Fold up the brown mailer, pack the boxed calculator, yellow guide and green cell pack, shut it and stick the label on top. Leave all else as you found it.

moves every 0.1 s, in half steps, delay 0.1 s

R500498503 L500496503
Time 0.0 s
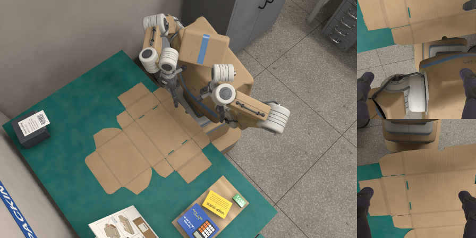C565 R505779413501600500552499414126t500426646i500574647e492736466 L550763389500600500448500585126t500575646i500426647e598726360

R502496504 L502494504
R502488504e506490503 L502488504e497492497
R502480504e509476505 L503480503e496482499
R502470504e510470504 L503470503e497472500
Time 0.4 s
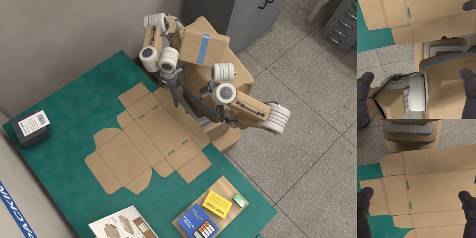C565 R505778413501600500551500414126t500426646i500574647e492735466 L550762390500600500448500585126t500575646i500426647e598725360

R502464504e506468500 L503464503e496464499
R500456503499500501500e503462500 L502456504499500501500e494458497
R500448503e506456503 L500446503e496456496
R504440504499500501500e507454507 L500440503e497458494
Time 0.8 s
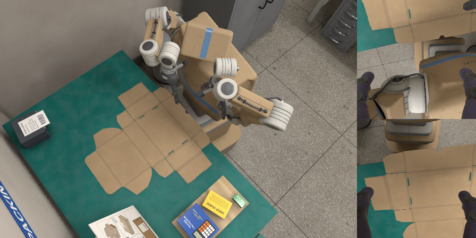C565 R505770414500600500552500414126t500426646i500574647e494727468 L551754390499600500448500585126t500575646i500426647e597718360

R507438507497500503500e509452508 L502442504e497458494
R509442508e510452507 L503450503e497456497
R509448508497500503500e510454504 L503456503e499456499
R507446507497500503500e510452504 L504454504e501456501
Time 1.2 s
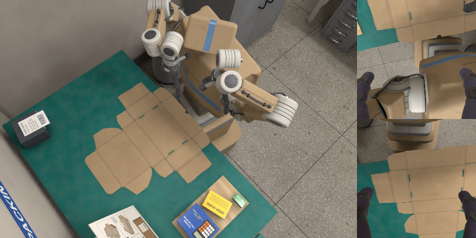C565 R507758414499600499551499414126t500426646i500574647e496717469 L551744390499600500448500585126t500575646i500426647e597710359

R507446507497500503500e510454504 L506450505499500501500e504456504
R507448507497500503500e510454504 L507450507497500503500e509454505
R506448508e510454504 L509450508e509456505
R506448508499500504500e510454504 L509450508497500503500e509454505
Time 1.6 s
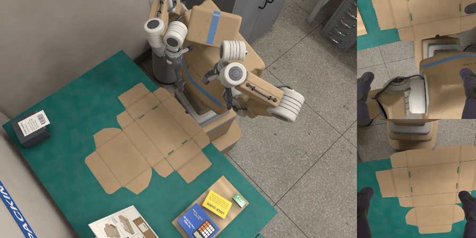C565 R508748415496600497552499414126t500426646i500574647e499707471 L552734390498600499448500585126t500575646i500426647e598700360

R506446508e509454502 L509448508e509456505
R507448507497500503500e509454502 L509448508499500504500e509454505
R507448507e507454504 L506448508e509454505
R507450507499500501500e509454502 L506450508499500501500e507454504
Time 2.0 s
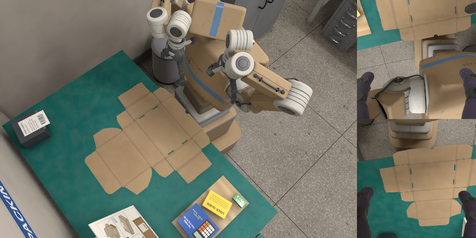C565 R509737416494600496552499414126t500426646i500574647e501697472 L554724391496600498448500585126t500575646i500426647e600691361

R506448508499500501500e507456504 L507450507499500501500e507456504
R505450507497500503500e507456501 L507452507497500503500e507456504
R506450505e507456501 L507450507e507456504
R506452505499500501500e507456501 L507454507499500501500e504456504
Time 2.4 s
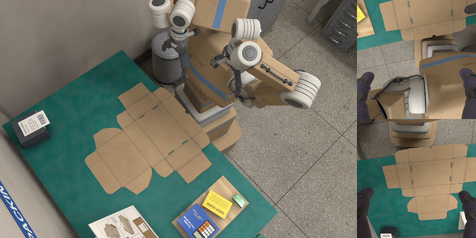C565 R510727416493600495552499414126t500426646i500574647e502687473 L555714392494600497448500585126t500575646i500426647e602682363

R505450507499500501500e506456503 L506452505499500501500e506456503
R505452507e506456503 L505452507499500501500e504456504
R505452507499500501500e506456500 L505452507499500501500e504456504
R505450507e506456500 L505452507499500501500e506456503
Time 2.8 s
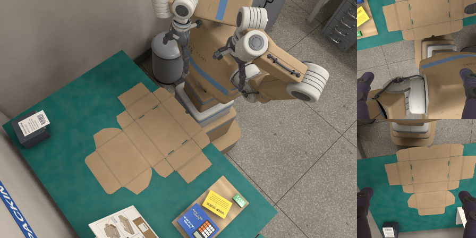C565 R511717417492600494551499414126t500426646i500574647e504677474 L556705393493600496448500585126t500575646i500426647e604672364

R503450506500500503500e506456500 L506452505499500501500e506456503
R503450506e506456500 L506450505499500501500e506456503
R504452504499500501500e506456500 L506452505499500501500e504456501
R506452505e504456501 L505452507e504456501
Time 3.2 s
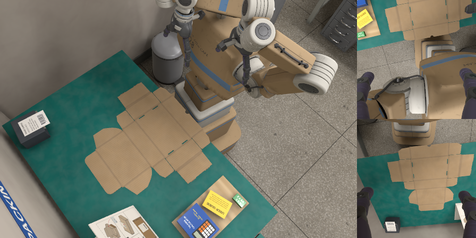C565 R512707417490599494552500414126t500426646i500574647e505668475 L557695393492600495448500585126t500575646i500426647e605663364

R503454506499500501500e504458501 L503456506499500501500e503456503
R503460506e504458498 L503460506e501456501
R502470504499500501500e506464497 L503470506e500460503
R502480504e503476497 L502480504e500474500
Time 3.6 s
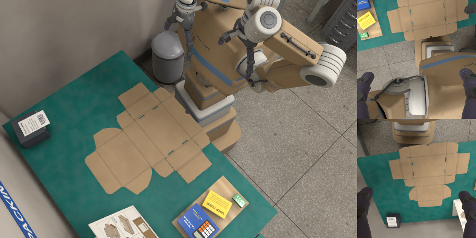C565 R513699418490599493552500414126t500426646i500574647e506659475 L557687394491600495448500585126t500575646i500426647e606654365

L502488504
L500494503
hold
hold
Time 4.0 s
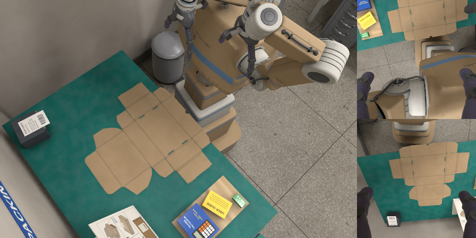C565 R513698418490599493551500414126t500426646i500574647e507656475 L557686393492600495448500585126t500575646i500426647e606651365

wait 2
R504498504500506497500
R507498504498516490500
R511500502501530482500
R516502501500546473500
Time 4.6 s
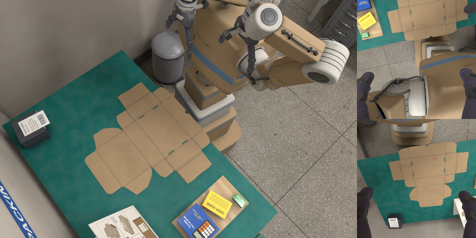C565 R513698418492599493547498412126t500426646i500574647e506656475 L557686393492600495448500585126t500575646i500426647e606651365

R521502498503562464500
R522498493505574459500
R523494486510588453500
R520492475516602447500
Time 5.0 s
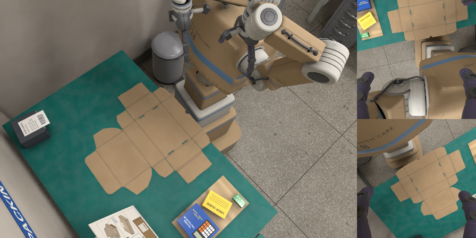C565 R518698416513599495507494400126t500426646i500574647e501656477 L557686393492600495448500585126t500575646i500426647e606651365

R512488465523612442500
R502486456531622436500
R486486447539632433500
R466490437549640428500
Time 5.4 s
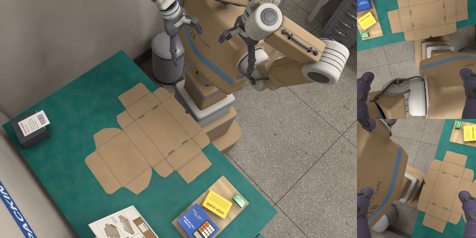C565 R521696409545588487437521425126t500426646i500574647e491658479 L557686393492600495448500585126t500575646i500426647e606651365

R443500432554640425500
R420514430561644421500
R396530436568646419500
R377550445572646417500
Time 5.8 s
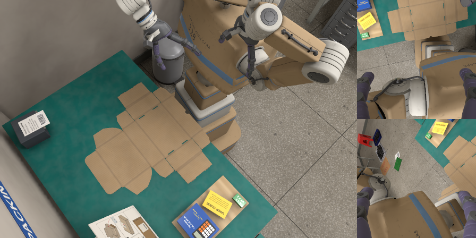C565 R511696394563568462434572520126t500426646i500574647e477663483 L557686393492600495448500585126t500575646i500426647e606651365

R362572461572644417500
R355592482571640419500
R353610507567636423500
R354622533563634430500
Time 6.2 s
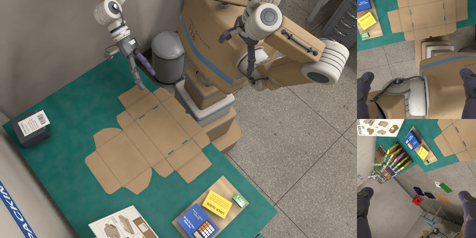C565 R483710384548560436534554577126t500426646i500574647e465672489 L557686393492600495448500585126t500575646i500426647e606651365

R361630555558630436500
R376628574553622445500
R386628593549618452500
R400618604545610462500
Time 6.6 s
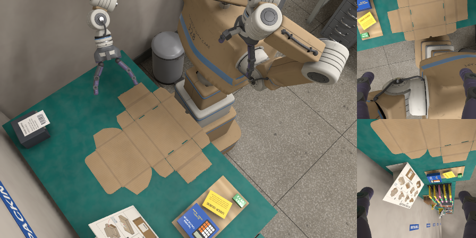C565 R454737394518572433597496522126t500426646i500574647e456680497 L557686394492600495448500585126t500575646i500426647e606651365

R419604607537596471500e476538524
R434588605533586479500e477540522
R447574600528576485500
R458558591524564492500
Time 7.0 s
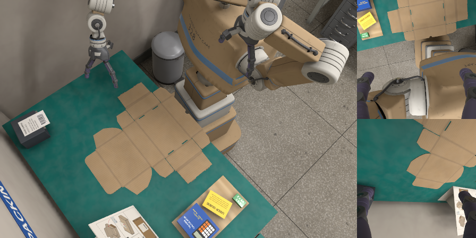C565 R436760415496587451584476451126t500426646i500574647e450688503 L557686394492600495448500585126t500575646i500426647e606651365

R468546577518550495500
R477532561514538496500
R487522545510526498500e494516503
R494508524507514501500
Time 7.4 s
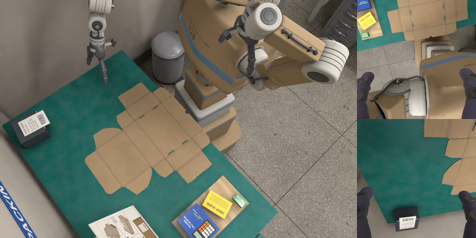C565 R428771432485593467557481420126t500426646i500574647e448692507 L557686394492600495448500585126t500575646i500426647e606651365

hold
hold
hold
hold
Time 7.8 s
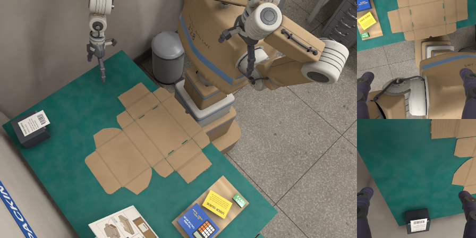C565 R427772435482594471552484416126t500426646i500574647e448693507 L557686394492600495448500585126t500575646i500426647e606651365

R501498501
hold
R503496503
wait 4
L504496501501496501500
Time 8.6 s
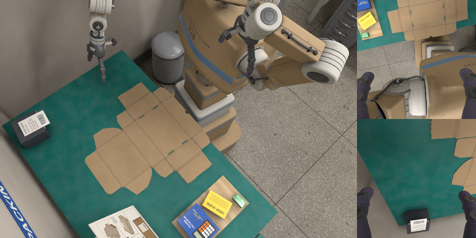C565 R427772435482594471552484416126t500426646i500574647e448693507 L557686394492600495448500585126t500575646i500426647e606651365

L506494500507488501500
L510492498514480502500
L513490495521470503500e528514490
L515488492527460503500e539518490
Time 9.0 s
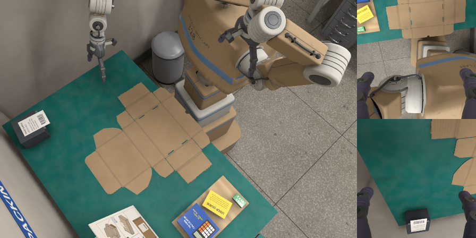C565 R427772435482594471552484416126t500426646i500574647e448693507 L558685393491600501440494580126t500575646i500426647e608652364

L515484489537450504500e545526484
L513480485545442503500e548536476
L510476480553438505500e554544473
L504470474562434503500e555554469
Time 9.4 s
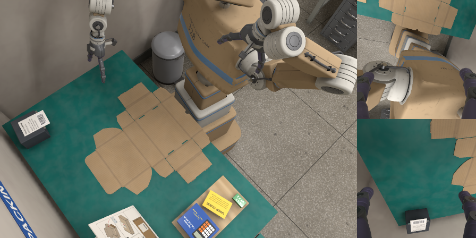C565 R427772435482594471552484416126t500426646i500574647e448693507 L560682391484596524416474548126t500575646i500426647e617657360

L498466466572432501500e555564466
L494464454581432500500e551574462
L487462440592434497500e545586457
L478466426597438491500e535590456
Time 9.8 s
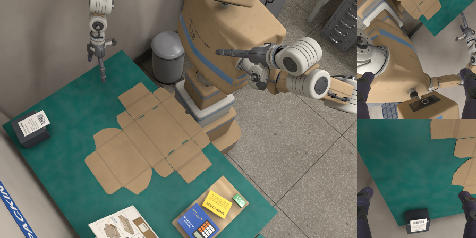C565 R427772435483594471552484416126t500426646i500574647e448693507 L559675384464573558407465486126t500575646i500426647e629671353

L466476412604444484500
L454492402607450478500
L435510396608458471500e492600452
L417532401604468460500e472594448
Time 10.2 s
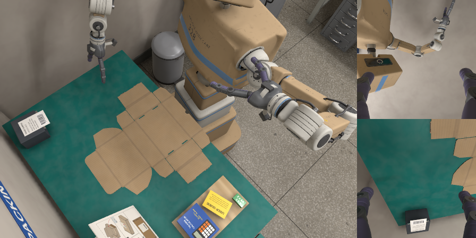C565 R427772435482594471552484416126t500426646i500574647e448693507 L550670365443526578421508440126t500575646i500426647e633691343

L397558412602476450500e455594446
L376582434595484440500e440580453
L358604460585490436500e424572453
L335622480566486439500e406562458
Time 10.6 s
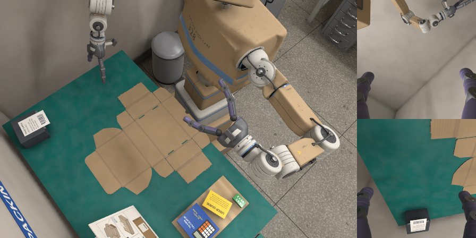C565 R427772435482594471552484416126t500426646i500574647e448693507 L527683348435493575445573459126t500575646i500426647e624710333

L317638502541482440500e386544464
L314660529517482437500e373522471
L334676555493486434500e366496478
L372682567471490433500e369480489
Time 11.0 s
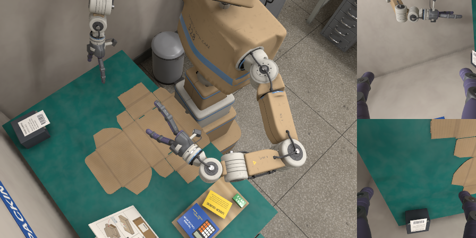C565 R427772435482594471552484416126t500426646i500574647e448693507 L490714349427505568486597478126t500575646i500426647e602720325

L412678561454492434500e377466502
L450666543442494439500e387456511
L480646517434498445500e395450523
L501624487428500451500e405446527
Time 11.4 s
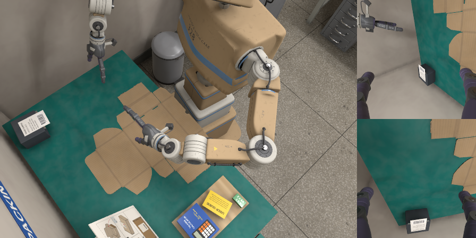C565 R427772435482594471552484416126t500426646i500574647e448692507 L473751359437555555528582450126t500575646i500426647e577714325

L515594462429502457500e417442532
L523562448432502465500e431444534
L525536439438502470500e442450534
L524516441446502476500e452458532
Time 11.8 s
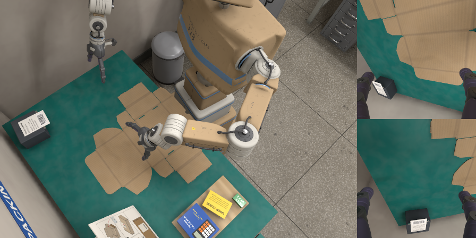C565 R427772435482594471552484416126t500426646i500574647e448693507 L477771350458589520544539419126t500575646i500426647e561703331

L520504448455500481500e460468529
L515496462468500487500e471476523
L509494478480500492500
L505496491
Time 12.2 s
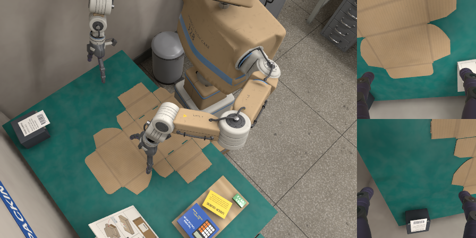C565 R427772435482594471552484416126t500426646i500574647e448692507 L480772339470595494547509412126t500575646i500426647e555696336

hold
L503498503
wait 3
L503496503
L504494504
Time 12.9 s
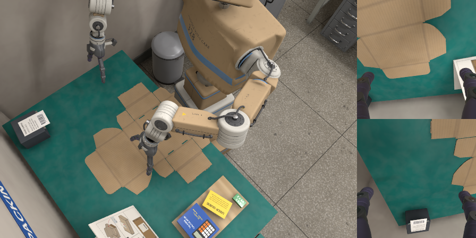C565 R427772435482594471552484416126t500426646i500574647e448692507 L481772338470595492547507412126t500575646i500426647e554695336

hold
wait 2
Lt500498501i500501501
Lt500476508i500512505
Lt500443510i500535510
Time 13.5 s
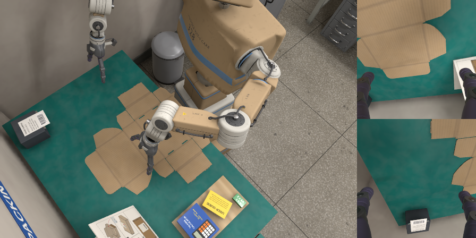C565 R427772435482594471552484416126t500426646i500574647e448692507 L481772339470595492547507412126t500573647i500426647e554695336

Lt500415499i500548509
Lt500409478i500548505
Lt500439476i500539500
L503498503
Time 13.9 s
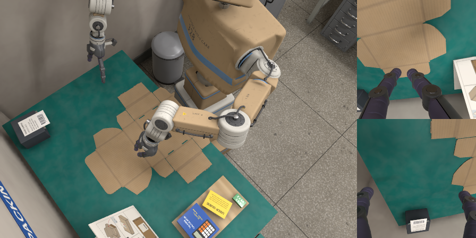C565 R427772435482594471552484416126t500426646i500574647e448692507 L481772339470595492547507412000t500481645i500471657e554695336

hold
Lt500486489i500521498
Li500520499 B498501502
Lt500486488i500519499 B490507511
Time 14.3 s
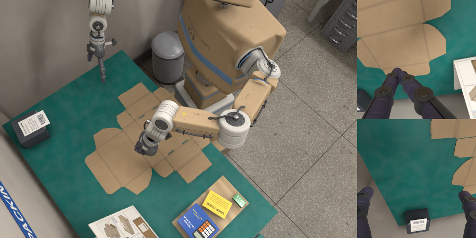C565 R427772435482594471552484416126t500426646i500574647e448692507 L481772339470595492547507412000t500479644i500469658e554695336

Lt500485487i500520498 B477515525
Lt500485487i500520498 B464522538
Lt500484486i500518498 B456526546
Lt500483485i500513499 B457526546
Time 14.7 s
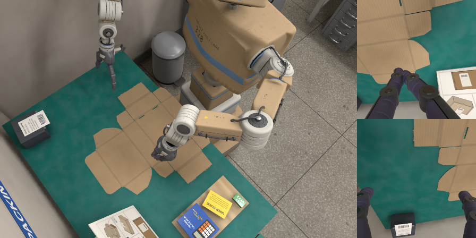C565 R442772425485594469559484421126t500426646i500574647e455692500 L503772333471595489554507416000t500483645i500471658e572695336

Lt500483484i500513499 B464522539
Lt500481482i500512499 B476515525
Lt500483484
Lt500483484i500511499
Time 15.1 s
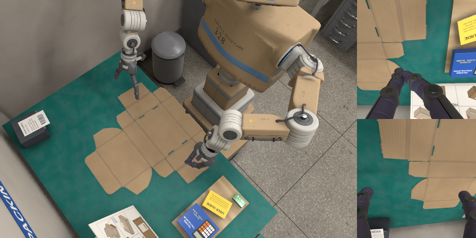C565 R462772414487594468566484427126t500426646i500574647e469693489 L532771328472595487561507421000t500483644i500472658e602695339

Lt500482482i500510499
Lt500484484
Lt500484484
hold
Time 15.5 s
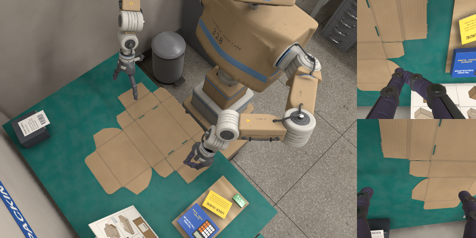C565 R460772414488594468566484427126t500426646i500574647e469693489 L530772328472595487561507421000t500485643i500473658e602695339

Lt500479481
Lt500481483i500509499
hold
Lt500482484
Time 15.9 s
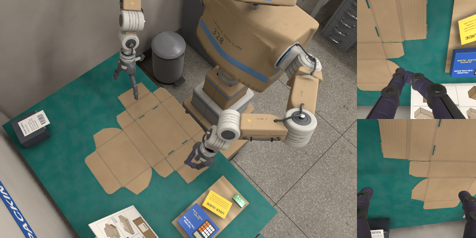C565 R460772414488594468566484427126t500426646i500574647e469692489 L530772328472595487561507421000t500485643i500474658e602695339

Rt500503500i500497500
R500504500t500512500i500488500 L500504500
R499516499499500501500 L499514499499500501500
R498522496t500510500i500489500 L496522499
R498522496497500503500t500507500i500490500 L496522499497500503500t500483484
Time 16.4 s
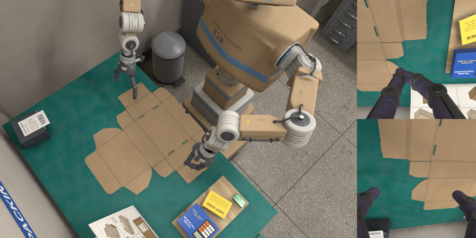C565 R460775414487594468566484427109t500437646i500563647e469693489 L530774328472595486561507421000t500485643i500474658e602696338

R498520496t500506500i500489500 L496522499t500481483
R497522497t500505500i500489500 L499522499497500503500
R497522497499500501500t500506500i500489500 L496520499t500483485i500509499
R497522497497500503500t500507500i500489500 L496522499499500501500
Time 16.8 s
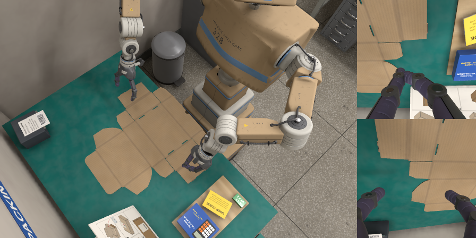C565 R459780412486593467566484427090t500444646i500551647e468697487 L529779327470594485561507421000t500486643i500474658e602699338

R498522496497500503500t500508500i500489500 L496522499499500501500
R498522496t500508500i500489500 L496522499497500503500
R498522496497500503500t500508500i500488500 L497520497
R497522497t500508500i500488500 L497522497497500503500
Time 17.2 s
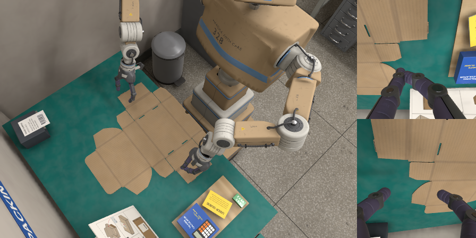C565 R458785411485593466566484427068t500453646i500538647e468700486 L527784326469594484561506421000t500486643i500474658e601702338

R497520497t500508500i500495500 L497522497
R497522497499500501500t500510500i500495500 L496522499
R498522496497500503500t500512500 L496520499497500503500t500481483
R498522496t500504499i500491498 L497522500t500482484
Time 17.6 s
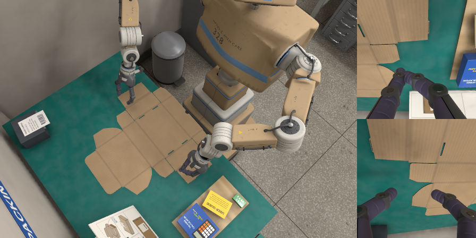C565 R457790410483592465567484427049t500464647i500530647e467704485 L526789325468593483561506421000t500486643i500474658e600706337

R498520496497500503500t500503499i500499499 L497522497t500481483
R497520497t500503500 L497520497499500501500t500480483
R497522497497500503500 L496520499497500503500i500509499
R498522496 L496522499
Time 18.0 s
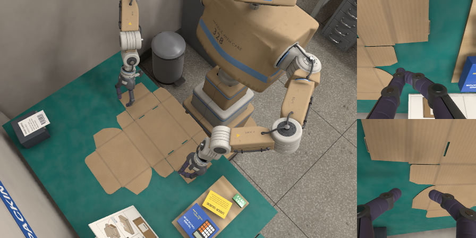C565 R456795409482591464567484427041t500470646i500527646e467707484 L525794325467593482561506421000t500486643i500474658e599709337

R498522496t500501500 L497522500t500480482
R498522496496500502500 L496522499499500504500
R499522499e501512493 L497522500t500482484
R499522499e504514490 L499522499497500503500t500479481e494512503
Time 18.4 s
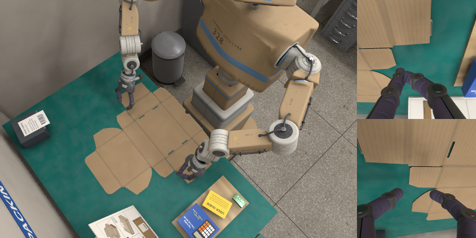C565 R456800408481591462567484428040t500472646i500528646e467711483 L524800324465592481561507421000t500485643i500474658e598713338

R499530499499500501500e504522490 L500530500t500483484
R500544500 L500542500t500482483
R501550501 L501550501t500482484i500509499
R501544501 L501544501t500480482
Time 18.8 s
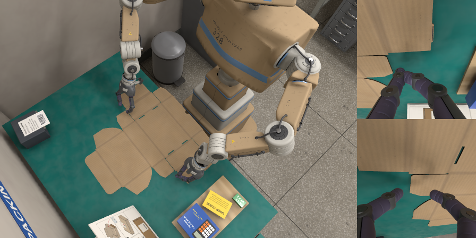C565 R455808407480590462567484428040t500472646i500528646e468715482 L523807323465592480561506421000t500485642i500474658e597717338

R503530503 L503530503t500482484i500509499
Lt500482485
Lt500480482
Lt500482485
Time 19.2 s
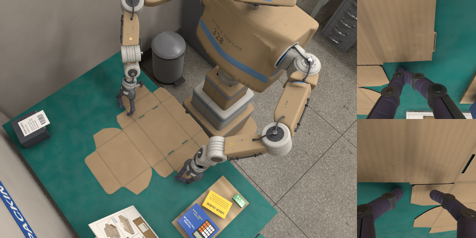C565 R455813407480590462567484428039t500472646i500528646e468719481 L523813323464591480561506421000t500485643i500473658e596721339

L502500504t500481483
R509498511 L508498510t500480482
R519496520 L515498516500502500500t500481483
R524496527497508494500t500499500 L524496524
R524494524494518486500 L533496530501500499500
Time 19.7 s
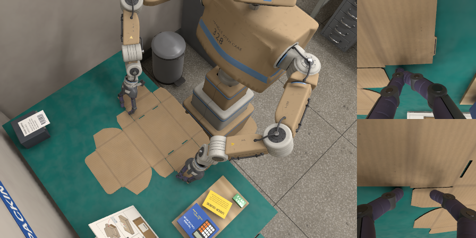C565 R458813409480590462567484428039t500472646i500528646e468719482 L525813325464591480560507420000t500485642i500473658e598721338

R522494526493524478500 L540496533501498496500t500484485
R522494526493526475500 L543498536501496496500
R524494527492528476500 L544498538503496497500e517490494
R524494527492528476500 L544498538503498497500e515492495
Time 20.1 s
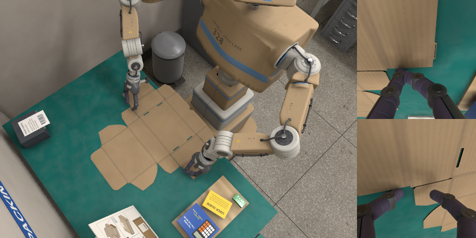C565 R462812414487591460550471418040t500472646i500528646e466720489 L533812332466592480562506422000t500485642i500473658e602720336

R524494527492528476500 L544496538504498496500
R524494527492526476500 L544498538504498496500
R525494526492526476500 L540498533503498497500
R525494526492526476500 L535498529503498497500
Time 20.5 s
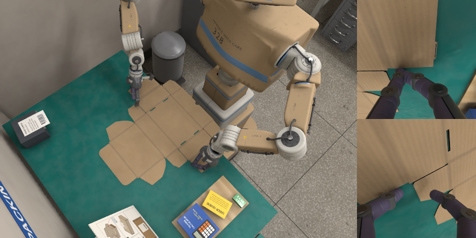C565 R467811419493590456528460413040t500472646i500528646e464722497 L542812339468593482563507423000t500485642i500473658e607719334

R516496518494518483500 L522496520t500481484
R506496508497508492500e499498507
R497486500501510487500 L499488499506502500500
R491470498503520479500t500499501 L494474492514504502500
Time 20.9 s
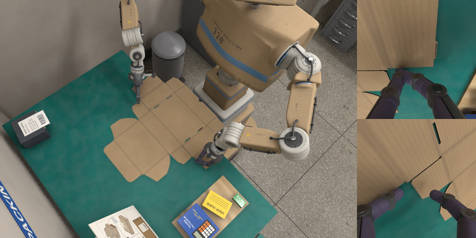C565 R470811422498589454513455412040t500472646i500528646e463723503 L545812342470594483564507423000t500485642i500473658e609719334

R500464494503526473500 L492464490520506505500t500481483
R515468489503526470500 L494462489522506506500
R542482484503522467500t500501500 L491462489522506506500t500480483
R563494479504520466500 L491466489519506506500t500483485
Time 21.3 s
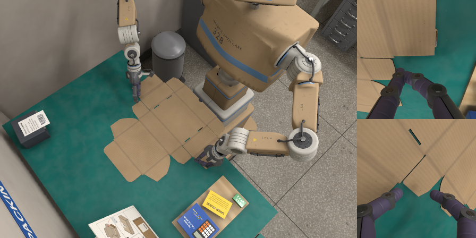C565 R471805420508589455489456411041t500471647i500528646e463721502 L543806340466594497561519423000t500485642i500473658e615716333

R575502477504520466500 L494474492519504506500
R579502475504520466500 L495482493519502506500t500482484
R581504476501520466500e507524474 L497486494520502508500
R581504476503522464500 L498486496520504508500
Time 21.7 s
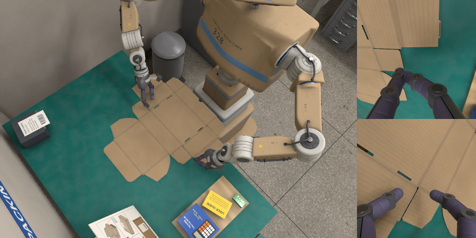C565 R487805415523587455466464413040t500472647i500528646e464725498 L542801339462592511557532425000t500484642i500473658e619715332

R581502476503520464500 L500486494520504508500t500480482
R581502476503520464500 L497486494522502509500t500483485
R581504476503520467500 L496488496523502507500t500480482
R581504476503520467500 L498488496522502506500t500483485
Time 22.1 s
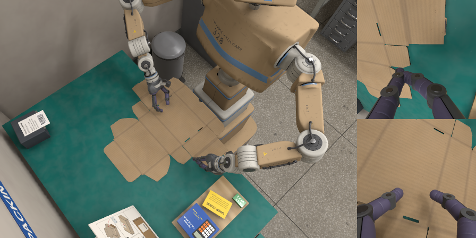C565 R503806409537580453446477419040t500472647i500528646e466731494 L541799338458587525554547430000t500485642i500473658e621716332

R580504478503520464500 L498488496520502508500t500480482
R580504478503520464500 L497488497522502509500t500482483
R580504478503520464500e522544488 L496488496522502509500i500509499
R578506476503520467500e525544485 L496488496520502508500t500481483
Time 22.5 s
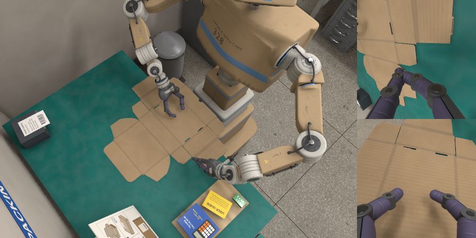C565 R520808404548571449431494428040t500472647i500528646e469740490 L540797337454580539550560437000t500484642i500472658e621718332

R559512480500516476500 L497488497520504508500t500482484
R539520484499508489500 L497490497520504508500
R525526487498502496500 L496488496523502507500t500484485
R518528489 L496488496520502508500t500482484
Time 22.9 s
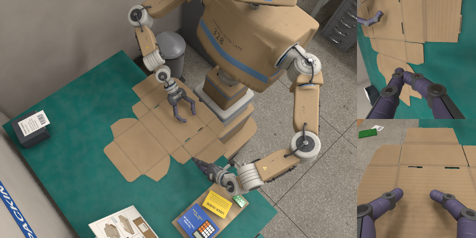C565 R531811399553565445425505434040t500472647i500528646e474748488 L539795336451571551545571445000t500484642i500472658e618720332

R511518494 L499490499514502505500
Lt500481483
R502502504 Lt500482484
Ri500501501
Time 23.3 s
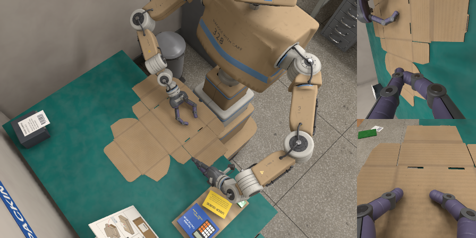C565 R533814397553564444425505434039t500472647i500528646e477751486 L539793335450564558542576451000t500484642i500472658e614722333

Lt500484485
R502504504495500509500i500501502 L502498504501498501500t500483484
R503506506487500518500 L502500507504498504500t500480482
R506506508478500524500 L503502508504498504500t500483485
R506506508476500527500 L503502508504498504500t500480482
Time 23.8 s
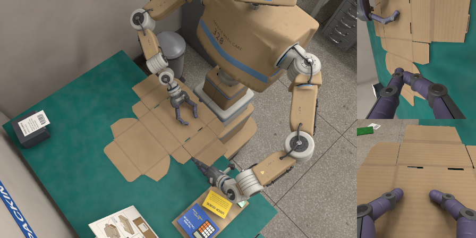C565 R533814397549564441425497434039t500472646i500527647e477752487 L539794335448563558542578453000t500484642i500472658e615723333

R505506507476500529500t500499500e504516520 L505502507504498504500t500483485
R505506507475500531500e506516517 L505502507506498505500
R503506506475500531500e509522519 L505502507506498505500
R503506506476500529500t500499500 L503500508504498504500
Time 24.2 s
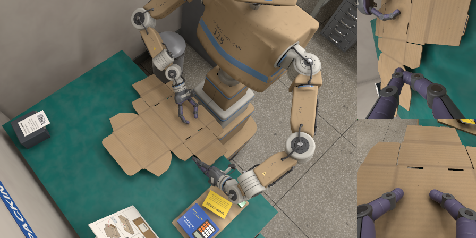C565 R534814398537561430428472437039t500472646i500527647e477755491 L539795336446559560540580456000t500484642i500472658e616725333

R503506506476500529500 L503502508504498504500
R503506506474500528500 L502502507503498506500
R503506506473500530500i500502500 L503502506503498506500
R502506504473500530500 L503502508504498504500t500481482
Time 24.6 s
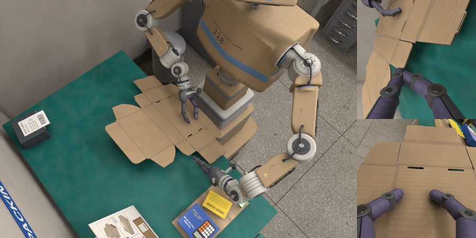C565 R535815399526555420436448444039t500472646i500528647e481761496 L540796337443556561538583459000t500484642i500472658e618728333

R500506503475502531500e529530513 L491502519507500507500t500483484
R499506504476502529500 L475502534512502511500t500483484
R497504503481502521500 L458504549516504515500t500483485
Rt500499501i500501500 L449506556519506517500
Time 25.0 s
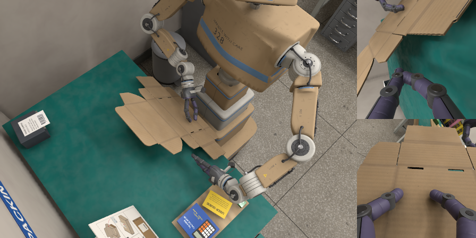C565 R536816399516544412449427454040t500472646i500528647e486768500 L538796341441549564534587464000t500484642i500472658e618731334

L444506562518506516500
Rt500498501 L444504562513506512500
L446500562510506509500
L452500556509508508500
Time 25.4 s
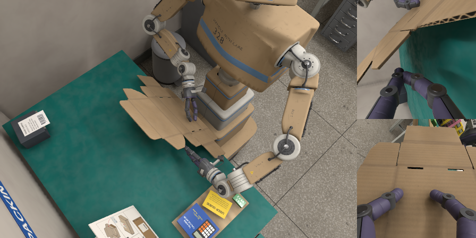C565 R536816399514541410451424457040t500472646i500528647e488769500 L527798353439535572523594474000t500484642i500472658e609739338

R494502500501500501500 L474484549506514505500
R494502497503500500500 L501468541501520501500
R494500497508502494500 L516464530496518499500t500484485
R493500496514502488500 L518474519491508495500
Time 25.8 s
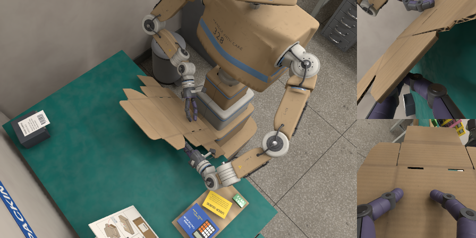C565 R536816399515542410451424457040t500472646i500528646e487769500 L521795363446529579517596476000t500484642i500472658e602740341

R493500496519500479500 L513488509488502492500i500511499
R490500496524500473500t500501500 L506500503484502491500i500513499
R487502496530502470500 L498512496483502490500t500481482i500515498
R487506496530504470500i500501502e472462472 L497520494483500490500t500483485i500517498
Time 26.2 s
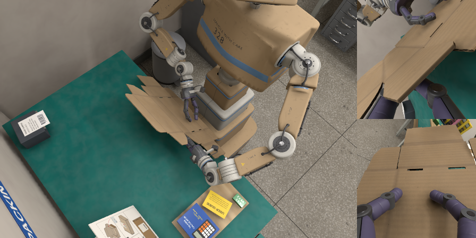C565 R536815399521548415442436449041t500470647i500528645e484765499 L524793365450538578520592468000t500484642i500472658e605735338

R487508496527506473500e479470476 L497518494485500489500i500519497
R489512498522508479500i500502503e489484482 L499514499488500492500i500521497
R489514498519508479500i500503503 L497512500490500496500t500482484i500524497
R489516501517510481500i500504504 L499514501490500496500t500480483i500526495
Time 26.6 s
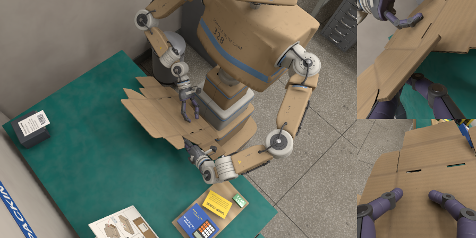C565 R535813398529555422430456443038t500471647i500526645e480760495 L523797363453549574526587459000t500485642i500474658e602733339

R489518501519510482500i500505504 L497514500491500495500t500481483i500527494
R490520502520510483500i500506504 L499512501491500495500t500484485i500526494
R490520502519510482500i500507504 L497514503493500496500t500483484i500524495
R489522503519510482500i500509504 L499514504493500496500t500484486i500524495
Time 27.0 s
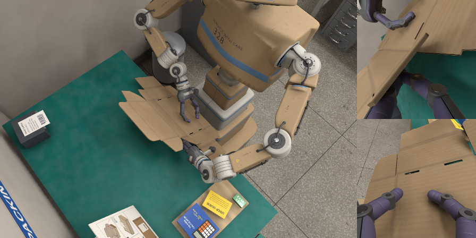C565 R535812398532557425422470445036t500471647i500524645e479759494 L523800362455554571529584455000t500484641i500476658e600733339

R489522503519510482500i500510504 L499516504493500496500i500527494
R489522503520512483500i500512504 L499514504491500498500i500528493
R489522503522512482500i500514504 L500516506i500530493
R489524503522510482500i500515504 L502514507494500497500i500531492
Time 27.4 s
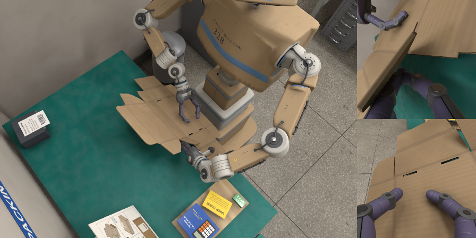C565 R535812397534560427416484448034t500471647i500522646e479758493 L522804361456558569532581451000t500484641i500476657e599733340

R487526505522508482500i500516504 L508512512493500496500i500532491
R487526505523508480500i500518504 L512506519490502496500i500534491e514490491
R489528506521506486500i500520504 L512502519i500535490e514490491
Ri500524505 Lt500481483i500536489
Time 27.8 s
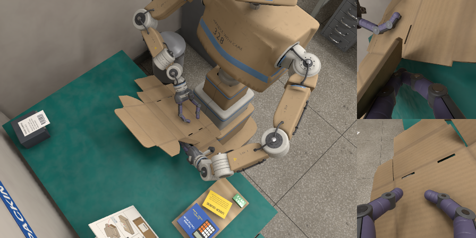C565 R534812397538562431413499451031t500471647i500519645e478757491 L524807362458562566534579448000t500484641i500477657e599733339

Ri500526505 Lt500482485i500538489
Ri500528505 Lt500484486i500539488
Ri500530504 Li500540487
Ri500532504 Li500541486
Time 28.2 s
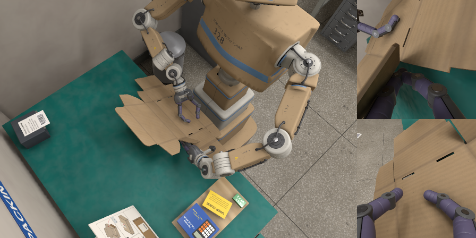C565 R534811397539563433412502452031t500471647i500519645e478756491 L524807363458563566534578447000t500484641i500477657e600732339

Ri500534504 Li500543485
Ri500535504 L505496518494502497500i500544484
Ri500537503 L511496532491502495500
Ri500538503 L519498539490502496500
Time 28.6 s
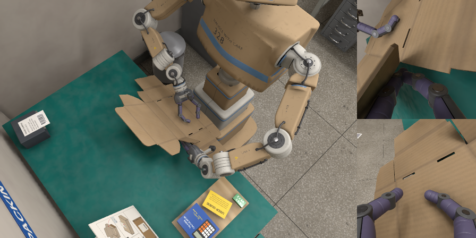C565 R535811397539563433412502452032t500471647i500520645e478756491 L525807363459564565535577447000t500485642i500479657e601732339

Ri500540502 L522504539
R487532502508502497500i500542502 L522510536497504500500t500479482
Ri500543501 L520514534t500481484
Ri500545501 L514510532t500482485
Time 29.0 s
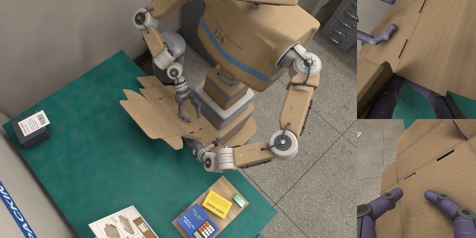C565 R536812398538564433412502452031t500471647i500519645e478756491 L529808367460567563537574444000t500486642i500479657e605732337

Ri500545500 L510506525
Ri500547500
R480528495i500548499 Lt500479483
Ri500549499 L498494517t500480484
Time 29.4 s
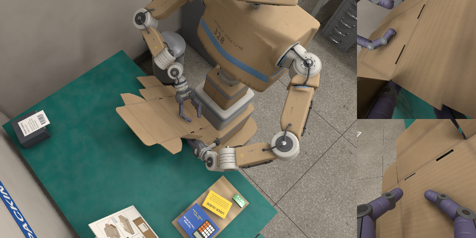C565 R536812398538564433412502452032t500471647i500520646e478756491 L530810369460567563536575444000t500487642i500480657e607733337

Ri500550498 L489488509
Ri500551498 L474480496
Ri500551497 L459476482
Ri500551498 L448480471
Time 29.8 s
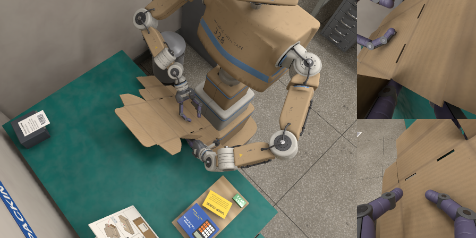C565 R536812398538564433412502452033t500471647i500521645e478756491 L529809368461567563536574444000t500486642i500480657e604732338

L446492467499500501500t500480483
L464508456500492503500t500481485
L490520442502480504500t500481485
L521520432503478506500
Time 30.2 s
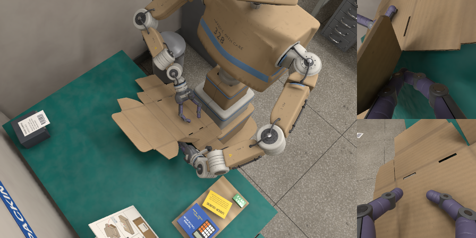C565 R536812398540563434413504451035t500471647i500523645e479756491 L521808360459566563536575445000t500486642i500480657e594732342

L542508427500480508500t500478482
Ri500545498 L556492429495484506500t500480484
Ri500524496 L560478433489486501500t500481485i500518497
Ri500510498 L553470448486488498500t500482485i500512499
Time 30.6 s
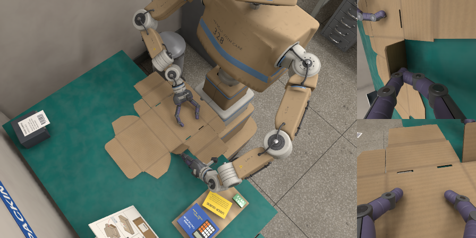C565 R534814397539564434412504452067t500471647i500555647e479756491 L527811346448564557540577450000t500485642i500479657e604734338

Ri500500501 L542470460486490495500i500504500
Ri500492502 L524480479488494495500t500484485i500505500
Ri500486503 L510490492t500483485i500507500
Ri500481503 Lt500484486i500507500
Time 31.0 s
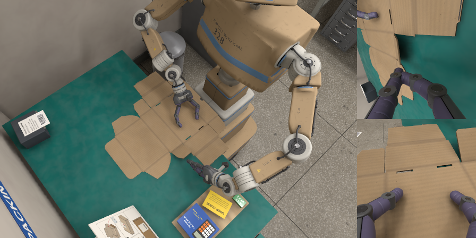C565 R534814397538564434412503452071t500471647i500559646e479756491 L536806336446570547546571446000t500482640i500471658e616729334

Ri500476502 Lt500486488i500512499
Ri500472501 Li500512499
Ri500468499 Li500513499
Ri500467497 Lt500486488i500508500
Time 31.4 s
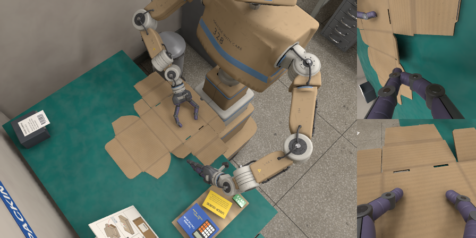C565 R532814396537564433412502453063t500471647i500551648e478756491 L536806336447571546546570446000t500481640i500469658e616729334

Ri500469495 Lt500486488i500512499
Ri500475495 Lt500486489i500508499
R503504508t500489500i500494498 L499492507500500497500i500512498
R499486504t500482500i500511501 L492480520495502493500i500510499
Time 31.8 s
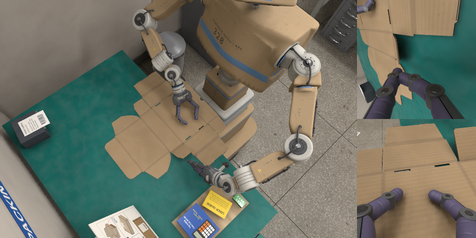C565 R533814397538564434412503453035t500471647i500523645e479756491 L536806336447571547546570446000t500479639i500469658e616729334

R493474502503496500500t500479499i500520502e487476488 L486470533489506488500i500513498
R489476498499488501500t500489499i500522502e485472487 L482470543487506485500e470462500
R487490499497482503500t500497500i500516501 L477480546486506482500t500490491i500513499
R486496498496482504500t500501500i500510500 L471498550488502484500t500488489
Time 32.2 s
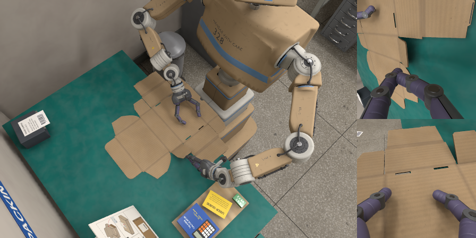C565 R532811397541565436414504450067t500452646i500536646e477753489 L534802341453577544549564441000t500477638i500470657e614724333

R487498496497482503500 L471512547488500486500t500491492i500515499
R487500496497482503500t500501500 L474514541491500489500i500515499
R490506496496484502500 L484516523494500492500t500490491i500514499
R496516499 L506522497t500490491
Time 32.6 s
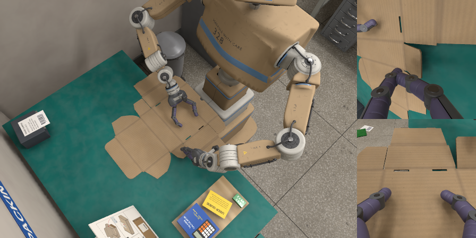C565 R529811396547565440421501439076t500453646i500545647e476750487 L528804350462584538555554436000t500477638i500469657e605722335

R500522500 L523532478501500501500t500491492i500513498
R501516501 L527538473t500492493
L522540479504500504500t500490491i500514498
R500504503 L514538488504500504500t500491492i500513499
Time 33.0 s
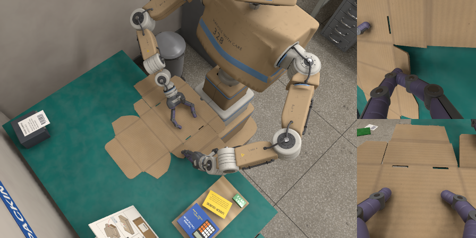C565 R529814395550564441423500436076t500453646i500546646e477751486 L530810347462585538555553436000t500477638i500469657e605725336

Ri500501500 L508530494t500490492i500517498
L504516498500500503500t500490491i500513500
L504496498500500503500t500492493i500517499
L508476494506500505500t500491491i500514500
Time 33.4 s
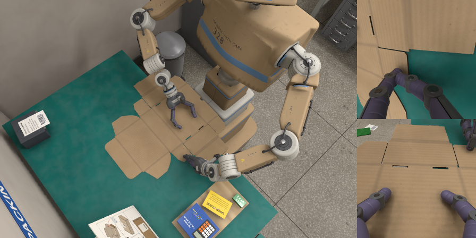C565 R529814395550564441423500436076t500453646i500545646e477751486 L532816345461583540554556437000t500476638i500468657e605729336

L514460488512500511500t500491492
Ri500501501 L522448479516500515500t500492493i500514499
Rt500501500 L527446473519500517500
Ri500502501 L527450473519502517500t500491492i500514498
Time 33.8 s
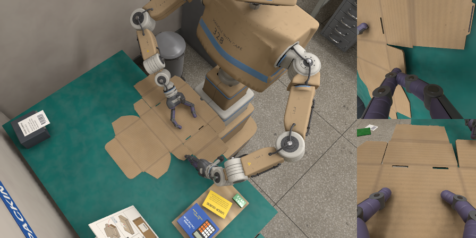C565 R529814395550564441423500436076t500453646i500545646e477751486 L535810342455577545550564441000t500477638i500467658e611728335

L522464482516502515500t500491493
R500504503501500501500 L511480491t500490492
Ri500502500 Lt500492493i500515498
Li500514499
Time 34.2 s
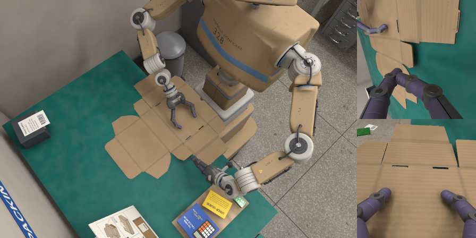C565 R529814395549564441423500436076t500453646i500546647e477751486 L539802338449567554543574448000t500476638i500468657e616727333

Lt500492492i500517498
R500504503499500504500 L502496504501500501500t500491491i500514499
R502504504495500509500 L502494504503500503500t500493493i500516499
R503502506487500515500i500502500 L502490507504500504500t500493492i500514500
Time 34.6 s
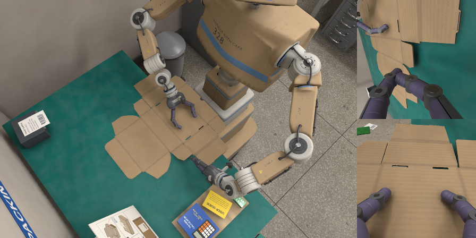C565 R529814395549564440423498436076t500453646i500546647e477751486 L539802338448566554542575449000t500476637i500469657e616727333

R505500507480500522500t500502500 L502488507507500504500t500491491i500516499
R506500508477502528500i500502500 L502488507509500505500t500490491i500514499
R506500508476502529500e501514520 L500490508507500504500t500491493i500513498
R505500507473502530500 L500490508507500504500
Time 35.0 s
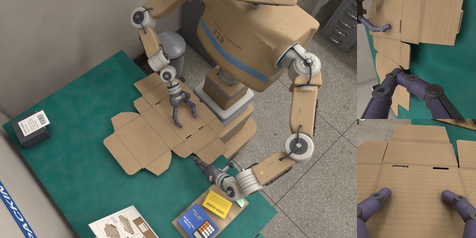C565 R530813396539562432425479437077t500454646i500547647e477753490 L539800339446562557540579453000t500477638i500469657e616728334

R505498507473500530500 L502488507507500504500t500490492i500513498
R505498507475502531500t500501501 L502488507507500504500t500491493
R505500507473502530500 L502488507507500504500t500493494i500517498
R505500507474502528500i500499500 L500490508507500504500t500493493i500514499
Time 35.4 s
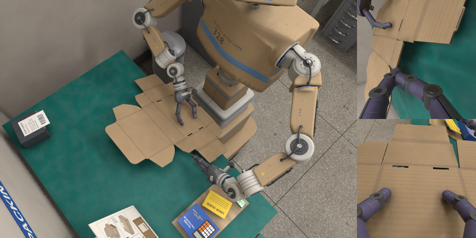C565 R531813397527556422432453443077t500453646i500547647e478757495 L539799340445557561538582457000t500476637i500469657e617729334

R505500507474502528500t500502500i500497500 L502490507506500505500t500492492i500517498
R505500507473502530500t500506500i500491500 L495492512507500507500t500491491i500514500
R505500507473502530500t500510499i500485499e529534516 L481498526510502509500t500493493i500517499
R502500504477502525500e524526509 L465504541513504512500t500492493i500514500
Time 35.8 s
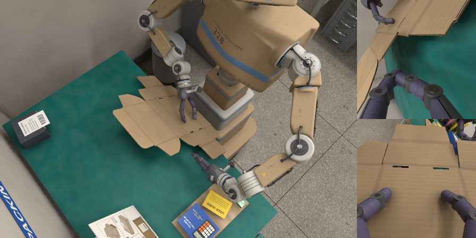C565 R532812398517546413444432453072t500455646i500544647e482764500 L538797341443552563534586461000t500476637i500468657e618730334

R497500503485502516500t500504500i500494500 L454508553519504515500t500491492i500514499
Rt500499500i500502500 L448506561518506516500
Ri500505501 L445506564515506513500t500488490i500514498
Rt500497500i500507500 L445504564512506511500t500491493
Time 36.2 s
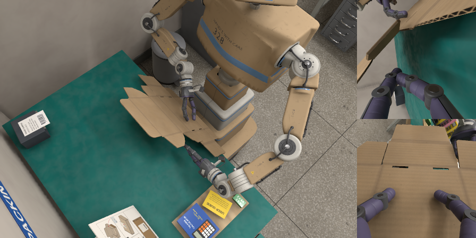C565 R532812398513540409450424459059t500459646i500535646e486768501 L528799352441538571524593471000t500477638i500468657e611738337

R496500502i500507500 L450502558510506509500
Rt500497500i500506500 L462494554507510507500t500491493i500514498
R494502500503502500500t500497500 L490476547504518504500i500517498
R494502500506502497500i500504501 L510464536500520500500t500493494i500514499
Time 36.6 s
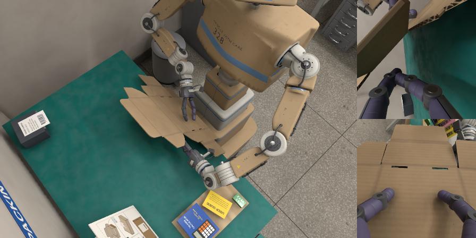C565 R532812398513540409450424459066t500458646i500541646e486768501 L519798364444529578517596476000t500475637i500468657e601743342

R493502499511502491500t500496501 L518468525494514495500t500494493i500518498
R493502496515500484500 L516480515488506492500t500492491i500514499
R490502493522500476500 L510492507485502492500t500491491i500517498
R487504494528502472500t500499500i500505501 L504504501484500491500t500492493i500514500
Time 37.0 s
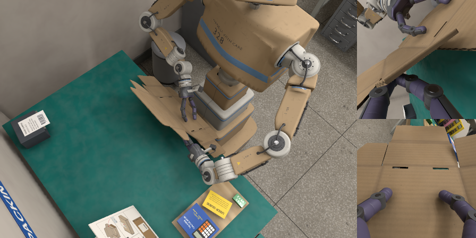C565 R532812398517544412444431454071t500454646i500542646e484766501 L523794368452535580518594470000t500476637i500470657e602738340

R484506491531504469500i500505501 L500512497483500490500t500491491i500520498
R485508492530504467500i500506501e477464471 L497514497483500490500i500519499
R488508495523506472500i500507501e485474475 L499512499485500492500t500488489i500514499
R490508496517508478500 L500510500488500495500t500491492i500515498
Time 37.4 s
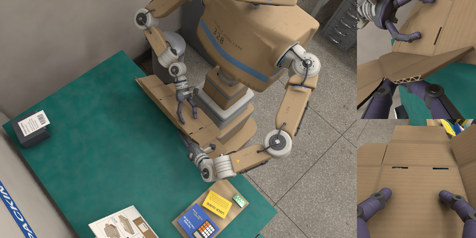C565 R531812396527554420431453445072t500454646i500542646e479760497 L522797366455547576525588460000t500478638i500470657e602734339

R491508498516510479500i500508501 L500510500490500496500t500490492i500517497
R490506499517512481500i500509501 L500508500490500496500t500489491i500514498
R490506499516512482500 L500510500493500496500
R489508501516512482500i500510501 L499510501493502496500t500491492
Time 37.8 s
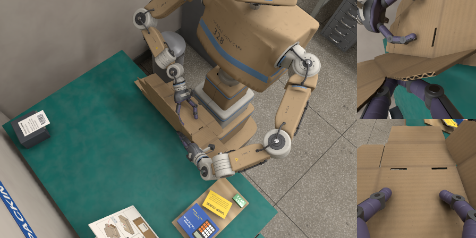C565 R531813396530558424423467445073t500454646i500543647e478758495 L522800365456553572527585454000t500477638i500470657e601733339

R489510501515512481500i500510500 L500512503493502496500t500490491i500512500
R490510502517514478500i500510500 L500512503493500496500i500514499
R492510500522516476500 L504518504493500496500i500513499
R492510500523516475500 L506520508491500495500t500492493i500513499
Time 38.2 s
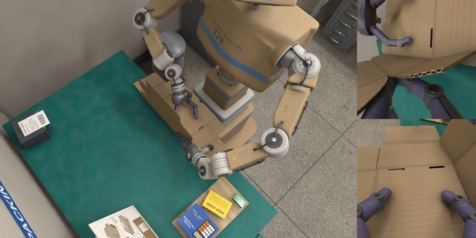C565 R530814395532560427416483449076t500454646i500547647e478758494 L522803365458558570530582451000t500477638i500469657e599733340

R492510500522514479500 L512516511491500495500
R493510502518510484500i500506499 L513508512493500496500t500491492i500513498
Ri500505499 Lt500490492
hold
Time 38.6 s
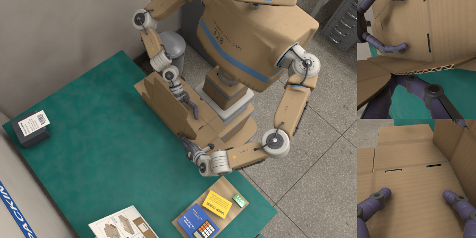C565 R529814395536564432411500454079t500453646i500549647e478757491 L523807366459562567533578447000t500477638i500469657e600733339

Ri500504500 Lt500492494i500515498
Lt500493493i500513499
Ri500503500 L505498507497502497500t500491492i500517498
Ri500502500 L512498514493502496500i500513499e503486494
L519498520491502495500t500493493i500517499
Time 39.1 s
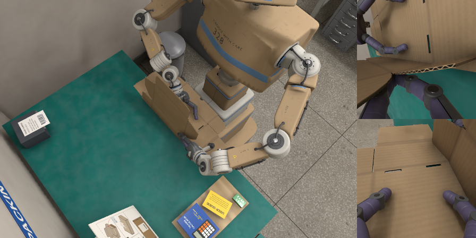C565 R529814395536564432411501454078t500453646i500548646e478757491 L524807366460564566533577445000t500476637i500469657e600733339

L521500522t500491491i500514500
Ri500501501 L519504520t500492492i500520498
L518506519t500490492
Ri500500501 L515506516t500492493
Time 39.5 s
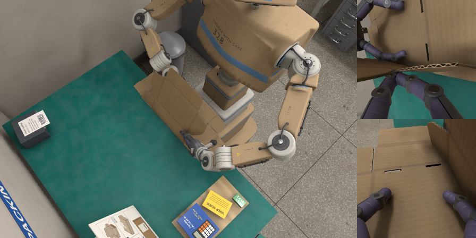C565 R529813395536563432411501454078t500453646i500548646e478756491 L527807369461566564534575443000t500477637i500468657e604731337

L512508514i500522497
L508506510t500490492i500525495
Ri500500501 L499500501t500489490i500528494
L488498492t500492494i500531493
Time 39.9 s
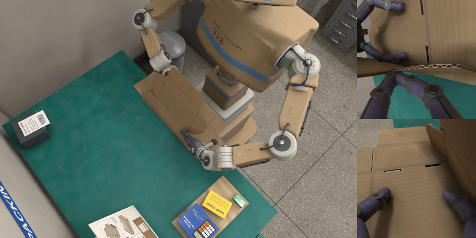C565 R529813395536563431411501454078t500453646i500548646e478756491 L527807369460566564534575444000t500476637i500469657e605731337

Rt500502500i500499501 L478498483t500492493i500528494
L471500476i500519497
Ri500499500 L466506472t500489490i500512500
L470514465499496501500t500492493i500512500
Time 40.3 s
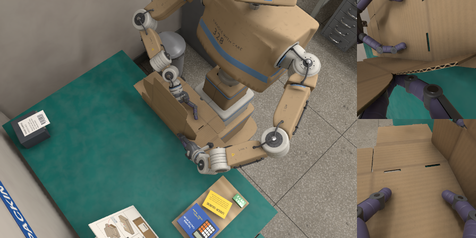C565 R529814395535564432411500454077t500454646i500547647e478757491 L522807365462566564534575443000t500476637i500470656e598731339

Ri500499500 L489524452500486503500t500492492i500517499
L516526441502478504500t500492492i500516499
Ri500498500 L539514433502478507500t500493494i500517498
L553498432499482507500i500516498
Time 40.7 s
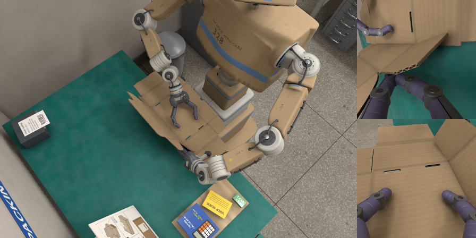C565 R529814395535564432411500454077t500454646i500547647e478757491 L521812354454565561538576448000t500476637i500468657e595734342

L560482433492486503500t500491492i500515498
L559472440487486499500t500493494i500515498
Rt500500499i500497500 L549466455486488495500t500492493i500513499
Rt500499500 L534472471488492495500t500491493i500516498
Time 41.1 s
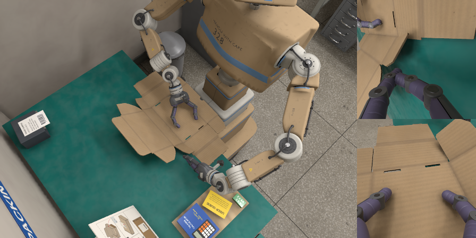C565 R529814395535564432411500454077t500454646i500547646e478757491 L533808340447567552543574448000t500476637i500469657e610732336

Rt500499500 L515482487493498496500i500513499
Rt500500501 Lt500493493i500516498
Ri500497501 Li500514499
Lt500492492
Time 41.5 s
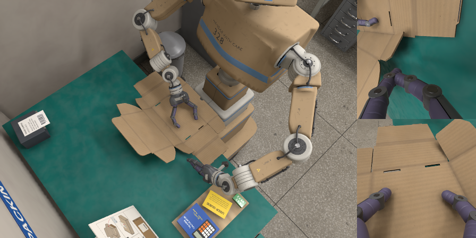C565 R529814395536564432411500454077t500453646i500547646e478757491 L535806337447571548545571446000t500475637i500468657e615729334

R502502507i500497501 L511496512t500493494
R502492507e494488495 L535490529504498501500i500517498
R500480506i500496500 L562484548509498502500i500514499
R499470501i500498500 L578480563510498504500t500491493i500517497
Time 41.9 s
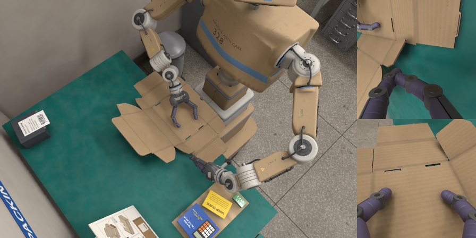C565 R529814395535565432411501454075t500454646i500545647e478756491 L540805341447569548546572447000t500476637i500469657e620728333

R499472501i500501500 L572484560509498502500t500493494i500516498e582492502
Ri500502500 L543490536507500501500t500493494i500513499
Lt500492492i500517498
Li500513500
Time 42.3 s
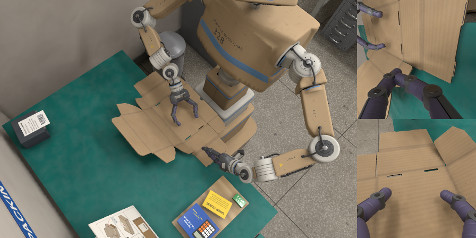C565 R529809395535565432411501455075t500453646i500545647e476753490 L551802350445566551545575451000t500475637i500468656e636727333

L499498501500500500500
R500496503 Lt500492493i500517498
Lt500494495i500516498
Lt500493494i500515498
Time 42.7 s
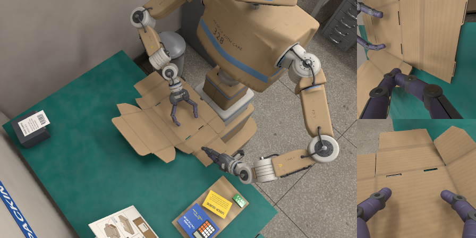C565 R528809395535565432411501455075t500453646i500545647e476753490 L551803350445566551545575452000t500475637i500468657e636727333

Rt500503500i500497500 L503496506t500494495i500516498
R496498502500498500500t500511500i500489500 L528498526506500503500t500493495i500513499
R487498502500494500500i500489500 L563502552512498505500t500491493i500516498
R483498501499490501500t500511500i500488500 L585510567516498509500t500492493i500513499
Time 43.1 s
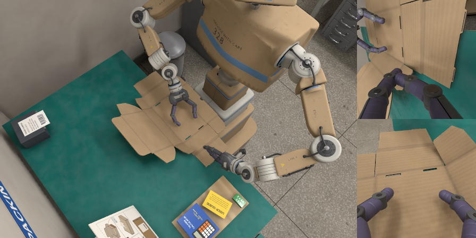C565 R528810395536565433411502454064t500459647i500540647e476753490 L555803353445564553544577454000t500475637i500468656e639727333

R480498501499490501500t500502499i500497499 L590518571518498513500t500490490
R480498501499490499500t500510498i500486497 L587528568519500517500t500493493i500517498
R479498502499490499500t500505500i500495500 L585538567519500520500t500493493i500514499
R480498501500490500500 L569556558521500522500t500494495
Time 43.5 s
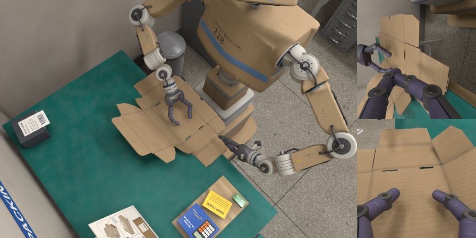C565 R524810395541564435415501447044t500469645i500529646e475751490 L573807366438551560537586464000t500475636i500468656e655729338

R480498501499490501500t500506499i500492499 L555574553521498522500t500492493
R482500499499490501500t500501500i500500501 L533592547519496520500t500493494
R482500502500492500500i500501500 L512598540518496519500t500492493i500517498
R482500502500492500500 L487584553515496516500t500493495i500514498
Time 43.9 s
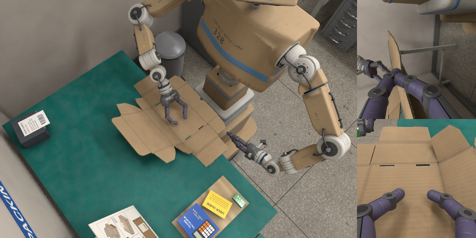C565 R520810395545564438419500442034t500474645i500525646e474749490 L582823376431532565524595478000t500475637i500467656e656741343

R482498502500490500500 L464554567509496511500
R486502501499492501500t500499500 L444524579505496507500t500492494i500513499
R489510501499494501500 L433504585t500495495e467534513
R494522500500496500500 L435486581t500495494e469518501
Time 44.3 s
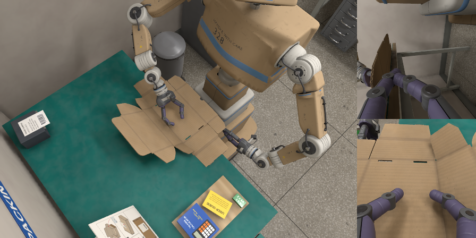C565 R517811394548564440422500437039t500472646i500528646e473747488 L575833390428522566516598485000t500474637i500467656e648759350

R499528501 L443474572t500495495i500519498e474506496
R501520501 L461456549495500493500i500515499
R501508501 L480438525489502488500
L490426502482502481500t500492493i500516499
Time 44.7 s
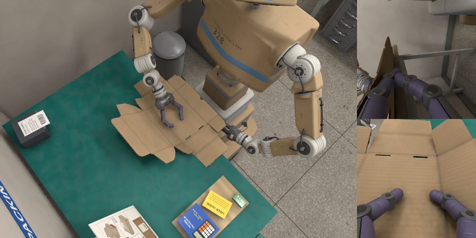C565 R516814394550564441423500436039t500472645i500528646e475748487 L564828402428525565519597483000t500475637i500468656e644760350

L488420492479504478500t500490490i500518498
Rt500499501 L478422480476504476500t500492492i500520498
L467432470476504476500i500522497
Rt500499502 L457444461476504476500i500525497
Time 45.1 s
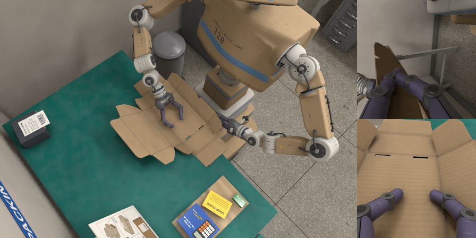C565 R516814394550563441423501436039t500472645i500528646e475748487 L562814400435545561533589469000t500476637i500470657e647746342

L451458456476504476500i500514499
L450478454484502482500t500490491
L450496457492500490500t500492492i500512500
R502508504 L459510465t500492492
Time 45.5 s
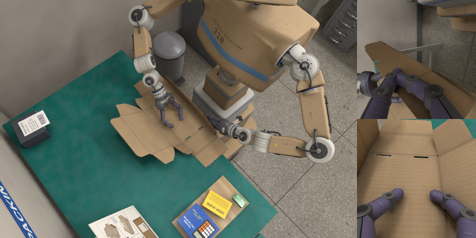C565 R516814394550564441423501436039t500472646i500528646e475748487 L553808392443561555543579457000t500477638i500469657e640738337

L466512472t500490491i500515499
L488500492i500518498
Rt500497501 L515482513t500487490i500516498
Ri500500501 L548484536t500482491i500514498e537488501
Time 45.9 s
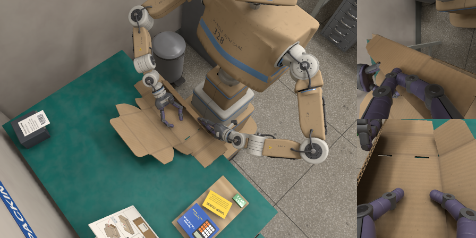C565 R516814394550564441423501436038t500473646i500528646e475748487 L549809388444561555544579457000t500477637i500468657e635739336

Rt500497501 L572496549t500490493i500513498e553494507
L589508527504500504500t500493493e569490514
Rt500496501 L597514491507500507500t500496493i500518498
L593506454509500508500t500496495
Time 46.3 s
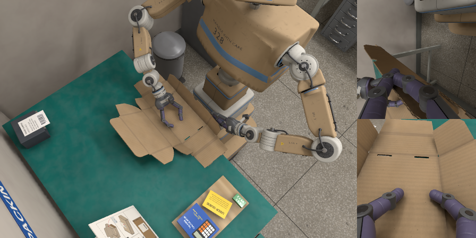C565 R516814394550563441423500436038t500473646i500527647e475748487 L564809394442560556543580458000t500473637i500466657e646737337

L586496438507500507500i500515498
L572488436506500505500
Ri500501500 L555484442504500504500i500514499
Rt500496500 L528486458510494495500t500495495
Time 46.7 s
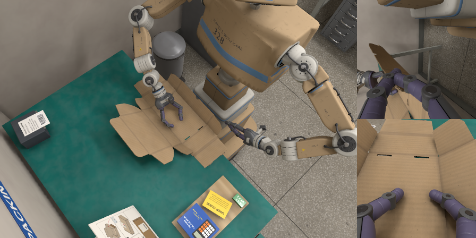C565 R516814394549564441423500436038t500472646i500527647e475748487 L581808382439554558539584462000t500474637i500467656e662729342

L507486471513488485500t500495494
L491488481517482478500i500514500
Rt500496501 L484486482520480475500t500494494
L479486484520480472500
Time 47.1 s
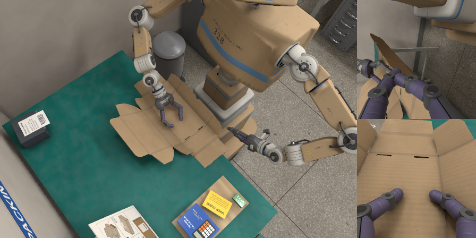C565 R516814394549564441423500436039t500472645i500527646e475748487 L582806376440555558551582475000t500475637i500468657e664726342

Ri500502500 L475486486520480472500t500491493i500514499
Ri500502501 L474486484519480474500i500515498
L474488484519480474500
Rt500495502i500502501 L475490486519480474500t500493494
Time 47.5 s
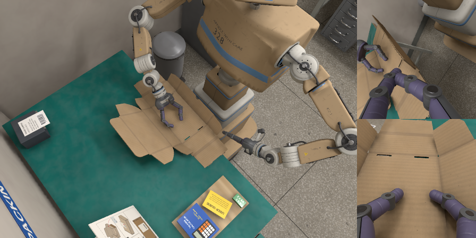C565 R516814394549564441423500436039t500472645i500527646e475749487 L577804372442558557569573495000t500475637i500468657e662726341

L474490487520478475500i500514498
L474492487520478475500t500492494
L473496489519480474500t500494495i500517497
Ri500503501 L470498489519478474500t500493495i500513499
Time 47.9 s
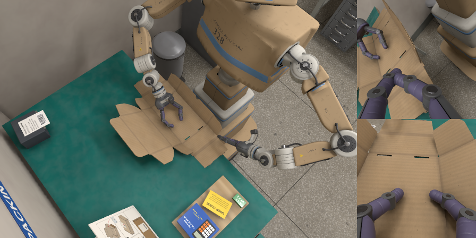C565 R516814394550564441423500436039t500472646i500527647e475748487 L572803369445560558580558516000t500474637i500468656e657727339

L470502489519478474500t500493494
Rt500494501 L468506490519478474500t500493493e458506486
L467510492517478475500t500495495
L467514495516476474500
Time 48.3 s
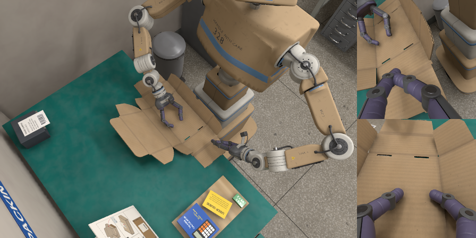C565 R516814394550564441423500436039t500472646i500527647e475748487 L565804366448563558585539535000t500474636i500467656e650729337

L469518496516476474500
L466520496516476474500i500514499
L466520496517476475500
L466520496517476475500
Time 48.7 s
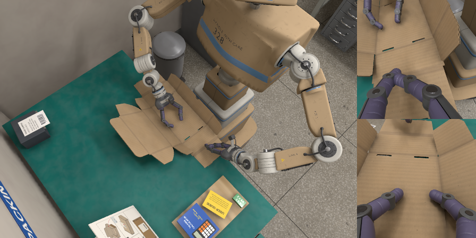C565 R516814394549564441423500436039t500472646i500527647e475748487 L558808365450565557583518552000t500474637i500467656e642732335

Ri500504500 L467518495517478475500i500514500
L477512498510484483500t500495494
Li500515499
Lt500494494i500514499
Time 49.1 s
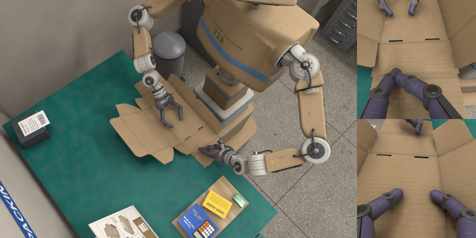C565 R516814394550564441423500436040t500472646i500528646e475748487 L553812364452567557577500564000t500475637i500467657e634736335

L501498501
Rt500494502i500502501 L500498500500500500500t500492494i500515498
Rt500499501i500499500 Li500513498
Rt500504499i500493498 L500496503t500491494i500515497
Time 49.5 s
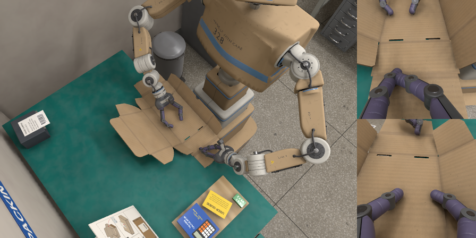C565 R516814394550564441423500436041t500472646i500529646e475748487 L553812363452567557577500564000t500476637i500469657e634736335

Rt500508498i500488497 Lt500492494i500509499
Lt500508505i500499500
Ri500492499 Lt500534516i500473497
Lt500569519i500448486
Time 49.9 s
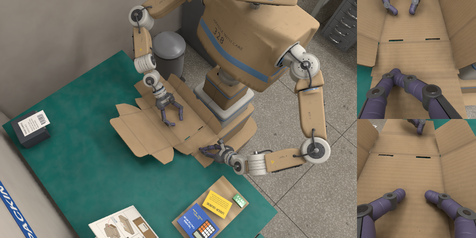C565 R517814394550564441423501436027t500475645i500519644e475748487 L553812364452567557577500564000t500477638i500466656e634736335

Lt500592505i500433472
Lt500599475i500451475
Lt500566473i500471480
hold
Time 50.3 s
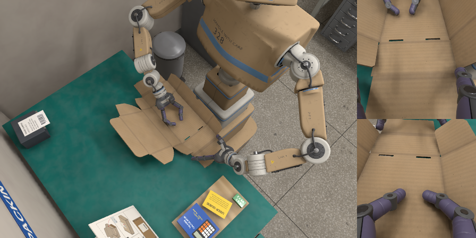C565 R517814394550564441423501436024t500476645i500516644e475748487 L553812363452567557577500564126t500583643i500402634e634736335

Lt500512489i500496496
Lt500505495
Rt500496502i500512503
Rt500495502 Lt500501499i500500501
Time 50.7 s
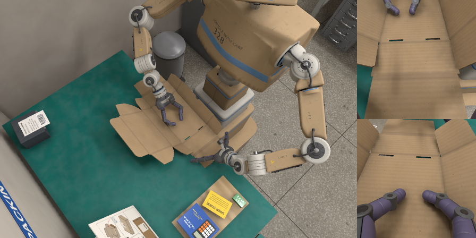C565 R517814394550564441423501436024t500475645i500516644e475748487 L553812363452567557577500564126t500604626i500396628e634736335

Rt500494502i500510502 Lt500500499
Ri500507501 Lt500499500
Rt500495501i500506501
Ri500506501 Lt500499500
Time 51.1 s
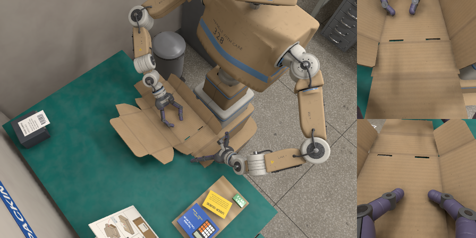C565 R516814394550564441423501436036t500473646i500526646e475748487 L553812363452567557577500564126t500604626i500397629e634736335

Rt500495501 L495504506501500501500t500498500i500500499
Ri500505501 L476518521504502504500t500498500i500500499
L458528537510502509500
L451518550518502516500
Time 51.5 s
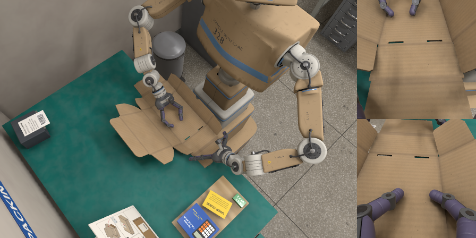C565 R516814394550564441423500436038t500473646i500528646e475748487 L549815366451564559577500563126t500602626i500400632e632737335

Rt500495501 L458502549519500517500
L476496532
L491496513504498504500i500494493
Rt500494502 L499496504i500493492
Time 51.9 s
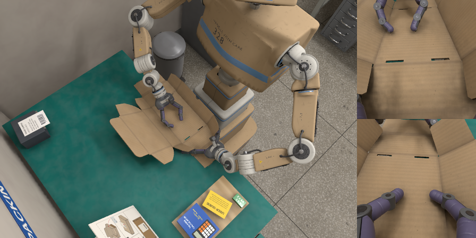C565 R516814394550564441423500436039t500472646i500528646e475748487 L543816373447553566578500563126t500602626i500402633e627745338

Ri500504501 Li500492491
Lt500495504i500502499
Ri500504501 L499490501t500488510i500512506
L497480500t500488510
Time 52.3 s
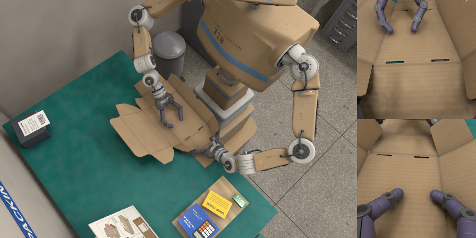C565 R516814394550564441423500436040t500472646i500529647e475748487 L543816374446553566577500563126t500600628i500400631e627745338

Ri500503501 L497470500t500502498i500510505
L501464501t500507494i500511507
Rt500494501 L503462500i500511508
L503464500i500507505e504478490
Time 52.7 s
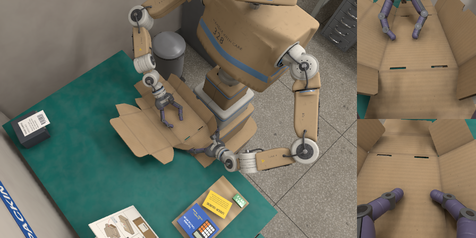C565 R516814394550564441423500436040t500472646i500529647e475748487 L542810373446553565577500564126t500598629i500414639e628743337

L501470501t500494505i500504501
Ri500502501 L501472501t500490507i500505501
L500478503t500491507
Rt500494502 L497484503
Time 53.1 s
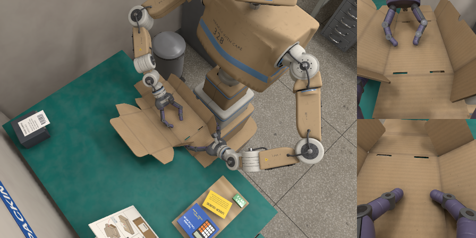C565 R516814394549564441423500436040t500472646i500529647e475748487 L543804373446553565577500564126t500593633i500420642e630739336

L495488509t500496503i500503502
L492492512t500496503i500505503
L489494515t500486509i500515507
Rt500493501i500502500 L485496519i500516506
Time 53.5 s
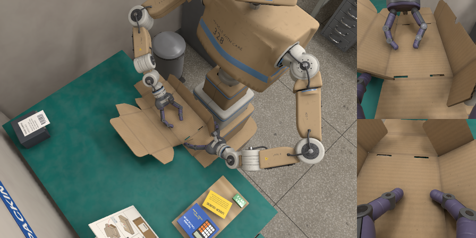C565 R516814394549564441423500436040t500472646i500529647e475748487 L542803374446553566577500563126t500590636i500423644e630739336

L480500528t500486508i500516506
L472506537t500488506i500514505
Ri500501500 L467512543t500494503i500503501
L462518544
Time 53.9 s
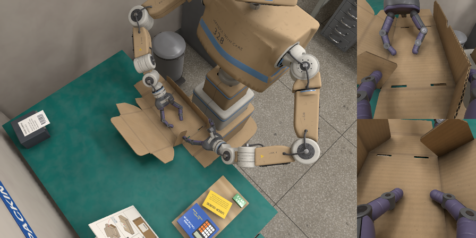C565 R516814394549564441423500436040t500472646i500529647e475748487 L538804379447553566578500563126t500582642i500439650e627740336

L460524542i500498499
L458528543i500498500
L459528539
L463526532
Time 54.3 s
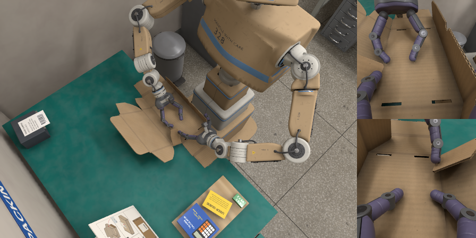C565 R516813394549564441423500436040t500472646i500529646e475748487 L533807387448553567579498562126t500586639i500437650e621745338

R496500502500500500500i500500501 L496498502500500500500t500490506i500499500
L508492491500500500500
R500494500t500498500i500499500 Lt500491505i500505499
Rt500504499 Li500505499
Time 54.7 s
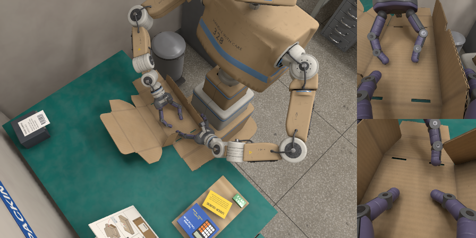C565 R514814394550564441423501436047t500465647i500529647e474748487 L532808387449553568579497561124t500577644i500436650e619745338

Rt500506499
Lt500501499i500490497
Lt500505498i500483497
Lt500506498i500485497
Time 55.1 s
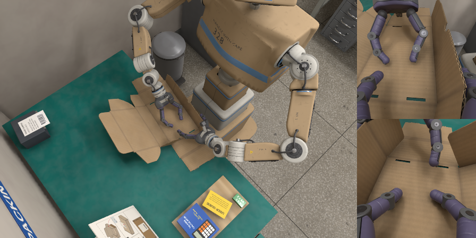C565 R515813394549564441423500436041t500471646i500528647e474748487 L532807387449553567579498562119t500572647i500437648e620745339

Lt500505498
hold
hold
Lt500499500
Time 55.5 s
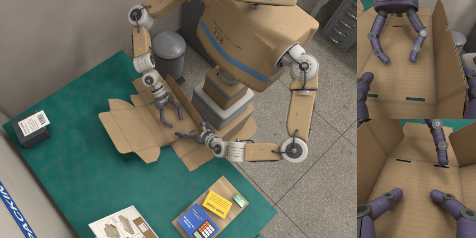C565 R515813394549564441423500436041t500471646i500528647e474748487 L532807387448553567579498562126t500578644i500425646e620745339

Rt500492500i500508500 L506498500
R500492503t500482500i500518500 L522496493500504500500
R500488503 L536494481499508501500t500499501
R499490504500504500500 L536498463499514501500t500499501
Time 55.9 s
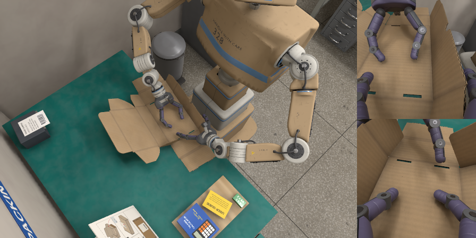C565 R515813394549564441423500436062t500460647i500538647e474748487 L535807386450553568580498561126t500577644i500425646e621745338

R499496507500506500500 L530504452497516503500t500499501
R498498511500508500500 L521510444499512501500
R496496510500508500500 L513514444
R498496511500508500500 L507516447500502500500
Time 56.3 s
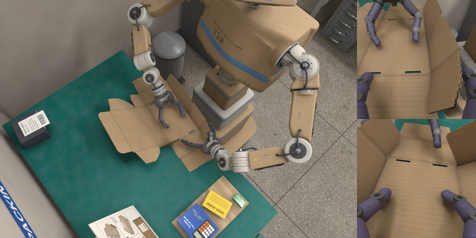C565 R515812395547564439420500439076t500453646i500546647e474748490 L541809375455553572584500554126t500576645i500425646e622741337

R498498511500508500500 L504514457
R499498510500508500500 L502508477
R498498509500508500500
R498498509500508500500
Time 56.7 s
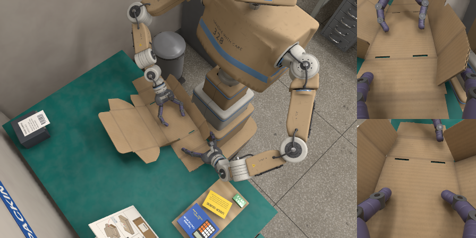C565 R514812397543564436417500444076t500453646i500546647e473749493 L541812368455553572585500553126t500576645i500425646e618741337

R498502509500506500500
R500514506
R501522501 L501498501
R503514500
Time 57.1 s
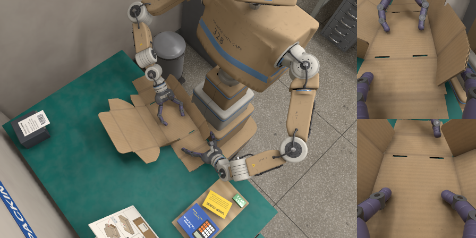C565 R513814397541564435415501447076t500453646i500546647e473750495 L541812368455553572585500553126t500576645i500425646e618741337

hold
R503508503501500501500
hold
Rt500501500
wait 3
L501498501
hold
hold
L491496495500502500500t500497501i500502501
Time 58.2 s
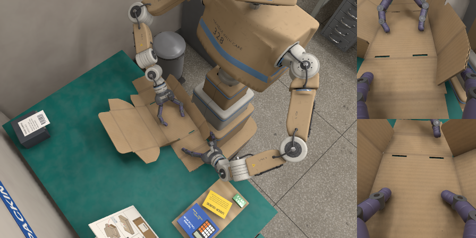C565 R513814397541564434415500447076t500453646i500546646e474751495 L541812368455553572585500553126t500576645i500425646e618741337

L481496488t500487501i500512501
L477494487
L476494491t500489500i500511500
L476490497t500497501i500507502
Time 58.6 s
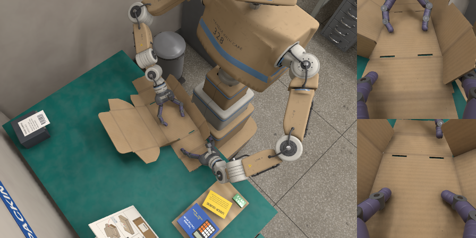C565 R513814397541563434415500447076t500453646i500546646e474751495 L538812366456553572585500552115t500566647i500434647e613741338

Ri500501501 L477486501t500488503i500521503
L475484504t500477503i500536502
L471482508t500475502i500538499
L470482518t500479499i500530494
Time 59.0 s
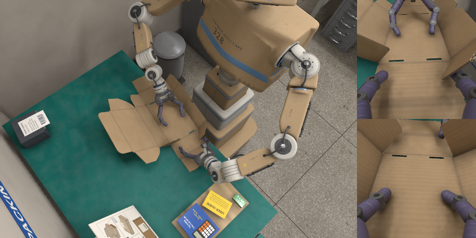C565 R513814397541564434415500447076t500453646i500546647e474751495 L533810365456553573585500552084t500555649i500454650e608740339

L473484527t500518496i500472497
L473488535t500528494
Rt500502500i500502500 L475494539t500532493
L477498544t500520494i500482497
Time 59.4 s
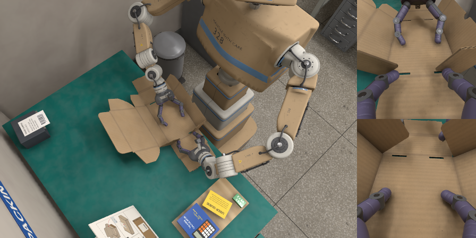C565 R513814397541564434415500447076t500453646i500546647e474751495 L527807370456553572585500552084t500556647i500455649e605740340

L479498543i500490498e489506506
Rt500502501 L487498529t500505499i500493498
L496498513t500499501
Lt500494502
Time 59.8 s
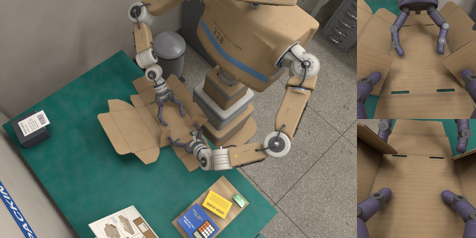C565 R513814397541563434415500447076t500453646i500546646e474751495 L523807377456553572585500552121t500575642i500437646e603741341

Lt500490503i500501500
Rt500501500 L500498503t500489503i500505501
L499502513t500496503i500500501
Ri500501501 L500506524t500508501i500491500
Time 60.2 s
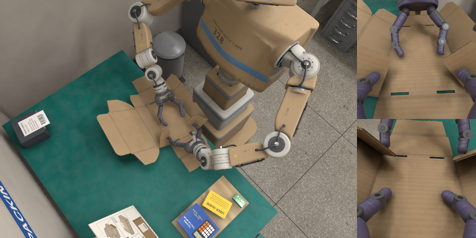C565 R513814397541563435415500447076t500454646i500546646e474751495 L523807378456553572585500552114t500567644i500436646e603741341

L495510533t500512499i500483497
L490514534t500514496i500484496
L486516533t500512496i500487496
L484516529t500509496i500491497
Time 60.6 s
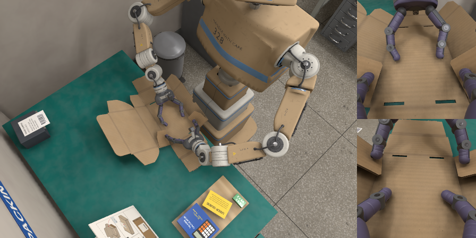C565 R513814397541563434415500447076t500454646i500546647e474751495 L521809383456553572585500552126t500575645i500424645e602744342

L486514525
L490510520t500503498
Ri500501500 L494506513t500498500i500501500
Rt500501500 L502502504t500496502i500503501
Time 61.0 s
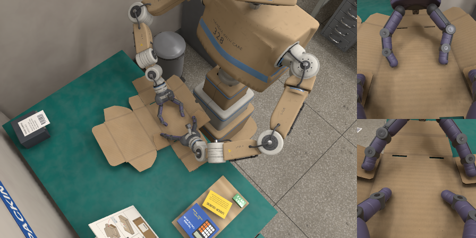C565 R513814397541563434415500447076t500454646i500546647e474751495 L518812387456553573585500552126t500585640i500414641e599746345

L515492481t500494503i500504502
L530482455t500497501i500507503
L542470433t500495502i500514505
L550464424497500500500t500491504i500521507
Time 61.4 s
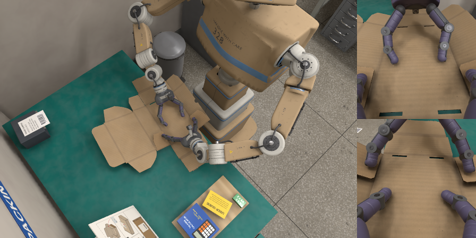C565 R513814397541563434415500447076t500453646i500546647e474751495 L521811383456553572585499552126t500581642i500418643e602745343

L550458424494500497500t500487505i500524507
L545454433491500495500t500502500i500492497
L529466459t500507498
Lt500509497
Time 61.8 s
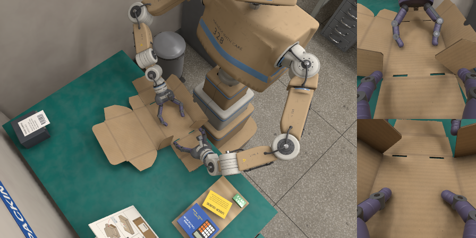C565 R513814397541563434415500447076t500454646i500546647e474751495 L530803368456556570585500553117t500571646i500438649e610737337

hold
L500498503
hold
hold
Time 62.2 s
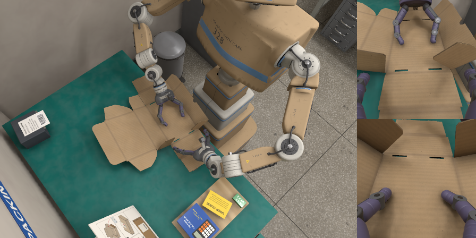C565 R513814397541563434415500447076t500454646i500546647e474751495 L532801366457557570585500553126t500581643i500421643e611735336

L496508502501502499500t500502498i500497498
L490516499501504499500t500514489i500485490
L487520499501506499500t500521484i500478486
L486520501501506499500i500481487
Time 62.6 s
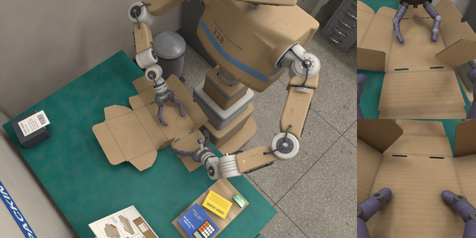C565 R513814397541563434415500447076t500454646i500546646e474751495 L530804366459557571586499551126t500588637i500413639e607736337

L486520501501506499500
L487520499501504499500
L487520499501504499500
L487520502501504499500
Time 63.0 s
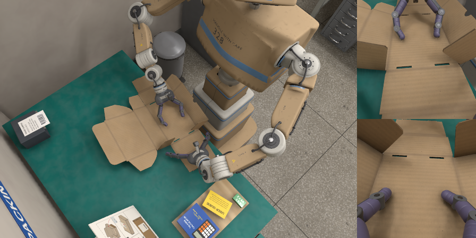C565 R513814397541563434415500447076t500453646i500546646e474751495 L528809365462556574588497548126t500602627i500400630e598737341

L487520502501506499500
L486520504501506499500
L479522511503506500500
L476524521504506501500
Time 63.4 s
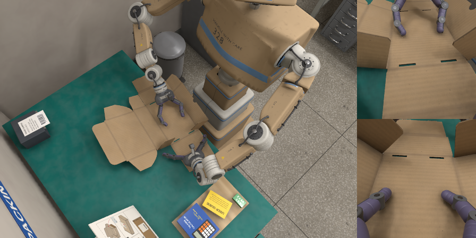C565 R513814397541563434415500447076t500453646i500546646e474751495 L524813365466555576590496544126t500602627i500400630e588739349

L476514532504504501500
L482504538504502504500
L499498537507500507500
L519500533510500507500
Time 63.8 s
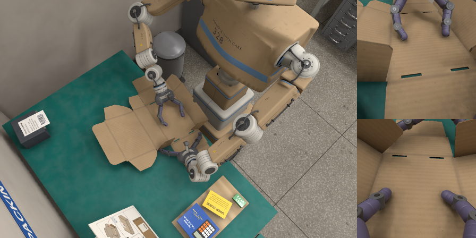C565 R513814397541563434415500447076t500453646i500546646e474751495 L520816372467552579591496541126t500602627i500400630e580745358

L531498531512498508500i500497498
L531498531513494509500
L519498533513484512500
Ri500501501 L506498532511478512500
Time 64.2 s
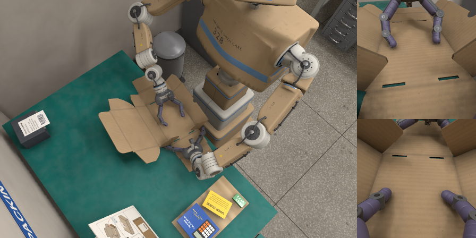C565 R513814397541563434415500447076t500453646i500546646e474751495 L524816378462543582590497544126t500602627i500396627e588747352

L501496520506482508500
L501496511
Li500503502
Lt500499500
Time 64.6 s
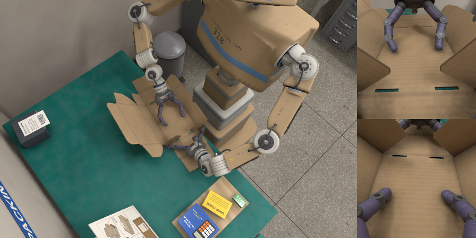C565 R513814397541564434415500447076t500453646i500546647e474751495 L524816380451538579585499553126t500602626i500395626e599752349

Rt500501500 Li500503502
Li500502502
hold
Lt500499501i500502502
L502496504t500494505i500512509
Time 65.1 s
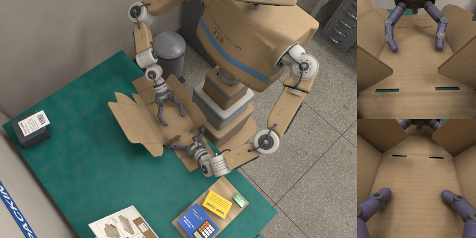C565 R513814397541564434415500447076t500453646i500546647e474751495 L524816380451537579585500553126t500601626i500396627e599752349

Ri500502500 L503494503t500488509i500522515
L503492503t500484511i500529518
L502490504t500487508
L502492504t500487507i500526513
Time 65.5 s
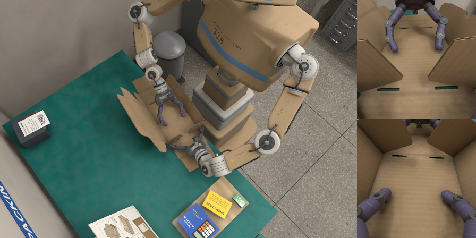C565 R513814397541564434415500447076t500453646i500546647e474751495 L524815379451538579585500553126t500593633i500405634e600752348

L500492506t500489506i500523511
L500492506t500483509i500528510
L500490506i500526509
L500490506
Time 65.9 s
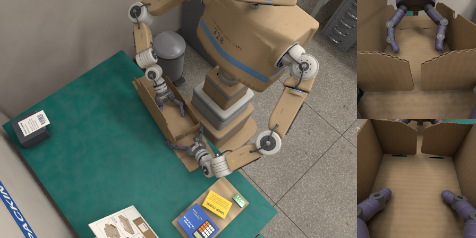C565 R513814397541564434415500447076t500453646i500546647e474751495 L524814379451538579585500553126t500585637i500416639e600752348

L499490504t500486507
L499488504
hold
Rt500501501 L499492504
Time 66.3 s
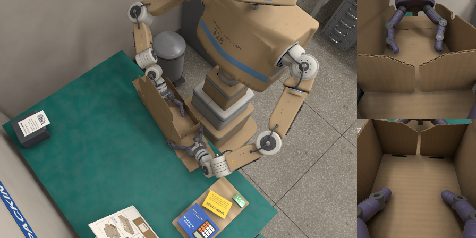C565 R513814397541563434415500447076t500453646i500546646e474751495 L525814379452538579585499553126t500585638i500417639e600751347

L499496504
L499496504499500501500
hold
hold
R496486513500502500500 L499496501
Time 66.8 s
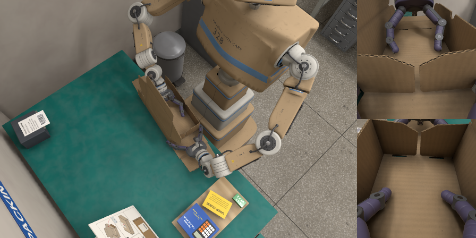C565 R513814397541563435415500447076t500453646i500546647e474751495 L525814379452537579585500552126t500585638i500417639e600751347

R487468526499502499500t500501500 L500500500
R469464552493500496500e479478559 L503500500
R453476579488498495500i500499500e480478587 L506500503500498500500
R444486595485494492500t500499500e485480600 L515500508500494500500
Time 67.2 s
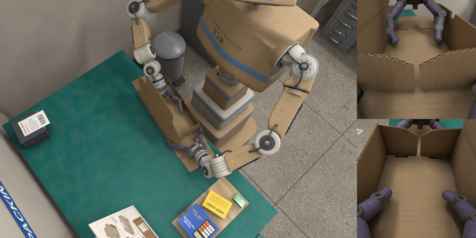C565 R510810402541562433415500447076t500454647i500547647e471749501 L524814379452537579585500552126t500585638i500417639e600751348

R445490593485492489500e492480590 L524500509499490501500
R446496586485488489500 L533500508499488501500t500487506i500522508
R443502583484486488500 L537500507499486501500
R440516581482484487500 L537500510500486500500
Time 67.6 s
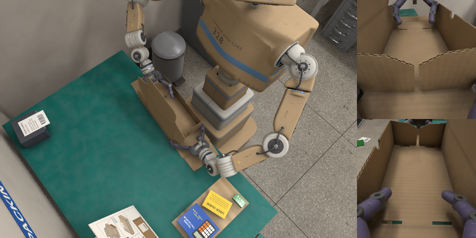C565 R499808421548553430418500443076t500454647i500547647e469744520 L528814380447537576582500557126t500585638i500417639e609754346

R438526574482486484500 L536500508500486500500
R444528562484488485500 L529498507500488500500
R457524547487492488500 L520498505499492501500
R477514528491496492500 L513498504
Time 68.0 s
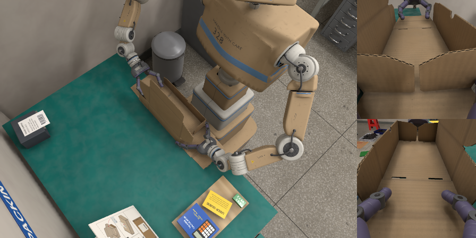C565 R487812436559539429423500436076t500453647i500547647e470745524 L534814381440538571576499565126t500585638i500417639e623757345

R493502510
hold
hold
L501498501500500500500
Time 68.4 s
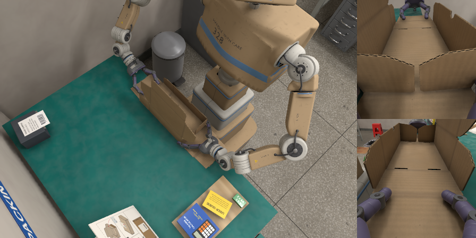C565 R483814439562534429425500434076t500453647i500547647e471747522 L535814381439538570575500566126t500585638i500417639e626758346

hold
R504498498
Li500523508
R504498498
hold
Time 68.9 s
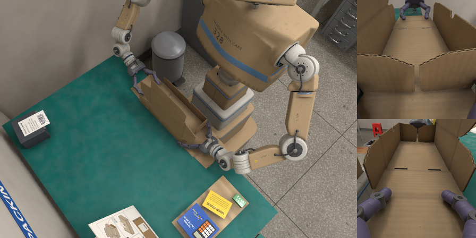C565 R484814439562534429425500434076t500453647i500547647e471747522 L535814381439538570575500566126t500585638i500417639e626758346

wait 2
Rt500497500i500503500
Rt500482499i500517499
Rt500463493i500537493
Rt500453483i500548484
Rt500463481i500539483
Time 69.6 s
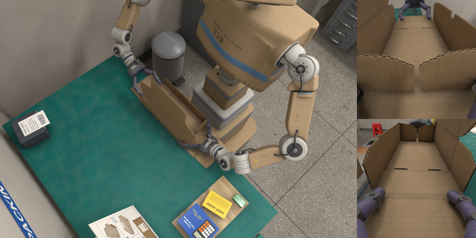C565 R484814439562534429425500434108t500436646i500561646e471747522 L535814381439538570575500566126t500585638i500417639e626758346

Rt500479486i500525486
Rt500491493
Lt500488505i500524508
Rt500498497
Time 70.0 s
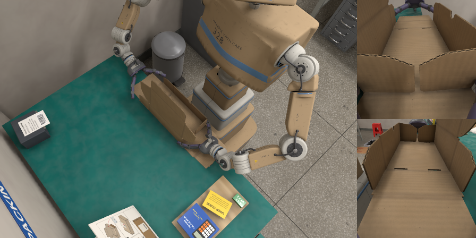C565 R484814439562534429425500434126t500400629i500602629e471747522 L535814381439538570575500566126t500585638i500417639e626758346

R508496494
R523496472500498500500
R538498456
R540498450 L503498500
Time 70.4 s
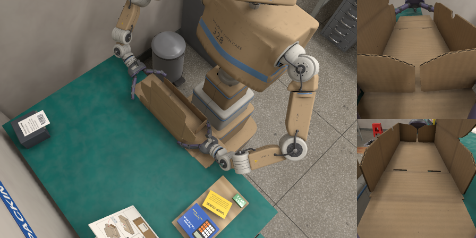C565 R486814437562534429425500434126t500399626i500603628e471748521 L535814381439538569575500566126t500586638i500418639e626758346

R538498456500498503500
R535496462
R534496466500500500500
R535496467i500499500
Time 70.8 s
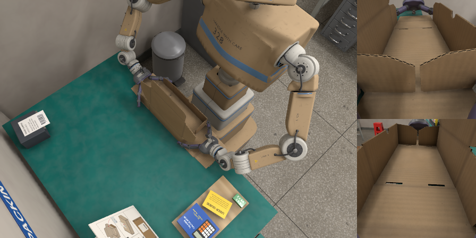C565 R493814427563535430426500433126t500399626i500603628e472750516 L535815381439538569575500566126t500586638i500418640e626758346

R535498464
R535498464e503506476
R530498470
R518496484
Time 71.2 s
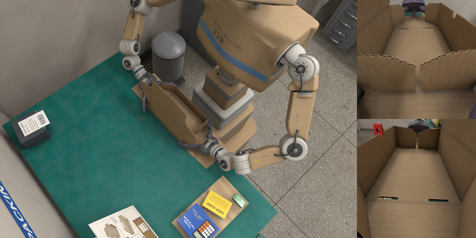C565 R499815420563534430426500433126t500399626i500601630e473753512 L535815381439538570575500566126t500587637i500418640e626758346

Ri500502498
Ri500503498
hold
Rt500504503i500493505
R503496503i500489508
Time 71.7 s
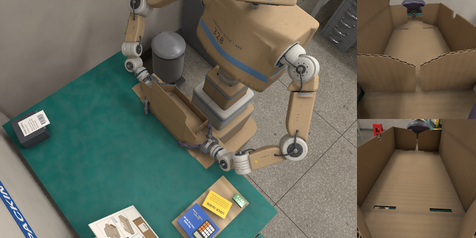C565 R501814418563534430426500433126t500399626i500603628e473753511 L535815381439538570575500566126t500587637i500418640e626758346

R502494504
R502494504t500503502i500495503
R502494504500502500500t500503503
R502494504t500504503i500499500
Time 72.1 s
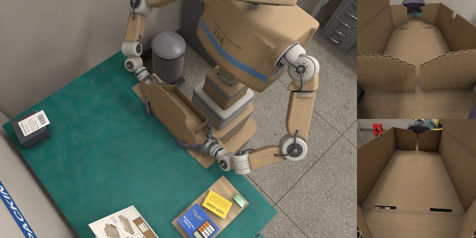C565 R501814419563534430426500433126t500402629i500593636e473752512 L535814381439538570575500566126t500587637i500419640e626758346

R502494504i500499500
R502496504t500503502i500497501
R502496504501502501500t500506504i500493503
hold
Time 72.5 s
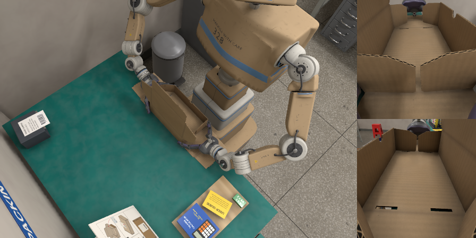C565 R501813419563534430425500434126t500406632i500591636e473752513 L535814381439538570575500566126t500587637i500419640e626758346

hold
R501500501 Lt500486507i500521508
hold
Ri500499501
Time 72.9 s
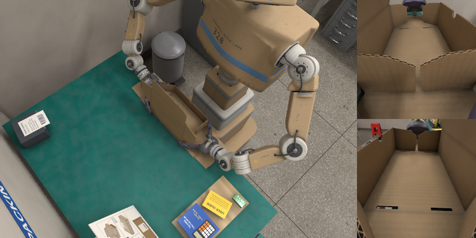C565 R501813419562534429425500434126t500411636i500585638e473752514 L535814381439538570575500566126t500587637i500419640e625758346

hold
Ri500498501
Rt500500501
Ri500498501 Lt500491504i500513505
Rt500501501 L501496501t500499501i500502501
Rt500502501i500497502 L506492497t500502499i500498499
L515486484499500499500t500504497i500496498e508482488
R501498501t500502501 L525476469496500496500t500508493i500489495
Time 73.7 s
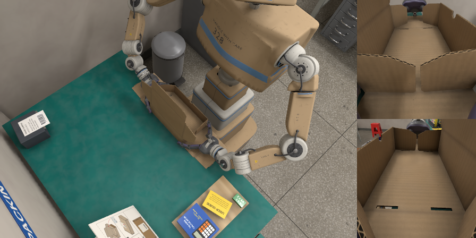C565 R501814419562534429425500434126t500411636i500584639e473752514 L535814381439538570575500566126t500589636i500417639e626757345

Rt500503502i500495503 L539466454491500495500t500511490i500484491
Ri500497502 L542464457493500493500t500511491i500484490
Ri500497502 L526476475496502496500t500508493i500488491
Rt500503502i500496502 L510490492t500504497i500492494
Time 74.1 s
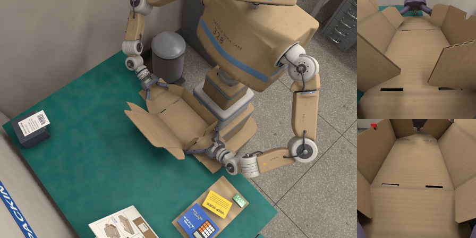C565 R501814419562535429425500434126t500414638i500581642e473752514 L542809373440543568575500566126t500599628i500401631e632751341

Rt500503502i500496502 Lt500501499i500495496
Rt500504503i500495503 Lt500500501i500501501
Rt500505503i500494503 Lt500497503i500510508
Rt500513507i500485506 Lt500493505i500514511
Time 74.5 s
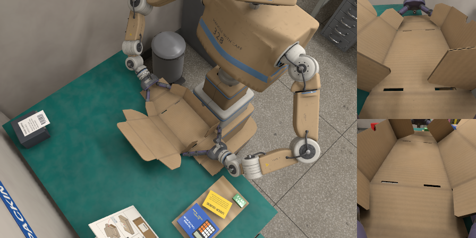C565 R501814419562535429425500434126t500417640i500577643e473752514 L543808371441544568576500565126t500601627i500393624e632750341

Rt500514507i500484506 Lt500493505i500513510
Rt500514507i500483506 Lt500496503i500507505
Rt500509504i500488504 Li500503500
Rt500505502i500493502 Lt500499500i500498497
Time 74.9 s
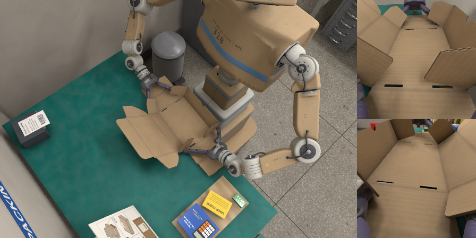C565 R501814419562535429424501435124t500427646i500567648e473752514 L543808371441544568575500566126t500596631i500408638e633750341

Rt500502501i500497501 Lt500499500i500497496
Rt500498499i500502500 L500502503t500501499i500495495
R504498501t500485492i500516493 L504512498
Rt500473484i500531484 L511516491499502499500
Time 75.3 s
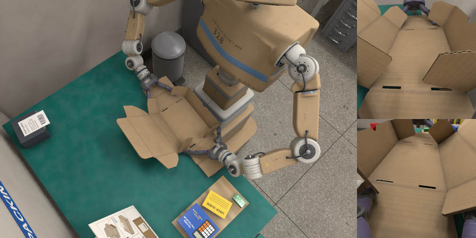C565 R501814419562535429424501435121t500429647i500567649e473752514 L543808371441544568576500565126t500596630i500405634e632750341

Rt500473482i500533481 L516510482497506497500
Rt500478482 L519502476497508497500t500503497i500496497
Rt500491491i500511491 L519498474497512497500t500503498
Rt500498497 L516496479497510497500i500497498
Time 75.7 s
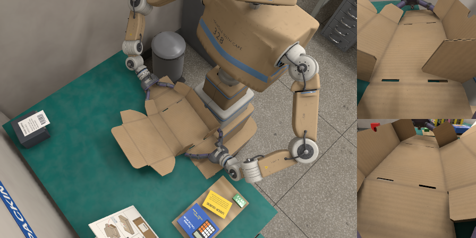C565 R501814419562535429425501434126t500400629i500599632e473752514 L546811368444545569578500563126t500597629i500402632e630749340

L508496488
L504496498499502499500
hold
hold
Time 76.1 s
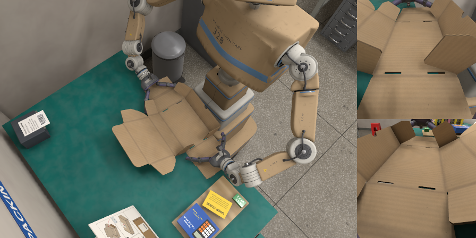C565 R501814419562535429425500434126t500399626i500602629e473752514 L548811365448547571581500559126t500600628i500399630e627746339

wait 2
R500498503
hold
R500496503
R500496503
hold
L501494501t500494505i500507504
L503476497494502497500t500488510i500513508
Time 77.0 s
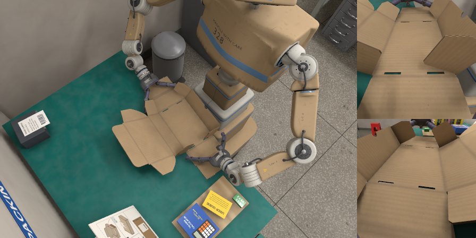C565 R501814420562535429425500434126t500399626i500602629e473752514 L548811365448547571581500559126t500600628i500399630e627746339

L504458490490502493500i500513508
L502446489487504491500t500488509i500512508
L500446492487504491500t500488508i500513508
L494448497488504492500t500488508i500512508
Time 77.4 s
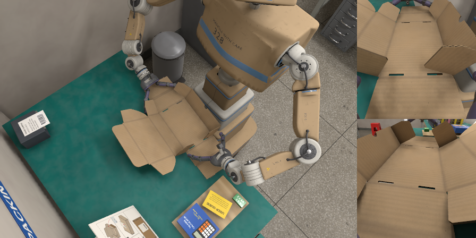C565 R501814420562535429425500434126t500399626i500602629e473752514 L548805363451553569582500558126t500588638i500412638e629742337

L492452503488504492500t500489506i500511507
L486454512487502491500t500491503i500511504
L481456521485500489500t500492501i500512502
L479462529487500491500i500511500e477476493
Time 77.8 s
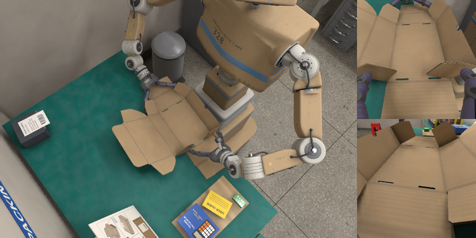C565 R501814420562535429425500434126t500399626i500602629e473752514 L546795363456562565583500556126t500574646i500425646e628736335

L476470532487502491500t500496500i500511500
L472480540487502491500t500493500i500511500
L468492544488500492500t500490500i500512500
L468504550490500493500t500491500i500512500
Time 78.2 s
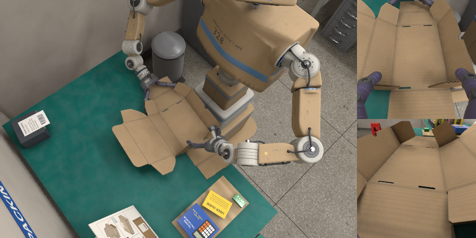C565 R501814420562535429425500434126t500399626i500602629e473752514 L541790369461571558583500556110t500567646i500440647e623732334

L466512553490500493500t500492500i500511500
L466518553490500493500t500493500i500505500
L468522550490500493500t500493500i500504500
L476526541491500495500t500492500
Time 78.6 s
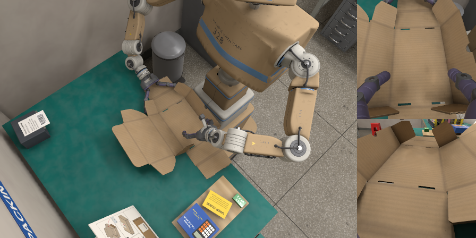C565 R501814420562535429425500434126t500399626i500602629e473752514 L534792379465577553583500556087t500555646i500452647e613734336

L483526533494500497500t500501500i500505500
L487526523496500499500t500493500i500518498
L490528520t500498500i500500499
L491530516499498499500t500498500i500499500
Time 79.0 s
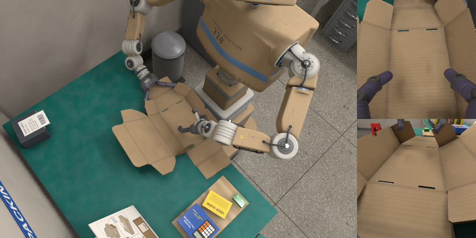C565 R501814420562535429425500434126t500399626i500602629e473752514 L530798385467580549583500555076t500551647i500458647e605737339

L494530516499498499500t500499500i500491501
L492532515497500500500
L495534514497500500500
L495534512
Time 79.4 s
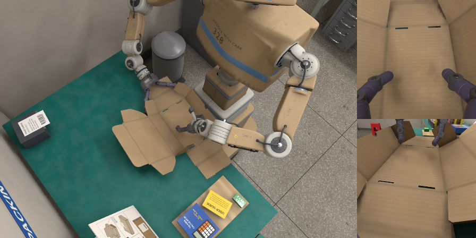C565 R501814420562535429425500434126t500399626i500602629e473752514 L528805389468581548583500556075t500547646i500456647e602741341

L498534509499500499500i500499500
L497534506
L499530504
L503518503
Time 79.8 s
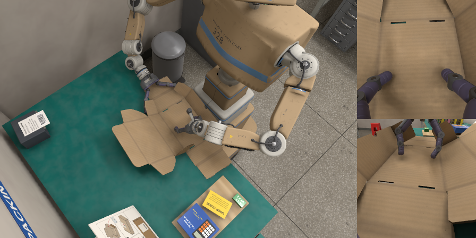C565 R501814420562535429425500434126t500399626i500602629e473752514 L526813390468582548583500556075t500546646i500455647e600744344

L506512503
hold
L504512501t500501500
R501498501t500506505i500493504 Li500499501
R503496508502506504500t500512510i500487508
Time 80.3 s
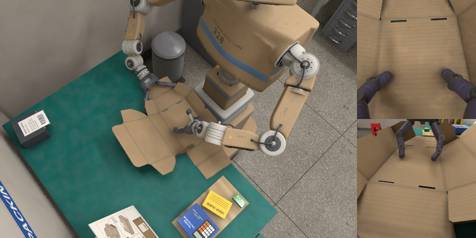C565 R501814420562535429425500434126t500399626i500602629e473752514 L526814390467582548583500556075t500546646i500455646e600745344

R504494517506514508500t500512510i500487508 Li500498501
R505492518510518509500t500512509i500488508
R504490517512518508500t500512508i500487508
R506490514513512509500t500511508i500488508 Li500497501
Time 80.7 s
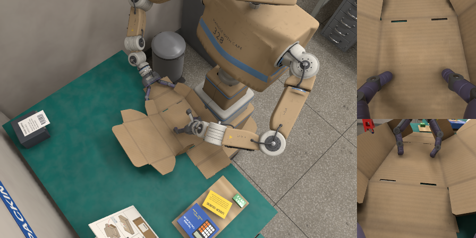C565 R501813422555540426420500440126t500411637i500589637e473751520 L526814390467582548583500556075t500547646i500455646e600745344

R505490510513504509500t500510507i500489507
R503490506512500508500t500495497i500490505
R502490507510500507500i500488503
R502488507506500505500i500488501 Li500496501
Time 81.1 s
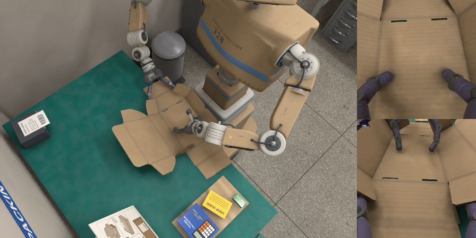C565 R502812424548549428417500445126t500421644i500576645e472748524 L526814390467582548583500556075t500547646i500455646e600745344

R502488504503500503500t500503501i500492501
R503488503t500517508i500484504
R503488503t500530511i500466503 Li500496502
R503486503t500535510i500454500 Li500495502
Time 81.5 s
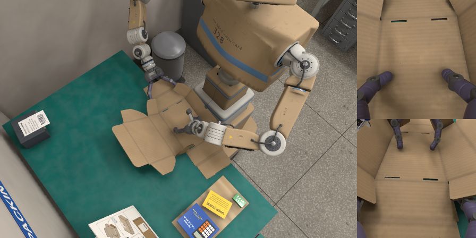C565 R502810425547553429417500445126t500419642i500565647e471746525 L526814390467582548583500556075t500547646i500455646e600745344

R503486500t500527506
R504488496t500526499i500471491
R505490491t500525493i500482491
R509490487t500488494i500535500 Li500494501
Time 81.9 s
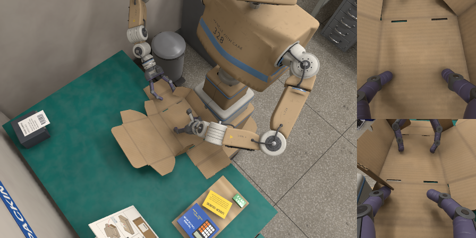C565 R502808426547553429417500445049t500454651i500520647e471745525 L526814390467582547583501556075t500547646i500455647e600745344

R512490484t500471495i500547504
R511494488t500466495
Rt500475494
Rt500485496 Li500493500
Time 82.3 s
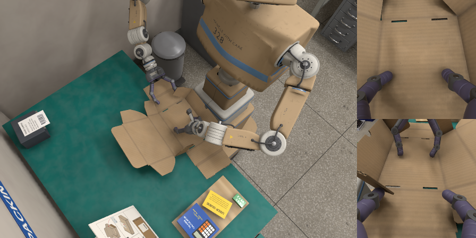C565 R504807423547553429417500445099t500438645i500554648e471746523 L526814390467582547583501556075t500547646i500455647e600745344

L501498501500500500500t500499500
Rt500499501
Rt500505502
Rt500509503 Li500502500
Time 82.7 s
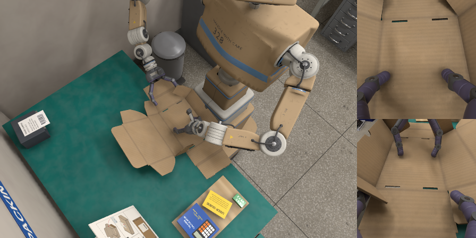C565 R503807423547553429417500445121t500423641i500561647e471746523 L526813390466582547582501557080t500547646i500450647e601745344

Rt500511503 Li500503500
Rt500511503 Li500500499
R505496494t500510503 L504502501t500490500i500514500
R515494481t500508503 L506508500499502499500t500480498i500528497
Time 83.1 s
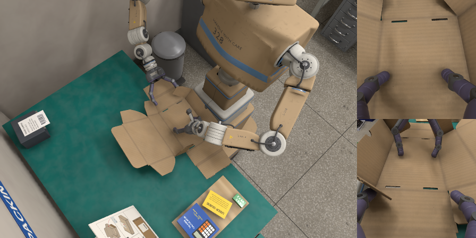C565 R504807423547553429417500445111t500433644i500561647e471746524 L526813390467582547583501556079t500546646i500451647e600745344

R521494471501500501500t500506502 L506512500t500476497i500534495
R525496463t500504501 Lt500486498i500523496
R525498463 L503512497t500497500i500503500
R525500463 Lt500512501i500476503
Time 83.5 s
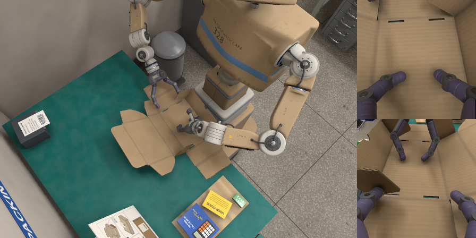C565 R507806418547553430417500444103t500441647i500561647e471748519 L527814391468582548583500555037t500534645i500480643e600745344

R519500474t500500501 Lt500516501i500474503
Rt500499500 Lt500517501i500476502
L507510501497500500500t500516501i500478501
Rt500498499 Lt500514501i500480501
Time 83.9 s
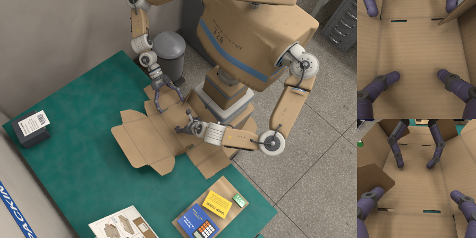C565 R510807412547553430417500444103t500441647i500561647e471750514 L526814390468582548583500556060t500542645i500465645e600745344

R503498500 Lt500511500i500481500
Rt500498499 L507512501t500508500i500484500
Rt500498499 Lt500505500
Lt500504500i500492500
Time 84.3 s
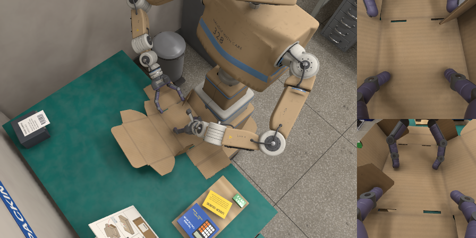C565 R510807412547553430417500445104t500440646i500561647e471750514 L526814390468582548583500556084t500551646i500450646e600745344

R488492522 Lt500503500i500495501
R468484550 Lt500502500i500496501
R445486572t500499500 Lt500502500i500498501
R433496580 Lt500501500i500499501
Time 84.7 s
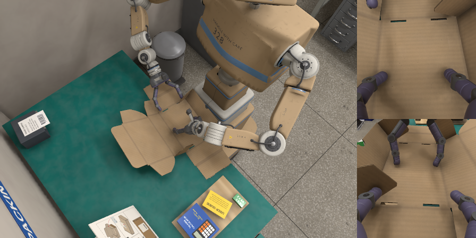C565 R507806417547553430417500445105t500439646i500561647e471748519 L526814391467581548583500556086t500550646i500448646e600745344

R423514567499500499500e498472547 Lt500501500i500501501
R418532542497500497500t500501501 Lt500500501i500502501
R438538503496500496500 Lt500499501i500503501
R470534473 Li500505501
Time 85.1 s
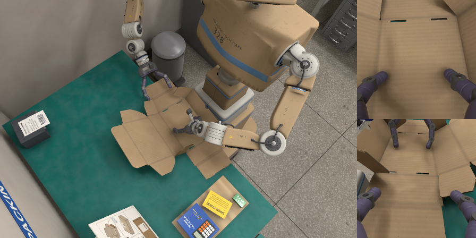C565 R492808430547552429417500445106t500438646i500561647e470743528 L526814391467582548583501556086t500550646i500448647e600745344

R505520456497500500500 Lt500497500i500506501
R526508453 Li500506501
R535494470503502503500 Lt500496500i500507501
R535482491507502504500 Lt500495500i500509501
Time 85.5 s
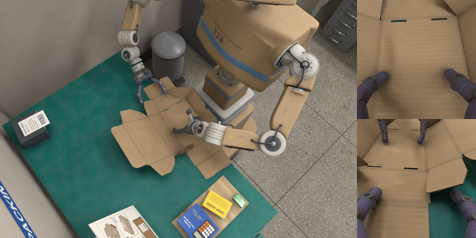C565 R490813423548550428417500444105t500439646i500561647e471747520 L526814390467582548583501556086t500551646i500448647e600745344

R533472505 Lt500494500i500510500
R534466507 Lt500493500i500511500
R536466505 Lt500492500i500512500
R538468500 Lt500491500i500513500
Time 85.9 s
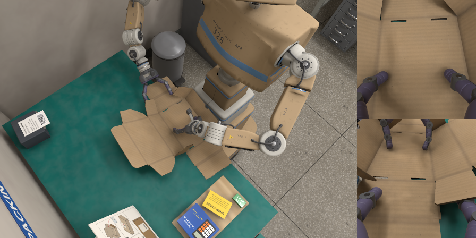C565 R497809423546553429416500445106t500439646i500561647e471746522 L526814391467582548583501556085t500550646i500449646e600745344

R538474494i500499500
R538480488 Lt500490500i500513500
R534488480i500498500e498502479 Lt500489500i500513500
R531494472 Li500513501
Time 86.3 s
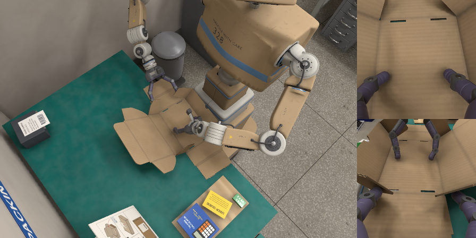C565 R504804421546553429416500445107t500439646i500563647e471746523 L526814391467582548583501556081t500549646i500451646e600745344

R528500463i500497500 Lt500489500i500512501
R526508459t500500499i500497500
R518508468
hold
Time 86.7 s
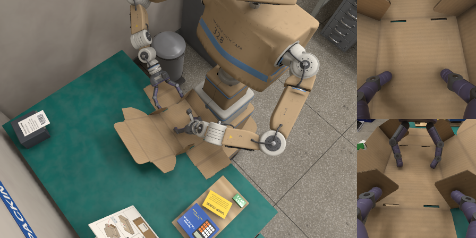C565 R509805415547553429416500445106t500439646i500561646e471748517 L526814391467582548583501556074t500544646i500454646e600745344

Lt500493500
Lt500494500
R503498500
Rt500496501i500504501 Lt500495501
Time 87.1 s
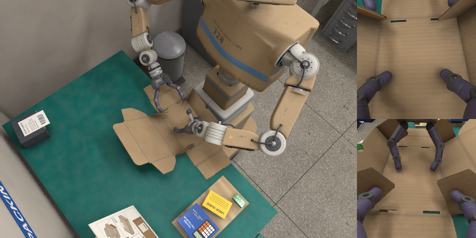C565 R510805413547553429416500445104t500439646i500560646e471749515 L526814391467582548583501556073t500544646i500454647e600745344

R508502491t500485500i500517499
R513508482t500473493i500528493 Lt500496501
R517514478t500477492i500527490
R520514478t500486492i500520490 Lt500497500i500508500
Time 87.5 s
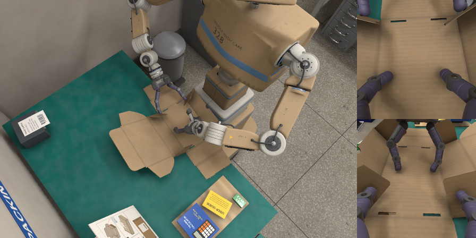C565 R511806411547553429416500445126t500425645i500574646e471750513 L526813390467582548583501556072t500544646i500456647e600745344

R524516479i500512492 Lt500497500
R524516479t500499498i500505496 Lt500498500
R520516481t500510505i500504497 Li500507500
R518514484t500522510i500485508 Lt500498500
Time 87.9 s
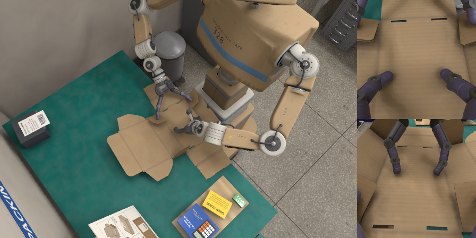C565 R515810407547553429416500445126t500411637i500595635e474753508 L526814390467582548583501556072t500544646i500456647e600745344

R513512485t500531511i500469514 Lt500499500i500506500
R509508490t500526507i500468514
R505504494t500514503i500473508 Li500505500
R501502501501500501500t500497500i500485503 Lt500500501i500504501
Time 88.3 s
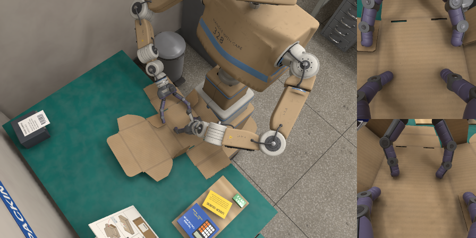C565 R517812403547553429416500445117t500440649i500574645e475756505 L526814390467581548583501556072t500545646i500456647e600745344

R487494520t500486497i500499499
R472480542t500482496i500507498
R456470566t500483495i500511498e475462561 Lt500501500i500503501
R451466577t500485495i500512498
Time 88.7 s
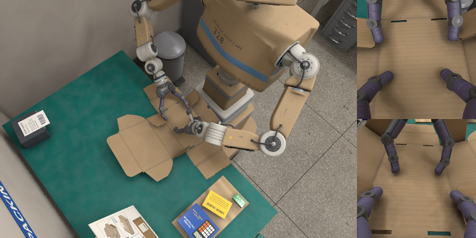C565 R515811407546553429416499445109t500437648i500562647e474754509 L526813390467581548583501556072t500545646i500456647e600745344

R450472576t500488495i500509498
R454482566t500492497i500501500 Lt500502500i500502500
R471490541t500490496i500510496 Li500501500
R491494516t500490496i500509496
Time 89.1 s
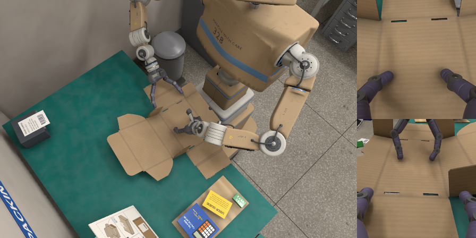C565 R504806422546553429416499446126t500425645i500574645e471746523 L526814390467582548583501556072t500545646i500456647e600745344

Rt500489494 Li500500501
Rt500489493 Lt500503500
Li500499501
Rt500495496
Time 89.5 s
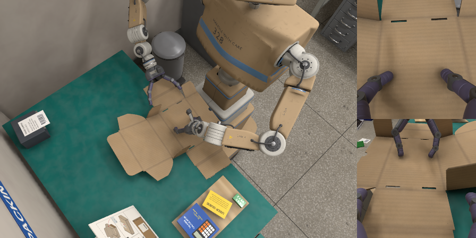C565 R503806424546553429416500445126t500417641i500583642e471745525 L526814390467582548583501556072t500545646i500456647e600745344

R501498501t500498498 Lt500504501
Rt500498498i500502498 Li500498501
R493498507t500486488i500515490
R484496515t500480482i500519487 Lt500505500i500497500
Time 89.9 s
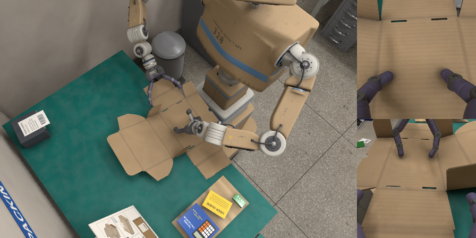C565 R503806424546553429416500445126t500415638i500583641e471745525 L526814390467582548583501556072t500545646i500456647e600745344

R478500518500498500500t500480482
R476504511501496499500t500492493 Li500496500
R486514498503494497500t500497499
R498520485504492498500 Lt500506500
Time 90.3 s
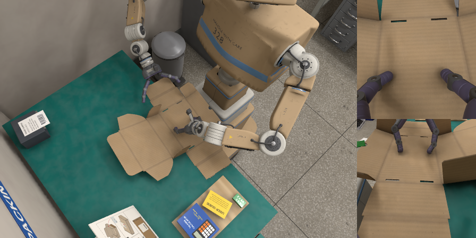C565 R499806427547553430417500444126t500401627i500600630e470744526 L526814390467582548583501556072t500545646i500456646e600745344

R505524477504490498500t500498499 Li500496500
R505520477504490498500 Li500495500
R503514484504492498500
R504506493 Lt500506501i500494501
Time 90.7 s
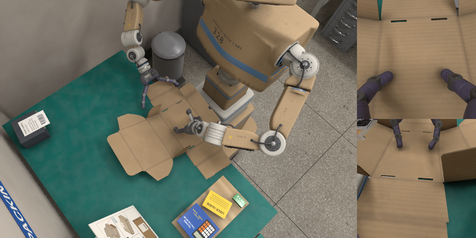C565 R498811423553554435421504439126t500399626i500601630e470746518 L526814390467582548583501556073t500545646i500456646e600745344

hold
Lt500507501i500493501
hold
R505506488501498501500
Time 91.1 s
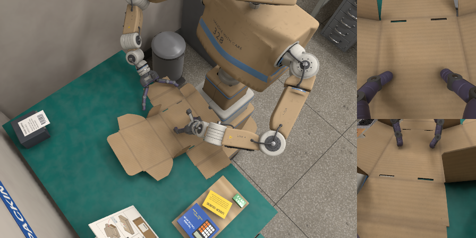C565 R499812422554555436422504438126t500399626i500601630e470746516 L526814390468582548583500556073t500545646i500456647e600745344

R508518470501494501500 Li500493501
R515520457501492501500 Lt500507500i500492501
R521512457500492500500
R530504467499494501500
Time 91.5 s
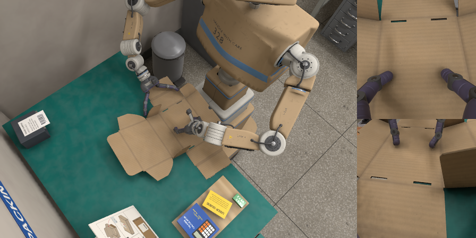C565 R500816416557555439425505434126t500399626i500601630e470748509 L526813390467582548583501556073t500546646i500456647e600745344

R535500483499496501500 Lt500507499i500491500
R537500501499498504500e500500497
R539498517500498506500i500502499e498498514 Li500491500
R536500522499498507500 Lt500503500i500491500
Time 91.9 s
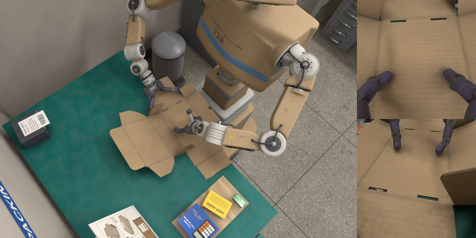C565 R507816413557556440426503432126t500399626i500601629e471750504 L526814391467582548583501556078t500549646i500455647e600745344

R531502520499498507500i500501499 Lt500502500
R522506512498500509500
R514506505498502511500i500497503 Lt500501500i500491500
R513506501495504512500i500497502 Lt500501501i500490500
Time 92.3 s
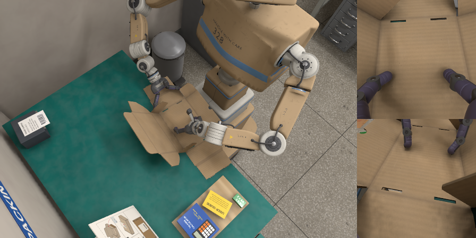C565 R511817416554558439426498433126t500399626i500604627e472750509 L526814391467582548583501556078t500549645i500455646e600745344

R513506498496504510500 Lt500500501
R513504495495508506500i500495504
R514502491496512502500 Lt500500501
R517500491496512499500 Lt500499501
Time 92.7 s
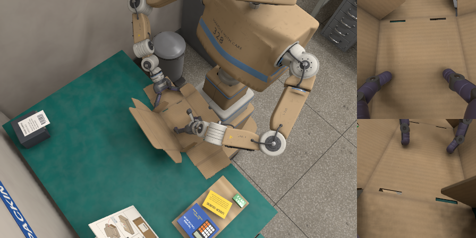C565 R512819416547559434422492438126t500399626i500603628e473752511 L526814391468582548583501555078t500548646i500454646e600745344

R515498489497512497500
R512494489492508490500i500496503 Lt500499500
R508490491488504484500
R504488493483500480500 Lt500498500i500491501
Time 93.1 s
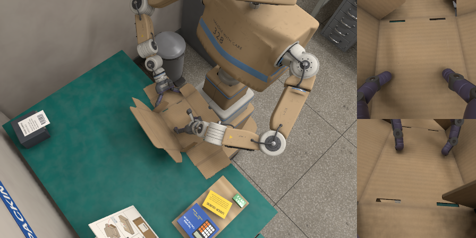C565 R514818414543554428417494445126t500399626i500603628e475755513 L526814391468582548583500555078t500548646i500454646e600745344

R504486493483498477500
R504488493486498482500
hold
Lt500498500i500492500
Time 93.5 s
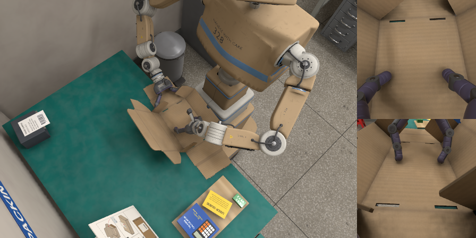C565 R513817413549541424416499445126t500398626i500601629e477758515 L527814391467582548583501555077t500547646i500453647e600745344

hold
Ri500497502 Lt500497500
R504492496500500497500t500506505i500489508
R503490497t500512509i500480513
R503488497497498497500t500517511i500474515
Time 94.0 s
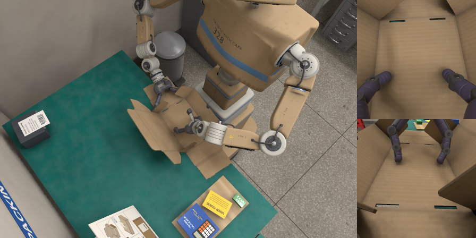C565 R513816413549540423416500446126t500399627i500600630e477759515 L527814391467582548583501555078t500547646i500453646e600745344

R503488497t500515509 Lt500496501i500493501
R504490496496500499500t500515509i500475513
R504490496497498497500t500513508i500477511
R504488496497498497500t500517510i500474510
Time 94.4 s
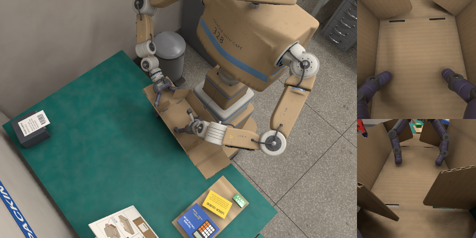C565 R513815413550538422416500446126t500408633i500590637e477758516 L527814391468582548583501555077t500547646i500453647e600745344

R504488496496498499500t500516509i500474509
R504488496496498499500t500515508i500476509
R504488496496500499500t500514507i500478508
R505488494496500499500i500478508 Lt500495500i500494500
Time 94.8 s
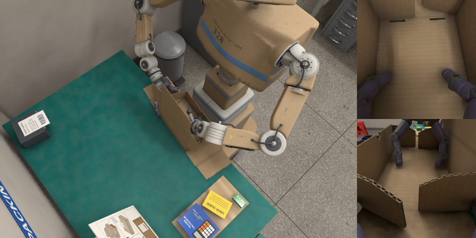C565 R512814414552536422417501445126t500414637i500583639e477758517 L527814391468582548583501555077t500547646i500454647e600745344

Rt500513506i500478508
R505490494
R507494495
Lt500495500
Ri500477508
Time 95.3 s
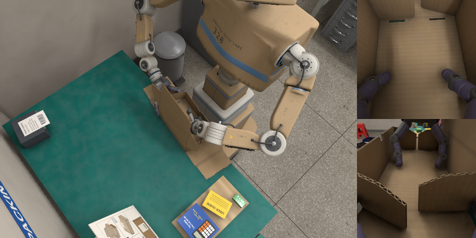C565 R512814414552535422417501445126t500415638i500583640e477759517 L527814391468582548583501555077t500547646i500453646e600745344

R505494494
Li500495501
hold
R506496497 L501504499
R503500500 L501492499i500496501
L504470498
L509446502t500501500
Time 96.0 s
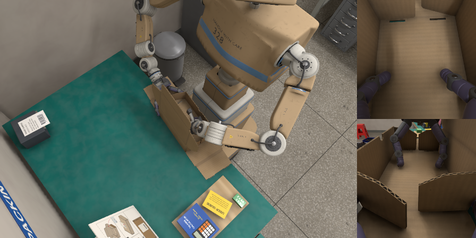C565 R512814414552534422417501445126t500415638i500583640e478759517 L527813390468582547583501556075t500543646i500451647e600745344

L509450502t500503500i500500499
Ri500476509 Lt500504500i500503499
R501500501 Li500504499
hold
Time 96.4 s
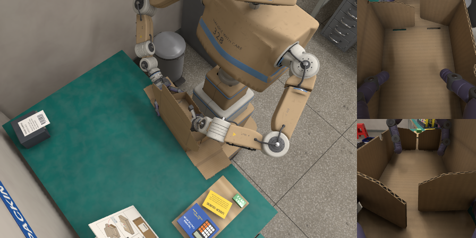C565 R512814413552534422416500445126t500415638i500582640e478759517 L528805391468582547583501556078t500545646i500450647e601742342

L503496500t500499500i500502500
L508476494497508506500t500489500i500512500
L515450484493520510500i500512500
R500500503 L521438473491526516500t500489500i500512500
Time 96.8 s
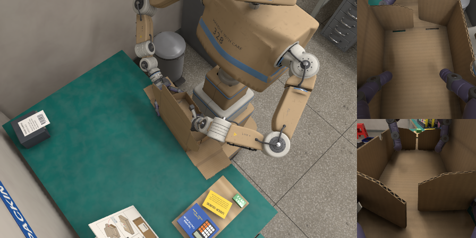C565 R512814413552534421416500445126t500414638i500582640e478759517 L528803390468582547585503553067t500541646i500458647e602741342

R497500503 L530442470491528519500t500499500i500502500
R492500506500496500500 L535452467491528522500t500491498i500513498
R485500511 L538464467491526524500t500496500i500505500
R479500514500494500500 L540476468493522526500
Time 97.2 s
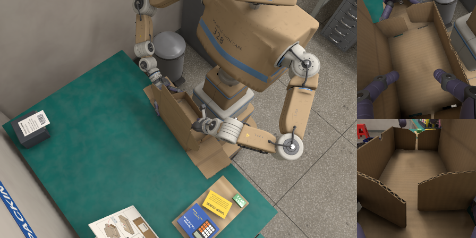C565 R511814414553534422417500444126t500414638i500582641e477759517 L534792383465581548592519535047t500532646i500469646e609734337

R477500514500492503500 L540480471493520526500t500491499i500512498
R472500515500492503500 L541484473493520526500t500500501i500500501e569488490
R471500517500492500500 L541488475493520526500t500501500
R471500517500492500500 L543492477491518527500i500494501
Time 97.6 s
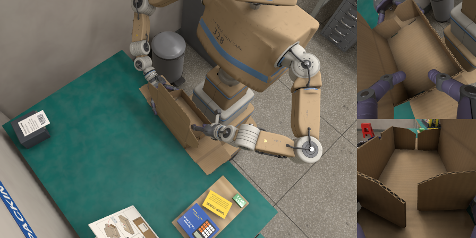C565 R507814416556534425420500440126t500414638i500581641e476757517 L542788377458576549591537520035t500527646i500475646e623732334

R471500517499492501500 L544496478490516529500
R474500514499494501500 L547502478489516530500t500501500
R477500514499494501500 L550506478489516530500
R482500511501494501500 L553508475489516530500
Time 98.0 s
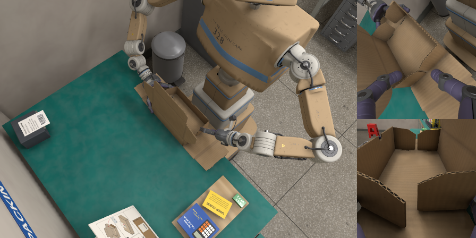C565 R502814419560534427423500436126t500414638i500581641e474754515 L551788372449570550582556506043t500530646i500470646e639731334

R486500509 L555512469487518529500
R490500508 L558516466486518530500
L558518466487518532500
R496500504 L559524467489516533500
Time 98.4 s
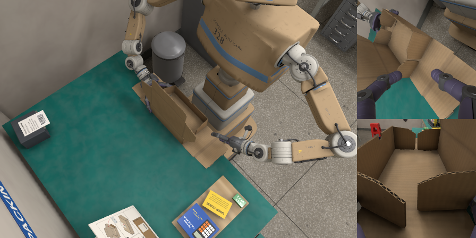C565 R501814420561535429424501435126t500414638i500581641e473753514 L562791365440563550568572491044t500530646i500470646e655729338

L558530469489512536500
L557536473489508536500
L554538476489508536500
L544552481495506536500
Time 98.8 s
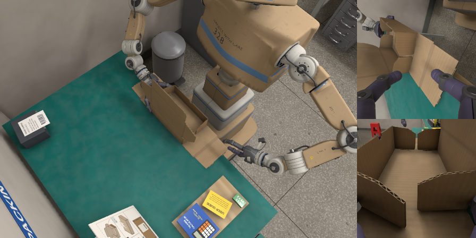C565 R501814420561535429424501435126t500414638i500581641e473753514 L574797358431550551547586480044t500530646i500470646e664726342

L531566487503502532500
L514572496508500526500
L503572503511500524500
L497550506508500515500
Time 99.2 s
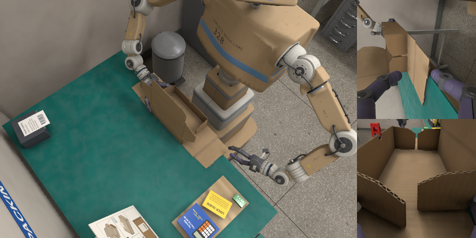C565 R500814420561535429424501435126t500414637i500581641e473753514 L579810356423533554527594481044t500530646i500470646e662736344

L499524507
hold
L500496503
hold
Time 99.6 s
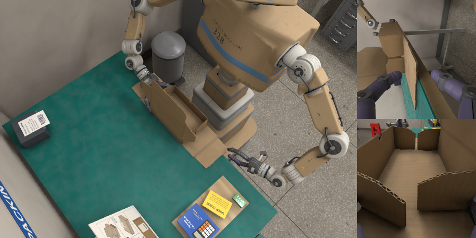C565 R500814420561535429424501435126t500414637i500581641e473753514 L579816356421527555522596484044t500530646i500470646e658744345

hold
L499496501
L496496502
hold
hold
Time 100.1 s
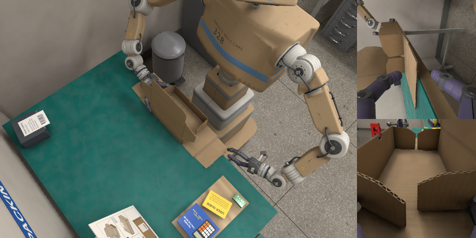C565 R500814420561535429424501435126t500414637i500581641e473753514 L578815356421528555523596484044t500530646i500470646e658744345

hold
R499500501 L481496515
R500502500 L462496530500502500500
L455490535
L460480529500500497500
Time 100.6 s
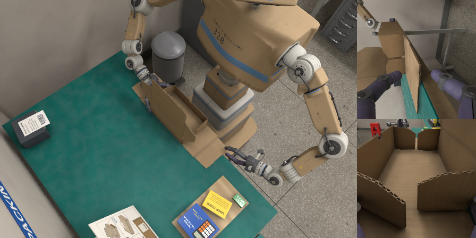C565 R501814420561535429424501435126t500414637i500581641e473753514 L574815359421528555522596484044t500530646i500470646e657745345

R500500500499500501500 L471450520500498492500
L481422509501496487500e523440486
L480414504502492483500
L473422503505490483500
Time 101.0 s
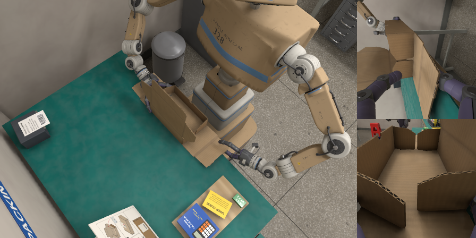C565 R501814420561535429424500435126t500413637i500581641e473753514 L568807363422532554528595484044t500531646i500470646e659739343

L479450502504494487500
Ri500478507
Lt500498500
hold
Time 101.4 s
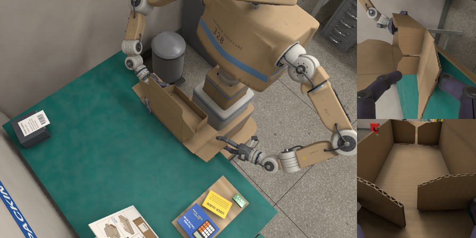C565 R500814420561534429424500435126t500413637i500581641e473753514 L564796363423538551537592488045t500531646i500470646e661732342

L500498500t500499500i500505500
L494502495494504503500
L487504488490510505500
L482504481486512506500i500505500
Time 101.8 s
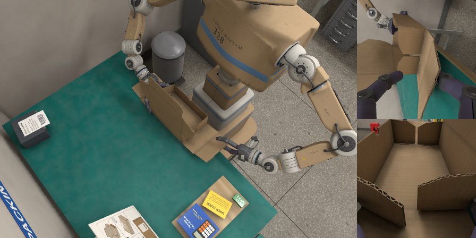C565 R500814420561534429424500435126t500413637i500581641e473753514 L564797362423538552536592486042t500531646i500473646e661732342

L481504480483512506500i500505500
L482506481485512505500
L486506482486512504500i500505500
L491506486492508503500i500505500
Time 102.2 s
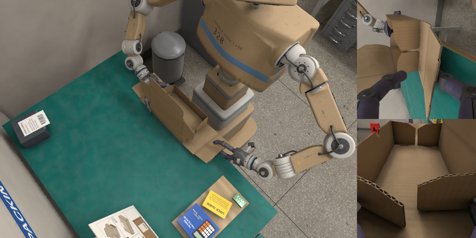C565 R500814420561534429424500435126t500413637i500581641e473753514 L560799358426540555531592474037t500531646i500478646e655735340

L495506490493504502500
L500506497497502500500i500505500
L501504499i500505500
L503502500
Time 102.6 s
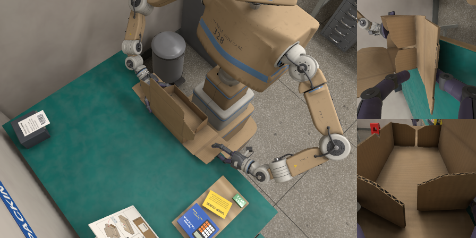C565 R500814420561534429424500435126t500413637i500581641e473753514 L559800356428542556528591468032t500531646i500483646e652736339

L501500501i500505500
Li500505500
Li500505500
Li500505500
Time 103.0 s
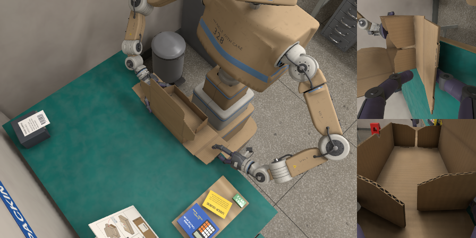C565 R500814420561534429424500435126t500413637i500581641e473753514 L559801355428541556528591469026t500531646i500488647e652736339

Li500505500
Li500503500
Rt500516507i500480507 Lt500494498i500505497
Lt500488497i500512493
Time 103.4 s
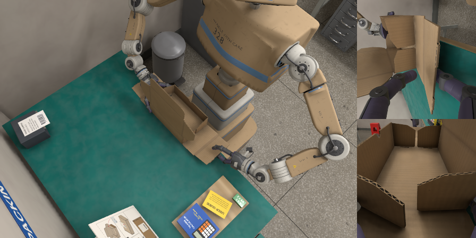C565 R500814420561534429424500435126t500413637i500581641e473753514 L559801355428541556528591469021t500531646i500494647e652736339

Lt500483495i500519489
Lt500486496
Lt500489497i500513494
Lt500489497
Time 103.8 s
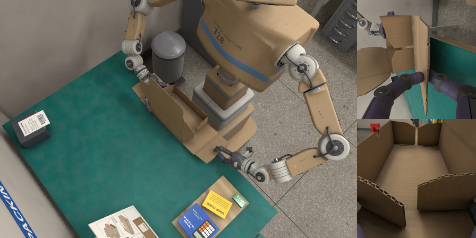C565 R500814420562534429424500435126t500413637i500581641e473753514 L559801355428541556528591469000t500520644i500505640e652736339

L503500500
L503504500t500488496i500512493
L503506500t500488496i500513493
L504506498
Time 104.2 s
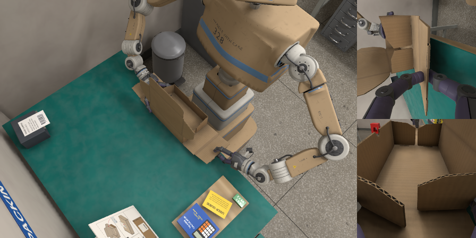C565 R500814420562534429424500435126t500413637i500581641e473753514 L559802355428541556528591469000t500520644i500506641e652737339

L504506498t500488496
L504506498t500487495i500514492
L504506498
L506506497
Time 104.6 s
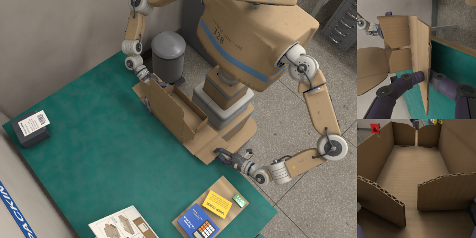C565 R500814420562534429424501435126t500413637i500581641e473753514 L559804355428541556528591469000t500520645i500506642e651737339

hold
L504500498
hold
hold
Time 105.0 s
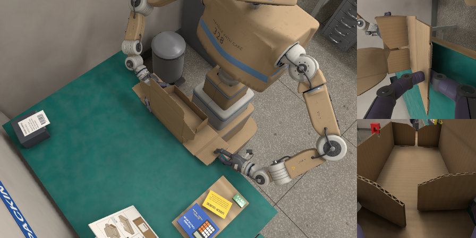C565 R501814420562534429424500434126t500413637i500581641e473753514 L560805354428541556528591469000t500520645i500506642e651738339

L493492507488500489500
L485484516478500480500
L484476521472502474500
L485474522472502474500
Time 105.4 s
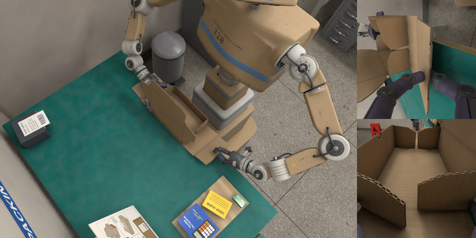C565 R501814420561535429424501435126t500414637i500581641e473753514 L558804355432553551536585460000t500520645i500506642e651736339

L483472522470504473500
L481472524472504472500
L480470525472504472500
L480470528473504470500
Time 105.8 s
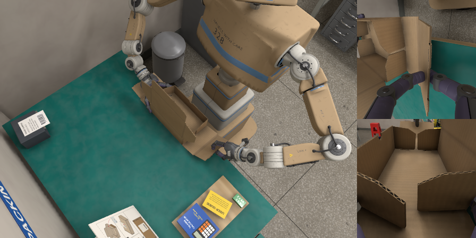C565 R501814420561535429424500435126t500414637i500581641e473753514 L556799358445574539549567444000t500520645i500507642e648731336

L480472528473504470500
L477474528473504470500e396476484
L476476529473504470500e379468490
L475476531472502469500e370454498
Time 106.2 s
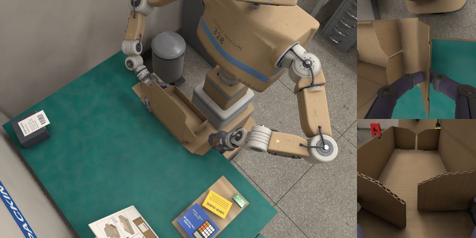C565 R501814420561535429424501435126t500414637i500581641e473753514 L552795362463589524559543432000t500521645i500507642e633727333

L475480531473502470500e366442511
L473480532472502469500e360430527
L473482532473500467500e358424544
Re498496493 L476484529475500471500e372428557
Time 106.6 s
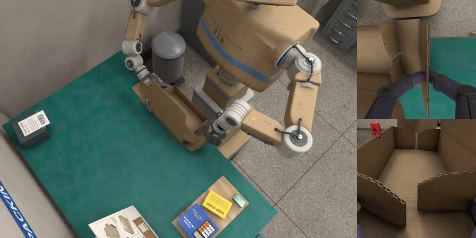C565 R501814420561535429424501435126t500414637i500581641e473753514 L548791367483598506565516426000t500521645i500507642e607716334

L485490519484500482500e423458541
Le467482521
hold
hold
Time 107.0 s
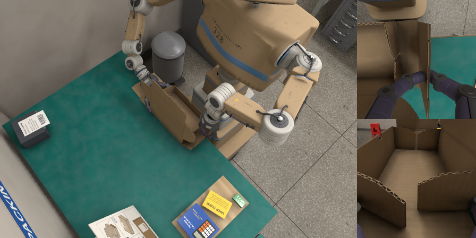C565 R500814420561534429424500435126t500414637i500581641e473752513 L546790370493600496566502425000t500521645i500507642e590706342

Lt500487496i500511494
Lt500495498i500505497
Lt500501500i500499500
Lt500503500i500497500
Lt500504500i500495500
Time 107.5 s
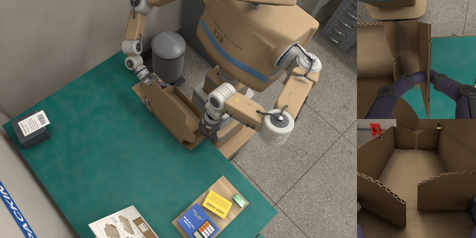C565 R500814420561534429424501435126t500414637i500581641e473753514 L546789370493600497566502425000t500522645i500507642e590705342

L502498504500500500500t500514500i500472503
Lt500519500i500468504
Lt500519500i500472504
Lt500514499i500483502
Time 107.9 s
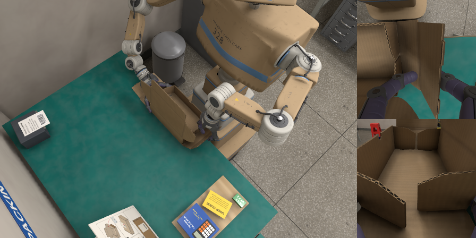C565 R500814420562534429424501435126t500414637i500581641e473753514 L546790370493600497566502425032t500536646i500488644e590705342

Lt500507500
hold
Lt500499500
Lt500496500
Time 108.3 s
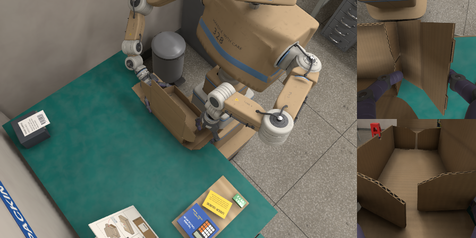C565 R500814420562534429424501435126t500414637i500581641e473753514 L546790370493600497566502425062t500550645i500471646e590705342

Lt500494500
Lt500494501
Lt500494501
Lt500494501
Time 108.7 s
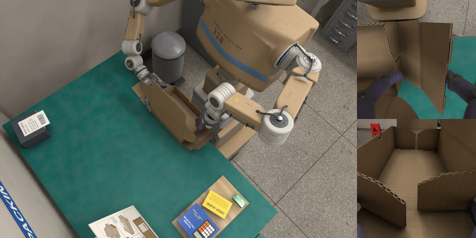C565 R500814420562534429424500435126t500414637i500581641e473753514 L546790370493600497566502425057t500545646i500471646e590705342

hold
Lt500496500
Lt500497500
hold
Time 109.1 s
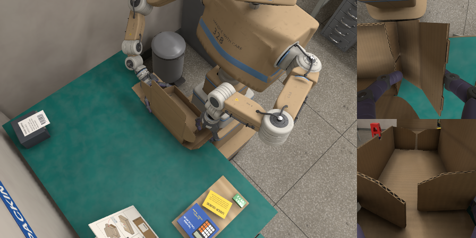C565 R500814420562534429424500435126t500414637i500581641e473753514 L546790370493600497566502425053t500541646i500471646e590705342

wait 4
Lt500499499
hold
Lt500500499
hold
hold
Lt500500501
Lt500500501
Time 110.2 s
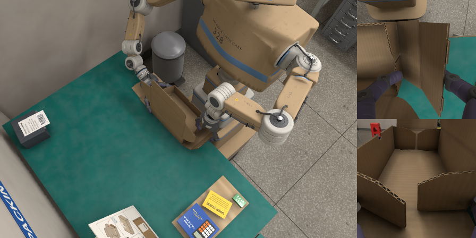C565 R500814420562534429424501435126t500414637i500581641e473753514 L546790370493600497566502425053t500541646i500471646e590705342

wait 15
Lt500499499
hold
hold
hold
Lt500499500
L501498501
L500498500504498504500t500499501e511490494
L501496499512494508500e526482489
L501492496515490511500e537484483
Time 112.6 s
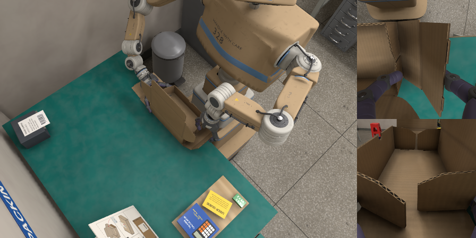C565 R500814420562534429424501435126t500414637i500581641e473753514 L545790370493600498566503425053t500541646i500471646e591705342

L501492496515490513500e540496482
L500492497515490513500e543504480
L500494497516490512500
L499496499516490512500
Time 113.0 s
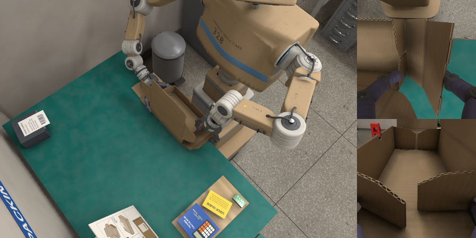C565 R500814420561534429424500435126t500414637i500581641e473753514 L545789369484598507571516431053t500541646i500471646e599703338

L500496497515490513500t500499500
L498494496515490513500
L498494496515490513500t500500499
L498494496515492513500
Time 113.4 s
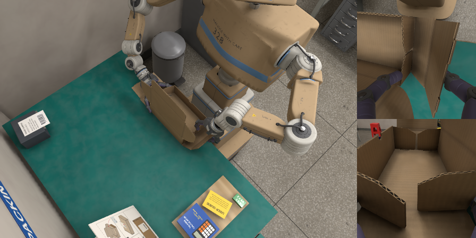C565 R500814420561534429424500435126t500414637i500581641e473753514 L544788369475595516573530439053t500541646i500471646e608706335

Rt500516507i500481506 L498496496516492512500
L498496496516490512500t500499500
L498494496515490513500
L498494496513490512500
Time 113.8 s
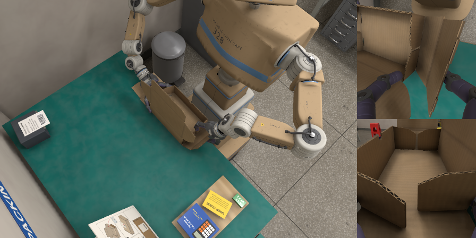C565 R500814420561534429424501435126t500414638i500582640e473753514 L543787368466591525574542448055t500542646i500471646e617710332

L498496496515490513500t500498500
L497496494516490512500
L498496493516490512500t500497501
L498494493515490513500
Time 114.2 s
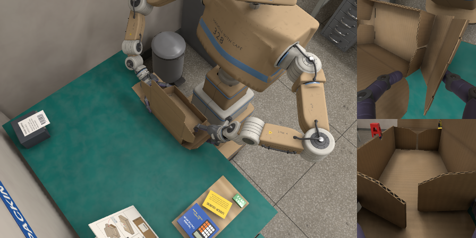C565 R500814420561534429424501435126t500414638i500582640e473753514 L542787367456584531573554458054t500542646i500471646e625714331

L500496494515490513500
L500496494515490513500t500498500
L498496493515490513500
Rt500515507i500479508 L500498492515490513500
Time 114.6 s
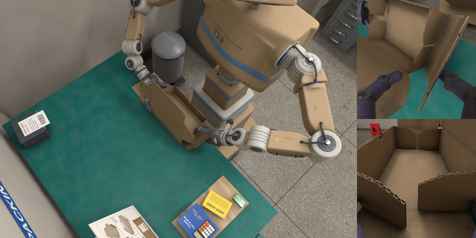C565 R500814420561534429424501435126t500414638i500582640e473753514 L542786365447577536571564469053t500540647i500471646e632718332

L501498493515490513500
L501498493515490513500
L500498494515490513500t500499499
L500498494516492512500
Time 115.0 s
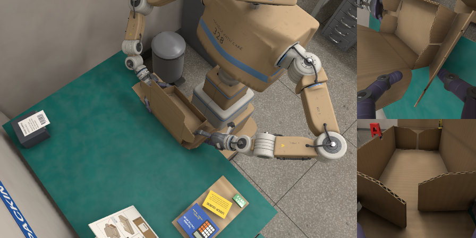C565 R500814420561534429424501435126t500415638i500582640e473753514 L541786363438567540566573481053t500540646i500471646e639721333

L501498493516492512500
L501498493515490513500
L498498493515490513500t500499500
L498498493515490513500t500500501
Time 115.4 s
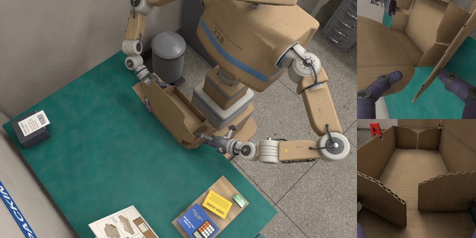C565 R500814420561534429424501435126t500415638i500582640e473753514 L541785362430557542561579494053t500540646i500471646e643724334

L498498493513490512500
L488496495510492509500
Rt500514506i500478508 L476494497507496507500t500499500
L467492500506500508500
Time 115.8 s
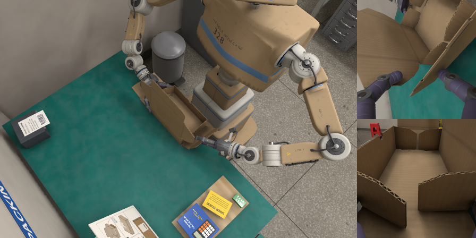C565 R500814420561535429424501435126t500415638i500582640e473753514 L540785360423547542554584505054t500541647i500471646e646727335

L469490501506500511500i500501500
L479490502t500493499i500509498
L492494503502500504500t500492499i500510498
Lt500491499i500510498
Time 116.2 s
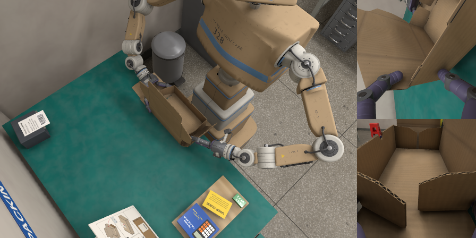C565 R500814420561535429424501435126t500414638i500582640e473753514 L534784360420541544550586509051t500540646i500473646e642730335

Lt500491499i500507499
Lt500490499i500505499
Lt500490498i500505498
Lt500490498i500513497
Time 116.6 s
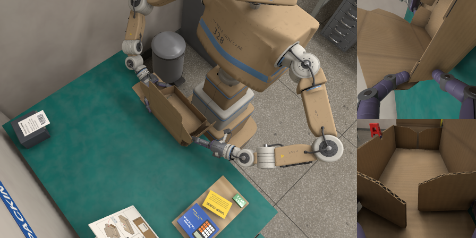C565 R500814420561535429424501435126t500415638i500582640e473753514 L534783360420541544549587509032t500531645i500482644e642730335

Rt500513506i500477508 L500498503t500491498i500514496
Lt500495499i500509498
Lt500497500i500505500
Lt500500501i500489502
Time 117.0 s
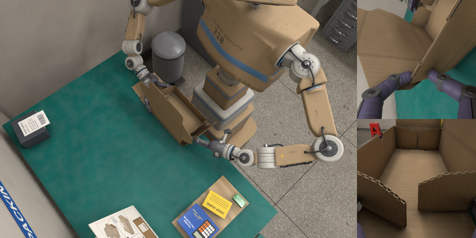C565 R500814420561535429424501435126t500414638i500582640e473753514 L534784360420541544549587508020t500525644i500489643e642730335

L497496506502498504500
L489490515506498511500t500503501i500487502
L481484524511500521500t500506501i500487502
L479484529514500529500t500507501i500488502
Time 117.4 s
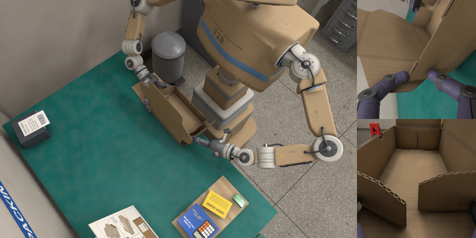C565 R500814420561535429424501435126t500414638i500582640e473753514 L533783361419538544546588510030t500526645i500479645e642731335

L481490526515500528500t500507501i500490501
L491494516509500517500t500505500i500492500
Lt500504500
Rt500513505i500476508 L500496503i500496500
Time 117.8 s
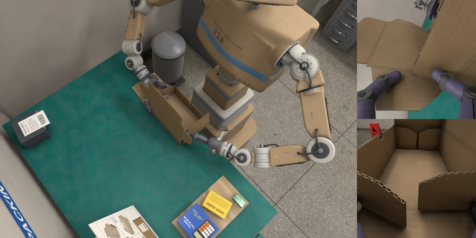C565 R500814420561535429424501435126t500414638i500582640e473753514 L529781365414520548531593518048t500533646i500468647e640738336

Li500497500
L503498503503502506500t500498500i500503500
L507502504507506520500t500493499i500510498
L512504505510508533500t500488498i500518496
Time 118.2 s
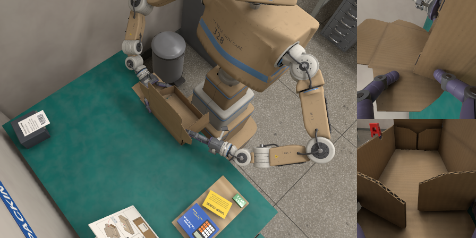C565 R500814420561535429424501435126t500414638i500582640e473753514 L529780365414518548530594519052t500534646i500466647e640738337

L514506505513510539500t500488498i500518496
L517512508509512535500t500505501i500494501
L518524513496514526500t500511502
L519538520482514516500t500514502i500486503
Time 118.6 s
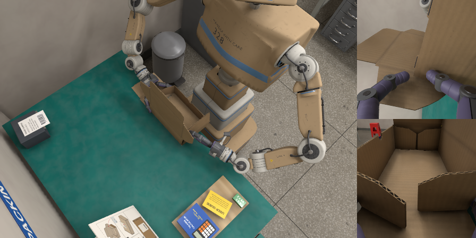C565 R500814420561535429424501435126t500414637i500582640e473753514 L532782366417494555509597524025t500523644i500481644e637748340

L522554526472518513500t500510501
L525558529469520510500t500508501
L521550527470520500500
L517536523473518491500
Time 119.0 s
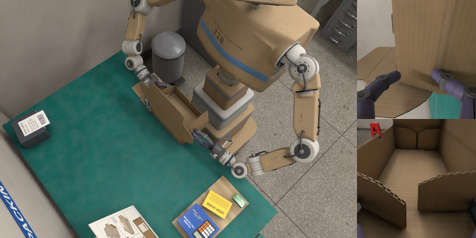C565 R500814420561535429424501435126t500414637i500582640e473753514 L537792370424495565501600508049t500534646i500468646e633752342

L515524516474518481500
L509516517473516476500t500499500e475438471
L499510518470510473500t500495500
L491512522472504474500
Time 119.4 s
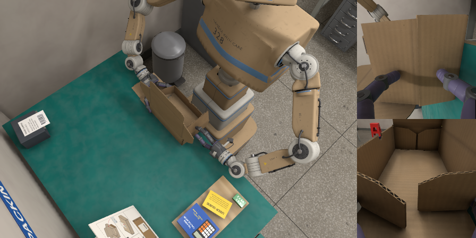C565 R500814420561534429424500435126t500414637i500582640e473753514 L540798374433515573510599489055t500539647i500467647e629743337

L491522519478502480500t500496499
L494524516487502488500i500503500
L496516510i500506500
L499506507497500497500i500509500
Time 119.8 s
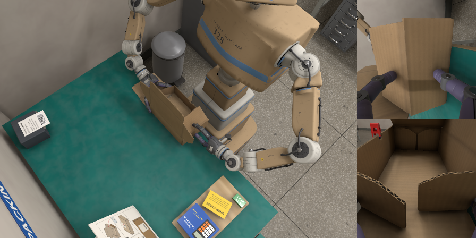C565 R500814420561534429424500435126t500414637i500582640e473753514 L538803377438535570523594474056t500534646i500461647e625736335

Li500510499
Li500511499
Rt500511506 Lt500500501i500512499
Rt500505503i500489505 Li500513499
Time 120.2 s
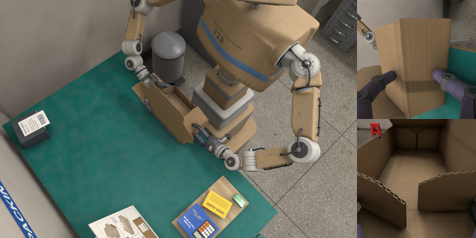C565 R500814420561534429424501435126t500414637i500582640e473753514 L538803377438536570524593473055t500533646i500462647e625736335

Rt500500499i500501500 Li500514499
Li500515498
Rt500501500 L500504503i500516498
R501500501 L500506503i500516498
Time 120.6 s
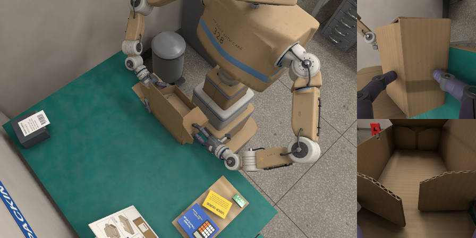C565 R501814420561535429424500435126t500411635i500586638e473753514 L538803377438536570524593473054t500533646i500463647e625736335

R503500500t500495498i500501500 L499508504i500517497
Rt500498500i500495503 L499510504i500518497
R503498500t500503502i500489505 L500512506t500501500i500519497
Rt500500501i500503498 L500512506i500520496
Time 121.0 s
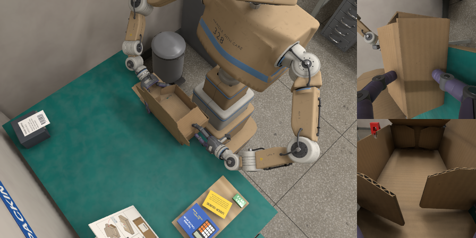C565 R501815419561535429424500435126t500408634i500588637e473753513 L538804377439536570524593472053t500532646i500463647e624736335

Ri500505497 L500514506i500521496
Ri500507496 Li500522496
Lt500503501i500524495
Ri500501500 Li500525495
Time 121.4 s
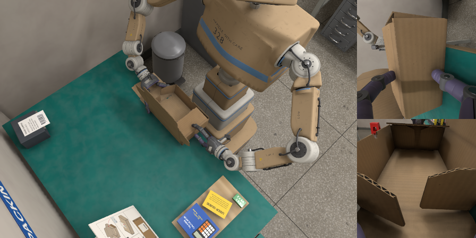C565 R501815419561535429424500435126t500408635i500591636e473753513 L538805377439536570523593472053t500531646i500462647e624737335

Li500526494
Ri500498501 Lt500504501i500527494
Li500527493
Ri500499500 Li500528493
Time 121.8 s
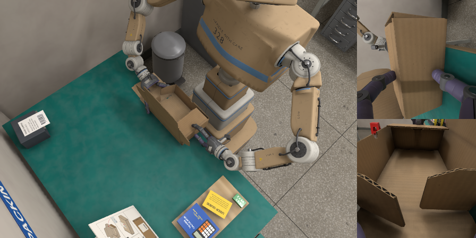C565 R501815419561535429424500435126t500408635i500592635e473753513 L538805377439537570524593472053t500532646i500462647e624737335

L502508504i500528493
Li500529492
L502512504
L502514504503500500500i500530492
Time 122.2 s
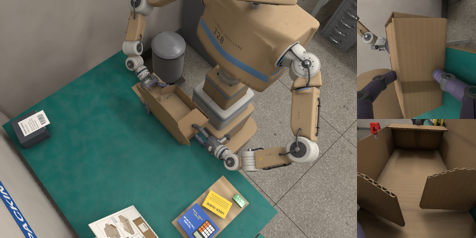C565 R501815419561535429424500435126t500408635i500591635e473753513 L538805377439537570524593472053t500533646i500463647e624737335

L503516503
L502516504i500531491
L502514504t500502501i500532491
L502512504
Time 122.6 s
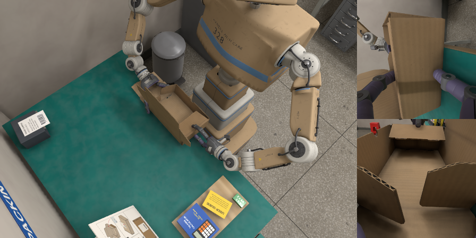C565 R501815419561535429424500435126t500408635i500591635e473753513 L538806377439536570523593472053t500534646i500464647e623738336

hold
Lt500501502
Rt500501500 Lt500501501
hold
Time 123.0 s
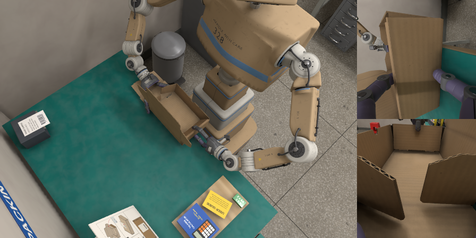C565 R501815419561535429424500435126t500408635i500591635e473753513 L538807377439537570524593472045t500534646i500472646e623738336

L502508504i500523493
L500506506500498497500i500522494
L499504507494498492500i500521494
L499500507488500489500i500520494
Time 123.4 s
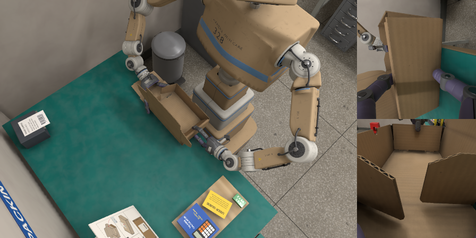C565 R501815419561535429424500435126t500409635i500591635e473753513 L538807377439538569525592471044t500533646i500472646e623738335

L499498507487500488500i500517495
L498496509482500484500i500513496
L493494510478500477500i500509497e469456493
L492494512472500474500t500499500i500505498e457446494
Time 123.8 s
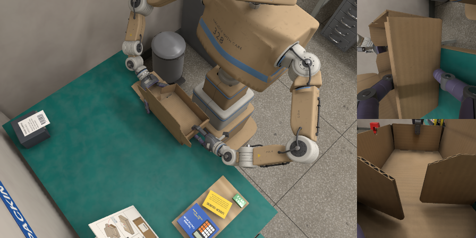C565 R501815419561535429424500435126t500409635i500591635e473753513 L537807378443551565533586461037t500534647i500481644e622732334

L492494512470500473500i500501499e450452498
L495494512469500472500t500498499i500498500e445454504
L493494510469500472500t500498499i500496501e433454512
L492494512469500472500t500498499i500494502
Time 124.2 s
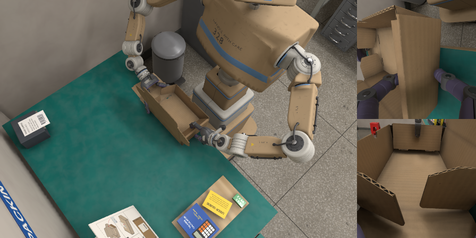C565 R501815419561535429424500435126t500409635i500591635e473753514 L536807380455573552548569445038t500535647i500480644e613722333

L492496512469500472500i500494502
L493498510468500473500t500498500i500494502
L492500509468500473500i500495501
L496500507475500480500i500496501
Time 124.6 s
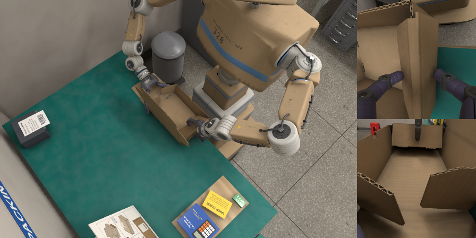C565 R501815419561534429424500435126t500409635i500591635e473753513 L535807381471590533559544433045t500534646i500472646e597713338

L499498504488500489500i500497500
Lt500498499i500497500
hold
Lt500498499
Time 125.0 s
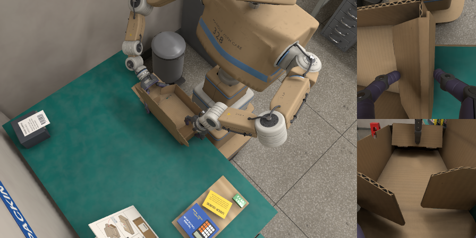C565 R501815420561534429424500435126t500409635i500591635e473753513 L534807382480595523563530429050t500533646i500467647e588710343

hold
Li500501500
L503500503
Li500502500
Lt500498500
hold
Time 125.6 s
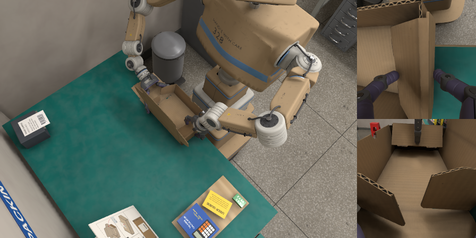C565 R501815419561534429424500435126t500409635i500591635e473753513 L534808382480595523563531429051t500533646i500466647e588710343

Li500503500
L503500503497500497500
L500504503487500488500
L499506501476500478500t500499501i500503500
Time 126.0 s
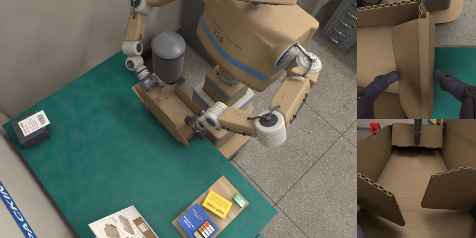C565 R501815419561534429424500435126t500409635i500591635e473753513 L535808382481596521563529428049t500532646i500467647e588710343

L499508501469500475500e419484572
L500508500469500475500e423484576
L503506500469500472500t500501500e425494586
L504502498470500473500
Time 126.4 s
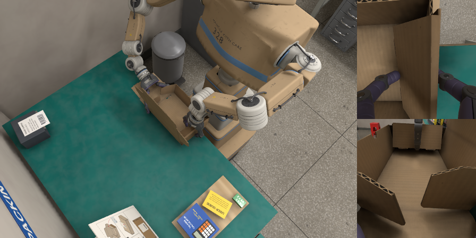C565 R501815420561534429424500435126t500409635i500591635e473753514 L534810382499600502566502425048t500532647i500467647e574706355

L506500497476500481500
L507498495485500489500
L510500492493500493500
L511500491
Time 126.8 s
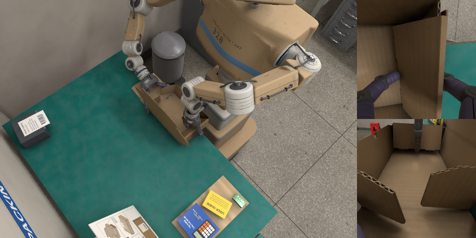C565 R501815420561534429424500435126t500409635i500591635e473753513 L535810381511599488565484426049t500533646i500467647e565706368

L510500492i500503500
L510498492
L508496494501500501500
L508496494504500504500
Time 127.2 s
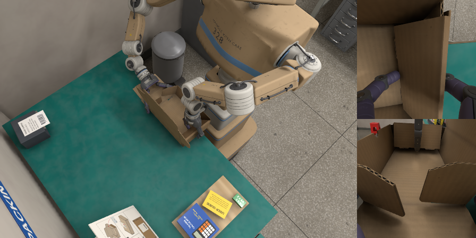C565 R501815419561534429424500435126t500409635i500591635e473753513 L536810380512599487565483426049t500533646i500467647e565706368

L508496494509500508500
L507496495513500512500
L504496498510500509500
L504496501
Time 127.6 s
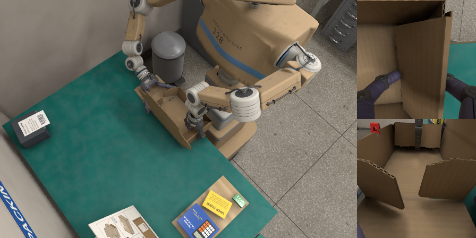C565 R501815419561534429424500435126t500409635i500591635e473753514 L537809379505600494566492425049t500533646i500468647e569706362

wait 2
Lt500499499
hold
L504498498
L506498497
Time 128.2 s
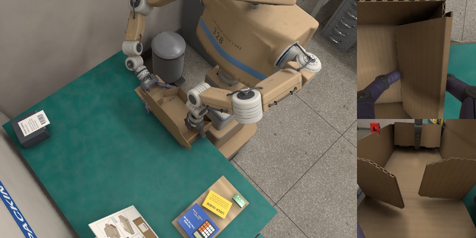C565 R501815420561534429424500435126t500409635i500591635e473753514 L537809379505600495566493425050t500534646i500468647e570705360

Lt500498500
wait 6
Li500502499
hold
hold
Lt500498500
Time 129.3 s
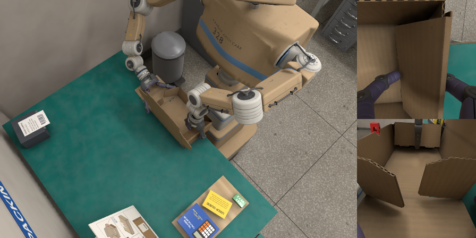C565 R501815420561534429424500435126t500409635i500591635e473753514 L537809379505600495566493425049t500533646i500468646e570705360

hold
hold
hold
hold
Li500503500
Lt500497499
hold
hold
hold
hold
Lt500498500
hold
Li500503500
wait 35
R507496495 L503494500501502501500
R512496492 L503492500504502504500
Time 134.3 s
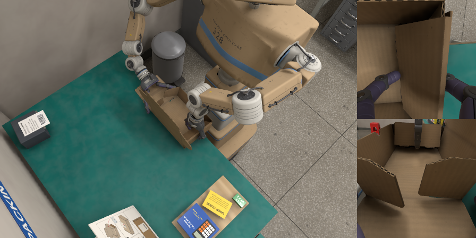C565 R501815420561534429424500435126t500409635i500591635e473753514 L537809379505600495566493425049t500533646i500467647e570705360

R514498491 L504490498507492507500
R514498491 L506490497506480508500i500503499
R514498491 L504492498505470507500i500503499
R514496491 L503496500503466503500
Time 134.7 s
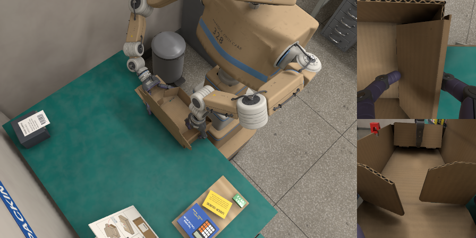C565 R503815418561534429424500435126t500409635i500591635e474754513 L537808378500600499572499431047t500532646i500468646e574705356

R510496495 L506500500501460501500
L506502497500460500500
L506502497500458500500i500501500
L506500497500458500500t500499500e501506499
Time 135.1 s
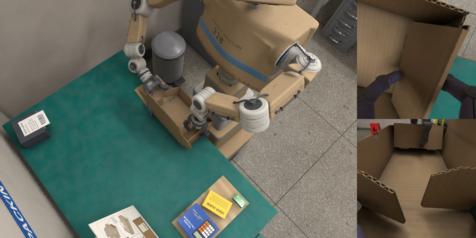C565 R504815417561534429424500435126t500409635i500591635e474754512 L538808378500600500588500453047t500532646i500469646e575707354

L507502495500458500500
L507502495500460500500i500501500
L508502494500462500500t500500499i500501500
L508502494500466500500
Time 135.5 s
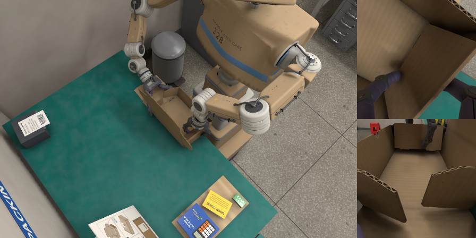C565 R504815417561534429424500435126t500409635i500591635e474754512 L538808377500600500598500480048t500532646i500468646e576708353

L507500495500478500500
Lt500499500
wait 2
Lt500503500i500498500
L501500501t500504500
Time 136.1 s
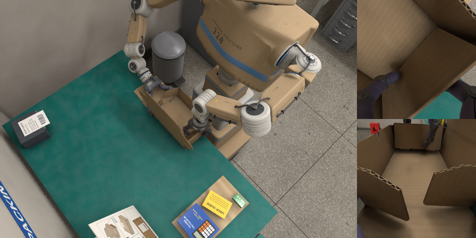C565 R504815417561534429424500435126t500409635i500592635e474754512 L539809377500600500600501492050t500534646i500467646e577710352

Ri500499501 Lt500504500i500497500
Lt500503501
L503498500t500501501
hold
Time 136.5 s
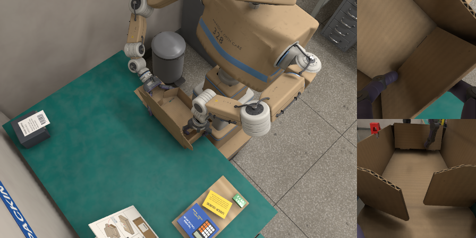C565 R504815417561534429424500435126t500409635i500592635e474754512 L539809377500600500600500492058t500538646i500464646e577710352

Lt500499500i500500501
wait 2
Lt500495500
hold
Ri500499501 L504498498t500499500
Lt500491498i500517497
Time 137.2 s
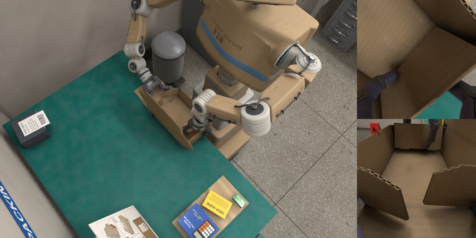C565 R504815417561534429424500435126t500409635i500591635e474754512 L539809377500600500600500492057t500536647i500462647e577710352

Lt500481495i500532491
Lt500473491i500541485
Lt500475492i500531488
Ri500498501 L503498500t500471490i500530488
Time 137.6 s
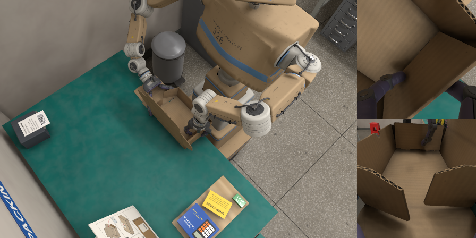C565 R504815417561534429424500435126t500409635i500592635e474754512 L539809377500600500600500492036t500530645i500477644e577710352

Ri500497501 Lt500471490
R503498500500500500500 L503498497
Ri500495502 L501498499i500531487
hold
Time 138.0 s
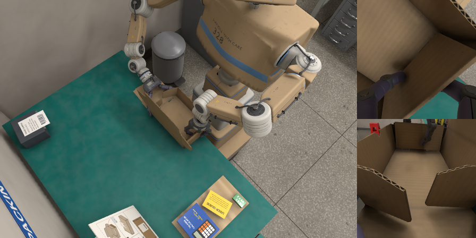C565 R504815417561534429424500435126t500409635i500593634e474754512 L539809376499600501600501491032t500525645i500476645e578710351

R504496501 Lt500476491
Ri500496502
hold
Ri500496503 L503498497497504497500
L505496494496518496500
L507496493497530494500
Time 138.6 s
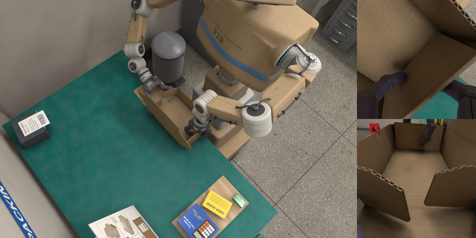C565 R504815416561534429424500435126t500409635i500591635e474754512 L539809376499600500599501489032t500525645i500477645e578709351

L505498494497534494500
L504498496497536494500t500476490i500533485e485488516
L504498498497536494500
L504498501497538494500
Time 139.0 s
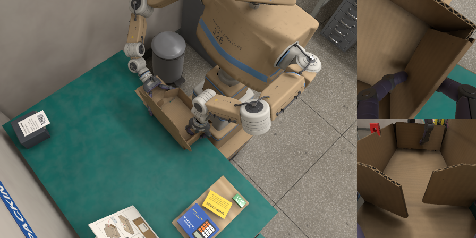C565 R504815417561534429424500435126t500409635i500590636e474754512 L540808375502600498594498466024t500521644i500480645e576708353

Ri500498501 L503498500498538496500t500477490i500532485
L504498498500538497500
L504498498503536500500
Ri500499500 L506498500504532501500
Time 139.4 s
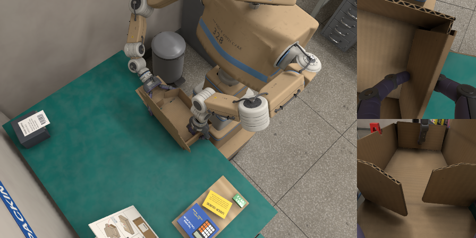C565 R504815417561534429424500435126t500409635i500590636e474754512 L540808375503600496581496442019t500518644i500483644e575706354

L506498500504530501500t500483494i500521492
L504498498503524500500t500483493i500521491
Ri500501500 Lt500481491i500525489
Ri500502499 Lt500479489i500528486
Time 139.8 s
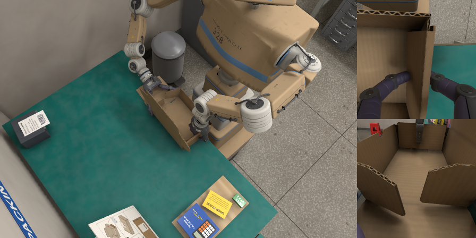C565 R504815417561534429424500435126t500409635i500589636e474754512 L540809374501600499567499426017t500517645i500484644e577705353

Ri500502499
Lt500477489i500529486
hold
hold
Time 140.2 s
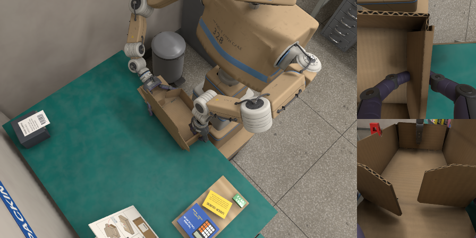C565 R504815417561534429424500435126t500409635i500590636e474754512 L540809374501600499566499425016t500517644i500485644e576705353

L503496503
hold
L501496501
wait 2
L502502504496498496500
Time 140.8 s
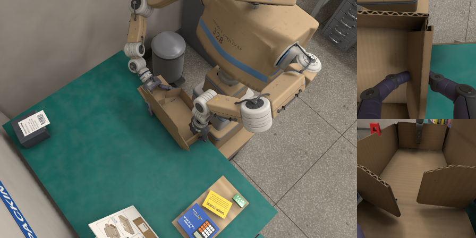C565 R504815417561534429424500435126t500409635i500590636e474754512 L540808375501600499566499425015t500516644i500484644e576705353

L500506506490496493500
L498508509485494489500
L499510510484494488500
L498514511485494487500
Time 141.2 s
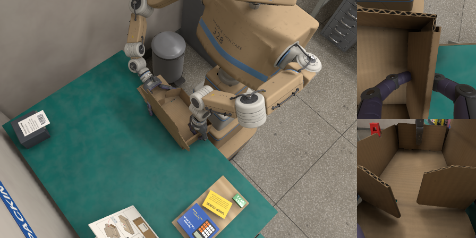C565 R504815417561534429424500435126t500409635i500591636e474754512 L540809375506599492568490428015t500518645i500486643e572706357

L498516511485494487500i500525489
L501518511490496491500i500527487
L503516508494498495500
L506514505
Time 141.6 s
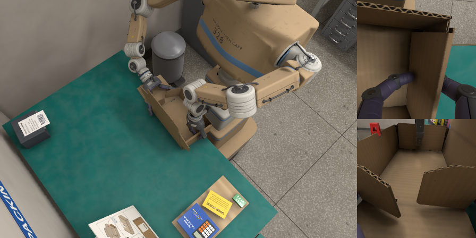C565 R504815417561534429424500435126t500409635i500591636e474754512 L539810376513598484569479431015t500522646i500490641e566707366

L507510504
hold
L507508504e495500509
L509508502e496502507
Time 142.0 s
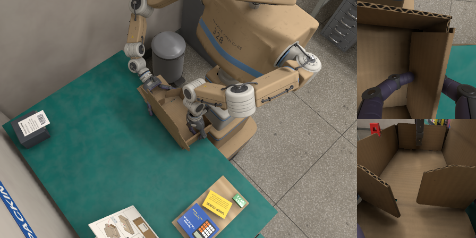C565 R504815417561534429424500435126t500409635i500591636e474754512 L539810376514598483569478431015t500521645i500489641e565707366

L509508502e497508503
hold
L509508502500498497500
hold
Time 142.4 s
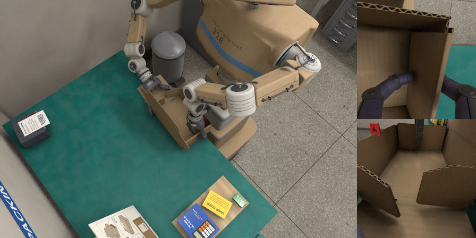C565 R504815417561534429424500435126t500409635i500591636e474754512 L539810376514598483569479431015t500521645i500489642e566706367

hold
R507498501500502500500 L505502494501514499500t500480492i500520491
R510498501500504500500 L504496487504526498500t500493498i500507498
R510496501500506500500 L501496490501520499500t500502500i500499500
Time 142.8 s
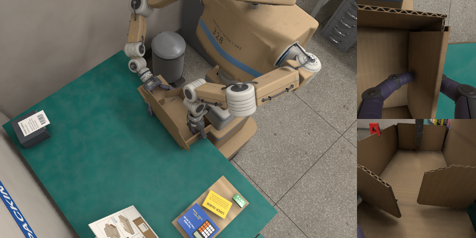C565 R505815417561534428424500435126t500409635i500591636e474755512 L539809376513598484564479426015t500520645i500489642e566706366

R508496500500506500500 L497500497498508496500t500504500i500498500
R510496501500506500500 L496502504496502496500i500497500
R510498501 L497502506496500496500
R507498501500502500500 L500500506i500499500
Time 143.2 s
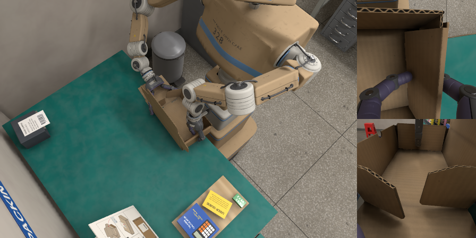C565 R506815417558534426421500439126t500409635i500591636e475756515 L538810375514597482559477423024t500526646i500486643e565706368

hold
L501500501
Lt500497499
hold
Lt500496499
Lt500498499i500496501
L500502500500502500500i500491503
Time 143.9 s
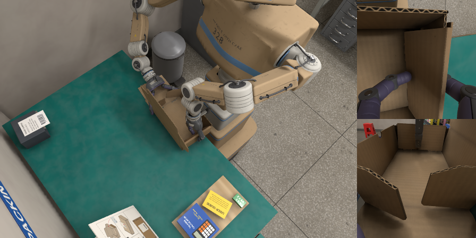C565 R506815417557534426421500439126t500409635i500591635e475756516 L538810375515597481559476423026t500527646i500485643e564706369

L497504500500504500500t500499500i500488504
L497506500497504500500t500499500i500487504
L499506501496502499500i500490503
L501504501i500493502
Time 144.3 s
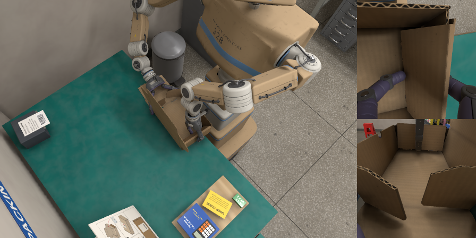C565 R506815417557534426421500439126t500409635i500591635e475756516 L537811375515597480557476422038t500529646i500474646e563707370

Li500499500
L503500500t500494499i500510498
Lt500489497i500518495
Lt500483495i500526492
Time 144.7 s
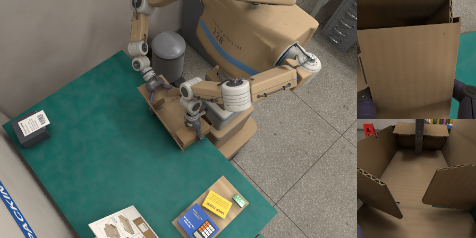C565 R506815417557534426421500439126t500409635i500591635e475756516 L537811376515597479557474422042t500529646i500470647e563708371

Lt500475490i500530487
L504498498t500474489i500524490
L506496497t500471488i500519493
L506494497i500513497
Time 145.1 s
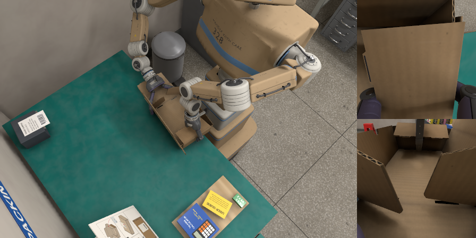C565 R506815417557534426421500439126t500409635i500591635e475756516 L537812375516596478557473422017t500525645i500491639e562708372

L506492497t500474490i500512498
L504492496
L504492496506500505500
L504492496509500505500
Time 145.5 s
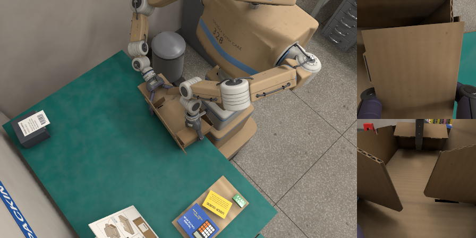C565 R506814417557534426421500439126t500409635i500591635e475756515 L538811375517596477557472423017t500523645i500489641e562708372

L504492496510500507500
Rt500499500 L505492494510500507500
Ri500499501 L507492495510500509500
L506492497512500511500
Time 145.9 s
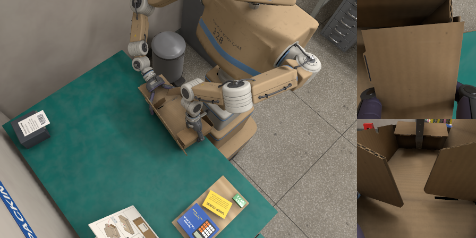C565 R506814416557534426421500439126t500408635i500591635e475756515 L538811374515597479557474422018t500524645i500489641e564707370

hold
Rt500501500 Lt500473488i500514497
Rt500502501
hold
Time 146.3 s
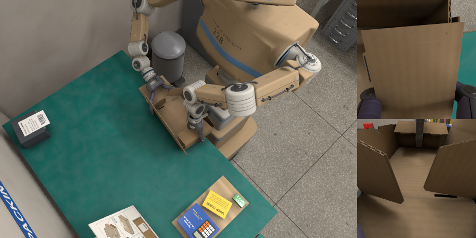C565 R506814416557534426421500439126t500407634i500592635e475756515 L539810373513598482558478421020t500525646i500488641e565706367

L503494500507500504500t500479492i500511497
L500494497510500507500t500493498i500504499
L498494496513502509500t500501500i500500499
R503500500499502501500 L499494499515502511500t500503500i500498500
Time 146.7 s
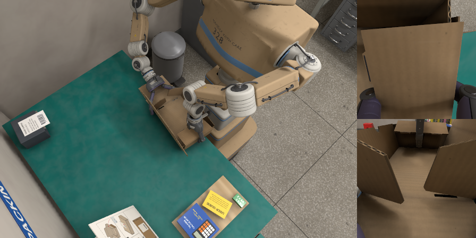C565 R506814417557534426421500439126t500408635i500592635e475756516 L538810374512598483558479421023t500526646i500486642e566706366

R506498497 L500492503515500511500t500502499i500497500
R506496497500502500500 L500490506515500511500t500513499i500478503
R506496497500502500500 L499490504515500511500t500527499i500460503
R506498497500504500500 L499490504515500511500t500529498i500454501
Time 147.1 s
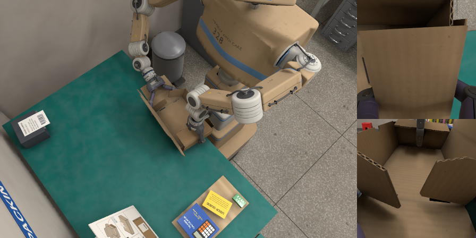C565 R507815416556534425420500440126t500409635i500591636e475756516 L538809374506599492558490419039t500535646i500480643e570705360

R504498496i500500499 L499488504513500509500t500524497i500477501
R506496497 L499488504512500508500t500513497i500495500
L500488506512500508500t500505499i500505501
L499488507513500509500t500499500
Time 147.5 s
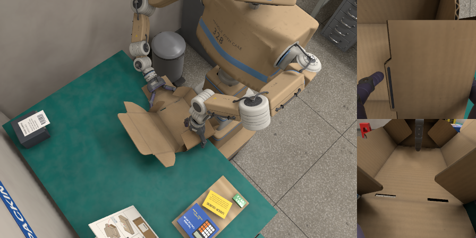C565 R507815416555534424419500441126t500407634i500591635e476757516 L537807375500600501558501419107t500566644i500443646e576704354

Ri500500501 L499488504512500511500t500495501
L499488504509500508500t500493501
Rt500502501i500500501 L499488507509498505500t500492502i500501500
L498490509507500504500t500492502
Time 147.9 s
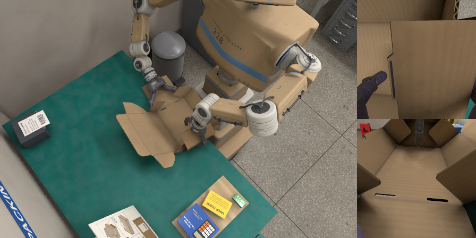C565 R507815416555534424419500441126t500408634i500591635e476757516 L536805376493599509558511419102t500564644i500446647e581704349

L498492509504500504500t500493502
L498492509504500504500t500493502
L498492509t500493501
L499494507t500492501
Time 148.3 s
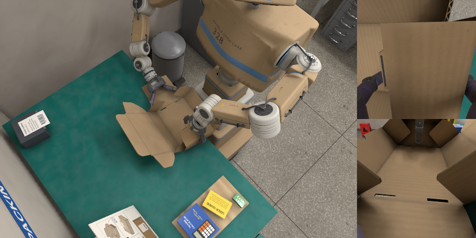C565 R507815416555534424419500441126t500408634i500592635e476757516 L535804378490599513558516420096t500559646i500447647e582704348

L499496504501500501500
Rt500503502i500498501 Lt500492501
hold
Rt500495495i500508495
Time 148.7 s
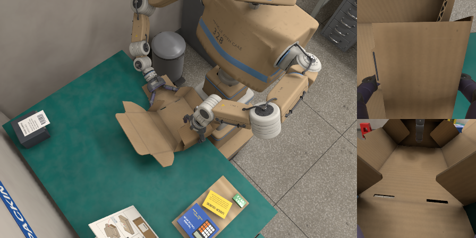C565 R507815416555534424419500441126t500407634i500592635e476757516 L534803378490599514558517420094t500557646i500447647e583704348

Rt500491492i500512492 L506498497t500493500
Rt500491491i500513491 L511500488
Rt500494494i500509493 L516500479
Rt500496496 L520498475t500498500
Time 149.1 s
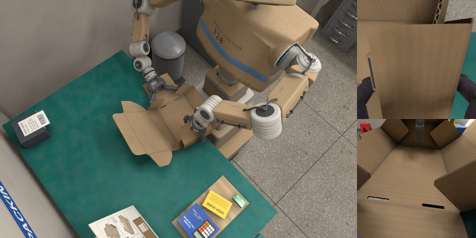C565 R507815416555534424419500441126t500399627i500602629e476757516 L535804377490598514558517420088t500552646i500447647e584704347

L520494472t500500501
Rt500496497i500499500 L519492474t500501500
Rt500498498i500499501 L513494482t500503500
Ri500499501 L508496494t500504500
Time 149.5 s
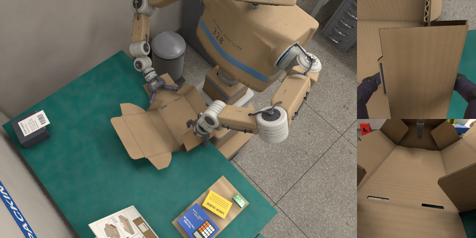C565 R507815415555534424419500441126t500400627i500606626e476757516 L538803372490598514558518420088t500551647i500447647e588704344

Rt500499499i500500499 Lt500504500
Ri500498501
Ri500498501
hold
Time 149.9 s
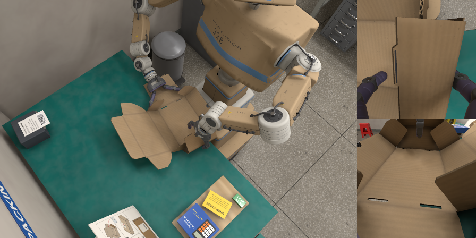C565 R507815415555534424419500441126t500399627i500602629e476757516 L539803371490598514558518420092t500555646i500447647e589703343

R501498501 L505488494500506500500
R500498506 L512472487499514499500
R500498508i500503498 L513446485496516499500
R501496511i500502498 L508416491493510499500
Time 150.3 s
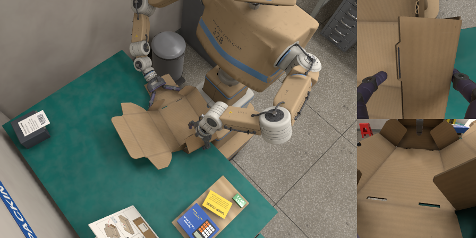C565 R507815416555534424419500441126t500399626i500600630e476757516 L540801369491599514554517418092t500555646i500447647e590702343

R499496510 L496398507490504499500t500498500e501428523
R499498510 L486398525487500499500e486428536
R502500510500502500500 L473422548486500498500e460444553
R503500511500504500500 L457462577487500496500e427470571
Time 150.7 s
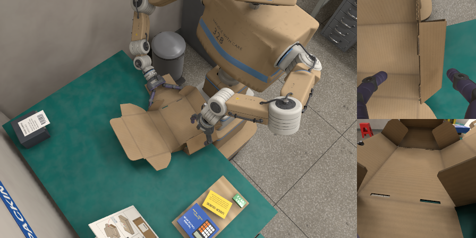C565 R507815418555534424419500441126t500399626i500600630e476756518 L539782370491599508551511414091t500554646i500447647e591688347

R503500511500506500500 L448504593487498496500
R502500513500508500500 L450536587489498498500
R505502513500510500500i500503498 L463566564490500499500
R506500511500510500500 L480594531
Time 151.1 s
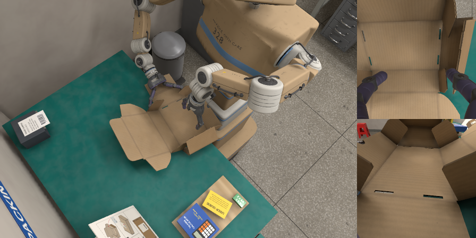C565 R507815420552534422417500445126t500399626i500600630e477757521 L530781386494600498552502414090t500554646i500447647e575686362

R507500507 L495606506
L500604497
L501586499e481562509
L501562499
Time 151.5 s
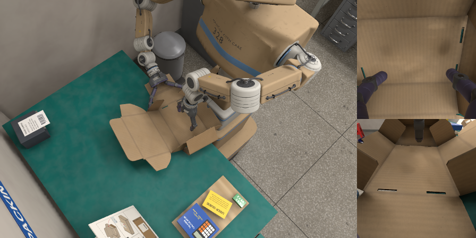C565 R507816421549534420414500448126t500399626i500603628e478757524 L526802390494600496551500414090t500554646i500447647e567701366

L503544500
L503538500
L504528498
hold
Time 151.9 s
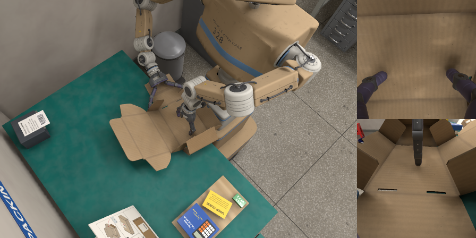C565 R507816422549534420414500448126t500399626i500603628e478757524 L526813390494600496551500414090t500554646i500447647e565709368

L504508498
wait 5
Li500500501
Lt500499500
hold
hold
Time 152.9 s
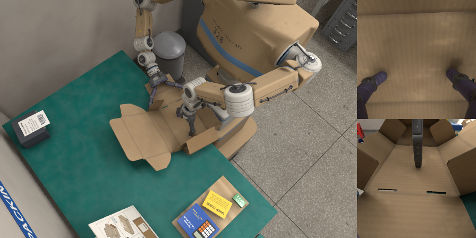C565 R507816422549534420414500448126t500399626i500603628e478757524 L526814390494600497551500414090t500553646i500447646e565709367

R512500487499502501500
R523502472 Li500501502
R527500465500502500500
R521498471
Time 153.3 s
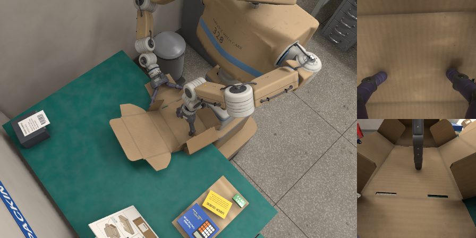C565 R509816419548534419414500449126t500399626i500603628e479759522 L526814390493600497551501414090t500553646i500447646e565709367

R515496481
Ri500499501
R505492491
Ri500498502 Li500500501
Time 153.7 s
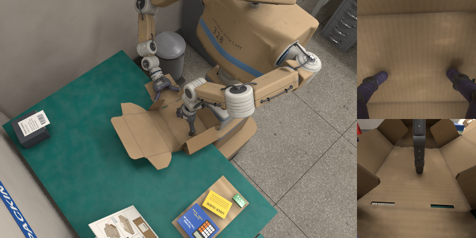C565 R512817416548534419414500449126t500398626i500604627e479761520 L526814390493600498551501414090t500554646i500448647e565709367

Ri500491506
R505490494i500484510
R504490496
R506488497t500504503i500500501
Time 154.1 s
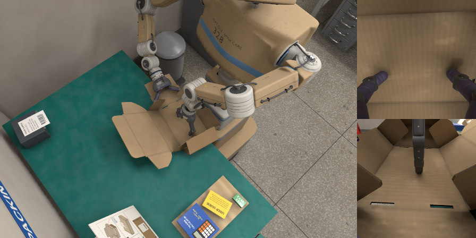C565 R512817416548534419414500449126t500398626i500600630e479760520 L526814390493600498551501414090t500554646i500448647e565709367

R506488500t500511508i500496504
R504488501t500517511i500486510
R503486500t500517511i500479513e492492500 Li500499500
R503486500t500516510i500478512
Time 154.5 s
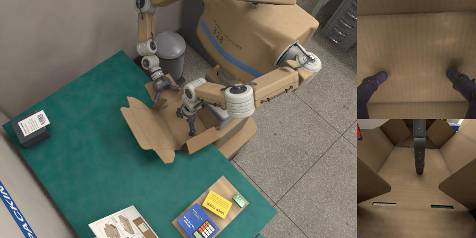C565 R512816416548534419414500449126t500402629i500597633e479760520 L526814390493600498551501414090t500554646i500447647e565709367

R503488500 Lt500498501
R506490500t500514507i500482508
R504490501t500520511i500476509 Li500500501
R504488501i500477508
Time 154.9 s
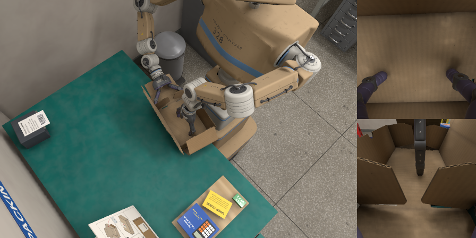C565 R512815417548534419414500449126t500409634i500588638e478759521 L526814390493600497551501414090t500553646i500447646e565709367

R503488500t500518510i500478508
Rt500517508i500480507 Lt500499500
Ri500480507
R504494498
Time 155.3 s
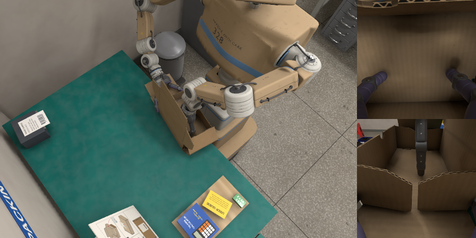C565 R512814418549535420414500448126t500414638i500582640e478758522 L526814390494600497551501414090t500553646i500447646e565709367

R504498498t500516507i500479507
Li500501501
hold
hold
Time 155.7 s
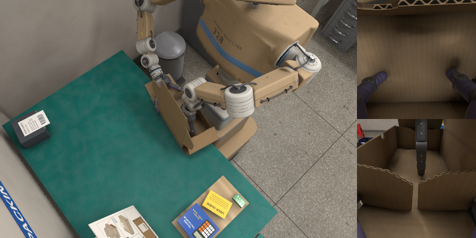C565 R512814418549534420415500448126t500415638i500582640e478758522 L526814390493600497551501414090t500553646i500447646e565709367

L503492500
L504474501
L506446503
R501498501 L510432504t500501500
L509448502
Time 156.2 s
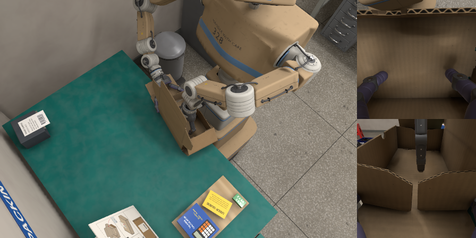C565 R512814417548534419414500449126t500414638i500582640e478759522 L526809390494600497551500414088t500552646i500448647e566706366

L506478500i500500499e500480506
Le497494506
hold
Li500499500
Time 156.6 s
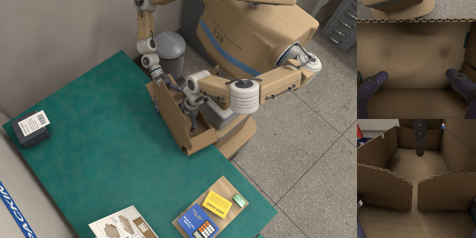C565 R512814418548534419414500449126t500414638i500582640e478758522 L527802390494600496551500414089t500553646i500448647e567700366

L503490500501500501500t500494500i500506500
L508458497512500505500t500488500i500512500
L515420492520502510500i500512500
L521398486528504514500t500492500i500512500
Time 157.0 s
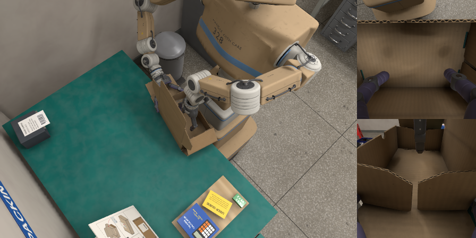C565 R512815418548534419414500449126t500414638i500582640e478758522 L527800391493600499551503414079t500548646i500452647e569699364

L523400483530504514500t500496500i500512500
L530424470532500515500t500497500i500512500e603478426
L536452454532496515500t500491500i500512500
L542476438533494517500t500488500i500505500
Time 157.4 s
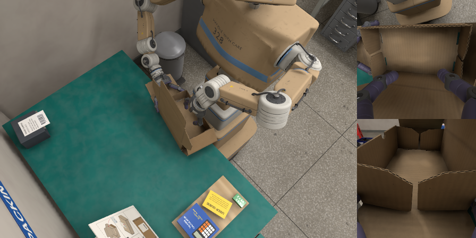C565 R512815418548534419414500449126t500414638i500582640e478758522 L531781387482597519548525416057t500540646i500466647e587690348

L546490431533494517500t500488500i500505500
L549496425535494518500t500497499i500506499
L547496427535494518500t500491497i500519495
Ri500478508 L543502431535494518500t500494499i500506499
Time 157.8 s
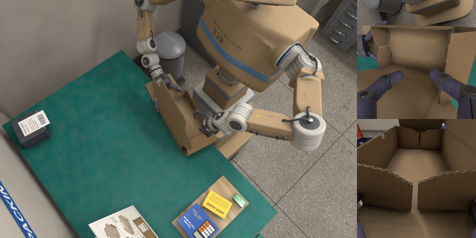C565 R512815418548534419414500449126t500414638i500582640e478758522 L540777374470586540547550427037t500528646i500474647e613698335

L540510439533494517500t500486497i500514496e576546488
L532518450532496518500t500502502i500492503e552542493
L525524458532498521500
L521530462532500524500t500507502
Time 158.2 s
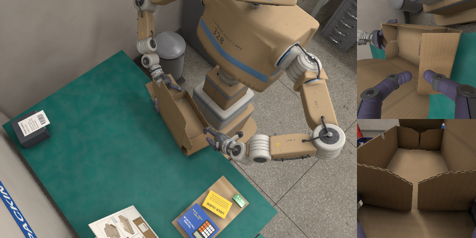C565 R512814417548534419414500449126t500414638i500582640e478758522 L547779362458570558541572444015t500518644i500486644e630707332

L520534466532500524500i500495501
L517536472532500524500
L515540478529500524500
L506548487529500524500
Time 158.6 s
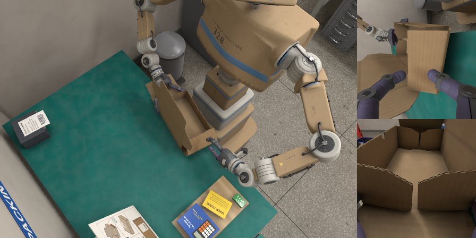C565 R512815417548534419414500449126t500414638i500582640e478758522 L551785354448547571528588462032t500525646i500476647e633719332

L501556496529502521500
L496560504529504521500
L493558510526504519500
L496536510516502512500
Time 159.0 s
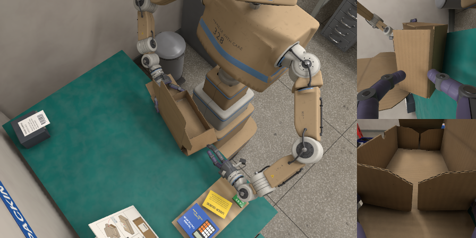C565 R512815417548534419414500449126t500414638i500582640e478758522 L551796352445523580513597481033t500525646i500476647e626737335

hold
L500498503501498501500
hold
hold
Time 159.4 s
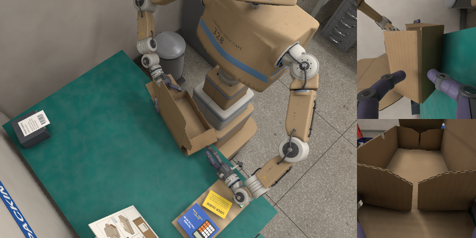C565 R512814417548534419414500449126t500414638i500582640e478758522 L551801353444514582508599489033t500525646i500476647e621746339

hold
hold
L499496501
hold
Rt500515506i500477508 L499496504
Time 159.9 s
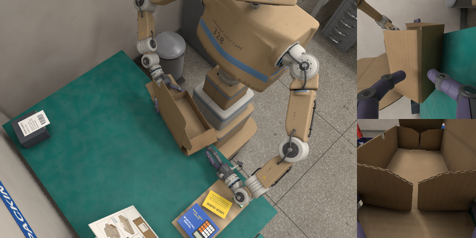C565 R512815417548534419414500449126t500415638i500582640e478758522 L550801353444514582508599489033t500525646i500476647e621747339

hold
hold
L501496501
L493496507500502500500
L477496520501506501500
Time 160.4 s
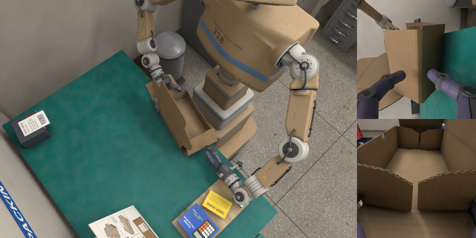C565 R512815417548534419414500449126t500415638i500582640e478758522 L550801354444514582508599489033t500525646i500476647e621746339

L466496531501508501500
L467496540499508499500
L474496541494508497500
L478496542493508496500
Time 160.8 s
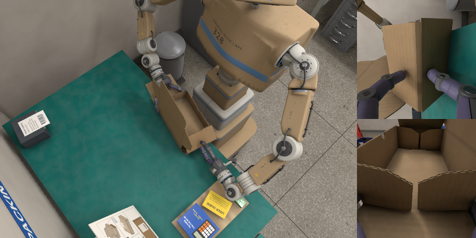C565 R512815417548534419414500449126t500415638i500582640e478758522 L544800360448514585507599488033t500525646i500476647e616747340

L481494536490506493500
L484494529484504491500
L490496520477502487500
L494496516471502484500
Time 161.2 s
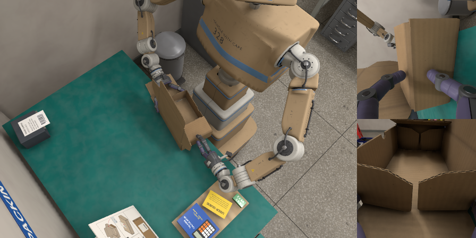C565 R512815418548534419414500449126t500414638i500582640e478758522 L540800366453524585512597479032t500524646i500476647e614742338

L496496513469500483500
L496498513469500483500t500502501
L499500510475500486500t500502501
Lt500502501
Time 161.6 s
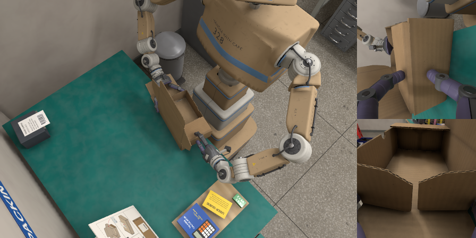C565 R512815418548534419414500449126t500414638i500582640e478758522 L539801368457546577522589459033t500524646i500475647e615731334

hold
hold
L500498503
L500502503497500500500i500501499
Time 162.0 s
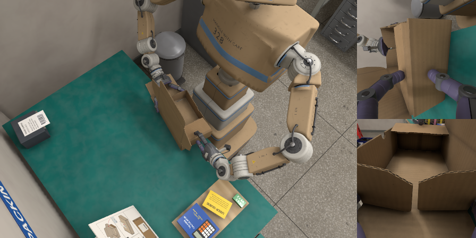C565 R512815418548534419414500449126t500414638i500582640e478758522 L540801368458550576524587457034t500525646i500475647e615728334

Rt500514506i500476508 L499506501494502497500
L497508503490502493500i500502499
L497508506481500488500e477474498
L498508509472500486500t500498500i500502500e479458500
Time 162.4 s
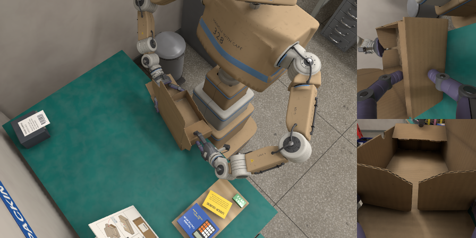C565 R512815418548534419414500449126t500414638i500582640e478758522 L539803368460554574526584452036t500526646i500473646e613727334

L496506510467500483500t500494498i500507498
L496504510465500482500t500490497i500513497
L498502511464500481500t500491497i500516496
L498502511462500479500i500512497e462470512
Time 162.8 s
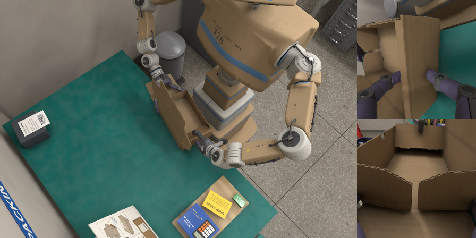C565 R512815418548534419414500449126t500414638i500582640e478758522 L538805369467574559536567435028t500521645i500477645e609718334

L496502513465500479500t500495499i500506499
L495502512465500479500t500497500i500500501
L494504513464502481500t500499500i500498501
L495506514464502481500t500500501i500497501
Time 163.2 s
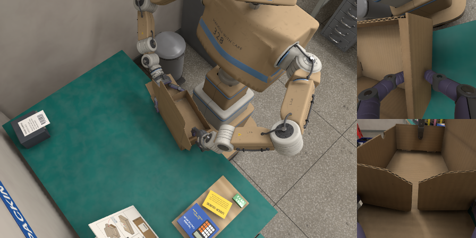C565 R512815418548534419414500449126t500414638i500582640e478758522 L538806370479591537544542421022t500519645i500481645e601712337

L495508514464500481500t500501501i500497501
L496508513465500479500
L496508513465500479500i500498501
L496508510464500481500t500499500i500499500
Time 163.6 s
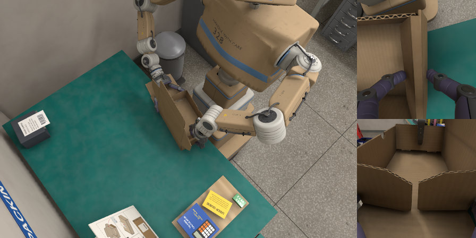C565 R512815418548534419414500449126t500414638i500582640e478758522 L537808371493599513547515413029t500522646i500477646e586707345

L498508509465500482500t500499500e422494577
L499506510468500482500e427496580
L500502508469500483500e440506572
L500500506478500488500t500499499
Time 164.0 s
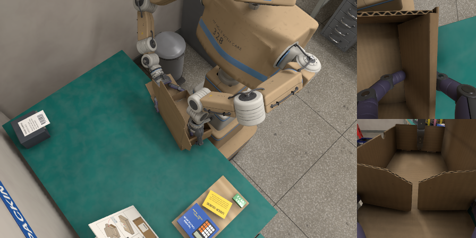C565 R512814418548534419414500449126t500414638i500582640e478759522 L537810371506599489547487413031t500523647i500476646e571705359

L502500504
hold
L503498503499500499500
hold
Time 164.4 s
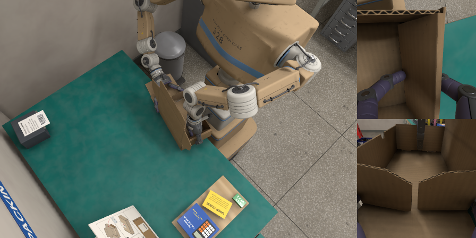C565 R512815418548534419414500449126t500414638i500582640e478758522 L537810372510598482547480414032t500524646i500476646e567706365

Rt500514506i500475508 Li500499500
L503498500
Lt500491498i500508498
Lt500483494i500521493
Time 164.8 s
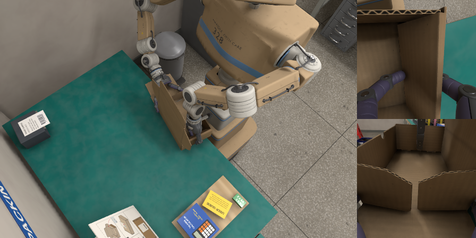C565 R511815418548534419414500449126t500414638i500582640e478758522 L537810372510598481547479414033t500524646i500475646e566706366

Lt500475490i500533486
L503496500499500499500t500473488i500531485
L503496500497500500500t500473488i500520491
L503496500496500499500t500474488i500512496
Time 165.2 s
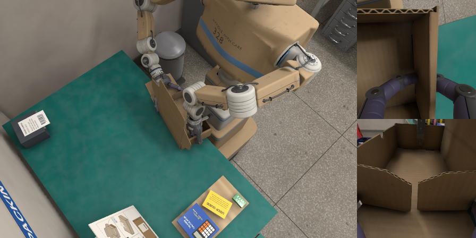C565 R511815418547534419414500449126t500414638i500581640e478758523 L537810371511597480547477415003t500516644i500496639e566706366

hold
L503496500i500514494
L504496498i500516493
hold
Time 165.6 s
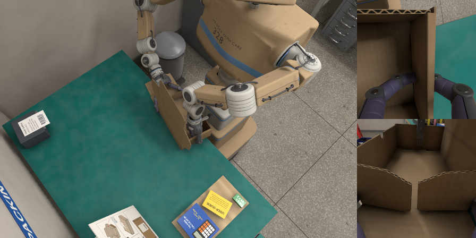C565 R511815418548534419414500449126t500414638i500581640e478758523 L538810370512597479547476415003t500513645i500494641e566706366

L504496498
L504494498501500501500
hold
L501496499501500501500
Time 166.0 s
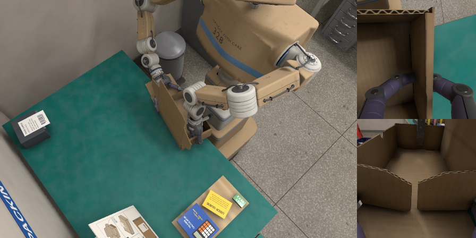C565 R511815418548534419414500449126t500414638i500581640e478758522 L538809370511597480547477415003t500513645i500493641e566706365

hold
L503498500
hold
L503500500501500501500
L503504500506500503500
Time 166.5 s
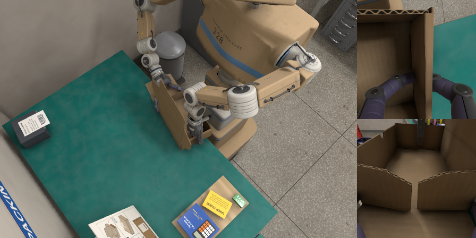C565 R511815418547534419414500450126t500414638i500581640e478758522 L538809370511597480547478415003t500513645i500493641e567706365

L503506500509500505500
L503508500510500507500t500477486i500516493
L503512500513500506500
L503514500516500509500
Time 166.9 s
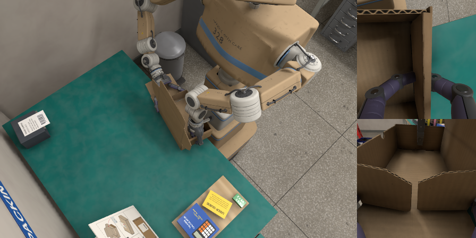C565 R512815418547534419414500450126t500414638i500581640e478758522 L538810370508599485548483414003t500512644i500493641e569706361

L503518500519500509500t500479488i500515494
L503522500519500509500t500480490i500521489
L503522503515500508500
hold
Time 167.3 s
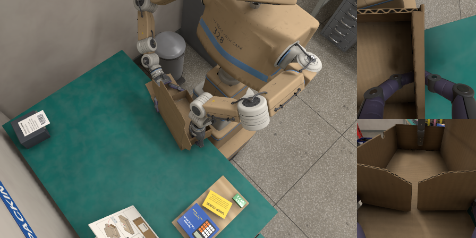C565 R512815418547534419414500450126t500414638i500581640e478758522 L538811369502600496548496413003t500511642i500492641e575707354

L502516504504500501500
hold
hold
Lt500485494i500516494
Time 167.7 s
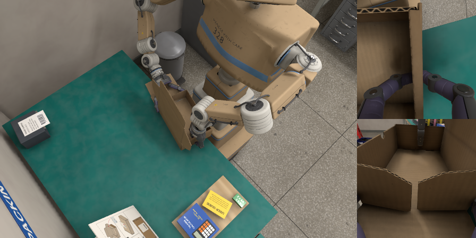C565 R512815418547534419414500450126t500414638i500581640e478758522 L538811369500600499548499413003t500512643i500493640e577707352

L503514503t500488496i500512496
Lt500490497i500509498
L503512503t500491497i500507499
Lt500492497i500506498
Lt500493497i500506498
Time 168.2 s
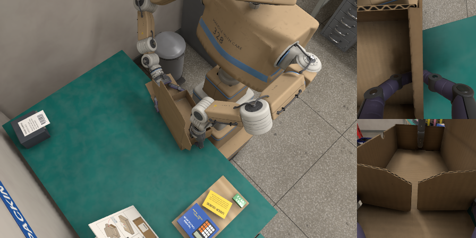C565 R512815418547534419414500450126t500414638i500581640e478758522 L538812369500600500548500413004t500512644i500492642e577708352

Lt500494498i500505498
Li500505499
Rt500511506i500479508 Lt500494498i500504499
Rt500508504i500484506
Rt500506503i500487505
Rt500505503i500490505
Rt500504502i500492504 Lt500495499
Rt500504502i500493504
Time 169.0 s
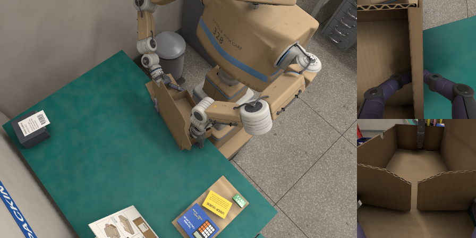C565 R511815418547534419414500450126t500412637i500582640e478758522 L538813369500600500548500413005t500513644i500491642e577708352

Rt500504502
Ri500493503 Lt500492498i500506499
Rt500502501i500496502 Lt500490497i500509497
R503496500t500501500i500499500 Lt500489496i500510496
R501496501t500498499i500502499 Lt500489496i500511496
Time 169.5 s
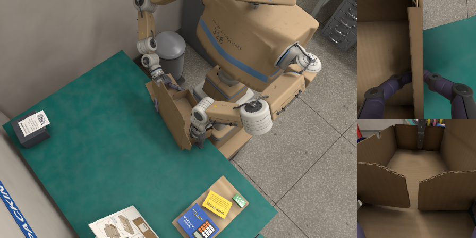C565 R512815418547534419414500450126t500411637i500584640e478758522 L538813369500600500548500413005t500513645i500492643e577708352

Rt500496497i500503498
R496494510t500496497i500503498
R489490527500502500500t500497497 Li500511495
R495486544500504500500t500499499i500503498
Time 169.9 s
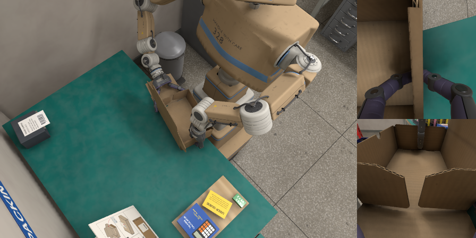C565 R511814418548534419414500449126t500408634i500587637e478758523 L538813369500600500548500413004t500512645i500492643e577708352

R518478554501504501500t500499500i500504498
R545470560t500499500i500504498
R571460559501502501500i500504498
R586450551501500501500
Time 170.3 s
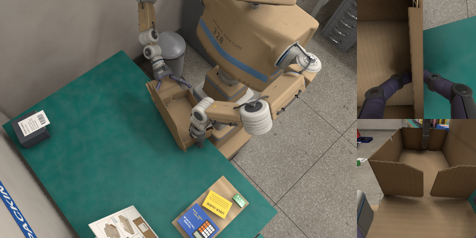C565 R514810429545535418412500452126t500406633i500592635e478754534 L538813369500600500548500413004t500512645i500492643e577708352

R588434537503500503500
R584424517504498501500e496486510 L503502503
R585424493506498503500
R582440463506498503500
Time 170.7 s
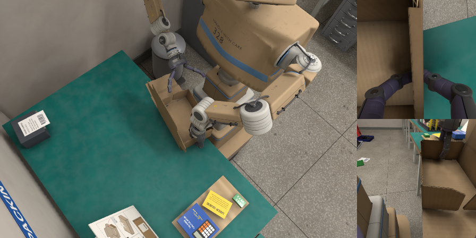C565 R531798436544538419412500452126t500405633i500594634e480751541 L538813369500600500548500413004t500512645i500492643e577708352

R573468431506500503500
R566488409507500504500
R560496401506500505500
R560498401506500505500e517534353
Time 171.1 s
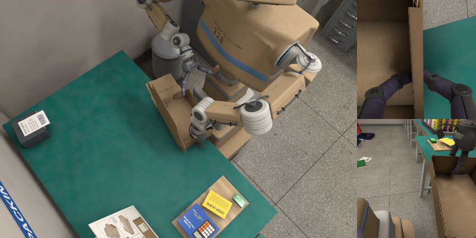C565 R546791424544542421412500452126t500405633i500594634e480761524 L538813369500600500548500413004t500512645i500492643e577708352

R562498402507500504500e523518356
R560498404509500505500
R556498408507500504500
R549502420507500504500
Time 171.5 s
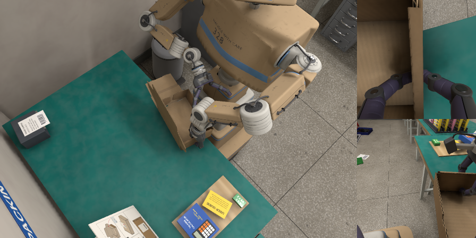C565 R558791403542547423412500452126t500405633i500594634e486766496 L538813369500600500548500412004t500512645i500492643e577708352

R538508437509500505500
R530512449509500505500
R526512456509500505500e528486442
R522510466507500504500e523486454
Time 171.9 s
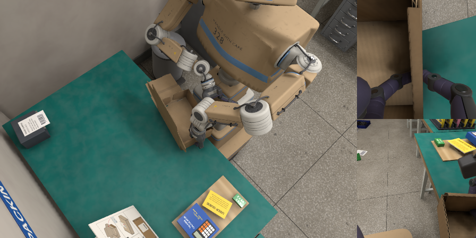C565 R566793389541553426412500452126t500405633i500594634e494765478 L538813369500600500548500412004t500512645i500492643e577708352

hold
R504500498
Li500512494
hold
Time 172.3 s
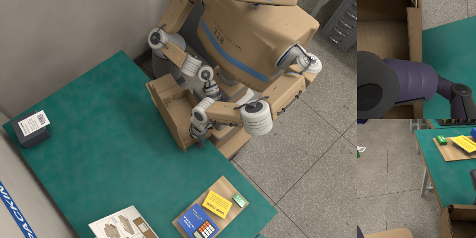C565 R569795384540556428412500452126t500405633i500594634e497764472 L538813369500600500548500412004t500512645i500491643e577708352

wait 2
R499498504
hold
R499498504
hold
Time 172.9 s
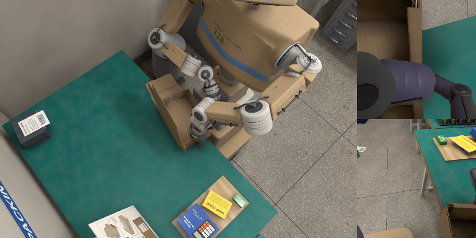C565 R568795384540556428412500452126t500405633i500594634e497764472 L538813369500600500548500412004t500512645i500492643e577708352

hold
R500504503
R500510503
R499514504
R499512504499500501500
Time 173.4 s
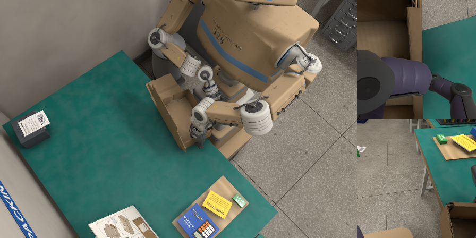C565 R568796385540556428412500452126t500405633i500594634e497764473 L538813369500600500548500412004t500512645i500492643e577708352

R499512504
R500512506
R500514506
R497514506
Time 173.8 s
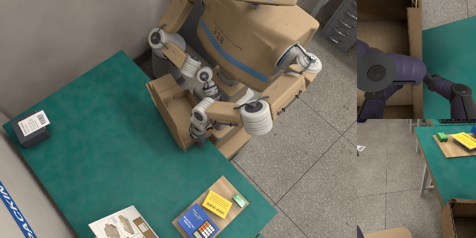C565 R568799385540556427412499452126t500405633i500595633e497766474 L538813369500600500548500412004t500512645i500491643e577708352

R496512504
hold
Ri500498501
hold
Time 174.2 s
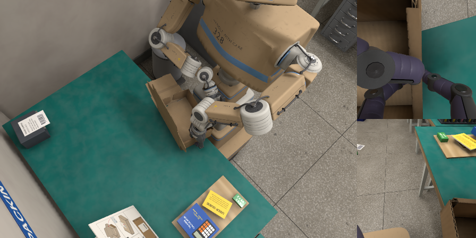C565 R568799385539556427413497451126t500405633i500595633e497766475 L538813369500600500548500413004t500512645i500491643e577708352

R497510503i500498501
R499514504i500498501
R497518506
R497522506
R497526506
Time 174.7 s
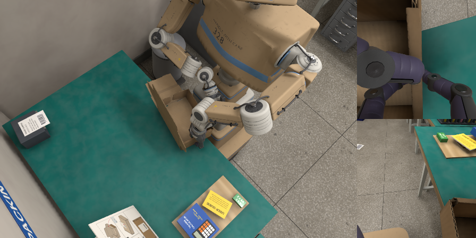C565 R568800385539555426413495451126t500405633i500595633e498766475 L538813369500600500548500413004t500512645i500491643e577708352

Ri500497502
Ri500496502
hold
Ri500495503
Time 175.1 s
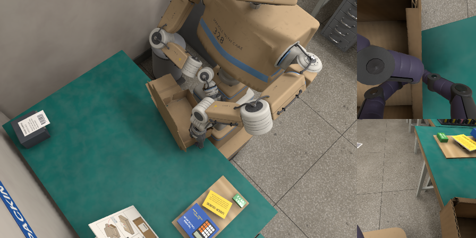C565 R568801385538555426413493451126t500405633i500596632e498767475 L538813369500600500548500413004t500512645i500491643e577708352

R496520504 L502500504t500493498i500510496
Ri500495503 L502494504t500498499i500504499
Ri500494503 L502490504t500501500i500499500
L503488503t500503500i500497500
Ri500494503 L503482503t500504500i500495500
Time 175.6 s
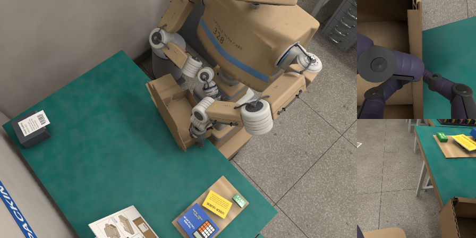C565 R568801385537555425413492451126t500405633i500595633e498767475 L538812369500600500548500412007t500514646i500490644e577708352

Ri500494503 L503466500t500519500i500479502e503470503
L503446497i500479502e511460497
L507430493i500483502e518450495
Ri500494503 L508424488t500505500i500492501
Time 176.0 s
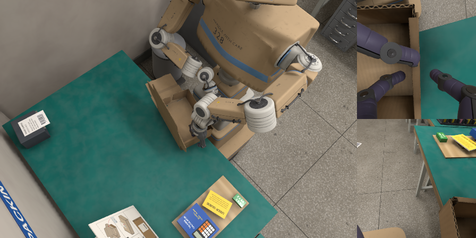C565 R568801385537555425413492451126t500405633i500595633e498767475 L539804369500600500548500412042t500531646i500472645e578703352

L510436483
L513456480
L516476477i500499500
L515490478
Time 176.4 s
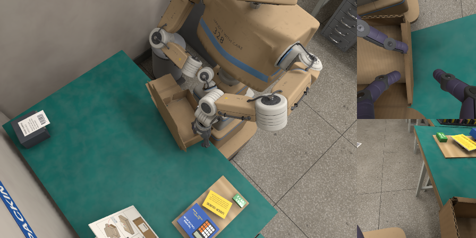C565 R568801385537555425413492451126t500405633i500595633e498767475 L541793365500600500548500412049t500533646i500468646e583694350

Ri500493504 L508502485
L504510496
L501516501
L501516501
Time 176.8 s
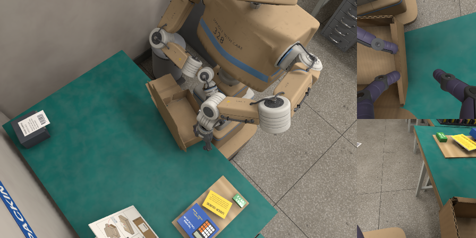C565 R568801385537555425413492451126t500405633i500595633e498767475 L542794363500600500548500412050t500533646i500467646e586694348

R499514504 L500514500
R499510504 L501514501i500499501
R500506503 L503518500
R500504503 L501520499
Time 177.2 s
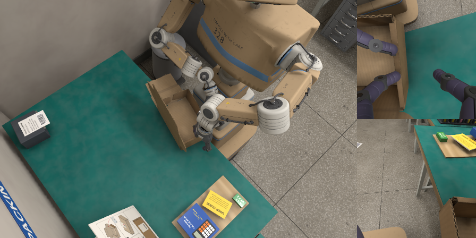C565 R568800385538556426413494451126t500405633i500595633e498766475 L542796363499600501548501412049t500533646i500468644e585695348

Ri500493504 Li500497503
R500506503i500493504 Li500496504
Li500496505
Li500495505
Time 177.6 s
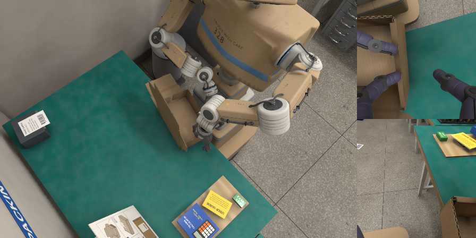C565 R568800385538556426413496451126t500405633i500594634e498766475 L542796363499600502548502412048t500533646i500469644e586696347

Rt500505504i500491505 Lt500504500i500491505
R502498504t500514510i500486510e494496497 L506508500t500508500i500485505
R500486506i500487509e491492495 L506498500i500483505
R498474511503500494500t500513508i500488508e486490501 L504488501i500482504
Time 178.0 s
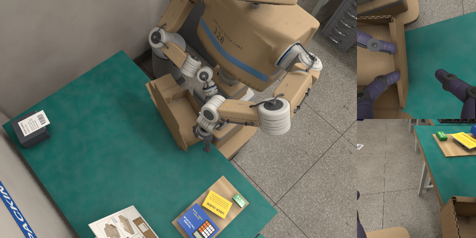C565 R567799385538556427412497452126t500413639i500592635e497766475 L542796362499600502548502412055t500538646i500467646e586696347

R492466520500500494500t500511506i500489507e481492509 L502482504i500482502
R478462536495500493500t500510504i500487506e467492530 L500480506i500500498
R464462551494500495500t500507502i500488505 L500486506i500506497
R449472562494500495500t500505500i500488503 L499492507i500508498
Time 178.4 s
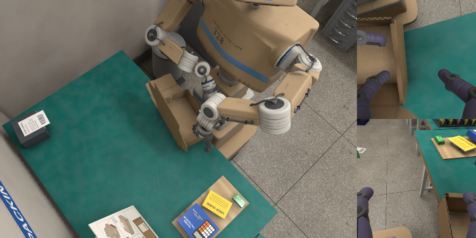C565 R564793390540554426412499452126t500427646i500577645e493765477 L542793362500600501548500412072t500541646i500453648e586694348

R439486564493500496500t500503500i500488501 L496496510
R435494565493500496500t500504500i500493500 L482502538i500502500
R434494567493500496500t500508500i500496500e454482601 L464512570
R431494567493498496500t500503500i500497500 L465538568
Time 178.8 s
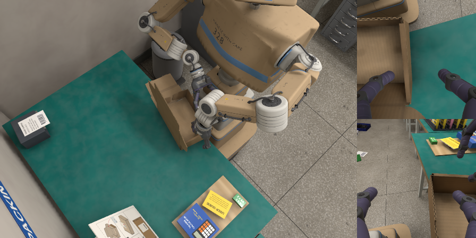C565 R552790403541549423412500452115t500432646i500564647e484764494 L540793367500600500548500412066t500541646i500458647e584694349

R432494566493498496500t500502500 L479568541e455546529
R435496563493500496500t500501500 L494582516e470554516
R438496562493500496500t500501500i500498500 L502578504e480558507
R436500561493500496500t500508502i500486502 L504560501
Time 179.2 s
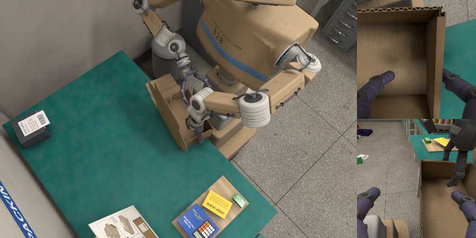C565 R538789417543544421412499452108t500437646i500562647e476758516 L535807375501600500548500412066t500541646i500459647e574702356

R433508558494500495500t500501500i500497500 L504542501
R430520553496500496500t500509501i500487501 L503522500
R429526549494500497500t500498499i500507499
R427536542494500497500
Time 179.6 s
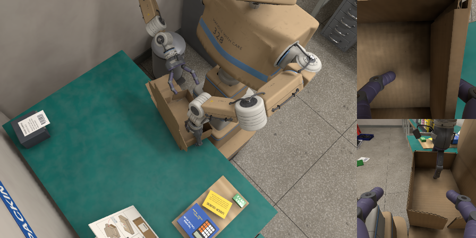C565 R524791429544540420412500452093t500443647i500552648e476749534 L535814375500600501548501412065t500541646i500460646e573709356

R431540534494500497500
R437550519496500496500t500498499
R446560500497500497500 Li500498502
R460558485497500497500
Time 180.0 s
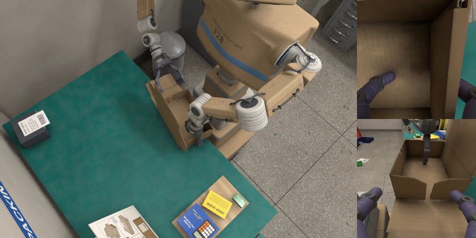C565 R509801435545536418412500452105t500439646i500561647e477746541 L535814375499600502548502412065t500541646i500460645e574709355

R472546480
R485526487
R495510493 Li500497502
hold
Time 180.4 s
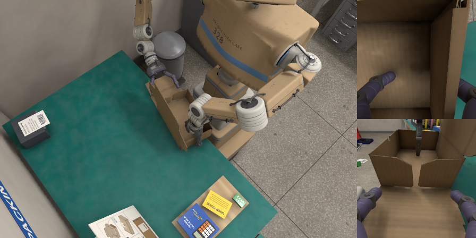C565 R504809432546534418413500451105t500439646i500561647e477751536 L535814375499600502548502412065t500541646i500460646e574709355

R503498500 Li500497503
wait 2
Li500496502
R504498498 Li500496502
hold
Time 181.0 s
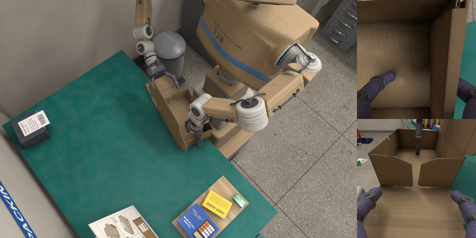C565 R504810432545534418412500452105t500439646i500561647e477751536 L535814375499600502548502412065t500541646i500460647e574709355

Li500495502
hold
hold
R510498483501500501500e494502483
R520498466503500503500 Li500494502
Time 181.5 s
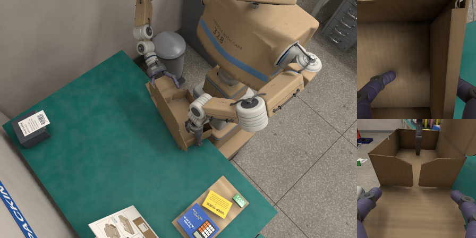C565 R504810432545535418412500452105t500439646i500561647e477751536 L535814375499600502548502412065t500541646i500460647e574709355

R525496458504500504500
R525496461506500505500
R524496459509500505500
R524496459510500507500
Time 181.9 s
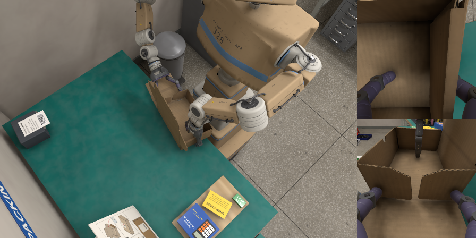C565 R509810423544539419412500452106t500439646i500561647e476753530 L535814375499600502548502412065t500541646i500460647e574709355

R525494458509500505500
R526494456509500505500 Li500493501
R528496458507500504500
R526496459506500503500
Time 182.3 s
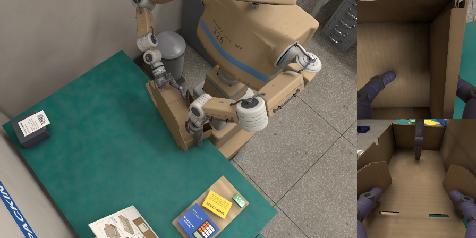C565 R513810415543545422413500452104t500439646i500559647e476755522 L535814375499600502548502412065t500541646i500460647e574709355

R521498462i500502499 L503504500
R517498469t500499500 L503500500
R506498478499496501500i500504499 L504498501496494499500
R496498486499490501500 L506500503496490499500i500494501
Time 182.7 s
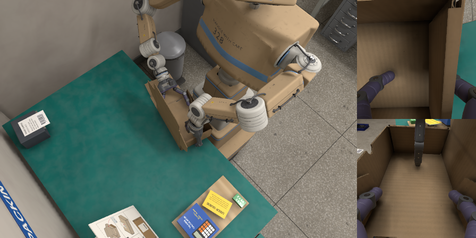C565 R517810408543547423412500452101t500440646i500558647e476758515 L535814375499600501548501412066t500541646i500458647e574709355

R490498491500486500500i500506499 L507500504499486499500
R488498492500482500500t500497500 L509500505499484499500i500495501
R488498489501482501500i500506499 L510500507499484499500
R488498489501482501500t500496499i500506498 L510500507499484499500i500497500
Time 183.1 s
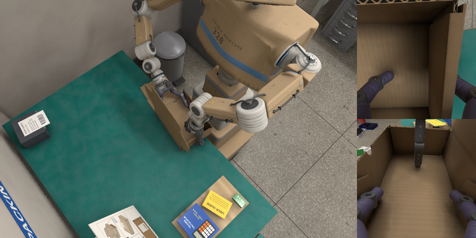C565 R515810406550547427418499443101t500441647i500559647e475756510 L536813375499600500557501418068t500541646i500457647e574709355

R491496492500484500500t500495499i500506498 L509502505499486499500i500498500
R493496496500488500500i500506498 L507502504499490499500i500499500
R494496503t500494499i500507498 L506506503
R493498510e494488500 L506510500i500501500
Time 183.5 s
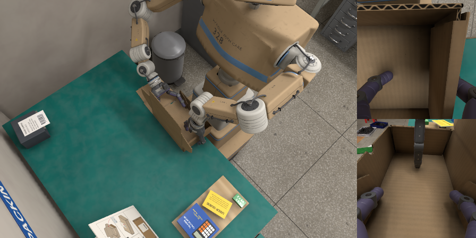C565 R513810405556547432423500436101t500441647i500559647e474754505 L536813376499600500564501423069t500541646i500456647e574710354

R483498525500500500500t500493498
R469498540i500507498 Li500502501
R455498556499500499500
R445494569497500497500t500496499 Li500503501
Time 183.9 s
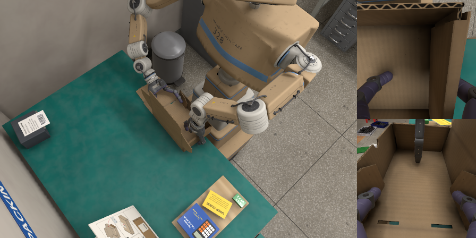C565 R508809411556547432423499436110t500436645i500563646e472752508 L536814376498600501564502423069t500541646i500456646e575710354

R439490577494500495500t500498500 Li500504501
R440486575491500492500t500501501i500500501
R461488549t500504501i500496501 Li500504502
R488494516497498497500t500504501i500495502 Li500505502
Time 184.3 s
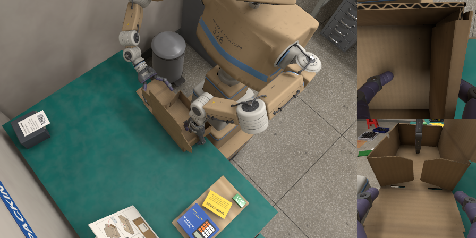C565 R495808426558541430423499437115t500435645i500566645e471748521 L536814376498600501564502423068t500541646i500457646e575710354

hold
Li500505502
Rt500501500i500499500 Li500506502
hold
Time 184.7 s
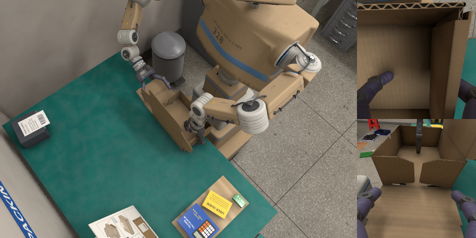C565 R495807426559541430423500436107t500438646i500562647e471747522 L536814376498600501564502423068t500541646i500457646e575710354

Lt500499500i500504501
R500494506495498506500t500509500i500490500 Lt500495500i500508500
R495490517487496518500t500511500i500488500 Lt500491500i500512499
R493486529479492527500t500510500i500488500 L508508500t500491499i500513499
R492486533476490529500t500506500i500488500 Lt500493499i500512499
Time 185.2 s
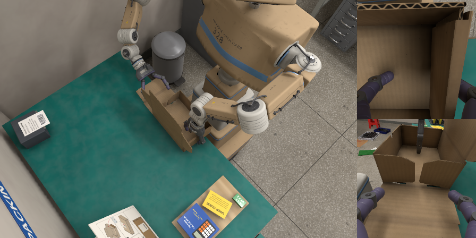C565 R494807428557541429424493435092t500445646i500554647e471746524 L536814376498600501564502423066t500540646i500457646e575710354

R492484533476490529500t500504500i500488500e499476534 Lt500496499i500509500
R493484534476490529500t500504500i500488500 Lt500497500i500507501
R493484534475490531500t500506500i500488500 Lt500498500i500505501
R492486533476490529500t500508500i500488500 Lt500499500i500504501
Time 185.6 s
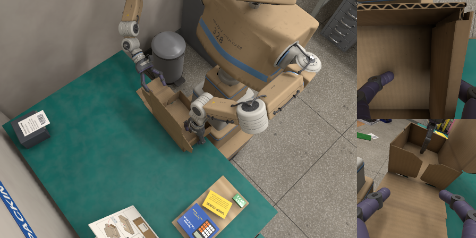C565 R492804435554540426433466433072t500452646i500541647e471742532 L536814376498600501564502423065t500539646i500458646e575710354

R492488533476490529500t500509500i500488500 Li500503501
R492490533476490529500t500511500i500494500 Lt500499500
R493492534476490529500t500512500i500495500 Lt500499500
R495494536479490532500t500512500i500496500 Li500502501
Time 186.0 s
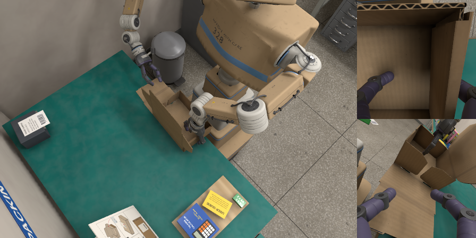C565 R490802441550539423448442437049t500462646i500528647e473739539 L536814376498600501564502423066t500540646i500458646e575710354

R495498538480490534500t500502500i500494499
R495502541482490535500t500509498i500482495
R495504541482490535500t500503499i500496499
R495506541482490535500t500512497i500488496
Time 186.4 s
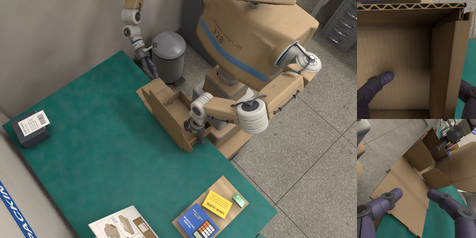C565 R488802449547539421468424444033t500471646i500521646e475735545 L536814376498600501564502423066t500540646i500458646e575710354

R496506540482492535500t500500501i500509502
R498506541485492535500i500508502
R496508540485490535500
R496512534483490533500
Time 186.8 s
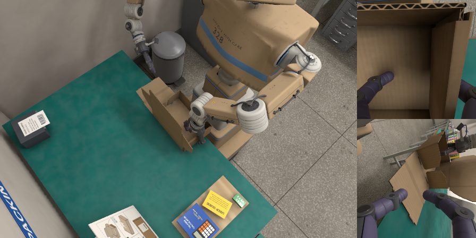C565 R486804458542541419493412452026t500477645i500520645e477732551 L536814376498600501564502423066t500540646i500458646e575710354

R497520530483492531500
R501532525484494521500
R502552515485496511500
R504580504486500501500
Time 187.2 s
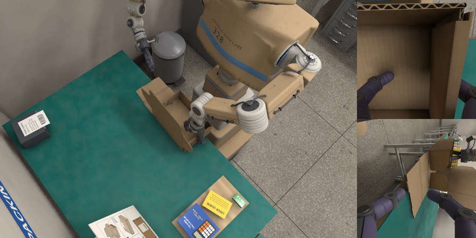C565 R485808464539539417514408463032t500476646i500524646e479732553 L536814376498600501564502423066t500540646i500457645e575710354

R508594497486502495500 Li500502501
R510588492487502494500 Lt500499500
R510566492490500496500
R507534495
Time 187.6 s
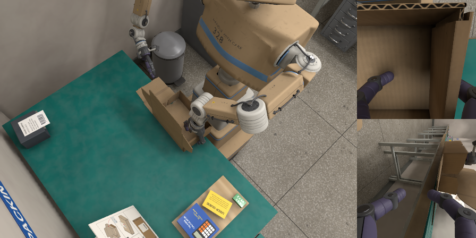C565 R486826464540530413512404473032t500475646i500524646e481750544 L536814376498600501564502423066t500540646i500458645e575710354

hold
hold
hold
R513498474
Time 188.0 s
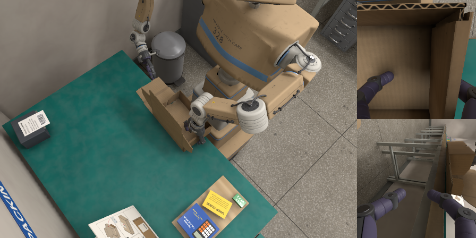C565 R487830464540528413512404475032t500475646i500524646e483755541 L536814376498600501564502423066t500540646i500457645e575710354

R522498449500498500500
R526488442e486502474
R522472452503498500500
R514440470504500501500
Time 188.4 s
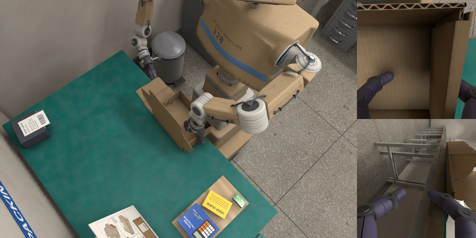C565 R490829455541528413512404475032t500475646i500524646e482756538 L536814376498600501564502423066t500540646i500457645e575710354

R508410483506500503500
R508392480
R512396465501498501500
R518414438500492500500
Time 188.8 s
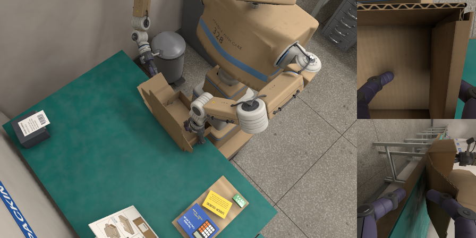C565 R492812450540531414513405472031t500475646i500523646e477744543 L536814376499600501564502423066t500540646i500457645e575711354

R520436415500484500500i500502501
R523452397500478500500
R525464395500476500500
R527474405500476500500e474510404
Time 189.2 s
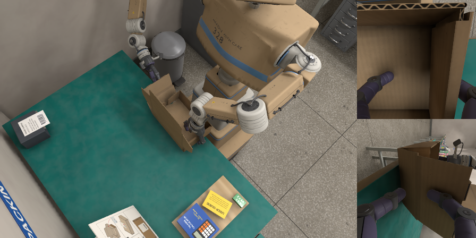C565 R496800432550531419516405474032t500475646i500524647e473741537 L536814376499600501564502423066t500540646i500457645e575711354

R527484422500480500500e482506410
R526494445503488503500
R522500466507496507500i500502500
R516502482516500515500
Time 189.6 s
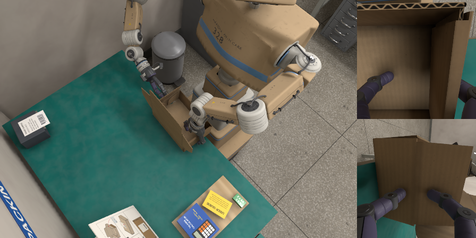C565 R501797418559532426519405475032t500475646i500524647e469743520 L536814376498600501564502423066t500540646i500457645e575710354

R512504487525500520500
R508512491524500519500
R507520495515500513500i500502501
R506522500
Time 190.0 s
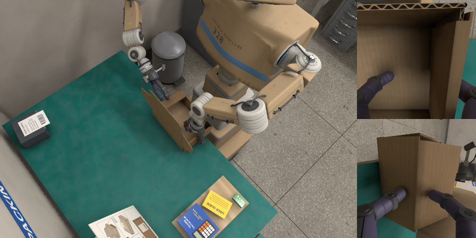C565 R502799416555548431530412463035t500475646i500527646e467739516 L536814376498600501564502423066t500540646i500457645e575710354

R504520501i500498501
R504518501i500496500
R504514501t500502499
R504510501t500506498i500488497
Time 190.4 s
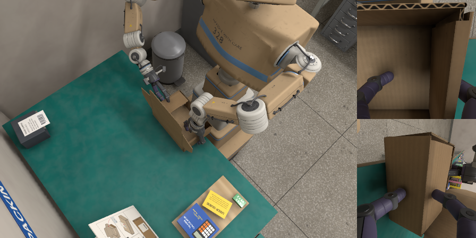C565 R502803416554549432531413462039t500475646i500531648e467740514 L536814376498600501564502423066t500540646i500457645e575710354

Ri500488497
hold
hold
Rt500503500
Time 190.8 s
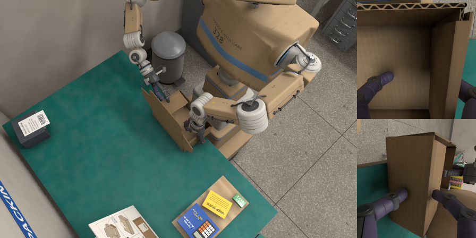C565 R503803416554549432531413461036t500478645i500530647e467741514 L536814376498600501564502423066t500540646i500457645e575710354

hold
hold
hold
R506504500513500509500
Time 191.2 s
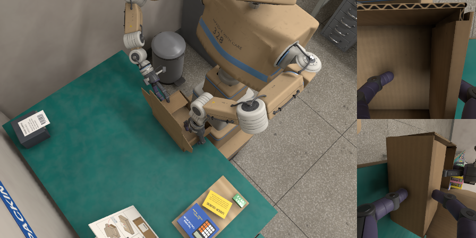C565 R502803416554550432531413461035t500478645i500530647e467740514 L536814376498600501564502423066t500540646i500457645e575710354

R507504495526500519500
R508504494532500524500
R511504494532500527500i500491498
R511506494532500527500i500493499
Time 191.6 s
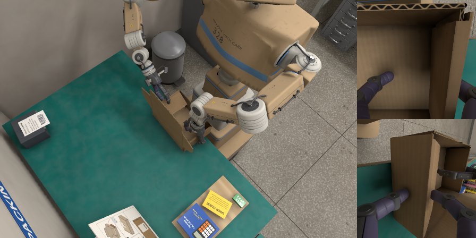C565 R503804415547566441541425448031t500480645i500528646e465736508 L536814376498600501564502423066t500540646i500457645e575710354

R510506495532500527500t500502499
R508508494535500527500e508462410
R510510492535502527500e515458406
R510512492534502528500
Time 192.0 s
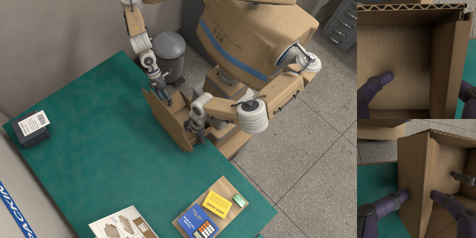C565 R504805414533585459553447434030t500481644i500527646e465728495 L536814376498600501564502423066t500540646i500457645e575710354

R508512494534500528500
R508512494534500528500
R510510495534500528500t500502500
R510512495534500528500t500504499i500494499
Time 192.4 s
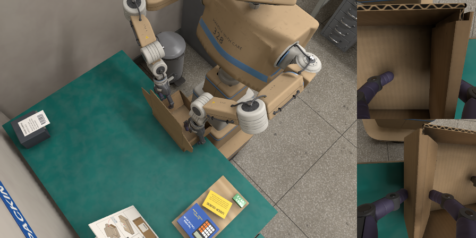C565 R505807413516596479560474424029t500480644i500525645e471721475 L536814376498600501564502423066t500540646i500457645e575710354

R510512495535500527500t500506499i500493499
R508512497534502525500t500507498i500492499e586484408
R508510497531500525500e595480416
R508508497528500523500t500504499i500498500e597484426 L506506500
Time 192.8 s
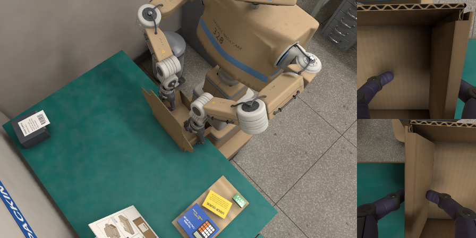C565 R505809413498600503562503421023t500480644i500520645e485717457 L536814376498600501564502423066t500540646i500457645e575710354

R507504498522500520500t500502500i500502501e587492446
R504502498513500512500t500501500i500504502
Rt500501500i500504501
R503502503t500501500i500503501 Lt500501500
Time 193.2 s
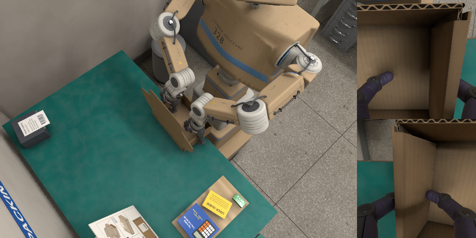C565 R505810412487598516561521423027t500478645i500522646e501714445 L536814376498600501564502423066t500540646i500457645e575710354

Lt500500499
Rt500501500i500502501 Lt500499500
Rt500501500 Lt500501500
Re497516500
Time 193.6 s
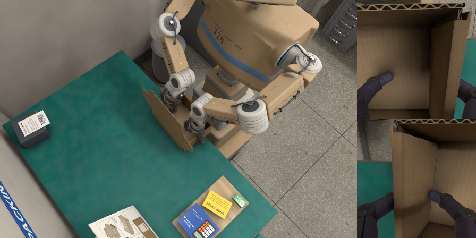C565 R505810412487598516561521423031t500477646i500525646e502714445 L536814376498600501564502423066t500540646i500457645e575710354

Lt500501500
R502500504501500501500t500510497i500491498 Lt500501500
R500500503503500503500t500519493i500478492
R499500504503500503500t500522491i500472489 Li500503502
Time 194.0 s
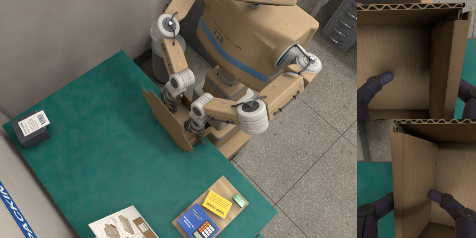C565 R505810413486598517561522424029t500479646i500524646e502716445 L536814376498600501564502423068t500541646i500457645e575710354

R499500504503500503500t500523490i500474489 Li500504502
R497500506t500523490i500474490
R499500507t500523489i500474489e504492496 Li500504502
R499498507t500522489i500473488 Li500504502
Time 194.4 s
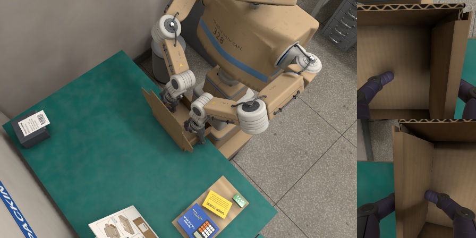C565 R504810414485597519560524424017t500484644i500518645e503716445 L536814376498600501564502423067t500541646i500457646e575710354

R497498506t500523489i500473488 Li500504502
R499496504t500522489i500475488 Li500504502
R500496503499500499500t500521489i500479490 Li500504502
R500496503497500497500t500521489 Li500505502
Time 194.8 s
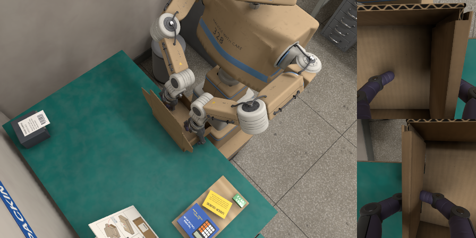C565 R504810415485597519560524424004t500490643i500510643e502715445 L536814376498600501564502423067t500541646i500458646e575710354

R500496503496500496500i500477489
hold
hold
hold
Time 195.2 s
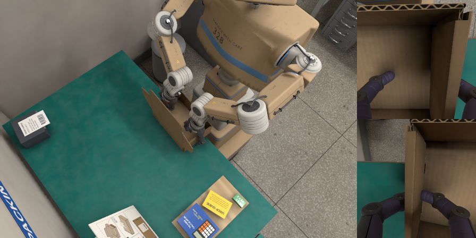C565 R503810415487598516561521423004t500491643i500511644e499714447 L536814376498600501564502423066t500541646i500459647e575710354

R501502501494500495500
R500506503487500491500
R500508503482500487500e451496534 Li500506501
R500512503482500487500
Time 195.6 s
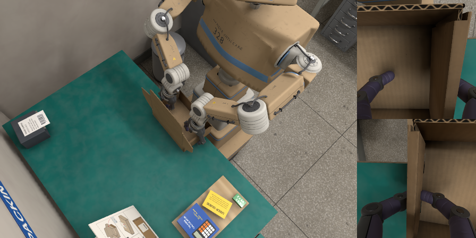C565 R503810415491599511562514422003t500491643i500511644e495714449 L536814376498600501564502423067t500541646i500458647e575710354

R501518501485500487500
R503520500488500489500t500517492i500473485
R504522501493500493500
R504524501
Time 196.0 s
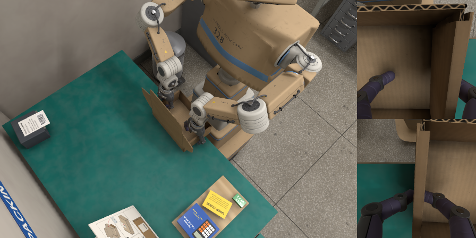C565 R503811415499600501562501422002t500491642i500511643e487713456 L536814376498600501564502423066t500542646i500459647e575710354

hold
hold
hold
hold
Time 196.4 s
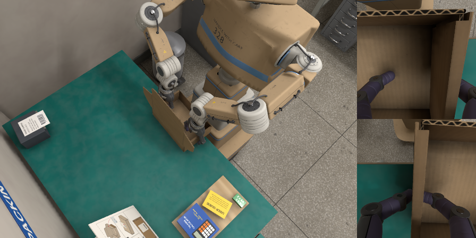C565 R504812415499600500562500422002t500490643i500509641e486714456 L536814376498600501564502423066t500542646i500459647e575710354

L507476495504502501500
L504444493510502507500
L498426493516496512500i500501499
L500432494519488512500i500497499e553466462
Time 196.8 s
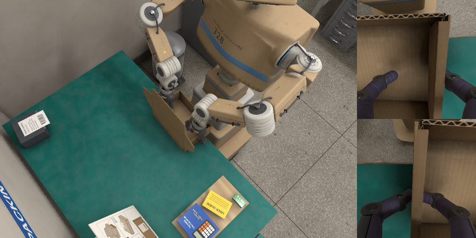C565 R504812414499600500562500422002t500490643i500509641e486714456 L536807375494600507563509423062t500542646i500463648e579707351

L500438494523478510500i500496499e558474463
L500442494526474510500e563482463
L501448496526470510500i500498500
Rt500520490i500477489 L500450500526470510500
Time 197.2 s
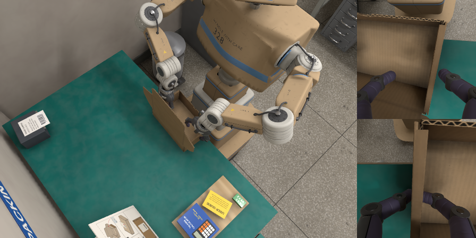C565 R504812414499600500562500422002t500490644i500509641e486714456 L536795374484596521573526437065t500542646i500460647e590702343

L501462511527470506500
L500474521526470502500
L500486530527470497500
L502492534527470497500
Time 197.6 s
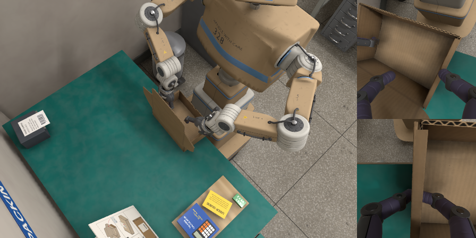C565 R504812414499600500562501422002t500490644i500509641e486714456 L536788377475591534583538460066t500542646i500460647e601703337

L502494537527470497500
L502496540525470496500
L502498540527470494500
L502498540528470496500
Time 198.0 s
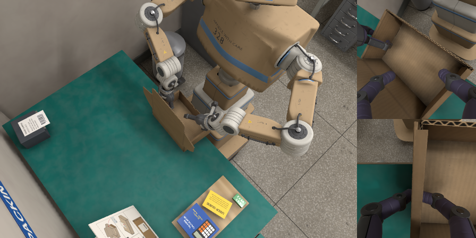C565 R504812414499600500562501422002t500490644i500509641e486714456 L536787385469584544591540486066t500542646i500460647e606708335

L500498538527470497500e521530492
L499496540527470497500e521526495
L496498540525470496500
L494500543527470494500
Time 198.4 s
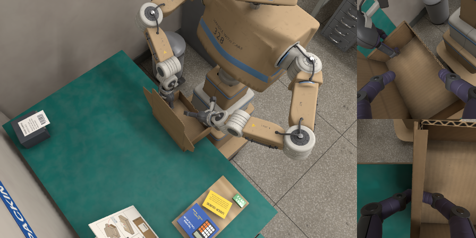C565 R504812414499600500562501422002t500490644i500509641e486714456 L536787392461576552592537514066t500542646i500460647e610714334

L490504550528472493500
L484506559528476490500
L476508565529476489500
L472508564531476487500
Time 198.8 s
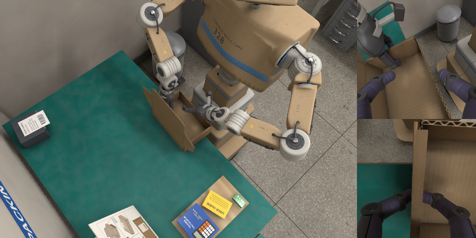C565 R504812414499600500562501422002t500490644i500509641e486714456 L533788403455568558589526537066t500542646i500460647e610722334

L472510564531476487500
L471512565531476487500e468544520
L472512561526478489500
L472514558522480490500
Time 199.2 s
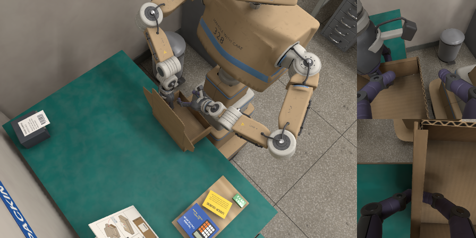C565 R504812414499600500562501422002t500490644i500509641e486714456 L527790416451559564583508556066t500542646i500460647e603731338

L471514552514488494500
L471516544
L481516526
L493516510
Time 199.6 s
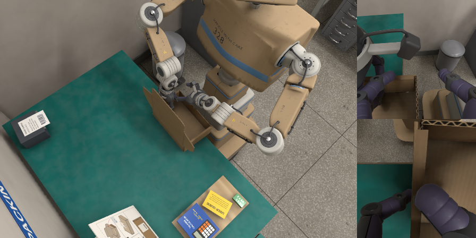C565 R504812414499600500562500422002t500490644i500509641e486714456 L521794426449556565579499562066t500542646i500460647e597738343

L501516501
L504514498
L501512499
L503514497
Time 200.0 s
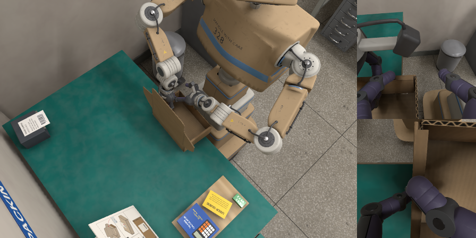C565 R504812414499600500562500422002t500490644i500509641e486714456 L521796426449556565579500562065t500542646i500460647e596741344

L504518498i500499500
L506520497
L506520497
Li500498501
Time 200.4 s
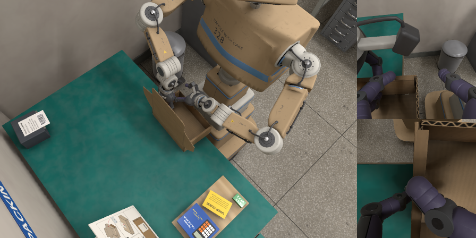C565 R504812414499600500562500422002t500490643i500509641e486714456 L520797426447554565579502561065t500542646i500460646e596742344

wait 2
L508518494i500497501
L511516491
L509522490i500497501
L509528490
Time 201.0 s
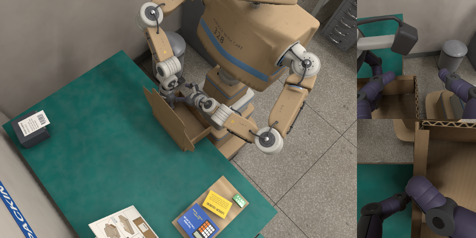C565 R504812415499600500562500422002t500490643i500509641e486714456 L521797426448554566579503561066t500542646i500459646e597742344

L509528490500496492500
Li500497501
hold
hold
R500506503t500510495i500487495 L508524491
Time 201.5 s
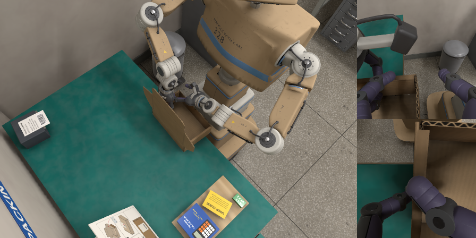C565 R504812415499600500562500422002t500490643i500509641e486714456 L521797426447553566579505561065t500542646i500460646e598743344

R500494503t500501500i500499500 L507522493
R500490503t500498500i500501500 Li500496502
R500484503t500496500i500503500 L508522494
R500468503t500487500i500511501
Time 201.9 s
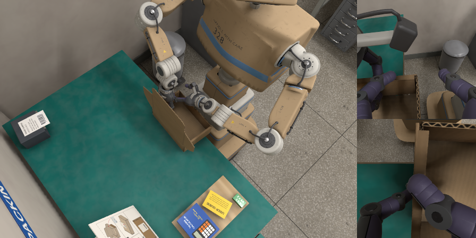C565 R504811415500600500562500422007t500488644i500512642e486714456 L520797426447553566579504561064t500542646i500461647e597743344

R499450504t500479501i500523503 Li500495501
R495434509t500483502i500523504 Li500495501
R492424512i500513503 Li500495501
R490436517t500497501
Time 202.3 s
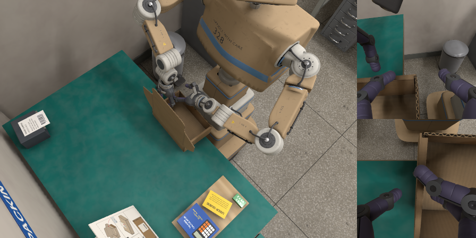C565 R503800416500600500562500422047t500468645i500532645e484708458 L521797426447554565579504561065t500542646i500460647e598743344

R487456520
R484478523t500499500 Li500495500
R485492522
R491504516 Li500494500
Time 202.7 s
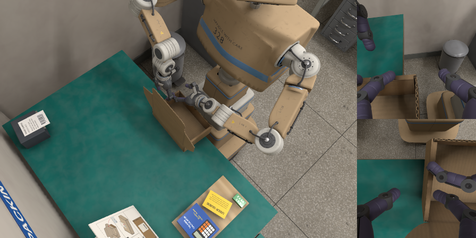C565 R500792420500600500562500422050t500467646i500533646e480701463 L521797426447554565579504561066t500542646i500460647e598743344

R497510506
R501516501
R501516501 L507520493
R501516501 L505518494
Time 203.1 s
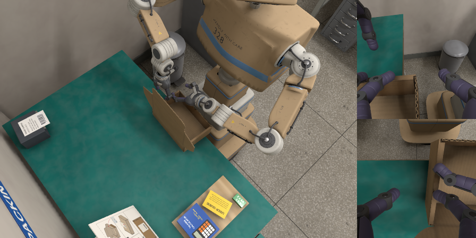C565 R499795421500600500562500422050t500466646i500533646e479703465 L521797426447554565579504561066t500542646i500459646e597743344

R501516501 L504516496i500495501e492494500
R500520503i500501502e501510496 L503512494
R499522504i500502503e503508494 L501508496
Ri500504504 Li500495501
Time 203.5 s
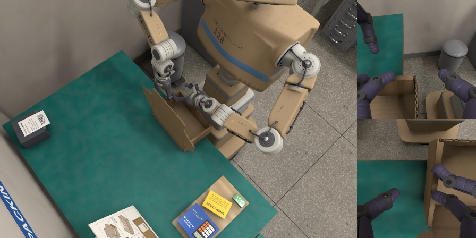C565 R500796420501600498562498422047t500466646i500530644e479704465 L521797426447554565579503561066t500542646i500459647e596742344

hold
Ri500505505
Ri500506505
R497516506t500506500i500499505 L503508497t500506500i500489500
R497508506t500512500i500492503 L504496496t500518500i500474499
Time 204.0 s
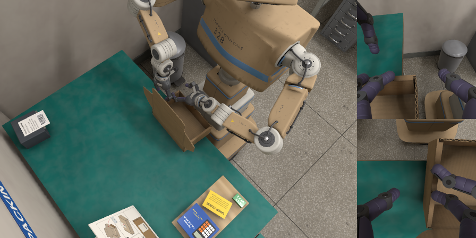C565 R500796420501600498562497422047t500466646i500530644e478704465 L521797426448555565579502562066t500542646i500459647e596741344

R497498506t500512500i500491503 L508482491t500529500i500458495
R497490506t500502499i500496500 L517468478t500532497i500445484
R499482504t500509497i500483496 L530458470497502500500t500526494i500462484
R507482504t500519492i500470488 L529462459487508505500t500515494i500471483
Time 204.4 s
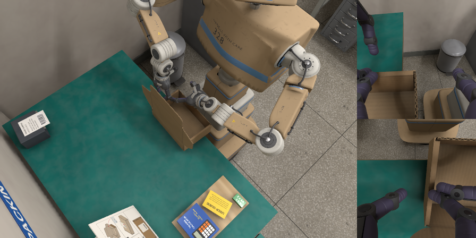C565 R499795420501600499562499422030t500477646i500525647e479703465 L523794424449556565579500562125t500569646i500427646e598739342

R510488498t500526489i500465483 L531472457476518508500t500508496i500488491
R516494485t500498502i500503503 L528484458469520510500t500502498i500507503
R524500473t500488506i500517508 L526486456468522511500t500502499i500513508
R523520475t500488505 L525488455469522510500i500513507e512450487
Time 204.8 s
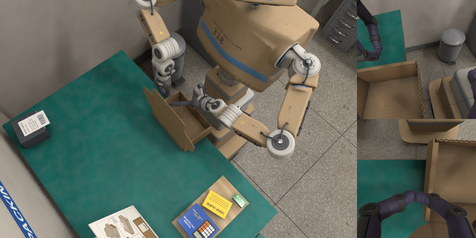C565 R500793419500600500562500422000t500491641i500503639e481701463 L528789415451562561584513554126t500585640i500402632e603730337

R518540484t500494502 L525486455469522510500i500507504e514450488
R510556492 L525486458469520510500e518456489
R504560498 L525486458469520510500e519458491
R501548501 L525488458471520508500
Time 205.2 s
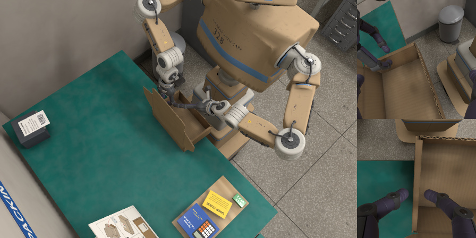C565 R504800414500600501562501422023t500480646i500519647e485707458 L534786405454571554589530536126t500586640i500415640e607720335

R500536503 L525488455471522508500
R500518503 L523488456471522508500
L523490456469522507500
L523492456469522504500
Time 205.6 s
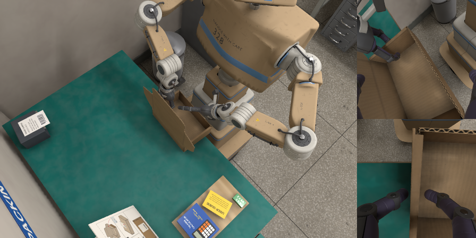C565 R504808414500600501562501422023t500480646i500520647e485712457 L539785395457578545590541515126t500586640i500415640e612713333

L522492458469522501500
L522494458469522501500
L522494458469522501500
L523494456469522501500
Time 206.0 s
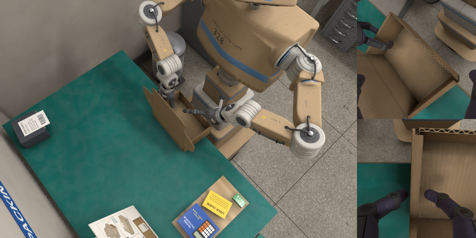C565 R504809414500600500562500422023t500480646i500520647e485712457 L543784385460585534589545491126t500586640i500415640e614707333

L522494458469522501500
L521494457468522503500e510474501
L519494458470520503500
L514496475480512501500
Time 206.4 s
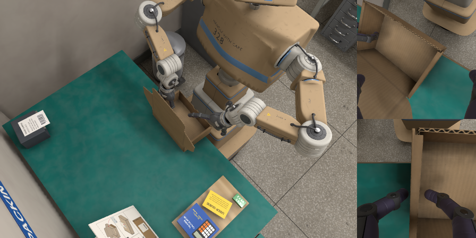C565 R504809414500600500562500422023t500480646i500520647e485712457 L548783375463591520585542468126t500586640i500415640e617703333

hold
hold
hold
hold
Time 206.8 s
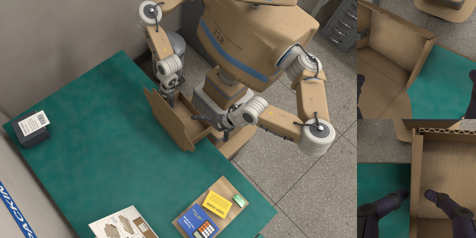C565 R504809414500600500562500422023t500480646i500520647e485712457 L550783372463592515583539460126t500586640i500415640e618701333

hold
R500498506
hold
R499498504
hold
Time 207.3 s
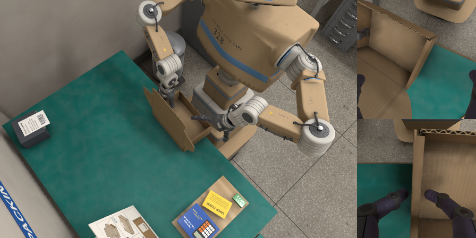C565 R504809415500600500562500422023t500480646i500520647e485712457 L550783372463592515583539460126t500586640i500415640e618701333

hold
Rt500504500i500495500 L502502474489510498500
L502504448478520494500
Rt500504500i500495500 L502506432471526493500
Rt500504500i500495500 L504506430470526492500
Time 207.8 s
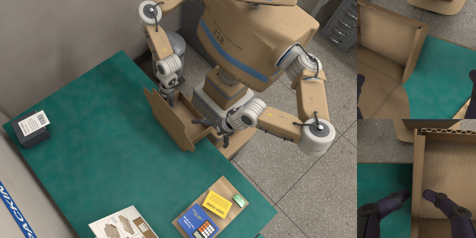C565 R504809415500600500562500422017t500483646i500516647e485712457 L550784364467594509579533449126t500586640i500415640e618700334

Rt500504500i500495500 L504506430470526492500
Rt500504500i500495500 L502504432470526492500
R500494503t500504500i500494500 L500506432470526492500e486490504
R497492503t500499500i500499499 L495508434471526493500e482492505
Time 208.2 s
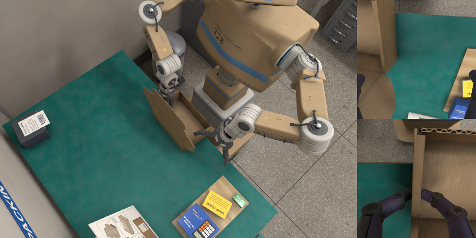C565 R504809415500600500562500422008t500487646i500512647e485712457 L550786349472596495569516429126t500586640i500415640e616699334

R486492501t500505498i500490496 L490512434473524494500
R472496499500502500500t500512495i500482491 L484514431476522497500
R456496495t500517492i500477488 L472520423485518502500
R447496493500502500500 L463528413490516508500
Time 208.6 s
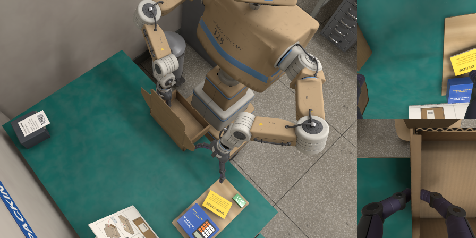C565 R500808414500600500562500421004t500488646i500509646e484712458 L548789334474595483556501417126t500586640i500415640e613699335

R443496491i500477488 L453532409492514509500
R442498493500502500500 L448534415493514510500
R442498493499504501500 L450530425493512510500e463532505
R449498494 L459524438495510509500
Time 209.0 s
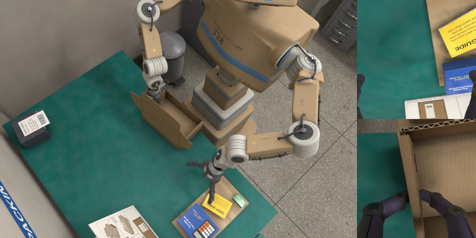C565 R488808412500600501561500421004t500489645i500509646e483712459 L538796316467593483547500412126t500586640i500415640e611706334

R470496497 L474512463
hold
R500496503 L500496503499500501500
L500496506
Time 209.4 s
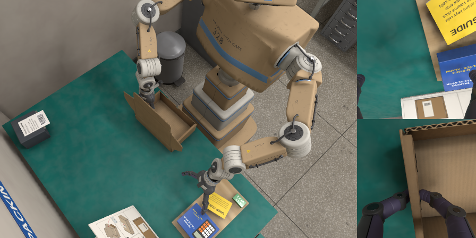C565 R483808411500600500560500420004t500489645i500509646e483712459 L533799309464592482544500410126t500586640i500415640e606709335

hold
B504499504
B511496511
B519494519
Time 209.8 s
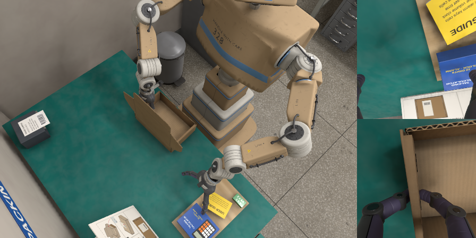C565 R482808410499600500561500420004t500489645i500509646e483712458 L533799308464591482545500411126t500586640i500415640e606709335

B526492526
B532490532
B537488537
B539488539
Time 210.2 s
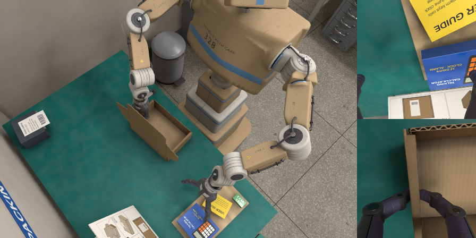C565 R476808397499600500567500425004t500489645i500509646e474712447 L535799299465591479552500414126t500586640i500415640e605709332

B540488540
B539489538
B536489536
B531490531
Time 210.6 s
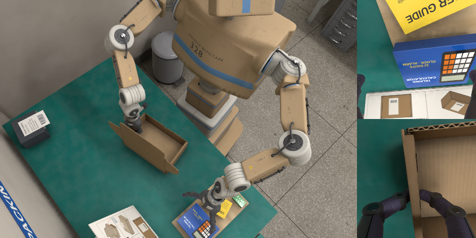C565 R468808377499600500575500433004t500489645i500509646e461712427 L538799287468591475561500421126t500586640i500415640e605709328

B525492525
B518495517
B509497509
hold
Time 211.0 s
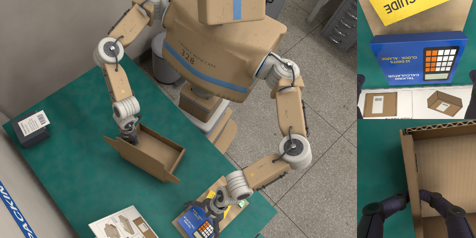C565 R465808366499600500579500438004t500489645i500509646e453712413 L540799281470591473566500425126t500586640i500415640e605709325

hold
hold
L499498501
hold
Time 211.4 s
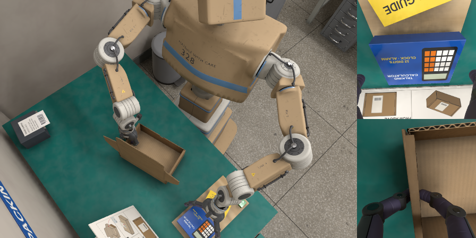C565 R465808366499600500579500438004t500489645i500509646e453712413 L540799281469591473566500425126t500586640i500415640e604709325

hold
hold
Rt500511495i500484492 L497516497
R500492503t500503499i500495498 L494536492500498500500
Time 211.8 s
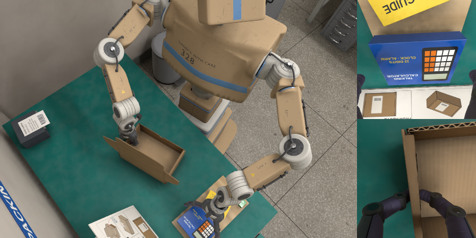C565 R465808366499600500579500438004t500489645i500509646e453712413 L540799281469591473566500425126t500586640i500415640e604709325

R499484504t500499500i500501500 L491544492
R499470504t500496500i500503500 L491538495
R499442507t500495500i500506500 L494522500
R501420511t500481500i500520499 L500506503
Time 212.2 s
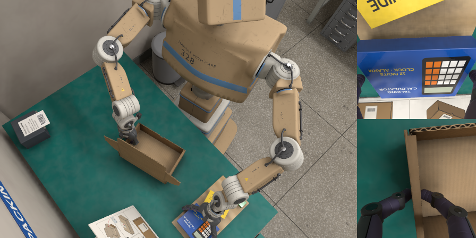C565 R465804366499600500579500438010t500486646i500512647e452710413 L539808278470592474567500425126t500586640i500415640e600715325

R498420517498500496500t500480500i500523499
R493438523495498490500t500484500i500518500
R487456526488496481500i500508500
R486468528482496470500
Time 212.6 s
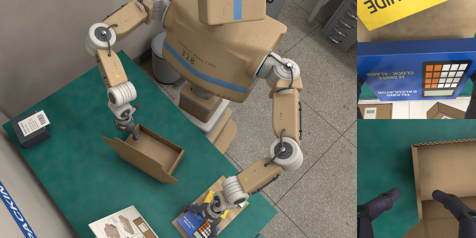C565 R464790369503600497579495439050t500466646i500533646e447701418 L539809278470591473567500425126t500586640i500415640e600716325

R485474532477496466500
R483480533477494466500
R485480535479494467500e435520590
R485482535480496466500e448522587
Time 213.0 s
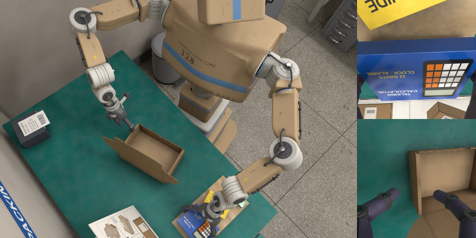C565 R462785374526595482577468445051t500465646i500533646e430703435 L539809279470591473567500425126t500586640i500415640e600716325

R483482536478496464500
R483484536478494464500
R483480536477494466500
R483482533477494466500
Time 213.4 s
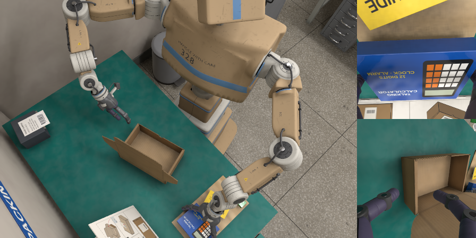C565 R459781381549582469568443454051t500465646i500533646e420708455 L539809279470591473567500425126t500586640i500415640e600716325

R483482533477496466500
R485484535478496464500
R485484535477494466500
R486484530479494467500
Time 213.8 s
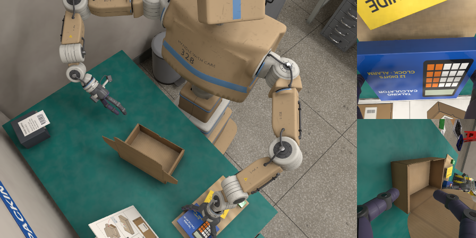C565 R456777387567562460553422467051t500465646i500533646e417715470 L538809279470591473567500425126t500586640i500415640e600716325

R491488522486498479500
hold
hold
hold
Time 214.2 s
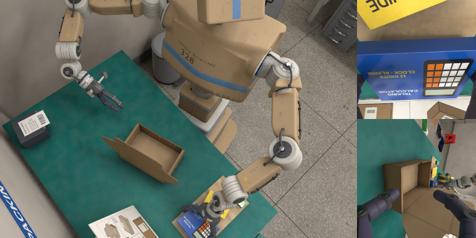C565 R454775391574550456543413475051t500465646i500533646e417719476 L538809279470591473567500425126t500586640i500415640e599716325

hold
L501496501
R506498500 L503496500
hold
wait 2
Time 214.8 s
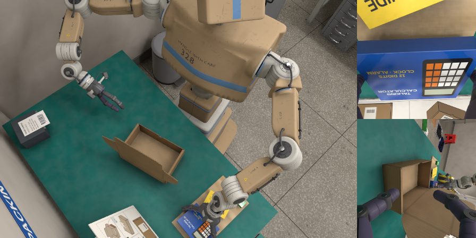C565 R454776390574550456543414475051t500465646i500533646e417719476 L539809278470591473567500425126t500586640i500415640e599716325

Lt500494503i500505503
hold
Lt500494503i500505503
Lt500497502i500504503
Li500504502
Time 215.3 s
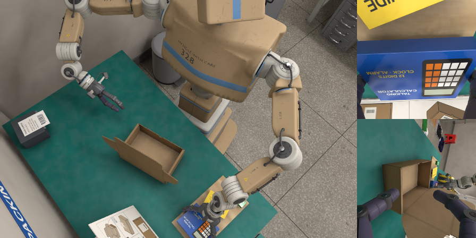C565 R454776390574550456543414475051t500465646i500533646e417719476 L539809278470591473567500425126t500580642i500419643e599716325

Lt500498501i500504502
Lt500497502i500505503
Lt500500501i500499500
Lt500497501i500506502
Lt500492502i500513504
Lt500489504i500519506
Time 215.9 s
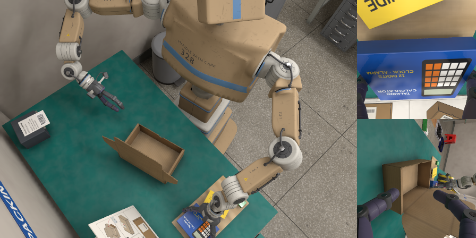C565 R454776390574550456543414475051t500465646i500533646e417719476 L539808278470591473567500425126t500578644i500423645e599716325

Lt500490504i500516505
Lt500486505i500520506
hold
L501494501t500486505
L503478503
L503456503
L506428514
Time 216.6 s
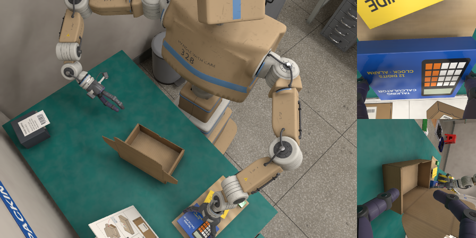C565 R454776390574550456543414475051t500465646i500533646e417719476 L539807278470592473567500425126t500575645i500426646e600715325

L511414529500498500500
L521426560505492494500e526446504
L533448589512486489500e519450506
L538470604515484487500
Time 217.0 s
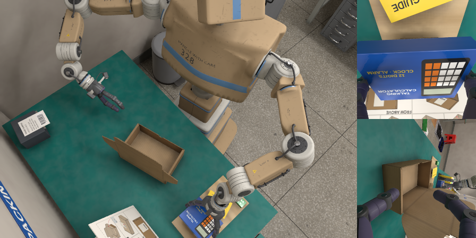C565 R454776390574550456543414475051t500465646i500533646e417719476 L541793284471592473568500427126t500575645i500426646e606705325

L536476609514484488500
L524480614515484487500
L506482616515484487500
L471488606507486493500
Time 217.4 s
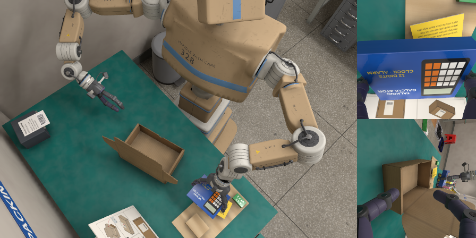C565 R454776390574550456543414475051t500465646i500533646e417719476 L548788306482596479576500435126t500575645i500426646e609699326

L442494596500490500500e417486508
L418498585496492504500
L406500568493494505500
L400502563492494506500
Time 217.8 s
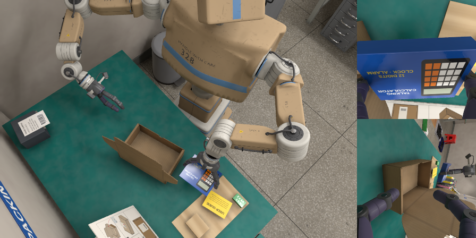C565 R454776390574550456543414475051t500465646i500533646e417719476 L538787325485597479581499442126t500575646i500426646e594696328

L400502560492494506500
L401502559493496507500
L400502560493496507500e397508560
L401502559492494506500
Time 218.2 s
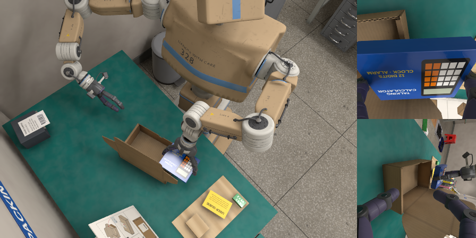C565 R454776390574550456543414475051t500465646i500533646e417719476 L516788338483595473584499445126t500575646i500426646e571698336

L402502557490494508500
L408502557492496506500
L422500548493496507500
L455498526
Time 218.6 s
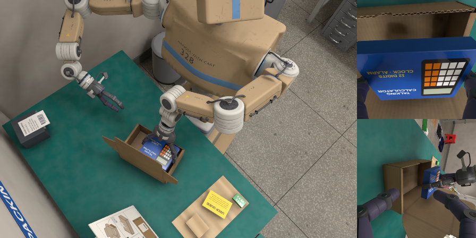C565 R454776390574550456543414475051t500465646i500533646e417719476 L496789349481592467586499449126t500575646i500426646e551701352

L486498509
L503496500
hold
hold
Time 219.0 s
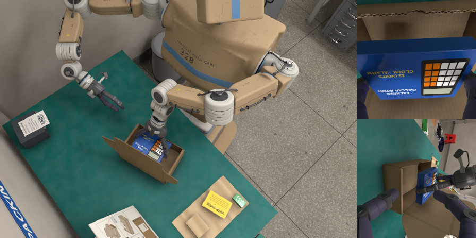C565 R454776390574550456543414475051t500465646i500533646e417719475 L489789353480592465587500450126t500575646i500426646e547702357

hold
hold
L504498498
hold
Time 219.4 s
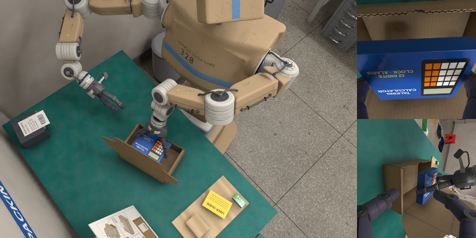C565 R454776390574550456543414475051t500465646i500533646e417719476 L489789353480591465586500450126t500575646i500426646e547702357

hold
Lt500488504i500521506
hold
L501510496
L498534487
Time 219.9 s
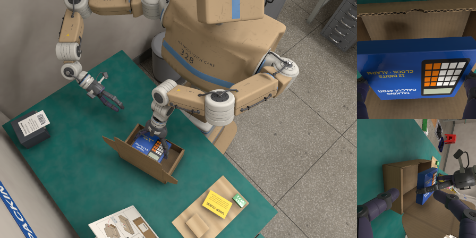C565 R454776390574550456543414475051t500465646i500533646e417719476 L489789353479591465586500450126t500575645i500426646e547702357

L495560485
Re501500496 L498574490499502501500e493568502
L501572496499502501500e497568500
L504562498e496562504
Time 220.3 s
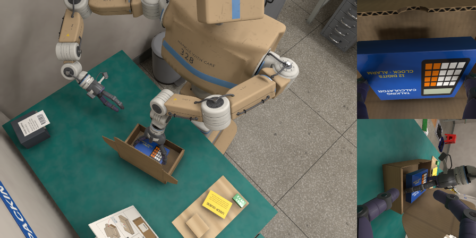C565 R454776390574550456543414475051t500465646i500533646e417719476 L488803350479591465586500449126t500575645i500426646e546711357

L503548500e496550507
L504532501e497538506
R503496500 L504518501e499526504
L504506501
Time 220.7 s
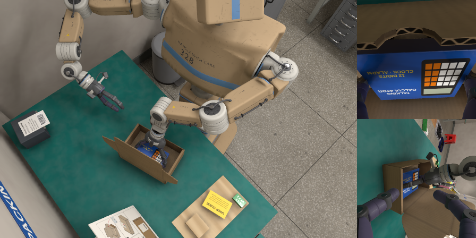C565 R454776390574550456543414475051t500465646i500533646e417719476 L488812350479591465586500449126t500575645i500426646e546721357

hold
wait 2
Lt500494502i500510504
L503492500t500499500i500500501
L503484503t500502499i500498500
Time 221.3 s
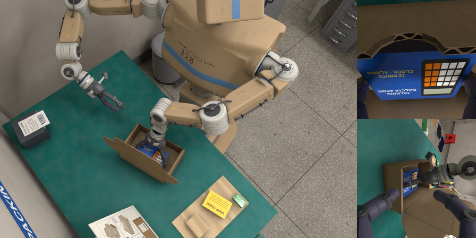C565 R454776390574550456543414475051t500465646i500533646e417719475 L488813350479591465586500449126t500575645i500426646e546723357

L504472504t500504499i500497499
L507446507t500509495i500492495
L512420508i500493495
L522402506501500499500t500504497e508430485
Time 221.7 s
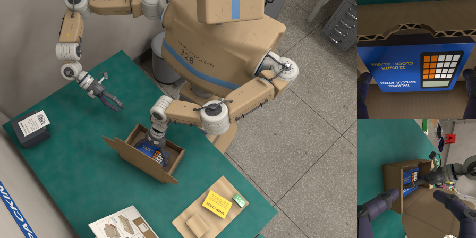C565 R454776390575550456543413475051t500465646i500533646e417719475 L488808350479591465586500449126t500580643i500422645e547719356

L538402497i500498499e520410481
L564432477504500496500e541408467
L590464457508498494500e560432449
L602484447510498492500i500501500e578460435
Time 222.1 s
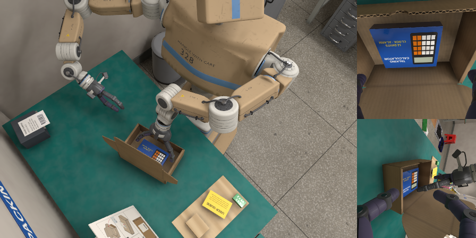C565 R454776390575550456543413475051t500465646i500533646e417719475 L495790349479592466586500449126t500584640i500416641e552703351

L605490444510500495500e587478433
L605492444508500494500
L604490445508500494500
L604490445510500492500
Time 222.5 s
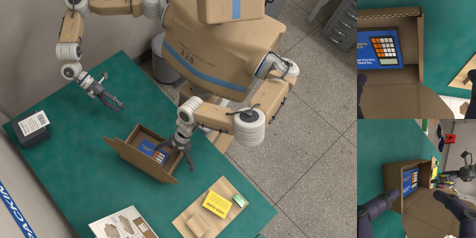C565 R454776390574550456543414475051t500465646i500533646e417719475 L516788338483594471586500449126t500584640i500417641e569696337

L602492444508500494500
L602494444508500494500
L601496443508500494500e602498479
L595504440e600510485
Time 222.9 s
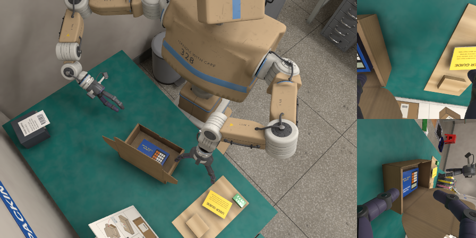C565 R454776390575550456543413475051t500465646i500533646e417719476 L537787326486596477586500449126t500584640i500417641e592696329

L590518436500500500500
L579538434490500505500
L567554432479500511500
L551556438478500512500
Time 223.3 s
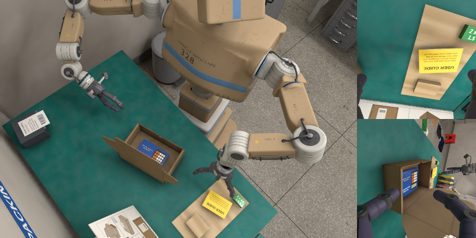C565 R454776390574550456543414475051t500465646i500533646e417719476 L554791314486596478586501448126t500584640i500417641e612700326

L536548452479500511500
L519526474
hold
hold
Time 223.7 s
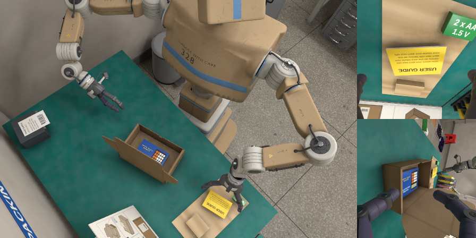C565 R455776390574550456543414475051t500465646i500533646e417719476 L562800303480592466586500448126t500584640i500417641e623709327

L499496501499500501500
hold
hold
hold
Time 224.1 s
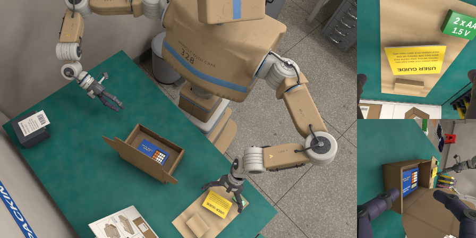C565 R454776390574550456543414475051t500465646i500533646e417719475 L562800303479591465586500448126t500584640i500417641e624709327

hold
L500498503
L499498504
hold
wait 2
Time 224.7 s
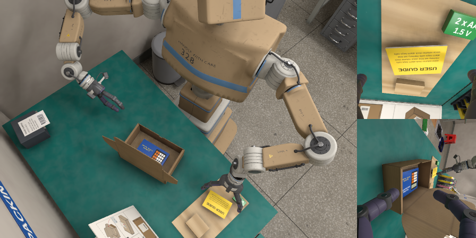C565 R454776390574550456543414475051t500465646i500533646e417719475 L561800303479591465586500448126t500584640i500417641e624709327

L498518493t500488506i500510506
L494538486500498500500
L494548486t500489505i500511505
L495540490t500499500i500502501
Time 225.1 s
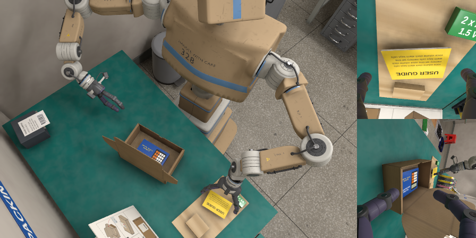C565 R454776390574550456543414475051t500465646i500533646e417719475 L560806301479591465586500449126t500574646i500424646e622711326

L498524496t500494502i500516505e487512496
Lt500503500i500503500e491500498
L501498501t500499500
Lt500496501i500503501
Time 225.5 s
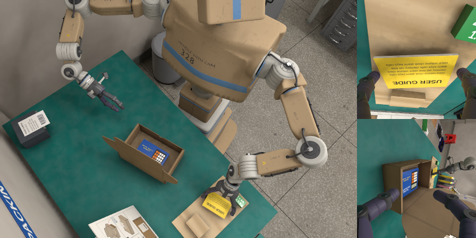C565 R454776390574550456543414475051t500465646i500533646e417719476 L560810300479591465586500449121t500572647i500434649e619714326

Lt500483504i500521504
Lt500497501i500505501
Lt500501498i500497497
Lt500506498i500489497
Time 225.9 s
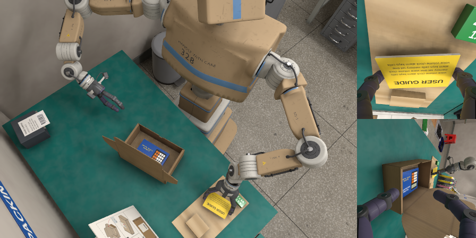C565 R454776390574550456543414475051t500465646i500533646e417719475 L560810300479591465586500449105t500564649i500442650e619714326

Lt500499499i500499499
Lt500494501i500507501
Lt500493499i500502499
Li500500499
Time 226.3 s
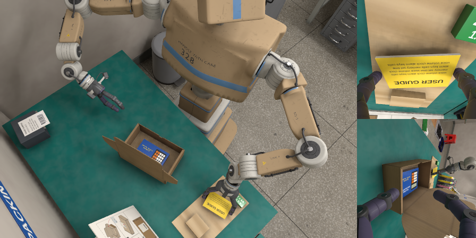C565 R454776390574550456543414475051t500465646i500533646e417719475 L560810300479591465586500449107t500563648i500440648e619714326

Li500500498
Lt500499499i500502499
Lt500498500i500503500
Lt500496500i500505500
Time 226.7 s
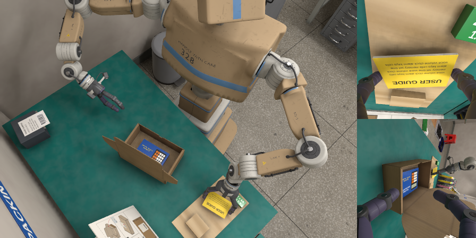C565 R454776390574550456543414475051t500465646i500533646e417719475 L560810300479591465586500449104t500560646i500440647e619714326

Lt500499501i500504501
Lt500495501i500510501
hold
Lt500493501
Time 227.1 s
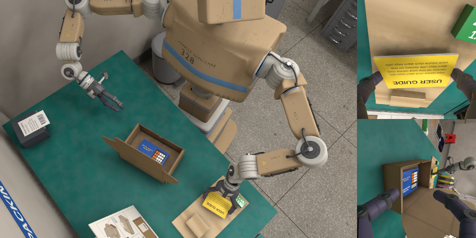C565 R454776390574550456543414475051t500465646i500533646e417719475 L560810300479591465586500449101t500559646i500442647e619714326

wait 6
L501488501
L501468501
L499442504
L498416509
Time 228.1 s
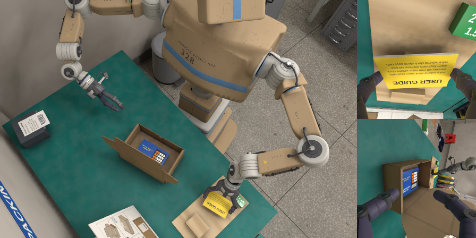C565 R454776390574550456543414475051t500465646i500533646e417719475 L560807300479591465586500449101t500559646i500442647e620713326

L491410527506500497500
L479420553517500491500e459442501
L463440574523500486500e426448498
L445458585525498485500e404458499
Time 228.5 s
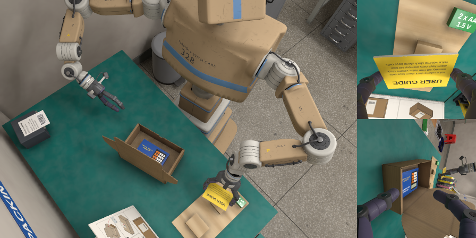C565 R455776390574550456543414475051t500465646i500533646e417719476 L557790307482594471586501449101t500559646i500442647e619703327

L430476583516498488500e395472502
L415486579506500497500e390484508
L407494570496500502500e394492512
L403500566493500505500e386500521
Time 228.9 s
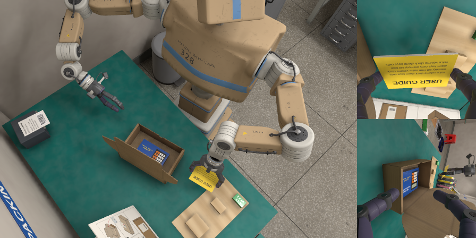C565 R454776390574550456543414475051t500465646i500533646e417719475 L542786323488597479586500449101t500559646i500442647e600696327

L402502560492500506500
L402504557492500506500
L402504557492500506500
L404502556492500506500
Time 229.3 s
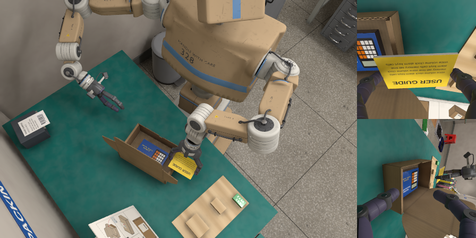C565 R454776390574550456543414475051t500465646i500533646e417719475 L521787335485595473587499450101t500559646i500442647e577697333

L401502559492500506500
L404502558492500506500e410510572
L409502555492500506500
L416500548492502506500
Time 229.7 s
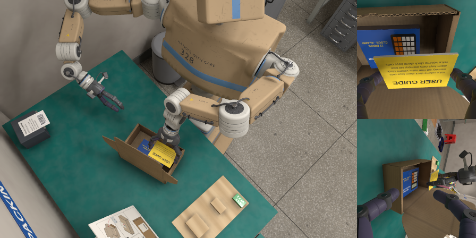C565 R454776390574550456543414475051t500465646i500533646e417719475 L500788347482593468587499450101t500559646i500442647e557699346

L437500537495502506500
L471500520
hold
L504496498499500501500
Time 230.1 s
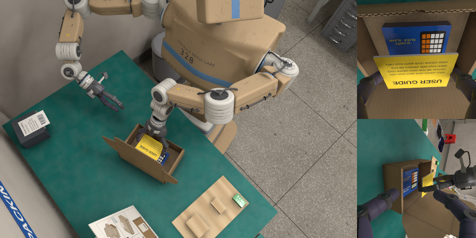C565 R454776390574550456543414475051t500465646i500533646e417719475 L489789353480592465586500450101t500559646i500442647e547702358

hold
hold
L498528490
L493560480500502500500
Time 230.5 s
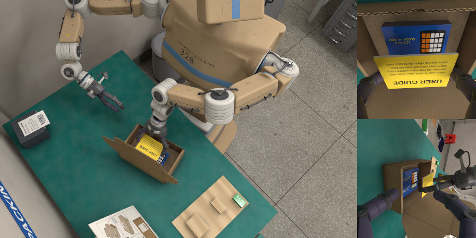C565 R454776390574550456543414475051t500465646i500533646e417719475 L489789353480591465586500450101t500559646i500442647e547702358

Re501502496 L495576482e494572495
L498570490e497572497
Re498496493 L503554497e500554497
L504534501e501536501
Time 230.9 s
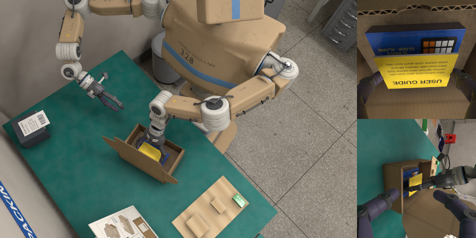C565 R454776390574550456543414475051t500465646i500533646e417719475 L488804350480592465586499449101t500559646i500442647e546713357

L504514501
hold
hold
hold
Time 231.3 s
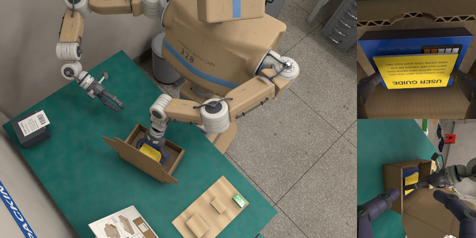C565 R454776390574550456543414475051t500465646i500533646e417717475 L488807350479591465586500449101t500559647i500442647e546718357

L501498501t500496500i500507501
L503494503t500499500i500502500
L503488503t500501500i500499500
L506476503t500503500i500496500
L510448509t500505500i500495500
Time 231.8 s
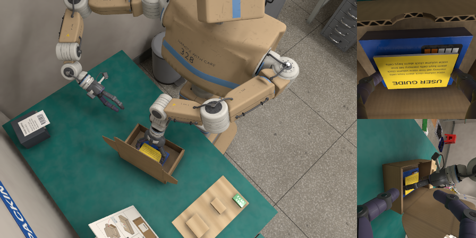C565 R454776390575550456543414475051t500465646i500533646e417718475 L488806350479591465586500449103t500560646i500441646e546718357

L517424510t500509500i500490500
L540420498501502499500t500507500i500493500e523432475
L566432481506502497500e543420458
L589460465507504495500e561436445
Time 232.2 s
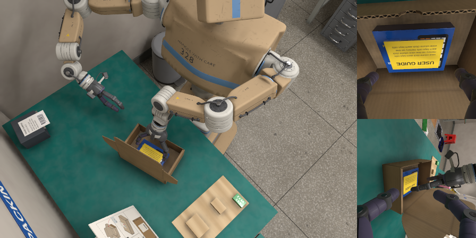C565 R454776390575550456543413475051t500465646i500533646e417718475 L491794351479591465586500448120t500569646i500432646e549708353

L601478454508504494500e580458432
L607490448510504492500e589476432
L605494447510504492500
L605492447508506494500
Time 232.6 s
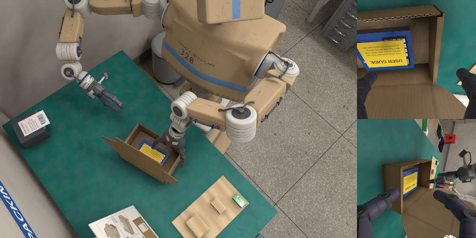C565 R454776390574550456543414475051t500465646i500533646e417718475 L510788342481594470584500446122t500570646i500431646e564698341

L602494450508506494500
L604492448508504494500
L605492447508504494500
L605496447508504494500e611496479
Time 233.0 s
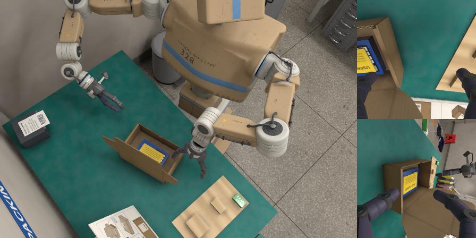C565 R454776390575550456543413475051t500465646i500533646e417718476 L530787332483596477582500443122t500570646i500431646e586697330

L602502450507506493500e600504488
L602508453505508494500e603518494
L604516454503510497500
L603528455497512503500
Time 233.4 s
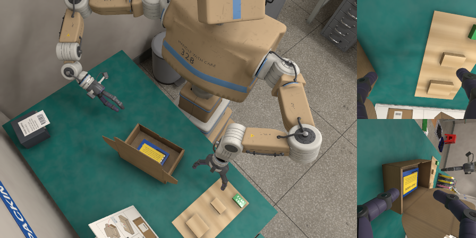C565 R454776390574550456543413475051t500465646i500533646e417718475 L551788321486597482579500439122t500570646i500431646e609698327

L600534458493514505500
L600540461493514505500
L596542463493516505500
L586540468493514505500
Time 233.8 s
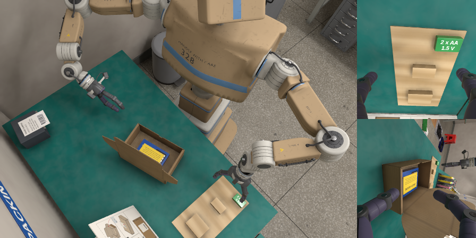C565 R454776390574550456543414475051t500465646i500533646e417718475 L571795312482597481573501432122t500570646i500431646e633706330

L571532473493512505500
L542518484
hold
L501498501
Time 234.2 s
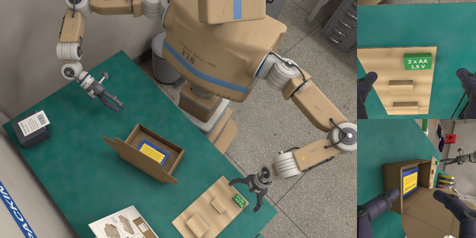C565 R455776390574550456544414475051t500465646i500533646e417718475 L586802306477595480567500426122t500570646i500431646e648712337

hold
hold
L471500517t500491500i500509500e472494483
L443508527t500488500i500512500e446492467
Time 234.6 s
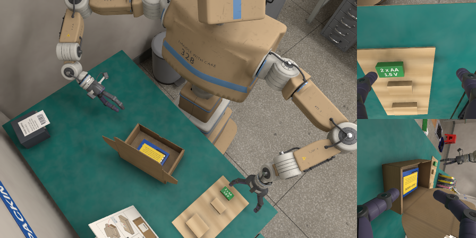C565 R454776390574550456543414475051t500465646i500533646e417718475 L586802306477595479567500426122t500570646i500431646e648712338

L442522523t500489500i500512500e442500466
L461536513t500493500i500512500e456514474
L479542502t500496500i500512500e469520483
L491544498t500496500i500511500e477518487
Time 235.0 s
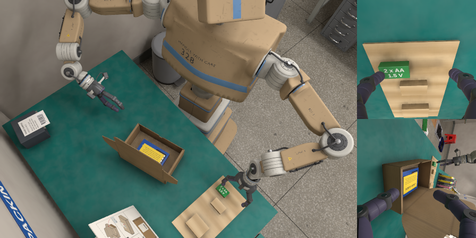C565 R454776390574550456543414475051t500465646i500533646e417718475 L576807310478595479567500426096t500557646i500444647e638712332

L500532497t500495500i500507501
L503528494t500493500i500507503
Lt500491499
Lt500498500i500515503
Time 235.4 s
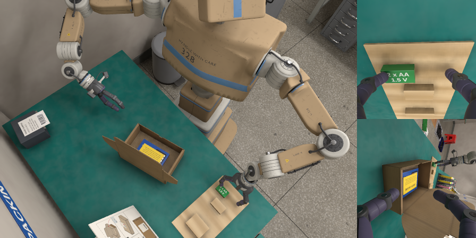C565 R454775391574550456543413475051t500465646i500533646e417718475 L574810310474595482566504425085t500551646i500450643e637714331

Lt500489500i500529500
L505518494t500480498i500543495
L507494493t500476496i500546493
L507470498t500479495i500533495
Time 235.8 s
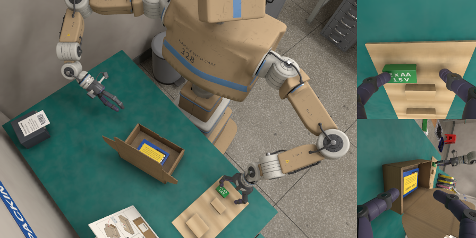C565 R454776391574550456543413475051t500465646i500533646e417718475 L573810310473595483566505425062t500539646i500460643e637714331

L484456518t500515502i500476506
L468464536t500521503i500465508
L463496532i500468506
L470526518
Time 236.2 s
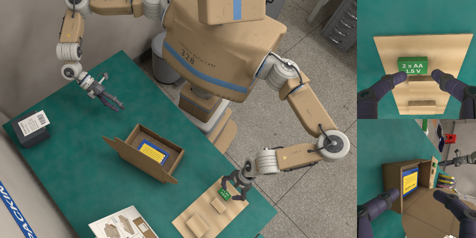C565 R455776390574550456544414475051t500465646i500533646e417718475 L571804312477595480567501426051t500537646i500469646e634711330

L482544505i500496500
L490544499
L497526497
hold
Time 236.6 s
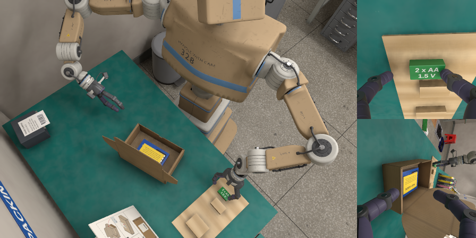C565 R454775390574550456543414475051t500465646i500533646e417718475 L566810314478595478568499426072t500544645i500456647e628714328

Lt500500502
hold
L501512501
L501490501t500501503e507490504
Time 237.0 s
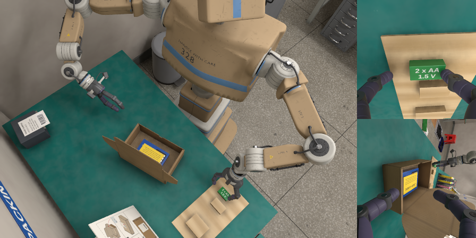C565 R454776391575550456543413475051t500465646i500533646e417718475 L566811314479595476568496427072t500544645i500456647e626715327

L504470498
L514460494506504505500
L525466493t500499500
L521494492500504503500t500499499
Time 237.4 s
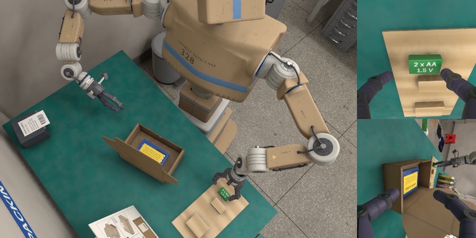C565 R454776390575550456543414475051t500465646i500533646e417718475 L566806313478595479567499426073t500545647i500456647e629712328

L508526491
L498542490t500500499
L495538493
L499522499
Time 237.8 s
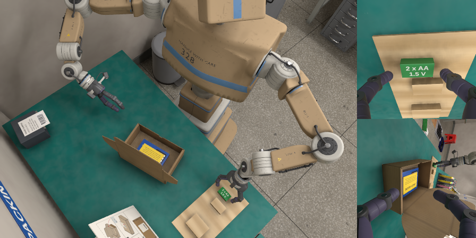C565 R454776390574550456543414475051t500465646i500533646e417718475 L569810311477595479566500425072t500544646i500456647e631714329

L500506503
hold
hold
Lt500495500i500505500
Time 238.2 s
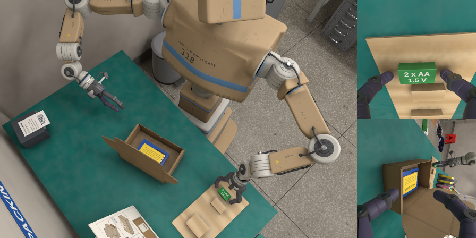C565 R454776390574550456543414475051t500465646i500533646e417718475 L568813311476595480566500425071t500544646i500457646e631715329

hold
Lt500495500i500505500
Lt500495500i500505500
Lt500495500i500505501
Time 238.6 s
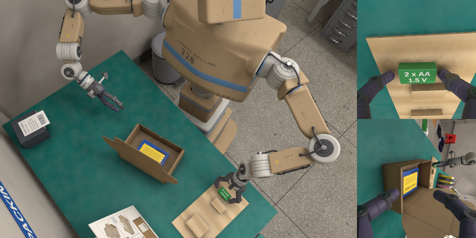C565 R454776390574550456543414475051t500465646i500533646e417718475 L568813311476595480566500425065t500540646i500459646e630715329

Lt500495500
Lt500495500i500505500
Lt500495500i500505500
Lt500495500
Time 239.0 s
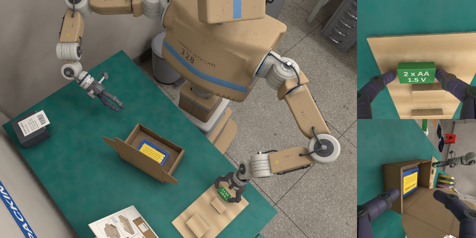C565 R454776390574550456543414475051t500465646i500533646e417718475 L568813311476595480566500425058t500535646i500461647e630715329

Lt500495500i500505500
Lt500495500i500505500
Lt500494500
Lt500497500i500505500
Lt500497499
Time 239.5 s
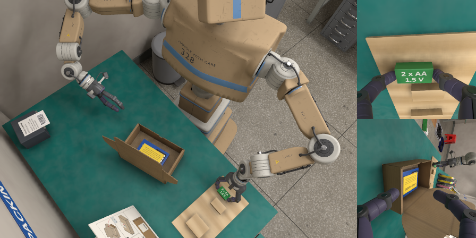C565 R454776390574550456543414475051t500465646i500533646e417718475 L568813311476595479566500425051t500530646i500463646e630715329

Lt500493498i500510499
Lt500490497i500515497
Li500514498
Lt500491498i500515498
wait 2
L503496500
L503478500
L501454501
L499422504e504456504
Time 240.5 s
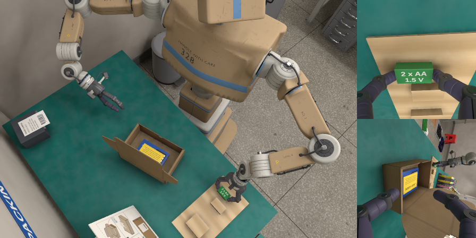C565 R454776390574550456543414475051t500465646i500533646e417718475 L568811310477595480566500425049t500530646i500464646e631715329

L490404508501498499500
L471408517505490494500
L445420528508480491500
L420446541509474490500
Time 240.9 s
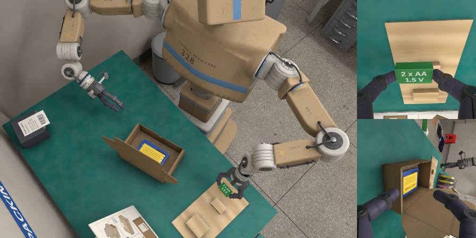C565 R455775390574550456544414475051t500465646i500533646e417718476 L566795312478595480568500426049t500530646i500464647e630705329

L405464548509474490500
L398480556505480494500
L397490557500488500500e373486506
L401496559496492504500e383492516
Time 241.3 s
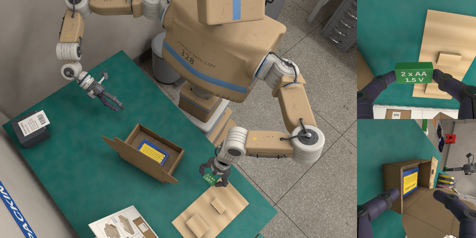C565 R454776390574550456543414475051t500465646i500533646e417718475 L547787321487598482579499439049t500530646i500464647e605698327

L401498559496494504500e386498524
L399502557496494504500e387508532
L401502556496494504500e393508541
L399500557496494504500
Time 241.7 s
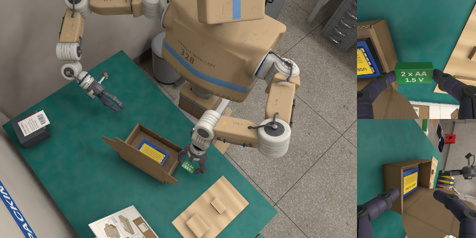C565 R454776390574550456543414475051t500465646i500533646e417718476 L526787333487597479582499443049t500530646i500464647e581697331

L401502559496494504500
L401502556496494504500
L404500556496494504500
L409500553496496504500
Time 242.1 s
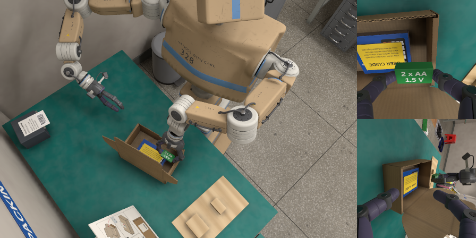C565 R454776390574550456543414475051t500465646i500533646e417718476 L505788344486596476585499447049t500530646i500464647e560700343

L424500545496496504500
L459498525
hold
L503496500
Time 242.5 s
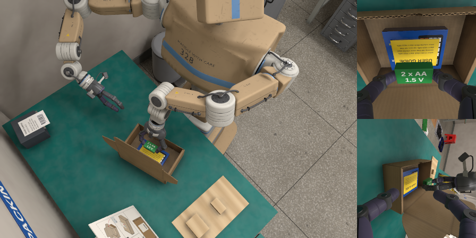C565 R454776390574550456543413475051t500465646i500533646e417718475 L489789353485595473587500450049t500530646i500464647e547703357

hold
L501504499
L501530487499498501500
L500556479500496500500
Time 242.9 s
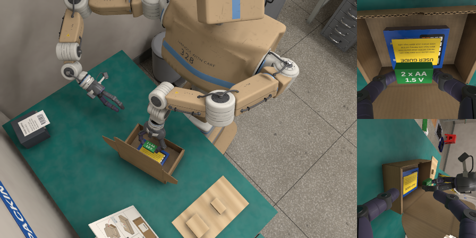C565 R454776390574550456543414475051t500465646i500533646e417718475 L489789353484595473586500450049t500530646i500464647e547703357

L501564482500496500500
L501560493
L503546500e496544504
L504530501e499538501
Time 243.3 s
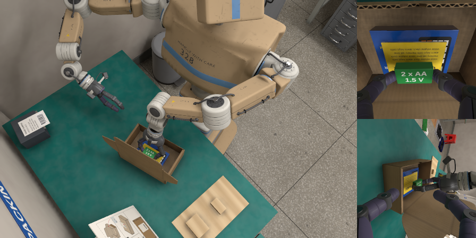C565 R454776390574550456543414475051t500465646i500533646e417718475 L488801349485595473588500452049t500530646i500464647e546712357

L504512501
hold
hold
hold
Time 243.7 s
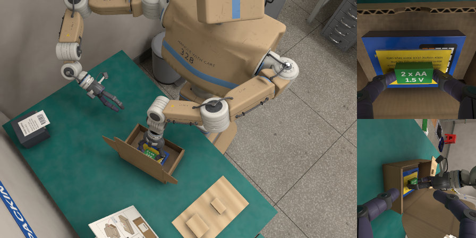C565 R454776390574550456543414475051t500465646i500533646e417718475 L488806350485595473588500452049t500530646i500464647e546716357

hold
L504498498
L507496498
hold
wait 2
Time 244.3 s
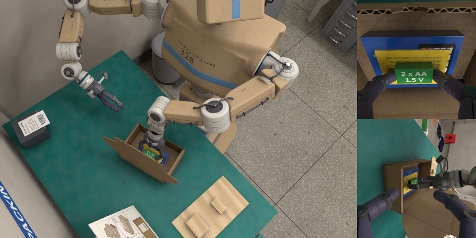C565 R454776390574550456543414475051t500465646i500533646e417718475 L489806349485595473588500452049t500530646i500464647e546716356

Lt500494499i500510498
L503492500t500498500i500503500
L504484501t500501500i500499500
L504472504t500503500i500496500
L509448508t500506500i500495500
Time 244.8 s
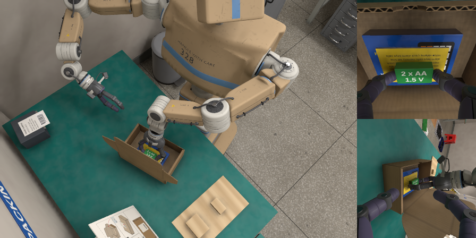C565 R454776390574550456543414475051t500465646i500533646e417718475 L489804349485595473588500452052t500531646i500463647e546715356

L515424508501500501500t500513500i500491500
L527426503507502507500t500510500i500496500e534446463
L539442495513504512500t500506500i500499500e557458441
L553460489521504519500e591476415
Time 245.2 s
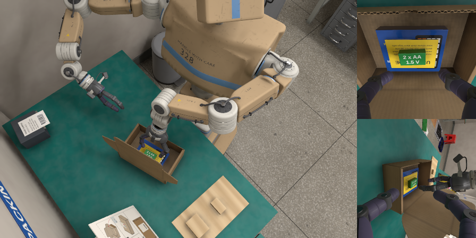C565 R454776390575550456543413475051t500465646i500533646e417718475 L492791350482595476587504451070t500542646i500456647e550707352

L562472486527506524500
L569478484528506528500
L571480484530508530500
L571482484530508530500
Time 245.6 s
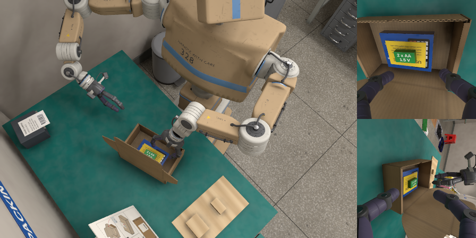C565 R454776390574550456543414475051t500465646i500533646e417718475 L504785348465593493582527450069t500543646i500457647e572705334

L571482484531508528500
L569484484530508527500
L569484484528508528500
L569484484528506528500
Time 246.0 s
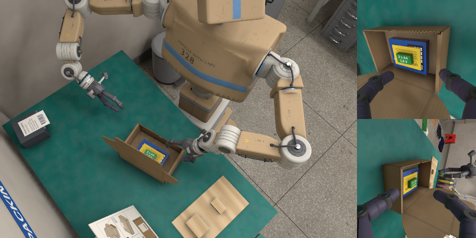C565 R454776390574550456543414475051t500465646i500533646e417718476 L517781345447584514571553454069t500543646i500457647e603712325

L569484484531506528500
L567484483531508528500
L568484481530508530500
L569484484527508530500
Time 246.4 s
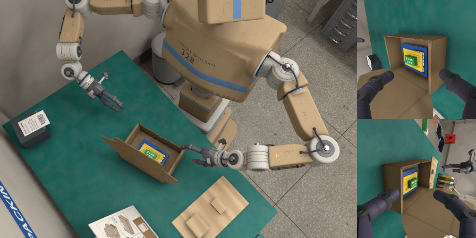C565 R454776390574550456543414475051t500465646i500533646e417718475 L530778341433567532557574465069t500543646i500458647e629719328

L563484484527506527500
L541490491516504518500
L515494498
hold
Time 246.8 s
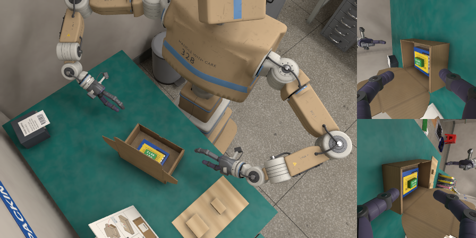C565 R455776390574550456543414475051t500465646i500533646e417718475 L541775339425550543543587474069t500543646i500458647e642722335

hold
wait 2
L499500504
L497500506
hold
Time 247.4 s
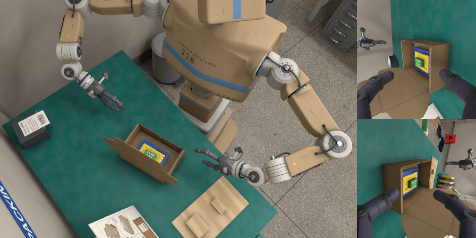C565 R455776390574550456543414475051t500465646i500533646e417718475 L540775339425550543543586474069t500543646i500458647e642722335

hold
hold
R495486482508510491500 L485486487513488498500t500495500i500505500
R490474461516522482500 L472474472524478495500e480496487
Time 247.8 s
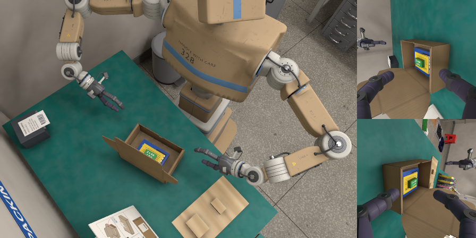C565 R454775390574550456543413474051t500465646i500533646e417718475 L540775339425550543544587475069t500543646i500458647e642722334

R486470450520528481500 L463470464528472493500t500495500i500505500
R486468447520528481500 L462468465526472492500t500495500i500505500
R488468448520528481500 L463468466526472492500t500497499
R489468450520530481500 L462468465528472493500t500488498i500517497
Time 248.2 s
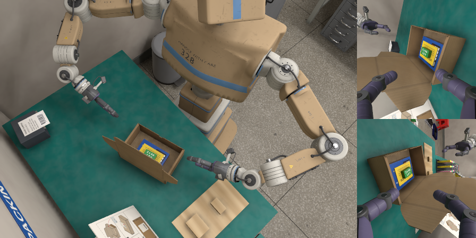C565 R451770379572546449524414455051t500465646i500533646e417719471 L532769331420546538551586501056t500536646i500463647e639722332

R488466448520530481500 L462466465528470493500t500495499i500507499
R488466448519530479500 L460466467528470493500t500501500i500499500
R489466447519528479500 L460466464526470492500t500505501
R490466448520528481500 L457466467525472493500
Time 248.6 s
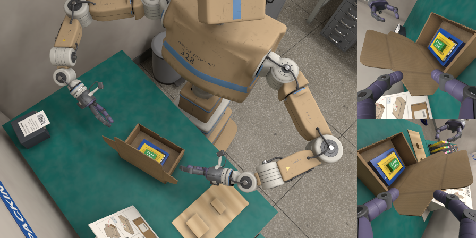C565 R448763368568544441500420440051t500465646i500533646e418720466 L523763324415544530552580529045t500532645i500470646e634722330

R496466448519528482500 L456466471524472495500
R505470450513526485500 L455470481522474496500
R523480456500516494500 L450480498506484503500
R538492461485506505500 L447492514488494511500
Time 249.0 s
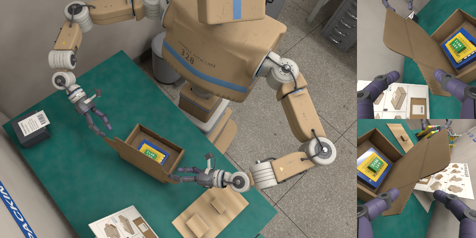C565 R448757356562544435480429433051t500465646i500533646e419720460 L514757318413544521548571551051t500534646i500466646e628722328

R549500466476500511500 L447500525479500514500
R544502475476500511500 L456502528478502512500e476516497
R533502490474498514500 L473502524472502515500e492514500
R520502502468496517500 L492502517468504520500e509518505
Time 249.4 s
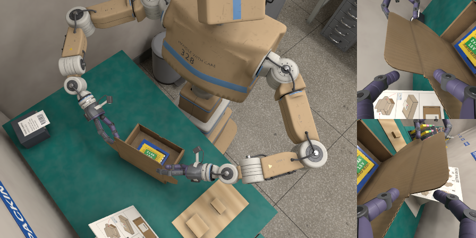C565 R456757349558538428485418444051t500465646i500533646e420724457 L503757322409538516541582540051t500534646i500466646e622725327

R513502509463494520500 L504504517466504523500e513520506
R512502511463496520500 L504502517464504522500e515524508
R513502509464498519500e499518518 L502502515466504520500
R513502509464498519500e501516517 L501500514466502520500
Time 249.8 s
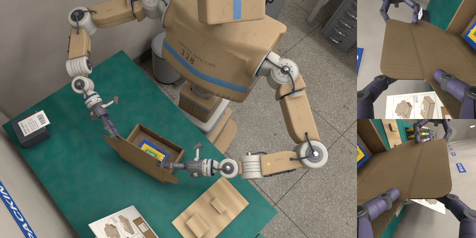C565 R459758350556528422499406466051t500465646i500533646e420729462 L503758325404528510529594518051t500534646i500466646e625728328

R513502512464496522500e504524517 L505502515464502522500
R514504518466496520500e505530518 L509504519464504522500
R514506521464496519500e505528518 L512506522466504520500
R514506521463496520500i500500501e505524515 L512506522464504522500
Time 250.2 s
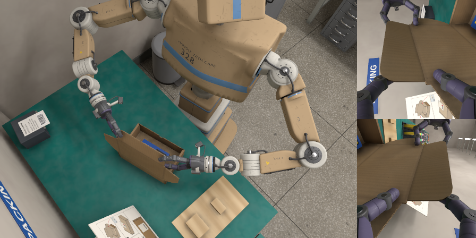C565 R461759353555516418513401490052t500466646i500534646e420733466 L504759328401516507515599493052t500534646i500466646e627733330

R512506519464496522500 L511508521464504522500t500501500
R512508519464498522500t500500501 L509508519464504522500i500501500
R511510518463498520500 L509510517463504520500
R511514515463496520500 L508512515463502520500
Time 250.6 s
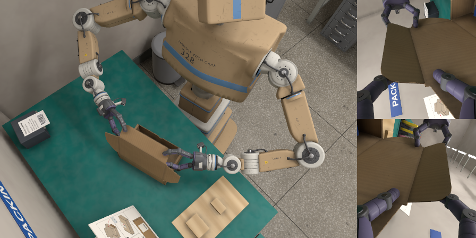C565 R463761357555503417528405514051t500466646i500534647e421738470 L506760332400503507501595469051t500534646i500466647e629739333

R509516511464496522500 L506516514464502519500t500502501
R508520510464496522500i500500499 L506520511466502520500
R505526507468498520500t500497500 L505528507467502519500t500503501
R503532503475500515500 L502534504472502515500t500504501
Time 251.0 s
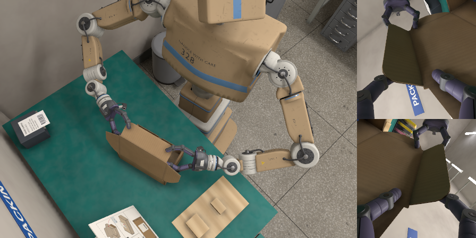C565 R465764359558491419540416537049t500469646i500535647e423743469 L508764334401491510488584447050t500532646i500466647e629744335

R500532497493502507500t500495500i500498499 L499532499490500502500t500505501
R497528494513502498500 L497528494507498490500t500505501i500503500
R496518496526506492500t500500501i500498499 L500520494520494481500i500504500
R496512499535508491500t500507499i500491499 L501512496526492475500t500496499i500506499
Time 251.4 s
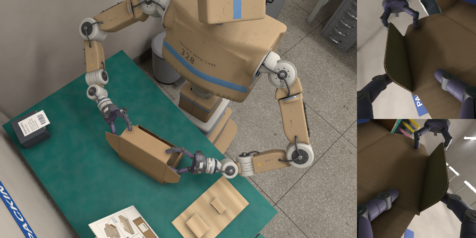C565 R464770358557492418543418538056t500464646i500537646e425747468 L507770333401492510488582444057t500536647i500463647e626748336

R494506500539508492500t500515497i500481497 L501506496525490469500t500489498i500513498
R494502500539508495500t500520494i500471493 L501504496524492468500t500483496i500523495
R493500499540508498500t500495501i500499501e483454498 L503502494522492466500t500502500i500502500e503456481
R493500499540508498500 L503500494521494468500
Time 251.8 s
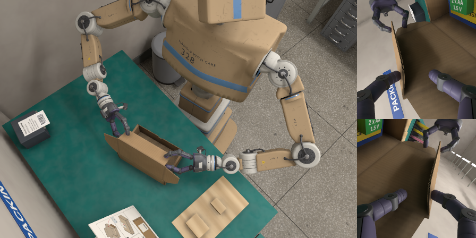C565 R463772358552512415540409512027t500481643i500524645e423742470 L507772332401512504509591460035t500524644i500473645e629744335

R496500502525504499500i500513502 L503498497513496480500i500491502
Ri500508501 Li500495501
Rt500498500i500504500 Li500498500
hold
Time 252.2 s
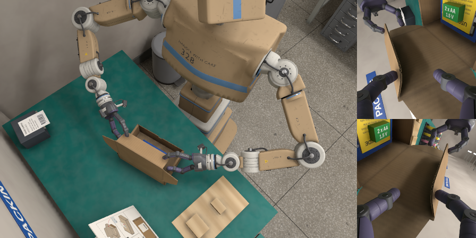C565 R462773358550524417539408497054t500466646i500537647e420736470 L508773331403524502522592468054t500534646i500463647e629738332

Li500502500
Ri500498500 Li500503500
Ri500497500 Li500504500
R500496500i500496500 Li500505500
Li500506500
Ri500496499 Li500506500
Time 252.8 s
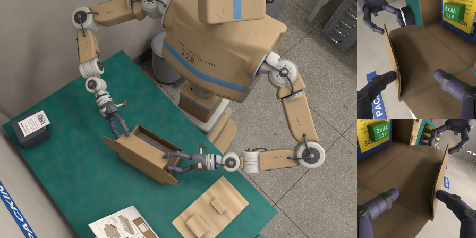C565 R462773358550524417539408497055t500465646i500537647e420736469 L508773331403523502521592467055t500534646i500463647e629738332

R501498501i500495499 Li500506500
Li500506499
Li500507499
Rt500497500i500499500 Lt500503500i500503499
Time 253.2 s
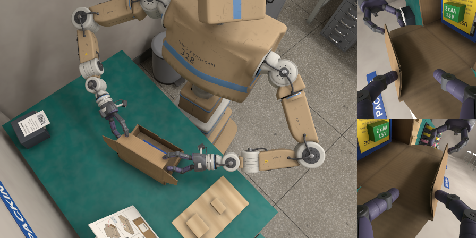C565 R462773358550524417539408498053t500465646i500535647e420736469 L508773331403523503521592467053t500534646i500464647e629738332

R497498503511498502500t500488500i500510500 L501498499502502489500t500512500i500493500
R493498502526494507500i500512500 L504498496506508473500i500490500
R490496502535492512500i500512500 L507498493507510466500i500490500
R489498503535490515500i500509500 L509498490505510462500i500493500
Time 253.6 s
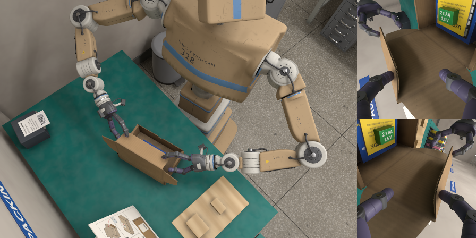C565 R461773358551534421542410488072t500455646i500544647e420733468 L508773331406534506530590469072t500545646i500456647e628734331

R486496506532490521500 L509496490498510460500
R486492506528492528500i500502499 L511492491490508461500
R489488506524492533500 L510490492484508461500i500503500
R493486505523492534500i500497500 L508486494483508463500i500505500
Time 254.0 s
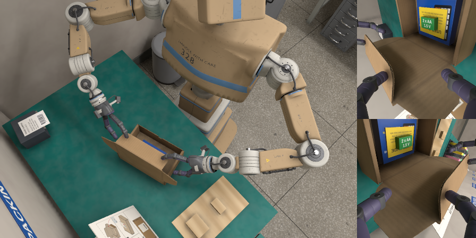C565 R458773359548557434556422473082t500454646i500552646e419722461 L510773328418557510550579464082t500546646i500448646e623724327

R493482505523492534500i500496500 L507482495483508463500i500507500
R494480503524494533500i500494501 L506482497481506461500i500508500
R496482502523494534500e526436442 L504482498480506463500i500508500e425432497
R496482502520494537500i500494501e528434445 L504482498478506464500i500509501
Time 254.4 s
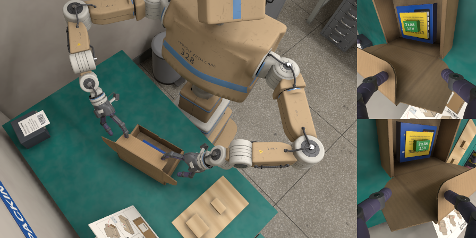C565 R456771360536577447574442466080t500454646i500550646e421711452 L512771327436577505566558452080t500546646i500449646e613713325

R497482500515494538500i500494500 L503482497474506469500i500509501
R499482501510494539500i500494500 L501482499470506473500i500509501
R500482500506494541500i500494500 L500482500466506475500
R501482499502494542500 L500484500466506475500
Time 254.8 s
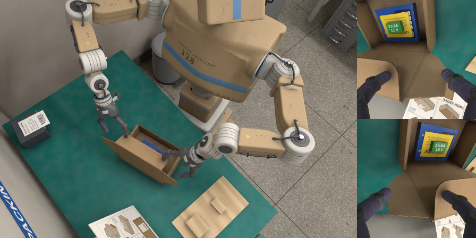C565 R455768360516588456587466465076t500453646i500546646e426700443 L513768326453588493573534441076t500546646i500454647e600701326

R503484497498490538500 L497486500465508482500i500506500
R503486497493488534500 L497488500465512488500
R503488497486484530500 L497490500466516496500
R501490496480480528500i500499500 L497492497468520503500
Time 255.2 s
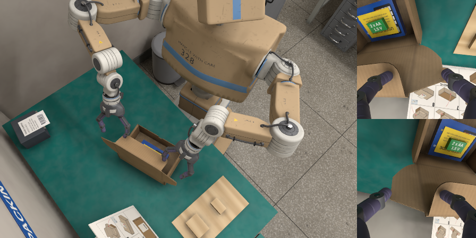C565 R455765359496589454595489472073t500453646i500543647e432693437 L512765325461589474571510430074t500546646i500456647e590693330

R501494496477478525500i500502500 L497494497468522509500
R501494496476476521500i500503500 L497494497468524511500i500503500
R501496496477474514500 L497498497475526513500i500502500e528512490
R498498493478470507500i500503500 L496500496482530514500i500501500
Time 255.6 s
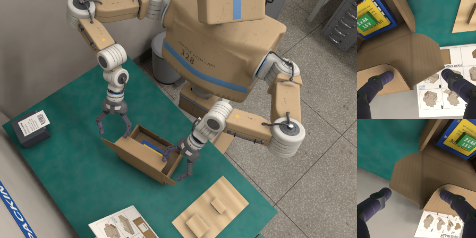C565 R454764357491579439599503489074t500453646i500544647e430694440 L511763324451579462559498419073t500546646i500457647e591693330

R498500490482468499500 L493502493491532516500
R498502490484466494500i500501500 L493504493498534517500i500499500
R499502489488466489500 L492504490505532515500i500498500
R498504490494470483500 L492506490512530514500i500497500
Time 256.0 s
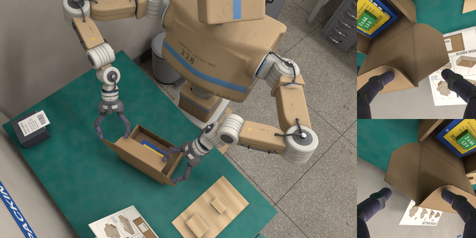C565 R454764355506571430599502511076t500453646i500546647e423701449 L509764323436571471539498408072t500546646i500458646e603699326

R498506493503480476500e493518510 L494508495522522512500i500497500
R497510497511488470500 L497510497531512507500i500497500
R500510500517494467500 L499512499537506504500i500497501
R501512501517496464500 L499514499538504502500
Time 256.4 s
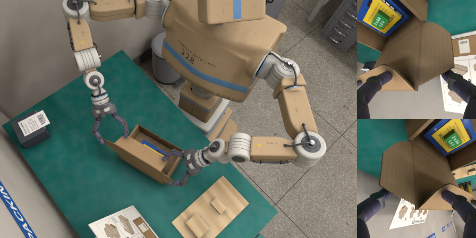C565 R454766353528570434596484523076t500453646i500546647e421705453 L508766322429570492527517405075t500546646i500454646e612706325

R503512503518504465500 L500514503540498501500
R502514507520510469500 L503512506537490498500
R502514510523516469500 L505514507537484495500t500498500i500502500
R503514508523518472500i500499500 L505514507537482495500t500494500i500509500
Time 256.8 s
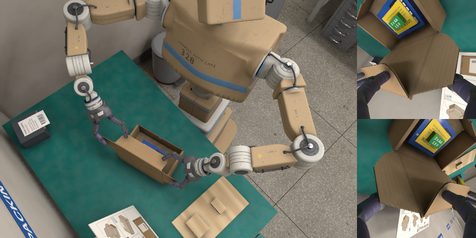C565 R455769354543570442590458516077t500453646i500547646e422709450 L508769323429570509530542414078t500546646i500452647e612710325

R503516508521518471500 L505516507535482497500i500510500
R505518510521518471500i500498500 L506518508535482497500t500495500i500510500
R506516508518516468500 L505516510535482500500t500495500i500510500
R509514508517514467500 L503514511538484502500i500511500
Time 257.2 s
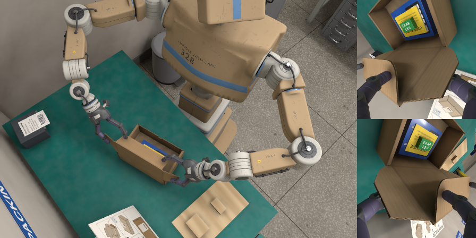C565 R455773355550568447579439498077t500453646i500547646e422713449 L509773324429568519540560431071t500542646i500454647e612714325

R510510509511512464500 L503514511537486507500t500498500i500507500
R512508511508512464500t500501500 L502510513536488511500t500501500i500505500
R513504509502508462500 L501506514535490518500i500503500e519538506
R516502506495504461500 L498502514532494524500t500502500i500502500
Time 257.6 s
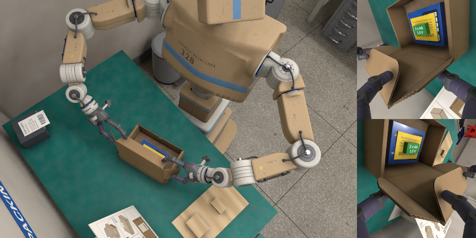C565 R457775357562558447561422486076t500453646i500546646e422719450 L509775326424558528542578453068t500540646i500456647e615721325

R519496503490502461500t500501500i500501500 L495498514531496528500i500501500
R518490501485500462500t500502500 L494492513527500530500i500501500
R511480494491506465500 L492482506525494523500
R504468490503514470500 L489470498527486511500i500501500
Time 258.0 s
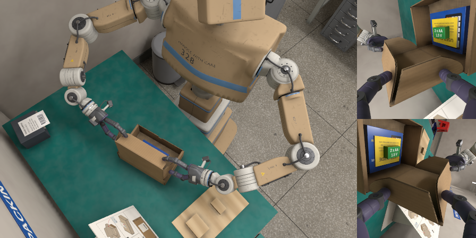C565 R460774357574537443539408490078t500452646i500546646e422728453 L508774329415537537527592470072t500543646i500455647e619729327

R501464487514518475500t500504500 L488466495530480500500t500499500i500501500
R501468487519520479500e499498504 L488470495529478492500
R499476486523522483500 L490476493528476487500
R498480487526522486500t500505500 L490480491526478483500
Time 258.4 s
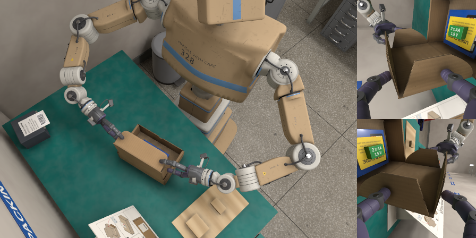C565 R459768354571531437521405476078t500452646i500546646e422731455 L506769327411532531531595493074t500546646i500455647e621732328

R497482489531522487500 L491482489527478482500
R495482487532522489500 L490484491527478479500t500501500
R498486487533520490500 L491486492526480478500i500499500
R498490487533518490500t500504501 L491490492526482475500
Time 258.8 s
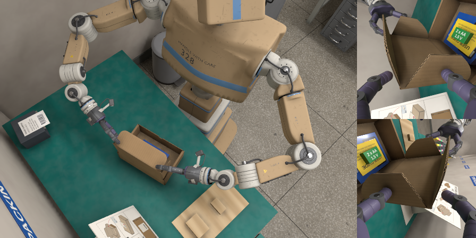C565 R458766351565540435507412453076t500454646i500546646e421729455 L504766324411540524544588517075t500547646i500455647e620730328

R498494487533516490500 L491492492526484475500
R496492486535516491500 L490492491526486475500i500499500
R497504489529512492500 L491504495522488479500
R500524494518508495500t500502500 L494522497515492487500t500497501
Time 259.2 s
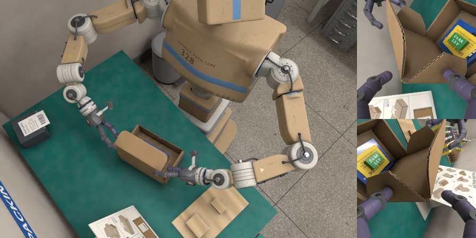C565 R456766349561551439495426433075t500455647i500546646e423725449 L503766322417551524556574537077t500549646i500455647e615726326

R501526499510504498500 L497526500507496493500
R503514500t500500499
R503500500t500499499 Lt500498500
hold
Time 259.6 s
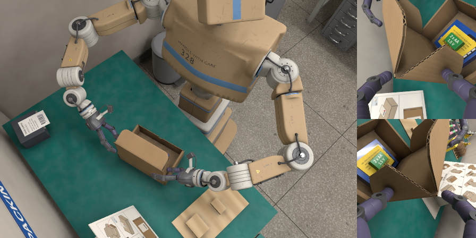C565 R456770348561553441492431428073t500456646i500546646e424725446 L502770321419554524559569542075t500546647i500454647e611726326

Rt500498500
R505502507489496503500 L503500508492502509500e511504502
R509508514475490507500t500498501 L509508514483508519500
R512512519465486509500 L512514519474512525500
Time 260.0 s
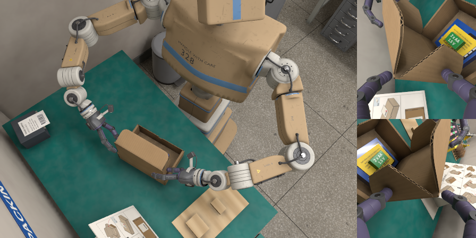C565 R456771349561552440494427432075t500454646i500546646e424725447 L503771322418552523557573539075t500546646i500454647e612727326

R512514519462486509500 L514514521473514527500
R514514523462486509500t500499500 L514512523473514527500
R517512526465484509500 L515512528473516527500t500501500
R517512529467482510500 L517512529474518525500
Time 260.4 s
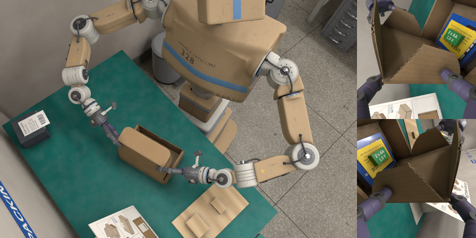C565 R459774353564540434506412453077t500453646i500546646e422732454 L505774326412541523545587518074t500545646i500454647e619732328

R517512529468480511500i500499500 L517512529476520524500
R515514528469478510500 L515514528476522521500
R515516528471476511500t500501500 L515516528474524520500t500501500
R515516525472474513500 L514516526475526518500
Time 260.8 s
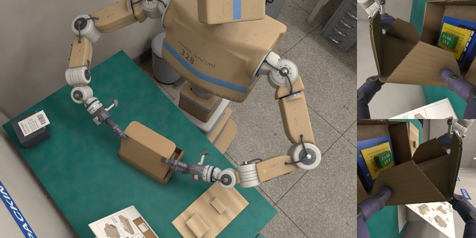C565 R462776358571531437519405475078t500453646i500547646e422736459 L509776331410531530532595496076t500546646i500454647e624736330

R514518523475472513500 L513518525475528515500
R514518521477470514500 L512518522478530512500
R512518519479470514500i500498500 L509518519478530510500t500501500
R511516515482470516500i500499500 L509516517476530505500
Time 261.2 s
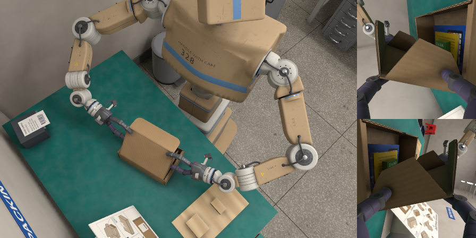C565 R465781363579529446532405497077t500453646i500547646e423736456 L511780336414529542519595474076t500546646i500454647e622737330

R509512511485472519500 L505512513476528503500
R505504507488474525500 L503506506474526498500i500501500
R499498501489478530500 L501498501469524496500
R494492497489480533500 L501492496466522493500
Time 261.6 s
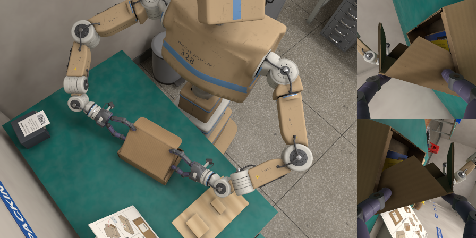C565 R466783365584536459545412513076t500453646i500546646e424732449 L513783338423536553511589455078t500547646i500453647e616734328

R496492499489480533500 L501492496464518492500t500499500
R497490497487480532500i500498500 L498492496466520496500i500502499e466450490
R500490494484478529500 L496490496466522499500
R498488493483476528500i500499500 L494490495467524500500
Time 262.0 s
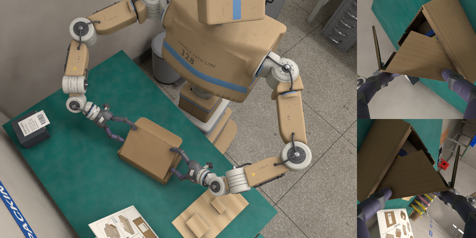C565 R465782364579551467560425528076t500453646i500546646e425722443 L512782336432551552505575434077t500547646i500453646e610724325

R501488493483476528500 L494490497467524500500i500502500
R504492493484474521500 L493492499473526506500
R507494493485470511500 L490494502482530508500
R509496490486466504500 L487498502491536510500i500502501
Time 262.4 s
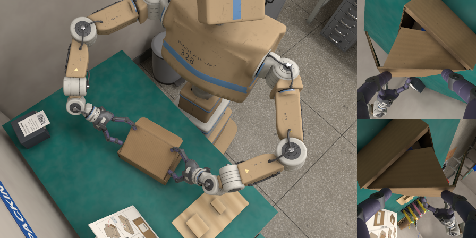C565 R464781362576560474564440548076t500453646i500546646e428715437 L511781335440560553490560421076t500547646i500454646e604716325

R511498488487464499500 L486500504496536510500
R511502491493466493500 L486502506502534510500
R514504494499470489500 L489504509509530508500
R514504499504476487500e579578440 L491506510512524505500
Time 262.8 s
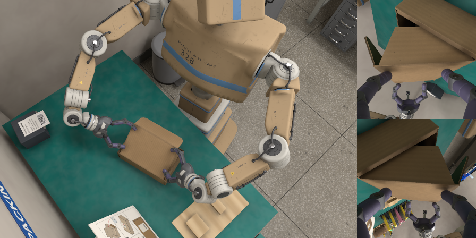C565 R466782360582557489549443566075t500454646i500546646e437716425 L508782336451557566467558425076t500547646i500455647e591716326

R510500504502486491500e555560466 L498504509507514501500
Re525534487
Li500501500
hold
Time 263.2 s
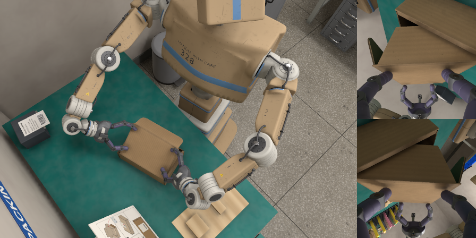C565 R467783359585553498540439569075t500454646i500546646e448726417 L507782337456553573460561431075t500547646i500456647e581719329

R506494511 L503496508i500499500
R514484523 L511486521500500500500
R522476536497500503500 L519478533496502502500
R522480539489496515500 L520482537482506502500i500498500
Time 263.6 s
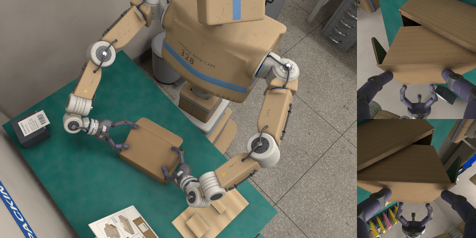C565 R469781362585553497540439569075t500453646i500546646e444722419 L509781339456553573460561432074t500547646i500456647e583718329

R520488534480492525500 L519490533469508504500i500497500
R517496529475492531500 L515496528462508506500i500499500
R515500525475494531500 L514500523461506508500
R512504522474496528500 L511504521461504510500t500498500
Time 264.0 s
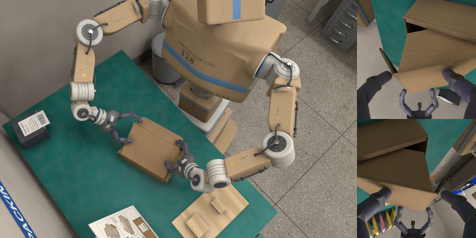C565 R472780367575566492546458578076t500453646i500546646e434707429 L512780344457566562454543422077t500548646i500454647e592709326

R511506518473496527500e482476532 L508506518462504512500
R509510517470496527500e482486532 L506508517462502512500t500498500
R509512514470498527500t500502500e480494534 L506510514462502512500t500498500
R508514510469498526500e480504531 L505514510462500515500
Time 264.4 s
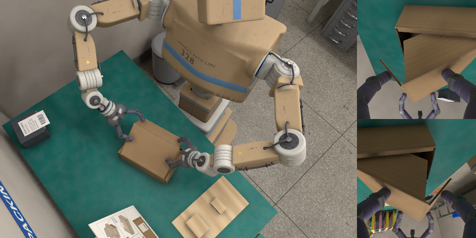C565 R474782370561577479550484585077t500452646i500546646e429701437 L513782347452577543450516415077t500547646i500453647e598704326

R502520504470500524500 L502520504465500514500
R497524494473500521500t500502500 L497526494468500514500t500501500
R495532490477500517500 L495534490472500513500
R497536494478500512500 L498536493476500511500i500502500
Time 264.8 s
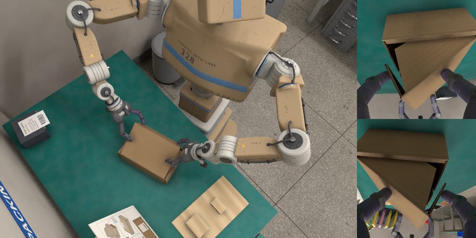C565 R474787370548580464550509586075t500454646i500546646e426702443 L513787347445579525449491414077t500546646i500453646e601703326

R501534501482502511500i500501500 L501534499482500511500
R502520504489502506500 L503518503489498506500i500503500
Li500504500
Ri500499500 L500500500500500500500
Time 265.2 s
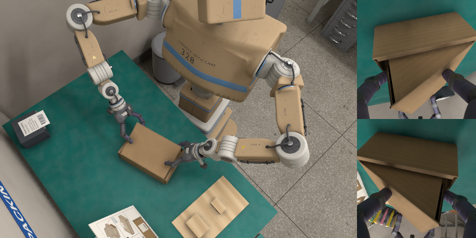C565 R473792369543578454549522584076t500454646i500547646e424706444 L513792346440578515451479416079t500547646i500452646e602708325

Li500505500
hold
R500500503504500498500t500497500i500501500 L501498501501500499500t500502501i500503501
R503502508512498492500t500496500 L505500510510498495500e490496502
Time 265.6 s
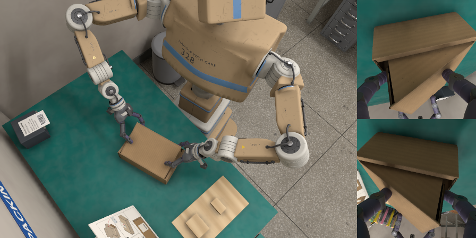C565 R473792369543578454549522584076t500454646i500547646e424707444 L513793346440578516450479416079t500547646i500452646e602708325

R508504512522498488500i500502500 L509502517519496488500
R508504512530498484500t500498500 L508504515529498483500i500504500
R506504508534498480500i500501500 L506504511536500481500i500503500
R503506503534500477500t500501501 L503506506539500481500t500497500i500499500
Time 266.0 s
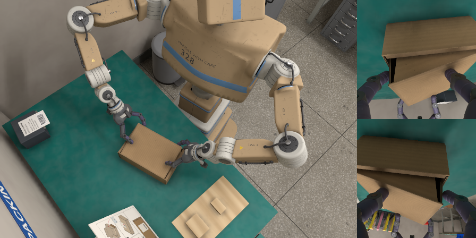C565 R474793371550580467549505587083t500449646i500548646e426707442 L514793348446580526451495413081t500552646i500454647e600707325

R501504501531500477500 L503506503536500484500t500496500i500497500
R501500501522500485500t500502501 L502504504525500490500t500495500
hold
Rt500503500 Lt500496500
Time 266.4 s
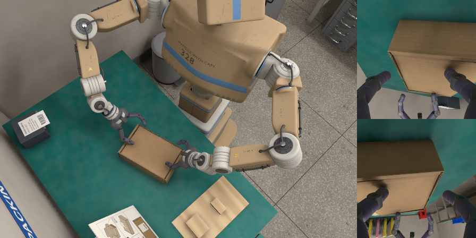C565 R474794371560577481549484586083t500449646i500548646e429709436 L514794348452577541451516414082t500551646i500452647e597710325

Lt500495500
R503500506t500508500i500494500 L504500504t500491500i500505500
R493480510t500513500i500488500 L508480500t500486500i500511499
R481458515501502499500t500512500i500488500 L504456490501500499500
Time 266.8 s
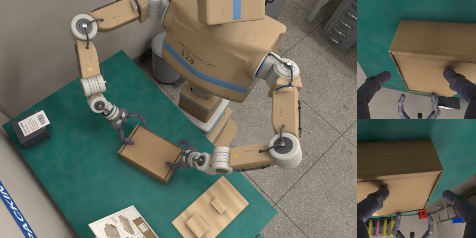C565 R474794371560577481549483586077t500452646i500546646e429709436 L514794348452577542451516414076t500547646i500454647e597710325

R470456516501512493500t500507500i500488500 L476452473492496503500i500511500
R464476519502522486500t500509500i500488500 L444466457485494508500t500489500i500512500
R455492516502530480500t500511500i500488500 L424480450481492509500t500489500i500512500e445490510
R451498518500534479500t500512500i500488500 L420484449479490511500t500496500i500503500
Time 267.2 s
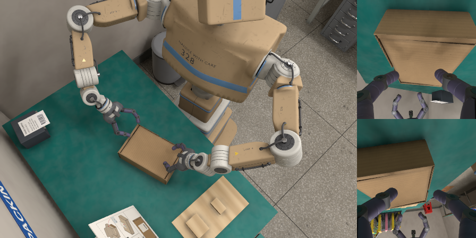C565 R468787374563574475556479580050t500465646i500532646e425707443 L507786341449578535454509412049t500533646i500467647e596706326

R451498518500534479500t500512500i500489500 L431488457481492509500t500493499i500512498
R454500521500532479500t500504499i500495499 L447490466485494508500t500497500i500504500
R453498519500534479500t500512496i500483494 L468492479t500490498i500514497
R454498518500534479500t500504499i500495499 L490496493497496503500t500499501i500499501
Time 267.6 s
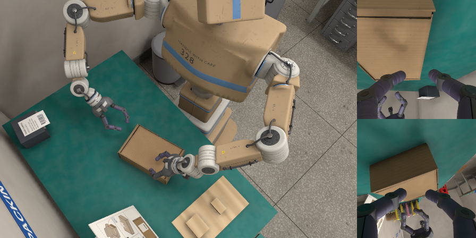C565 R457787377566564460570469565027t500477646i500521646e420713456 L494784332443579523458496409033t500526646i500476646e586705328

R454498518502532480500t500513496i500483494
R455498516502532480500t500499501i500501502 Lt500503501
R455498516500534479500t500508498i500489497
R456500519500534479500t500494503i500511504
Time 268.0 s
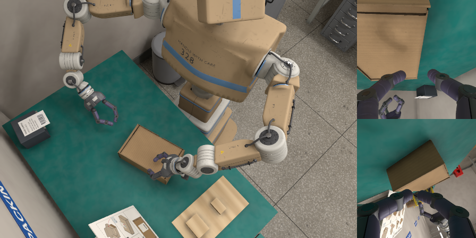C565 R447787380563555445578457546007t500485643i500509643e417718468 L493784332442578523459496409033t500525646i500476647e585705328

R456500519500534479500
R455498516500534479500
R455498516500534479500
R455498516502534480500i500502501
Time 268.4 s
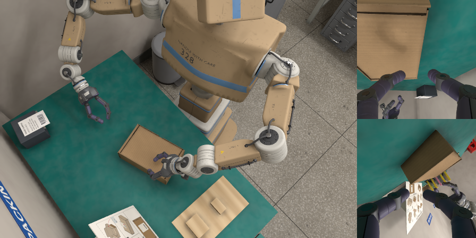C565 R437787384556546431579445527020t500481646i500518646e418723479 L493784332442578523459496409034t500525646i500475647e585705328

R455498516501534482500
R454498518499534480500
R454498518500534479500
R457498518500534479500
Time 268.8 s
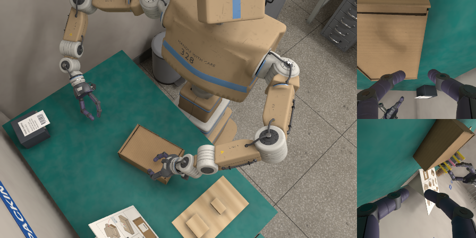C565 R427788387544539419574434508022t500480646i500519647e419726487 L493784332442578523459496409034t500525646i500475647e585706328

R458498516500534479500
R455498516500534479500
R455498516500534479500
R455498516502534480500
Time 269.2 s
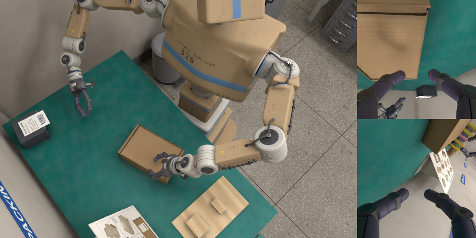C565 R416787390529534411563423491022t500480646i500519647e420728493 L493784332442578523459496409034t500525646i500475647e585706328

R457498515501534482500
R455498516502536480500
R457496515500534479500
R457496515499534480500
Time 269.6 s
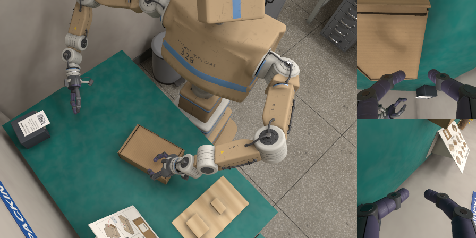C565 R407788393511532406547415476022t500480646i500519647e422728498 L493784332442579523459496409034t500525646i500475647e585706328

R455498516502534480500
R457496515502534480500
R457496515502534480500
R457498515500534479500
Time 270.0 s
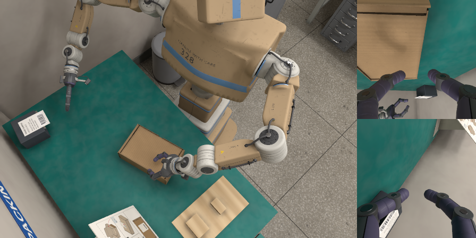C565 R396788396494533406527410467022t500480646i500519647e423728500 L493784332442579523459496409034t500525646i500475647e585706328

R457496515499534480500
R457496515501534482500
R457496515502534480500
R457496515502534480500
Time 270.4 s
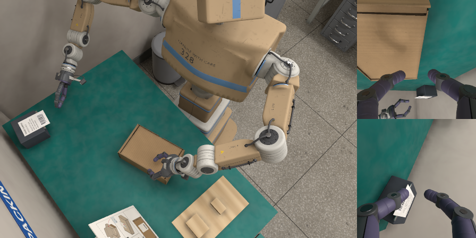C565 R386788399476535409505407463022t500480646i500519647e423727502 L493784332442579523459496409034t500525646i500475647e585706328

R455496513502534480500
R460494512501532482500
R476494508501520487500
R493496505501508496500
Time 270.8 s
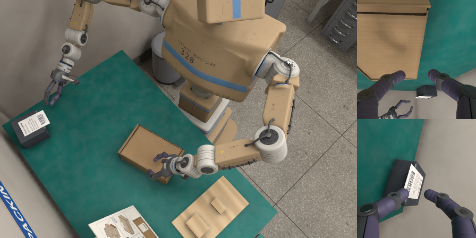C565 R377788402462540417484408464022t500480646i500519647e423726502 L493784332442579523459496409034t500525646i500475647e585706328

hold
hold
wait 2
L506498500
hold
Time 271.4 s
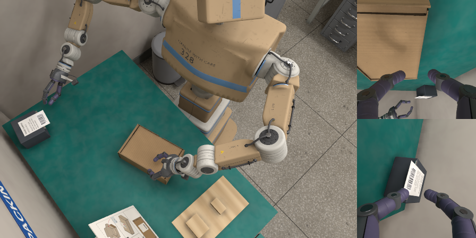C565 R376788402461541417482409463022t500480646i500519647e423726502 L493784332442579523459496409034t500525646i500475647e585706328

L506496500
hold
R501496501
hold
R501504499492500503500
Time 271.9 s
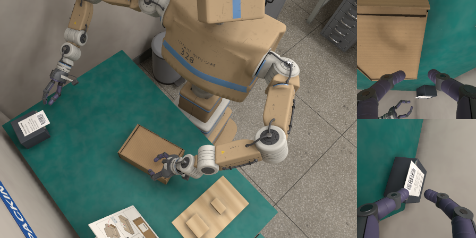C565 R376788402461541417483409463022t500480646i500519647e423726502 L493784332442578522459496409034t500525646i500475647e585705328

R500520497479500508500
R497534497469502513500
R496536499467502516500
R496536496465502517500 L503498500
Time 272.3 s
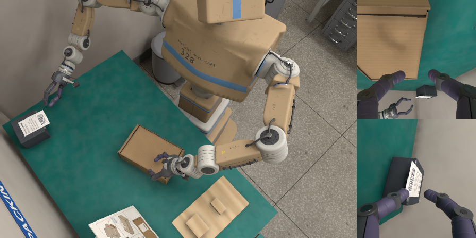C565 R375791402459529413487404474022t500480646i500519647e423733499 L493784332442579523459496409034t500525646i500475647e585705328

R497532492467502519500
R496522483474502514500
R492514474485500508500
R486504465492502503500
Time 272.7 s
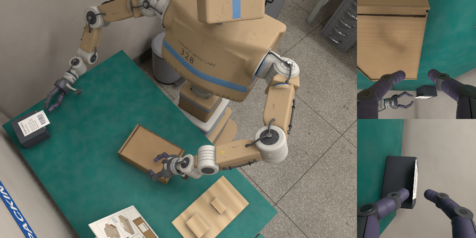C565 R374798400457505410498400496022t500480646i500519647e429752488 L493784332442579522459496409034t500525646i500475647e585706328

R484498461496502502500
R489498471
hold
R501496499
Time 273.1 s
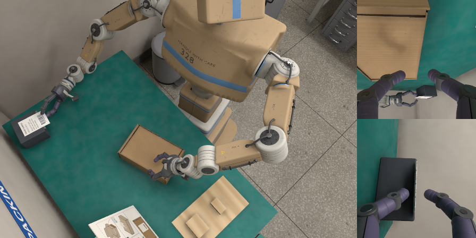C565 R370799393457501410499400500022t500480646i500519647e432759479 L493784332442579523459496409034t500525646i500475647e585705328

R503496500499500501500
hold
hold
hold
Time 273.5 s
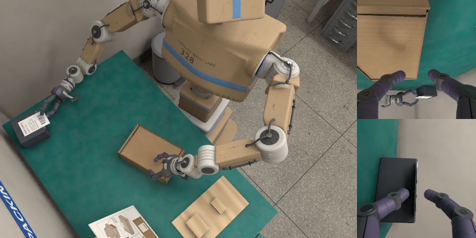C565 R370799392457500410500400500022t500480646i500519647e433760477 L493784332442579522459496409034t500525646i500475647e585705328

hold
hold
R504492501
hold
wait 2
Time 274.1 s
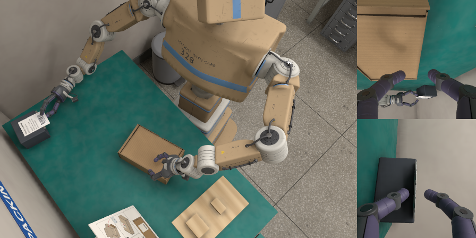C565 R370799392457500410500400500022t500480646i500519647e433759478 L493784332442579523459496409034t500525646i500475647e585705328

Rt500505500i500494500
hold
Rt500505500
Rt500505500i500494500
Rt500505500i500494500
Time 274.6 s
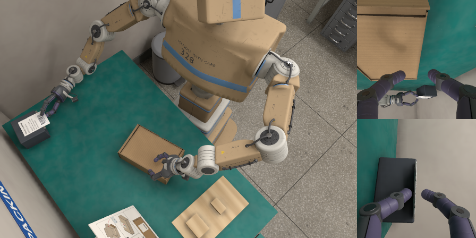C565 R370799392457500410500400500013t500485646i500514647e433759478 L493784332442579523459496409034t500525646i500475647e585705328

Rt500505500i500494500
Rt500505500i500494500
Rt500505500i500494500
Rt500501500i500498499
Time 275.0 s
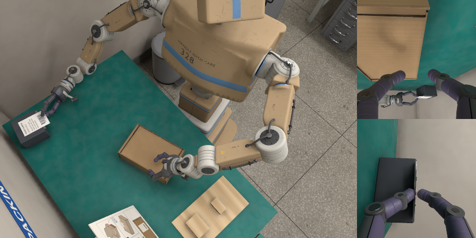C565 R370799392457500410500400500001t500491646i500508647e433759478 L493784332442579523459496409034t500525646i500475647e585705328

Rt500503498i500493496
Rt500506496i500489494
Rt500509496i500487494
hold
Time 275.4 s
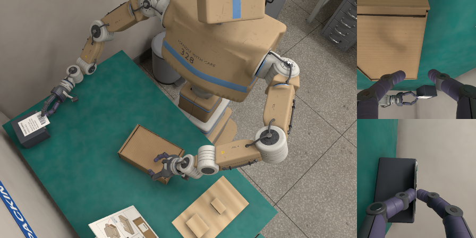C565 R370799392457500410500400500000t500492646i500506646e433759478 L493784332442579523459496409034t500525646i500475647e585705328

Ri500489495
R503490500
R503480500
R503462500
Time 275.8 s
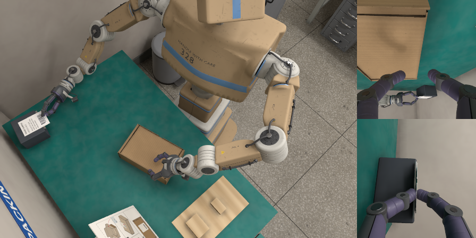C565 R370799392457500410500400500000t500493645i500506646e432759478 L493784332442579523459496409034t500525646i500475647e585705328

R504446501
R511432499
R522420496500498500500e468432536
R547432486501492499500
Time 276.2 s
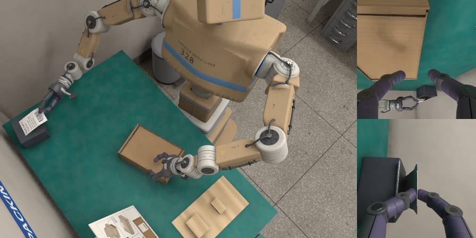C565 R370789392456500410500400500000t500494645i500506646e427750485 L493784332442579523459496409034t500525646i500475647e585705328

R577454475501486499500
R600480467501482499500
R609490464503482500500
R609496464503482500500
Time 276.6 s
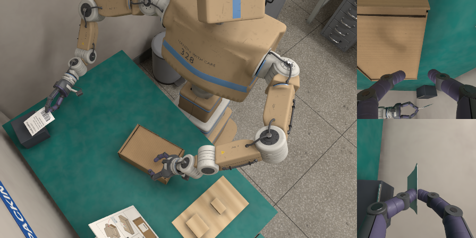C565 R384780387463501407499400499000t500494645i500506646e424741490 L493784332442578523459496409034t500525646i500475647e585705328

R609496464501482499500
R607496462501482499500e499508480
R607496462501482499500
R610496462503480497500
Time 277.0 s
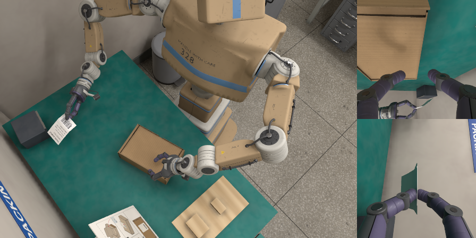C565 R406780379474503403498400497000t500494645i500506646e424742489 L493784332442579523459496409034t500525646i500475647e585705328

R609496464503482497500
R606494464501482499500
R606496464501482499500
R606498464501482499500e505520459
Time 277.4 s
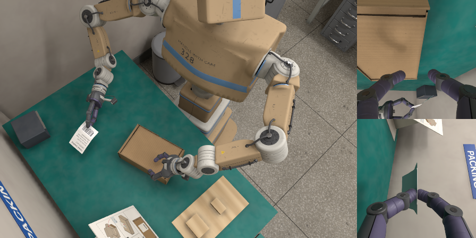C565 R428780371486505401497400495000t500494645i500506646e425746485 L493784332442579523459496409034t500525646i500475647e585705328

R609498464504482498500e508520453
R609496464504482498500e510522450
R606496464503484497500e515524451
R602496465501484499500e517524448
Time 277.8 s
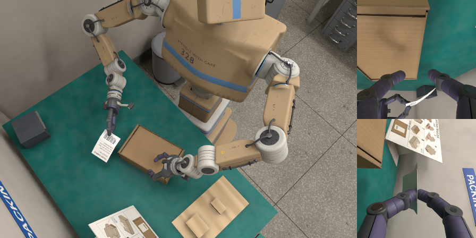C565 R450780363499508400496400492000t500494645i500506646e426750476 L493784332442579523459496409034t500525646i500475647e585705328

R596496468501484499500e519522450
R575496477501486499500
R540498488
hold
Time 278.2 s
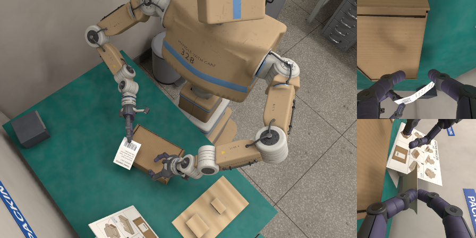C565 R469780356509509401495401491000t500494645i500506646e430755467 L494784332442578523459496409034t500525646i500475647e585706328

hold
hold
hold
hold
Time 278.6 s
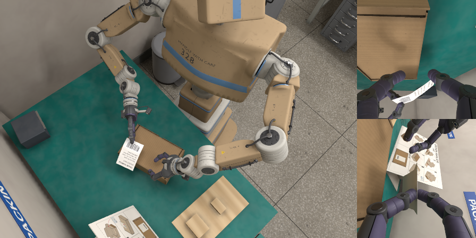C565 R470780356510509401495401491000t500494645i500506646e430755466 L493784332442578523459496409034t500525646i500475647e585705328

R500498503
hold
hold
R501498501
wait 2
B495507495
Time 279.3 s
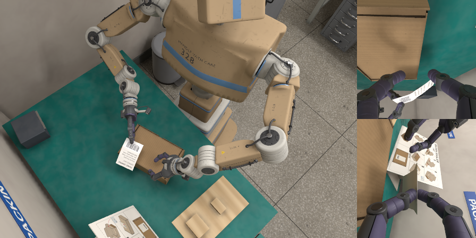C565 R470780356510509401495401491000t500494645i500506646e430755466 L493784332442578523459496409034t500525646i500475647e585706328

B488520488
B481532480
B477539476
B476539475
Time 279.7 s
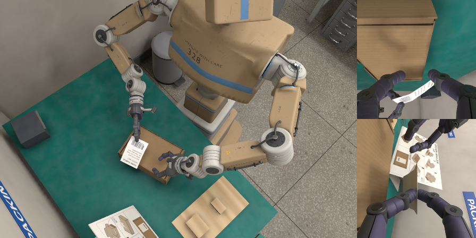C565 R477780359506509401495401491000t500494645i500506646e439755469 L500784334443579525455496411034t500525646i500475647e591705327

B480533479
B487521486
hold
hold
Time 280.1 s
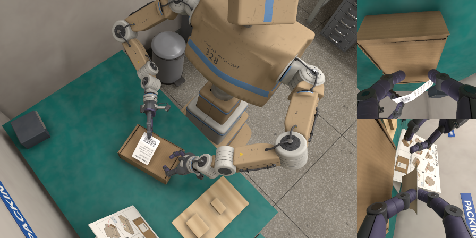C565 R487780362501509400495401491000t500494645i500506646e457755475 L509784335444578528451496413034t500525646i500475647e598706324

hold
hold
hold
hold
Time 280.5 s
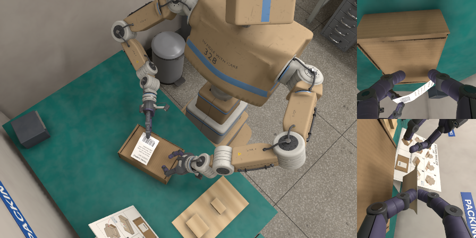C565 R486780362501509400494401491000t500494645i500506646e457755475 L508784336445579528451496413034t500525646i500475647e599706324

hold
hold
R501508501514500494500 L481500512
R503518503526498486500t500508496i500490496 L460504523
R503524506533498481500 L442508531
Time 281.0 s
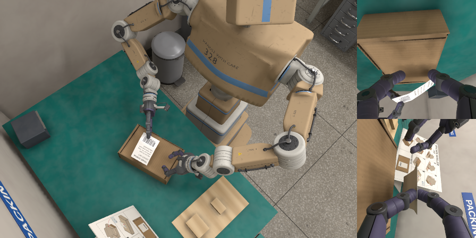C565 R487781362501512401493401488000t500494645i500506646e457755475 L506784336445578528451496413034t500525646i500475647e597706325

R503524508536500481500 L434510534
R505522507535500483500 L437510534
R505518507535500483500 L445510531499498501500
R505516507535498483500 L464512522
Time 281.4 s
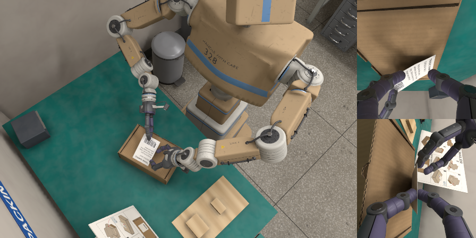C565 R487787363505534406480408466000t500494645i500506647e453748474 L493787343445579528450496413034t500525646i500475647e585710331

R504512504535498483500e481448467 L478512515
R503510500536500481500e485448460 L489516509
R503510500536500481500e491452454 L493518505
R501508499536500481500 L495520506
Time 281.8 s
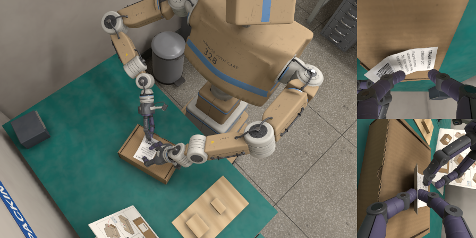C565 R487791364511554416469422446000t500494645i500506647e449739469 L487790346445579527451496413034t500525646i500475647e579713335

R500506500535500483500 L497520506
R500502497525500487500 L497518506
R500500497515500492500 L500518506
R500500497510500495500 L500510506
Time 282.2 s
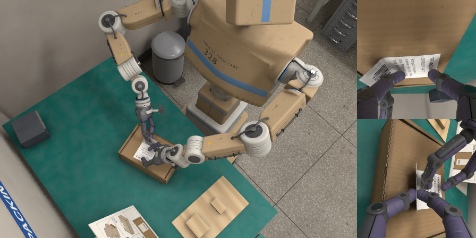C565 R487793364518569430461439431000t500494645i500506647e449732461 L485795347444579527451496413034t500525646i500475647e577717337

R500500497507500498500
R500500497504500498500 Li500498501
Li500497501
hold
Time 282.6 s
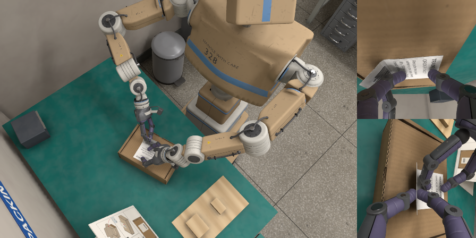C565 R487793363520572433459444428000t500494645i500506647e449730459 L485796348444578527451496413032t500525646i500477646e577718338

hold
R500498497t500504498i500494497 L503508503
R498496493t500499500i500499500 Li500497502
R497496492t500498500i500502500 L504510501i500496502
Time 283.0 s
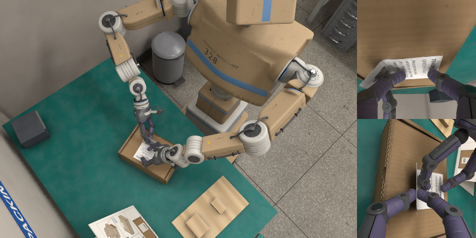C565 R487793363520572433459444428000t500494645i500506646e449730459 L485796347444578527451496413033t500525646i500476646e577718338

R497496492t500496500i500504500 Lt500501500
R498494493t500488501i500512500 Lt500501501
R498494493t500479501i500518500 Li500496503
R498494496t500477501i500514500 Li500495503
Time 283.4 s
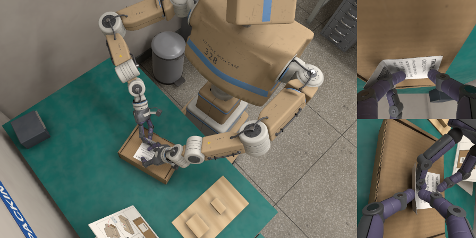C565 R486792361520572433459444428008t500488645i500513647e449729457 L485796347444578528451496413033t500525646i500476646e577718338

R500496497t500480501 L503510503t500502501
R504492501t500487500
R508484510t500494500 L503510503
R512478519t500498500
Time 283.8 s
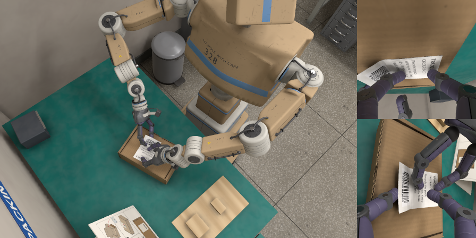C565 R485791361520572433459444428040t500467646i500524647e449729457 L485796347444578528451496413032t500525646i500476646e577718338

R515470525t500499500 Lt500503500i500495502
R513466531t500502500
R511464532t500504500 Lt500500499i500503501
R508470524t500507499 Lt500499500i500510501
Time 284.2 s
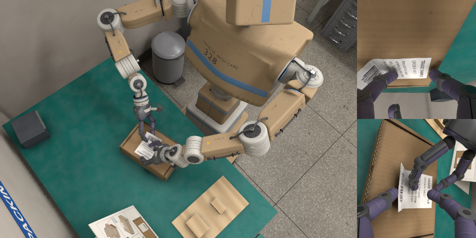C565 R487787365519571433459443428043t500465647i500524647e448727460 L485795348444578529450497413050t500527646i500461648e577718338

Rt500509498 Li500517500
Rt500509498 Lt500499500i500520499
Rt500509497 Li500520498
Rt500508498 Li500516498
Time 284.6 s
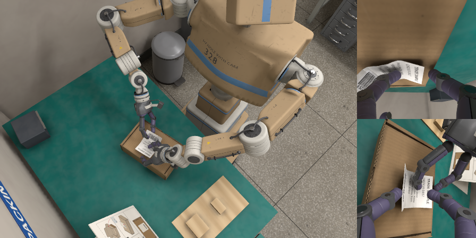C565 R487785367520571433459444428035t500472646i500524647e448726461 L485795348444578529451498413037t500526646i500473647e576718338

hold
Li500509499
Rt500499501
R501498501t500498501 Li500507499
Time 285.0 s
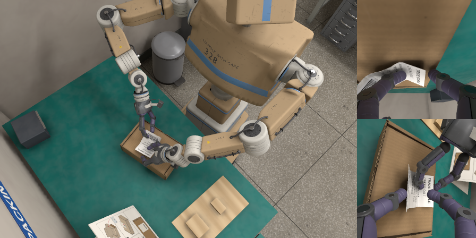C565 R487784367520572433459444428030t500478645i500524647e447725462 L485795348444578529451497413033t500526646i500477647e576718338

R503502503 Li500506499
R504504504
R506504505
R507504507 Li500505499
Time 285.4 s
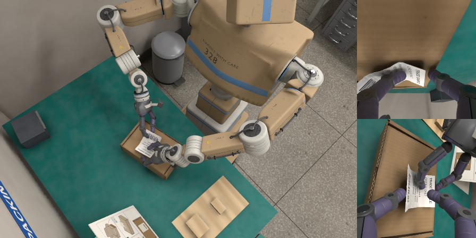C565 R488785368520572433459444428031t500476646i500524647e447726462 L485795348444578529451497413033t500526646i500476646e576718338

hold
Li500505500
hold
Li500505500
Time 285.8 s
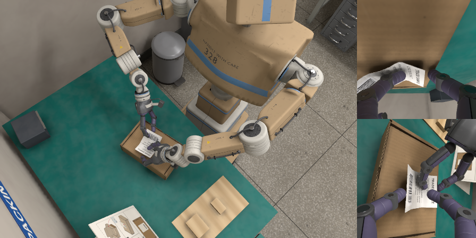C565 R488786368520572433459444428031t500476646i500524647e447726462 L485796348444578528451497413033t500525646i500476646e576718338

hold
hold
R503498500 Li500504501
hold
hold
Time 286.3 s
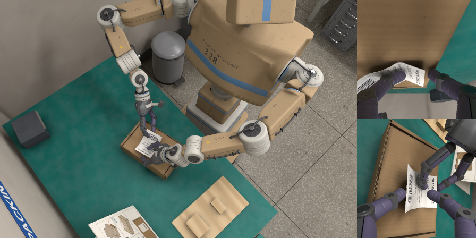C565 R488786368520572433459444428031t500476646i500524647e447726462 L485795348444578529451497413033t500525646i500476646e576718338

R506498503
R509496508
R509496511 Li500503500
R508494510
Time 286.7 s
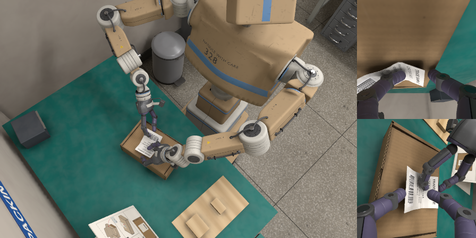C565 R489786369520572433459444428031t500476646i500524647e447727463 L485795348444578529451497413033t500526646i500476646e576718338

hold
R504496501 Li500503501
hold
hold
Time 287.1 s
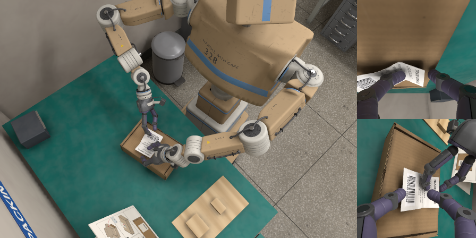C565 R490785370520572433459444428031t500476646i500524647e447726463 L485795348444578529451497413033t500525646i500476646e576718338

R491482513e496480510 L504504496
R480468525499498501500 L504500496i500502501
R470470530490490505500 L506492497
R470480527481482509500 L506488500
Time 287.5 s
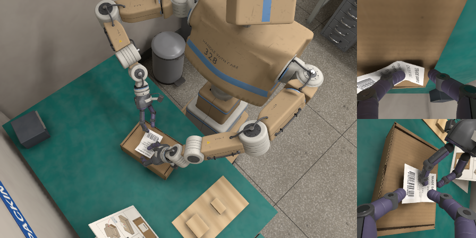C565 R487782373520571433460443428031t500476646i500524647e446723466 L485795348445578528451497413034t500526646i500475647e576718338

R466488529475476513500 L506482508
R466490529475476513500 L509480517i500499499
R465492527475476513500 L514486523i500498499
R465492527475476513500 L514494526
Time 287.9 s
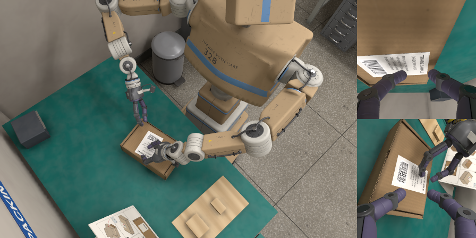C565 R479779379526561426477429433031t500476646i500524647e445725481 L486792350444579527451496413032t500526646i500477647e578715337

R462492527474476514500 L511498518i500498500
R462492527472476513500
R465492527474476511500
R465492527475476513500
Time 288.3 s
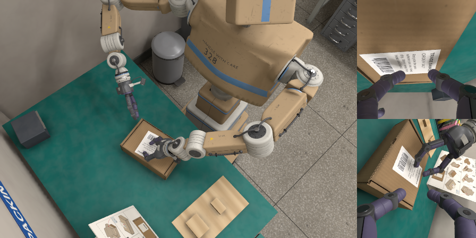C565 R471778384534550420494416445031t500476646i500524647e447726493 L487792353444579527451495413034t500526646i500475646e579714336

R463492526475476513500
R463492526475476513500
R463492526475476513500
R467492524476478511500
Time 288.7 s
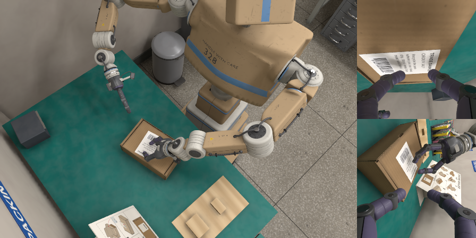C565 R463776390544539419510408461031t500476646i500524647e448726498 L487792352444579527451496413034t500526646i500475647e579714336

R480494517485484508500
R495496506494494503500
hold
hold
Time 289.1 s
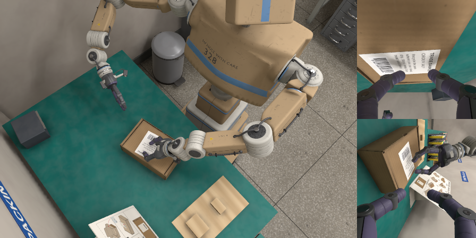C565 R459776392549534420518406471031t500476646i500524647e448726498 L487792352444579527451496413034t500526646i500475647e579714336

hold
hold
L499504501501498499500
L496510502503498497500
L497514503503498497500
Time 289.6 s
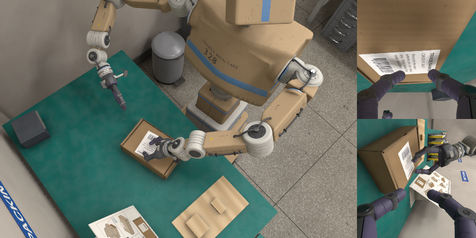C565 R460776392549534420518406471031t500476646i500524647e448726498 L487793352445579527452496413034t500526646i500475647e578715336

L499514501
L501514501
L503512503
hold
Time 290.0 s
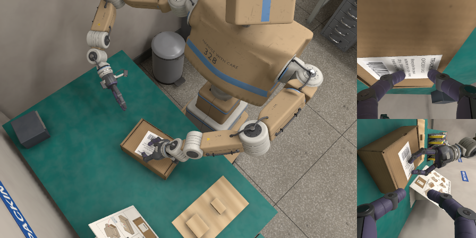C565 R460776392549534420518406471031t500476646i500524647e448726498 L486795353445579528452497412033t500525646i500475646e577717338

hold
L504510501501500499500
Lt500501501
hold
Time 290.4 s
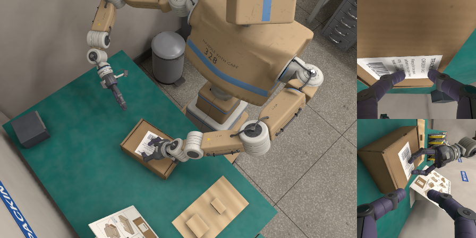C565 R460776392549534420518406471031t500476646i500524647e448726498 L485796353444578528452497412034t500525645i500475646e577717338

hold
L506510503494500500500i500500501
L506510503490500505500
L506510503492500503500t500502501
L506510500494500500500t500500501i500499502
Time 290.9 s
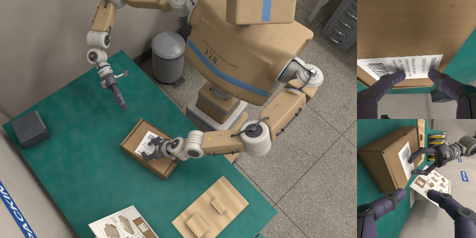C565 R460776392549534420518406471031t500476646i500524647e448726498 L486796353443578525452494412034t500526646i500476645e578717337

L504504498499500499500t500499500
L504500498503500497500i500498502
L506500503i500497502
R504496501 L508500510
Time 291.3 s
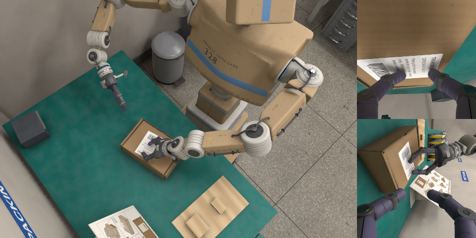C565 R459776392549534420518406471031t500476646i500524647e448726498 L486795353443578526452494412033t500526647i500476646e578717337

L512500516i500497502
L514500521500500500500e500494500
L512500514i500495502
Li500494501
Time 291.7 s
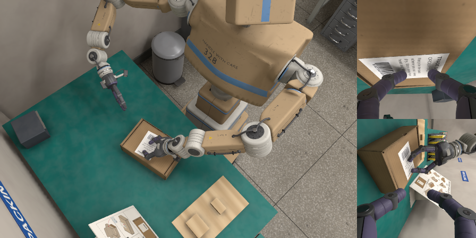C565 R460776392549534420518406471031t500476646i500524647e448726498 L487795355444578526452495412032t500525647i500477647e578716336

Li500494501
hold
L506500505i500494501
L512500516i500494501
L517500526
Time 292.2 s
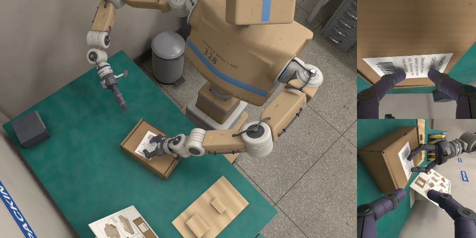C565 R460776392549534420518406471031t500476646i500524647e448726498 L487795356444578526452495412033t500525647i500476647e578715336

L521500530i500494501
L521502530
L515506522497500500500
L509508511
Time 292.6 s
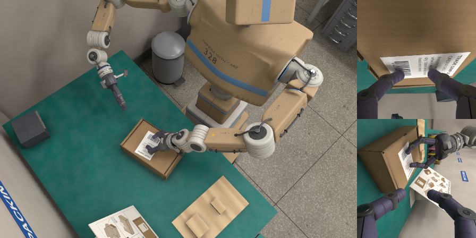C565 R460776392549534420518406471031t500476646i500524647e448726498 L490796361443578526452495412035t500525647i500474647e580715335

L507510504497500500500i500495501
hold
hold
hold
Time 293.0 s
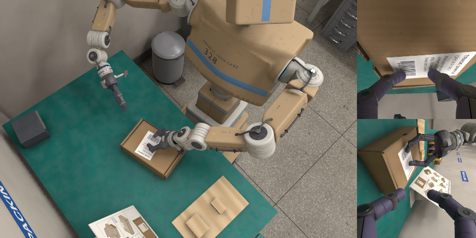C565 R460776392549534420518406471031t500476646i500524647e448726498 L491796363443578525453493412033t500525647i500476646e580715335

L513484495
L525460487500500497500i500493503
L547442472501502499500i500497501
L572442457503506500500i500503500
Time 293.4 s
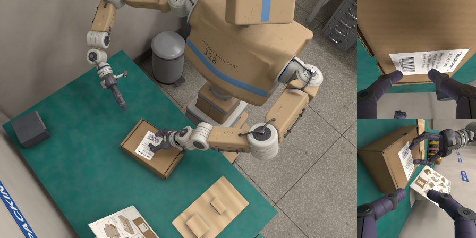C565 R459776392549534420518406471031t500476646i500524647e448726498 L493791361444579525453494412039t500525647i500470648e582712333

L591448445501508499500i500505499e582454458
L593456442501508499500
L596458442501508499500
L593460442501508499500
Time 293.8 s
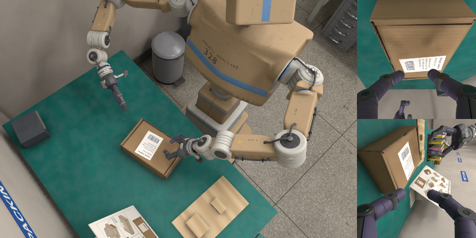C565 R460776392549534420518406471031t500476646i500524647e448726498 L511781350445579528449495414035t500525646i500474647e598703325

L585462448500508500500
L576468455500506500500
L547480475501504499500
hold
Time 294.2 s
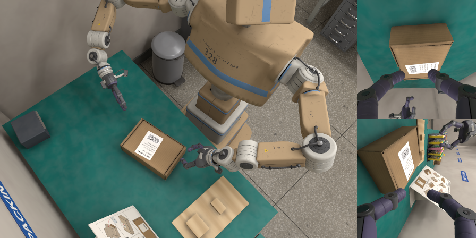C565 R460776392549534420518406471031t500476646i500524647e448726498 L527775340446579530445495417034t500525646i500474647e616699320

hold
L501498501
hold
hold
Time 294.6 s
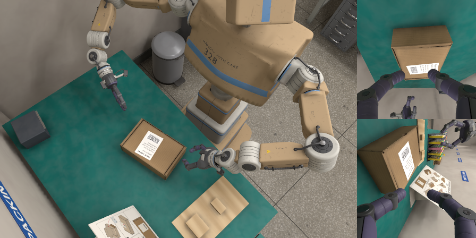C565 R460776392549534420518406471031t500476646i500524647e448726498 L528774339447579531445496417034t500525646i500474647e618698320

L503498500
hold
hold
hold
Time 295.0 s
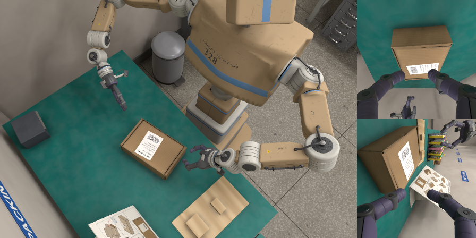C565 R460776392549534420518406471031t500476646i500524647e448726498 L528774339447579531445496417034t500525646i500474647e618698320

hold
hold
hold
hold
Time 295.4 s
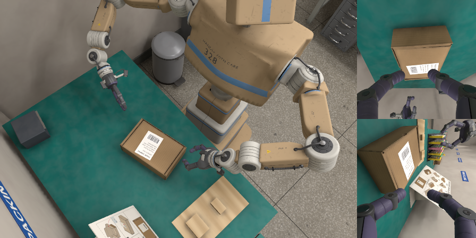C565 R460776392549534420518406471031t500476646i500524647e448726498 L528774339447579531445496417034t500525646i500474647e618698320

done
